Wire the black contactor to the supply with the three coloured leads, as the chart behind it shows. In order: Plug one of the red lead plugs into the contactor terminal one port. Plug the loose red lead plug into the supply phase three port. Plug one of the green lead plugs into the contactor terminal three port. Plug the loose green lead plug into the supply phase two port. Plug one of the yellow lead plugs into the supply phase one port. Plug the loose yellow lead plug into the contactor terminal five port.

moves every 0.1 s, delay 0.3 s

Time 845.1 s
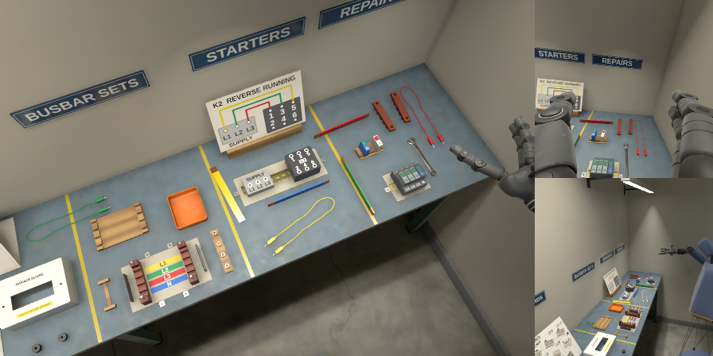C565 R646730388462507592592495539152t500408677i515590678m485590678e747785251

R499498499
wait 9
B504502506
B513507520
B525513537
B534518551
R495501504 B539521558
B539521558
B533518551
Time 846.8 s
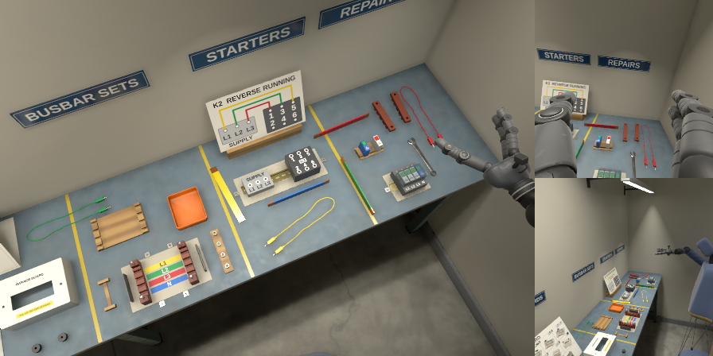C565 R631730396456506590590495544152t500408677i515590678m485590678e740784267

B525514538
B513507519
hold
hold
hold
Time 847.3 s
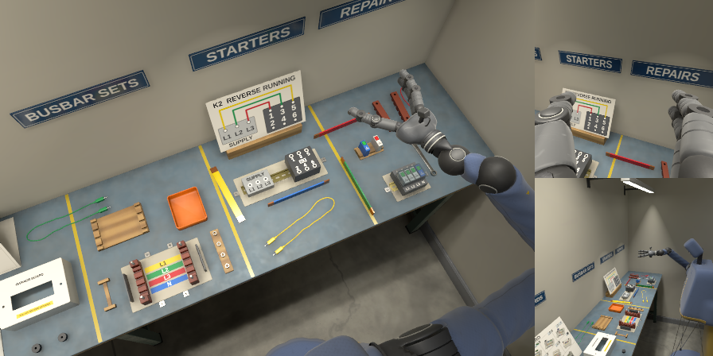C565 R577731424440507580580495560152t500408677i515590678m485590678e710785316

hold
hold
hold
hold
hold
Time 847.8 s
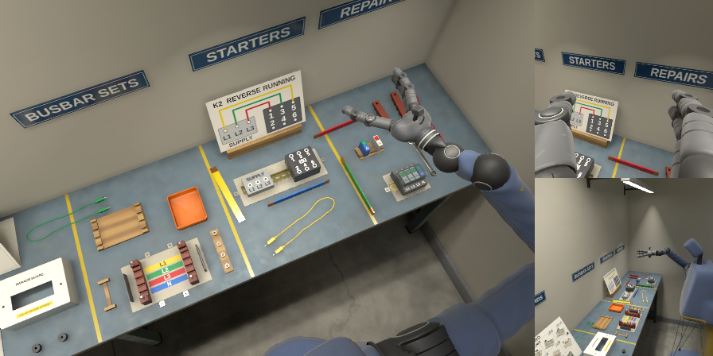C565 R575730424439507579579495561152t500408677i515590678m485590678e708785318

hold
R512506503492499498500t500502500i500498500m500498500
R526514507484498497500t500511500i500489500m500489500
R537521509478498496500t500512500i500488500m500488500
R542525512474499495500t500511499i500489499m500489499
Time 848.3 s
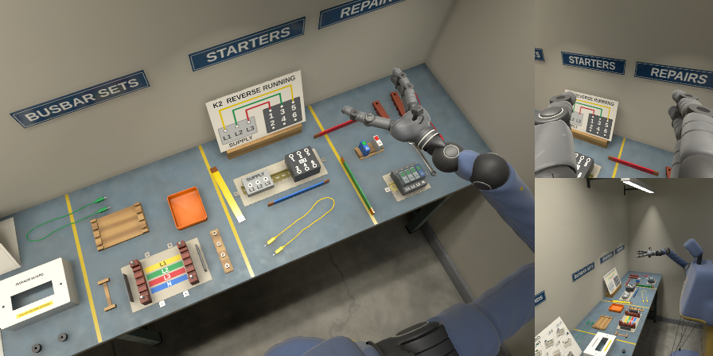C565 R575730424439507579579495561152t500408677i515590678m485590678e708785318

R546526513471500493500t500508499i500490499m500490499
R547526513470500492500t500506500i500489500m500489500
R546527513470502491500t500506500i500488500m500488500
R547527514470503490500t500506500i500488500m500488500
R543525513473504490500t500507500i500488500m500488500
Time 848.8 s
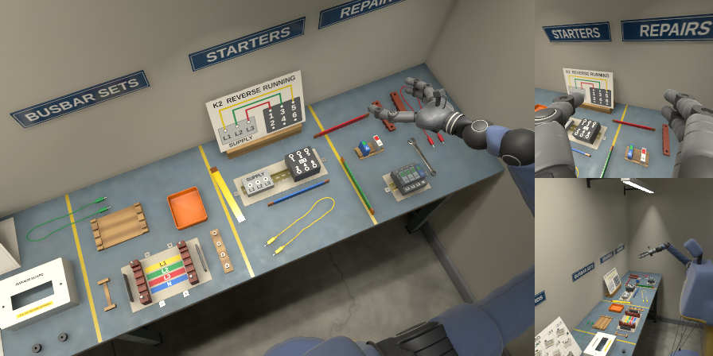C565 R595744430438542567577515562129t500423677i515575678m485575678e712772317

R541524512475504490500t500508500i500488500m500488500
R538523511477505490500t500508500i500488500m500488500
R537522511478505489500t500509500i500488498m500488498e479426516
R536522511479505489500t500509500i500488492m500488492
R533522511480505489500t500510500i500488487m500488487
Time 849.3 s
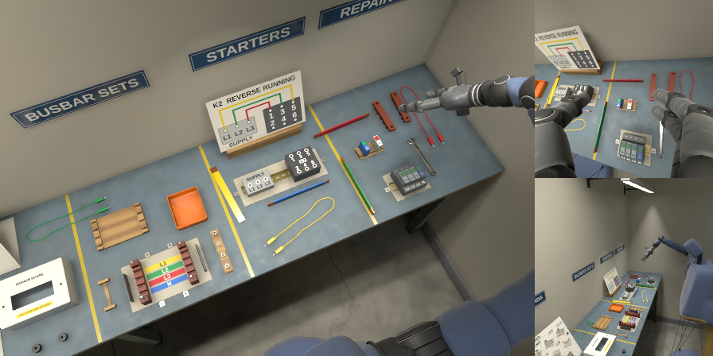C565 R622761437450580535584533544098t500434677i515555678m485555678e712727319

R532521509482505488500t500510500i500488485m500488485
R531519509483505488500t500510498i500489489m500489489
R529518508485505489500t500512490i500489494m500489494
R527518508486504489500t500512485i500491498m500491498
R527519507486504489500t500512485i500495500m500495500e441474544
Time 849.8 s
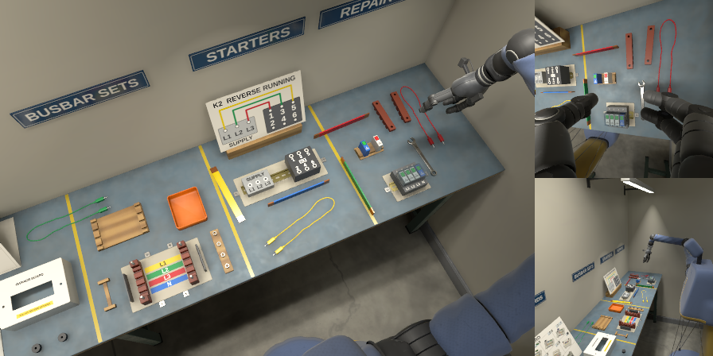C565 R642774443469595505593529524064t500448677i515535663m485535663e693695334

R522516506488504490500t500510490i500495500m500495500e442480541
R518513505490503491500t500508496i500495500m500495500e447490537
R516513503492503492500t500506499e450496537
R515515503492503492500t500505500e441496538
R516517503491503491500t500506500e430500543
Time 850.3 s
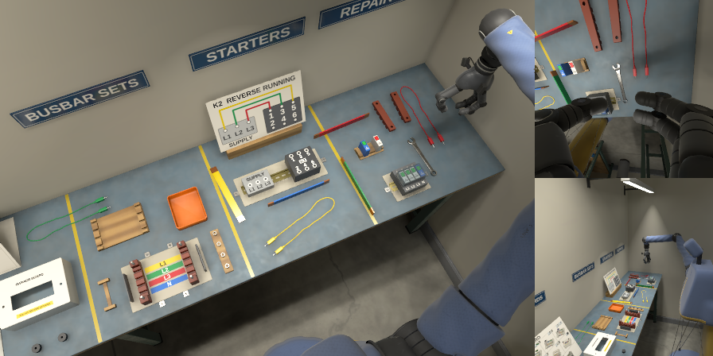C565 R655784447484597483598518511037t500466660i515525660m485525660e671684350

R515516504491503490500t500503500e431512544
R509509502495502493500t500507497i500495498m500495498e458515530
Rt500501500i500499500m500499500e484510513
R502498496t500505498i500496498m500496498
Rt500501501i500502501m500502501
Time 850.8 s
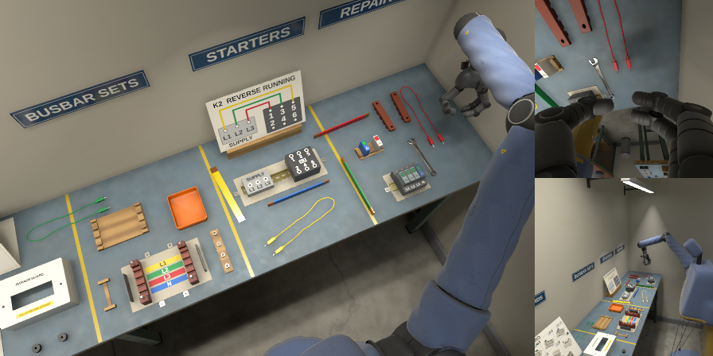C565 R664792449497594467600505504024t500474659i515521660m485521660e639682369

Rt500501501
hold
hold
R499498497
R499497496
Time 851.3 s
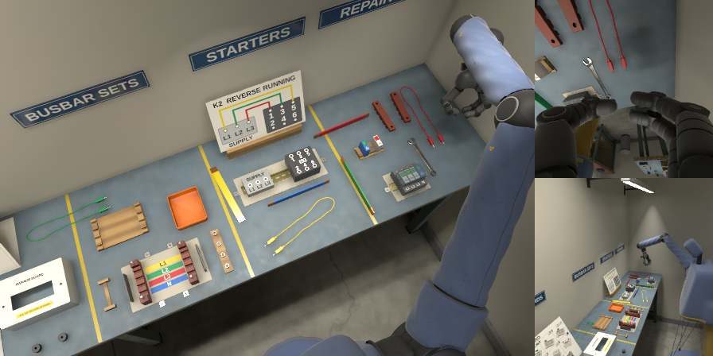C565 R665793449499594466600502503018t500478658i515519659m485519659e637682370

R498497497
hold
hold
hold
R499511498e493509509
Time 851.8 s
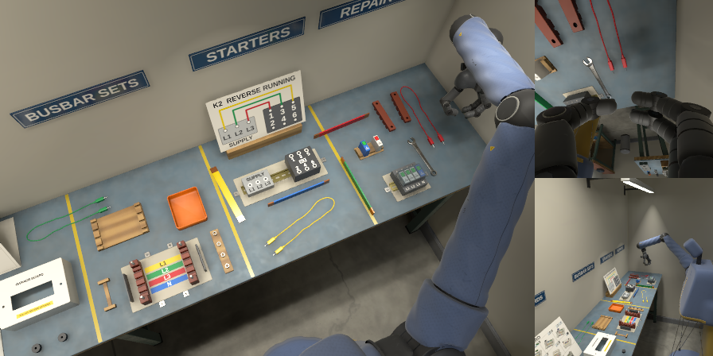C565 R665793449499594466600502503020t500478658i515520660m485520660e638682370

R499524498e494511510
R498534499500499500500e498515510
R498538500e502518510
R498538499
R498532499501500500500
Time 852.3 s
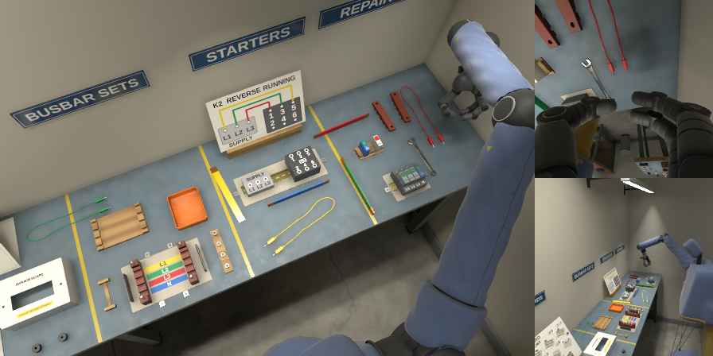C565 R665800449499594465600502503020t500478658i515520660m485520660e637684371

R498527499
R498521499
R498511499
hold
hold
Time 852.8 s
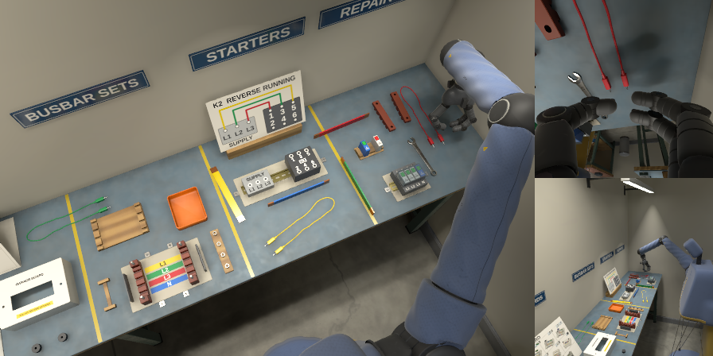C565 R664818450500593464600502504020t500478658i515520660m485520660e639690374

hold
hold
hold
hold
hold
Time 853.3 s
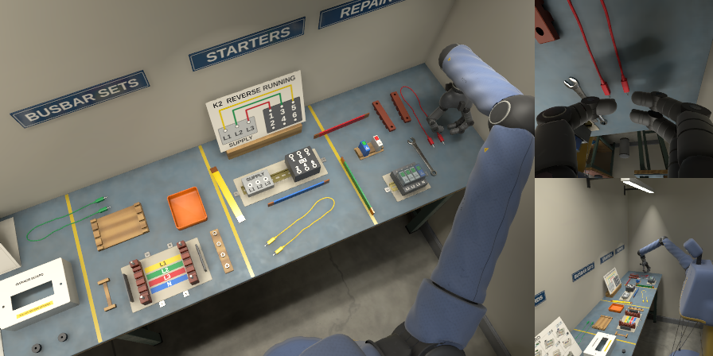C565 R664821450499594465600502504020t500478658i515520660m485520660e640692374

hold
R500507497
R500516497
R500519498500499500500
R499516499
R499511498
R499506498
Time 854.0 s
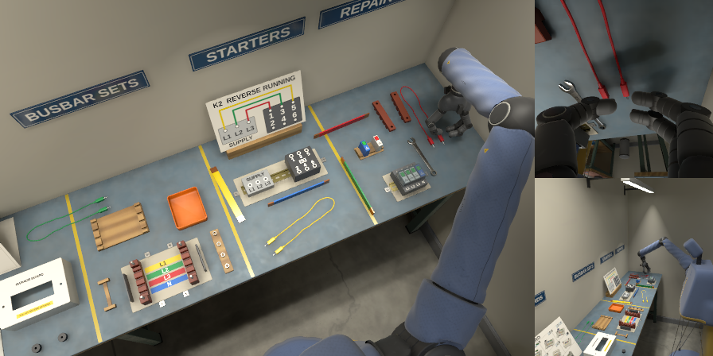C565 R664826450499594465600502504020t500478658i515520660m485520660e641694374

R499505498
R500505498
R500503498
hold
R499499499t500504500i500496500m500496500
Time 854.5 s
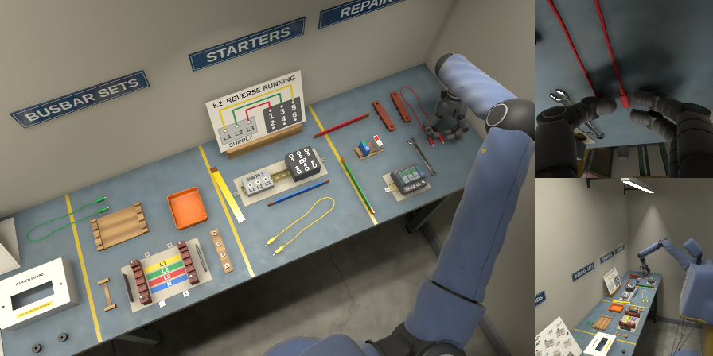C565 R664833450500594465600502505020t500478658i515520660m485520660e642698376

Rt500505500i500495500m500495500
hold
Rt500503500i500495500m500495500
Rt500503500i500495500m500495500
Ri500495500m500499500
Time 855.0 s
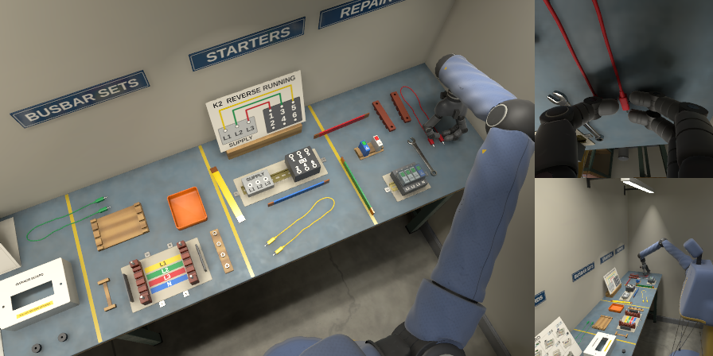C565 R664833450499594465600502505012t500482658i515517660m485517660e642698376

Rt500498500i500495500m500501500
Rt500501499i500499499m500498499
Rt500502499i500499499m500497499
Rt500504499m500496499
Ri500499499
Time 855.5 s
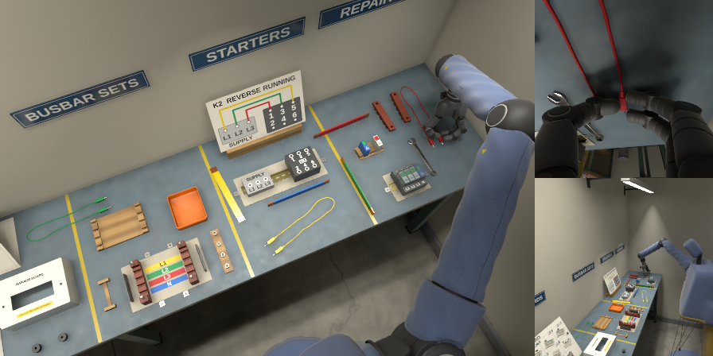C565 R664833450500594465600502505007t500483658i515511660m485514660e642698376

Ri500497499
Rt500504498m500496498
R500496498i500496498m500496498
R500493498t500505498i500495498m500495498
R499491498t500506497e499506503
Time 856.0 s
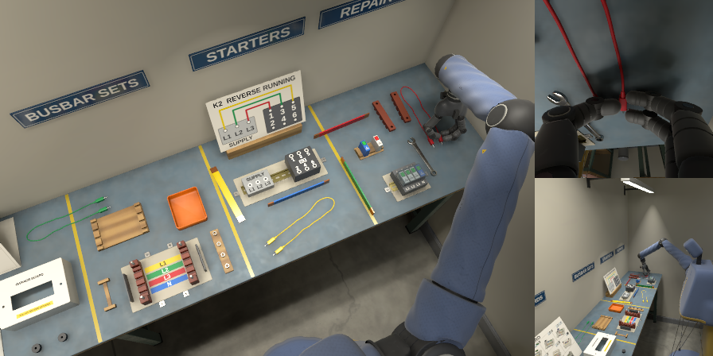C565 R664833450500594465600502505006t500484658i515512660m485513660e642698376

R499490498i500495498
R500489499t500507496i500494497m500495498
R500488499t500508496
R499491499i500493497m500496499
Rt500505497i500494497m500499499
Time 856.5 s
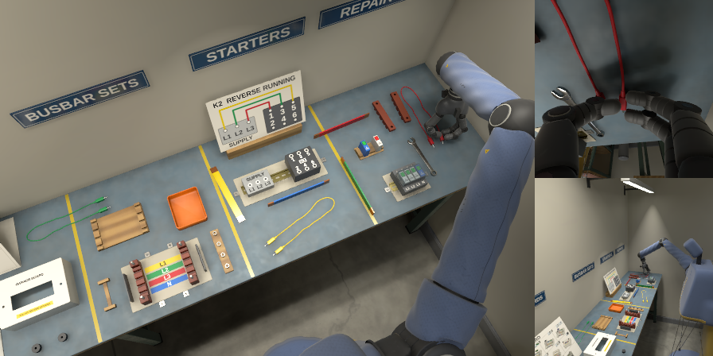C565 R664829450500594465600502505003t500485658i515512660m485509659e643697375

Ri500493497
hold
hold
hold
hold
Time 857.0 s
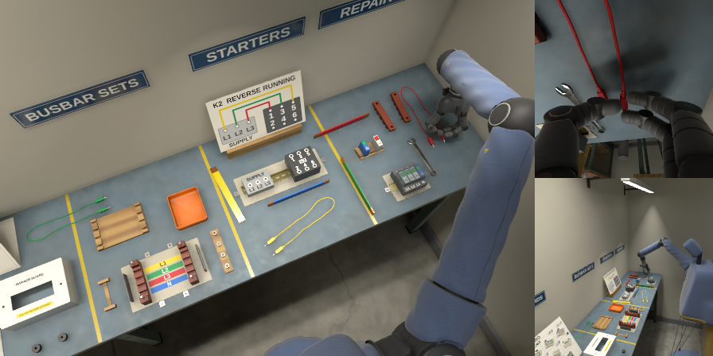C565 R664828450500594465600502505001t500486659i515513661m485507657e642696375

hold
R499496498
R499492498e498502504
R499487498e498497504
R500484499e497493505
R500481498e497491505
R499477499e497487505
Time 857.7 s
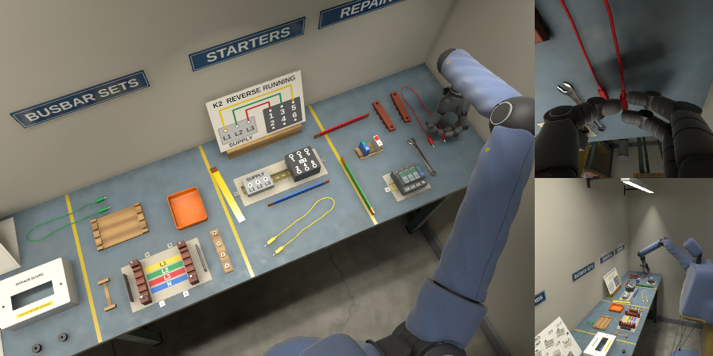C565 R664826450500594465600502505002t500486659i515513661m485507657e642694375

R499474498e496484504
R499470498e495482504
R499469498e495482504
R500474499e496485505
R500476499e496486505
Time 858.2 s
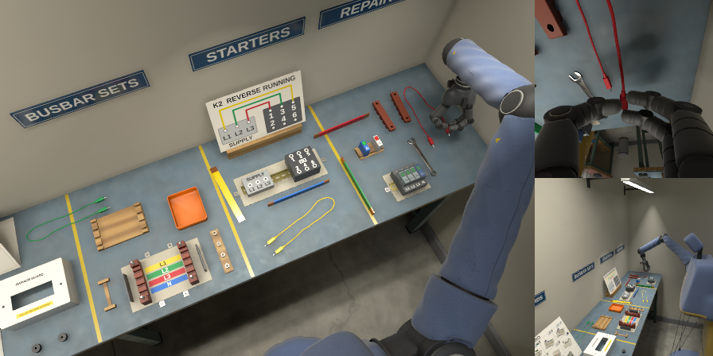C565 R664814450500594465600502505002t500486659i515513661m485507657e642684374

R500477498e496486505
R499476498e496485505
R499475498e496485505
R499475498e496486505
R500475498e496486505
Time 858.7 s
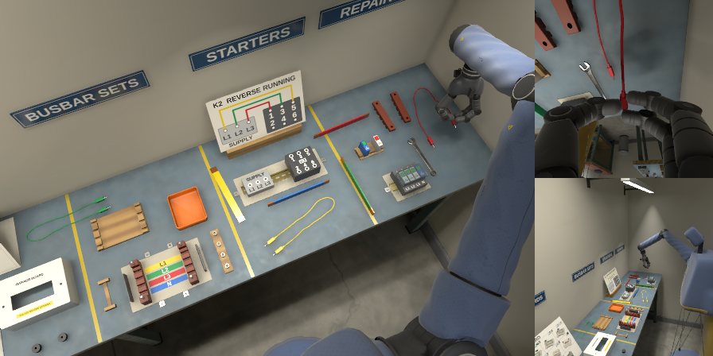C565 R664801450500594465600502505002t500486659i515513661m485507657e642671374

R500476498e496486505
R499477499e496487505
R499477499e496487505
R500476498e496486505
R499475498e496486505
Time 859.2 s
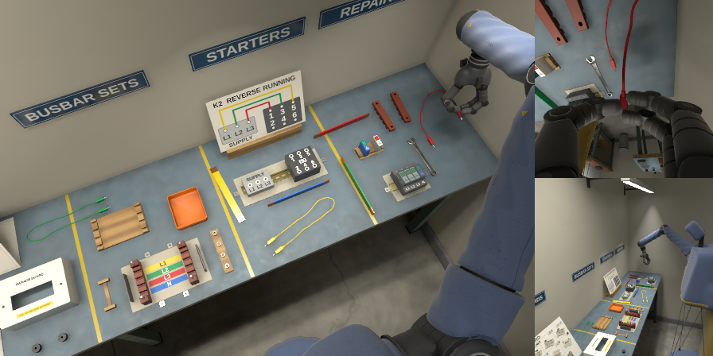C565 R664788450500594465600502505002t500486659i515513661m485507657e642656374

R499476498e496487505
R499475498e496486505
R499476498e496486505
R500475498e496486505
R500477498e495487506
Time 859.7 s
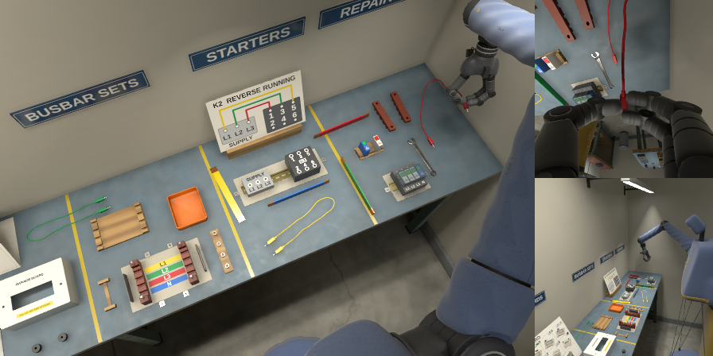C565 R664777450500594465600502505002t500486659i515513661m485507657e642646374

R499476498e495486506
R499475498e496486506
R499475498e496486505
R499476498e496487506
R499479498e496488506
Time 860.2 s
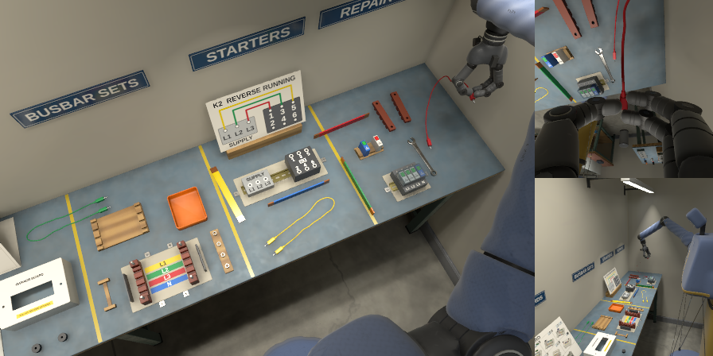C565 R664764450500594465600502505002t500486659i515513661m485507657e642634374

R500484498e496492507
R500488498e496497506
R499491498
hold
hold
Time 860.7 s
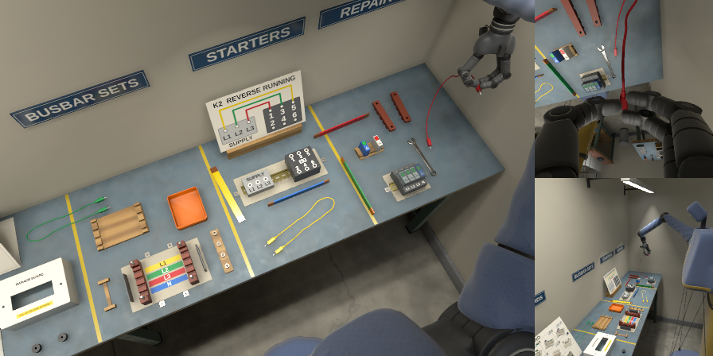C565 R664754450500594465600502505002t500486659i515513661m485507657e643622375

hold
hold
hold
hold
hold
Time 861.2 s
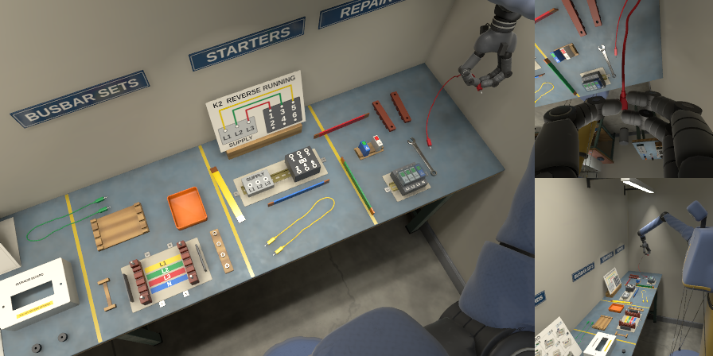C565 R664753450500594465600502505002t500486659i515513661m485507657e642621374

B498501502
B490503508
B477505516
R499495495 B465508524
B455510531
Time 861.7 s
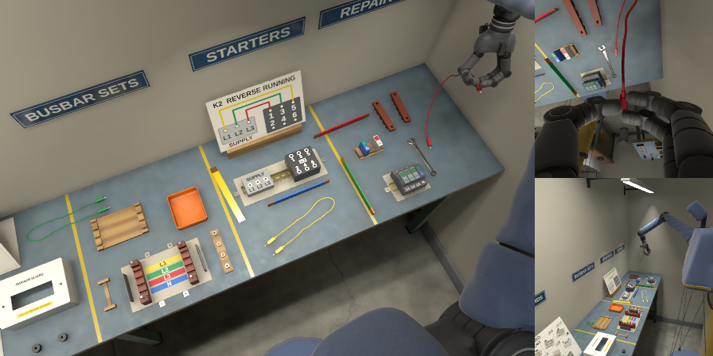C565 R663754450500594465600502505002t500486659i515513661m485507657e642621374

B446511538
B440512542
B439513542
B439513542
B442513540
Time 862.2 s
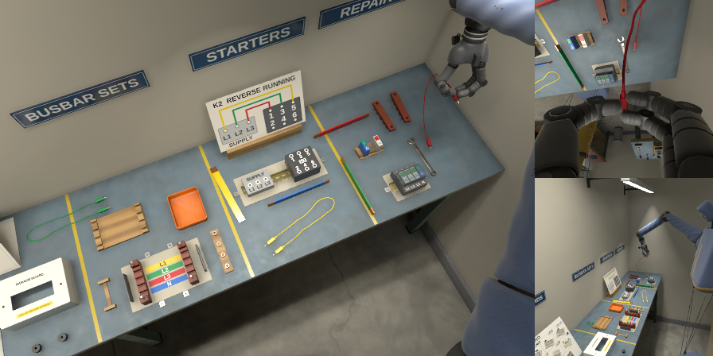C565 R641752438504594465599502517002t500486659i515513661m485507657e632619362

B449512536
B458510530
B468507523
B480504514
hold
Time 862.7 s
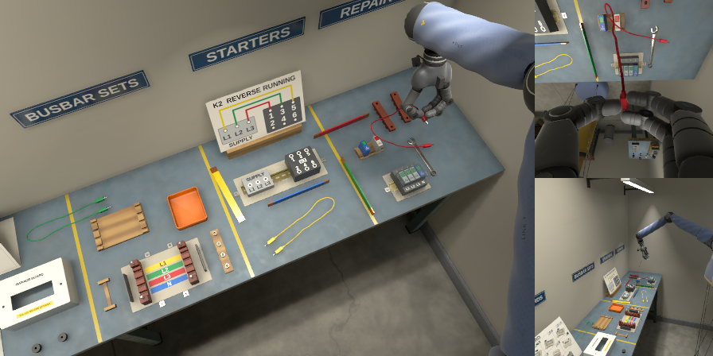C565 R614753420509594466595502531002t500485659i515513661m485507657e614621344

hold
hold
Rt500504498i500492496m500500501
hold
hold
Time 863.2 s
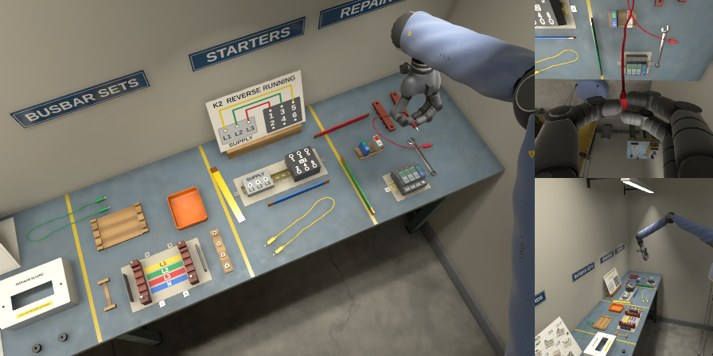C565 R608754417510594466594502534002t500485659i515513661m485507657e609622338

Rt500506497m500499500
hold
hold
hold
hold
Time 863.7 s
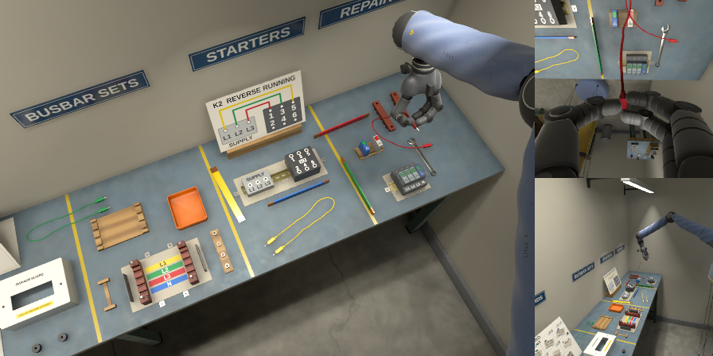C565 R609753416510594467594502534002t500485659i515512661m485506658e610621337

hold
hold
hold
hold
R501487498t500507496i500491496m500499500
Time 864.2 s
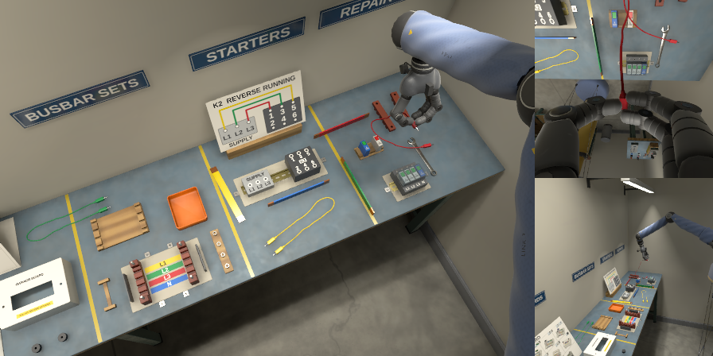C565 R608753416510594466594502534001t500485659i515512661m485506658e610621338

R504475499501501502500t500509495i500490495m500497499
R515467503503505507500i500489494m500497498
R528466507505508512500t500511494i500487493m500496498
R533475508506511516500t500512492i500486492m500496498
R530485507506513519500t500509494i500488494m500499500e568510484
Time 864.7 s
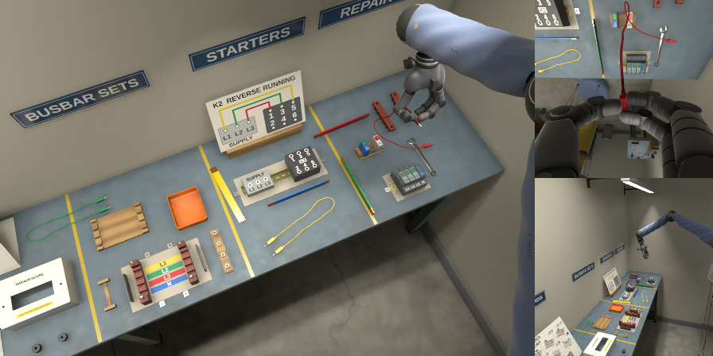C565 R610747417507594467594504533000t500486659i515512661m485504658e611618336

R525492506506513519500t500510494i500487493e568515481
R521493505506512519500t500512492i500485492m500499499
R518495504506512519500t500514491i500484491m500497498
R517496503505511518500t500512492i500485492m500499499
R517497503504511518500t500514491i500484491m500498499
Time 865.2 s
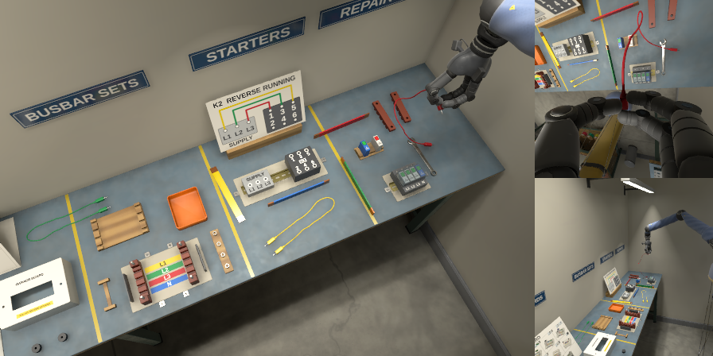C565 R625738422471594480594532514000t500486660i515513661m485502656e646616326

R517496503504510517500t500512492m500499499
R518496503504510518500t500510493i500486492m500501500e542555484
R518494503504510518500t500508494i500487493m500502501e536563486
R516487502503509516500t500510493i500486492m500499500e525561491
R511468500502507514500t500512492i500484491m500498499e513541495
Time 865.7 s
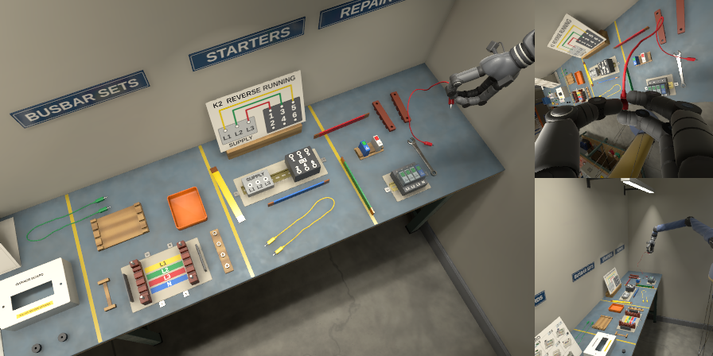C565 R634736425440580496580560500000t500487660i515513662m485501656e679635313

R507457497501505510500t500514490i500483490m500496498e505512496
R502455496500503505500t500516489i500481489m500495497e501486498
R500461494500501502500t500518487i500480487m500495496e497472499
R499467494i500479487m500494496e496468499
R500475495t500517488i500479488m500495497e496471499
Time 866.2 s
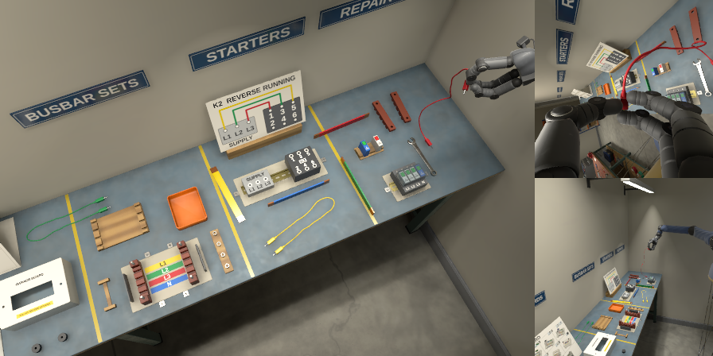C565 R639722428422562508562578493000t500487660i515513662m485500656e694661306

R501478496t500514491i500482490m500498499e496474499
R501480496t500511494i500485492m500501501
R500481496t500510494
R499479497
R498478496
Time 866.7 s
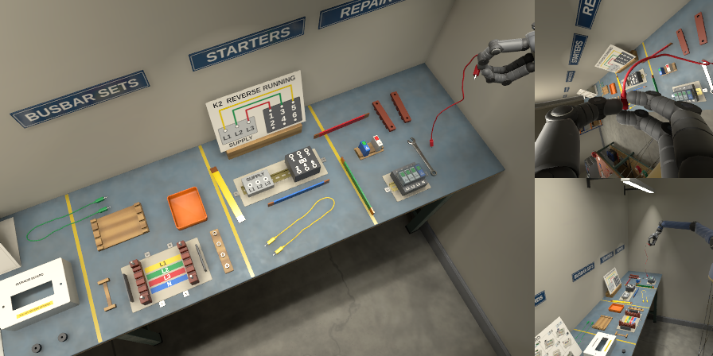C565 R640708427422562508561579493000t500487660i515513662m485500656e694648304

R493474493
R484472487
R476471483
R471469480e507509495
R469468479t500511493
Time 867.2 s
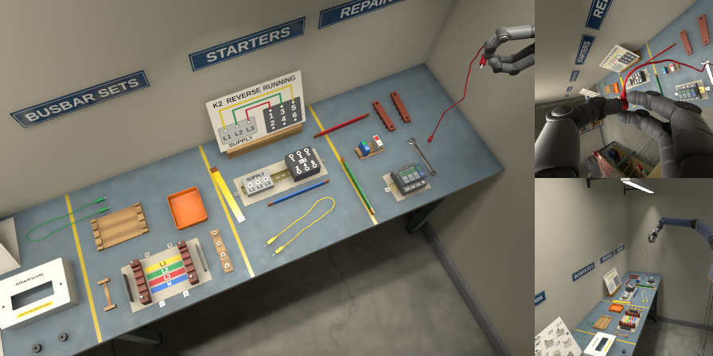C565 R636696426422562508561579493000t500487660i515513662m485501656e694643302

R469470479500500500500
R469476479e505500494
R469485479t500510493e506501493
R471491479t500512492i500484491m500499499e506501493
R471494480e507504493
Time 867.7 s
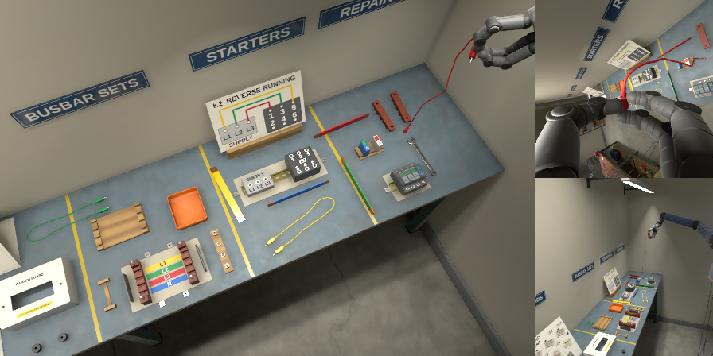C565 R622682418422562509562579493000t500487660i515513662m485501656e698647299

R471496481t500513492i500483491m500498499e505507496
R469498480t500511493i500484492m500499500
R468500480t500510493i500485492
R465499478
R455498472t500511492i500484491m500499499
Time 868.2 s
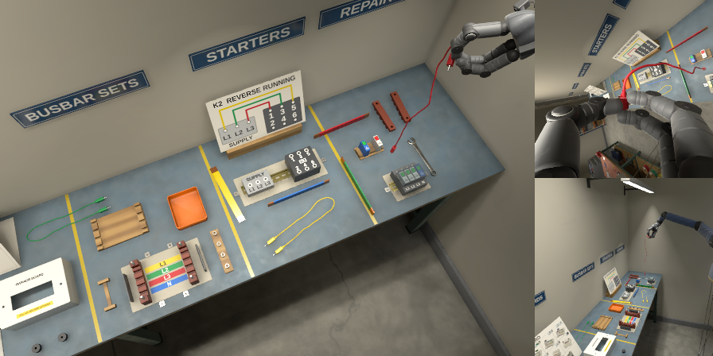C565 R605678408422562509562578493000t500487660i515513662m485501656e702649294

R444498466
R439498464501500501500t500510493
R440498465t500512492i500483491
R441498466t500514490i500482489m500497498
R440499466t500516489i500480488m500495497
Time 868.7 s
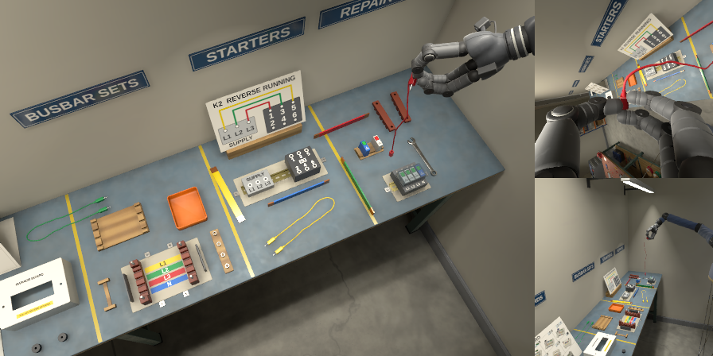C565 R580679395422562508562578493000t500487660i515513662m485501656e703655294

R439498466t500514490i500481489m500497498
R440498465t500511493i500484491m500500499e469541535
R440498466t500510494i500485492m500501501e462537536
R439497465e456534536
R439498464
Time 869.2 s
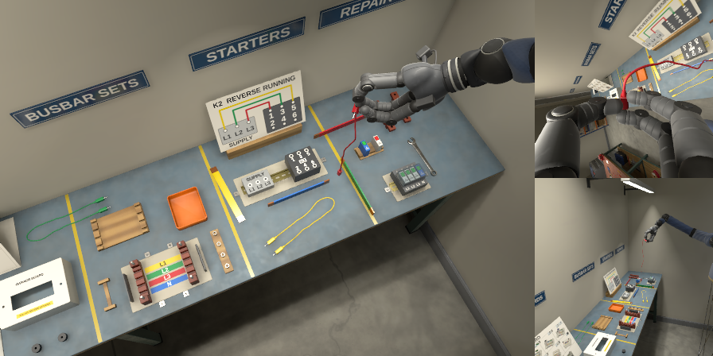C565 R545679375422562509561579493000t500487660i515513662m485500656e691675310

R440498464
R440498465
R444498467
R455498473e470500516
R468498480e490485507
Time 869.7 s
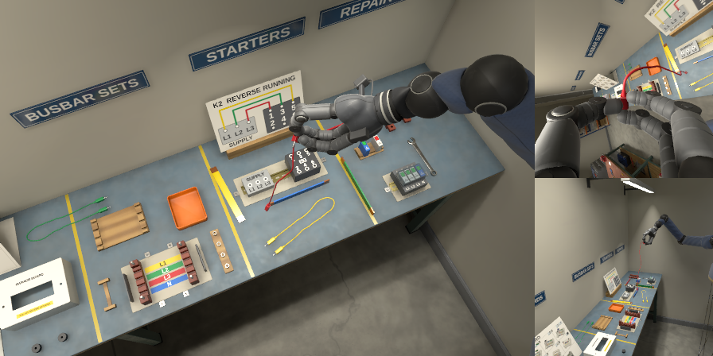C565 R511679357422562508561579493000t500487660i515513662m485501657e661690330

R474498481t500511492i500484491m500499499e494481505
R474498481500500501500t500513491i500482490m500497498e492482505
R472498483t500515489i500481489m500496497e491483505
R473499485t500517488i500479488m500495497e487490506
R478499487t500519486i500478486m500494495e485498506
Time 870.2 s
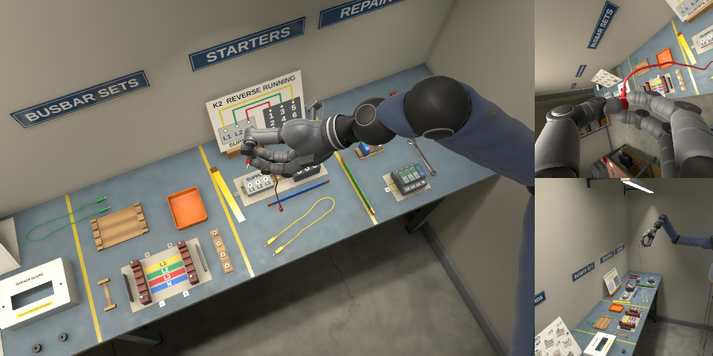C565 R493679346422562508562578493000t500487660i515513662m485501657e649686337

R485499490t500517488i500479487m500495497e488502504
R493498493t500513490i500481489m500498498e496501501
Rt500510493i500484491m500501500
Rt500509493
hold
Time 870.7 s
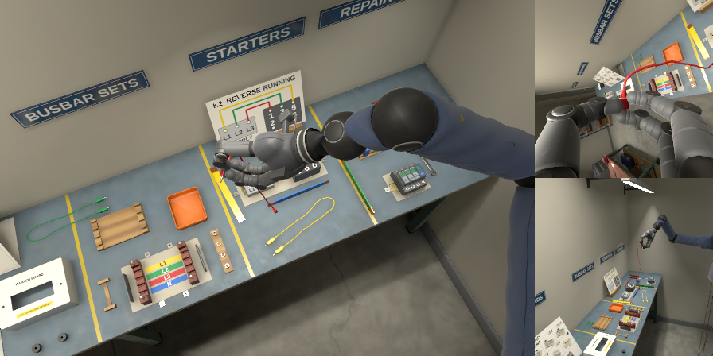C565 R481679341422562508561579493000t500487660i515513662m485500656e640681341

hold
hold
R499499498
hold
R500499497
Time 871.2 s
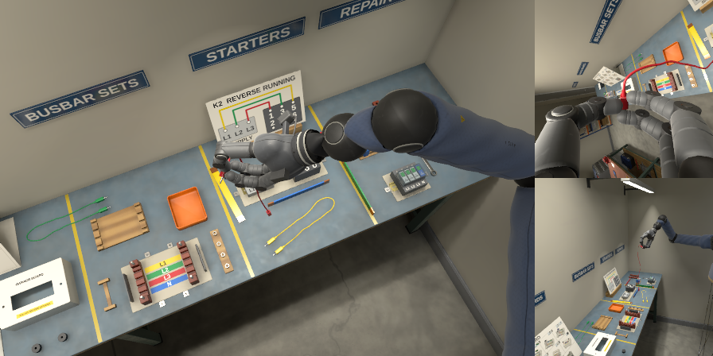C565 R481679340422562508561579493000t500487660i515513662m485501656e640681341

hold
hold
hold
hold
hold
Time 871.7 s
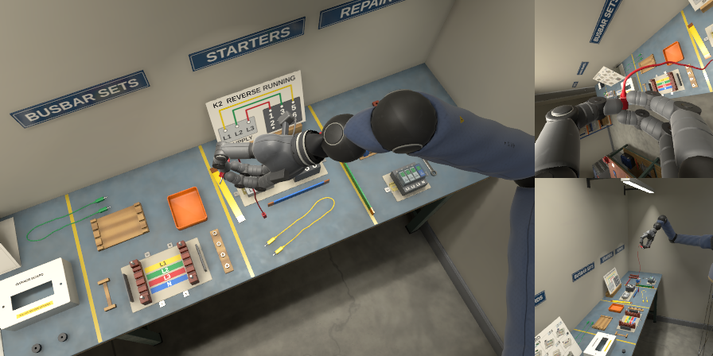C565 R481679340422561508561579493000t500487660i515513662m485501656e640681341

hold
hold
hold
hold
hold
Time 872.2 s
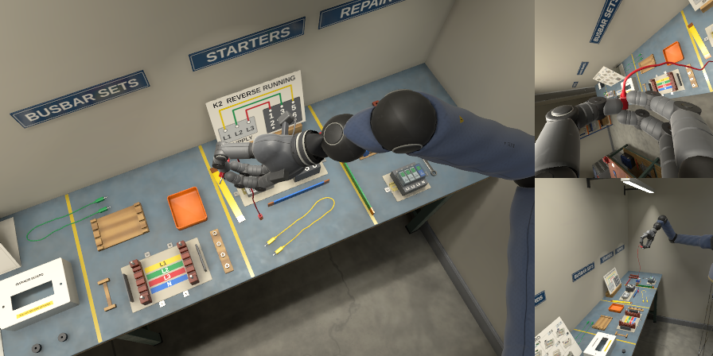C565 R481679340422561508561579493000t500487660i515513662m485501656e640681341

hold
hold
hold
hold
hold
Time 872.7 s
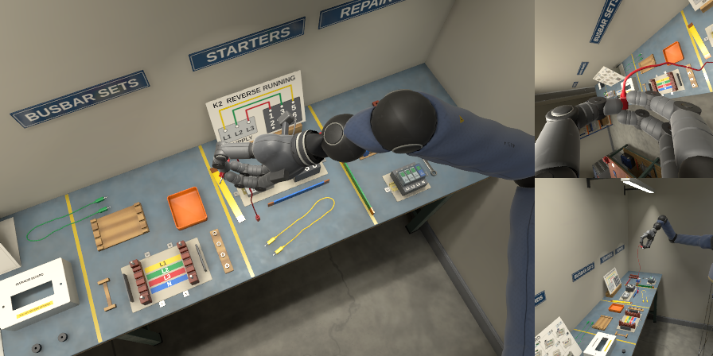C565 R481679340422561508561579493000t500487660i515513662m485501656e640681341

hold
hold
hold
hold
hold
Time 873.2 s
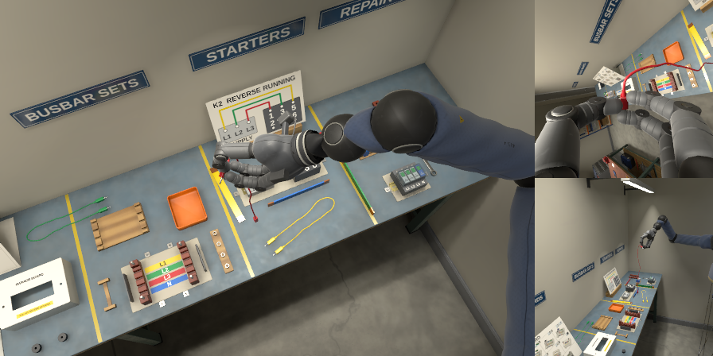C565 R481679340422561508561579493000t500487660i515513662m485501656e640681341

hold
hold
hold
hold
hold
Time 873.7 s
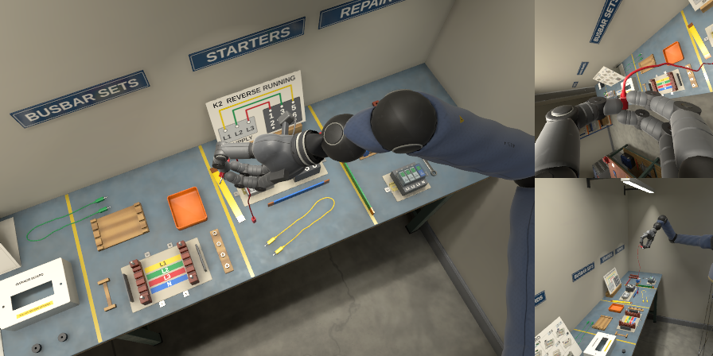C565 R481679340422561508561579493000t500487660i515513662m485501656e640681341

hold
hold
hold
hold
hold
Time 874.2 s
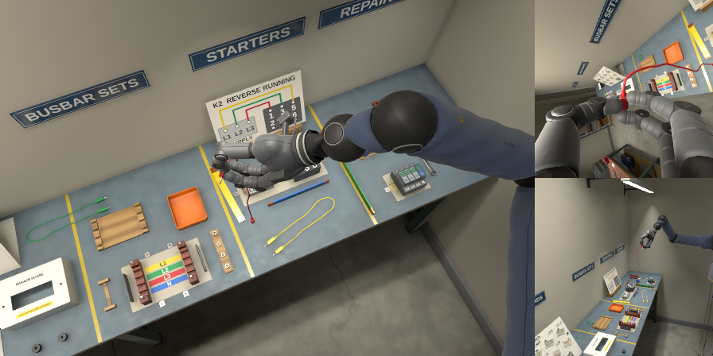C565 R481679340422561508561579493000t500487660i515513662m485501656e640681341

hold
hold
hold
hold
hold
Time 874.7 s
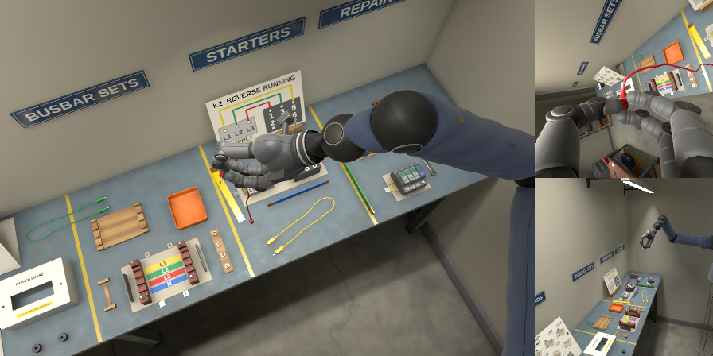C565 R481679340422561508561579493000t500487660i515513662m485501656e640681341

hold
hold
hold
hold
hold
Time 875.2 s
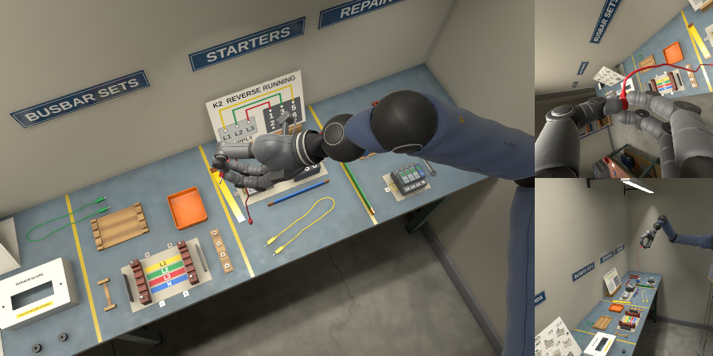C565 R481679340422561508561579493000t500487660i515513662m485501656e640681341

hold
hold
hold
hold
R501506497
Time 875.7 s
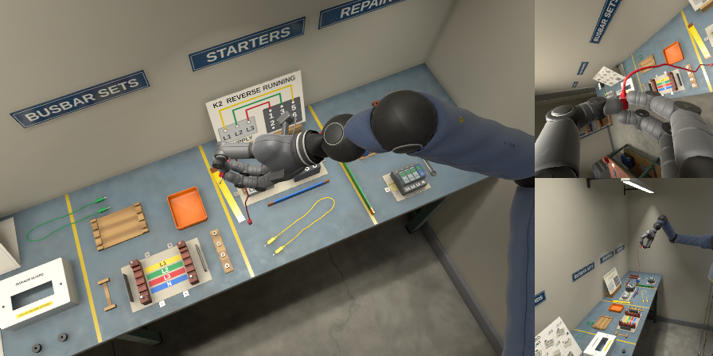C565 R481679340422561508561579493000t500487660i515513662m485501656e640681341

R503515495
R503524495
R502531496
R502534497
R505536498
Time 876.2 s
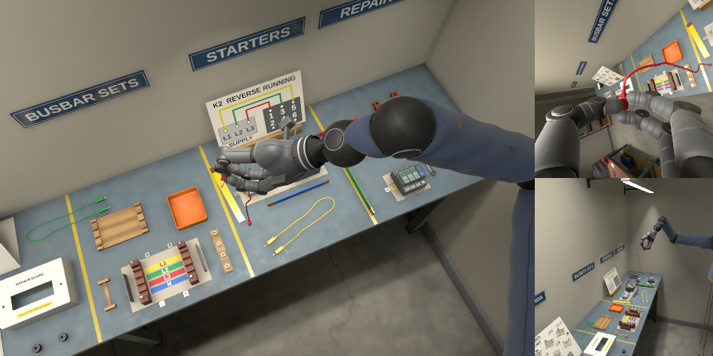C565 R482686339422562508561579493000t500487660i515513662m485501656e643684339

R519541504
R534545511
R542543515t500512492i500484490m500499499
R543542516t500511493i500484491m500499500
R542542516
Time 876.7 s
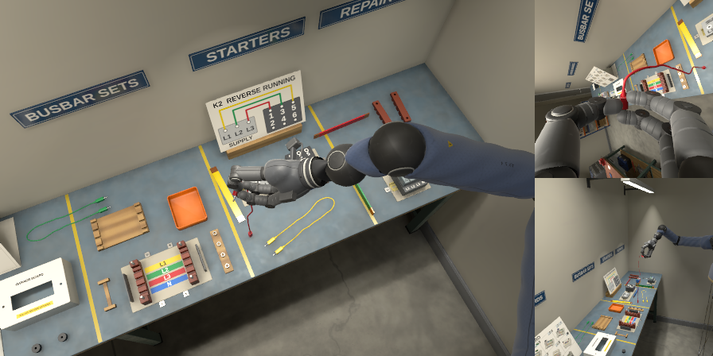C565 R490708342422562509561579493000t500487660i515513662m485501656e659691331

R541543517t500510493i500485491m500500501
R540542517t500510494
R540542516
R541541516
R542542516
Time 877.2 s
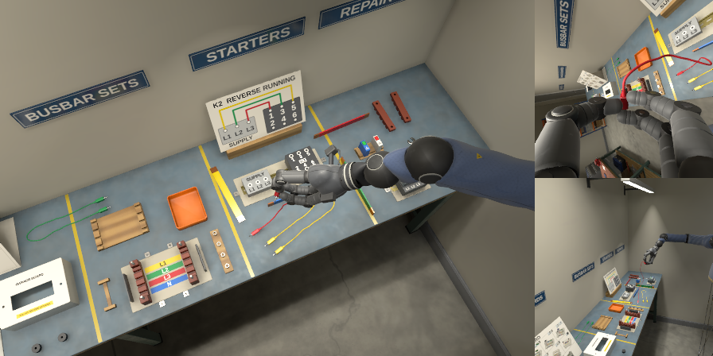C565 R511729351421561509561579493000t500487660i515513662m485501657e681686317

R542541517m500500499
R539539516498501500500
R525527513491507501500
R508512510483514502500
R501506509478517502500t500512492i500484490m500498499
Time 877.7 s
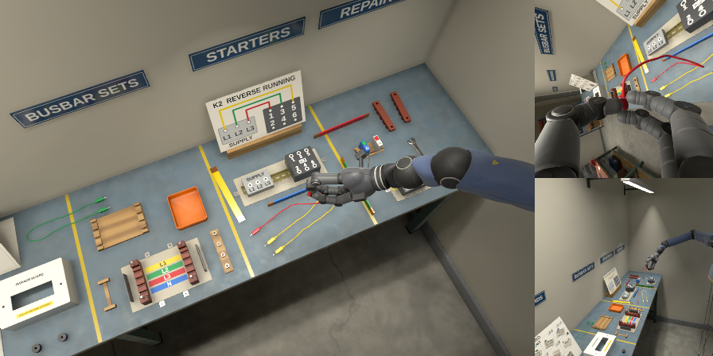C565 R534753361421561509561579493000t500487661i515513662m485501657e696674305

R501505510476518502500t500514490i500482489m500497498
R502505510475518502500t500516489i500481488m500496497
R502505510476518502500t500517488i500479487m500495497
R502505509476518502500t500519486i500478486m500494496
R502505509476518503500t500520486i500477486m500493496
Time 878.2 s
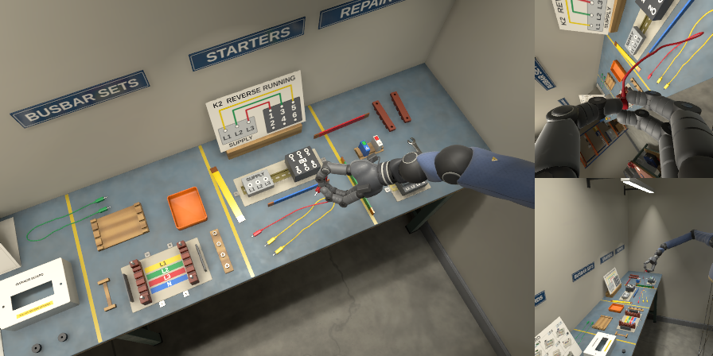C565 R539761368421561507548568445000t500487660i515513662m485500656e696675305

R501505509476518503500i500476485
R501505510476518502500t500521485
R502505510476518502500
R502505510476518502500
R502505510475517502500
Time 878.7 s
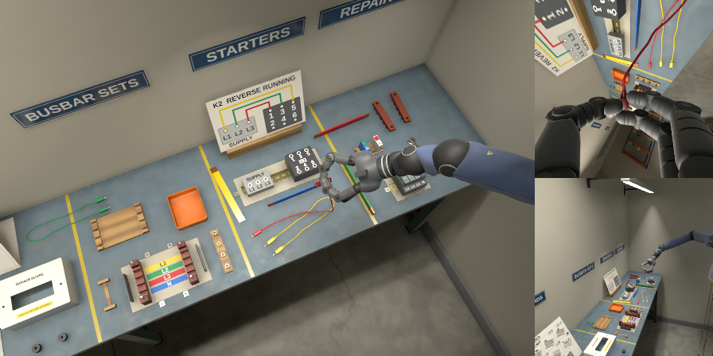C565 R540764374420560506523539411000t500487661i515513662m485499656e694677306

R502505509475517502500
R502506509476518501500
R502506510475518501500
R502505510475518501500
R502505510475518501500e494506505
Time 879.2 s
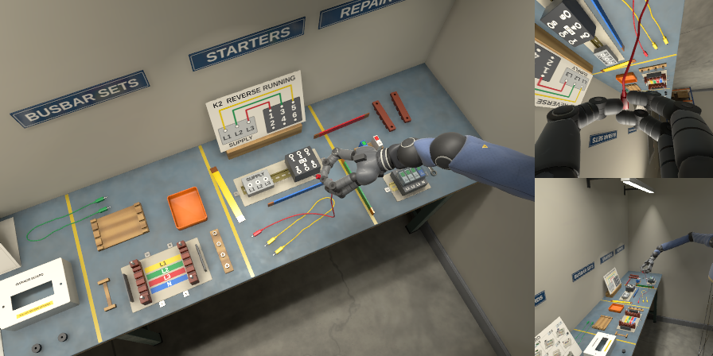C565 R541769381420559504487489401000t500487661i515513662m485499656e692682308

R501505509476517502500e494506505
R501505510476517502500e493508506
R502506510475517501500
R503505510475517501500
R502505509475517501500
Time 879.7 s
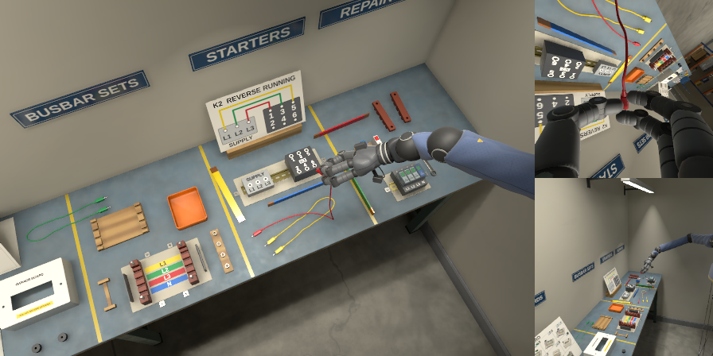C565 R542772386419558503461450423000t500487661i515513662m485499656e690684310

R502505509475517500500
R502505510475517500500
R501505510476517501500
R501505510476517500500
R502505510475517500500
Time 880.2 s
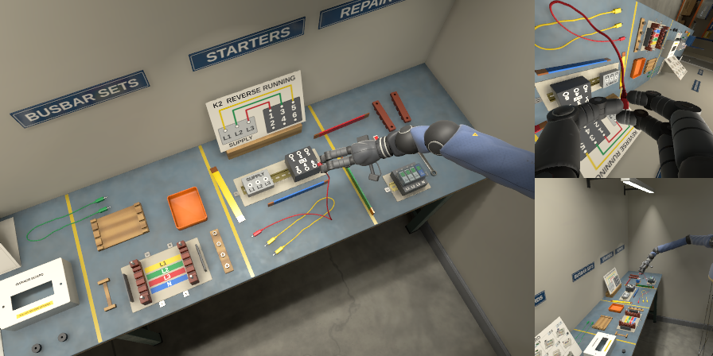C565 R544776392418558500445422470000t500487661i515513662m485499656e687689312

R503505510475517500500
R502506509474517500500
R501505510475517500500
R502505510475517500500
R502505509475517500500
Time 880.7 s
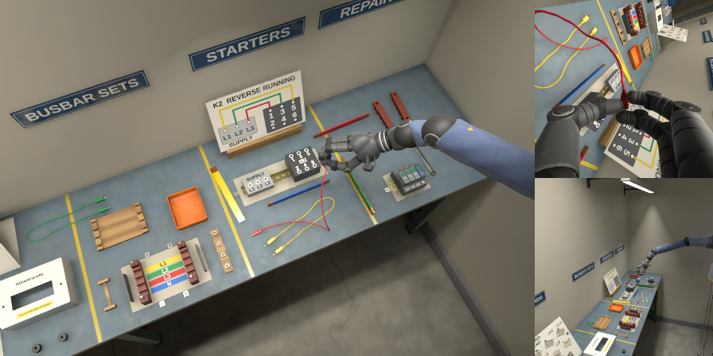C565 R545780399418557499445421527000t500487661i515513662m485499656e683694314

R502505510474517500500
R502506510474517500500
R501505510475517500500
R502505510475516499500
R502506510475516499500e486513507
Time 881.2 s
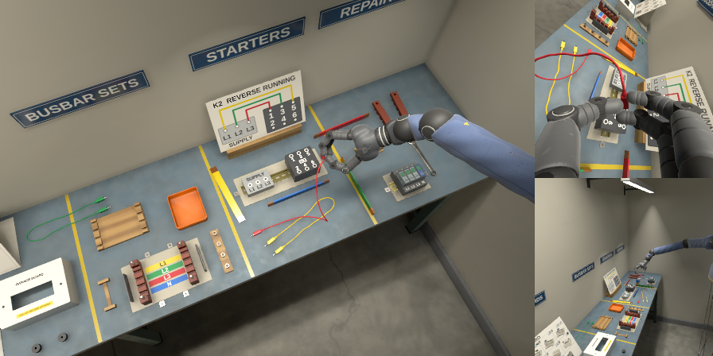C565 R546784405417556497464451579000t500487661i515513662m485499656e678702317

R502511511475516499500
R503516513475516499500
R502522513477515499500
R502522512480513499500
R501513507488508499500
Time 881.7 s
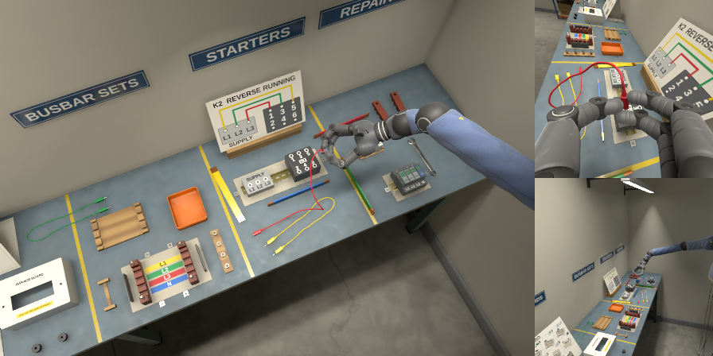C565 R547789412417555496489491599000t500487661i515513662m485499656e673707319

R500503501
Rt500519486i500476485
Rt500516489i500479487m500496497
Rt500513492i500481490m500499500
Rt500510494i500483491m500501501
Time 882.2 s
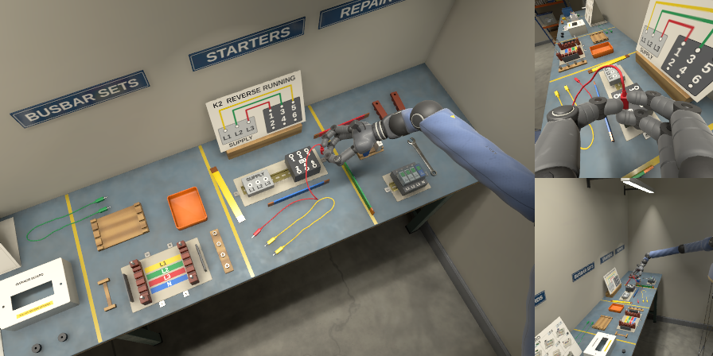C565 R548797416416555495504515599000t500487661i515513662m485499656e666715321

R501498499t500511493
hold
R501497499
hold
hold
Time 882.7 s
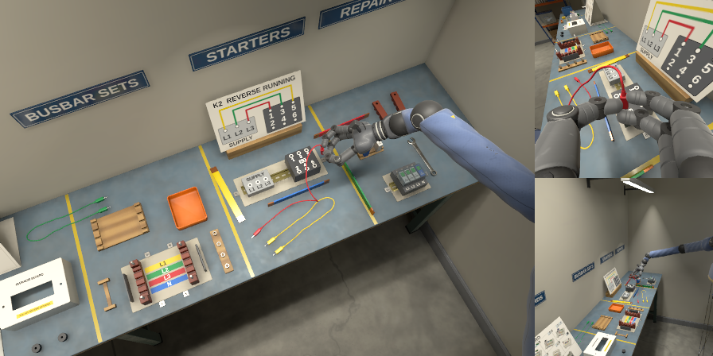C565 R548797416417555495504515599000t500487661i515513662m485500657e666715321

hold
hold
hold
R500506502495503500500
R501512506490506500500
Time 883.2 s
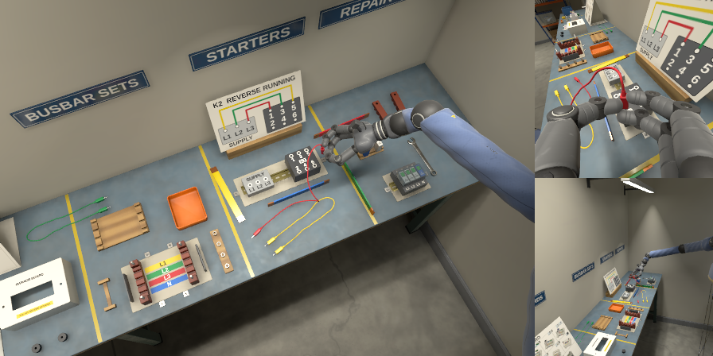C565 R548797416417555495504515599000t500487661i515513662m485500657e666715321

R500509504492505500500
hold
hold
R501498497
hold
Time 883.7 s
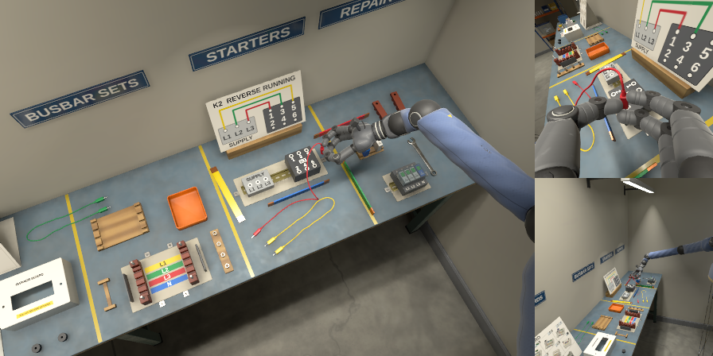C565 R548801419416554495510525596000t500487661i515513662m485500657e662718322

hold
hold
R488499500502499502500
R476499501503498504500
R466501501505497505500
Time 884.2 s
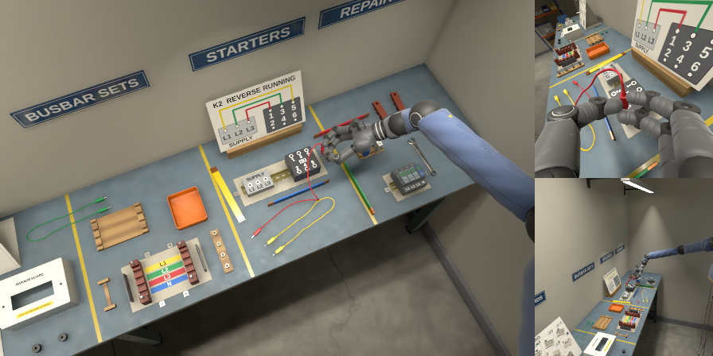C565 R548801419416554495510525596000t500487661i515513662m485500657e663718322

R464501502506497505500
R461503502506497506500
R465506502505497506500
R476514500504498504500t500512492m500499499
R487519500i500484491
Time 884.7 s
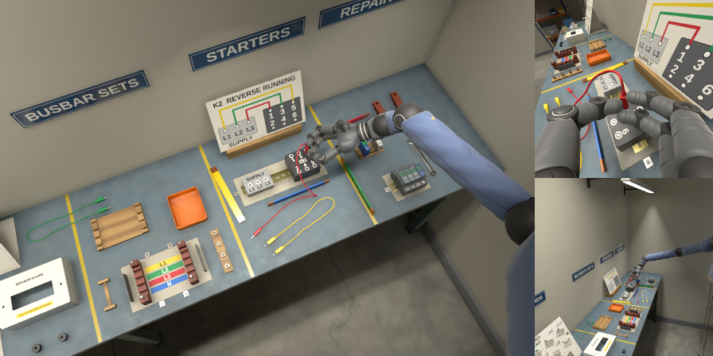C565 R533802420412548494503518598000t500487661i515513662m485500657e654723324

R494518499e482507504
R497514499e485505504
R499507498
hold
hold
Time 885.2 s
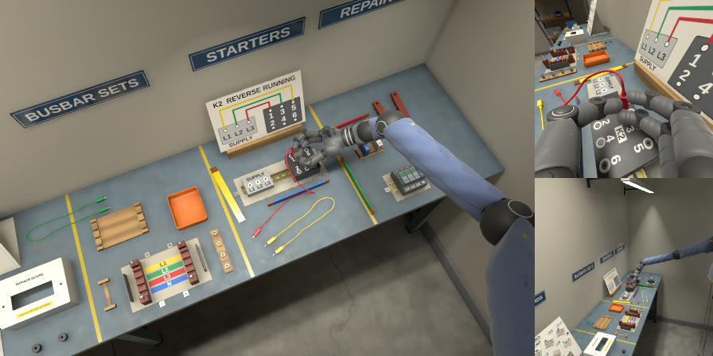C565 R524811421410544494500514599000t500487661i515513662m485500657e643730327

hold
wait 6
R499498500
R498498502
R497499502
R498499502
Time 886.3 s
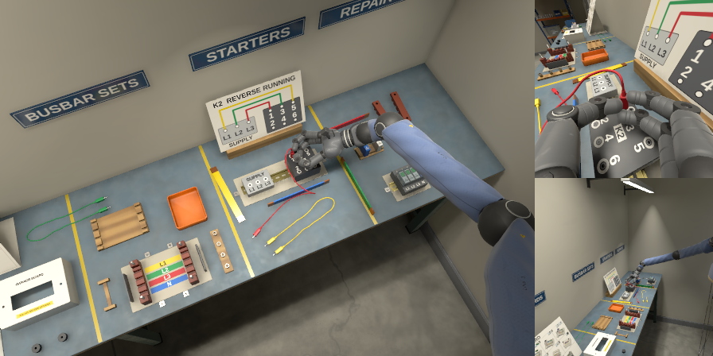C565 R523812421410544494500513599000t500487661i515513662m485500657e642731327

R498498502
R498499501
R499501499
R500502497
R500502497
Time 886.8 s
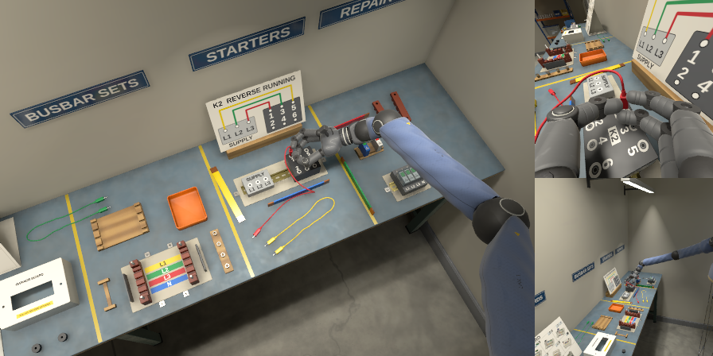C565 R522813424410544494500513599000t500487661i515513662m485500657e639731328

R499502498500500496500
R499501498501500489500
R500499498501500488500t500514491i500483491m500498499
R501499498500500493500t500515489i500481489m500497497
R502499498t500514491i500483491m500498499
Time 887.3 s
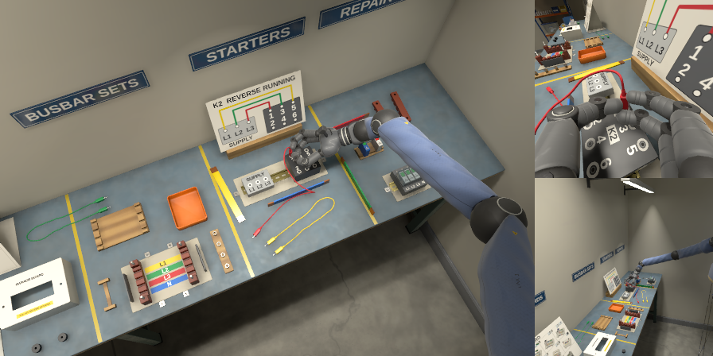C565 R522815424412548494501513599000t500487661i515513662m485500657e638731329

R502499498500500499500t500515489i500481490m500497498
Rt500517487i500480488m500496497
Rt500519486i500479487m500494496
R500499498t500521484i500477486m500493495
R500500498m500493495
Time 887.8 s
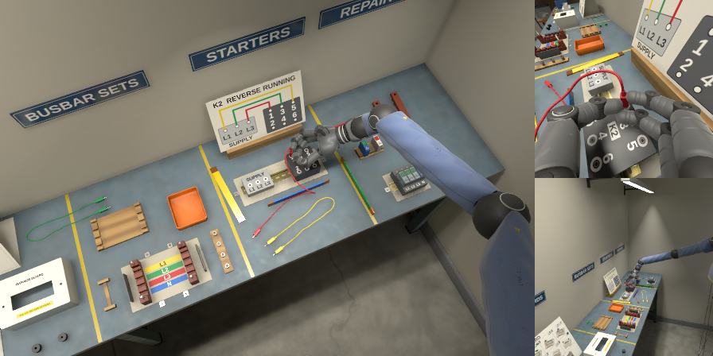C565 R523815423417556494502513599000t500487661i515513662m485499656e638727330

R500501498t500522484i500476486m500493495
R500502498
R500503498
R500504498
R500504498
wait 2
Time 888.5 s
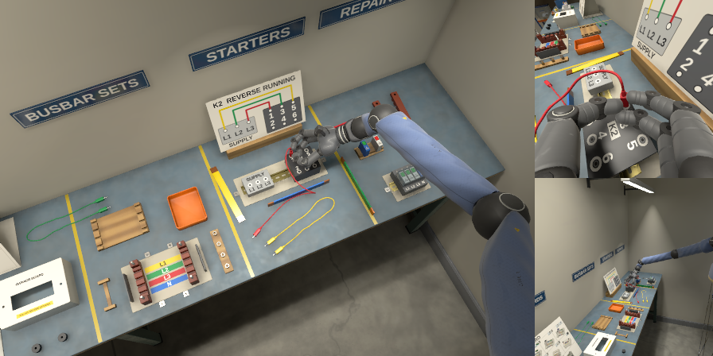C565 R523815423417556494502513599000t500487661i515513662m485499656e638727330

hold
R500500498t500512493i500487494m500496498
R499498498t500499500i500499500m500499500
Rt500498500i500501500m500502500
R499497498t500497500i500503500m500503500
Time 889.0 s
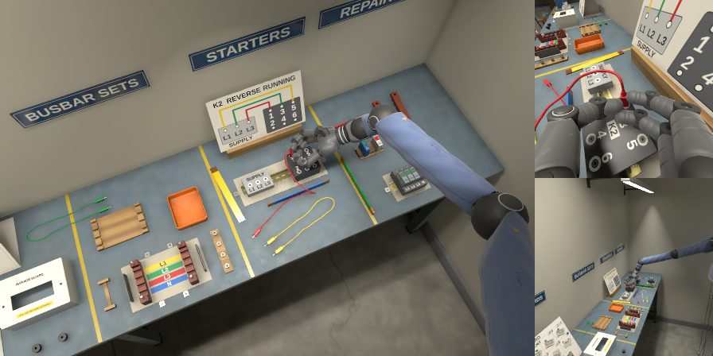C565 R523816424417556494502513599000t500487661i515513662m485499656e637727330

Rt500496500i500505500m500505500
R500495498t500493499i500508499m500514501
R499493498498502500500t500496498i500504498m500515502
R497491497496503501500i500501498m500512503
R496490497495503501500m500507503
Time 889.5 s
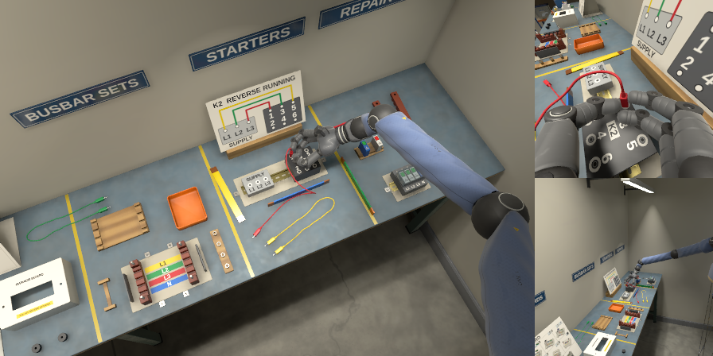C565 R523816424417556494502513599006t500482661i515517662m485504657e638727330

R496490497495503500500t500508499i500495499m500497502
R496490497495504500500i500494500m500496501
R497491497495504501500m500495500
R498494498t500504500i500495500m500495500
Rt500503500i500495500m500495500
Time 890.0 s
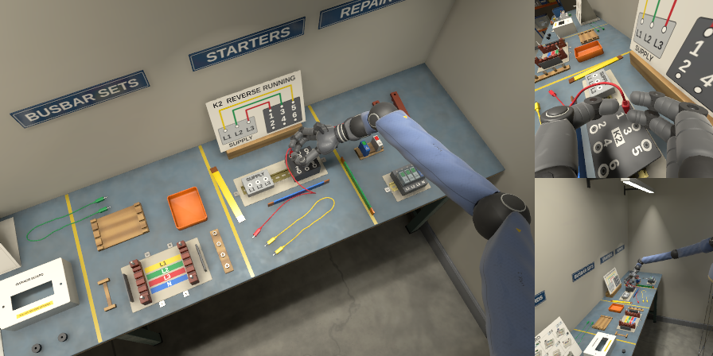C565 R521812423417555495508522597006t500485659i515515660m485513660e639728330

R499498498500500500500t500503500i500495500
R499499497t500501499i500498499m500499500
R499501497t500507495i500494496m500495497
R499503497t500513491i500489493m500490494
R499503497t500517488i500485491m500486492
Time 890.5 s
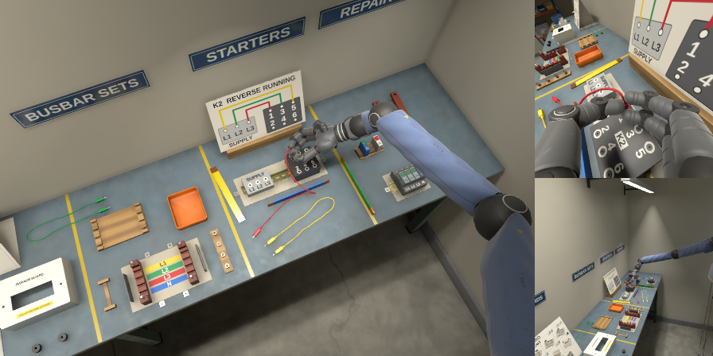C565 R520810423416554495510524596000t500490659i515509660m485507659e639728329

R500504498i500486492
R500505498m500490495
R500506497
R500507497
R500507497
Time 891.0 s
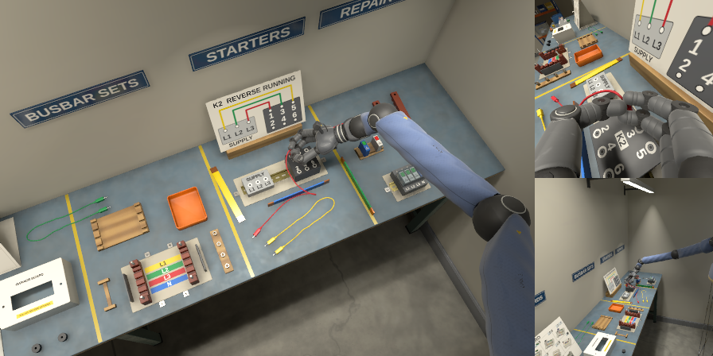C565 R520812423416554495510524597000t500493656i515508659m485502656e638729329

R499509497i500486492
R499511496
R499513496m500491495
R499515496
Rt500516490
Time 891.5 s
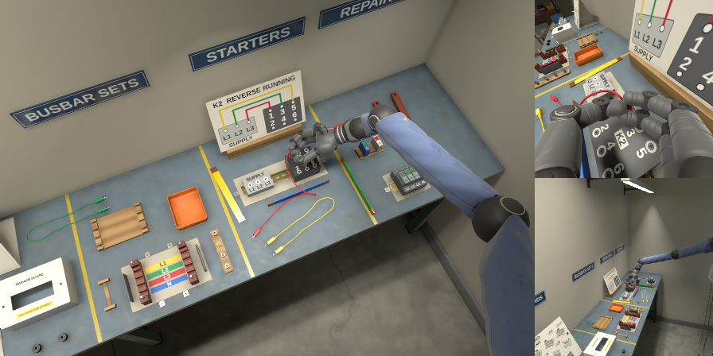C565 R520812422416554495510524597000t500493656i515508658m485502656e638729329

hold
hold
R499506496t500513492i500488494m500494496
R500499495t500503497i500498498m500504500e502497501
R499497496t500490502i500509501m500515503
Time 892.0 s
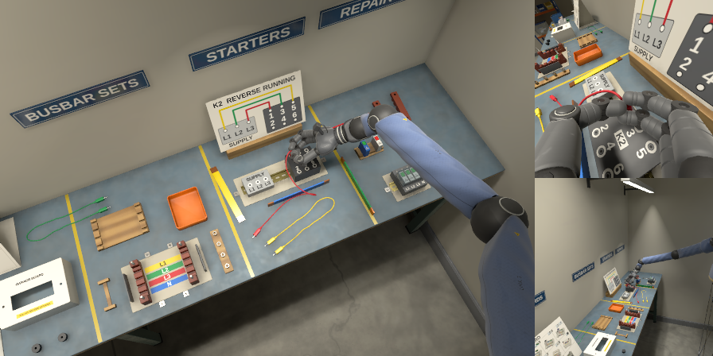C565 R520813423416554495510524597000t500492656i515507658m485501656e637729329

R501494496t500486503i500513502m500515503
R508482496t500483504i500515503m500517504
R516468497501499500500t500491502i500511503m500514504
R519457495506495499500i500504501m500506502
R516454493511490499500t500501500i500499500m500501501
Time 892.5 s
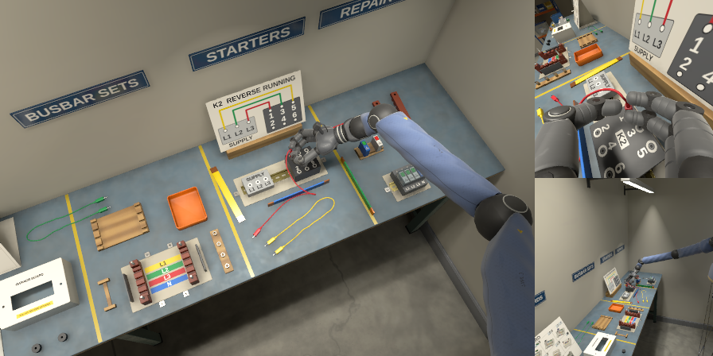C565 R522810422416554495510525596014t500480658i515518659m485516659e641727329

R506461490516485499500i500498500
R496472487520481498500
R491478486522479498500
R491482485522478499500e494480509
R491486483522478499500
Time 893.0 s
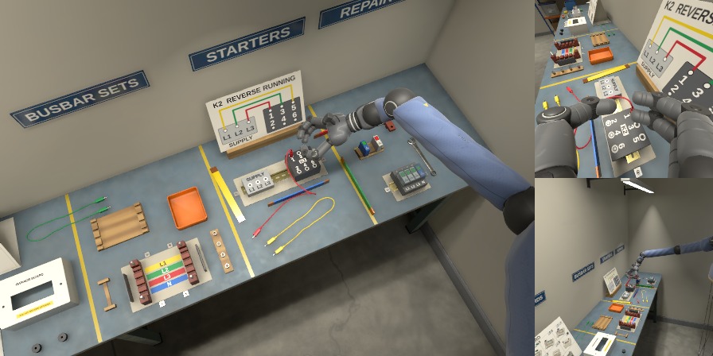C565 R527791419418557492494505600021t500478659i515521660m485521661e651717329

R491490482521479499500
R490495481520478500500
R489497480520477500500
R488499480520477500500
R489499480520477501500
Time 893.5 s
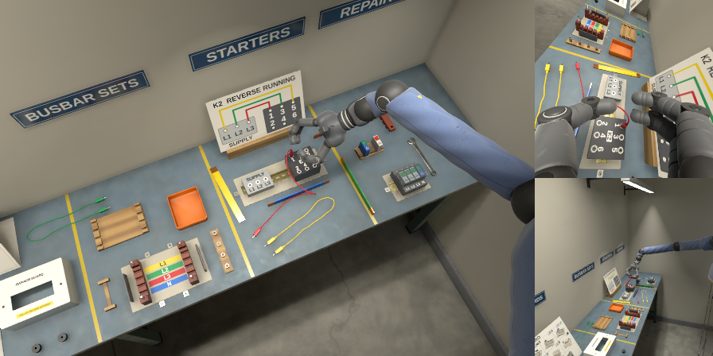C565 R523784411424564486456466583020t500478659i515520660m485521660e651707332

R489498480519476501500
R489497480519476501500
R488497480518476502500
R489498480518476502500e487490508
R489499479518475503500
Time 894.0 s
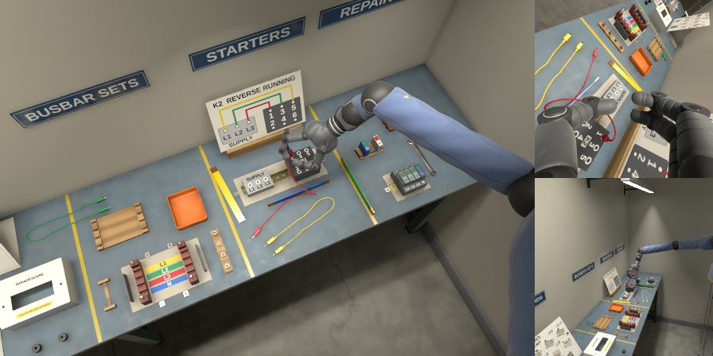C565 R517784401431569479429441539020t500478659i515520660m485521660e648702334

R489498480517475503500
R489498480516475503500
R489498480516474503500
R489498480516474504500
R488498480515474504500
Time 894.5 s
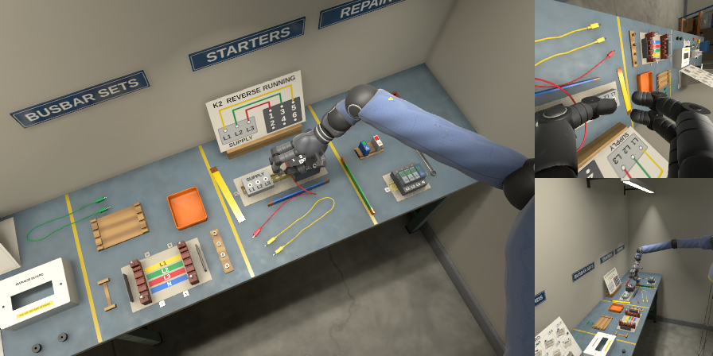C565 R510784390439575473428434478020t500478659i515520660m485521660e642697338

R489498480515474504500
R488498481514474505500
R489499480513474505500e482491507
R488498480513473506500
R489497480513473506500
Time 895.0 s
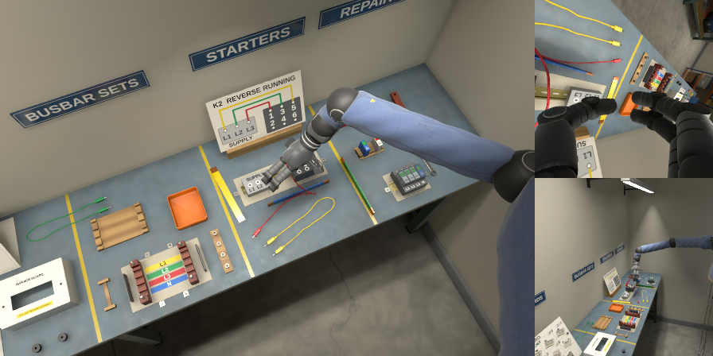C565 R504785380448579467456442431020t500478659i515520660m485521660e636694341

R489498480512472506500
R489499480512473506500
R489502480511472507500
R489512480510472507500
R489524481510474507500
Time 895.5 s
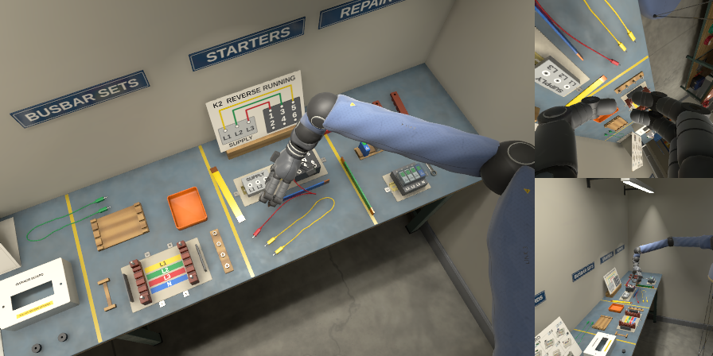C565 R499784371456581462500458409020t500478659i515520660m485521660e629690343

R489534483509476507500e473507505
R491539485507478506500
R493535487505482505500
R496529489504487504500
R498516493503493503500
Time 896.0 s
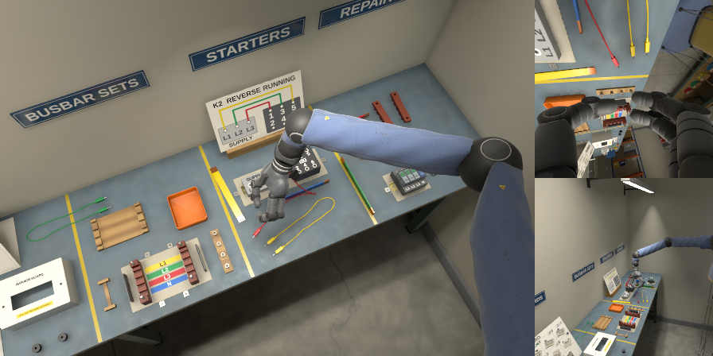C565 R493797361465583457548477415020t500478659i515520660m485521660e618690346

hold
R500497499
hold
hold
hold
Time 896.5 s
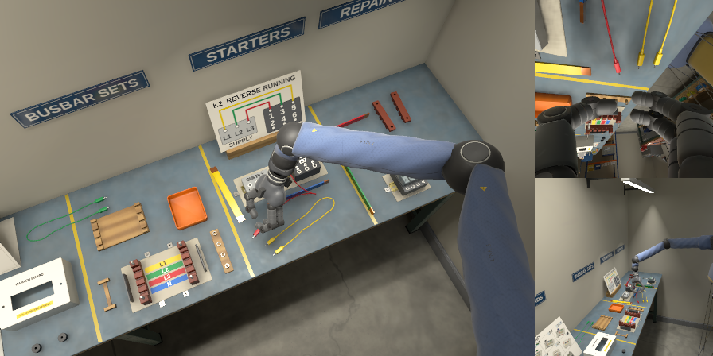C565 R492807358467584456563484424020t500478659i515520660m485521660e611694346

hold
R499499499
hold
hold
R500498498
hold
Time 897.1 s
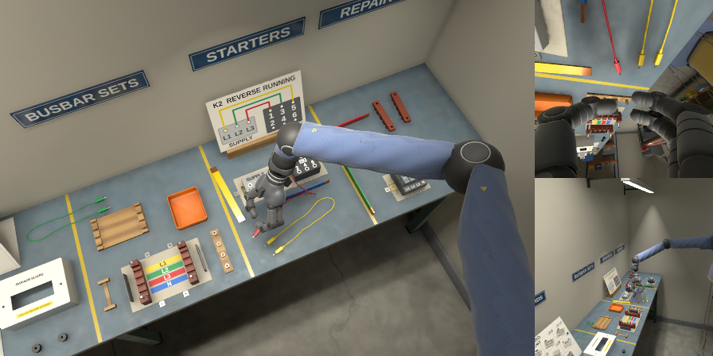C565 R491807359467584456562484423020t500478659i515520660m485521660e611694346

R500504498
R499514498
R498525498500501499500
R498532498
R499532498
R500530498501501500500
R500525498
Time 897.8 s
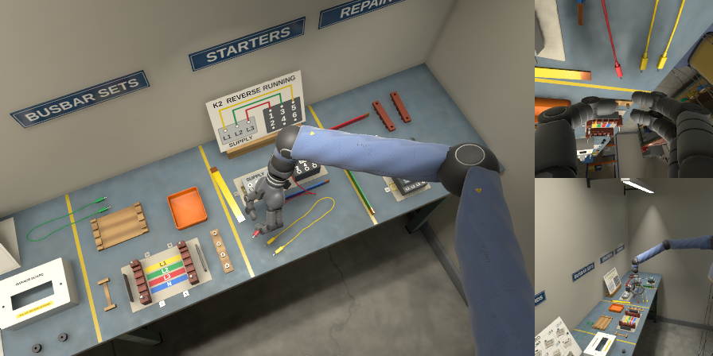C565 R491814358467584456562484423020t500478659i515520660m485521660e608697346

R500519498
R500513498
R500509498
R500506499
R500504499
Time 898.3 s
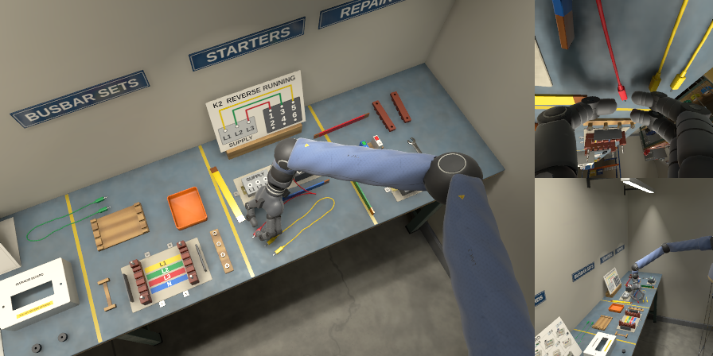C565 R490829358467584457561484423020t500478659i515520660m485521660e604705345

R500502498
R500500498e494499501
Rt500503500i500496500m500495500
Rt500504500i500495500
Rt500504500i500495500m500494500
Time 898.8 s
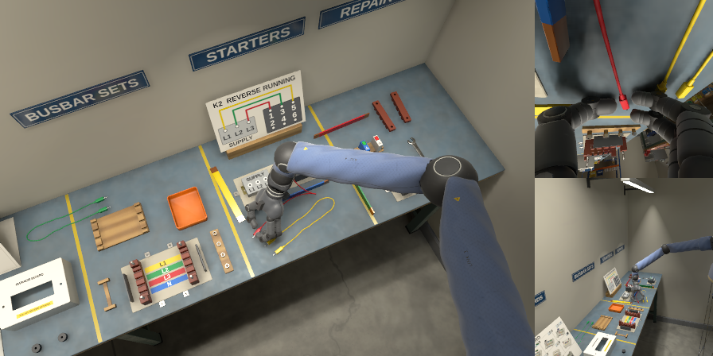C565 R491833358467584457561484423020t500478659i515520660m485521660e603707344

Rt500504500i500495501m500494500
Rt500504500i500495501m500494500
Rm500494500
Rt500504500i500495500m500494500
Rt500499500i500499500m500499500
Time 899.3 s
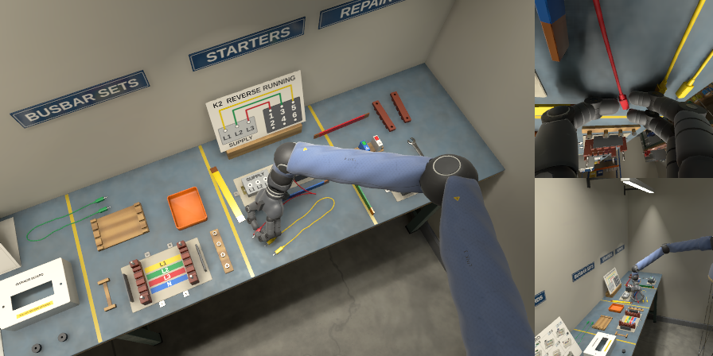C565 R490833358467584457561484422010t500482659i515516660m485515661e603706344

Rt500503497i500496498m500497498
Rt500507494i500493496m500495495
Rt500511492i500491495m500492494
Rt500510493m500494496
Rt500511494i500489495m500496498
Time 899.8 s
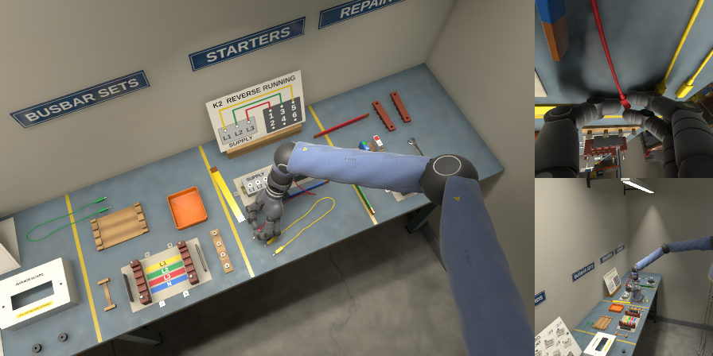C565 R490833358467584457561484422003t500485658i515513660m485508660e603706344

Ri500488495m500498500
hold
R500497498t500511494i500487495m500498500
R500495498
R500492498t500510494m500499500
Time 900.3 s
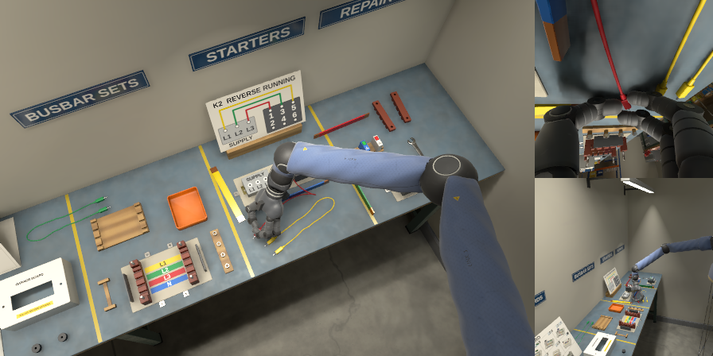C565 R490833358467584457561484422000t500486658i515514660m485501655e603706344

R500489498t500506496i500490495m500501501
R500488499t500505497i500491496m500503502
R500488499
hold
hold
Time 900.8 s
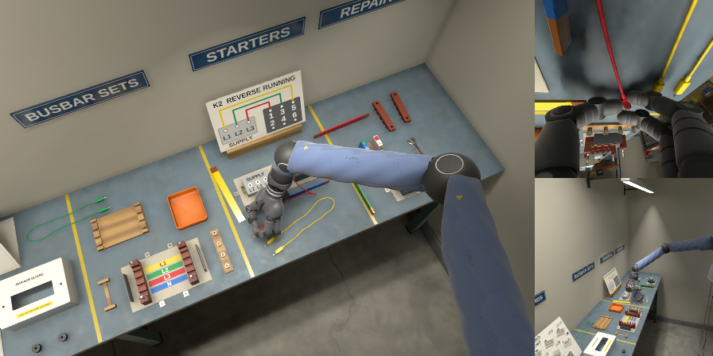C565 R491831358467584457561484422000t500487659i515514661m485501656e604705345

hold
R500483499t500508495i500490495m500498499
R500467499503499501500t500509495i500489495m500497499
R503457500513496503500t500510494i500488494m500497498
R506456500522493504500t500509494m500498499
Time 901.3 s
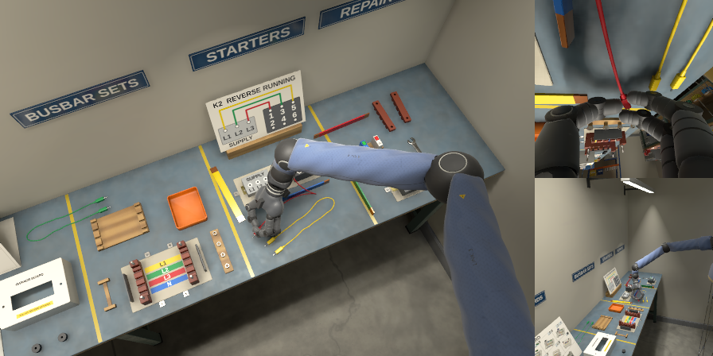C565 R490828358467584457561484422000t500486659i515513661m485504658e605704345

R506454502527491505500t500509494m500498499
R505456503529490504500
R505458503529490502500t500510493i500487493m500498499e523473498
R506460503530490500500t500509494i500487494m500499500
R507466505529490498500t500510493m500498499
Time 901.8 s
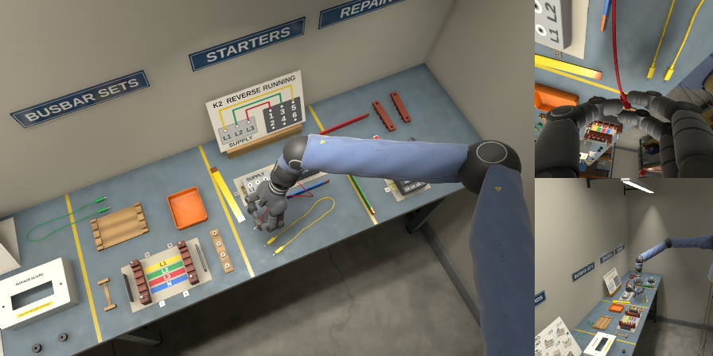C565 R492808360465591479568510427000t500487659i515514661m485501657e620691345

R508473506530490496500
R510483508530490494500t500512492i500485492m500497498
R512492509529491492500t500514491i500483491m500496497
R512497511529492491500t500516490i500482490m500494497
R512501512529493489500t500517488i500480489m500493496e488505503
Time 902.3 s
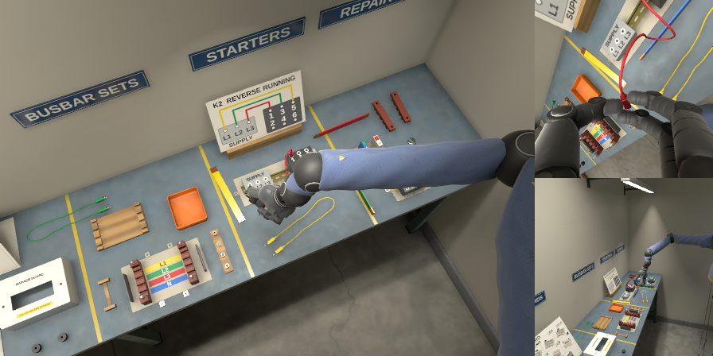C565 R497788365466589529581543461000t500487659i515514661m485501657e630679344

R513508513529494487500t500519487i500479488m500492495e483509505
R514516514528495487500i500478487e482513503
R514531513523497489500t500520487i500477487m500492495e485517503
R514541512516499491500m500492494e485514503
R513541510510499494500e483505502
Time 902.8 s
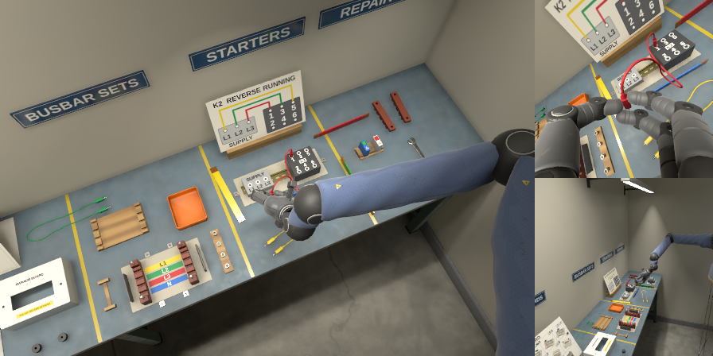C565 R503787372474572564592539494000t500487659i515514662m485499657e626681345

R510533507507499496500e482498503
R505518503504500498500e487499502
R502504500t500520486i500476486m500491494
R500500498t500518487i500477486m500492494
Rt500515489i500479488m500494496
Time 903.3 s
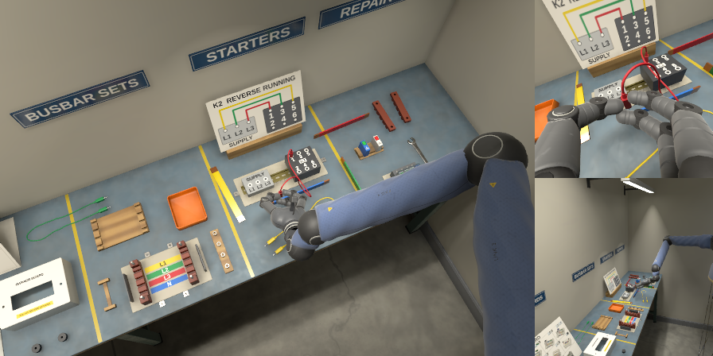C565 R510806380480555581597525507000t500488660i515514662m485499657e617686346

R498499500t500512492i500482490m500497498
R491500508t500510494i500484492m500499499
R484500518
R478500527
R475501531500501501500t500511492i500483491m500497498
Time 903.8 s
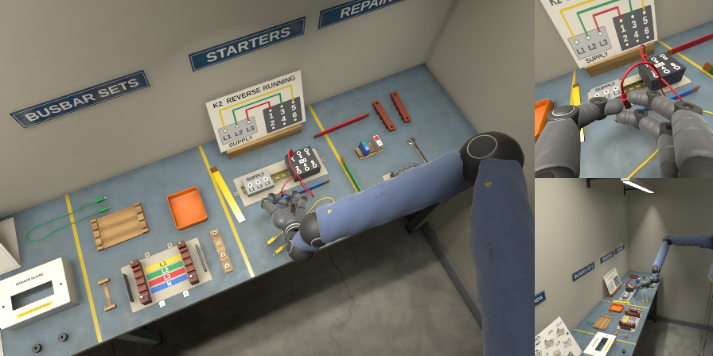C565 R510807380481554582597524507000t500488660i515514662m485499657e616686346

R474501532t500513491i500482490m500496497
R476504531500500501500t500515490i500481489m500494496
R483512521500500501500t500517488i500479488m500493495
R491519512t500519486i500478486m500492494
R496520504t500520485i500476485m500491493
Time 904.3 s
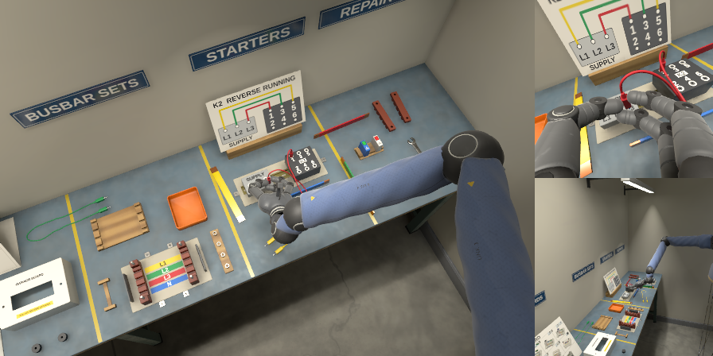C565 R499809396481554582597525506000t500488661i515514662m485500658e606686348

R498516501
R499508499t500519486i500477486m500492494
Rt500516489i500479488m500494496
Rt500512492i500482490m500497498
Rt500510494i500484492m500499499
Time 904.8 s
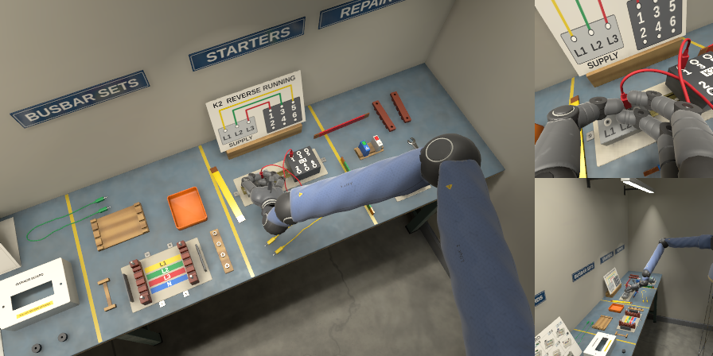C565 R493818403481554582596526506000t500488660i515514662m485499657e597690348

Ri500484491
Rt500510493
R501499499
R503499499e504505499
R505498499e509506499
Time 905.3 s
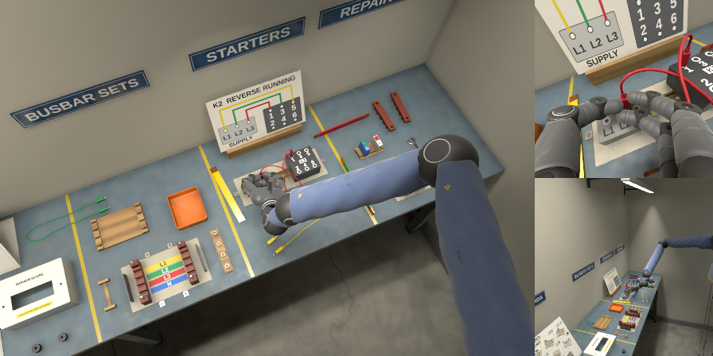C565 R493818403481554582596526506000t500487661i515514662m485500658e597690348

R506499499501500500500e508506499
R505499499t500511492i500486493e506505499
R505499499
R504499499
R501501499t500512492i500485493m500497498
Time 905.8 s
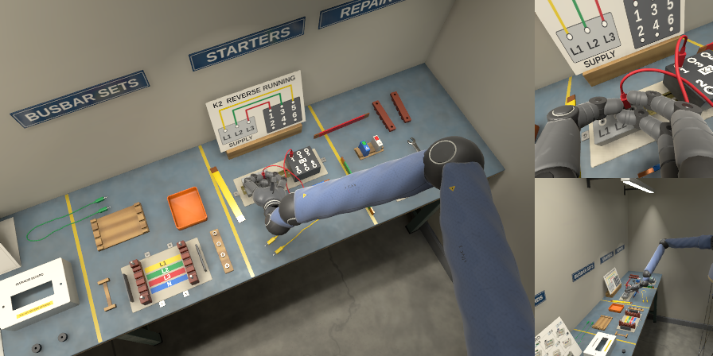C565 R495819403481553582596526506000t500487661i515514662m485500658e600692347

R500503499t500514490i500484491m500496497
R500505499t500516489i500482490m500494496
R501505499t500517487i500480489m500493495
Rt500519486i500479488m500492494
R501502499t500521484i500477487m500491493
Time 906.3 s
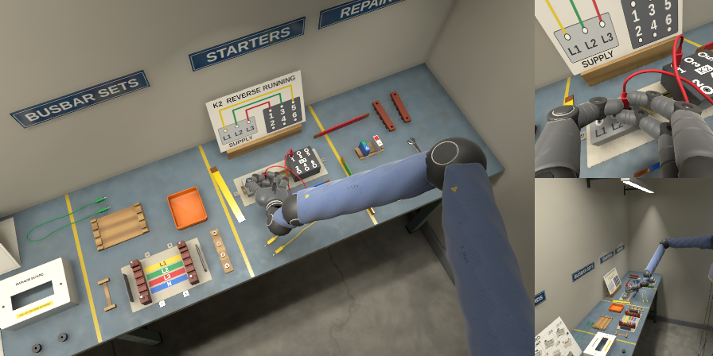C565 R497819403481553582596526506000t500488660i515514662m485500657e601692347

Rt500518487i500480489m500493495
R500499498t500515490i500482491m500496497
R500500499t500513491i500484492m500497498
Rt500515490i500482491m500496497
R500502499t500517488i500481490m500494496
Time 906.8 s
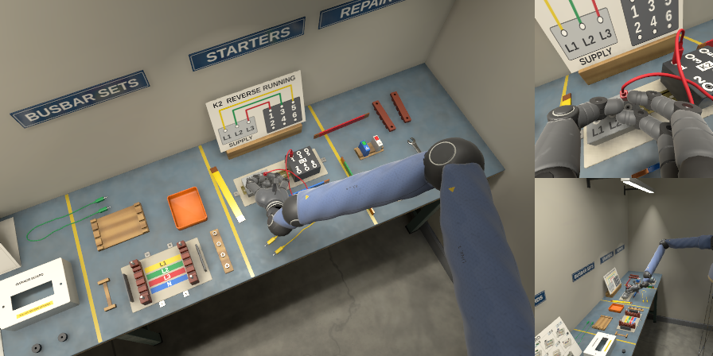C565 R497821403481553582596526506000t500488660i515514663m485499657e600693347

R500503499t500518487i500479489m500493495
R500504499t500520485i500478487m500491494
R500505499t500521485i500477487
hold
R500499499
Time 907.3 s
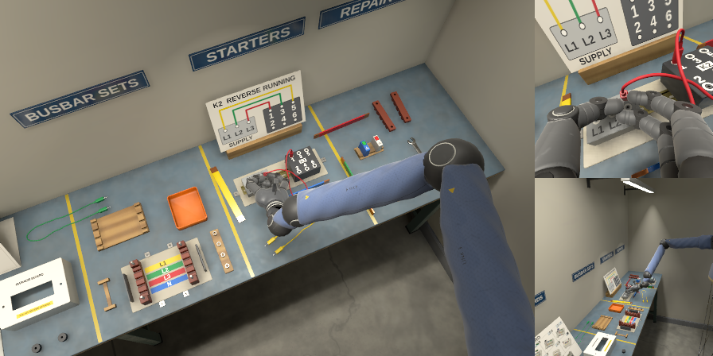C565 R497821403481553582596526506000t500488660i515514663m485499657e600693347

hold
hold
R500499498
hold
hold
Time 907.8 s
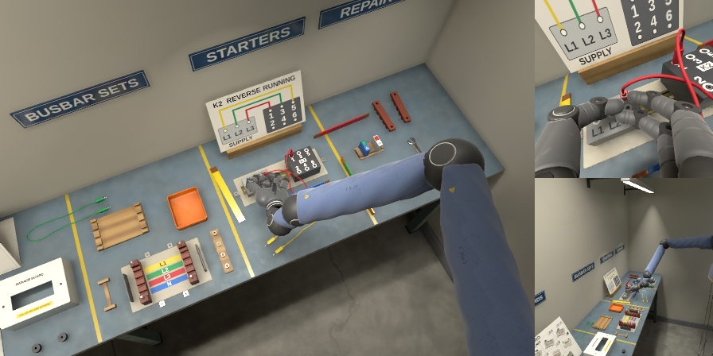C565 R497821404481554582596526506000t500488660i515514663m485499657e600693347

R500497498
R500495498
R500494498t500520486i500478488
R500493498t500516488i500480489m500494495
R500493499t500513491i500483491m500497497
R500494499t500511492i500485492m500498498
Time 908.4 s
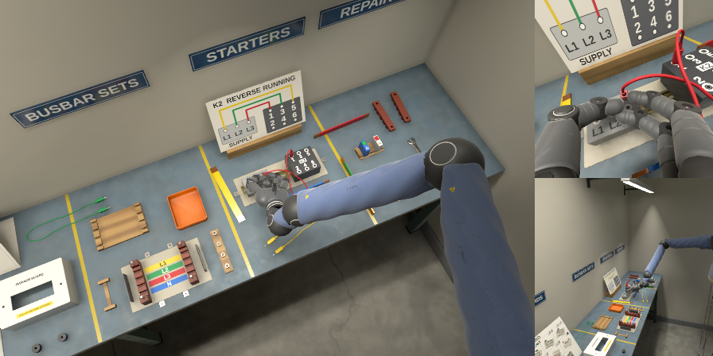C565 R497821404481553582596526506000t500488660i515514663m485499658e601693347

hold
R500497498
hold
hold
R498495495496500499500
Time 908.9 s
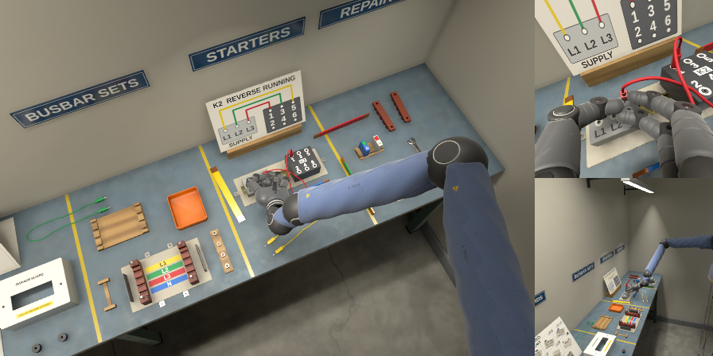C565 R497819403481553582596526506000t500488660i515514663m485499658e602692347

R496491491491499498500
R496488488487499496500t500512492i500484492
R496488487486500496500
R497495488487500496500t500514490i500483491m500496497
R497504489490500497500t500516489i500481490m500494496
R497510492495500498500t500515489i500482490
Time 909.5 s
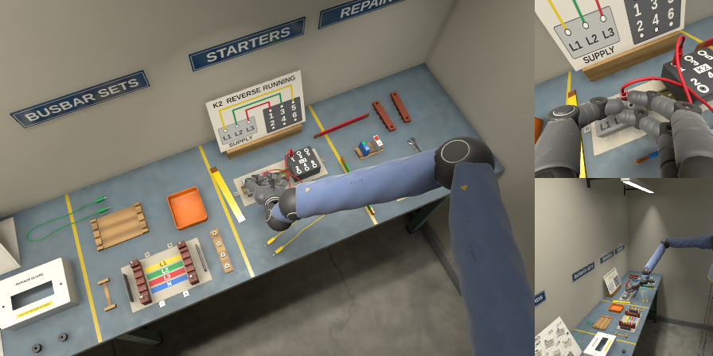C565 R496816400481563575597524504000t500488660i515514663m485499658e606692347

R498512495t500513490i500483491m500496497
R500508496t500511492i500485493m500498498
hold
hold
hold
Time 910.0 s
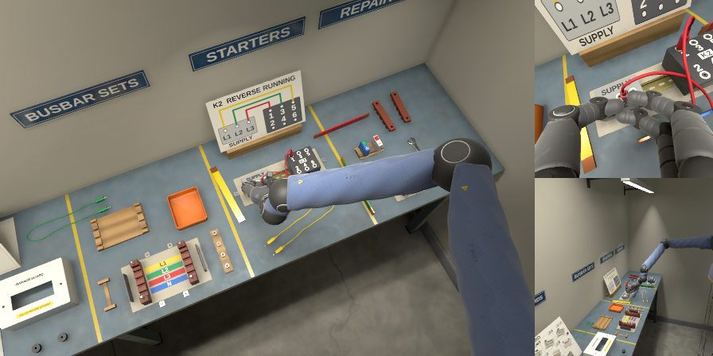C565 R495820396484574566598520501000t500488660i515514663m485499658e604693347

hold
hold
hold
hold
hold
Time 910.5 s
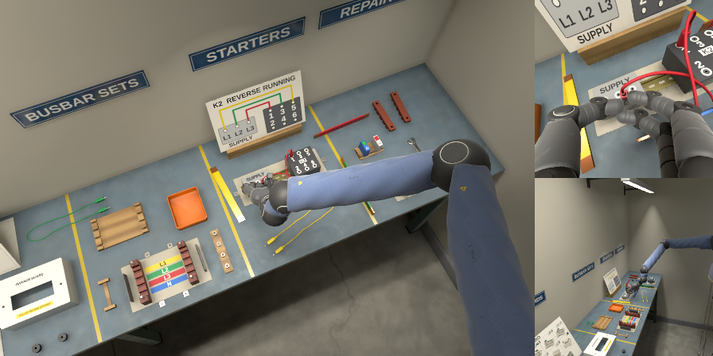C565 R495820395484574566598520501000t500488660i515514663m485499658e604694347

hold
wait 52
R500499501
R501499503499500500500
R502499504
R502499504
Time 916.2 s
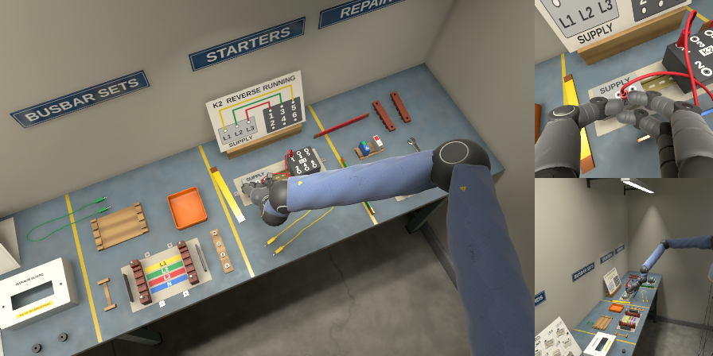C565 R495820395484574566598520501000t500488660i515514663m485500658e604694347

R502500504500501500500i500484491m500497498
R502500504
R502500504
R503500505t500512492
R502499504t500511493i500485492
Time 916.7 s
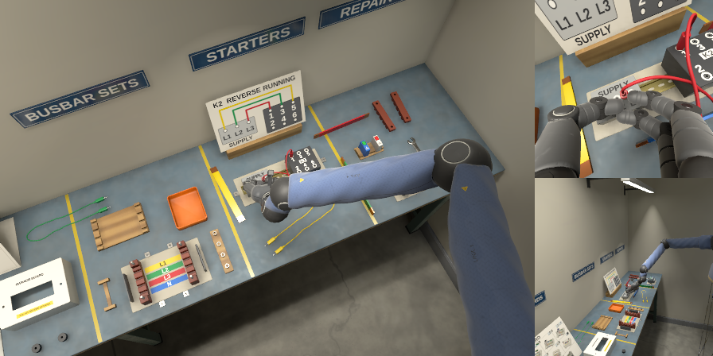C565 R496820398485574565598520500000t500488660i515514663m485499658e604694347

R502499503500500501500
R501500502m500498498
R501502500
R499502499
R499502498t500504497i500498499m500502500
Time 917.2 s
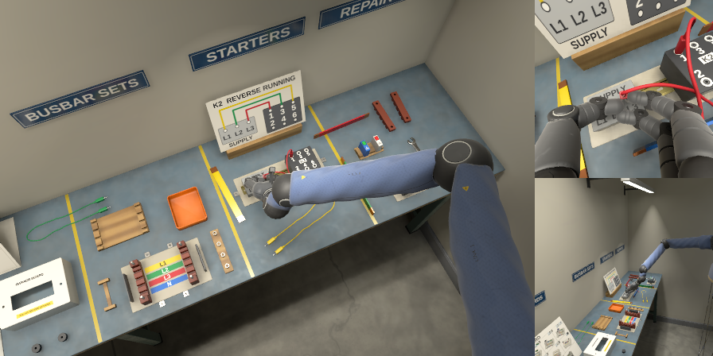C565 R497821401484574565598521500000t500488660i515514663m485499658e606694347

R499501499t500511492i500493497m500493497
R500500499t500513491i500491496m500491496
R500499500t500514490i500490494m500489495
R500499500t500516488i500489493m500488494
Rt500517488i500489493m500488494
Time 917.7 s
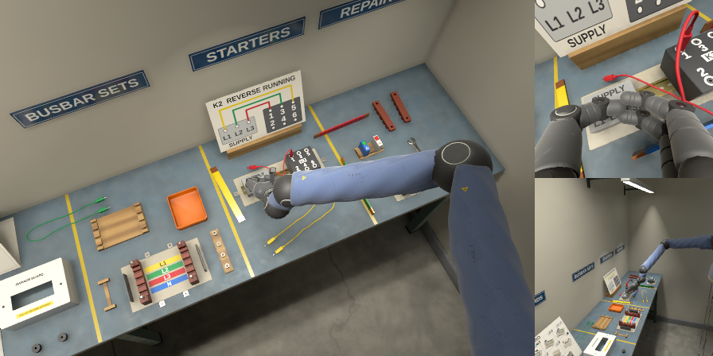C565 R497823401484574565598521500000t500492658i515504658m485502657e605694347

R500499499
Ri500489493m500488493
R500500498
R500501498i500488493
R500501499
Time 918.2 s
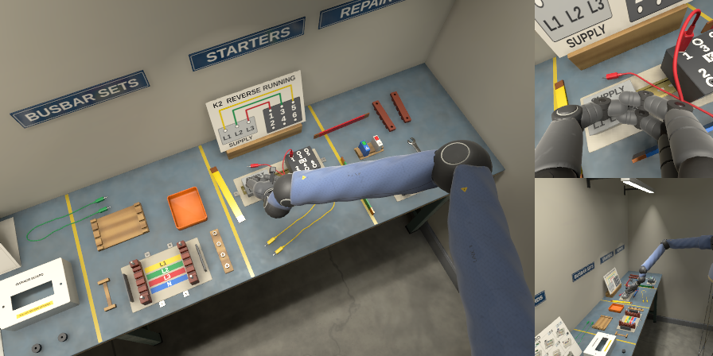C565 R497823402484574565598521500000t500494658i515502657m485500657e605695347

R500502499
R500504499
Rm500488494
hold
R500504499500500500500
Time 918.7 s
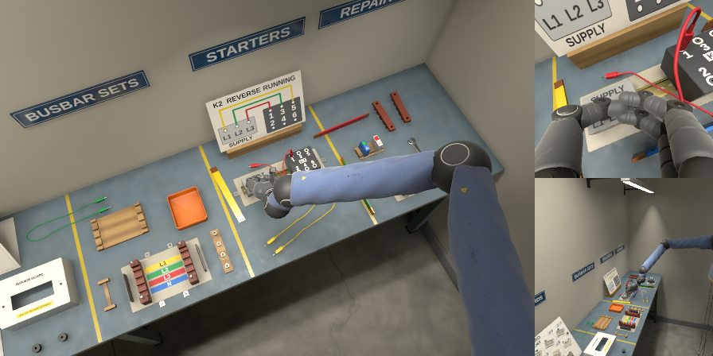C565 R497824402484574565598521500000t500494658i515502658m485500657e605695347

hold
hold
hold
hold
hold
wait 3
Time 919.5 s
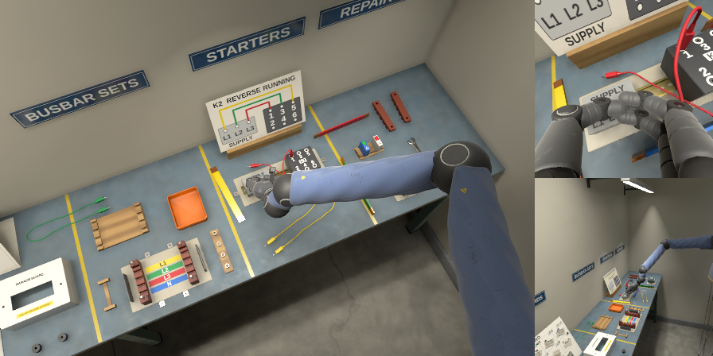C565 R497824402485575564598520500000t500494658i515502658m485500656e604695347

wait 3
R500501499t500514489i500490494m500490495
R500499499t500505494i500500498m500500499
Rt500493500i500511502m500512503
R500499499t500488502i500515502m500515503
R501497499t500489502m500518504
R501497499m500517505
R501496500504500501500m500514505
R500494502508500501500m500512505
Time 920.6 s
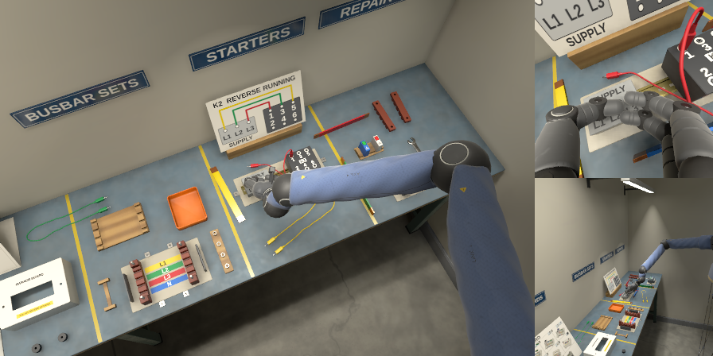C565 R496824402484575564598521500001t500486658i515512659m485507656e604695347

R500493503509500502500
R499493503509500502500
R500492502509499502500m500498500
R499491502509499502500t500505500i500496500m500494498
R500491502509500502500t500506500m500492498
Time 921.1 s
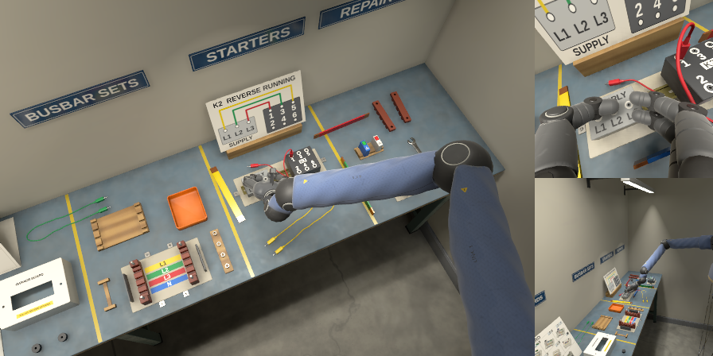C565 R497821404483568572597522502017t500481659i515517660m485524662e605695347

R499492502509500501500t500504500i500495501m500493499
R500495501t500503500i500495500m500494499
R500498499502500501500t500502500i500495500m500494500
Rt500503500i500495500m500495500
R500499499t500504500i500495500m500495500
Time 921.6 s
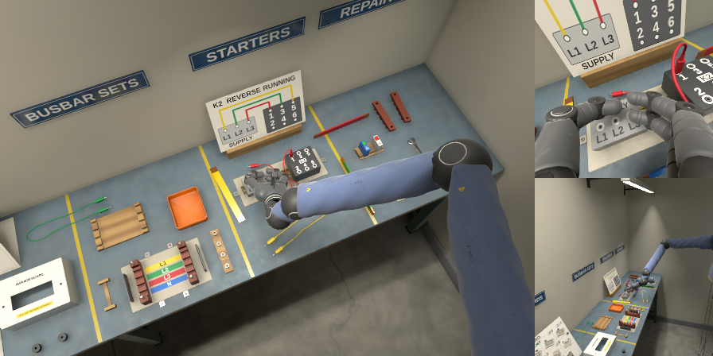C565 R496817406481556581597524506006t500486659i515513660m485517661e605694347

R500500499t500504500i500495500m500495500
R500502498t500504500i500495500m500495500
R501504498t500504500m500495500
R501504498t500505500m500495500
R500503498t500502498i500497498m500498499
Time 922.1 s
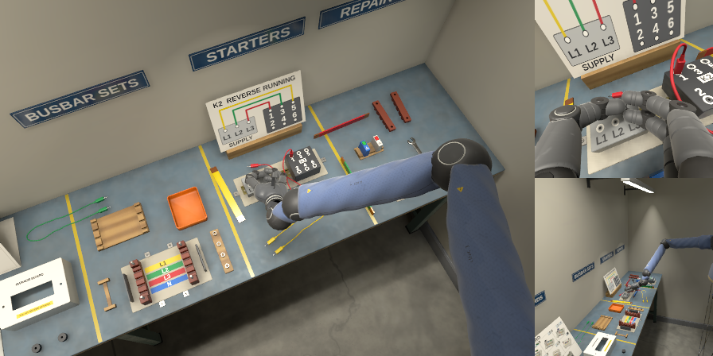C565 R496818406481555581597525506000t500491659i515506660m485509660e604693347

R499503498t500508494i500491495m500493496
R500503499t500515489i500486491m500488492
R500503499t500519486i500483489m500485490
R500502498
R500503498
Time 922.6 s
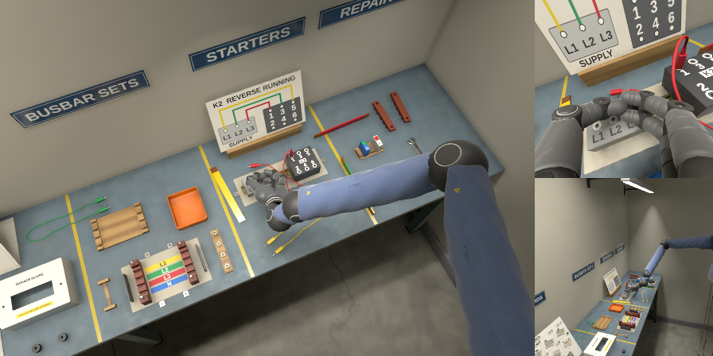C565 R496821406481555581597525506000t500493659i515504660m485505660e603695347

R500505498
R500507498500500500500
hold
hold
hold
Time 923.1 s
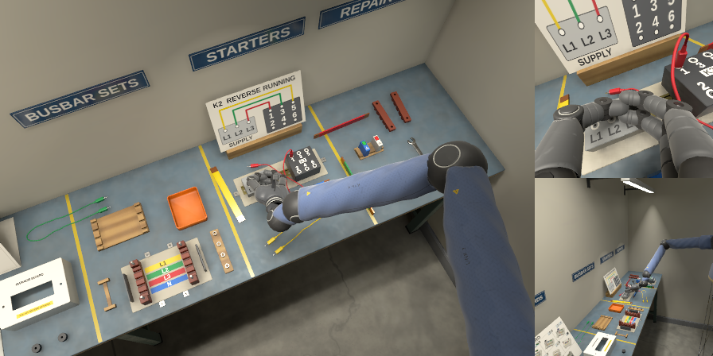C565 R497821406481555581597524506000t500495657i515502659m485503658e603695347

hold
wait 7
R499503498t500516488m500488493
R499499498t500511491i500491493m500493495
R500498498t500497498i500504498m500505500
R500496498t500485501i500513500m500514501
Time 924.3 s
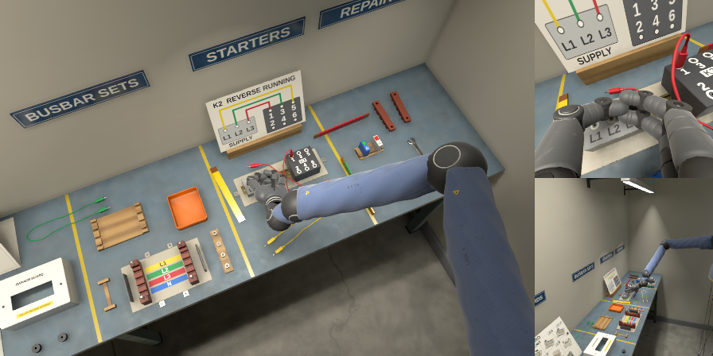C565 R497821406481556581597523506000t500495657i515502659m485503658e602696347

R500492497t500483502i500514501m500516502
R500488497i500514502m500518503
R500485497t500494501i500509501m500509501
R501485497m500503500
R501487497
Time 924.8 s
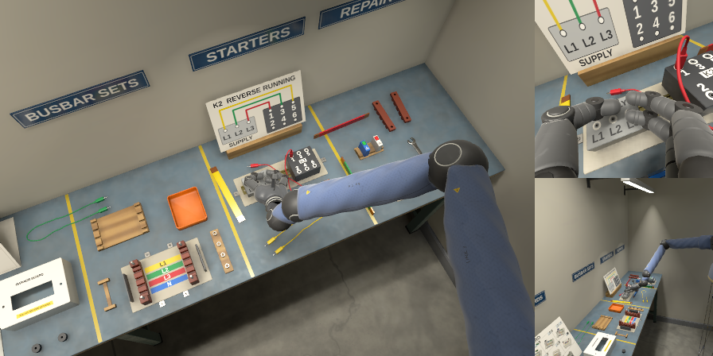C565 R496820406481555581597524506011t500481658i515514659m485516659e603695347

R500490497m500499500
R499493498
hold
hold
hold
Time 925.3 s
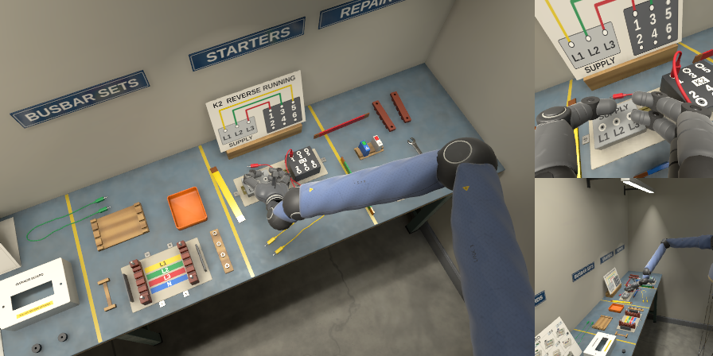C565 R497814405481555581597525506020t500478659i515521660m485521660e606692347

R502483493
R504469489499501502500
R502468491494506509500e521496498
R499477496488511516500e520505496
R496485499485514519500e516510496
R495489501484515519500
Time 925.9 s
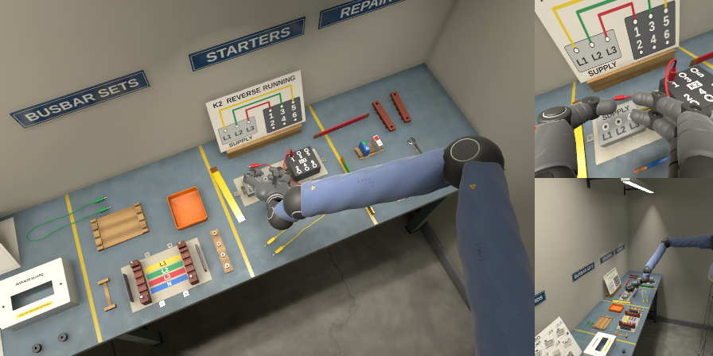C565 R497808403480555581596526506020t500478659i515521660m485521660e611690347

R494490501484516518500
R495490501484517518500
R494490500483518517500
R495491500483519516500
R494490501484519515500
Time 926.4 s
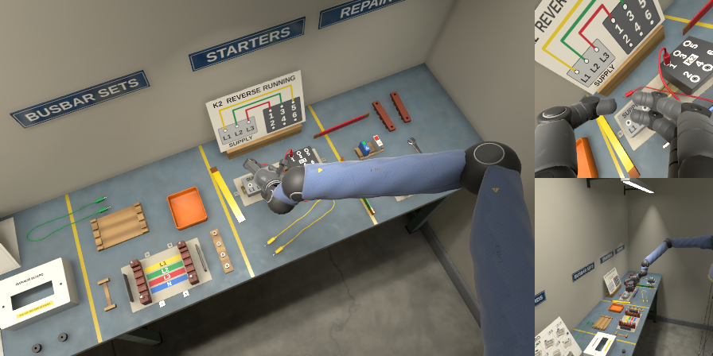C565 R496800402479569569580553472020t500478659i515521660m485521660e619694345

R495491501484520514500e495501501
R495494503483521513500
R495496504483521513500
R496500506484521512500
R497502509484522510500
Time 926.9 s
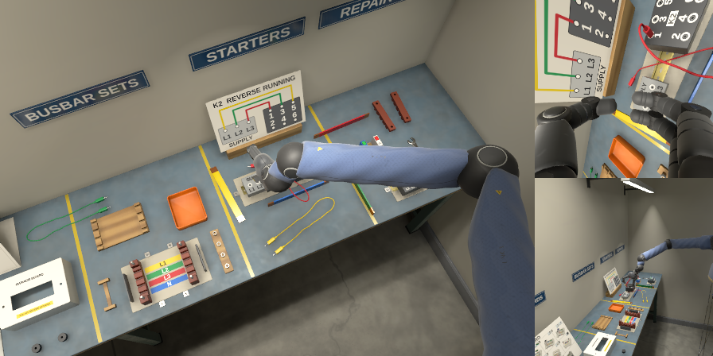C565 R493796403478583552540556428020t500478659i515521660m485521660e617696345

R497505510483523509500
R496507511484523508500
R497508512484524507500
R497507512484523506500
R498507512484524505500
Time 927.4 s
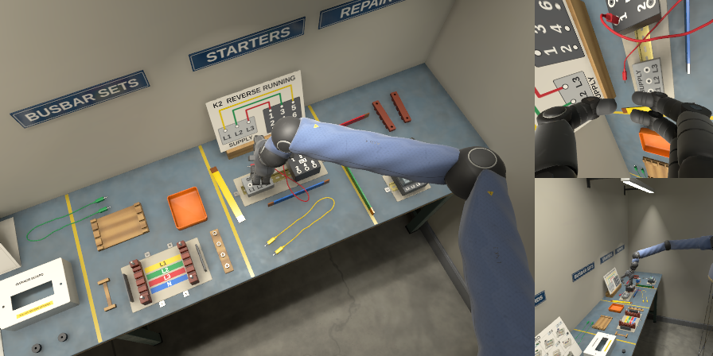C565 R491799407478592533495533406020t500478659i515521660m485521660e611700345

R497508511484524504500
R497508511484524503500
R496509512485524502500
R495517513488521501500
R494527514490516500500
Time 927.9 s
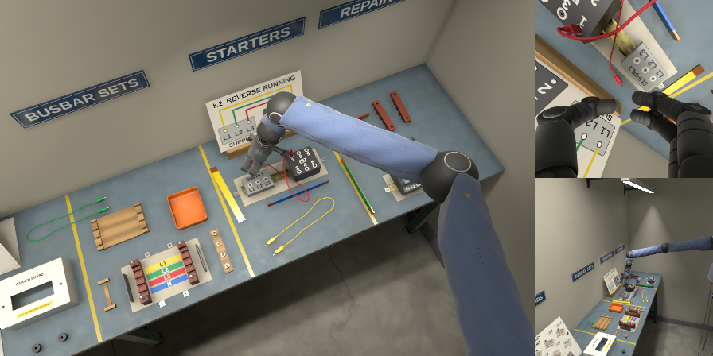C565 R489803413479597515455504411020t500478659i515521660m485521660e600704345

R495529512494510499500
R495525509497506499500
R498513504
hold
hold
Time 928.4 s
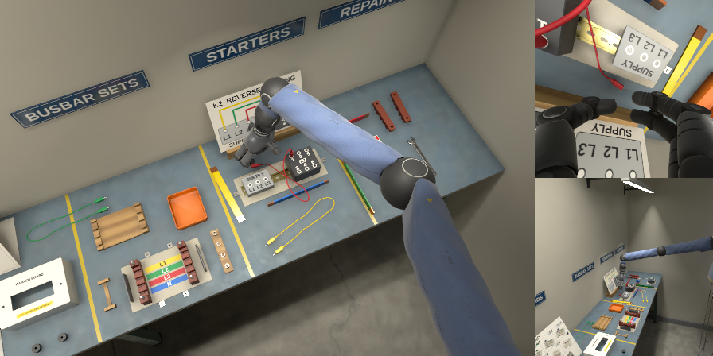C565 R487817421480598499427484433020t500478659i515521660m485521660e575710342

hold
R500499498
hold
hold
hold
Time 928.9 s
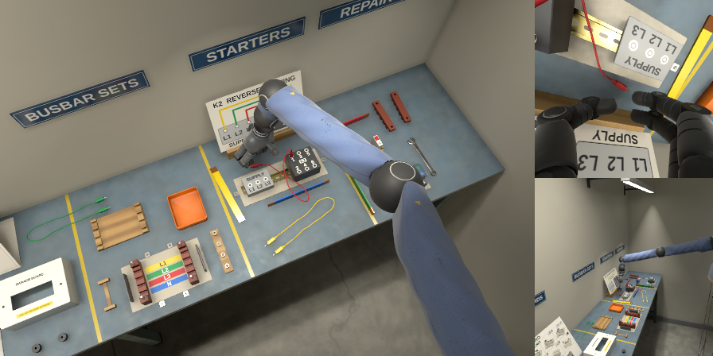C565 R486819422480598500426484434020t500478659i515521660m485521660e574710342

R500498497
hold
hold
hold
R501506498501501503500
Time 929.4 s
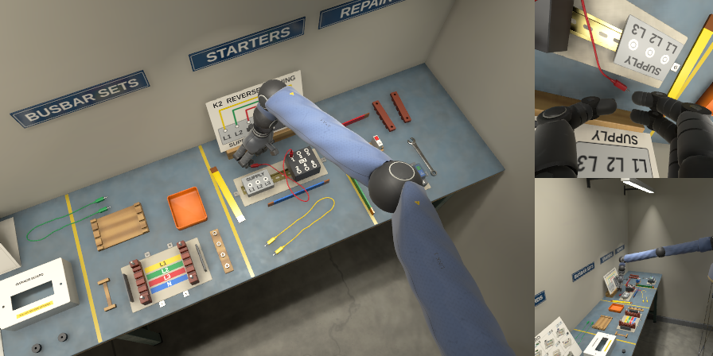C565 R486819422480598500426485434020t500478659i515521660m485521660e574711342

R503514498502502505500
R505519498502502505500
R502518498502502504500
R501515498
R500511498
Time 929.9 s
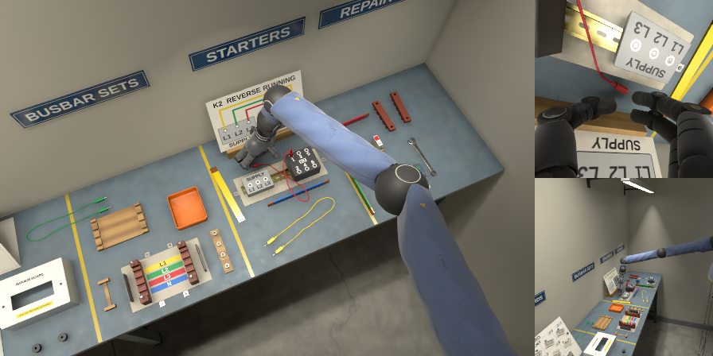C565 R487824422476597502426483435020t500478659i515521660m485521660e578714342

R500508498
R500506498
R500504498
R500504498
R500502498
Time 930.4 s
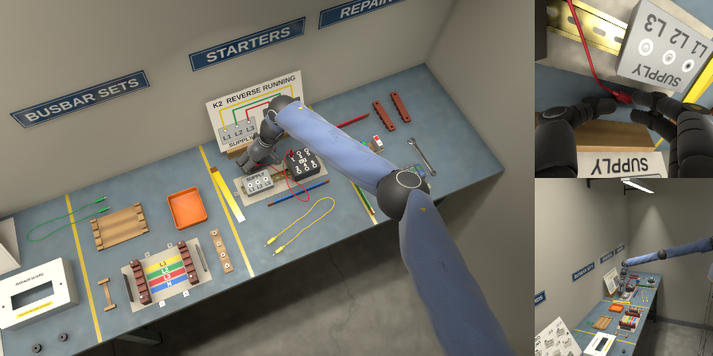C565 R487832422473596503425481436020t500478659i515521660m485521660e580719340

hold
hold
Rt500505500i500495500m500495500
hold
Rt500505500i500495500m500495500
Rt500503500i500495500m500495500
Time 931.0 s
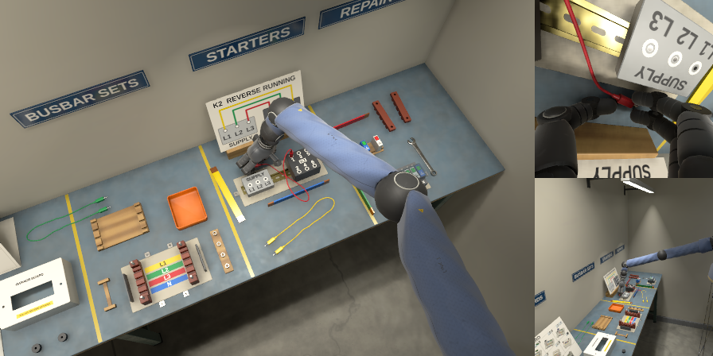C565 R487834422473596503425481436020t500478659i515521660m485521660e579720340

Rt500498500i500499500m500495500
Rm500495500
Ri500501499m500495500
Rm500495501
Rt500501500i500499500m500501500
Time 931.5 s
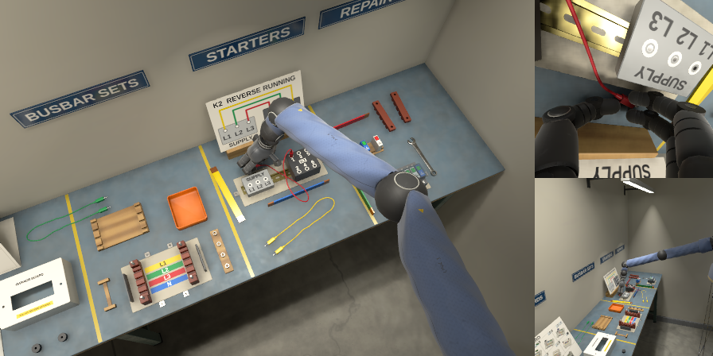C565 R487834422473596503425481436009t500483659i515516661m485514660e580720340

Rt500505498i500496499m500499499
Rt500509496i500493498m500496497
Rt500510495i500492496m500494496
Ri500491496m500496498
Ri500491496m500496499
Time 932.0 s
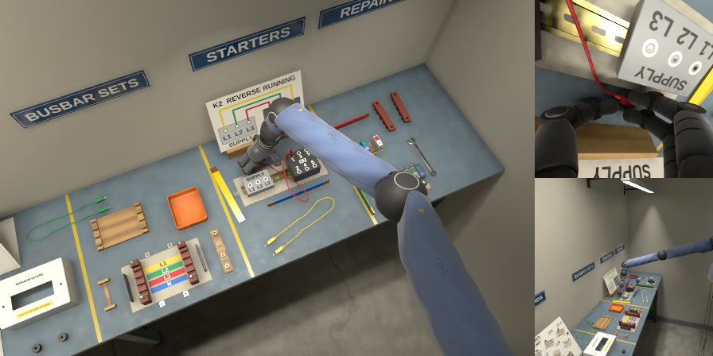C565 R487834422473596503425481436008t500482659i515515660m485510660e579720340

Ri500490496
Rt500506498
R500497498t500507497i500489495
R500495498m500498500
R500494498
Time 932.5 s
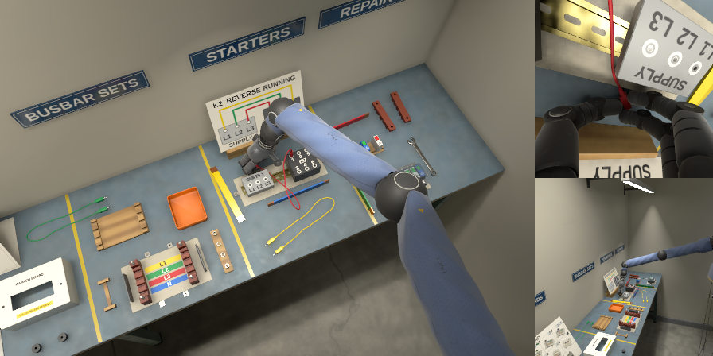C565 R487834422473596503425481436000t500486657i515514660m485503657e580720340

R500493498
R500493498t500508496i500488494
hold
hold
hold
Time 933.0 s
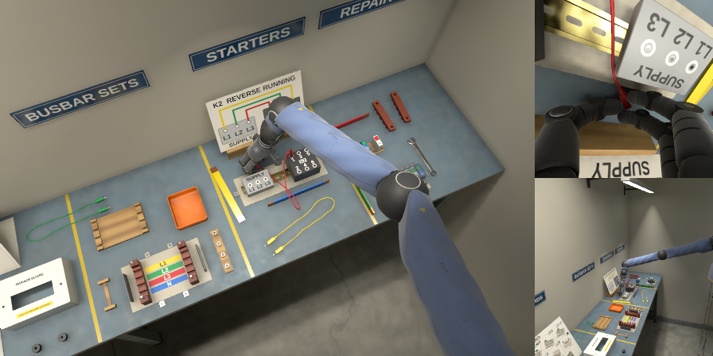C565 R487832422473596503425481436000t500487658i515514661m485501657e580719340

hold
hold
R501497498t500508496i500487493m500498499
R501496497
hold
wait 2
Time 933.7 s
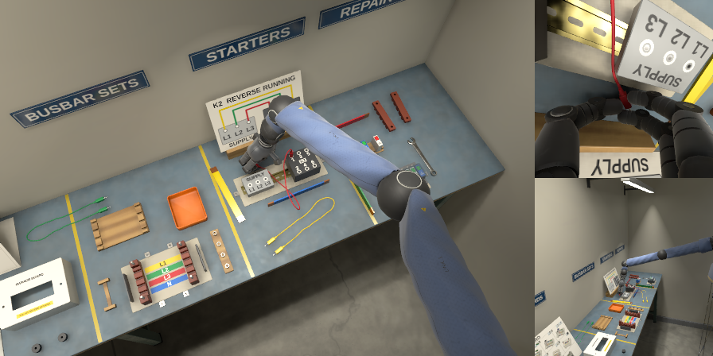C565 R487831422473596503425481436000t500487659i515514661m485501657e581719341

hold
R501498500500504500500
R501498502500507500500
R501498503500510500500
R501498503500512500500e494500499
R502498504500513500500
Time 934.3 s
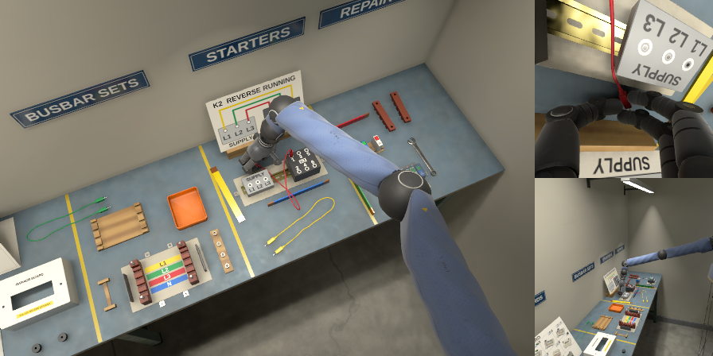C565 R487831423474596504422481440000t500487659i515514661m485501657e581719340

R502497504501513500500
R502500503501512500500
R502502503500509500500
R501503503500507500500t500508496i500486492
R500502502501505500500t500506497i500489494
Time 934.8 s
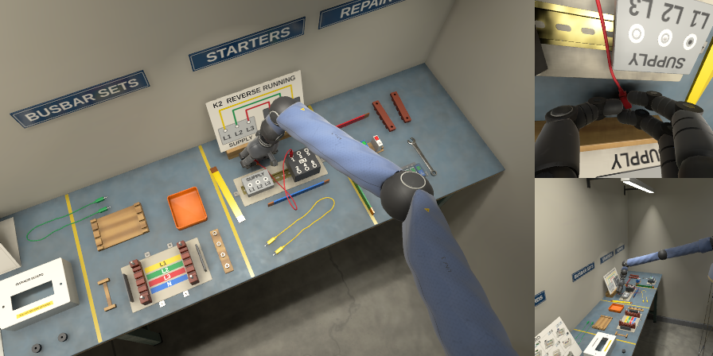C565 R488831426475596511411482459000t500487659i515514661m485501657e583720340

Rt500502499i500496498m500499500
R500498499t500499500i500501500m500501500
R500498498500500500500t500498500i500503500m500503500
R500498498t500496500i500504500m500504500
Rt500495500i500505500m500505500
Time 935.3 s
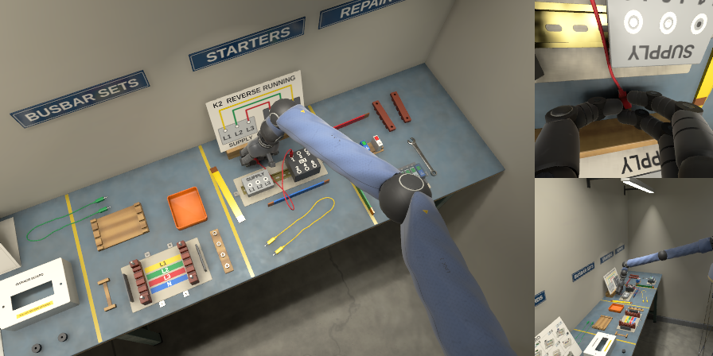C565 R489833428476596513408482466000t500486659i515514661m485501657e582721340

Rt500492500i500507500m500515502
Rt500495499i500504499m500515502
Ri500502499
Rm500506501
Rm500503501
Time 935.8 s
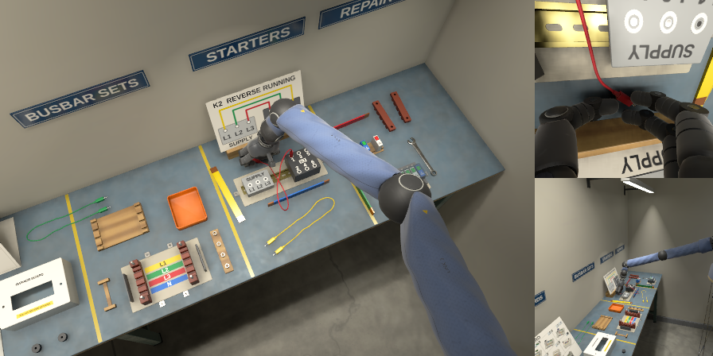C565 R489833428476596512408481466016t500479659i515521661m485514659e582721340

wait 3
R500497498
R500492498501500501500
R501486498503499501500
R502482497506498502500
R501481496509497504500
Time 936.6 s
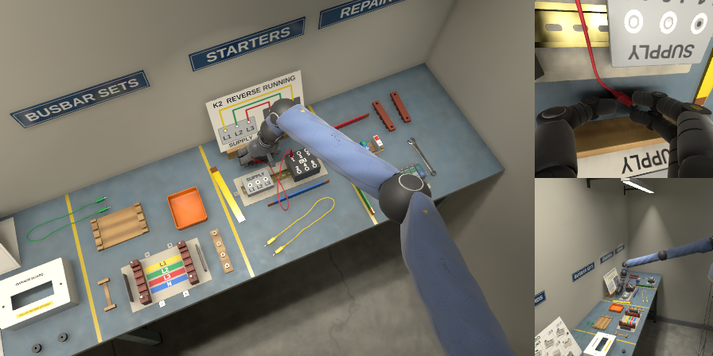C565 R489833428476596512408481466020t500478658i515521660m485520660e582721340

R501483496511496505500
R501487495512496506500
R501489495512496505500
R501491495511496504500
R500492496510497504500
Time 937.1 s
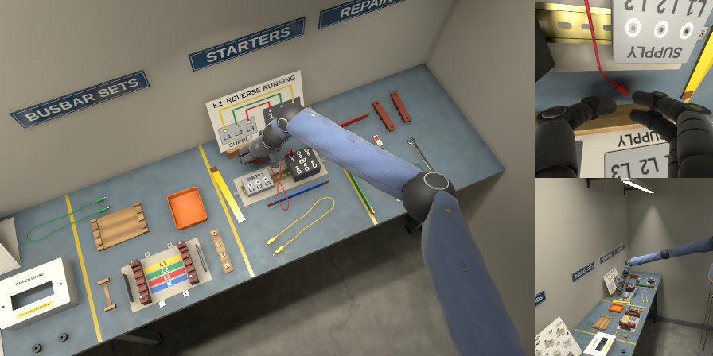C565 R489825427471593523410482460020t500478658i515521660m485520660e598721340

R501494496508498503500
hold
hold
R500499498500499501500
hold
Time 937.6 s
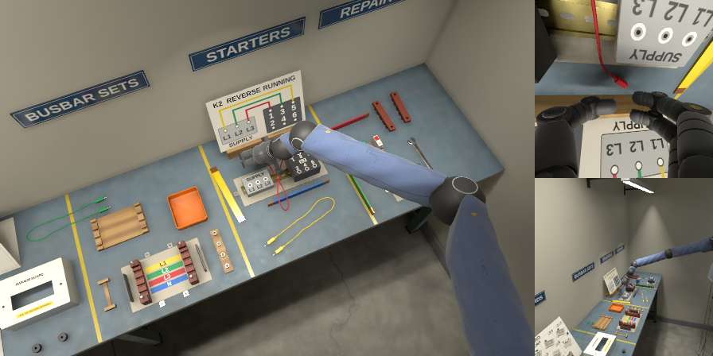C565 R489821426463585538414485451020t500478658i515521660m485520660e614722338

hold
R500501499500497500500
R501504499500493499500
R501507500499490498500
R501509500499489498500
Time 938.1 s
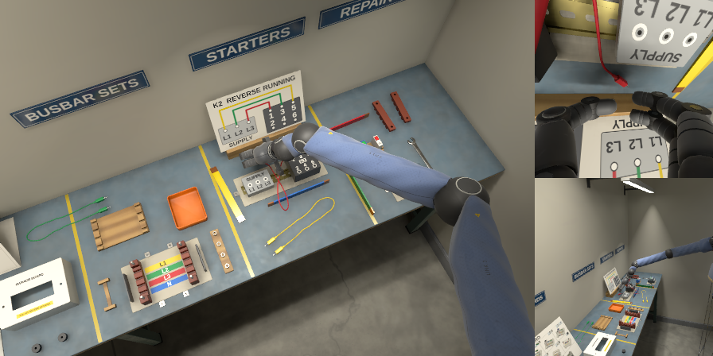C565 R489821426462584539415484450020t500478658i515521660m485520660e615722338

R500511499499491499500
R500512499499494500500
R501511499500497500500
R501509499
R500507498
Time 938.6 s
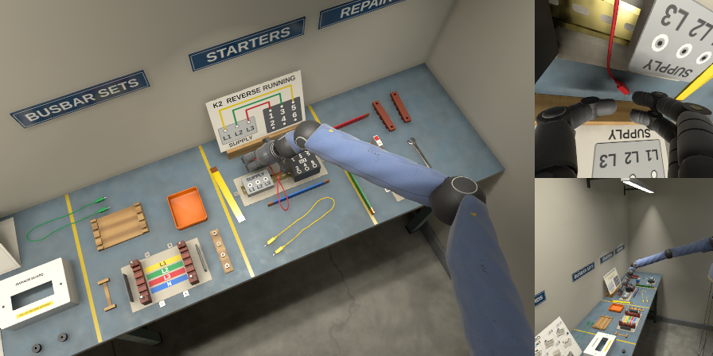C565 R490827426458585530424485437020t500478658i515521660m485520660e612723338

R500506498500500500500
R500505498
R500503498
R500501498
R500500499
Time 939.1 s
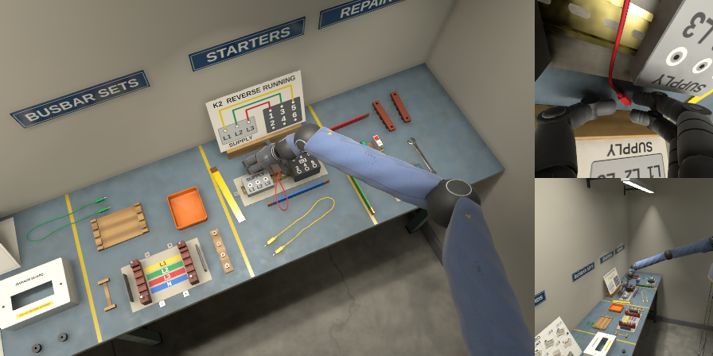C565 R490832427457585530425485435020t500478658i515521660m485520660e611725338

Rt500504500i500496500m500496500
Rt500505500i500495500m500495500
Rm500495500
Rt500503500i500495500m500495500
Rt500503500i500495500m500495500
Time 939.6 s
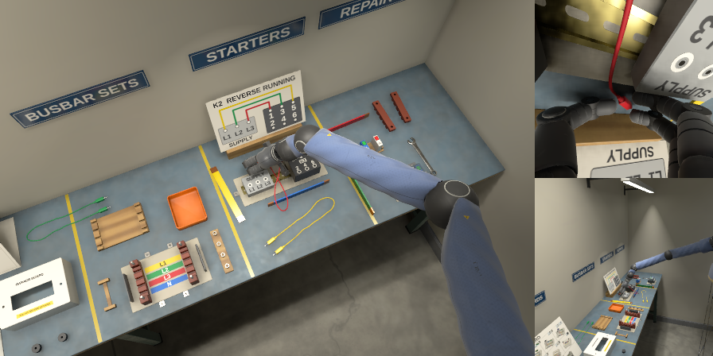C565 R490834426457585529425485435019t500479658i515521660m485520660e610726337

Rm500495500
Rt500503500i500496501m500495500
Rt500499500i500501501m500495500
Rt500501499i500499500m500499499
Rt500505496i500495497m500497497
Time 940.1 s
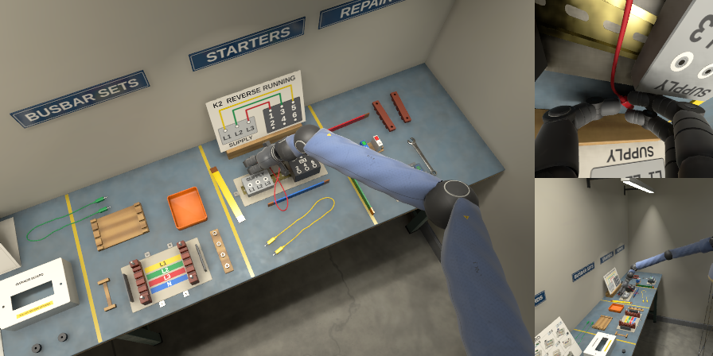C565 R490834426457585529425485435006t500484658i515514659m485512660e610726337

Rt500511494i500490496m500493495
Rt500512494i500490496
Rt500510495
Rt500510495i500488494m500497499
Ri500487494
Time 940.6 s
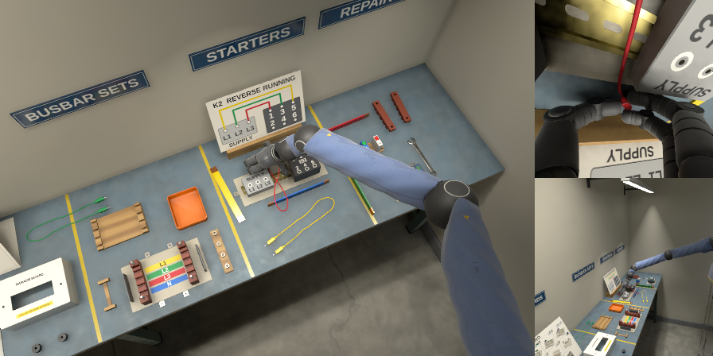C565 R490834427457586529425485435001t500486657i515514659m485506657e610726337

Ri500486494m500497500
Rt500510494
R500497498
R500495498
R499492498t500509495
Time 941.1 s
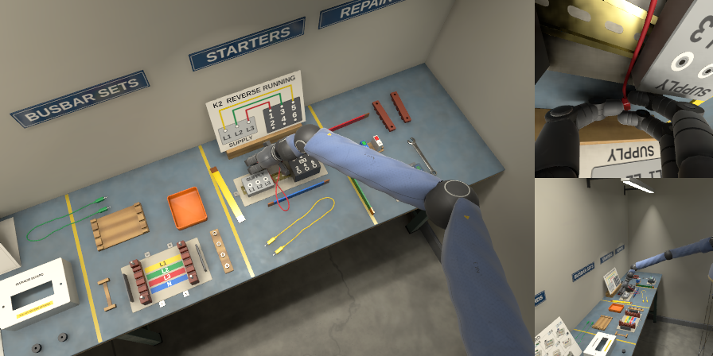C565 R490833427457586529425485435000t500488658i515515660m485501656e610725337

R499488498t500507497i500490495m500501501
R500487498t500505498i500491496m500502502
R501488499m500502501
R500492499
R500496499
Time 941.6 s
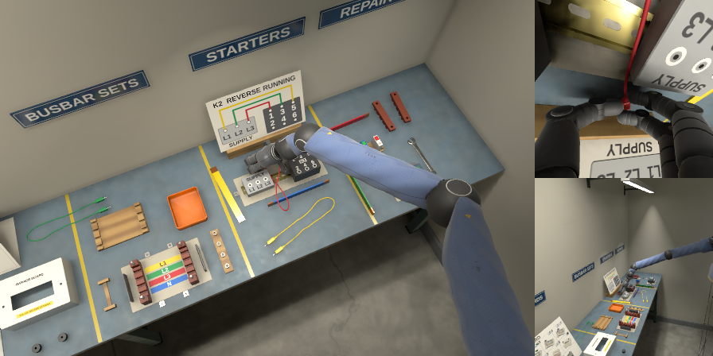C565 R490830426457585530425485435000t500488658i515514662m485501657e612724338

hold
hold
hold
R500503498e494500501
R500508498
R500509499
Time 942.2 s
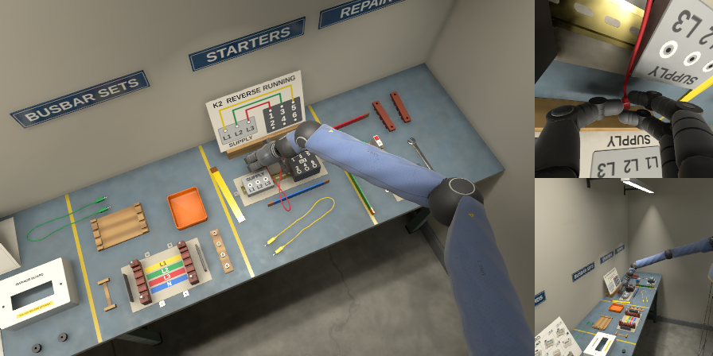C565 R490828426457585530425485435000t500488659i515514662m485503658e612723338

R500506499
R500503499
R500501498t500504498i500493497
R500500498t500501499i500498499
Rt500499500i500501500m500501500
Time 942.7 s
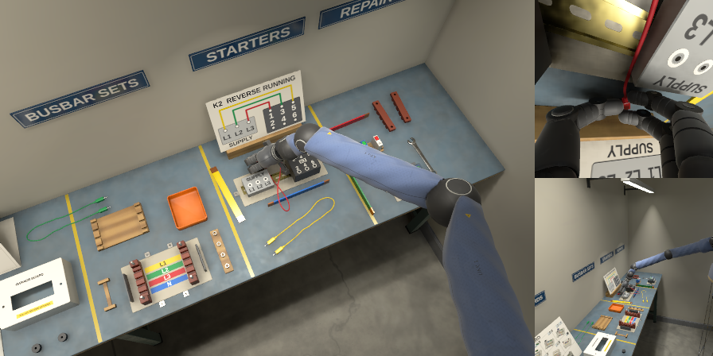C565 R490832427457585529425485435000t500488659i515514662m485503658e611724338

Rt500498500i500503500m500502500
Rt500496500i500504500m500504500
Rt500495500i500506500m500505500
Ri500506500m500510501
Rm500509502
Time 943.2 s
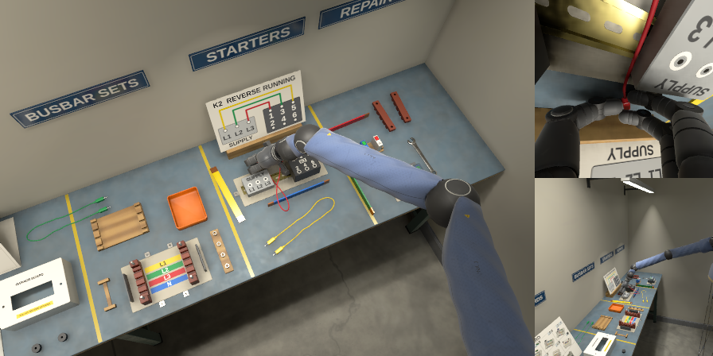C565 R490833426457585530425485435000t500487659i515515661m485504658e611725338

Ri500502499m500508502
Ri500500499
Ri500497499
R499498500i500496500
R498498500
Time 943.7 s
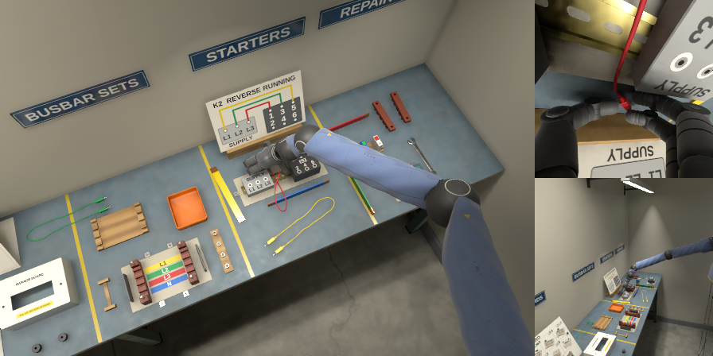C565 R490833426457586529425485435013t500482659i515521661m485514659e611725338

R497498500
R498498500
R499498500
hold
hold
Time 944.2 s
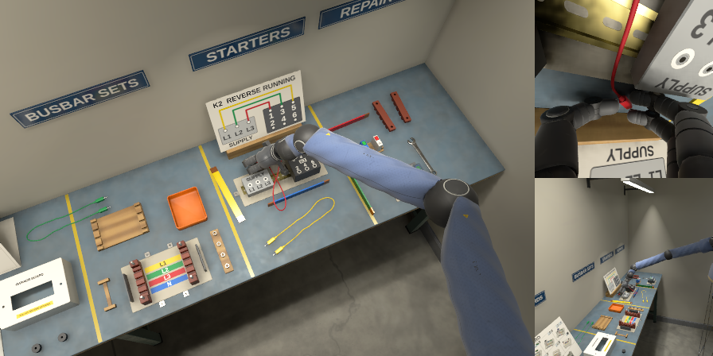C565 R489833427457585530425485435012t500482659i515517660m485516660e610725338

Rt500504500i500496500m500497501
Rt500505500i500495500m500496501
Ri500495500m500495500
Rt500499500i500499500m500495500
Rm500495500
Rt500500499i500499499m500498500
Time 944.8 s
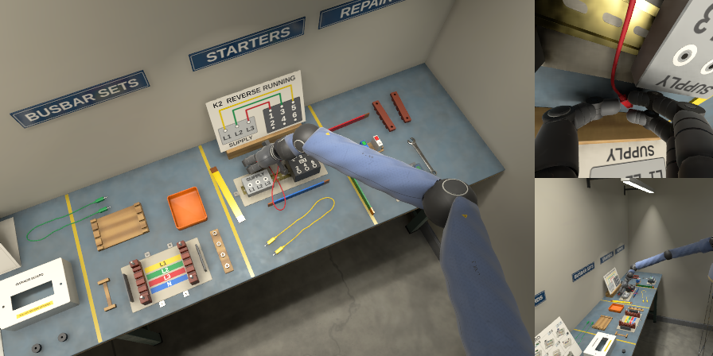C565 R489833427457585530425485435006t500485659i515514660m485514660e609725338

Rt500505497i500496498m500498498
Rt500510495i500492496m500495496
Rt500512494i500489495m500493495
Rt500509495i500490495m500495497
Rt500508496m500498500
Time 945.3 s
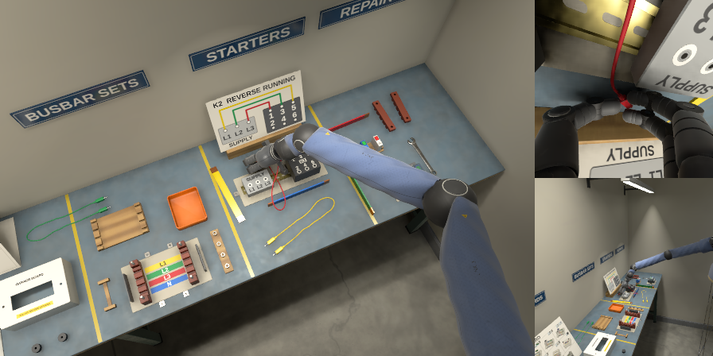C565 R489833427457585529425485435004t500485658i515514660m485509660e609725338

Rt500508495i500489494m500499500
Rt500507496i500490495m500501501
R499496498
R499493498t500505497i500492496m500502501
R500491499t500504498i500492497m500503502
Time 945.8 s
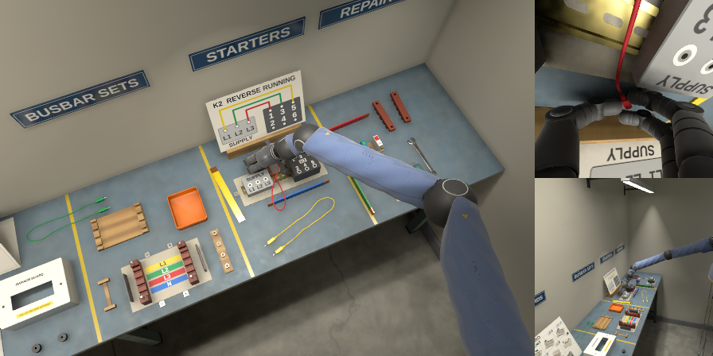C565 R489833427457586529425485435000t500487658i515514660m485503656e609725338

R500489499
R500488499m500502501
R500488499i500493496
R500492498
hold
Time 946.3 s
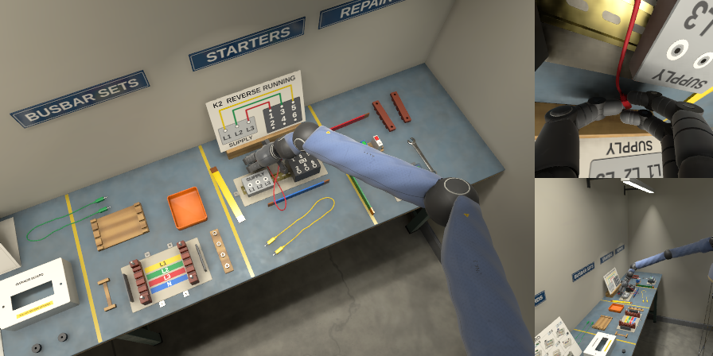C565 R489830427457585530425485435001t500486659i515514661m485506658e610723338

R500498499
hold
hold
hold
R501484498t500506496i500491495m500498499
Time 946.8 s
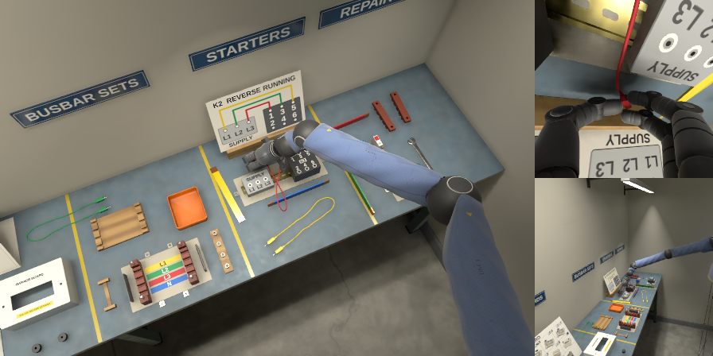C565 R489828427457585530425485435001t500486659i515514661m485507658e611723339

R501469497502498499500t500507495i500490494m500497498
R502461495508491496500t500508495i500489494
R502462492513484492500t500507496i500490494
R502462491517481490500t500509495i500488493m500498499
R502463490518479489500t500511494i500486493m500496499
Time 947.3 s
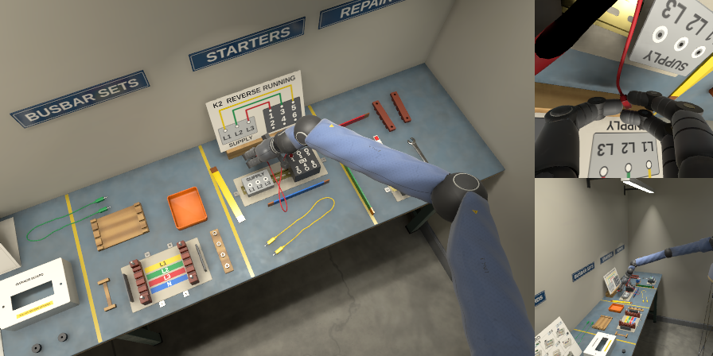C565 R489818426458585532429490431000t500487659i515514661m485504657e615718340

R503464490518479488500t500513493i500485492m500495498
R503464490518479487500t500514491i500483490m500495497e510476504
R503467489517480486500t500516489i500481488m500495496
R504468489517480486500t500517488i500479487m500494496
R505475485517480485500
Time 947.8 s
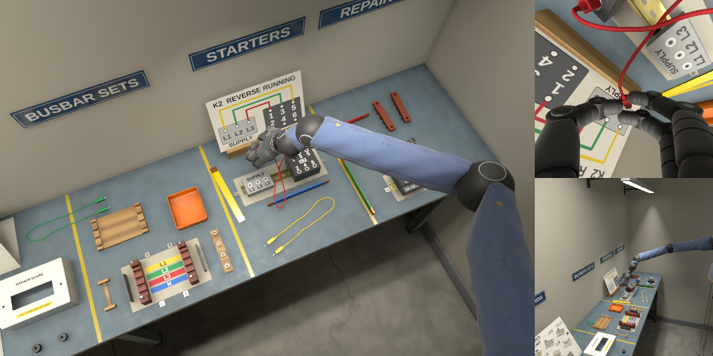C565 R491801423461581543457525413000t500487659i515514661m485501656e623708341

R506481483517481484500t500518488i500478487m500493496
R508489479517482483500
R508494477517482483500
R509498475516482482500t500519488i500477486m500493496
R510498475516482482500e508492499
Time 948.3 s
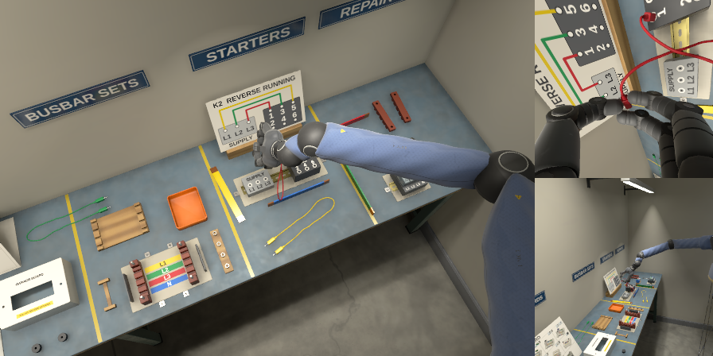C565 R494788416465576555502559419000t500488659i515515662m485500656e629698342

R510499474515483481500e505492500
R509499474515484480500e502494501
R509499475515484479500t500517489m500494496
R510500475514484479500t500519487i500475485m500492495
R510499475514485479500
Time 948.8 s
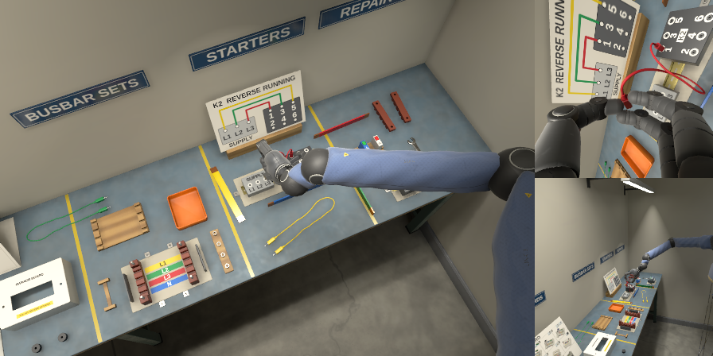C565 R499787404470569566548571448000t500488660i515515662m485500656e633693341

R510500474514486478500
R510508474514486477500
R509518474513487478500e488498504
R508529477510490482500e484499505
R507537480508492485500t500518488i500476485m500493495
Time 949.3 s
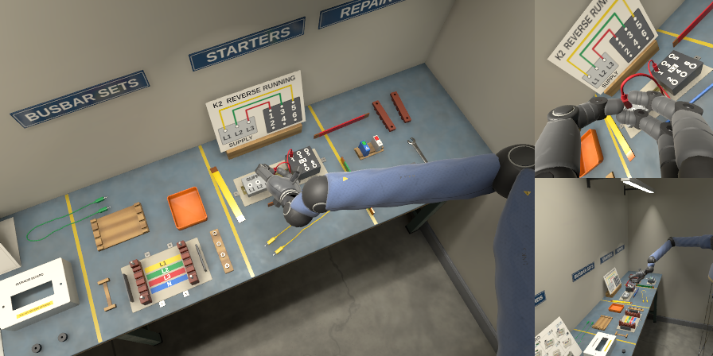C565 R505788391476561576584552485000t500488660i515515662m485499657e633691342

R507536484506495489500t500516489i500477486m500495496
R505528488504496493500t500513492i500480488m500497498
R502514493502498496500t500509495i500483491m500500499
R501503496
hold
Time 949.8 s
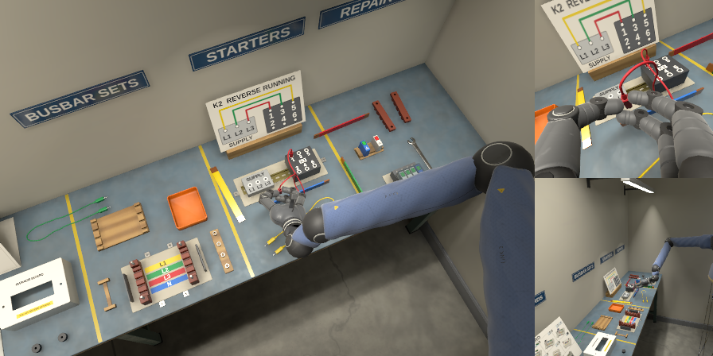C565 R509805381480554581596527506000t500488660i515515662m485499657e624692344

hold
hold
R499499499
R498499499
R498500499
hold
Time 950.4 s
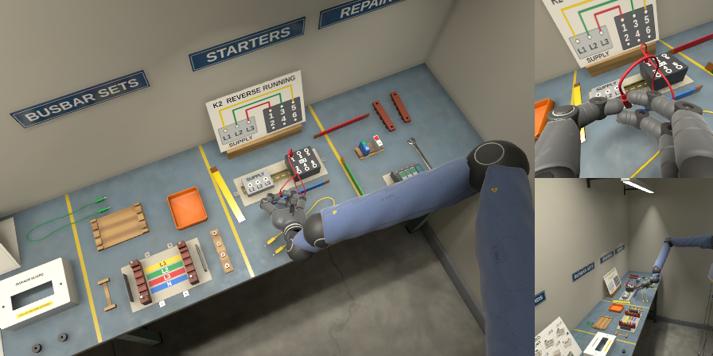C565 R510808380480554582597525507000t500488660i515514662m485501657e621692345

hold
hold
R493497508499500500500
R486497519
R480497528498500500500
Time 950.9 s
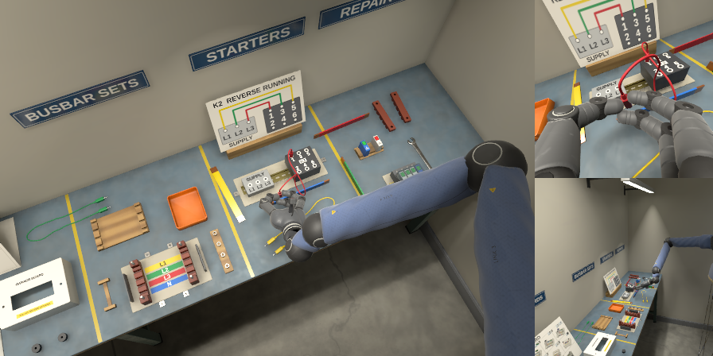C565 R509808381480554582597525507000t500488660i515514662m485501657e621692345

R476498532497500500500
R477499533497501500500t500511493i500482489m500497498
R478501530497501500500t500513492i500480488m500496498
R485510520t500515491i500479487m500495497
R491518511t500517489i500477485m500494496
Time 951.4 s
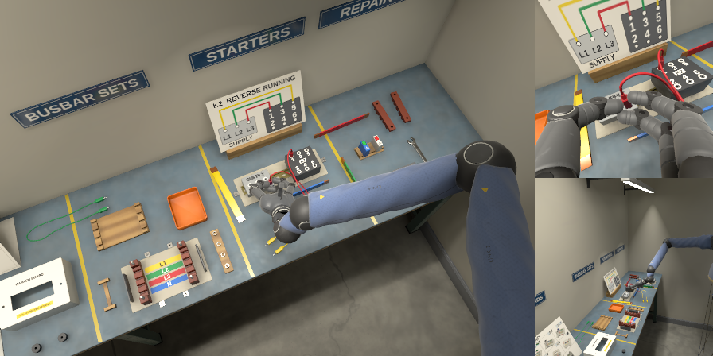C565 R500808394480557580597525506000t500488660i515514662m485501657e616693345

R497520504t500519488i500476484m500492495
R499515501t500519487i500475483m500492494
R499507499t500518488i500476484m500493495
Rt500515491i500478487m500496497
Rt500511493i500481488m500498498
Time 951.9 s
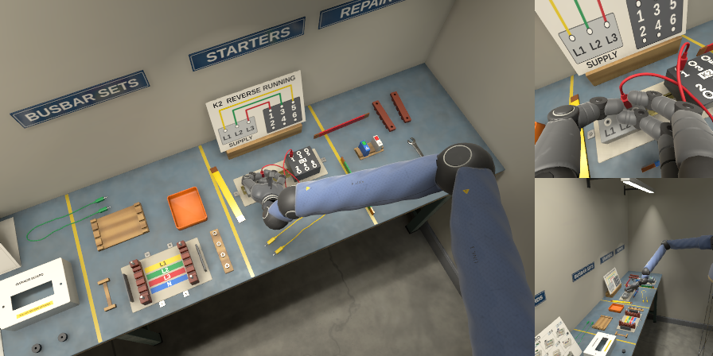C565 R494817403481559579597525505000t500488660i515515662m485499657e607697346

Rt500509495i500482490m500500499
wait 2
R501498499
hold
R501497498
R500497498
hold
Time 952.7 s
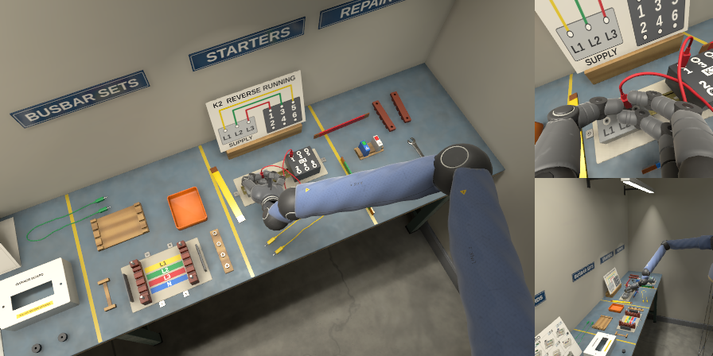C565 R494818403481559579597525505000t500488660i515514663m485501657e606697346

hold
R501499499
R503499499
R504499498
R504499498
R503500498
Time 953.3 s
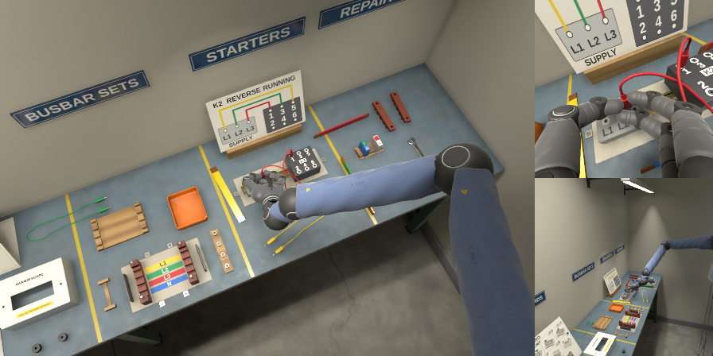C565 R495818403481559579597525505000t500488660i515514663m485501657e607697346

R502501499
R500501499
R500501498
R500501498
Rt500511492i500486493
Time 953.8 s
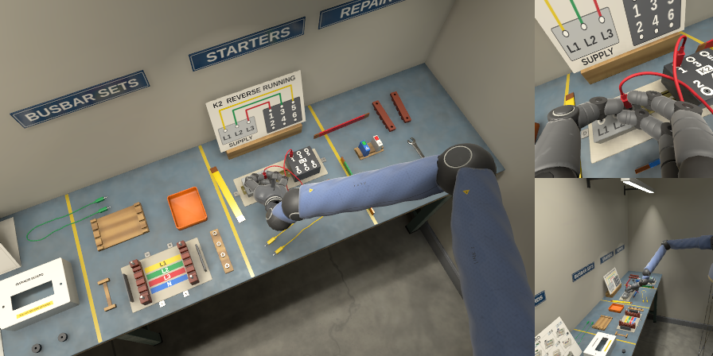C565 R496819403481559579597525505000t500488660i515514663m485501657e608697346

R500500499
hold
hold
hold
hold
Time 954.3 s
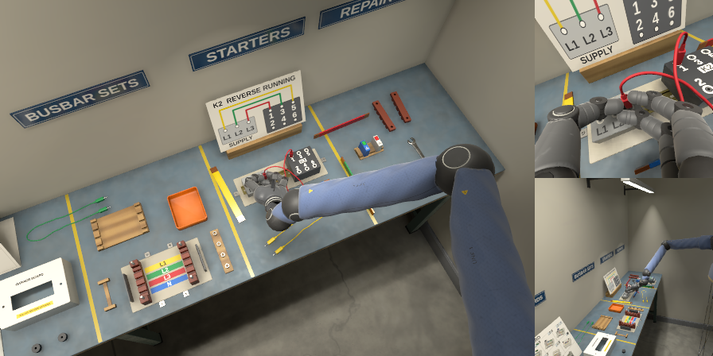C565 R496820403481559579597525505000t500488660i515515663m485501657e607697346

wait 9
R500499498
R500500498
R501500499
R502500499t500512492i500484492m500497499
R502500499t500514490i500482491m500496498
R501501499t500516489i500481490m500494497
Rt500518487i500479488m500493495
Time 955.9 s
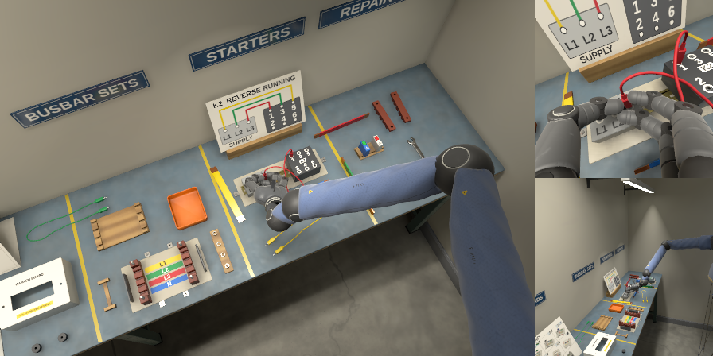C565 R496820403481559579597525505000t500488660i515515663m485501657e607698346

R500502499t500520485i500478487m500492494
R500502499t500521485i500477487m500492494
R501503499
R501503498
R501503498
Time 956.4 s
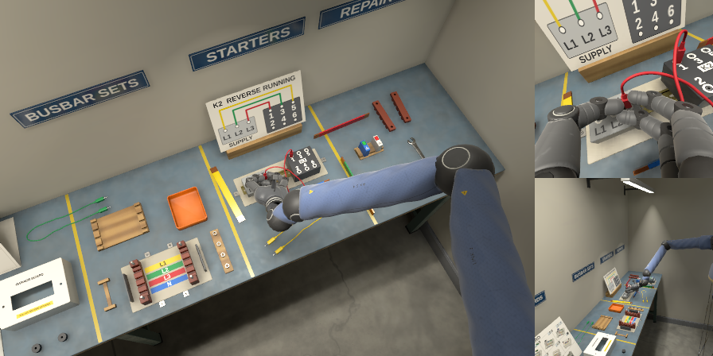C565 R497821403481559579597525505000t500489660i515515663m485500657e607698346

hold
hold
hold
hold
hold
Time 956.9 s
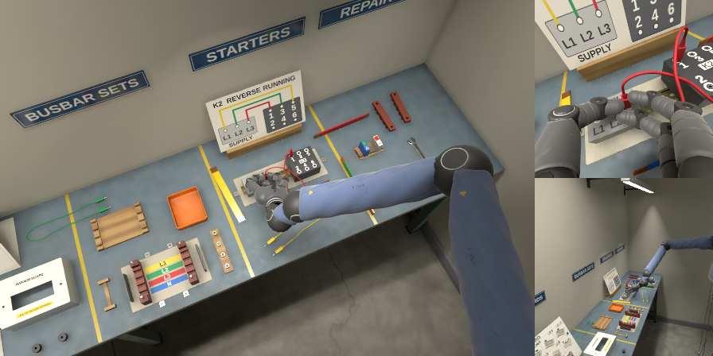C565 R497821403481558579597525505000t500489660i515515663m485500657e607698346

hold
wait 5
R500499498t500520485i500479487
R500498498t500514489i500483489m500498497
Rt500502496i500494494m500509501
R500497499t500493499i500501497m500515503
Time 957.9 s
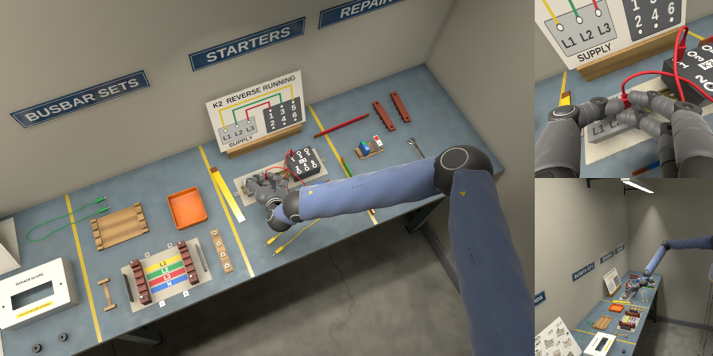C565 R497822403481559579597525505000t500489660i515515663m485500657e607698346

R500496498t500491500i500502498m500517504
R500495498t500491500i500503498m500517504
R500494500501500500500t500496500i500503499
R500493502502500500500t500499500i500501500m500503501
R499492502503499500500t500501500m500498500
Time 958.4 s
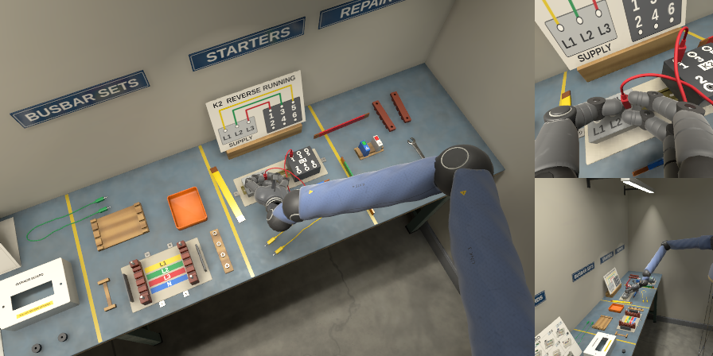C565 R497821403481559579597525505007t500484659i515516660m485511658e607698346

R499492502t500506500i500497501m500495500
R499492502502500500500i500495500m500494499
R499492501502500500500i500495500m500499499
R499494500t500503500i500495500
R499497500501500500500t500503500i500495500
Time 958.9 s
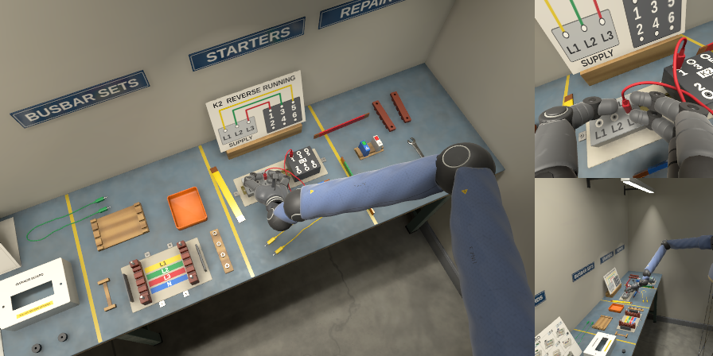C565 R497818405480557580597525506015t500481659i515517660m485519661e607696346

Rt500503500i500495500
R499499499t500504500i500495500
R499501499t500504500i500495500
R499503499t500504500i500495500
R500504498t500500499i500499499m500499500
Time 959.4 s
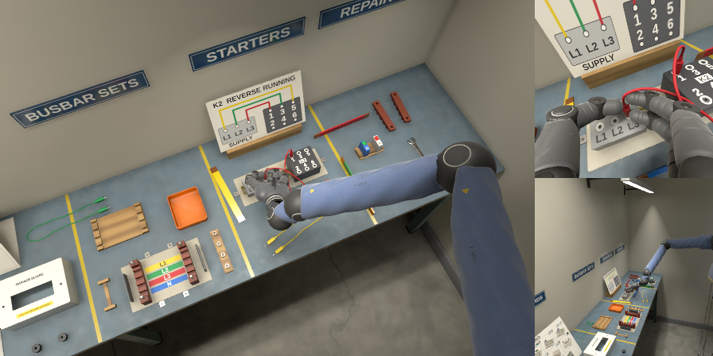C565 R497817405480555581597524507005t500488659i515510660m485519660e607695346

R500505499t500502498i500497498m500496499
R500506499
R500507499
R501508499t500503499
R501509499
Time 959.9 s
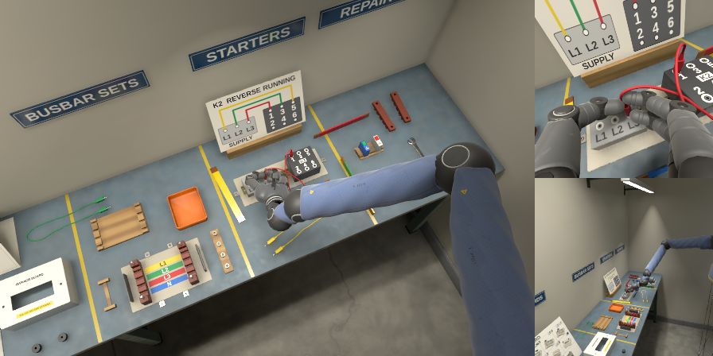C565 R497818405480555581597525507002t500489658i515506660m485520660e607696346

R501510499t500504499m500496499
R501509499
R501510498t500505498i500497499m500496498
R501512498
hold
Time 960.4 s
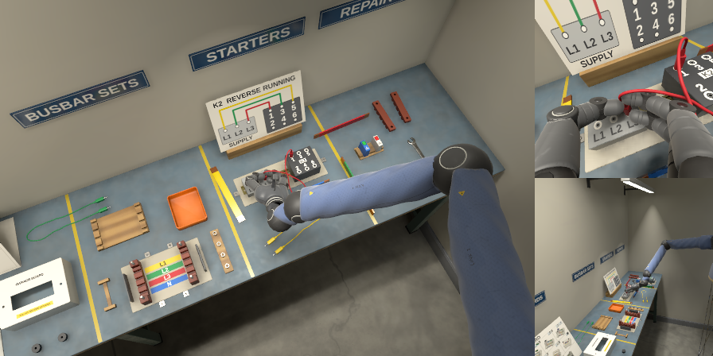C565 R497819405480555581597525507001t500489658i515505659m485519660e606697346

Rt500507498m500495499
hold
Rt500508497i500496499m500494498
R501510498
R501505498t500503499i500500501m500496499
R501500498t500496501i500509502m500499500
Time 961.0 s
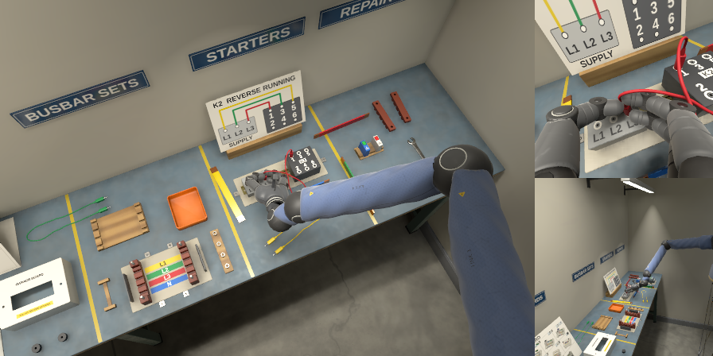C565 R497820405480555581597525507001t500488657i515505658m485519659e605697346

R501498498t500490501i500515502m500502500
R501495497t500489502i500516503m500502501
R502480489t500492501i500511501
R504465481t500497500i500504500
R506452477
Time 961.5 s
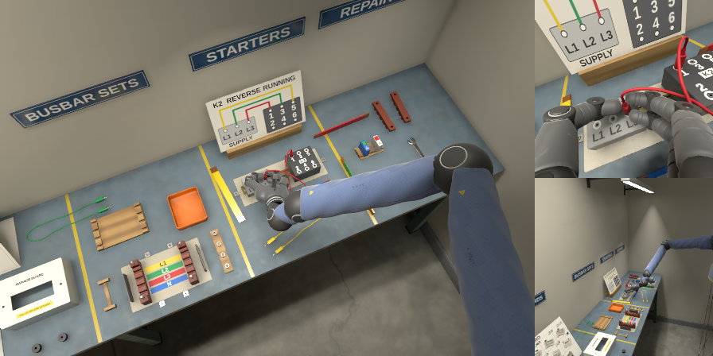C565 R497820405480555581597524507012t500483658i515515659m485519659e606697346

R508443478i500499500e525484498
R507438483e525485498
R506437487e523487498
R506442491
R505447493501500500500
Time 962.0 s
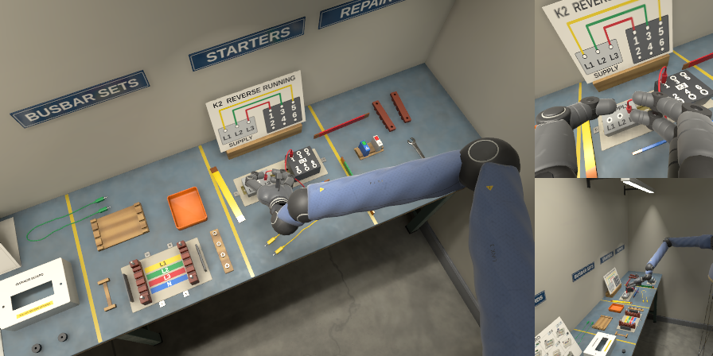C565 R500798396480555581597525507021t500478658i515521660m485520660e617691346

R504456493
R503464494
R501479496
hold
hold
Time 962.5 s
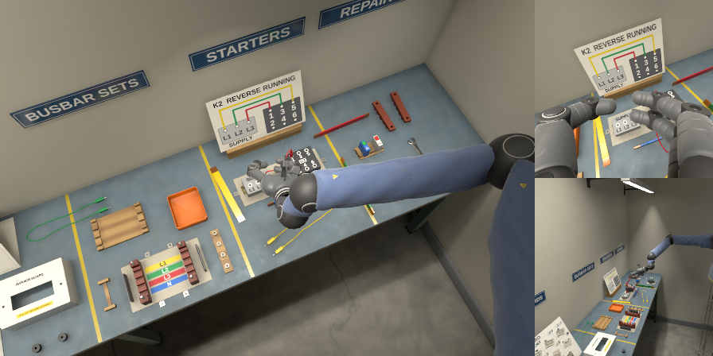C565 R503770392479555581596525508020t500478658i515521660m485520660e627684344

hold
hold
R500497497
R499498496
hold
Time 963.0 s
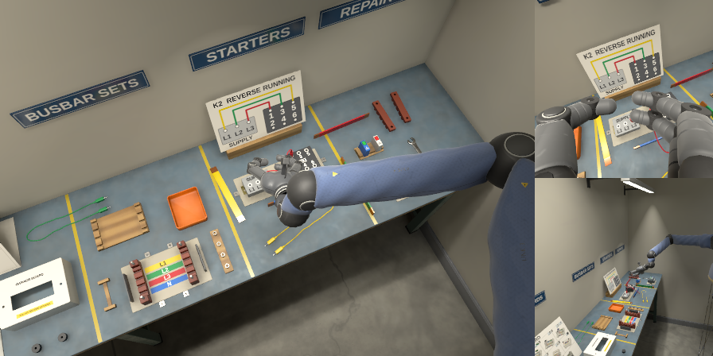C565 R503768392480555581597525507020t500478658i515521660m485520660e626683344

hold
hold
B501501499
B504506496
B509513493
B514519489
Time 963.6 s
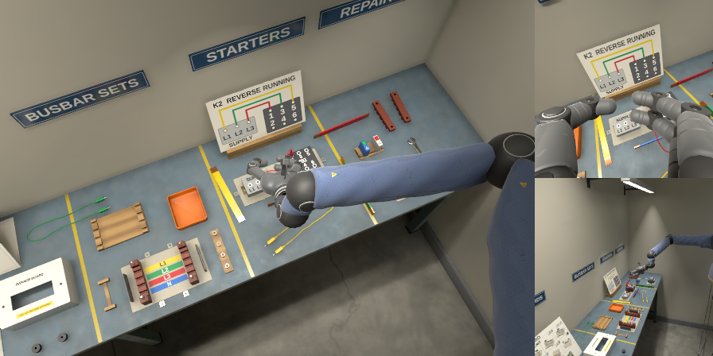C565 R503768391480555581597525507020t500478658i515521660m485520660e626683345

B518525485
B523531481
B527536478
B530541475
B533545473
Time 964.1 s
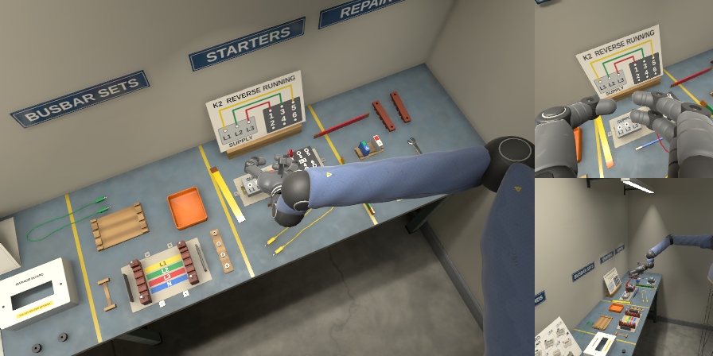C565 R501768392482555582597525504020t500478658i515521660m485520660e622683342

B537549471
B539552469
R499498498 B541554467
B543556465
B543557465
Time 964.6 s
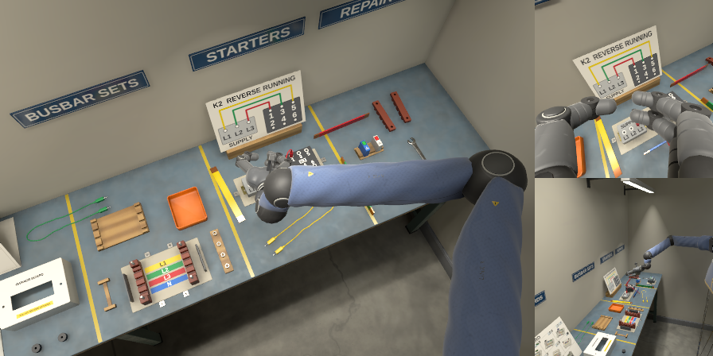C565 R495767396490555583597525495020t500478658i515521660m485520660e611683334

B543557466
B542555467
B542555466
B539552468
B538551469
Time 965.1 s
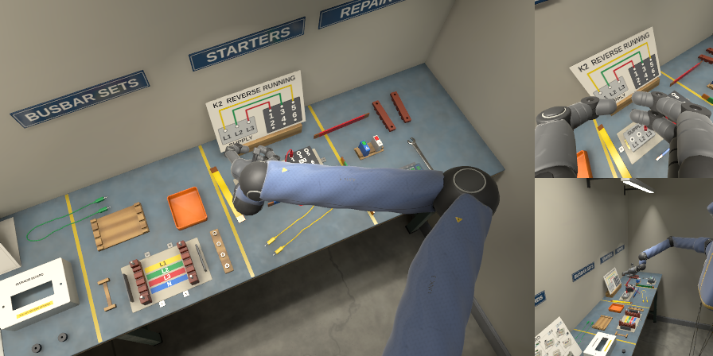C565 R488767401501555584595525482020t500478658i515521660m485520660e596683325

B535547472
B532543474
B529538477
B525533480
B519527484
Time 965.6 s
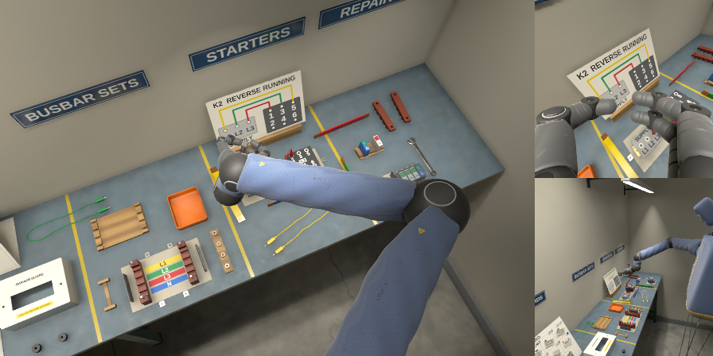C565 R483767408512555583592525470020t500478658i515521660m485520660e578683318

B515522487
B511514491
B506508495
hold
hold
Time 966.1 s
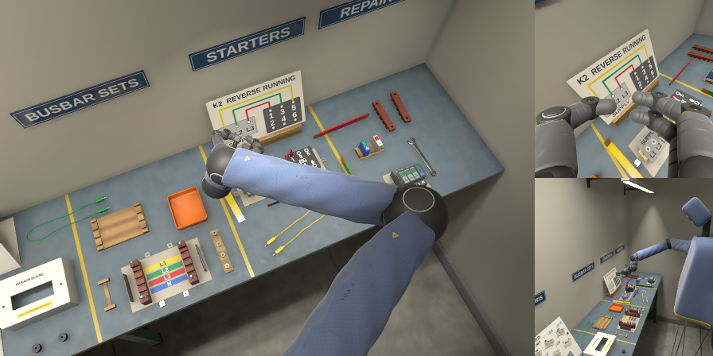C565 R480767411517555582590525464020t500478658i515521660m485520660e571683315

hold
hold
hold
R487499496500505506500
R477500493500511513500
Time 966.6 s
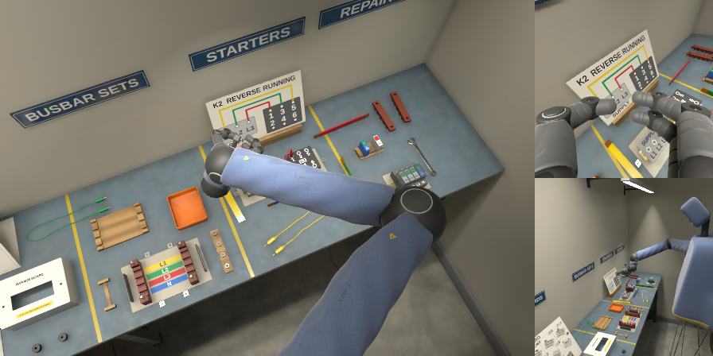C565 R480767411518555582590525464020t500478658i515521660m485520660e570683315

R471502491500514517500
R469503491500516517500e463524522
R471503491500515516500e462509522
R476502492500512513500e465480522
R481500493501510510500e470465521
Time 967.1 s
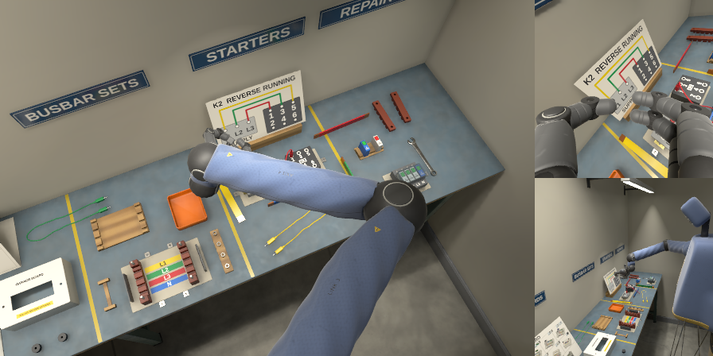C565 R472768410518558580579539453020t500478658i515521660m485520660e562688321

R483500494500510509500e469465518
R482500494500510509500e469470516
R476502492500513512500e460467518
R468503490500517516500e448464521
R462502490500521519500e442464519
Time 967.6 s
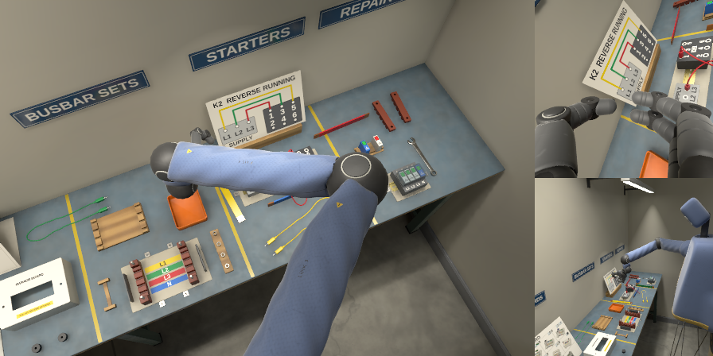C565 R460770406521562576556556439020t500478658i515521660m485520660e543679333

R460504488500523520500e439468516
R460504487501524520500e438467512
R460504487502524520500e437468508
R460504488502525519500e437469504
R460504488502525519500e438471500
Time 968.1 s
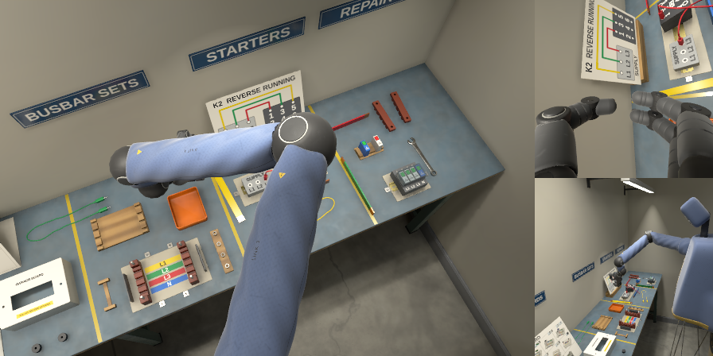C565 R444773402525567570514568429020t500478658i515521660m485520660e515660343

R460503489502525518500e443478498
R460503488502525518500e446484496
R460504488503526517500e452493496
R460504489503526517500e453498495
R460504489504526516500e458502495
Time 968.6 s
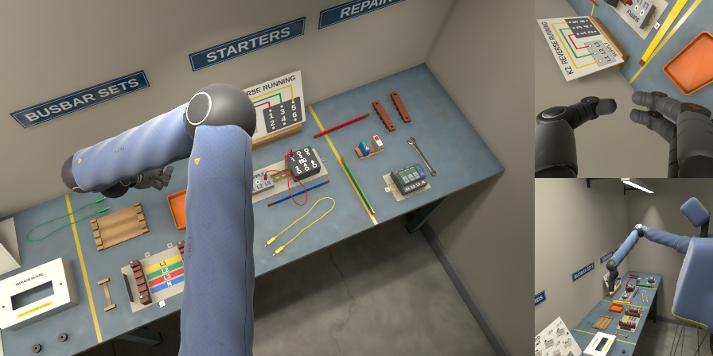C565 R422776396530574561458567439020t500478658i515521660m485520660e479643345

R460503489504527515500e463509496
R460505488504527515500e460508494
R460505489505527514500e461509493
R460504489505527513500e461511492
R460504488505528513500e460510490
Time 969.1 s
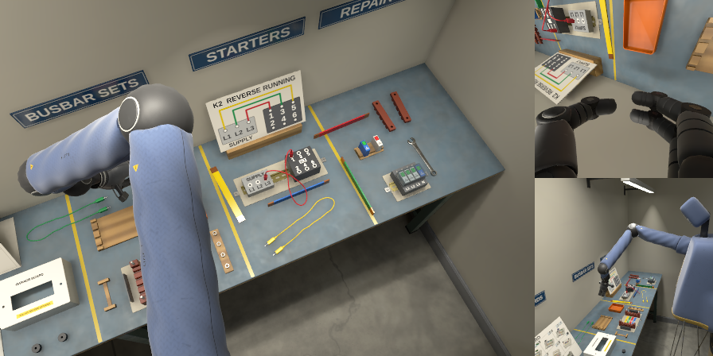C565 R399779390534580549414548481020t500478658i515521660m485520660e450642341

R460504489505528512500e463513490
R461505489506528512500e461512488
R462511490506528511500e462521489
R463520490506528510500e466534491
R469536491505526509500
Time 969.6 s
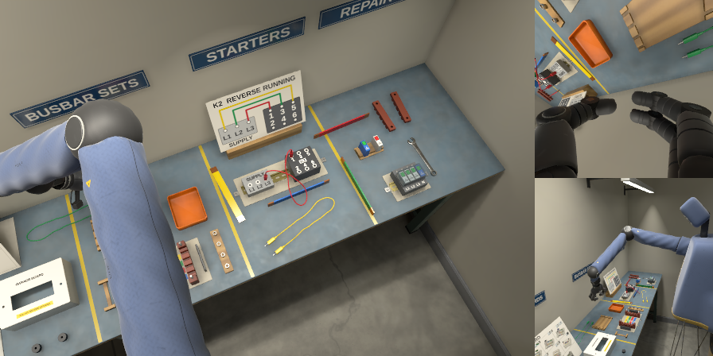C565 R379782385537584539408528527020t500478658i515521660m485520660e433645337

R476549493505522507500
R483555494505518506500
R488551496504514504500e481551489
R491545496504512503500e482544487
R492536496503509503500e488540490
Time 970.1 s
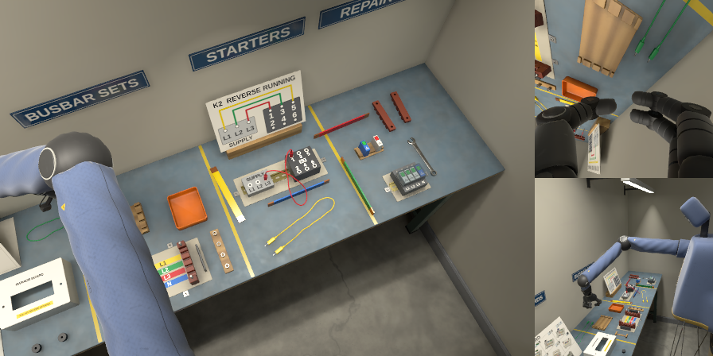C565 R361798380540587528430508571020t500478658i515521660m485520660e415664332

R495524497502506502500e495532493
R499510498e498517496
R500501499e500506498
hold
hold
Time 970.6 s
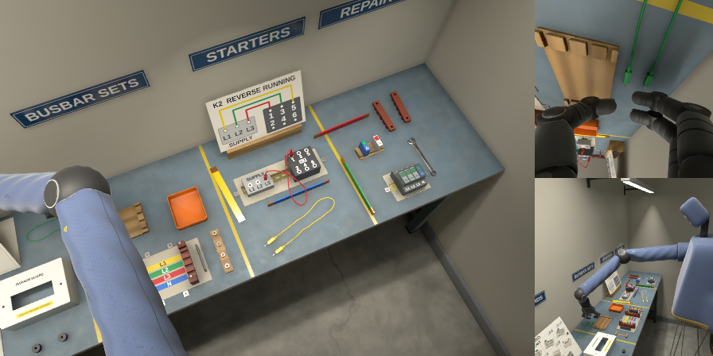C565 R356820379541588524447501585020t500478658i515521660m485520660e408686327

hold
R500499499
R501499500
hold
hold
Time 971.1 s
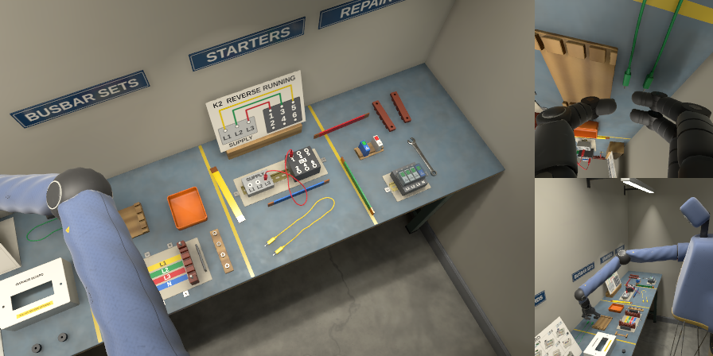C565 R356821379540588525447500585020t500478658i515521660m485520660e408687327

hold
R496504497
R493511496501501501500
R493515496
R496514498
R499513499
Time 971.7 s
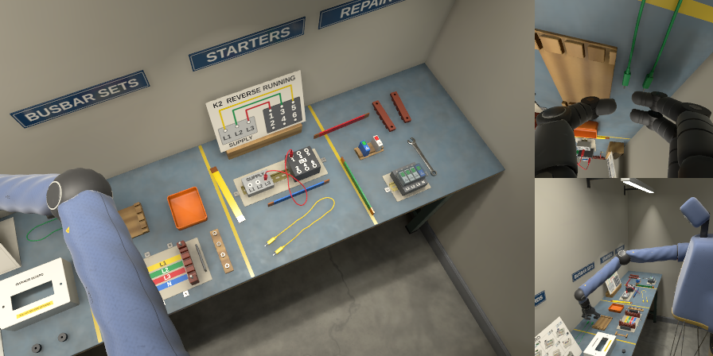C565 R356822379540588525447501585020t500478658i515521660m485520660e407688327

R500510499
R500507499
R500506498
R500506498
R500505499
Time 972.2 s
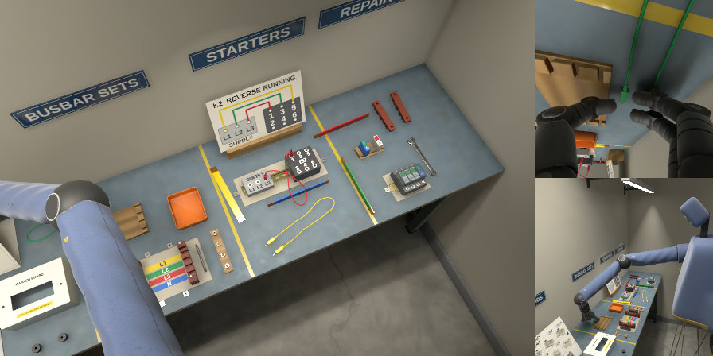C565 R354830378540588525448500585020t500478658i515521660m485520660e405695324

R500502499
R500502499
hold
Rt500504500i500497501m500495500
Rt500505500i500496501
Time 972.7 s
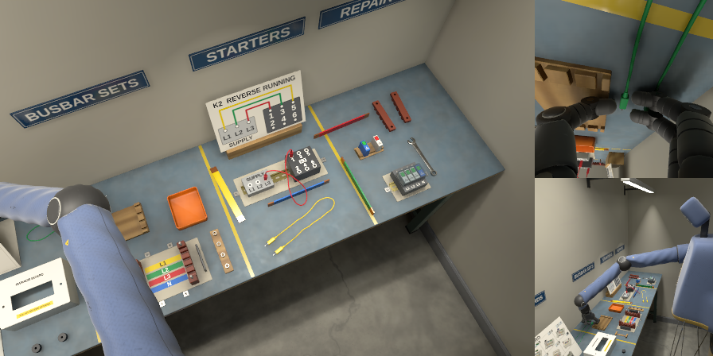C565 R354833378540588525447499585020t500478658i515520659m485520660e404698323

Rm500494500
Rt500504500i500496501m500494499
Ri500496501m500495499
Rt500503500i500496501m500495500
Rt500504500i500496501m500495500
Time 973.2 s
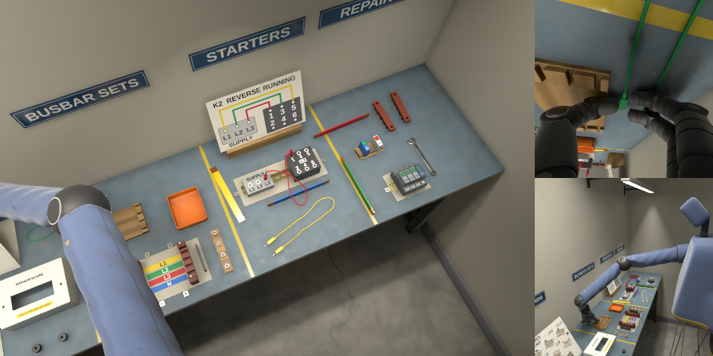C565 R353833378539588525447499585011t500482658i515516659m485515660e404698323

Rt500499500i500501501m500495500
Rt500501499i500499500m500499499
Rt500502498
Rt500504498i500498500m500500499
Rt500503499
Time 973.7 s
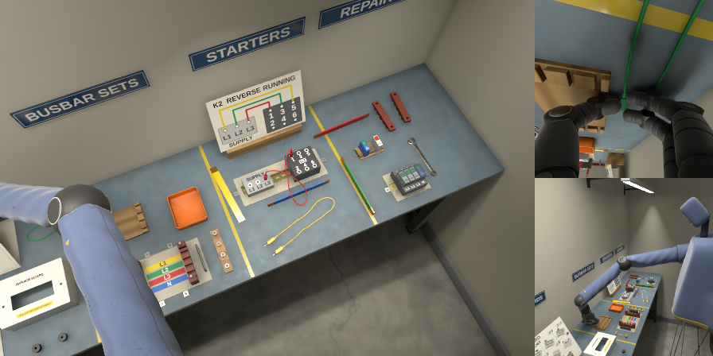C565 R353833378539588525447499585003t500485659i515513659m485508660e404698323

Ri500497500
Rm500499500
Rt500503498i500496499
R501498499t500504498m500498499
R501495499i500495499
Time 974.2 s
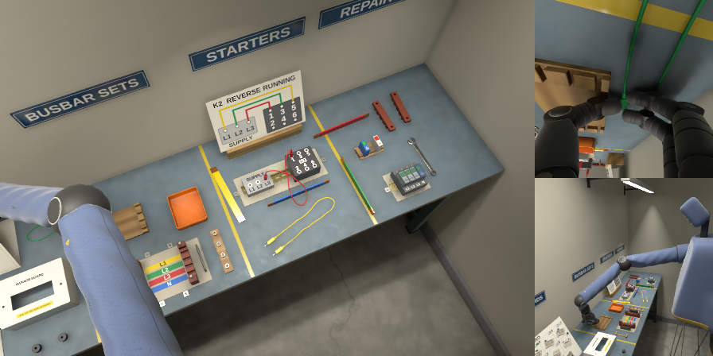C565 R353833378539588525447499585002t500486658i515513659m485508659e404698323

R501492499t500505498m500498499
R501490499i500493497m500498499
R501488499
R501489498
R500493498m500499500
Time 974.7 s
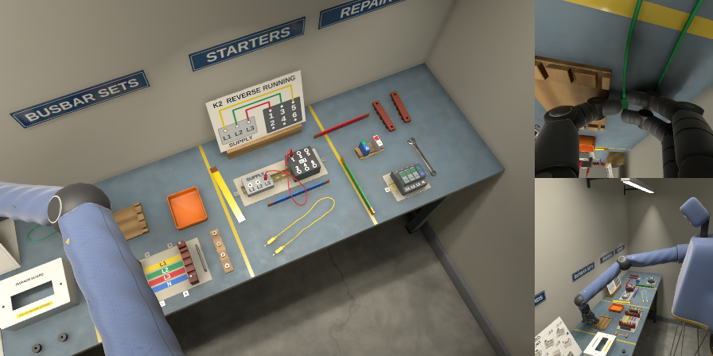C565 R354832378539588525447499585001t500486658i515514660m485506658e405696323

R500497499
hold
hold
R501486499t500506498i500492496m500499500e497490500
R501471499t500508496i500490495m500497499e503478504
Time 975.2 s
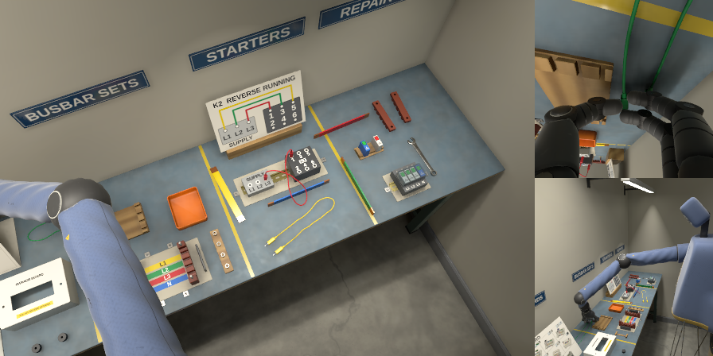C565 R354828378540588525447499585000t500487658i515514660m485504658e405694324

R504456501501500502500t500509495i500489494m500496498
R507448501502500504500
R509439503503500506500e534451521
R510435503504500507500t500510494i500487493m500498499e539448519
R511432504505500510500t500511493i500486492m500497498e549447519
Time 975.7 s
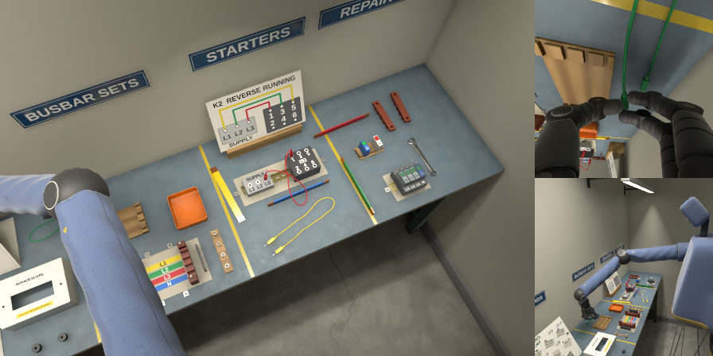C565 R355814379538589527447497585000t500487659i515514661m485502657e413678331

R512432504506500513500t500512493i500485492m500496498e559448518
R514432504508500516500i500484491e568450516
R514434504508500518500t500513492i500483491m500496498e572455512
R514433505508500520500m500495497e577460508
R513434504508499520500t500514492i500482490e578467504
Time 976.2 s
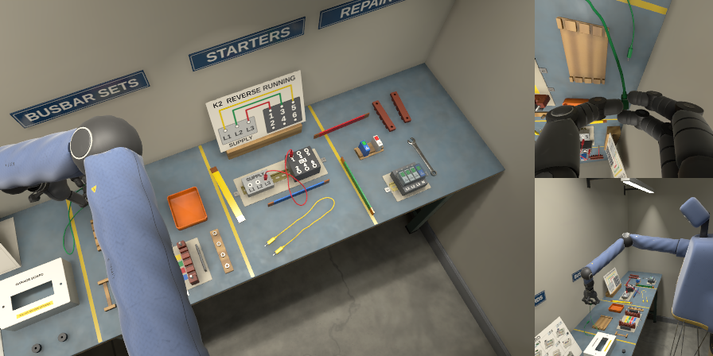C565 R360783381523591535448481584000t500487659i515514661m485501656e434654339

R512434503507499520500t500514491i500481489m500495497e576473500
R510434504506499519500e572478496
R507438503504500514500t500515490i500480488m500494496e555480493
R503443501502500508500e536480492
R500450499501499504500e522481492
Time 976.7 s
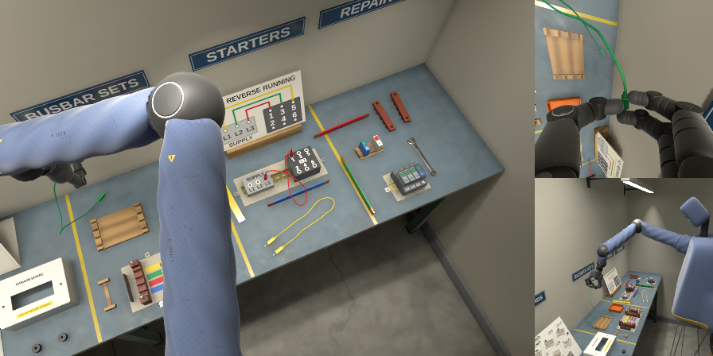C565 R366748384491587549460452578000t500488659i515514661m485500657e474632342

R499460498501500502500t500516489i500479487m500493495e513484493
R499467499500500501500t500516490m500494496e508487494
R499472499t500513492i500481489m500496497e505489495
R499476499t500509495i500484491m500499499e503490495
R499480499t500508496i500485492m500499500e502493496
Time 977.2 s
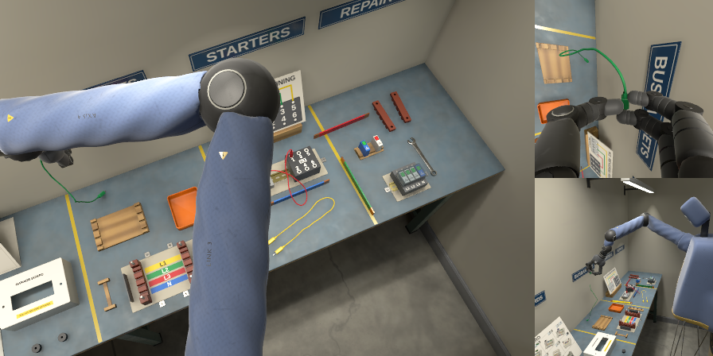C565 R369717385477582553468442575000t500488659i515515661m485500657e493618336

R499480498
R499481498t500509495
R499480498
R502476498
R514472496
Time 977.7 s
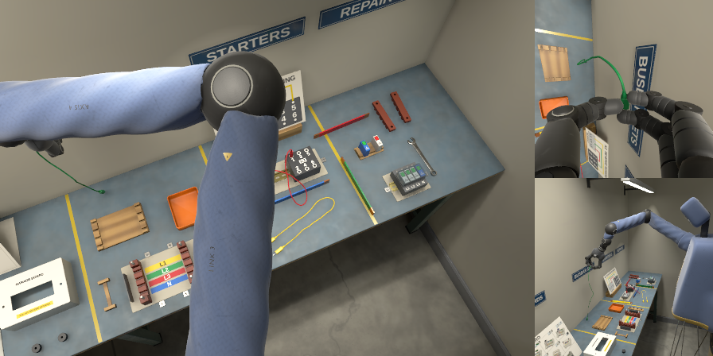C565 R369706385477582553467442575000t500487660i515513661m485500658e494613334

R528469494e530487489
R535467493e536486487
R536467493t500510493i500485491m500498498e536490487
R534471493t500512492i500484490m500496497e535493487
R534475493t500514490i500482489m500495496e535495487
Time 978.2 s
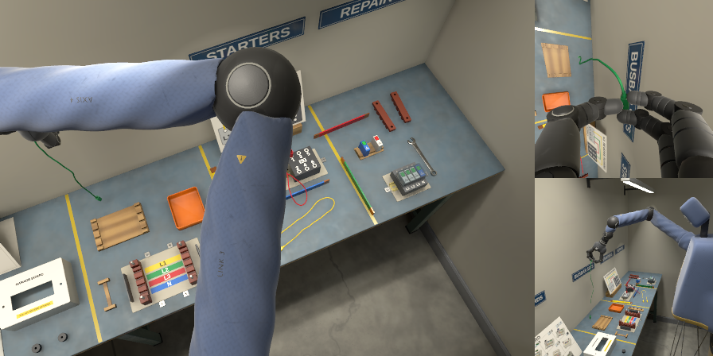C565 R375694384477582553468442575000t500487660i515513661m485500658e501607330

R539482492t500516489i500481488m500494496e541499486
R547490491t500518488i500479487m500493495e549506485
R558494490t500517488i500480487e558512482
R565497489t500514491i500482489m500496497e562517479
R567499488t500516489i500481488m500495496e564520475
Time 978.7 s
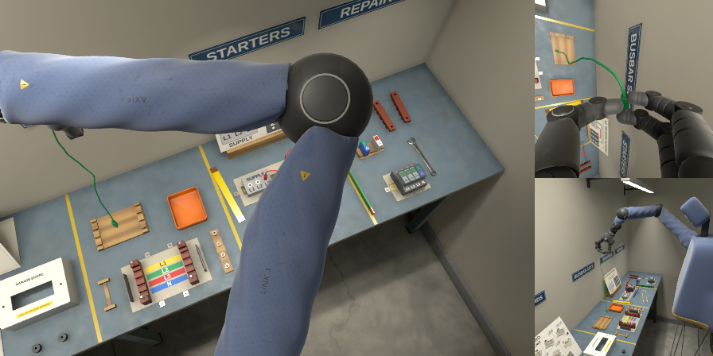C565 R395680381476582553467442575000t500487660i515514661m485500657e522602322

R567500487t500518488i500479487m500493495e564522471
R566499487t500519487i500478486m500492494e562525468
R565499488500501499500e560528466
R565499489t500520486i500477485m500491494e558531464
R564499489e556533461
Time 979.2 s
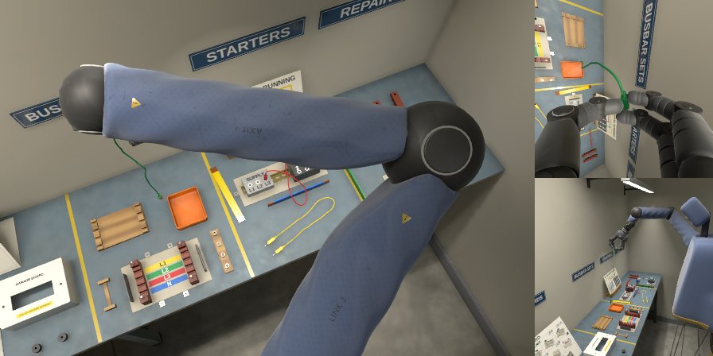C565 R431679376476581553468442575000t500487660i515514661m485499657e556610309

R557499490e547532464
R548499491e538528468
R537499493e529516470
R531499494t500519487i500478486m500493494e524508469
R529498493i500477486m500492494e522508470
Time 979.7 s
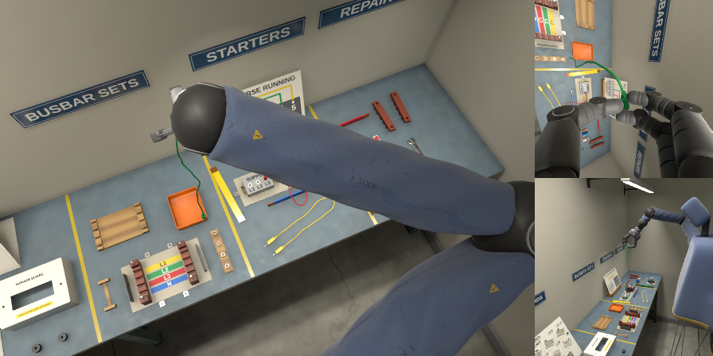C565 R466679370476581553468442575000t500488660i515514661m485499657e585626289

R530498493t500516490i500480488m500495496e522517474
R530499494t500513492i500482489m500497497e520523479
R527500495t500510494i500484491m500499499
R515498496
hold
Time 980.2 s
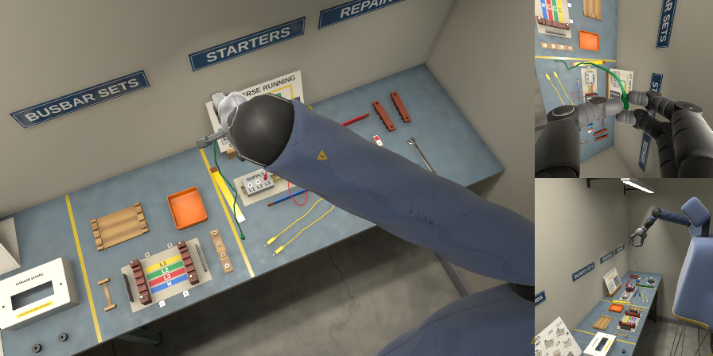C565 R485679367477581553468442575000t500488660i515514661m485499657e598632274

Ri500485491
hold
hold
hold
hold
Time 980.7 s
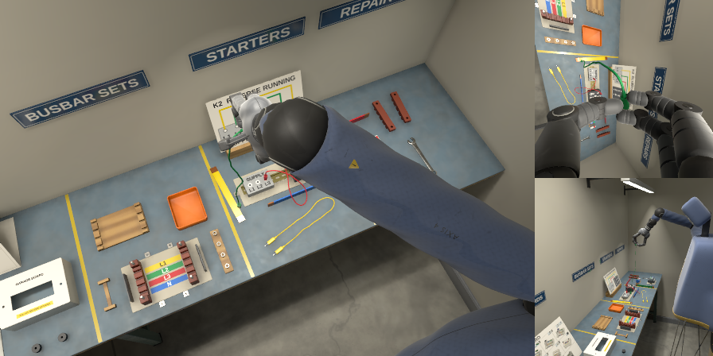C565 R492679366477582553468442575000t500487661i515513661m485499657e601637270

R500498498
hold
hold
hold
hold
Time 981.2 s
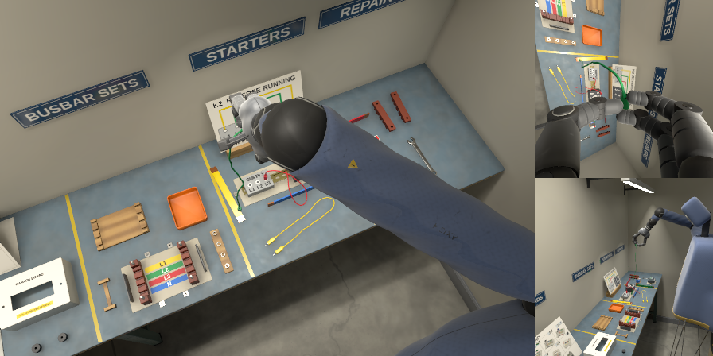C565 R493679366477582553468442575000t500487661i515513661m485499657e602637269

hold
hold
hold
hold
hold
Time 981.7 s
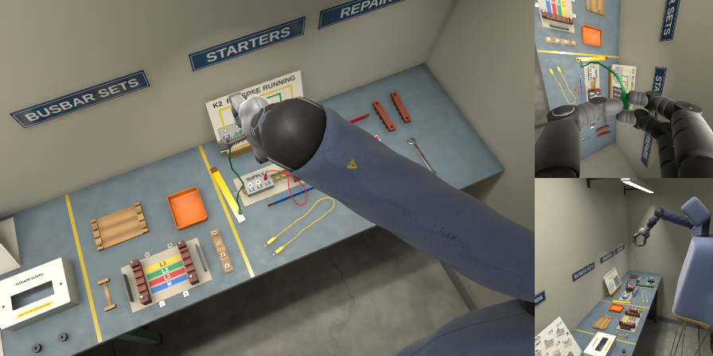C565 R493679366477582553468442575000t500487661i515513661m485499657e602637269

hold
hold
hold
hold
hold
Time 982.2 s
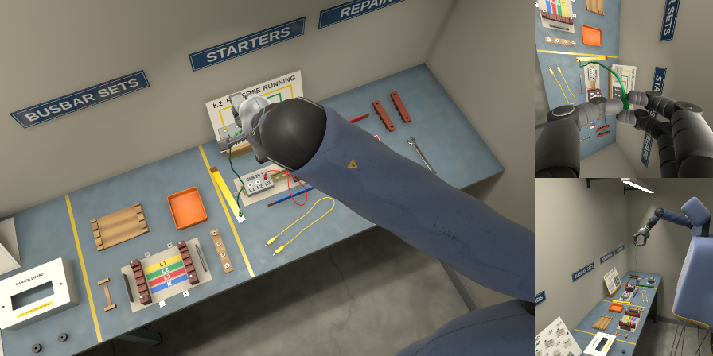C565 R493679366477582553468442575000t500487661i515513661m485499657e602637269

hold
hold
hold
hold
hold
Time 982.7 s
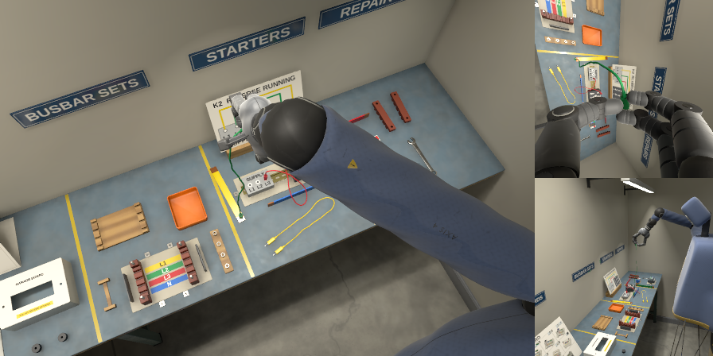C565 R493679366477582553468442575000t500487661i515513661m485499657e602637269

hold
hold
hold
hold
hold
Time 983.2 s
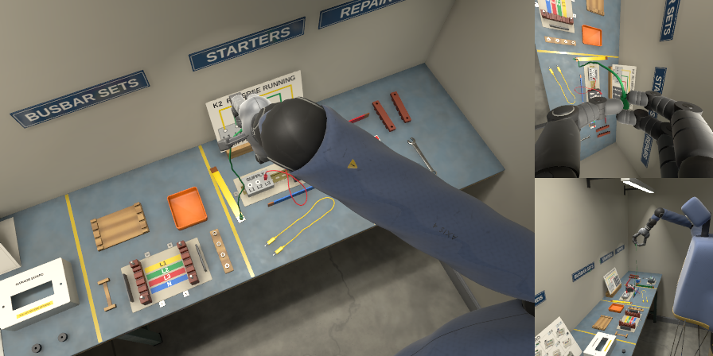C565 R493679366477582553468442575000t500487661i515513661m485499657e602637269

hold
hold
hold
hold
hold
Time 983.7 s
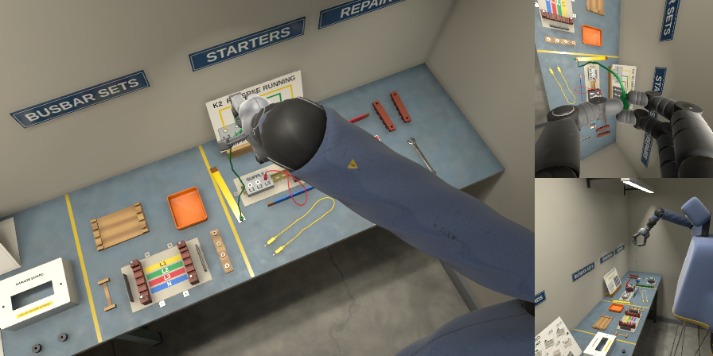C565 R493679366477582553468442575000t500487661i515513661m485499657e602637269

hold
hold
hold
hold
hold
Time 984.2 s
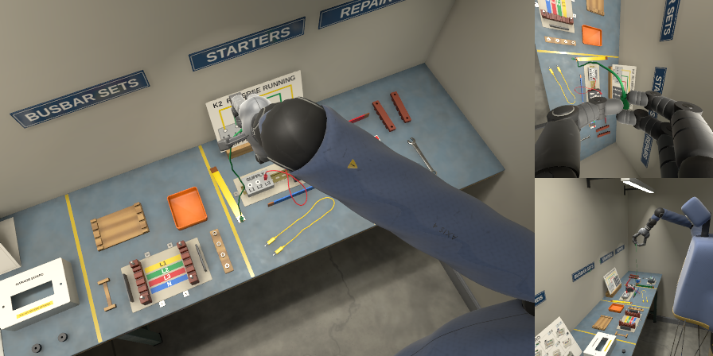C565 R493679366477582553468442575000t500487661i515513661m485499657e602637269

hold
hold
R505506494
R510516491
R511525492
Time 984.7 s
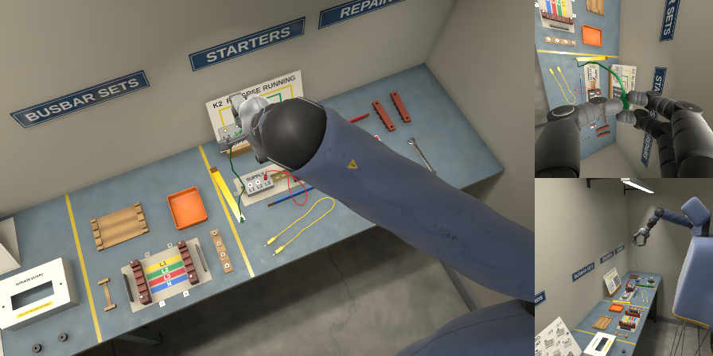C565 R493679366477582553468442575000t500487661i515513661m485499657e602637269

R508530494
R506534494
R508536494
R521540500
R536545505
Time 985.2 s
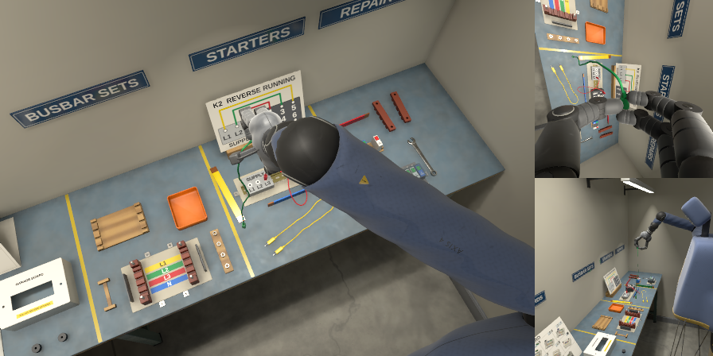C565 R497690364477582553468442575000t500487661i515513661m485499657e606646266

R544545508t500511493i500484490m500498498
R545543509t500513492i500482489m500496497
R543541509t500515490i500481488m500495496
R542541509t500517489i500479487m500494495
R542542509500500500500t500518488i500478486m500492495
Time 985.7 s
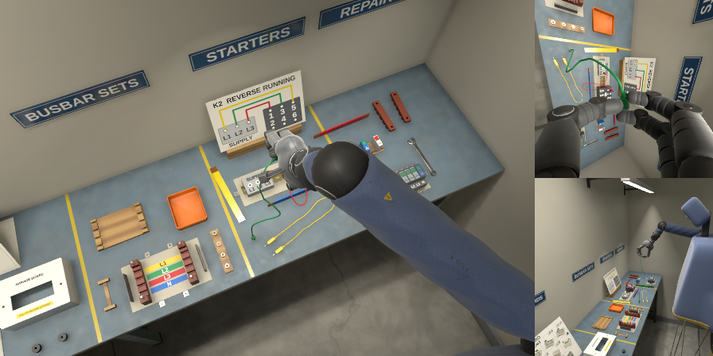C565 R512713366477582553468442575000t500487661i515513661m485499657e613665254

R542540509t500520486i500477484m500491493e504532474
R543541510e504530475
R546545511e503526476
R547546509t500518488i500478486m500493495e502521479
R541540510500501501500t500520486i500476484m500491493e501513486
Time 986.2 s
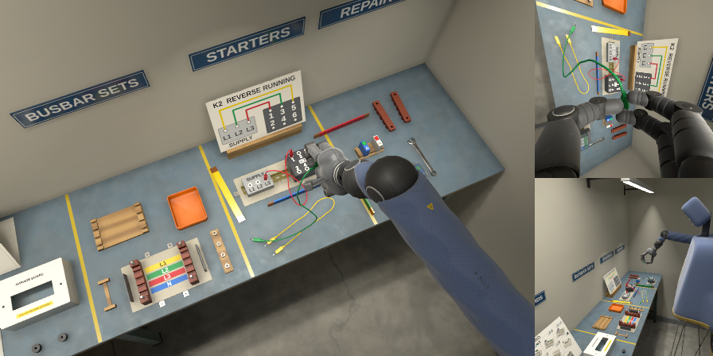C565 R535736371476582552468443575000t500488661i515514661m485499657e617681239

R523532517496504510500e499500504
R505525523491508519500
R497523528487510524500
R497524528485509525500
R498522528484509524500
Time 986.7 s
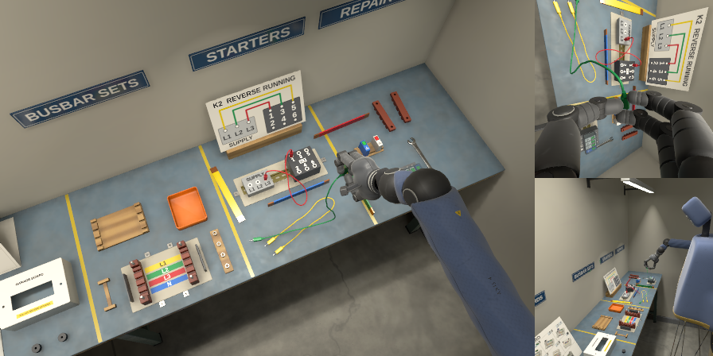C565 R557761380470581550477443579000t500488661i515514661m485499657e618686236

R498521525484508522500
R498518522486507519500
R498514517488506515500
R497512514489505512500
R497511514489504511500e480494541
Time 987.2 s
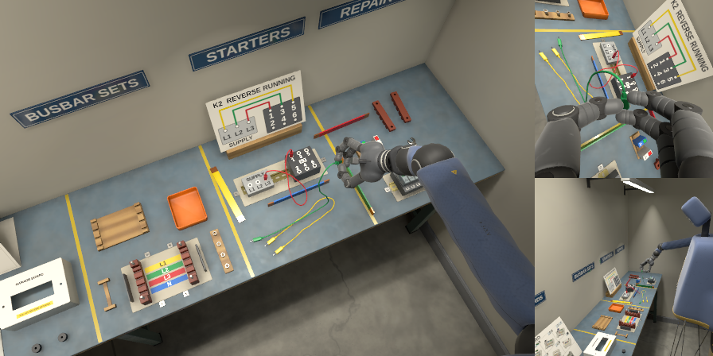C565 R556773393445576535508463593000t500488661i515514661m485499657e613671256

R497511513489503510500e479500540
R498510513490503509500e481508535
R498510512490503509500t500518488i500478486m500493495e482515532
R499510511490503509500t500520486i500476484m500492493e481520530
R499511511491503508500e482525527
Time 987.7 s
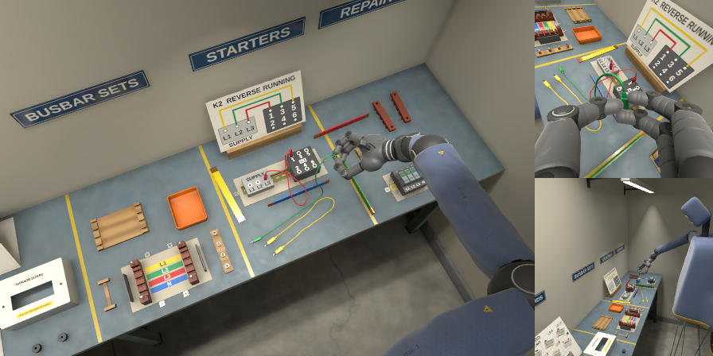C565 R555781402430568524522488597000t500488661i515514661m485499657e603666276

R498514512492503507500e481528527
R498517512493502506500
R497518513493501505500
R498520513494502504500t500518488i500477486m500493495
R497522514495502504500t500515490i500480487m500495496
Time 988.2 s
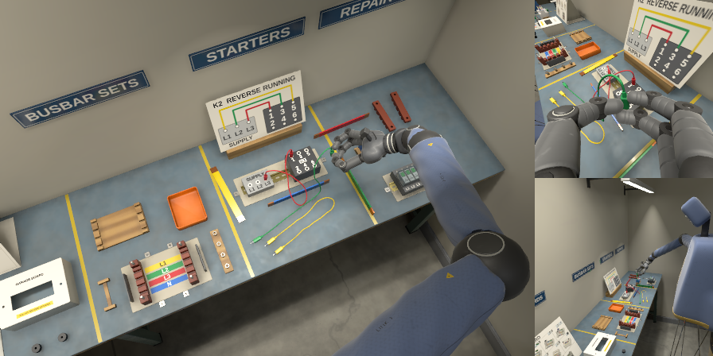C565 R555788409421560515526510596000t500488661i515514661m485499657e594674291

R498522511495501504500t500512493i500483490m500498498
R498513506t500513492i500482489m500497497
Rt500515491i500480488m500495496
Rt500514491i500481488m500496496
Rt500510494i500484491m500498499
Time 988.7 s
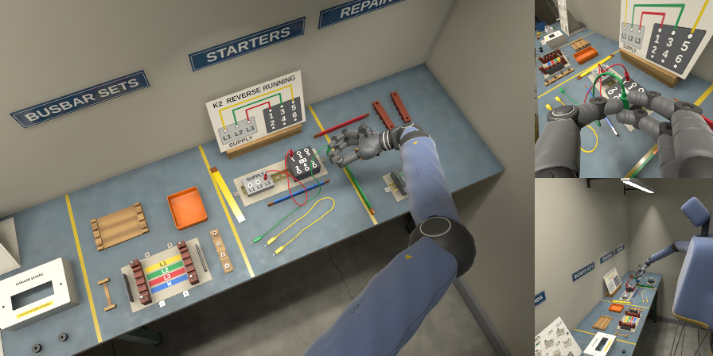C565 R553802417416554509526525593000t500487661i515513661m485499657e581694304

Rm500499499
hold
R497498500
R497497500
hold
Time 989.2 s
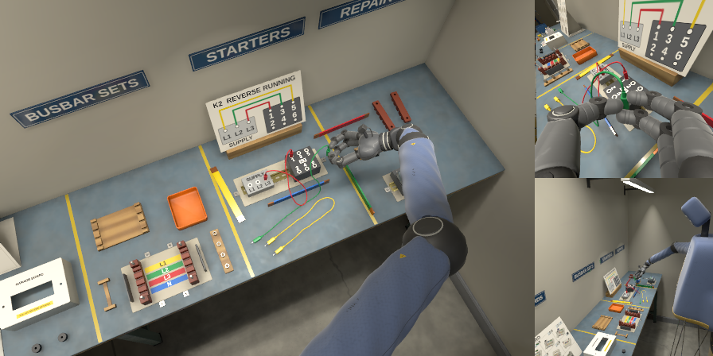C565 R554802418416554510526524593000t500487661i515513661m485499658e581694303

hold
hold
hold
R488497501501500501500
R477497503503499503500
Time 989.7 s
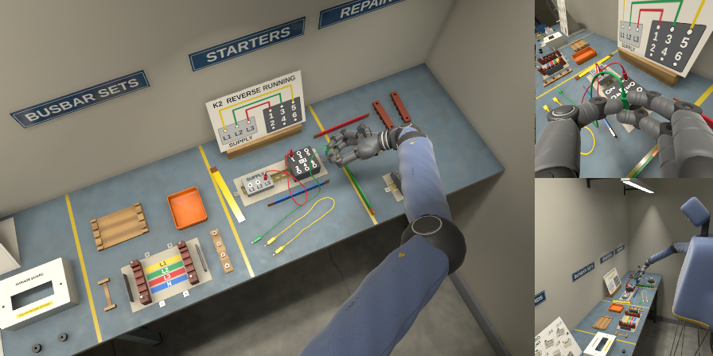C565 R553802418416554510526524593000t500487661i515513661m485499658e581694304

R468497505504498504500
R465498505504498505500
R464500505504498505500e485525509
R468504504504499504500t500511493i500484490m500498498
R476512503503499503500
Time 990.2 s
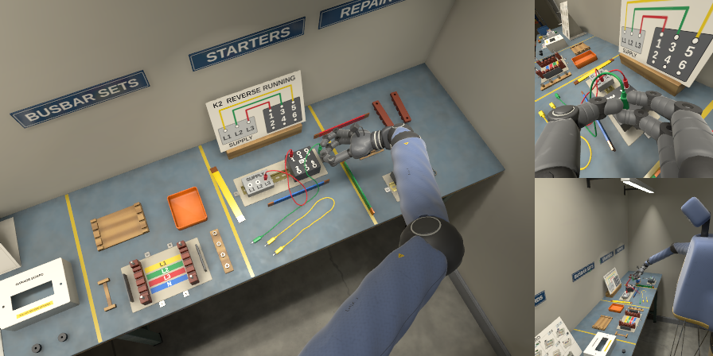C565 R545801420414551510524522595000t500487661i515513661m485499658e580695304

R488518501
R494517500t500510494i500484491
R496513499
R498505498
hold
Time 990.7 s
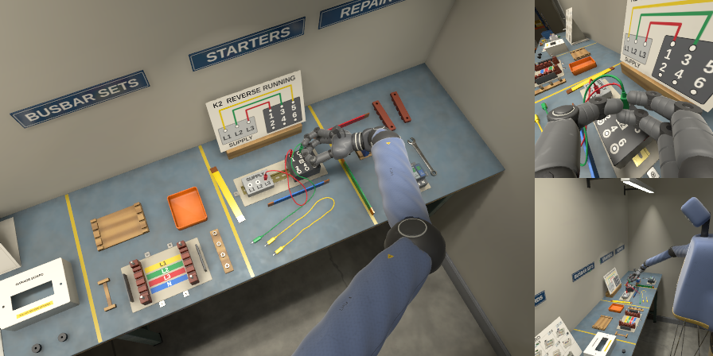C565 R531807423411544510520518596000t500487661i515513661m485499658e575705306

R499497498
hold
hold
R499498499
hold
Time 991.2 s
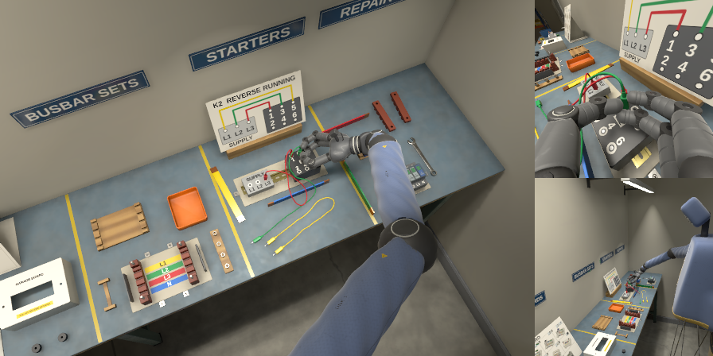C565 R530811422411544510520518596000t500487661i515513661m485499658e573708307

R500498498
hold
hold
hold
R499498499
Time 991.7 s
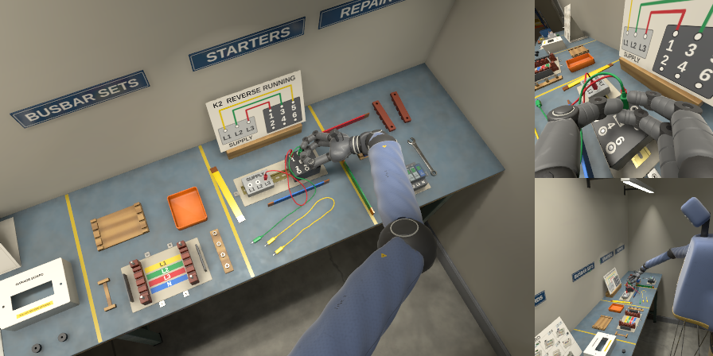C565 R530811423411545510520518596000t500487661i515513661m485499658e573708307

R498498501
R498498503
R498498503
R498498503
R498498502
R498498502
R498498503
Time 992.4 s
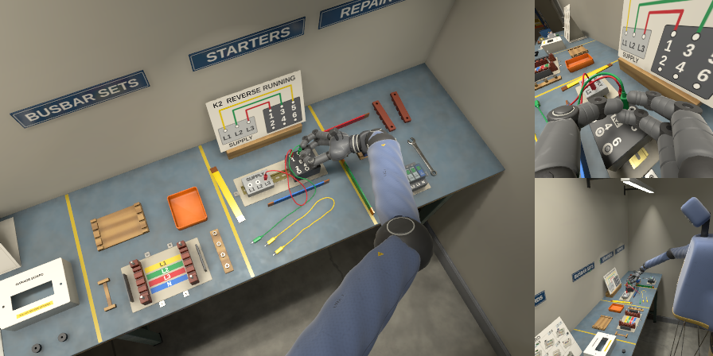C565 R530811424411544510520518596000t500487661i515513661m485499658e571709309

R498499502
R498499500
R499500499
R499500498501500499500
R499500498
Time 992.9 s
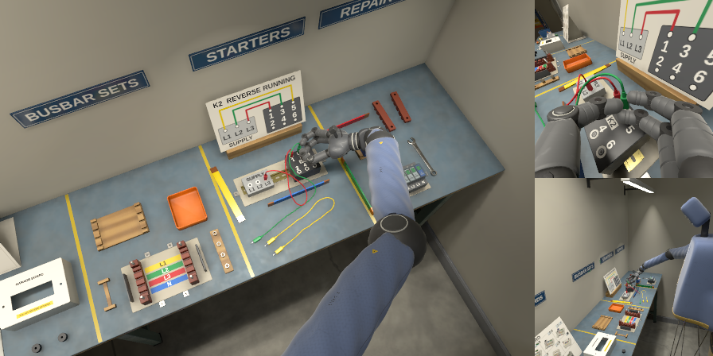C565 R530812426411545510520518596000t500487661i515513661m485499658e569710310

R500499498
R499500498
hold
Rt500511493i500484490
Rt500514491i500483489m500496497
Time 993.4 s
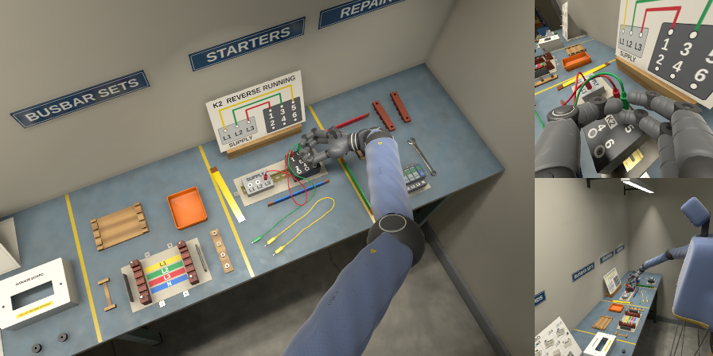C565 R530813426411545511520517596000t500487661i515513661m485499658e568711311

Rt500515490i500481488m500495496
Rt500517488i500480487m500493495
Rt500519487i500478487m500492495
Rt500521485i500477485m500491493
hold
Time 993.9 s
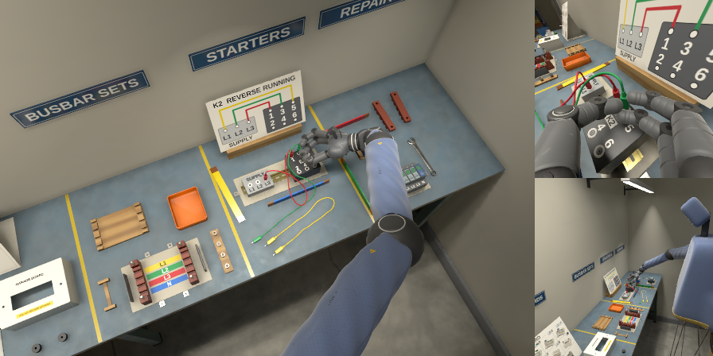C565 R530813426411545511520517596000t500487661i515513661m485499657e568711311

hold
hold
hold
R499499499
hold
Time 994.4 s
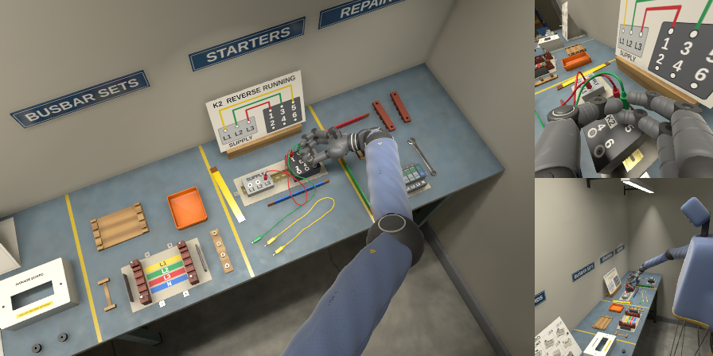C565 R530813426411545511520517596000t500487661i515513661m485498657e568711311

R498500498499500497500
R499500498499500493500
R500500498499500494500
hold
R499500498500500499500t500520486i500479488m500493494
R499500498t500521484i500478487m500492493
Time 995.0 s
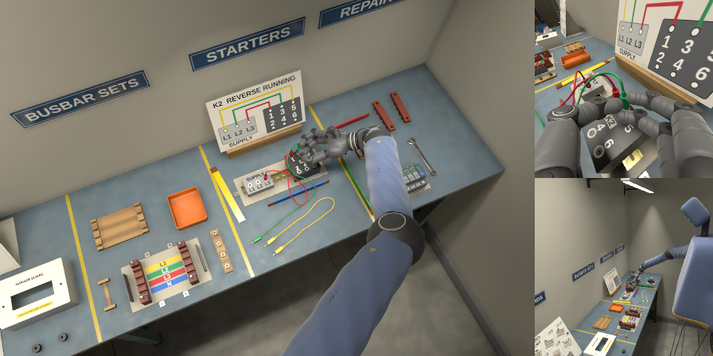C565 R529813426413549510521517596000t500487662i515513661m485498657e569708311

R499501498
R499502498
R499503498
R499504498
R499504498
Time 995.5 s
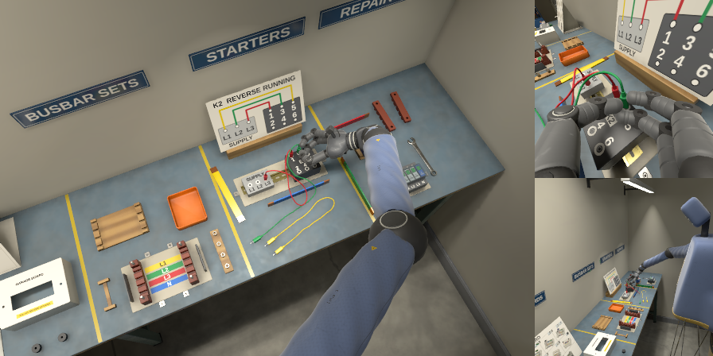C565 R530814426415551510522517596000t500487662i515513660m485498657e569707311

hold
hold
hold
hold
hold
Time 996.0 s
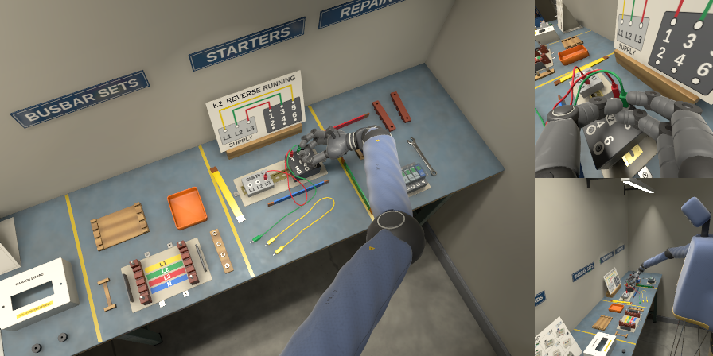C565 R530815426415551510522517596000t500487662i515513660m485498657e568708312

Rt500522483i500479488m500493494
hold
Rt500521484i500481489m500493495
R498500498t500511493i500490495m500497497
R498498498t500499500i500499500m500501500
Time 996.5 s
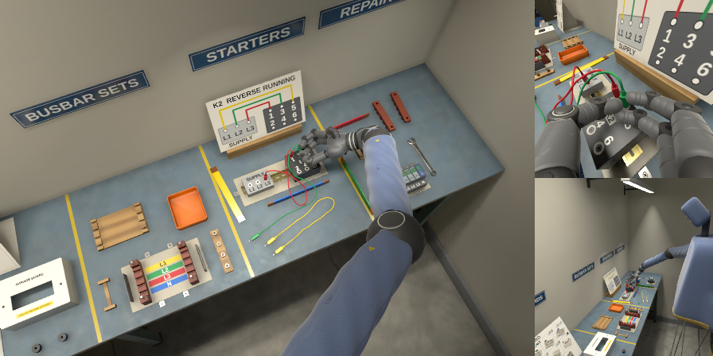C565 R530815426415551510522517596000t500487662i515513660m485498657e568708312

Rt500498500i500501500m500502500
R498497498t500497500i500503500m500503500
Rt500496500i500505500m500505500
R499496498t500493499i500509500m500515501
R498494498499501500500t500495498i500505500m500519502
R496491498498501499500t500498498i500501500m500518502
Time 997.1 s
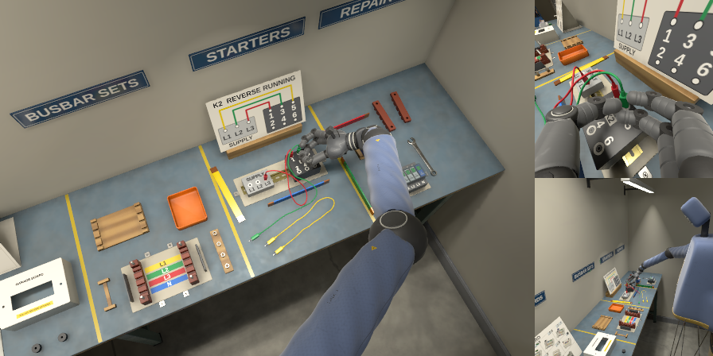C565 R530815426415551510522517596000t500485661i515514660m485500657e569707311

R495490498497502499500i500498500m500508502
R496489499496502499500t500505499i500499500m500501501
R497490498496502499500t500508499i500495500m500496501
R496490499496502498500t500506499m500496500
R497492499t500504500i500495500m500500501
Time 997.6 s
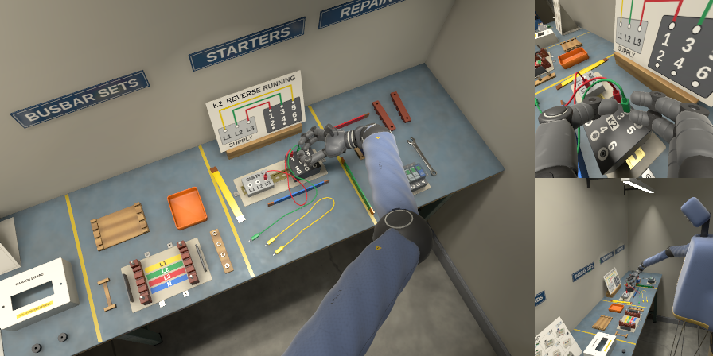C565 R529812426415552510524521595016t500480659i515518660m485519660e570704311

Rt500503500i500495500m500501500
Rt500503500i500495500
Rt500503500i500495500
R498500498t500504500i500495500
R498502498t500504500i500495500
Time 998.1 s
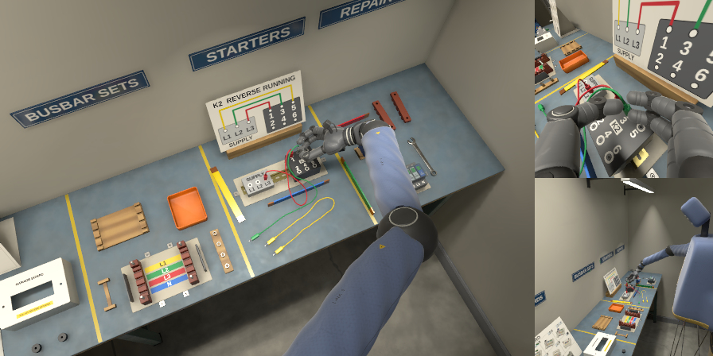C565 R528809426417554510527524593004t500488659i515512660m485518661e572701311

R499503498t500504500i500495500
R499504497t500500499i500499499
R498506497t500503497i500497498m500496498
R498507497
R498508497
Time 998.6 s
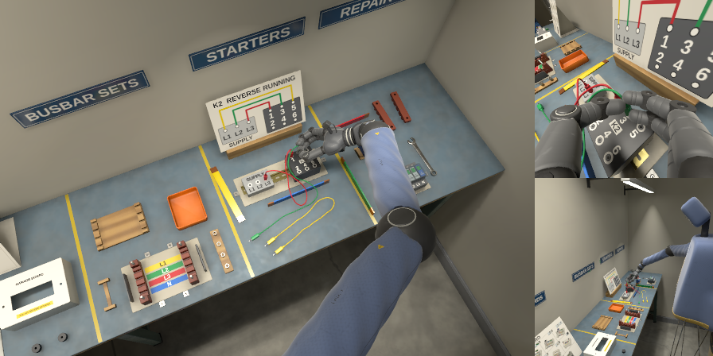C565 R528810426417554510526524593000t500491659i515507661m485519661e571701311

R498509497t500504499m500496499
R498511496
R498510496
R498511495
R497513495
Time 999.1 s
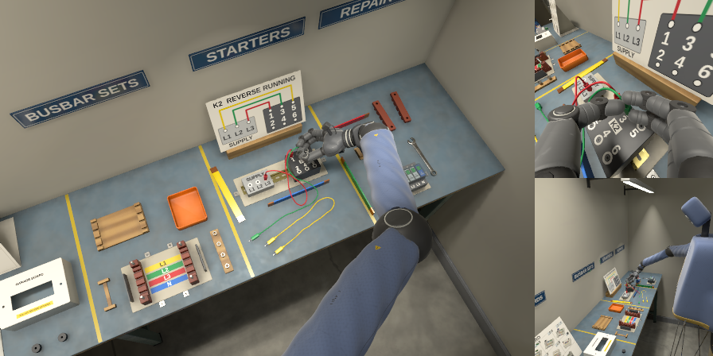C565 R527812426417554510526524593000t500490658i515506659m485518660e570703312

R497514495
hold
hold
R497506495t500504500i500499500
R497499495t500500501i500503501m500498500
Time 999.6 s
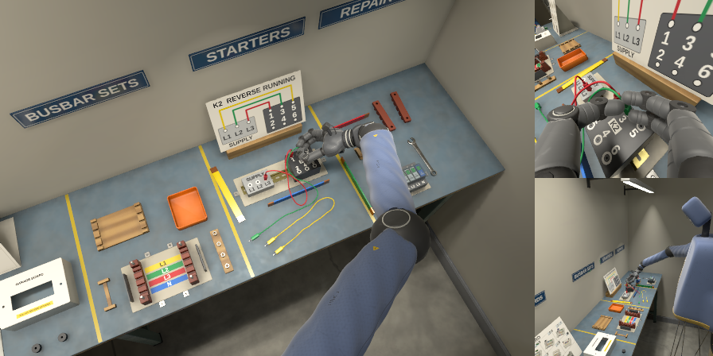C565 R527812426417554510527523594000t500490657i515506659m485518659e569704312

R497497495t500493501i500510501m500501500
R499493495t500488502i500514501m500502500
R506481494t500487502i500514501m500503500
R514466494501500500500t500493500i500508500
R516456491505496498500i500503500m500501500
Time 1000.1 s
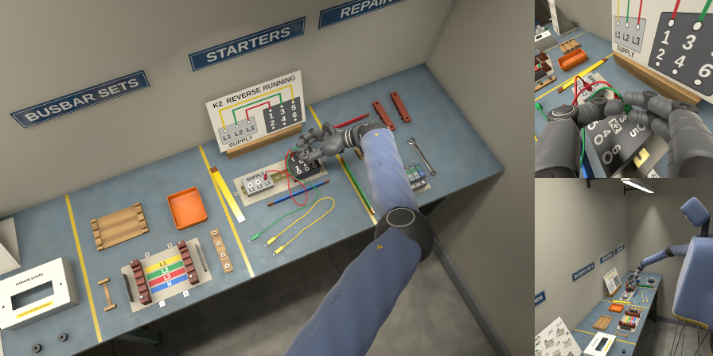C565 R527812426417555510527524593005t500487658i515511659m485519660e571703311

R513452489511490497500t500500499
R503459487516485496500
R493469485520481495500
R488479483522479494500
R487485481522478494500
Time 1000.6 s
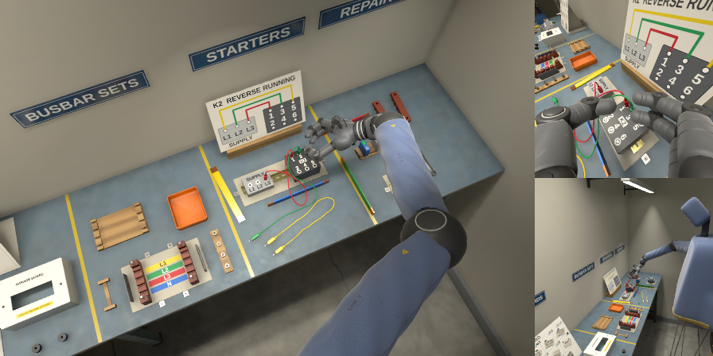C565 R534791421418557508515508598021t500478658i515521660m485521660e581685305

R487490479521478495500
R486495478521478496500e499490501
R486497478521478496500e500498499
R485498478521477496500e500502500
R485498478520476496500e498501502
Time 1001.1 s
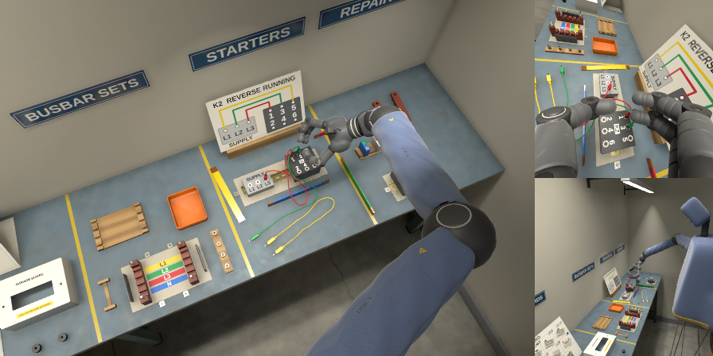C565 R527784411422563501476469592021t500478658i515521660m485521660e585672301

R486498478519477497500e498499501
R485497478519476498500e498497503
R485497478520475498500e498499502
R486499479519475498500e497502503
R486498479518476498500e498501502
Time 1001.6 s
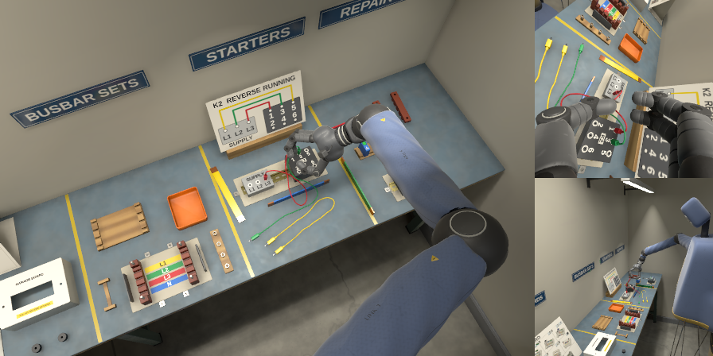C565 R521785401427568495444444561021t500478658i515521660m485521660e588671299

R486498478518475499500e498500502
R486497478518475500500e499498502
R485499478517474500500
R485498479517474500500e496496505
R485498479517474501500e498499503
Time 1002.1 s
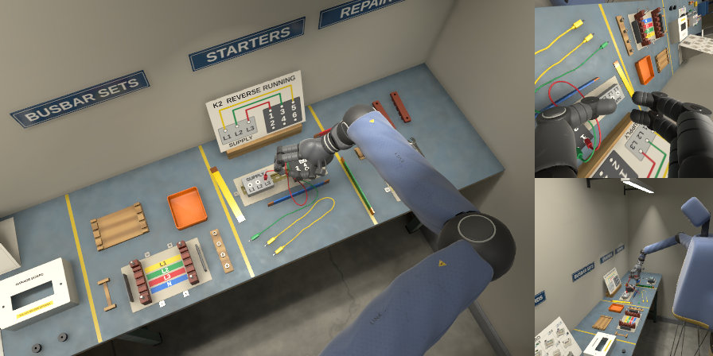C565 R514785390433573488426433506021t500478658i515521660m485521660e589669296

R486498478516474501500e497499503
R486497479515474502500e496499505
R485498478515473502500e497501505
R485498479515473502500
R485498479515473503500
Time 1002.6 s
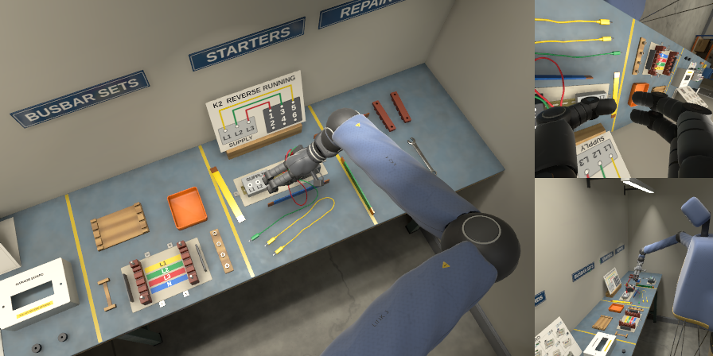C565 R505785378440578480440441446021t500478658i515521660m485521660e590667296

R486498479514473503500
R486500478513473503500e496502506
R485505478513472504500
R486515479512473505500
R487532481511474505500
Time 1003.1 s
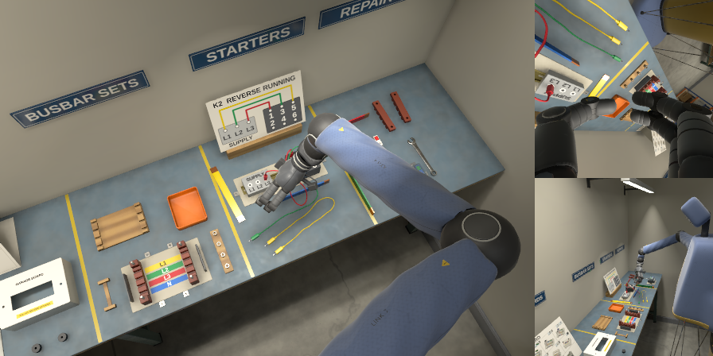C565 R499785368447581475475457413021t500478658i515521660m485521660e589666297

R489546483510476504500
R491549486508481504500e483514520
R493546489507485503500
R495538491506488502500e488521512
R496528493504491502500e491521507
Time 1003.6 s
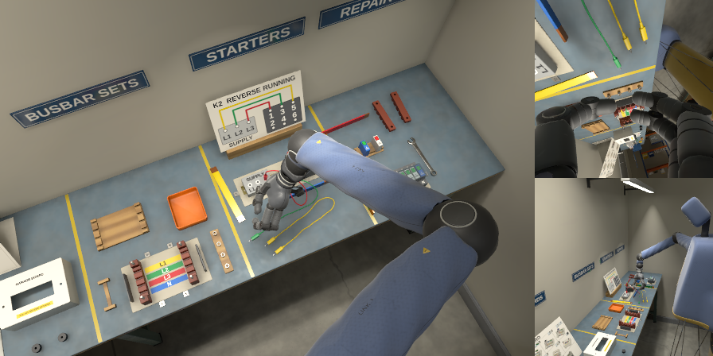C565 R492801358454583468523476406021t500478658i515521660m485521660e584669303

R498515495e495514505
R498504497501499500500
hold
R499499498
R499499500
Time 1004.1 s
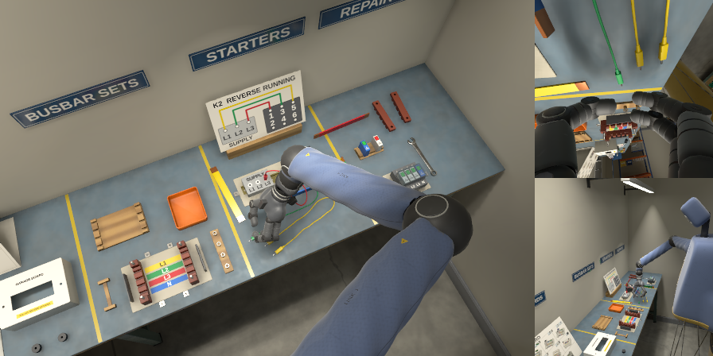C565 R490817355457583466539484410021t500478658i515521660m485521660e578678308

R499507500501501500500
R498517500501502500500
R498522499
R498521499
R499518500
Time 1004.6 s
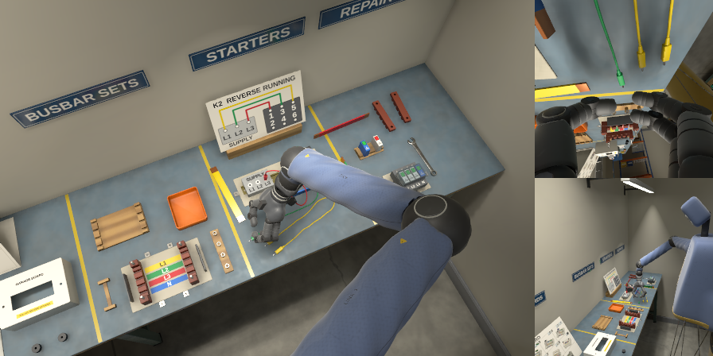C565 R490822355456584467538484409021t500478658i515521660m485521660e577680309

R499514499
R499510499
R499506499
R500505498
R500504499
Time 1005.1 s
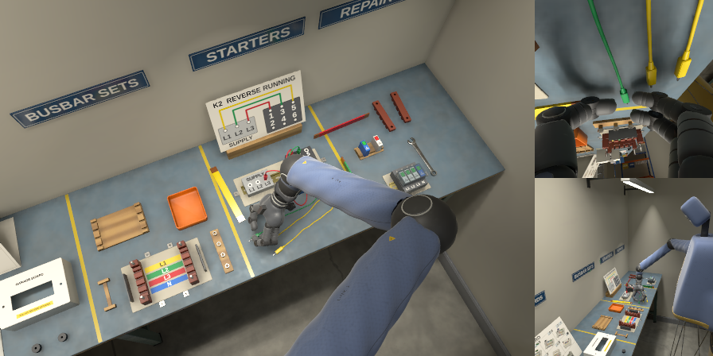C565 R490831355456584467538484409021t500478658i515521660m485521660e575684311

R499502499
hold
hold
Rt500504500i500496501m500496500
Rt500505500m500495500
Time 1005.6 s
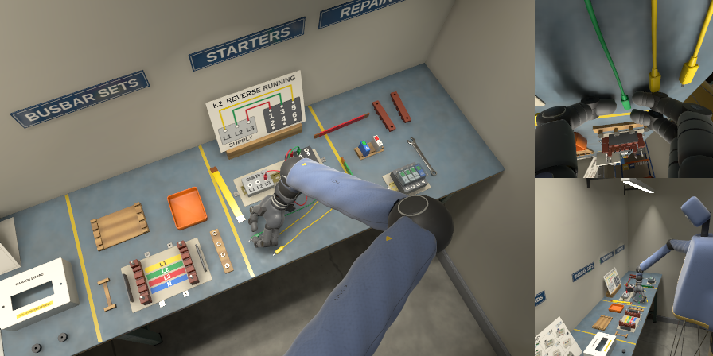C565 R490834355456584468538484409021t500478658i515521659m485521660e574686312

hold
Rt500503500i500495500m500495500
Rt500503500m500495500
Rt500503500i500495500m500495500
Rt500503500i500496501m500495500
Rt500503500i500496501m500495500
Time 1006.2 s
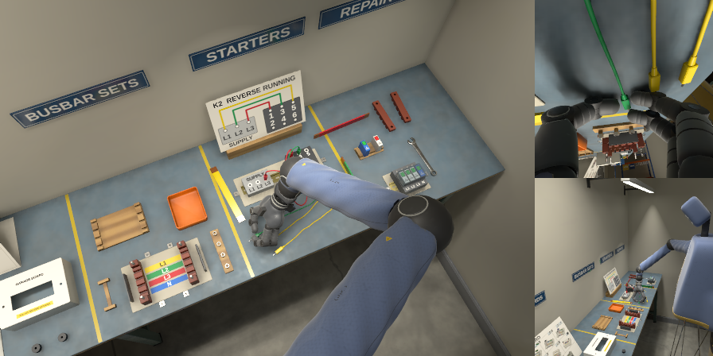C565 R490833355457584468538484409011t500483658i515517659m485515660e574686312

Rt500504500i500496501m500495500
Rt500504500i500496501
Rt500501499i500499500m500499500
Rt500505496i500495498m500497498
Rt500509493i500491496m500494496
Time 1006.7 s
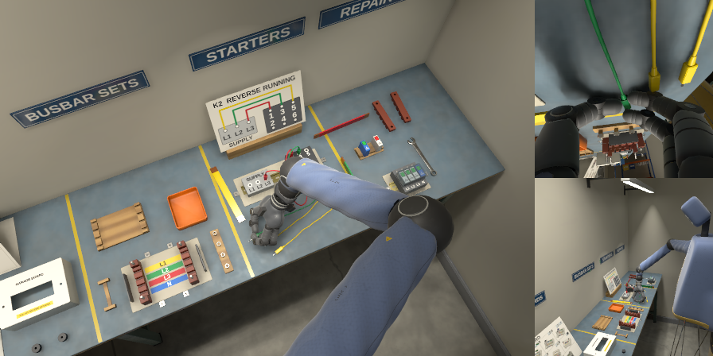C565 R490833355457584468538484409002t500486659i515514660m485508660e574686312

Rt500510493i500490495m500493495
Rt500511493i500488495m500494496
R500500498500501500500m500496498
hold
hold
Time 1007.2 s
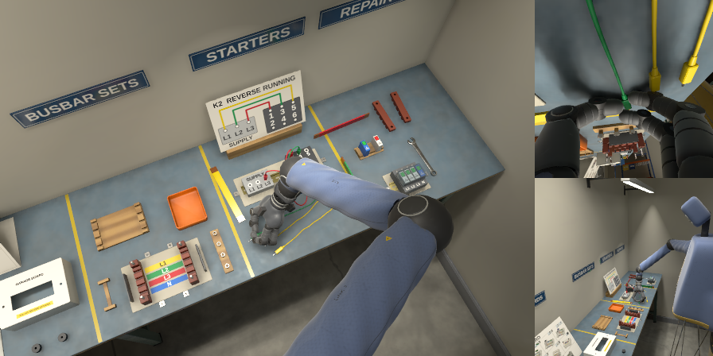C565 R490833355457584468538484409000t500488658i515515659m485503657e574686312

hold
R500498498
R500495498
R499492498
R499489498t500508495i500489495m500499500
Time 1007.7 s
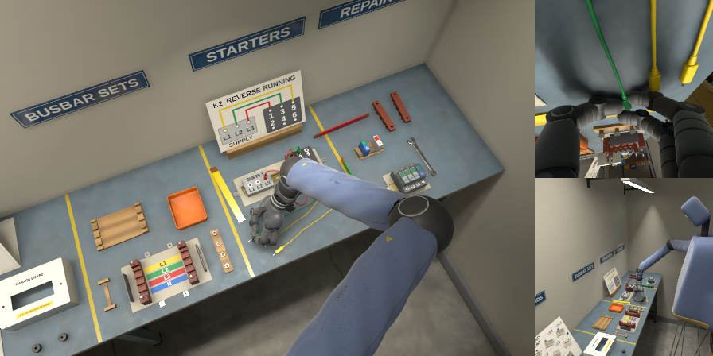C565 R490833355457584468537484408000t500488658i515515660m485501656e574686312

R499488499t500504498i500492497m500502502
R499489499
R499493499
Rt500506497i500492496
hold
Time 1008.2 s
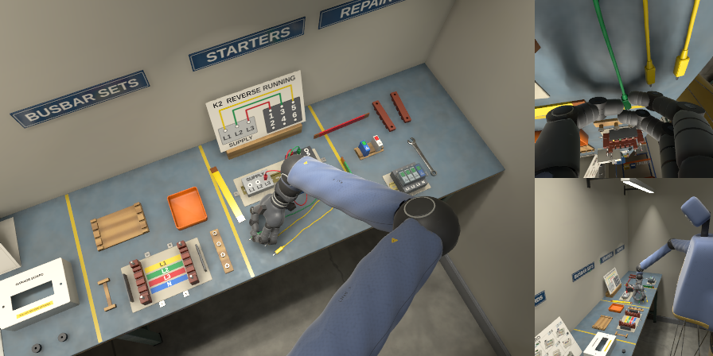C565 R490829355456584468537485408000t500488659i515515661m485502658e576684310

R499498498
R499496498t500507496i500491496m500499499e498498502
R499483499501499500500t500509495i500489495m500497499e502492499
R499469499503499500500t500509494m500497498e509484493
R500461500512497498500i500488494
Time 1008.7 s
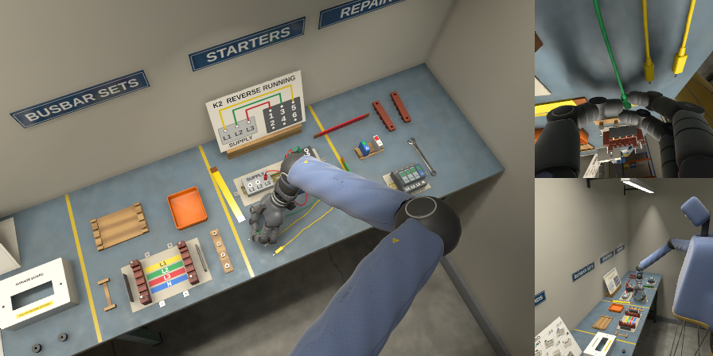C565 R490828355456584468537484408000t500488659i515515661m485503658e576684310

R500459500522494497500
R500458501526492496500m500498499
R500460501528491494500t500511493i500486493m500496498
R499461503529490492500m500497498
R498462503528491491500m500497498
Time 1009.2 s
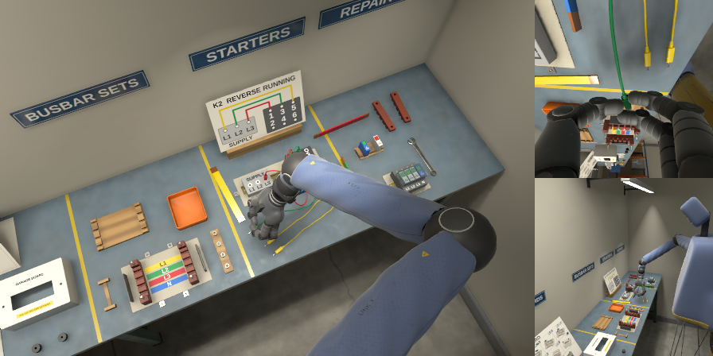C565 R490811356460591486543504410000t500488659i515515661m485501657e586675301

R499465504527491489500t500513492i500484492m500495498e515494478
R500470504527491487500t500514490i500483490m500494496e511497484
R500480506526491486500t500516489i500481489m500493495e506500493
R500487508526491484500t500518487i500480488m500492494
R501494511525493483500i500479488m500491494
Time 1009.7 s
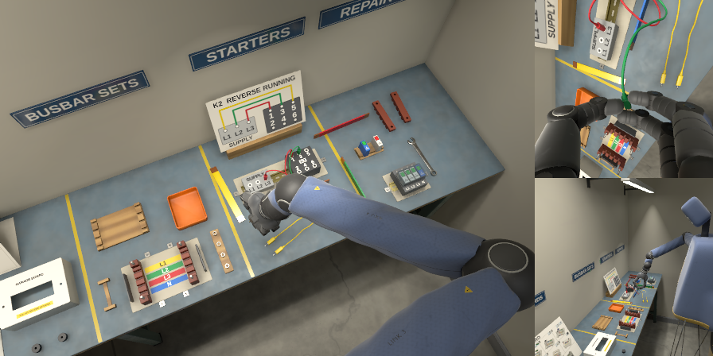C565 R491792359475593529561538431000t500489659i515515661m485500657e598669285

R501499512524494482500t500519487i500478487
R501505511520495483500m500491494
R500508509516496485500
R500509508515497487500
R501514506512498490500e498522501
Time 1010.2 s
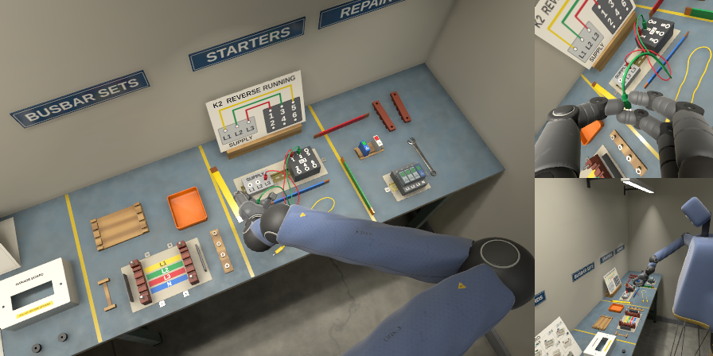C565 R492787366495576565582540460000t500489659i515515661m485500657e597671286

R502521505508499492500e497527501
R501525507506500494500e494528505
R501526508506500495500e487522513
R501529508505499495500e483523519
R501528507505499496500e480520520
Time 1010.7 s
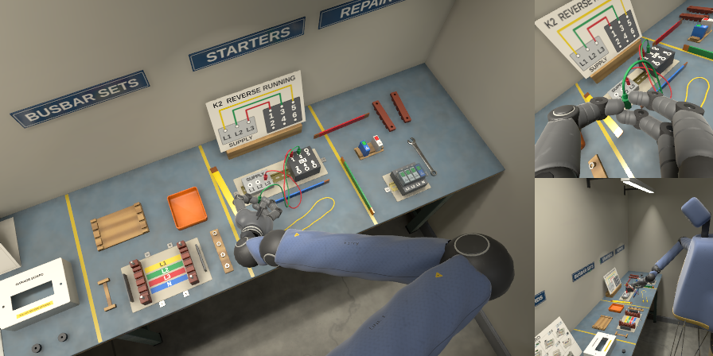C565 R493795371506561579591529471000t500489659i515515661m485500657e593681291

R500518504504499498500e485512514
Re493506507
Rt500518488
R500499498t500514491i500481489m500494496
Rt500511494i500483491m500497498
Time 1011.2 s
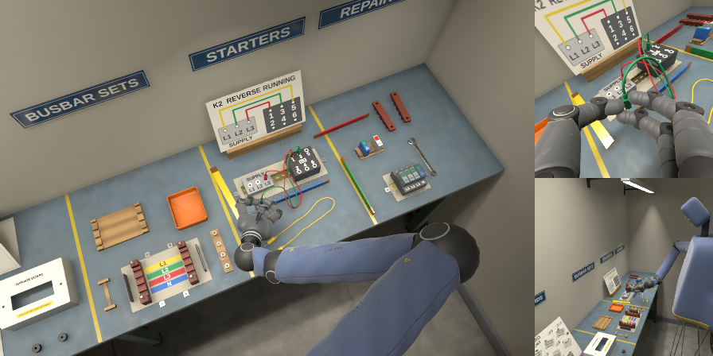C565 R494807375509555583593524473000t500489659i515515661m485500657e585691299

Rt500509495i500485492m500498499
R499500499
R499500498
hold
hold
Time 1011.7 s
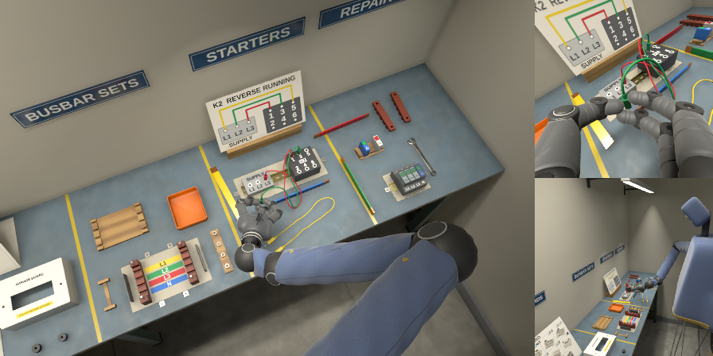C565 R494807375509554584593525474000t500488660i515515661m485500658e585691300

hold
R496499510
R493499523
R491498532t500511493m500497497
R491498536t500512492i500484491m500496497
R490499538500501501500t500514491i500482490m500494496
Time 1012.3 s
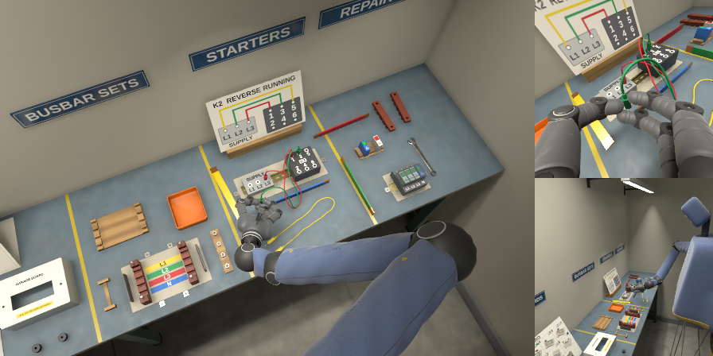C565 R494807377509554584593525474000t500488660i515515661m485500658e584692301

R491503535t500516489i500481488m500493495
R493511525t500518488i500479487m500492494
R496519513t500519486i500478486m500490493
R497519505
R498514502t500518488i500478487m500491494
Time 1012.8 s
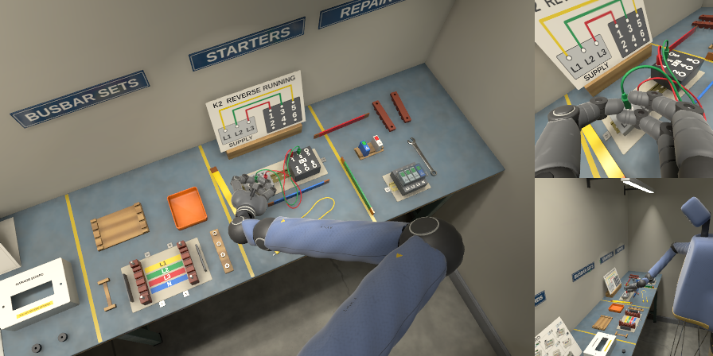C565 R489808397510554584593525473000t500489660i515515661m485500658e580695304

R499508500t500516489i500480488m500493495
Rt500513492i500482490m500496497
Rt500510494i500485492m500498498
Rt500509494
Rm500498498
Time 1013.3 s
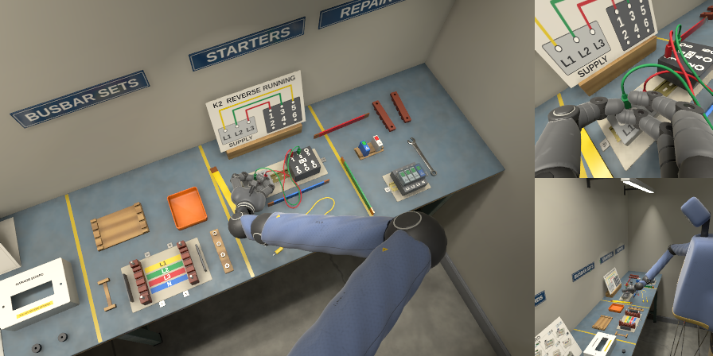C565 R488817401510554584593525473000t500489660i515515661m485499658e575699308

hold
R499498499
R499497498
hold
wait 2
R500499499
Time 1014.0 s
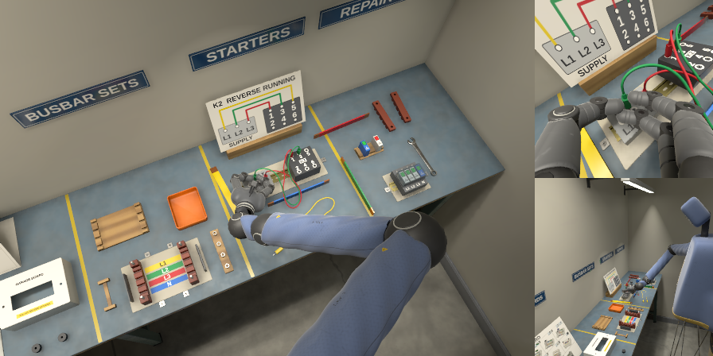C565 R488817401510554584593525473000t500488660i515515661m485500658e575699308

R502499498
R504500498
R504500498500500501500
R503500498
R501500498
R499500498
R498501499
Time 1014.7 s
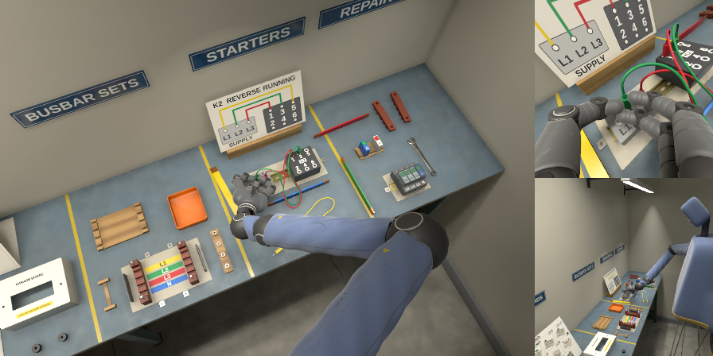C565 R490818401510554584593526473000t500488660i515515661m485500658e576699307

R499501499
R500501499
hold
R499499499
hold
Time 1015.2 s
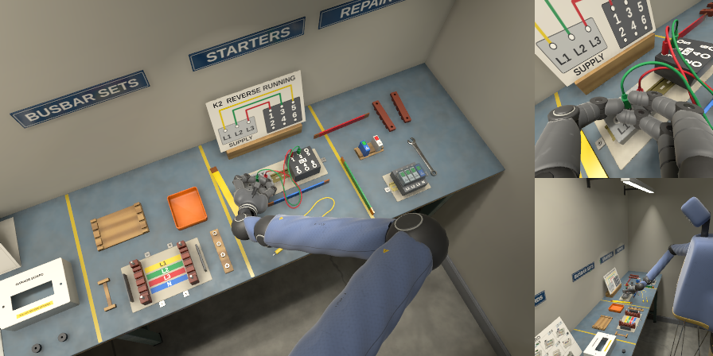C565 R490819401509554584593526473000t500488660i515515661m485500658e576700307

hold
hold
R499499499
R499500499
R499501499
Rt500512493i500484491m500496497
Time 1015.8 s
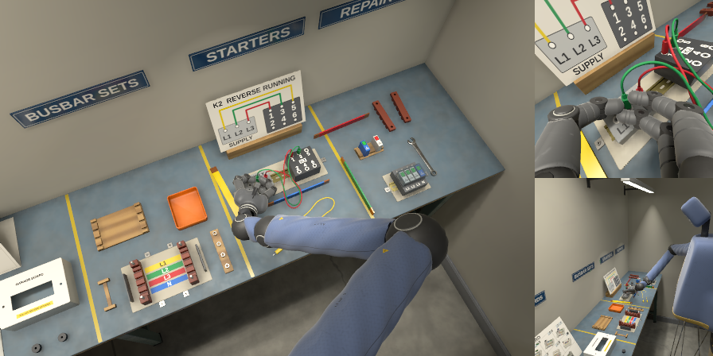C565 R490819401509554584593526473000t500488660i515515661m485500658e576700307

R500501498t500514491i500482489m500495496
Rt500515490i500481489m500493495
R500501499t500517488i500479487m500492494
R499502499t500519487i500478486m500491493
R499503499t500520486i500477486m500490493
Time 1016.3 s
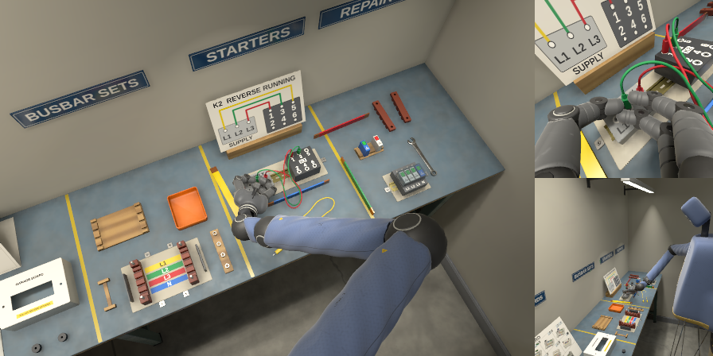C565 R490820400509554584593526473000t500488660i515515661m485500658e575700308

R499502499
R500503499
R500504499
hold
hold
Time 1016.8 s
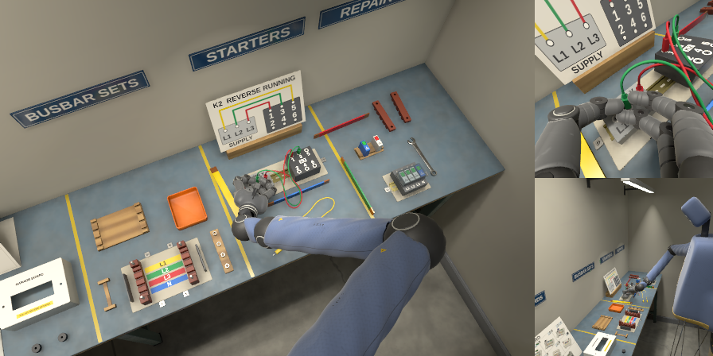C565 R490821401509554584593526473000t500488660i515515661m485499658e575700308

R500501498t500510494i500488494m500495497
R500499498t500501500i500499500m500499500
Rt500498500i500501500m500502500
R499498499t500497500i500503500m500503500
R499497499t500496500i500505500m500504500e499497502
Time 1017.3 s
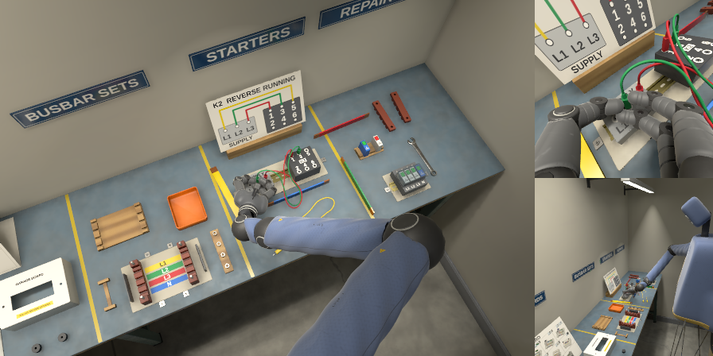C565 R490821400509554584593526473000t500488660i515515661m485499658e575700308

R499495499t500493500i500508500m500513501
R500493501t500495498i500505499m500514501
R501490503500500499500t500508498i500494499m500502502
R501489504t500508498i500494499
R501491503499499499500m500496500
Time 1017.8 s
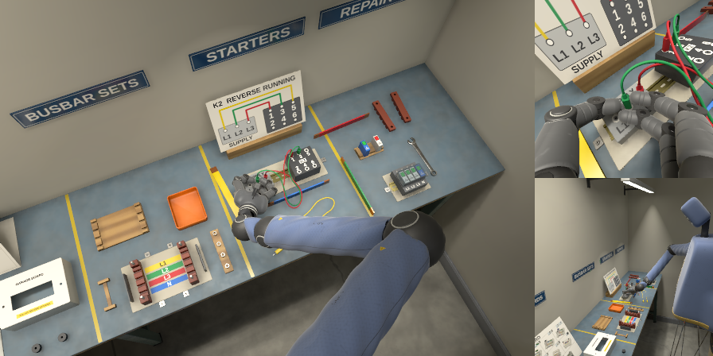C565 R490821401509554584593526473005t500484661i515519661m485504658e575699309

R500494502t500504500i500495500m500498500
Rt500500501i500495500
Rt500498500i500495500
Ri500495500
R500500500t500501500i500500499m500501501
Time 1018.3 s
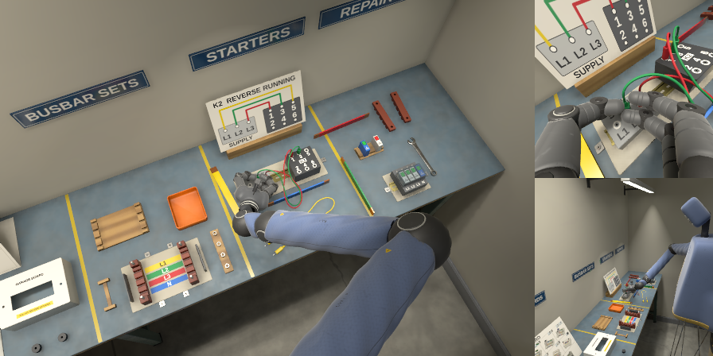C565 R491817402509555583593525473000t500490659i515514660m485507659e577698307

R500502500t500506497i500497498m500497499
R499504500t500512493i500493495m500493496
R499504500t500517488i500487492m500488493
R500505500t500518488i500487492m500488493
R502506499
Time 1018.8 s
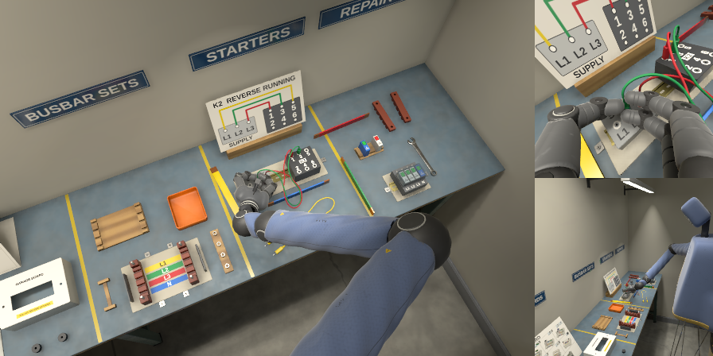C565 R491818402509555583593525473000t500490659i515510659m485506659e576698307

R502508498
R502510498
R502510499i500487494
R502509499500500499500
R502511499
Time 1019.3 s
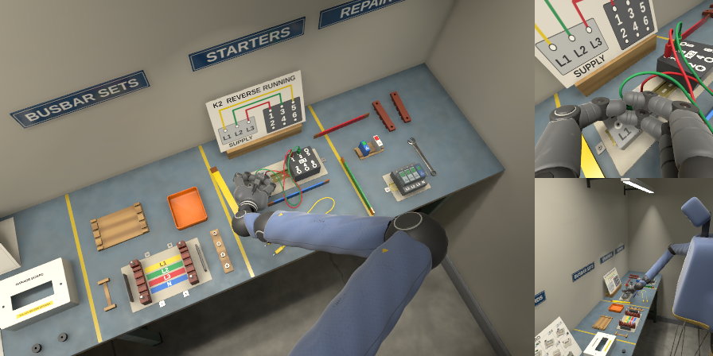C565 R490819403509555583593525473000t500492657i515508658m485501656e575699308

R503513499
R503513499
Rm500491495
hold
hold
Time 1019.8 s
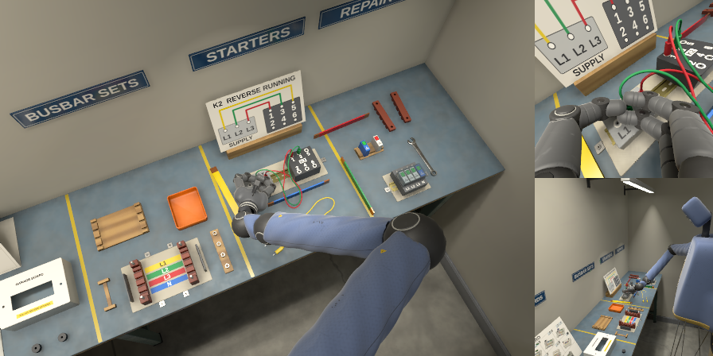C565 R490819402509554584593526473000t500492657i515508657m485501656e575699308

R503506499t500514490i500490495m500494496
R503500499t500504496i500499499m500504500
R502498500t500491501i500509502m500515503
R502495498t500486503i500513503m500519504
R500483491t500485504i500514504m500517505
R498469483t500492501i500508502m500514504
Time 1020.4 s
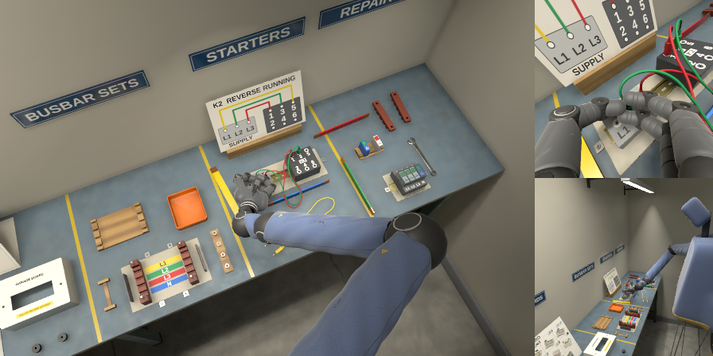C565 R490819403509555583593525473000t500490656i515509657m485504656e576699308

R497456476498500503500t500498499i500502500m500505501
R498451475494500506500m500501500
R500458481492501508500i500499500e524482476
R502467487490502510500e516480484
R502473490488502511500e514480487
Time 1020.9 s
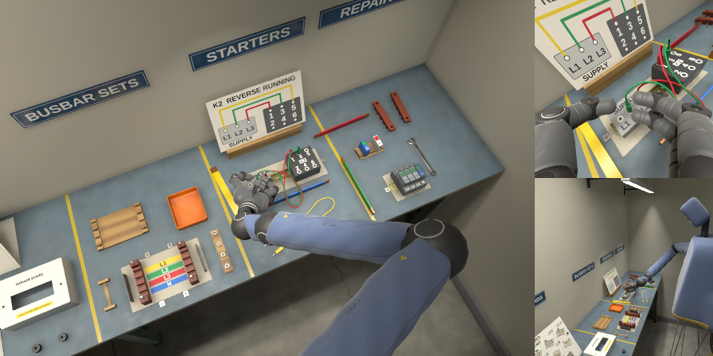C565 R490806395508557582592527472022t500477659i515521660m485522661e582694302

R504474489486502511500m500499500
R505474484482504514500
R508476480478506516500
R509485477476506516500
R508493476474507516500
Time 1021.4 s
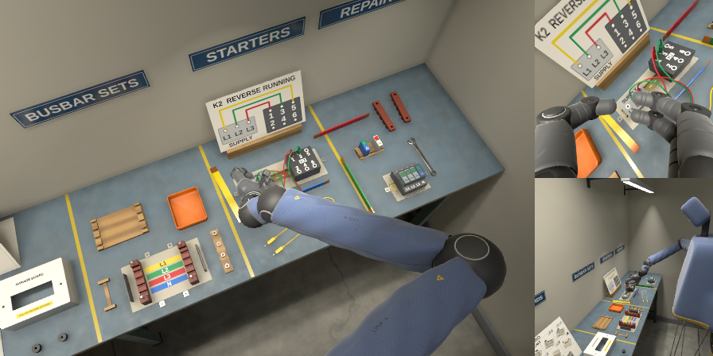C565 R491790388497573568585538463021t500478658i515521660m485521660e592684292

R508497476473508515500
R507499476473508513500
R507499476473508512500
R507499477473508511500e498496504
R508500476472509509500
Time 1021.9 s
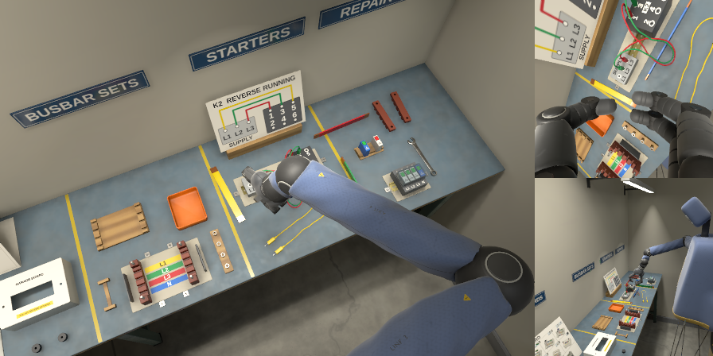C565 R495785375478592533566539436020t500478658i515521660m485521660e598678284

R508505476471508507500
R507519475472507506500
R506534476474507505500
R505547481481505503500
R503553485487503501500e483519520
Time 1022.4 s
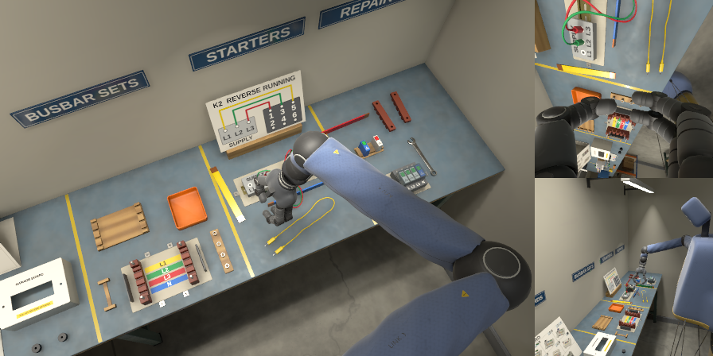C565 R499787361464593491550511414020t500478658i515521660m485521660e597677286

R503549488492502500500
R502543490494501500500
R501535491496501500500
R501526493497501500500
R501512496
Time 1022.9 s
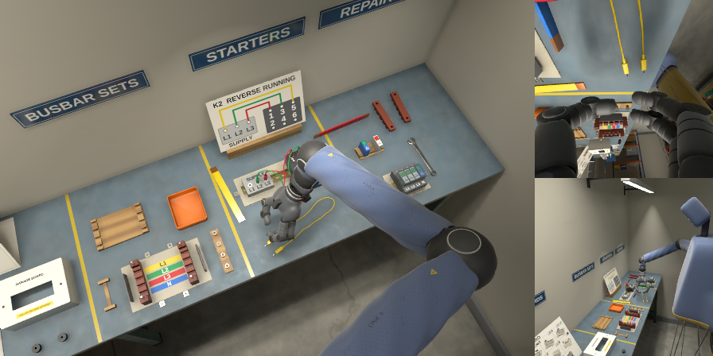C565 R502812353458585468543488411020t500478658i515521660m485521660e590686295

hold
hold
R500505500
R501511501500500499500
R501514501
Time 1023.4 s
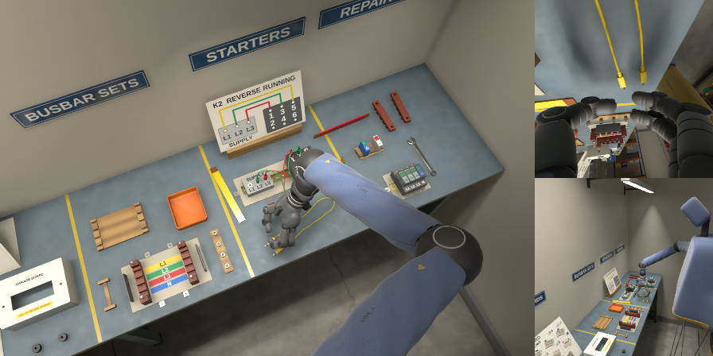C565 R502822351458584465543484411020t500478658i515521660m485521660e586691298

R501514501
R500512499
R499509498
R499507498
R499506499
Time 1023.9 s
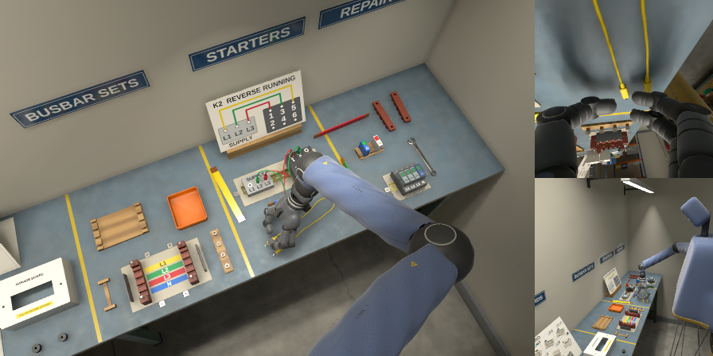C565 R503829351458584465543484411020t500478658i515521660m485521660e584694300

R500505499
R500505499
hold
R500502498
hold
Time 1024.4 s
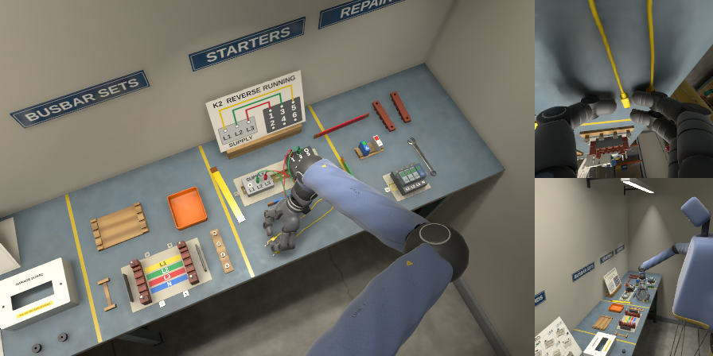C565 R503833351458584465542484411020t500478658i515520660m485521660e583696301

Rt500505500i500496501m500495500
hold
Ri500496501m500495500
Rt500503501i500496501m500495500
Rt500503501i500496501m500495500
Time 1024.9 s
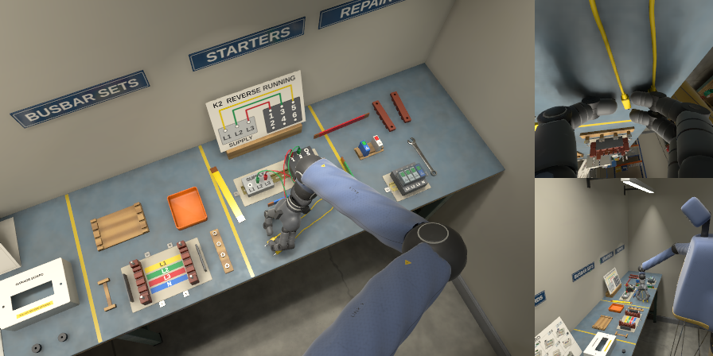C565 R503833352459584465542483411016t500480658i515518659m485519660e582696302

R499500498t500503500i500496501m500495500
Rt500504500i500496501m500495500
Rt500505499i500495500m500495499
Rt500503497i500497498m500497498
Rt500507494i500493496m500495496
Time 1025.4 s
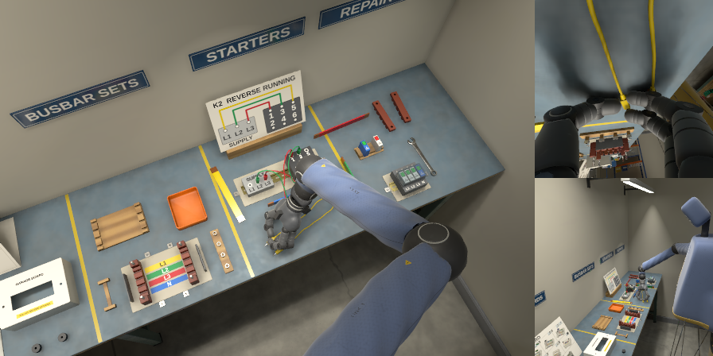C565 R503833351459584465542483411005t500485659i515513660m485511660e582696301

Rt500511492i500490494m500494495
hold
Ri500488494m500496498
Rt500511494
Ri500487494m500498500
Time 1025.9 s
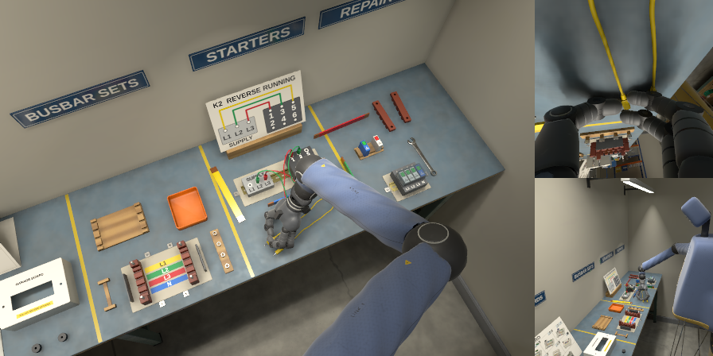C565 R503833352459584465542483411000t500486658i515514660m485504656e582696302

hold
R499499497
R499497497
R499494498t500511493i500485493m500498499
R500491499t500508495i500487494m500500501
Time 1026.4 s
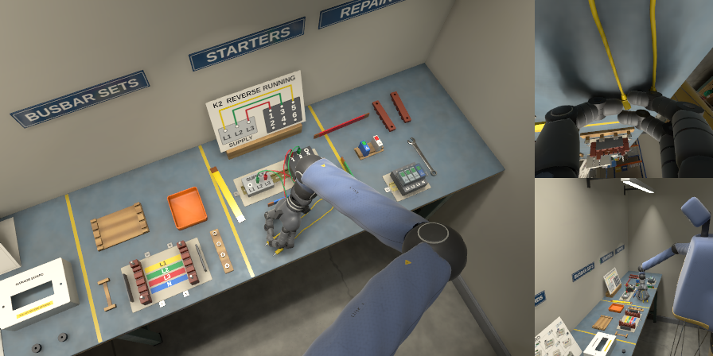C565 R503833352459584465543483411000t500487659i515514660m485501656e582696301

R500489499t500505498i500490496m500503503e500494502
R499488498t500505497m500503502
R499490499
R499494499
hold
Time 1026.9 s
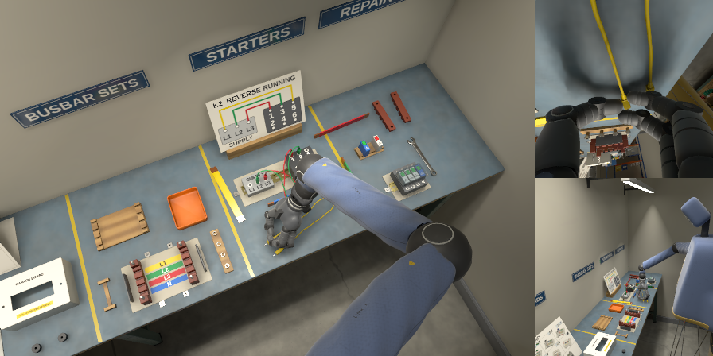C565 R503830351458584465542484411000t500487660i515514661m485503657e584695301

hold
hold
R499485499t500508495i500489494m500498499
R499469499503499500500t500509495i500488494m500497499
R497456500511497499500t500510494i500487493m500496498
R496449500519495498500
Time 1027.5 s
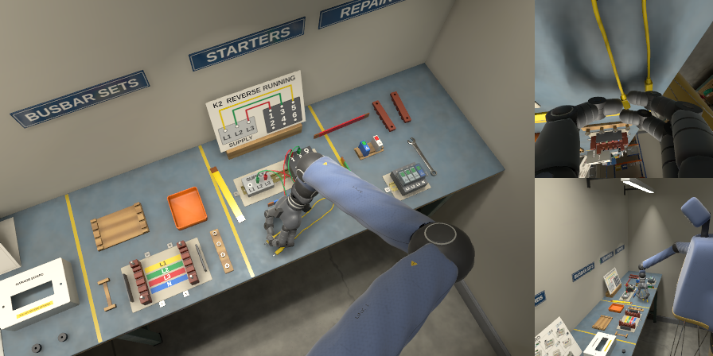C565 R503828351459584465542484411000t500487660i515513661m485504658e584693300

R495445501525493497500t500509494m500499499
R494446502527492495500t500510493i500486492m500498499
R493445503528492494500t500512492i500484491m500497498
R492446504528491492500i500485491e520485468
R492453503526491491500i500484491e514488476
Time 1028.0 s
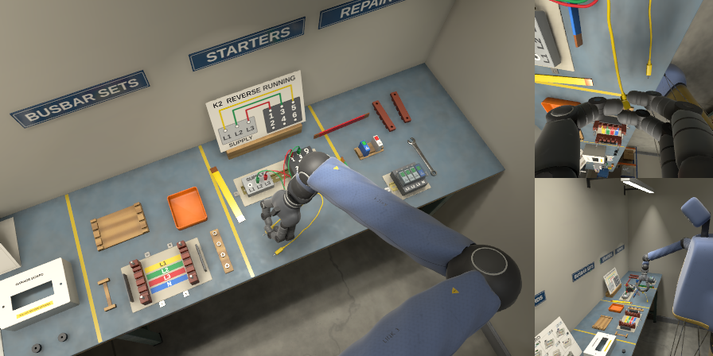C565 R502803353464593489550509414000t500487660i515514661m485501657e597683286

R491459505526491489500t500514491i500483490m500496498e510493483
R490470507526492488500t500516489i500481488m500495496e505497491
R489481508526492486500t500518488i500480488m500494496
R488490510525493485500t500518487i500479487m500493495
R487498511524494484500t500519486i500477486m500492495
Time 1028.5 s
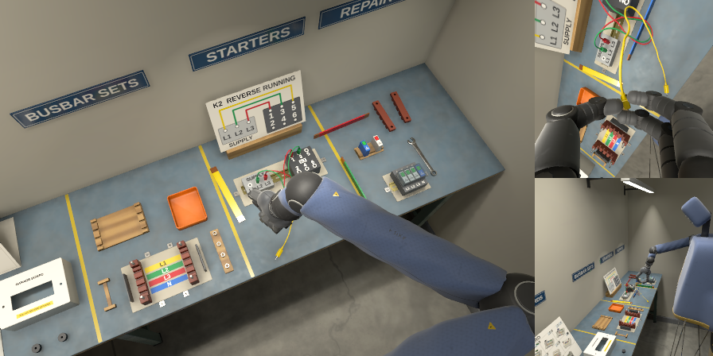C565 R498778357479592532567538436000t500487660i515514661m485500656e605676272

R486507512524494482500t500519487
R486513512523495482500
R490517508516497486500
R494518504508499492500
R495519502505500496500e498510501
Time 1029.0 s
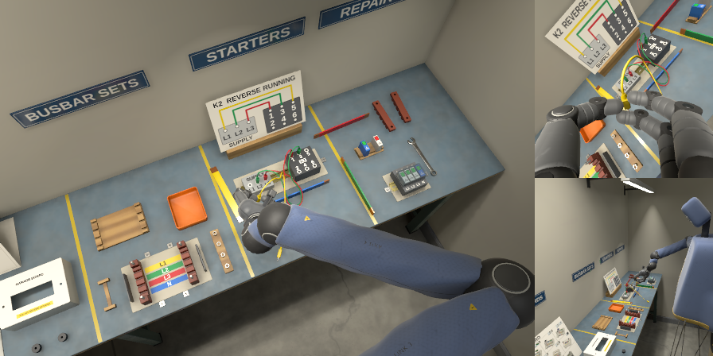C565 R492776365497572569586537465000t500488660i515514662m485499656e601679279

R495519502504500497500
R495518503504499496500
R494519503504499496500
R495521504504500497500
R495525504503499498500e486505519
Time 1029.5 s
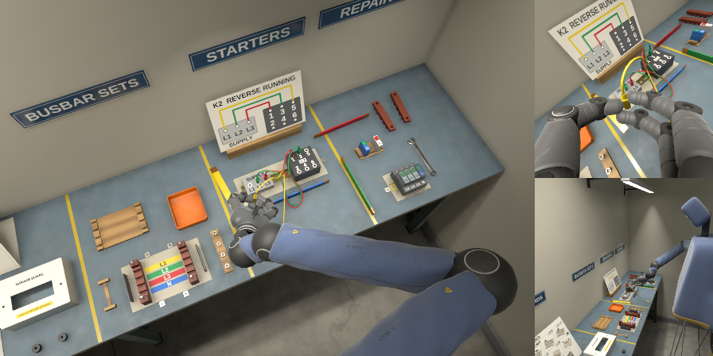C565 R490786368505562578591530471000t500488660i515514662m485499656e597687286

R496527504503499498500e480503528
R496527505503499497500t500518488i500477486m500494496
R496529504503500497500t500515491i500479488m500496498
R497520502503500498500t500514491i500480488
R498508500t500515491i500479488m500496497
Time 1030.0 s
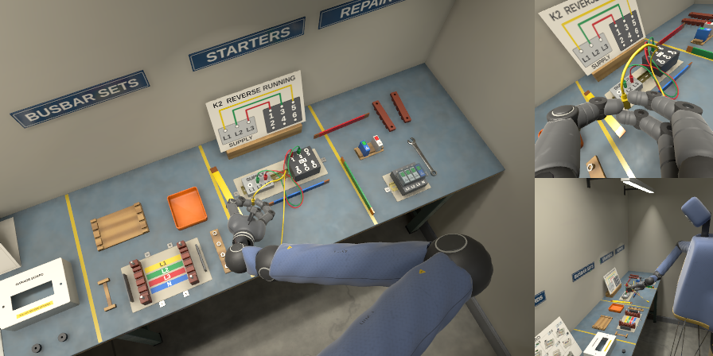C565 R488800371508557582593526473000t500488660i515514662m485499656e590691294

Rt500514491i500480488
R499498498t500511494i500483490m500499499
Rt500509494i500484490m500500499
R497499506
R494499517i500484491
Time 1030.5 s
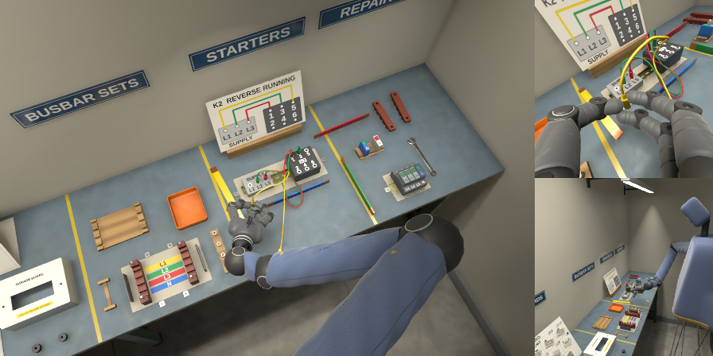C565 R488807372509555583593524474000t500488660i515514662m485500657e580693304

R492499527t500511494m500498499
R492499534500499499500t500513492i500482489m500497498
R492499537t500514491i500480488m500495497
R492501537t500516489i500479487m500494496
R493508529t500518488i500478486m500493496
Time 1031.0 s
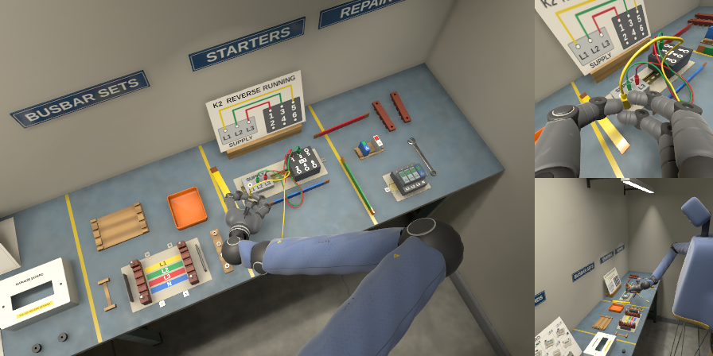C565 R485807382510554584594524474000t500487661i515514662m485500657e581696303

R495516517t500520486i500476484m500492494
R496519508
R498518503m500492494
R498510501t500517489i500478486m500494496
R499503499t500513492i500480489m500497498
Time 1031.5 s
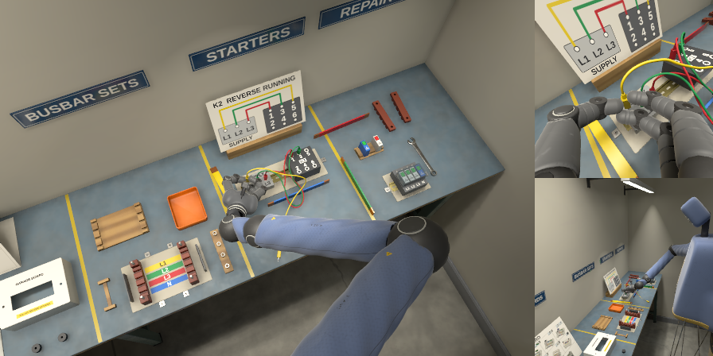C565 R482813397509554583594523474000t500488661i515514662m485499657e577701306

Rt500510494i500483490m500500499
hold
Rm500499499
R500498499
R502499498
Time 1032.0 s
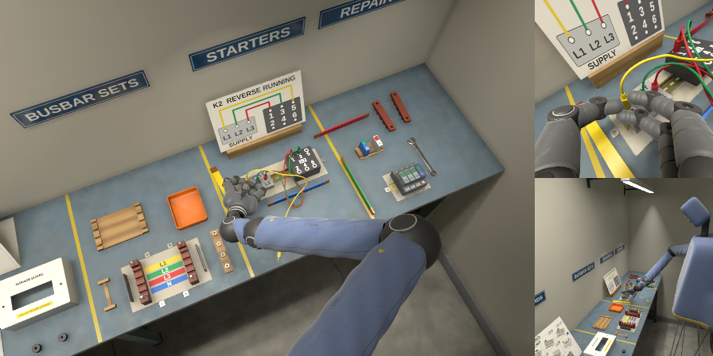C565 R482817398509554583594523475000t500487661i515514662m485500657e574703308

R503499497500500501500
R504499497500501501500
R503499497
R500500498
R499501499
R499502499
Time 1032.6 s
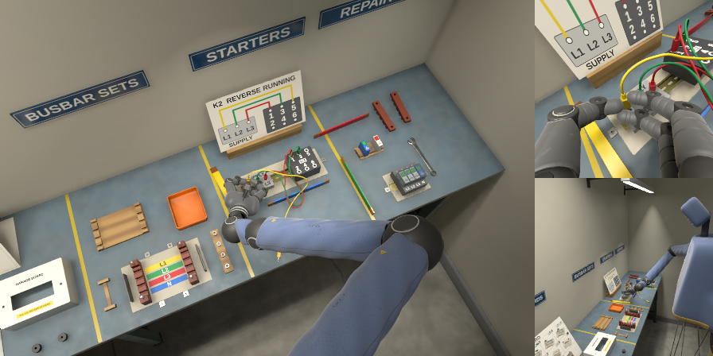C565 R483817397509555583593524474000t500487661i515514662m485500657e575703307

hold
R500501499
hold
hold
hold
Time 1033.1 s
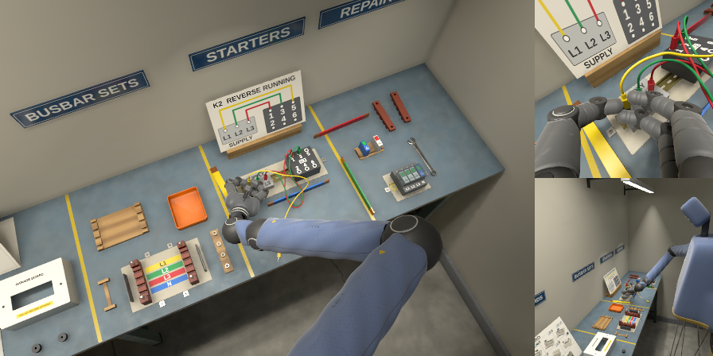C565 R483819397509555583593524474000t500487661i515514662m485500657e574703308

hold
R499499498
R499500498
R499500499
R499500499
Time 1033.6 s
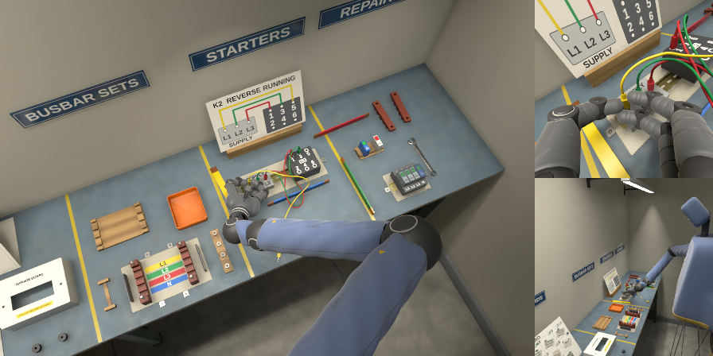C565 R483819397509555583593524474000t500487661i515513662m485500657e574704308

R499500499t500512493i500482489m500497498
R499501499t500514491i500481488m500496497
Rt500516490i500479487m500494496
R499501498t500518489i500478486m500493496
R499502498t500519487i500476485m500492495
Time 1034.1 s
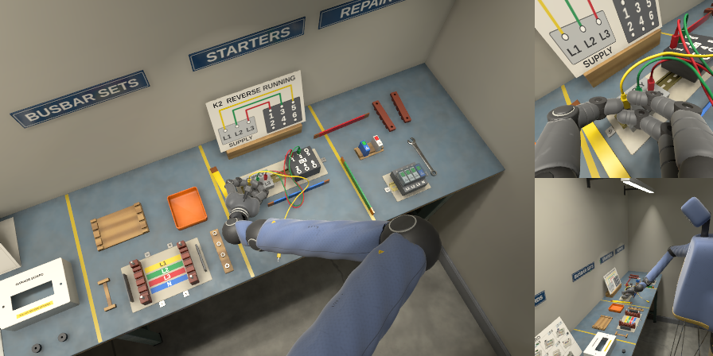C565 R483819397509555583593524474000t500487661i515513662m485500657e574704308

R500503499t500520486i500476484m500492494
R500504499i500475484m500492494
R499503498
R499503497
hold
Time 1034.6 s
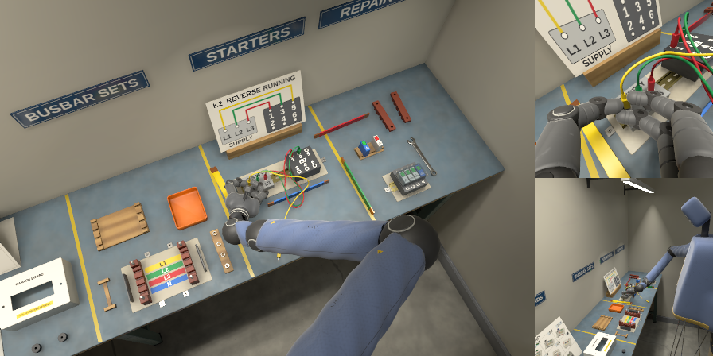C565 R483820397509555583593524474000t500488661i515514662m485499657e574704308

hold
R499500499t500515491i500482490m500494496
R499498499t500504498i500494498m500498499
Rt500499500i500501500m500501500
R499498498t500497500i500502500m500502500
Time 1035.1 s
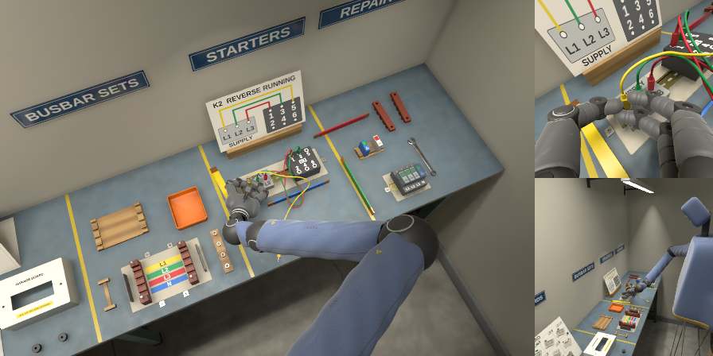C565 R483821397509554583593524474000t500488661i515514662m485499657e573704308

R499497498t500496500i500504500m500504500
R499495499t500495500i500505500m500506500
R500493501t500494499i500506499m500515502
R501491503t500508497i500493498m500504503
R501490504t500509498i500493499
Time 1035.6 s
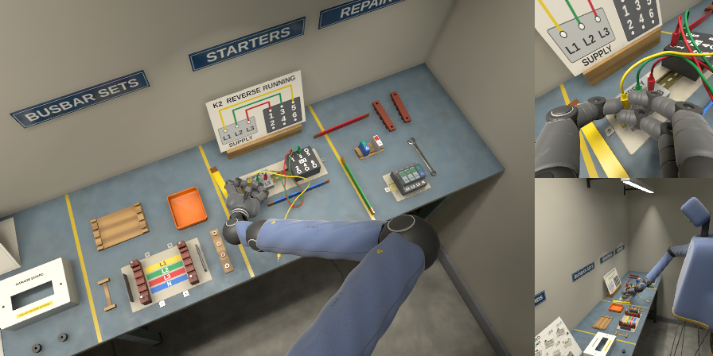C565 R483821397509555583593524474000t500485661i515515662m485501657e574704308

R500490504t500508498i500494499
Rt500504499i500494499
R499497501t500500499i500499499
Rt500504498i500496498m500497499
Rt500510493i500492495m500492495
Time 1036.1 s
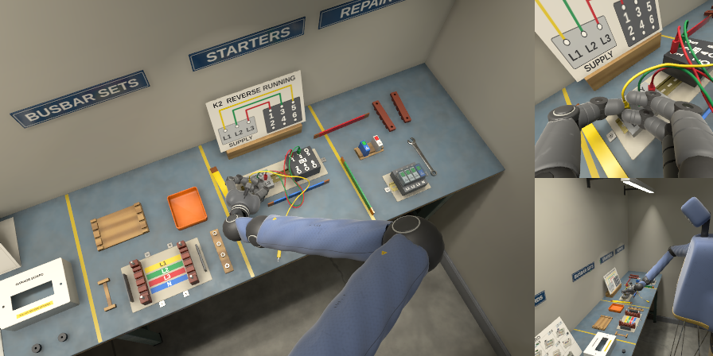C565 R484817399509555583593524474000t500490659i515512661m485507660e575703307

R499501500t500516489i500487492m500487492
R500503499t500516489i500486492m500487492
R500504499t500513491i500488493m500489494
R501505498t500515490i500487493m500489494
R501506498
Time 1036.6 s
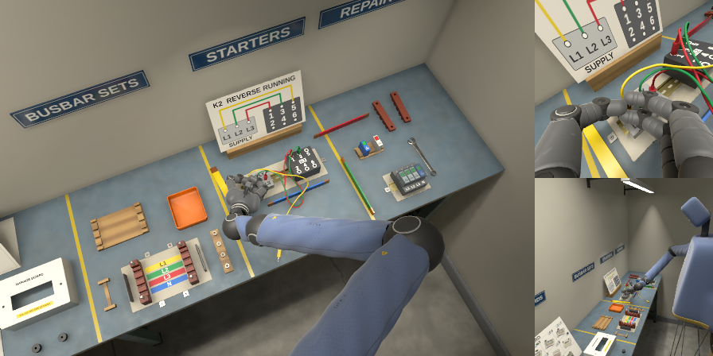C565 R484817400509555583593524474000t500493656i515508659m485503658e575703307

R501508498
R501510498
R502511498
R502511498
R502510498m500489494
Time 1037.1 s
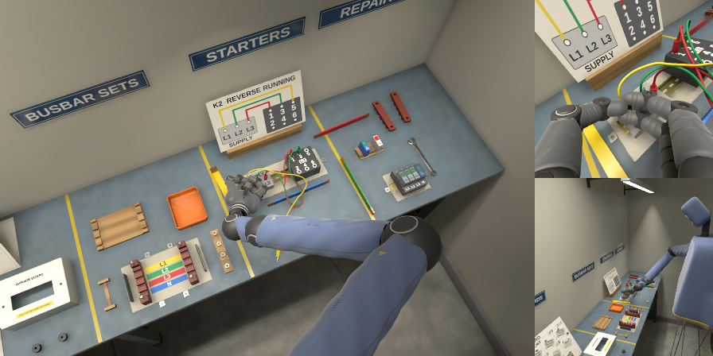C565 R483818400509554583593525474000t500494656i515507658m485502657e574704308

R503512498
R503514498
hold
hold
R503506499t500513492i500490494m500492495
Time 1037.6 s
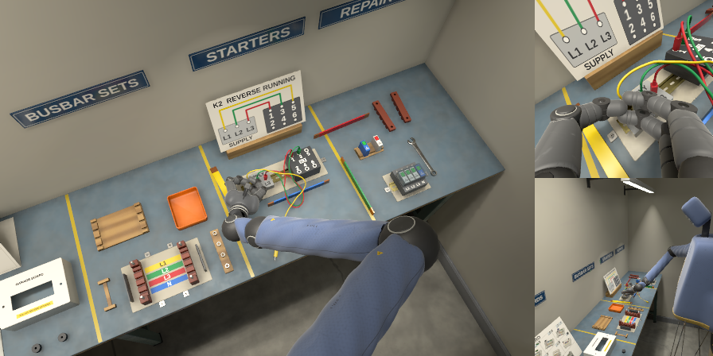C565 R483819399509554583593525474000t500493656i515507658m485501657e573704308

R503499499t500503497i500500498m500503499
R503497499t500490502i500510501m500514502
R502494497t500485503i500514502m500515502
R499482490t500484504i500516504m500517504
R497470483t500492502i500509502m500515504
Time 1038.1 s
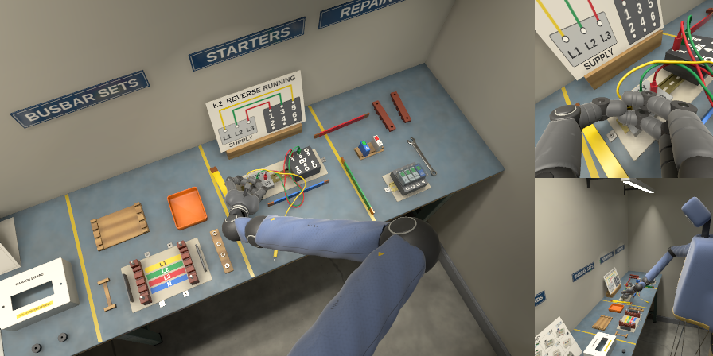C565 R483819399509555583593524474000t500493656i515506658m485502657e574704308

R497464480498499500500i500503501m500507502e517487486
R498463481496499500500m500502501
R499465483494500501500i500499500m500499500e520499479
R501472487493500501500e514503483
R503478492492500501500
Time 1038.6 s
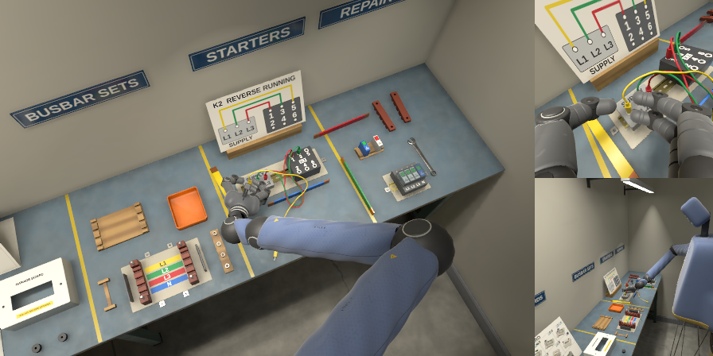C565 R483809394509556583593524474022t500477659i515522660m485522660e580700303

R503482494491500501500
R503483493490501500500e497489508
R503482492490501500500e496484510
R503481493490501501500e497484507
R506482487485501501500
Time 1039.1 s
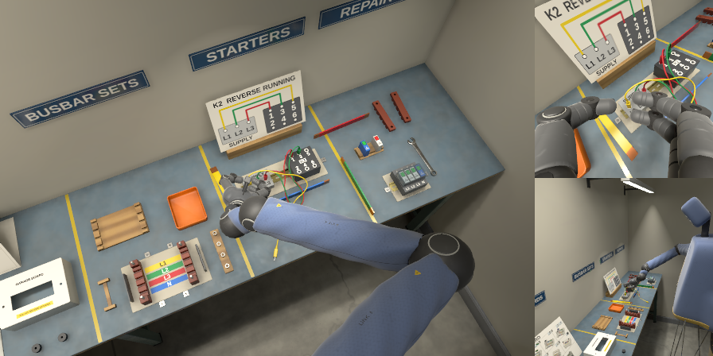C565 R484795388506566575593523472021t500478659i515521660m485521660e586698297

R510481478477501502500
R514484471472501503500
R515491470471501502500e501480502
R515497470472501502500e499482503
R514498469471501502500
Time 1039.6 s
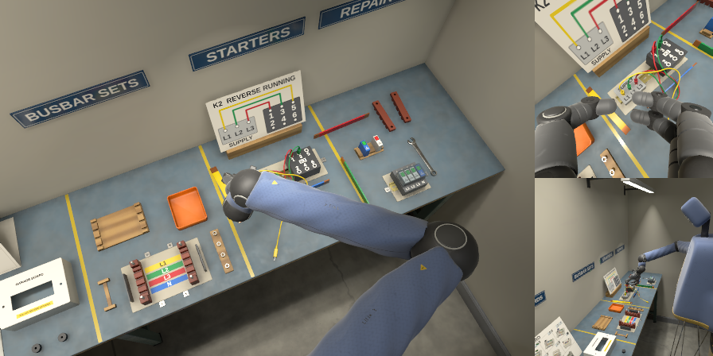C565 R488786379504586552592517465021t500478659i515521660m485521660e586687300

R515499467469501503500e496485506
R515499465468501503500e492478511
R516502466468501503500e488476514
R516511465468501503500e483479518
R514524467471501502500e477484524
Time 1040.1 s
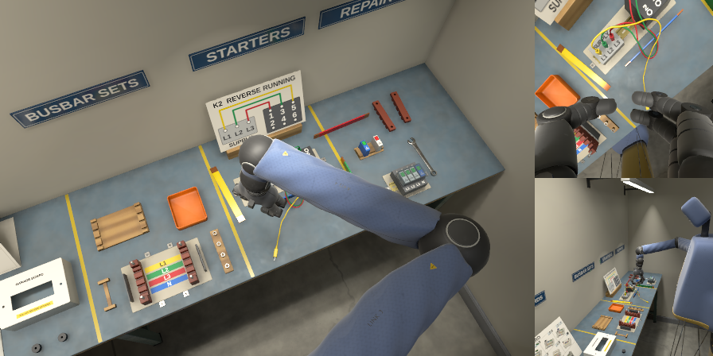C565 R495785363499600507591504460021t500478659i515521660m485521660e585680301

R511540473477501501500e471490528
R508548481484500501500e470494529
R507549486490500501500e475507522
R505541489494501501500
R504535490495500500500
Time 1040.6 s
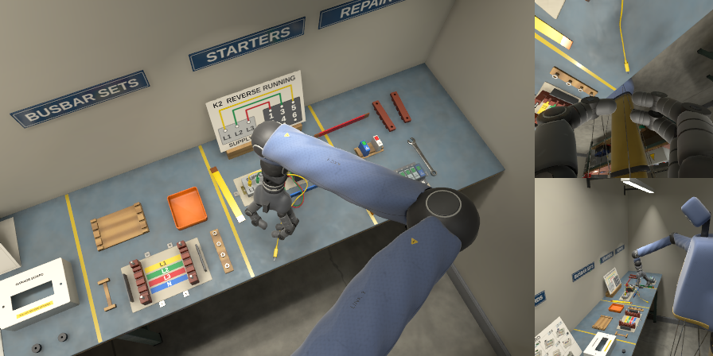C565 R503795345494591458591488460021t500478659i515521660m485521660e576670310

R502524493497500500500
R500511497
hold
hold
R500507499
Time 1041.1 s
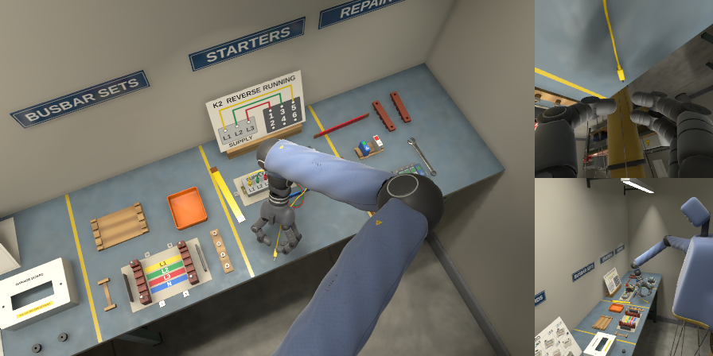C565 R506817340493584446591484462021t500478659i515521660m485521660e567677318

R500517501500501500500
R500522501
R499521500501501500500
R499518499
R499514499
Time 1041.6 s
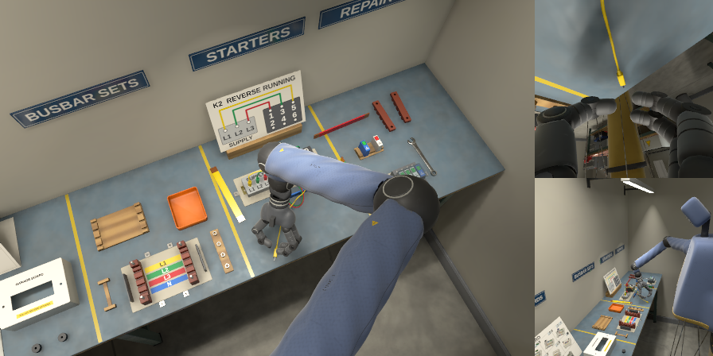C565 R506823341492584446591484461021t500478659i515521660m485521660e565681320

R499509499
R500506498
R500504499
R499503499
R499502499
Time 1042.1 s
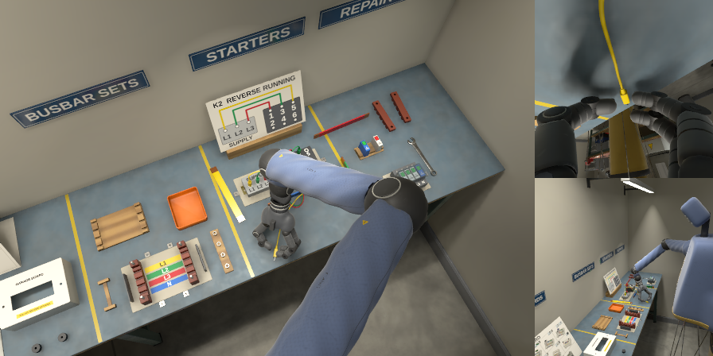C565 R506831341492584446591484461021t500478659i515521660m485521660e563685321

hold
hold
Rt500504500i500496500m500495500
Rt500505500i500495500
Ri500495500m500495500
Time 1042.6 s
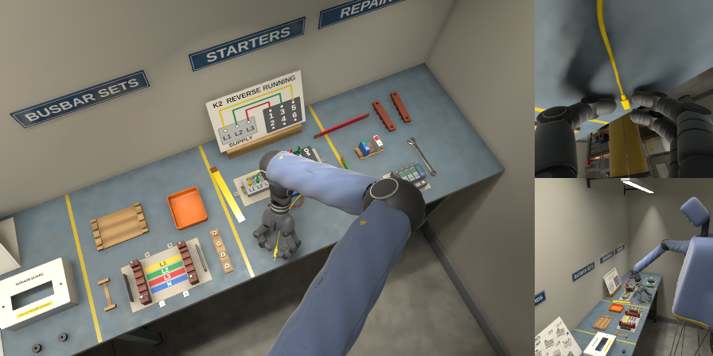C565 R506833341492584446591484461021t500478659i515521660m485521660e562686321

Rt500504500i500495500m500494500
Rt500503500i500495500m500494500
Rt500503499i500495500m500494499
Rt500504499i500495500m500494499
Rt500504500m500495500
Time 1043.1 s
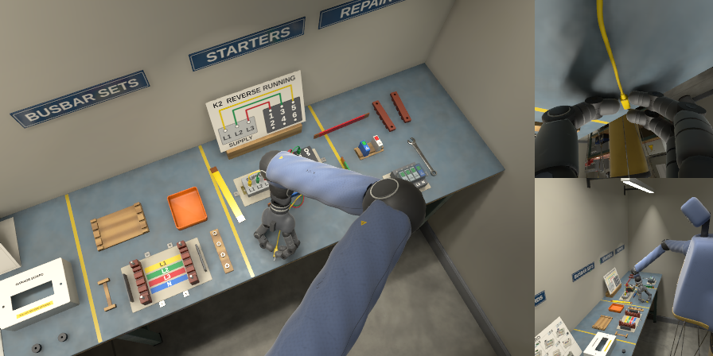C565 R506833341492584447591484461009t500483659i515515660m485514661e562686321

Rt500503498i500497499m500498499
Rt500507495i500494497m500496497
Rt500510492i500490494m500494495
hold
Rt500511493i500488494m500495497
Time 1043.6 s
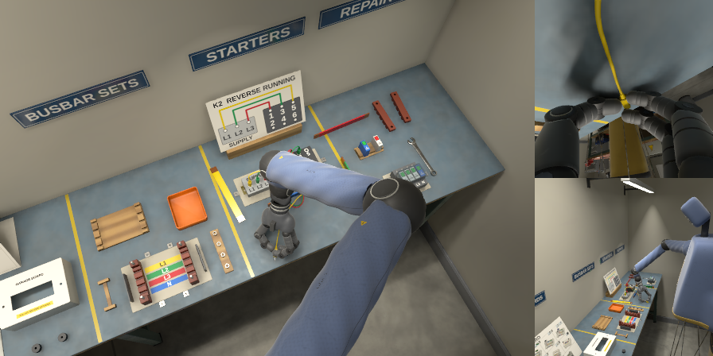C565 R506833341492584447590484461002t500486659i515513660m485507660e562686321

Rm500497499
Ri500487494
R500497498t500511493m500498500
R500494498
R499491498t500510494i500487494m500499500
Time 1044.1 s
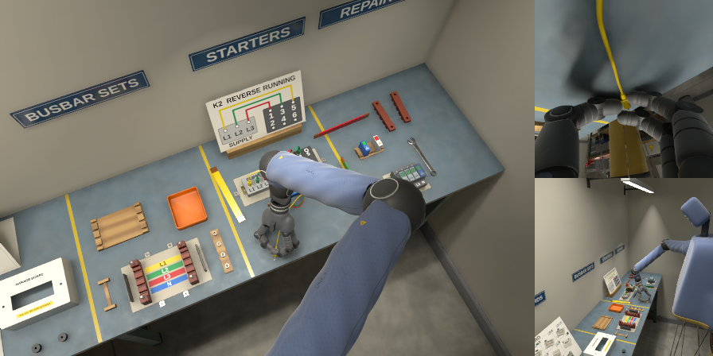C565 R506833341492584447591484461000t500486658i515514660m485501655e562686321

R499489499t500506497i500490496m500502502
R499488499t500505497i500491496m500503502e498494503
R499489499t500505497
R499493499
hold
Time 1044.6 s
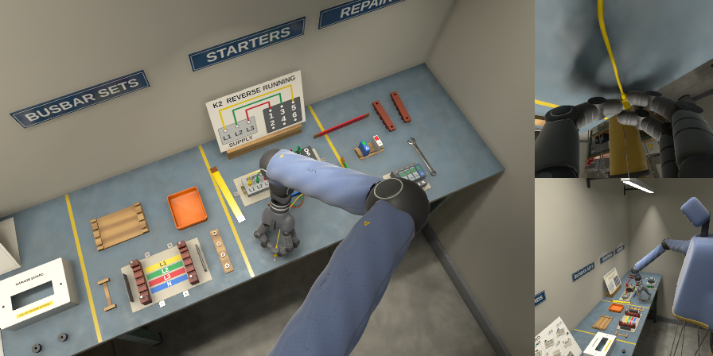C565 R506830341492584447591484461000t500486659i515513661m485501657e564685320

hold
R500484499t500506496i500491496
R500470499500503499500t500508495i500489495m500498499
R501465501500512496500t500510494i500488494m500497498
R503468501500521492500t500512493i500486493m500496498
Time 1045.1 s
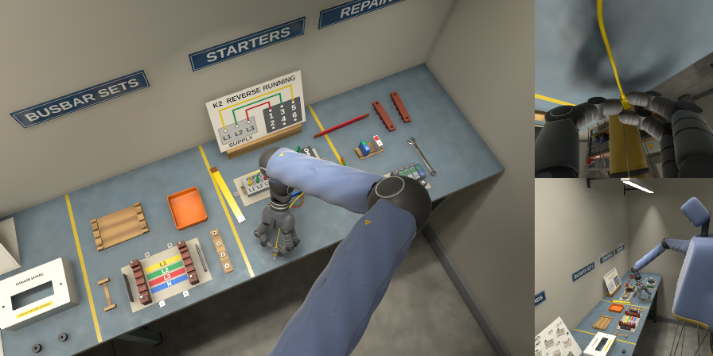C565 R506826341492584446591484461000t500486659i515513661m485503658e565681320

R503469503500527491500t500513491i500485491m500495497
R503471503500528491500t500515490i500483490m500495497
R504471504499529491500t500516489i500481489m500494496e523493481
R503471504498529491500t500518487i500480487m500493495e520494481
R503471504497530492500e521495480
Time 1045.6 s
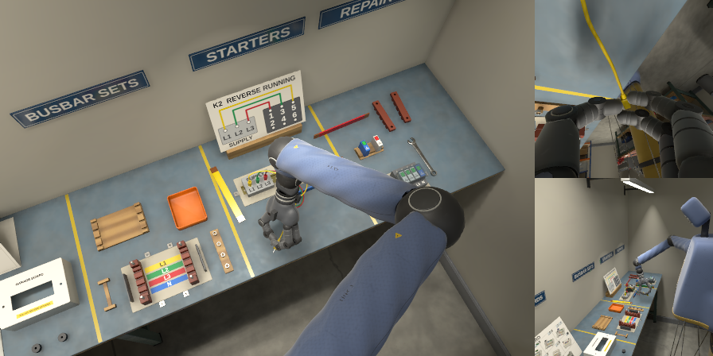C565 R507811342484586451570475433000t500487659i515514661m485500656e575676312

R503471504496529493500t500519487i500478487m500493495
R504472504496529493500
R505475505495529493500
R507479508495530494500
R508484511494529495500
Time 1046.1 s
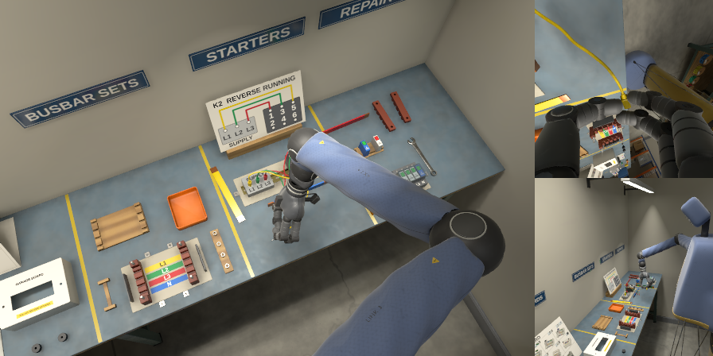C565 R509795345473587459521464409000t500487659i515514661m485499656e587672299

R511490515493529495500
R513495518493529495500e506502492
R514498519493529496500e505503491
R514498520492529497500e504503494
R515499520491529497500
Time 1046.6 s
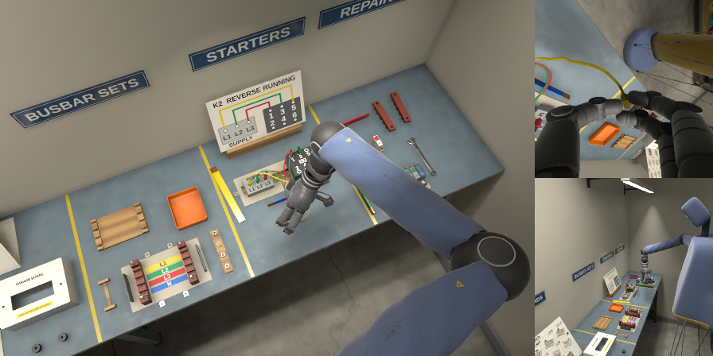C565 R514787352462586467467454418000t500487659i515514661m485499656e595673289

R514499519491528498500
R514499519491528498500
R515498520490529498500
R515498520490529499500
R514498520489528500500
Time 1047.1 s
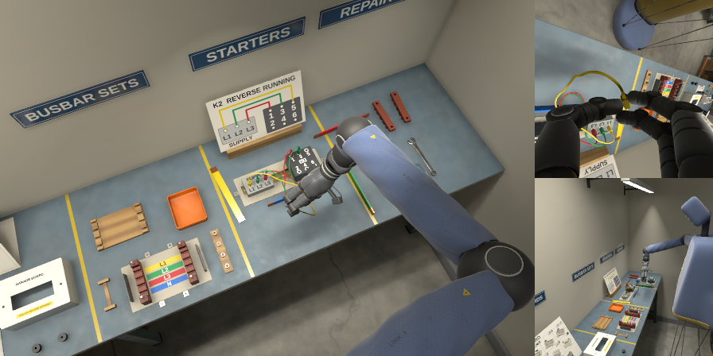C565 R522787364451584477429446456000t500487659i515514661m485499656e598674285

R514499520488528501500
R514499520488528501500
R515499520487527501500
R515498520487526502500t500519488i500477486m500492496e497504504
R514498520486527503500e497504503
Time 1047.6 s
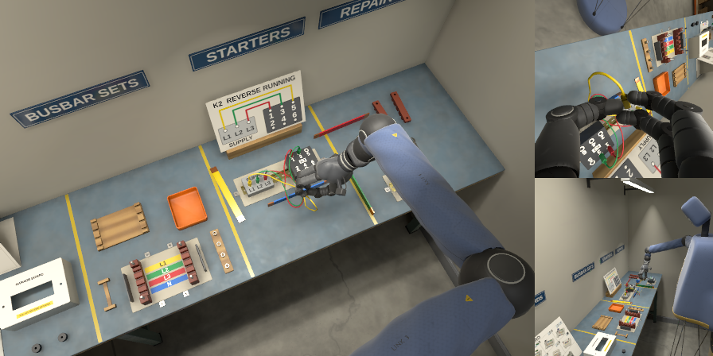C565 R531787377441580488420442516000t500487659i515514661m485499656e599678282

R514498520486527503500
R514499519485526504500
R515499520485526505500t500520486i500476485m500492494
R515499520485526505500
R514498519484525506500
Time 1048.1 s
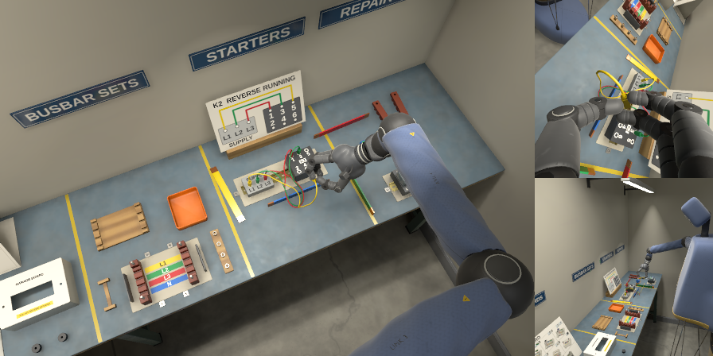C565 R540787389433574498444450566000t500488660i515514662m485499657e599681283

R514498520483525507500
R514499520483524507500
R514499520483524507500
R513499520483523508500
R514504519482523509500
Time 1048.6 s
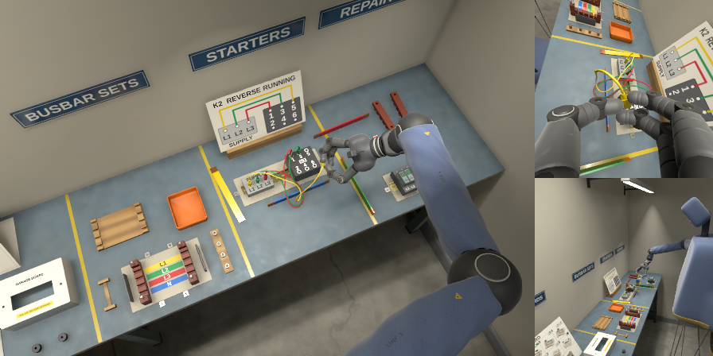C565 R547787400426567508483470594000t500488660i515514662m485499657e597685285

R512511518482522509500
R511518515484520509500
R509522513486517509500
R507521509488514507500
R504516507490511505500
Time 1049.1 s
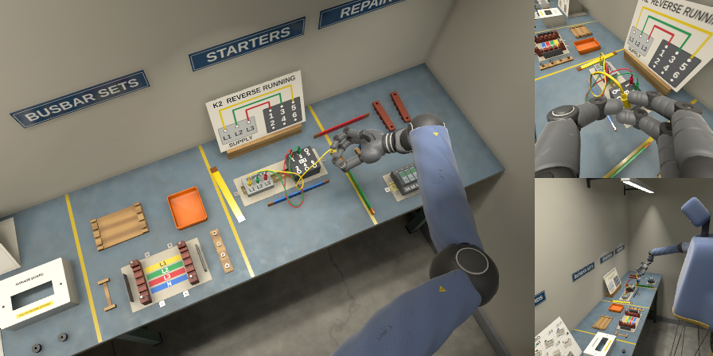C565 R556792412421558519528508596000t500488660i515514662m485499657e591696291

R502508502495506503500t500518488m500493495
R499501499499502501500t500516490i500478487m500494496e492504508
Rt500513492i500480488m500497497
Rt500510494i500483490m500499499
Ri500483491
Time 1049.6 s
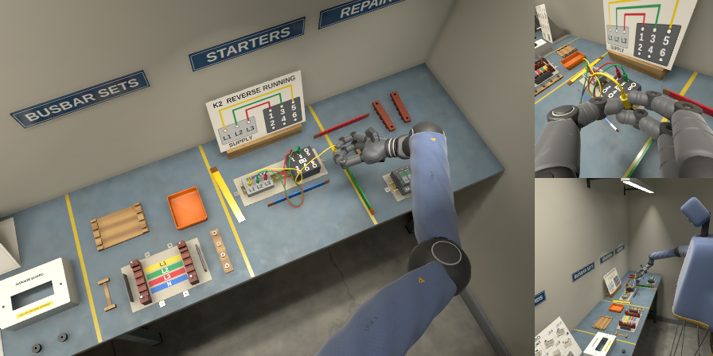C565 R558800416419554523542525588000t500488660i515514662m485499657e586704295

R497499499t500510494
R488499502
R478499507500501500500
R468499510
R463500513
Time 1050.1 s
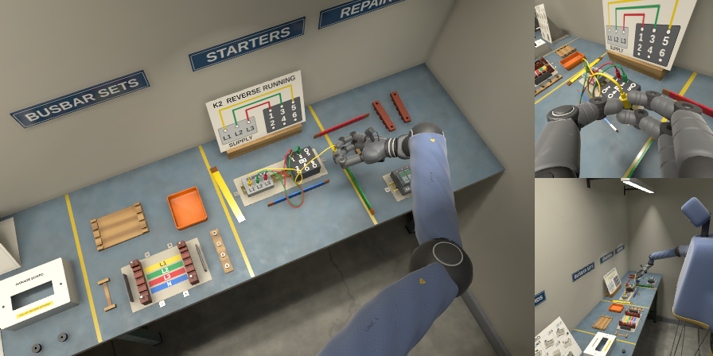C565 R558800417419555523542524588000t500487661i515513662m485499657e586703295

R463502513499500501500
R466506512
R475513509
R487519503500501500500
R494518500
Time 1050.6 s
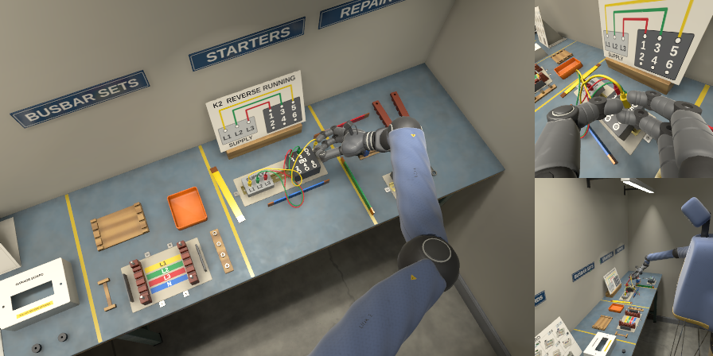C565 R541801424419554523542526587000t500487661i515513662m485499657e582708298

R497513499
R497507498
hold
hold
hold
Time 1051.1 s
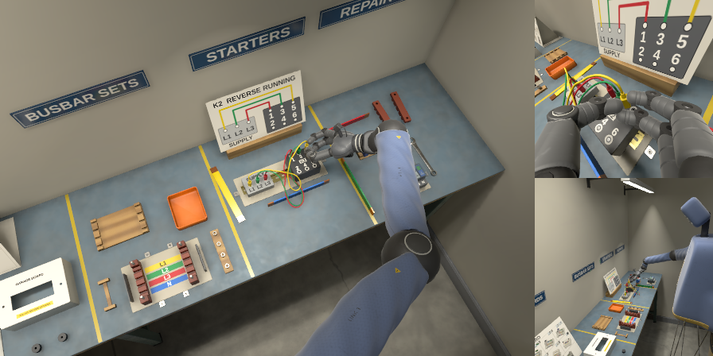C565 R535811427419554523542526587000t500487661i515513662m485499657e576714303

hold
R498499497
hold
R498498497
hold
hold
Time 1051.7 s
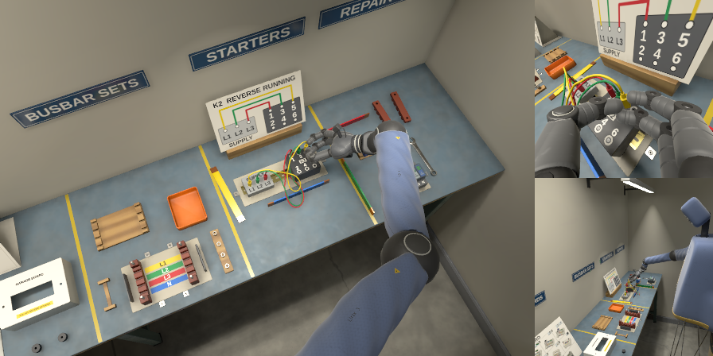C565 R535811427419554524543526587000t500487661i515513662m485499657e576714302

hold
R499499498
R500499500
R500500502
R500500502
R500500501
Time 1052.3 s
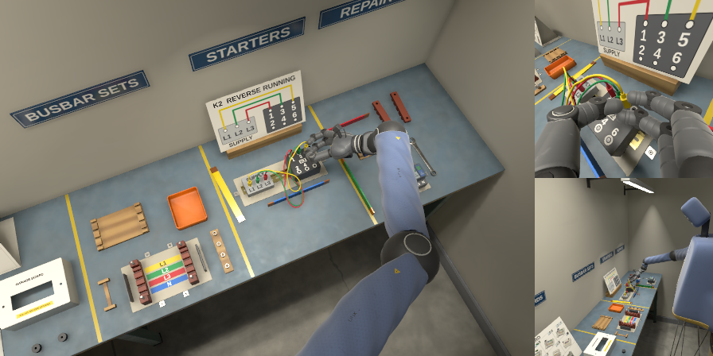C565 R535811427419554524543526587000t500487661i515513662m485499657e576714302

R499500499
R498501498
R498501497
R498501497
R499501497
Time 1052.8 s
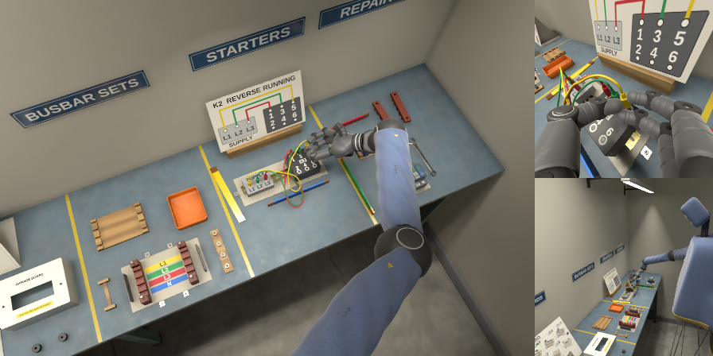C565 R536812428419554524543526587000t500487661i515513662m485499657e573714305

hold
Rt500512493i500482489m500497498
Rt500514491i500481488m500496497
Rt500516490i500479487m500494496
Rt500517488i500478486m500493495
Rt500520486i500476484m500491494
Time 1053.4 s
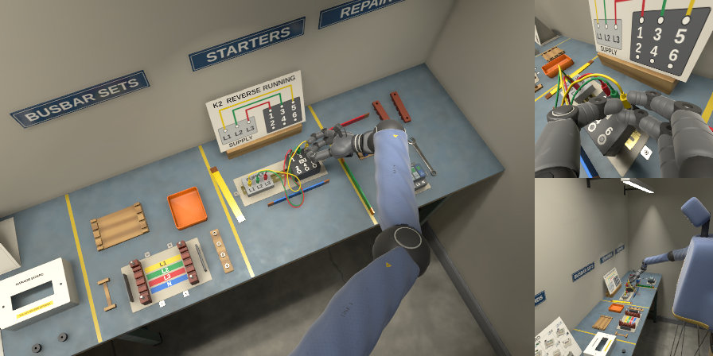C565 R536813428419554524542526587000t500487661i515513662m485499657e572715306

R499500497500500501500
R499500497500500502500
R499500498
R498501498
hold
R498501497
R499502497
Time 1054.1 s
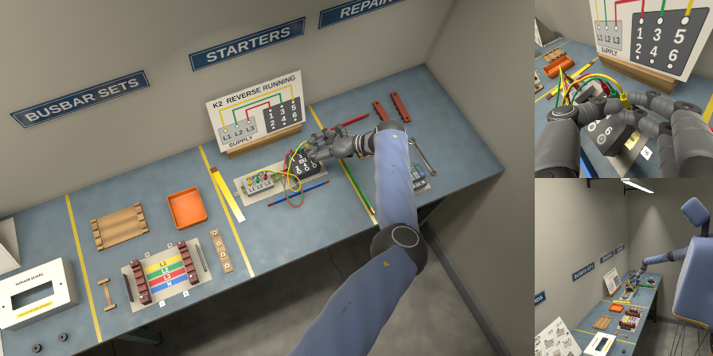C565 R536813429418552524542526587000t500487661i515513662m485498657e570715307

R499503497
R498504497
R497504497
R498503497
R498504497
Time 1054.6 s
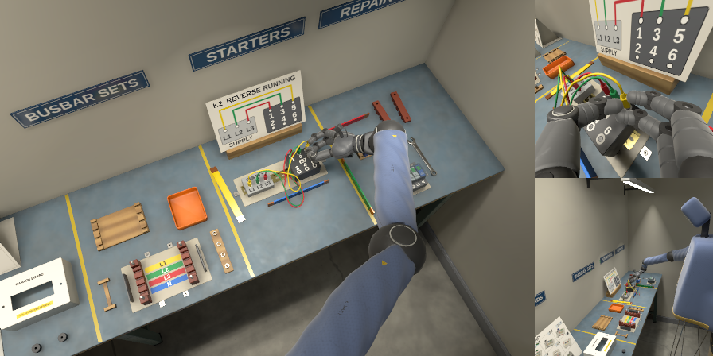C565 R537813429418552524542526587000t500487661i515513662m485498657e570716307

hold
hold
hold
hold
R498499497t500511493i500487493m500496496
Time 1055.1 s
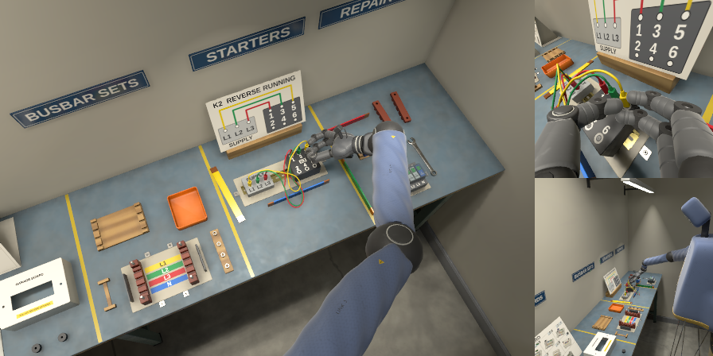C565 R536815429418552524542526587000t500487661i515513661m485498657e569716308

Rt500499500i500499500m500499500
R498498497t500498500i500501500m500502500
Rt500497500i500503500m500503500
R498497496t500496500i500505500m500504500
R498495496t500493499i500508499m500513501
R497493497t500496498i500504499m500515502
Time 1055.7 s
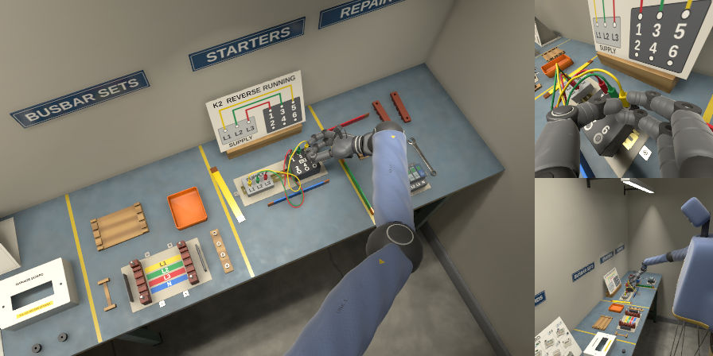C565 R536815429418552524542526587000t500486661i515513661m485499658e569716308

R495491498501500499500i500501499m500513502
R495491499m500508502
R495491498500500499500t500508499i500495500m500496501
R495490498500500498500i500495500m500496501
R495490498i500495500m500495500
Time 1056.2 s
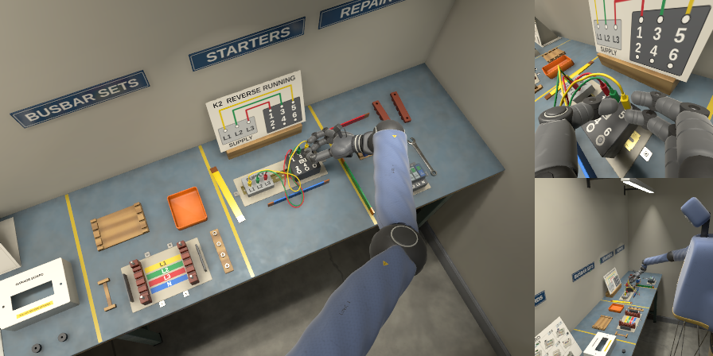C565 R536813429419553524542526587014t500480659i515519660m485513659e571715306

Rt500504500i500495500m500495500
Rt500503500i500495500m500495500
Rt500503500i500495500
R497499498500499500500t500501500i500498500m500500501
R497501498t500504498i500496498m500497499
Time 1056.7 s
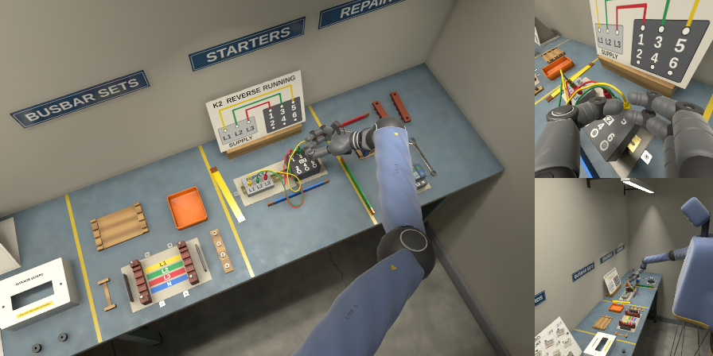C565 R534810429420555524543525587001t500488659i515513660m485510660e574714304

R497502497t500510493i500491495m500492496e491501507
R497504496t500516488i500486491m500487492e491502506
R498504496t500517487i500486491m500487492
R498506497t500517488
R498508497t500516489i500487492m500490494
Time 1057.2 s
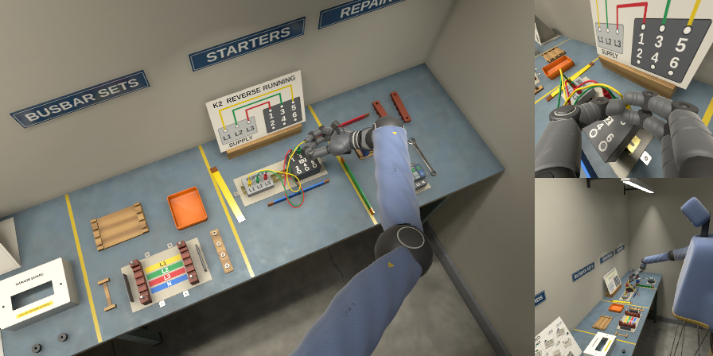C565 R534810429419555523542525587000t500492658i515507659m485504658e573713305

R498509497
R499511497i500487493
R499512497
R498511497
R497512496
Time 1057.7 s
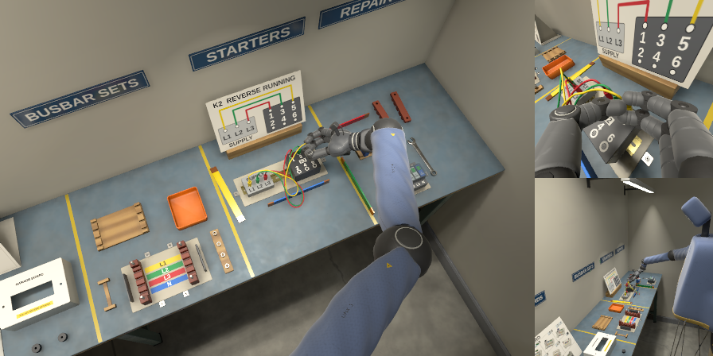C565 R534811429419554523542524588000t500492656i515507658m485501656e572713306

R497514496
hold
Rt500516490
hold
hold
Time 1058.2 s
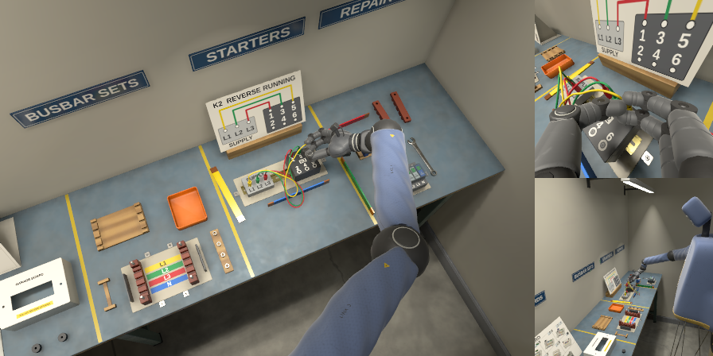C565 R534812429419554524542524588000t500492656i515507658m485501656e571714307

R497506496t500514492i500489495m500493497
R497499496t500503497i500499498m500504500
R497497496t500490502i500510501m500515503
R498494496t500486502i500514502m500519503
R505481493t500485503i500515503m500517504
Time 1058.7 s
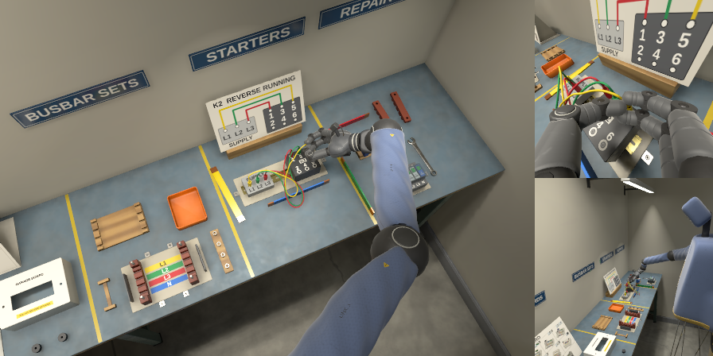C565 R534812429420555523542525587000t500492656i515507658m485501656e571714307

R513466490501500500500t500492501i500509502m500513503
R519454482502499496500i500503501m500506502
R518450475502497492500t500498500i500502500
R514450465503494487500t500490501i500509500m500509500
R507451459504491482500t500486502i500514501m500513501
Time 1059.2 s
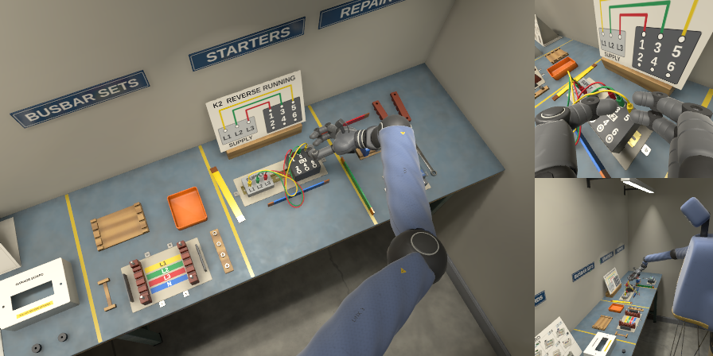C565 R538803427420555524542524588021t500478658i515522660m485521660e578710302

R504456459504490481500
R503461462503490483500i500507501
R502469469502491486500
R502475477501493489500
R501486487500495494500
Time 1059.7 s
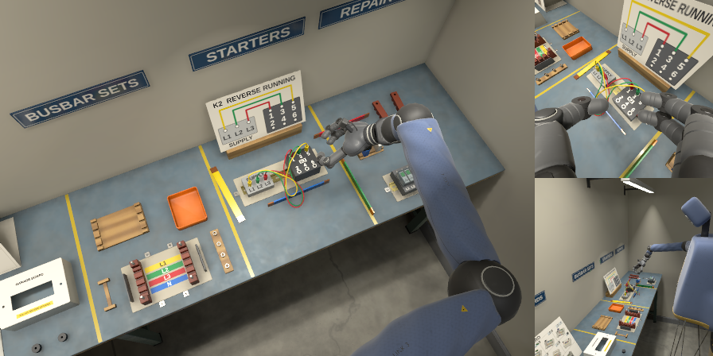C565 R544778408436574520536505593047t500465660i515534661m485534661e599690282

R499495495
hold
R499498499
hold
hold
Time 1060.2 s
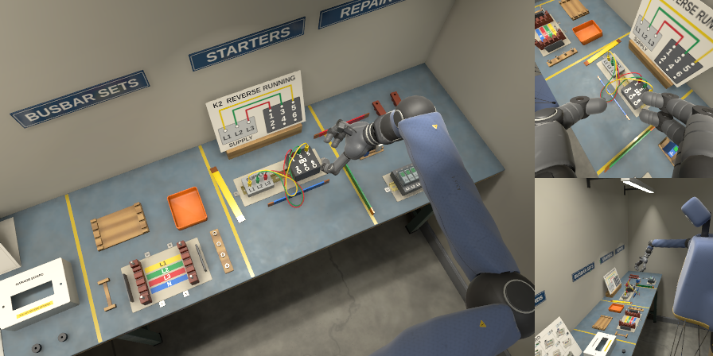C565 R546770400445582516528500596050t500463660i515535661m485535661e603684275

hold
R499498499
hold
hold
hold
hold
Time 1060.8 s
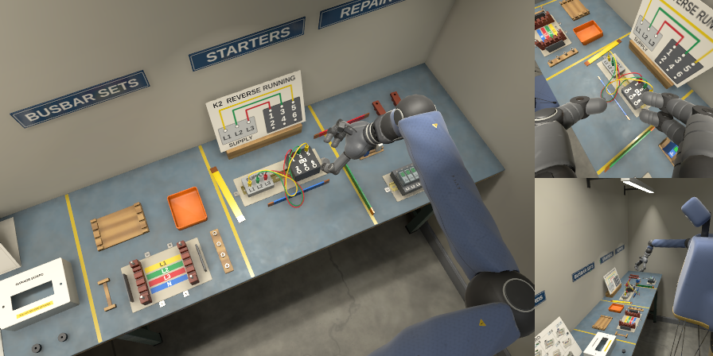C565 R546770400445582516528500596050t500463660i515535661m485535661e603684276

hold
hold
hold
hold
hold
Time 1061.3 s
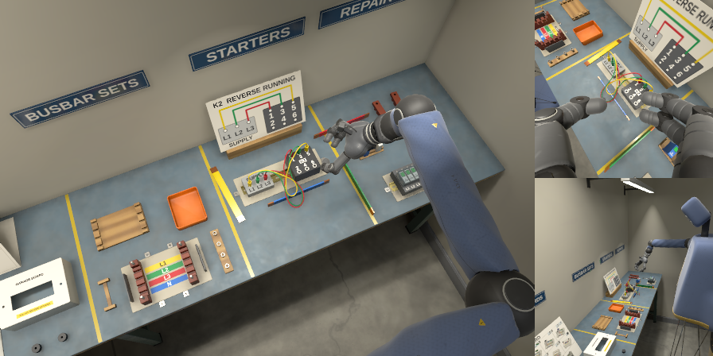C565 R546770400445582516528500596050t500463660i515535661m485535661e603684276

hold
hold
hold
hold
hold
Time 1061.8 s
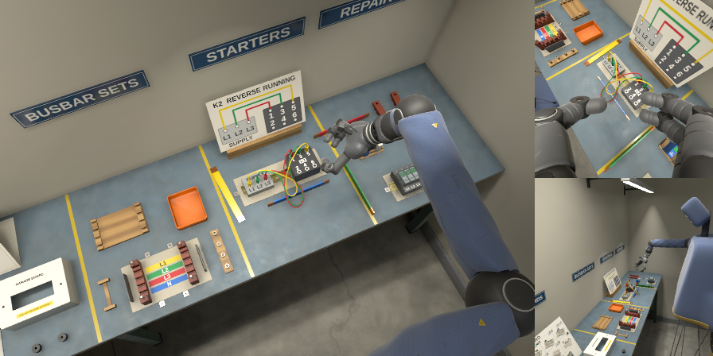C565 R546770400445582516528500596050t500463660i515535661m485535661e603684276

done
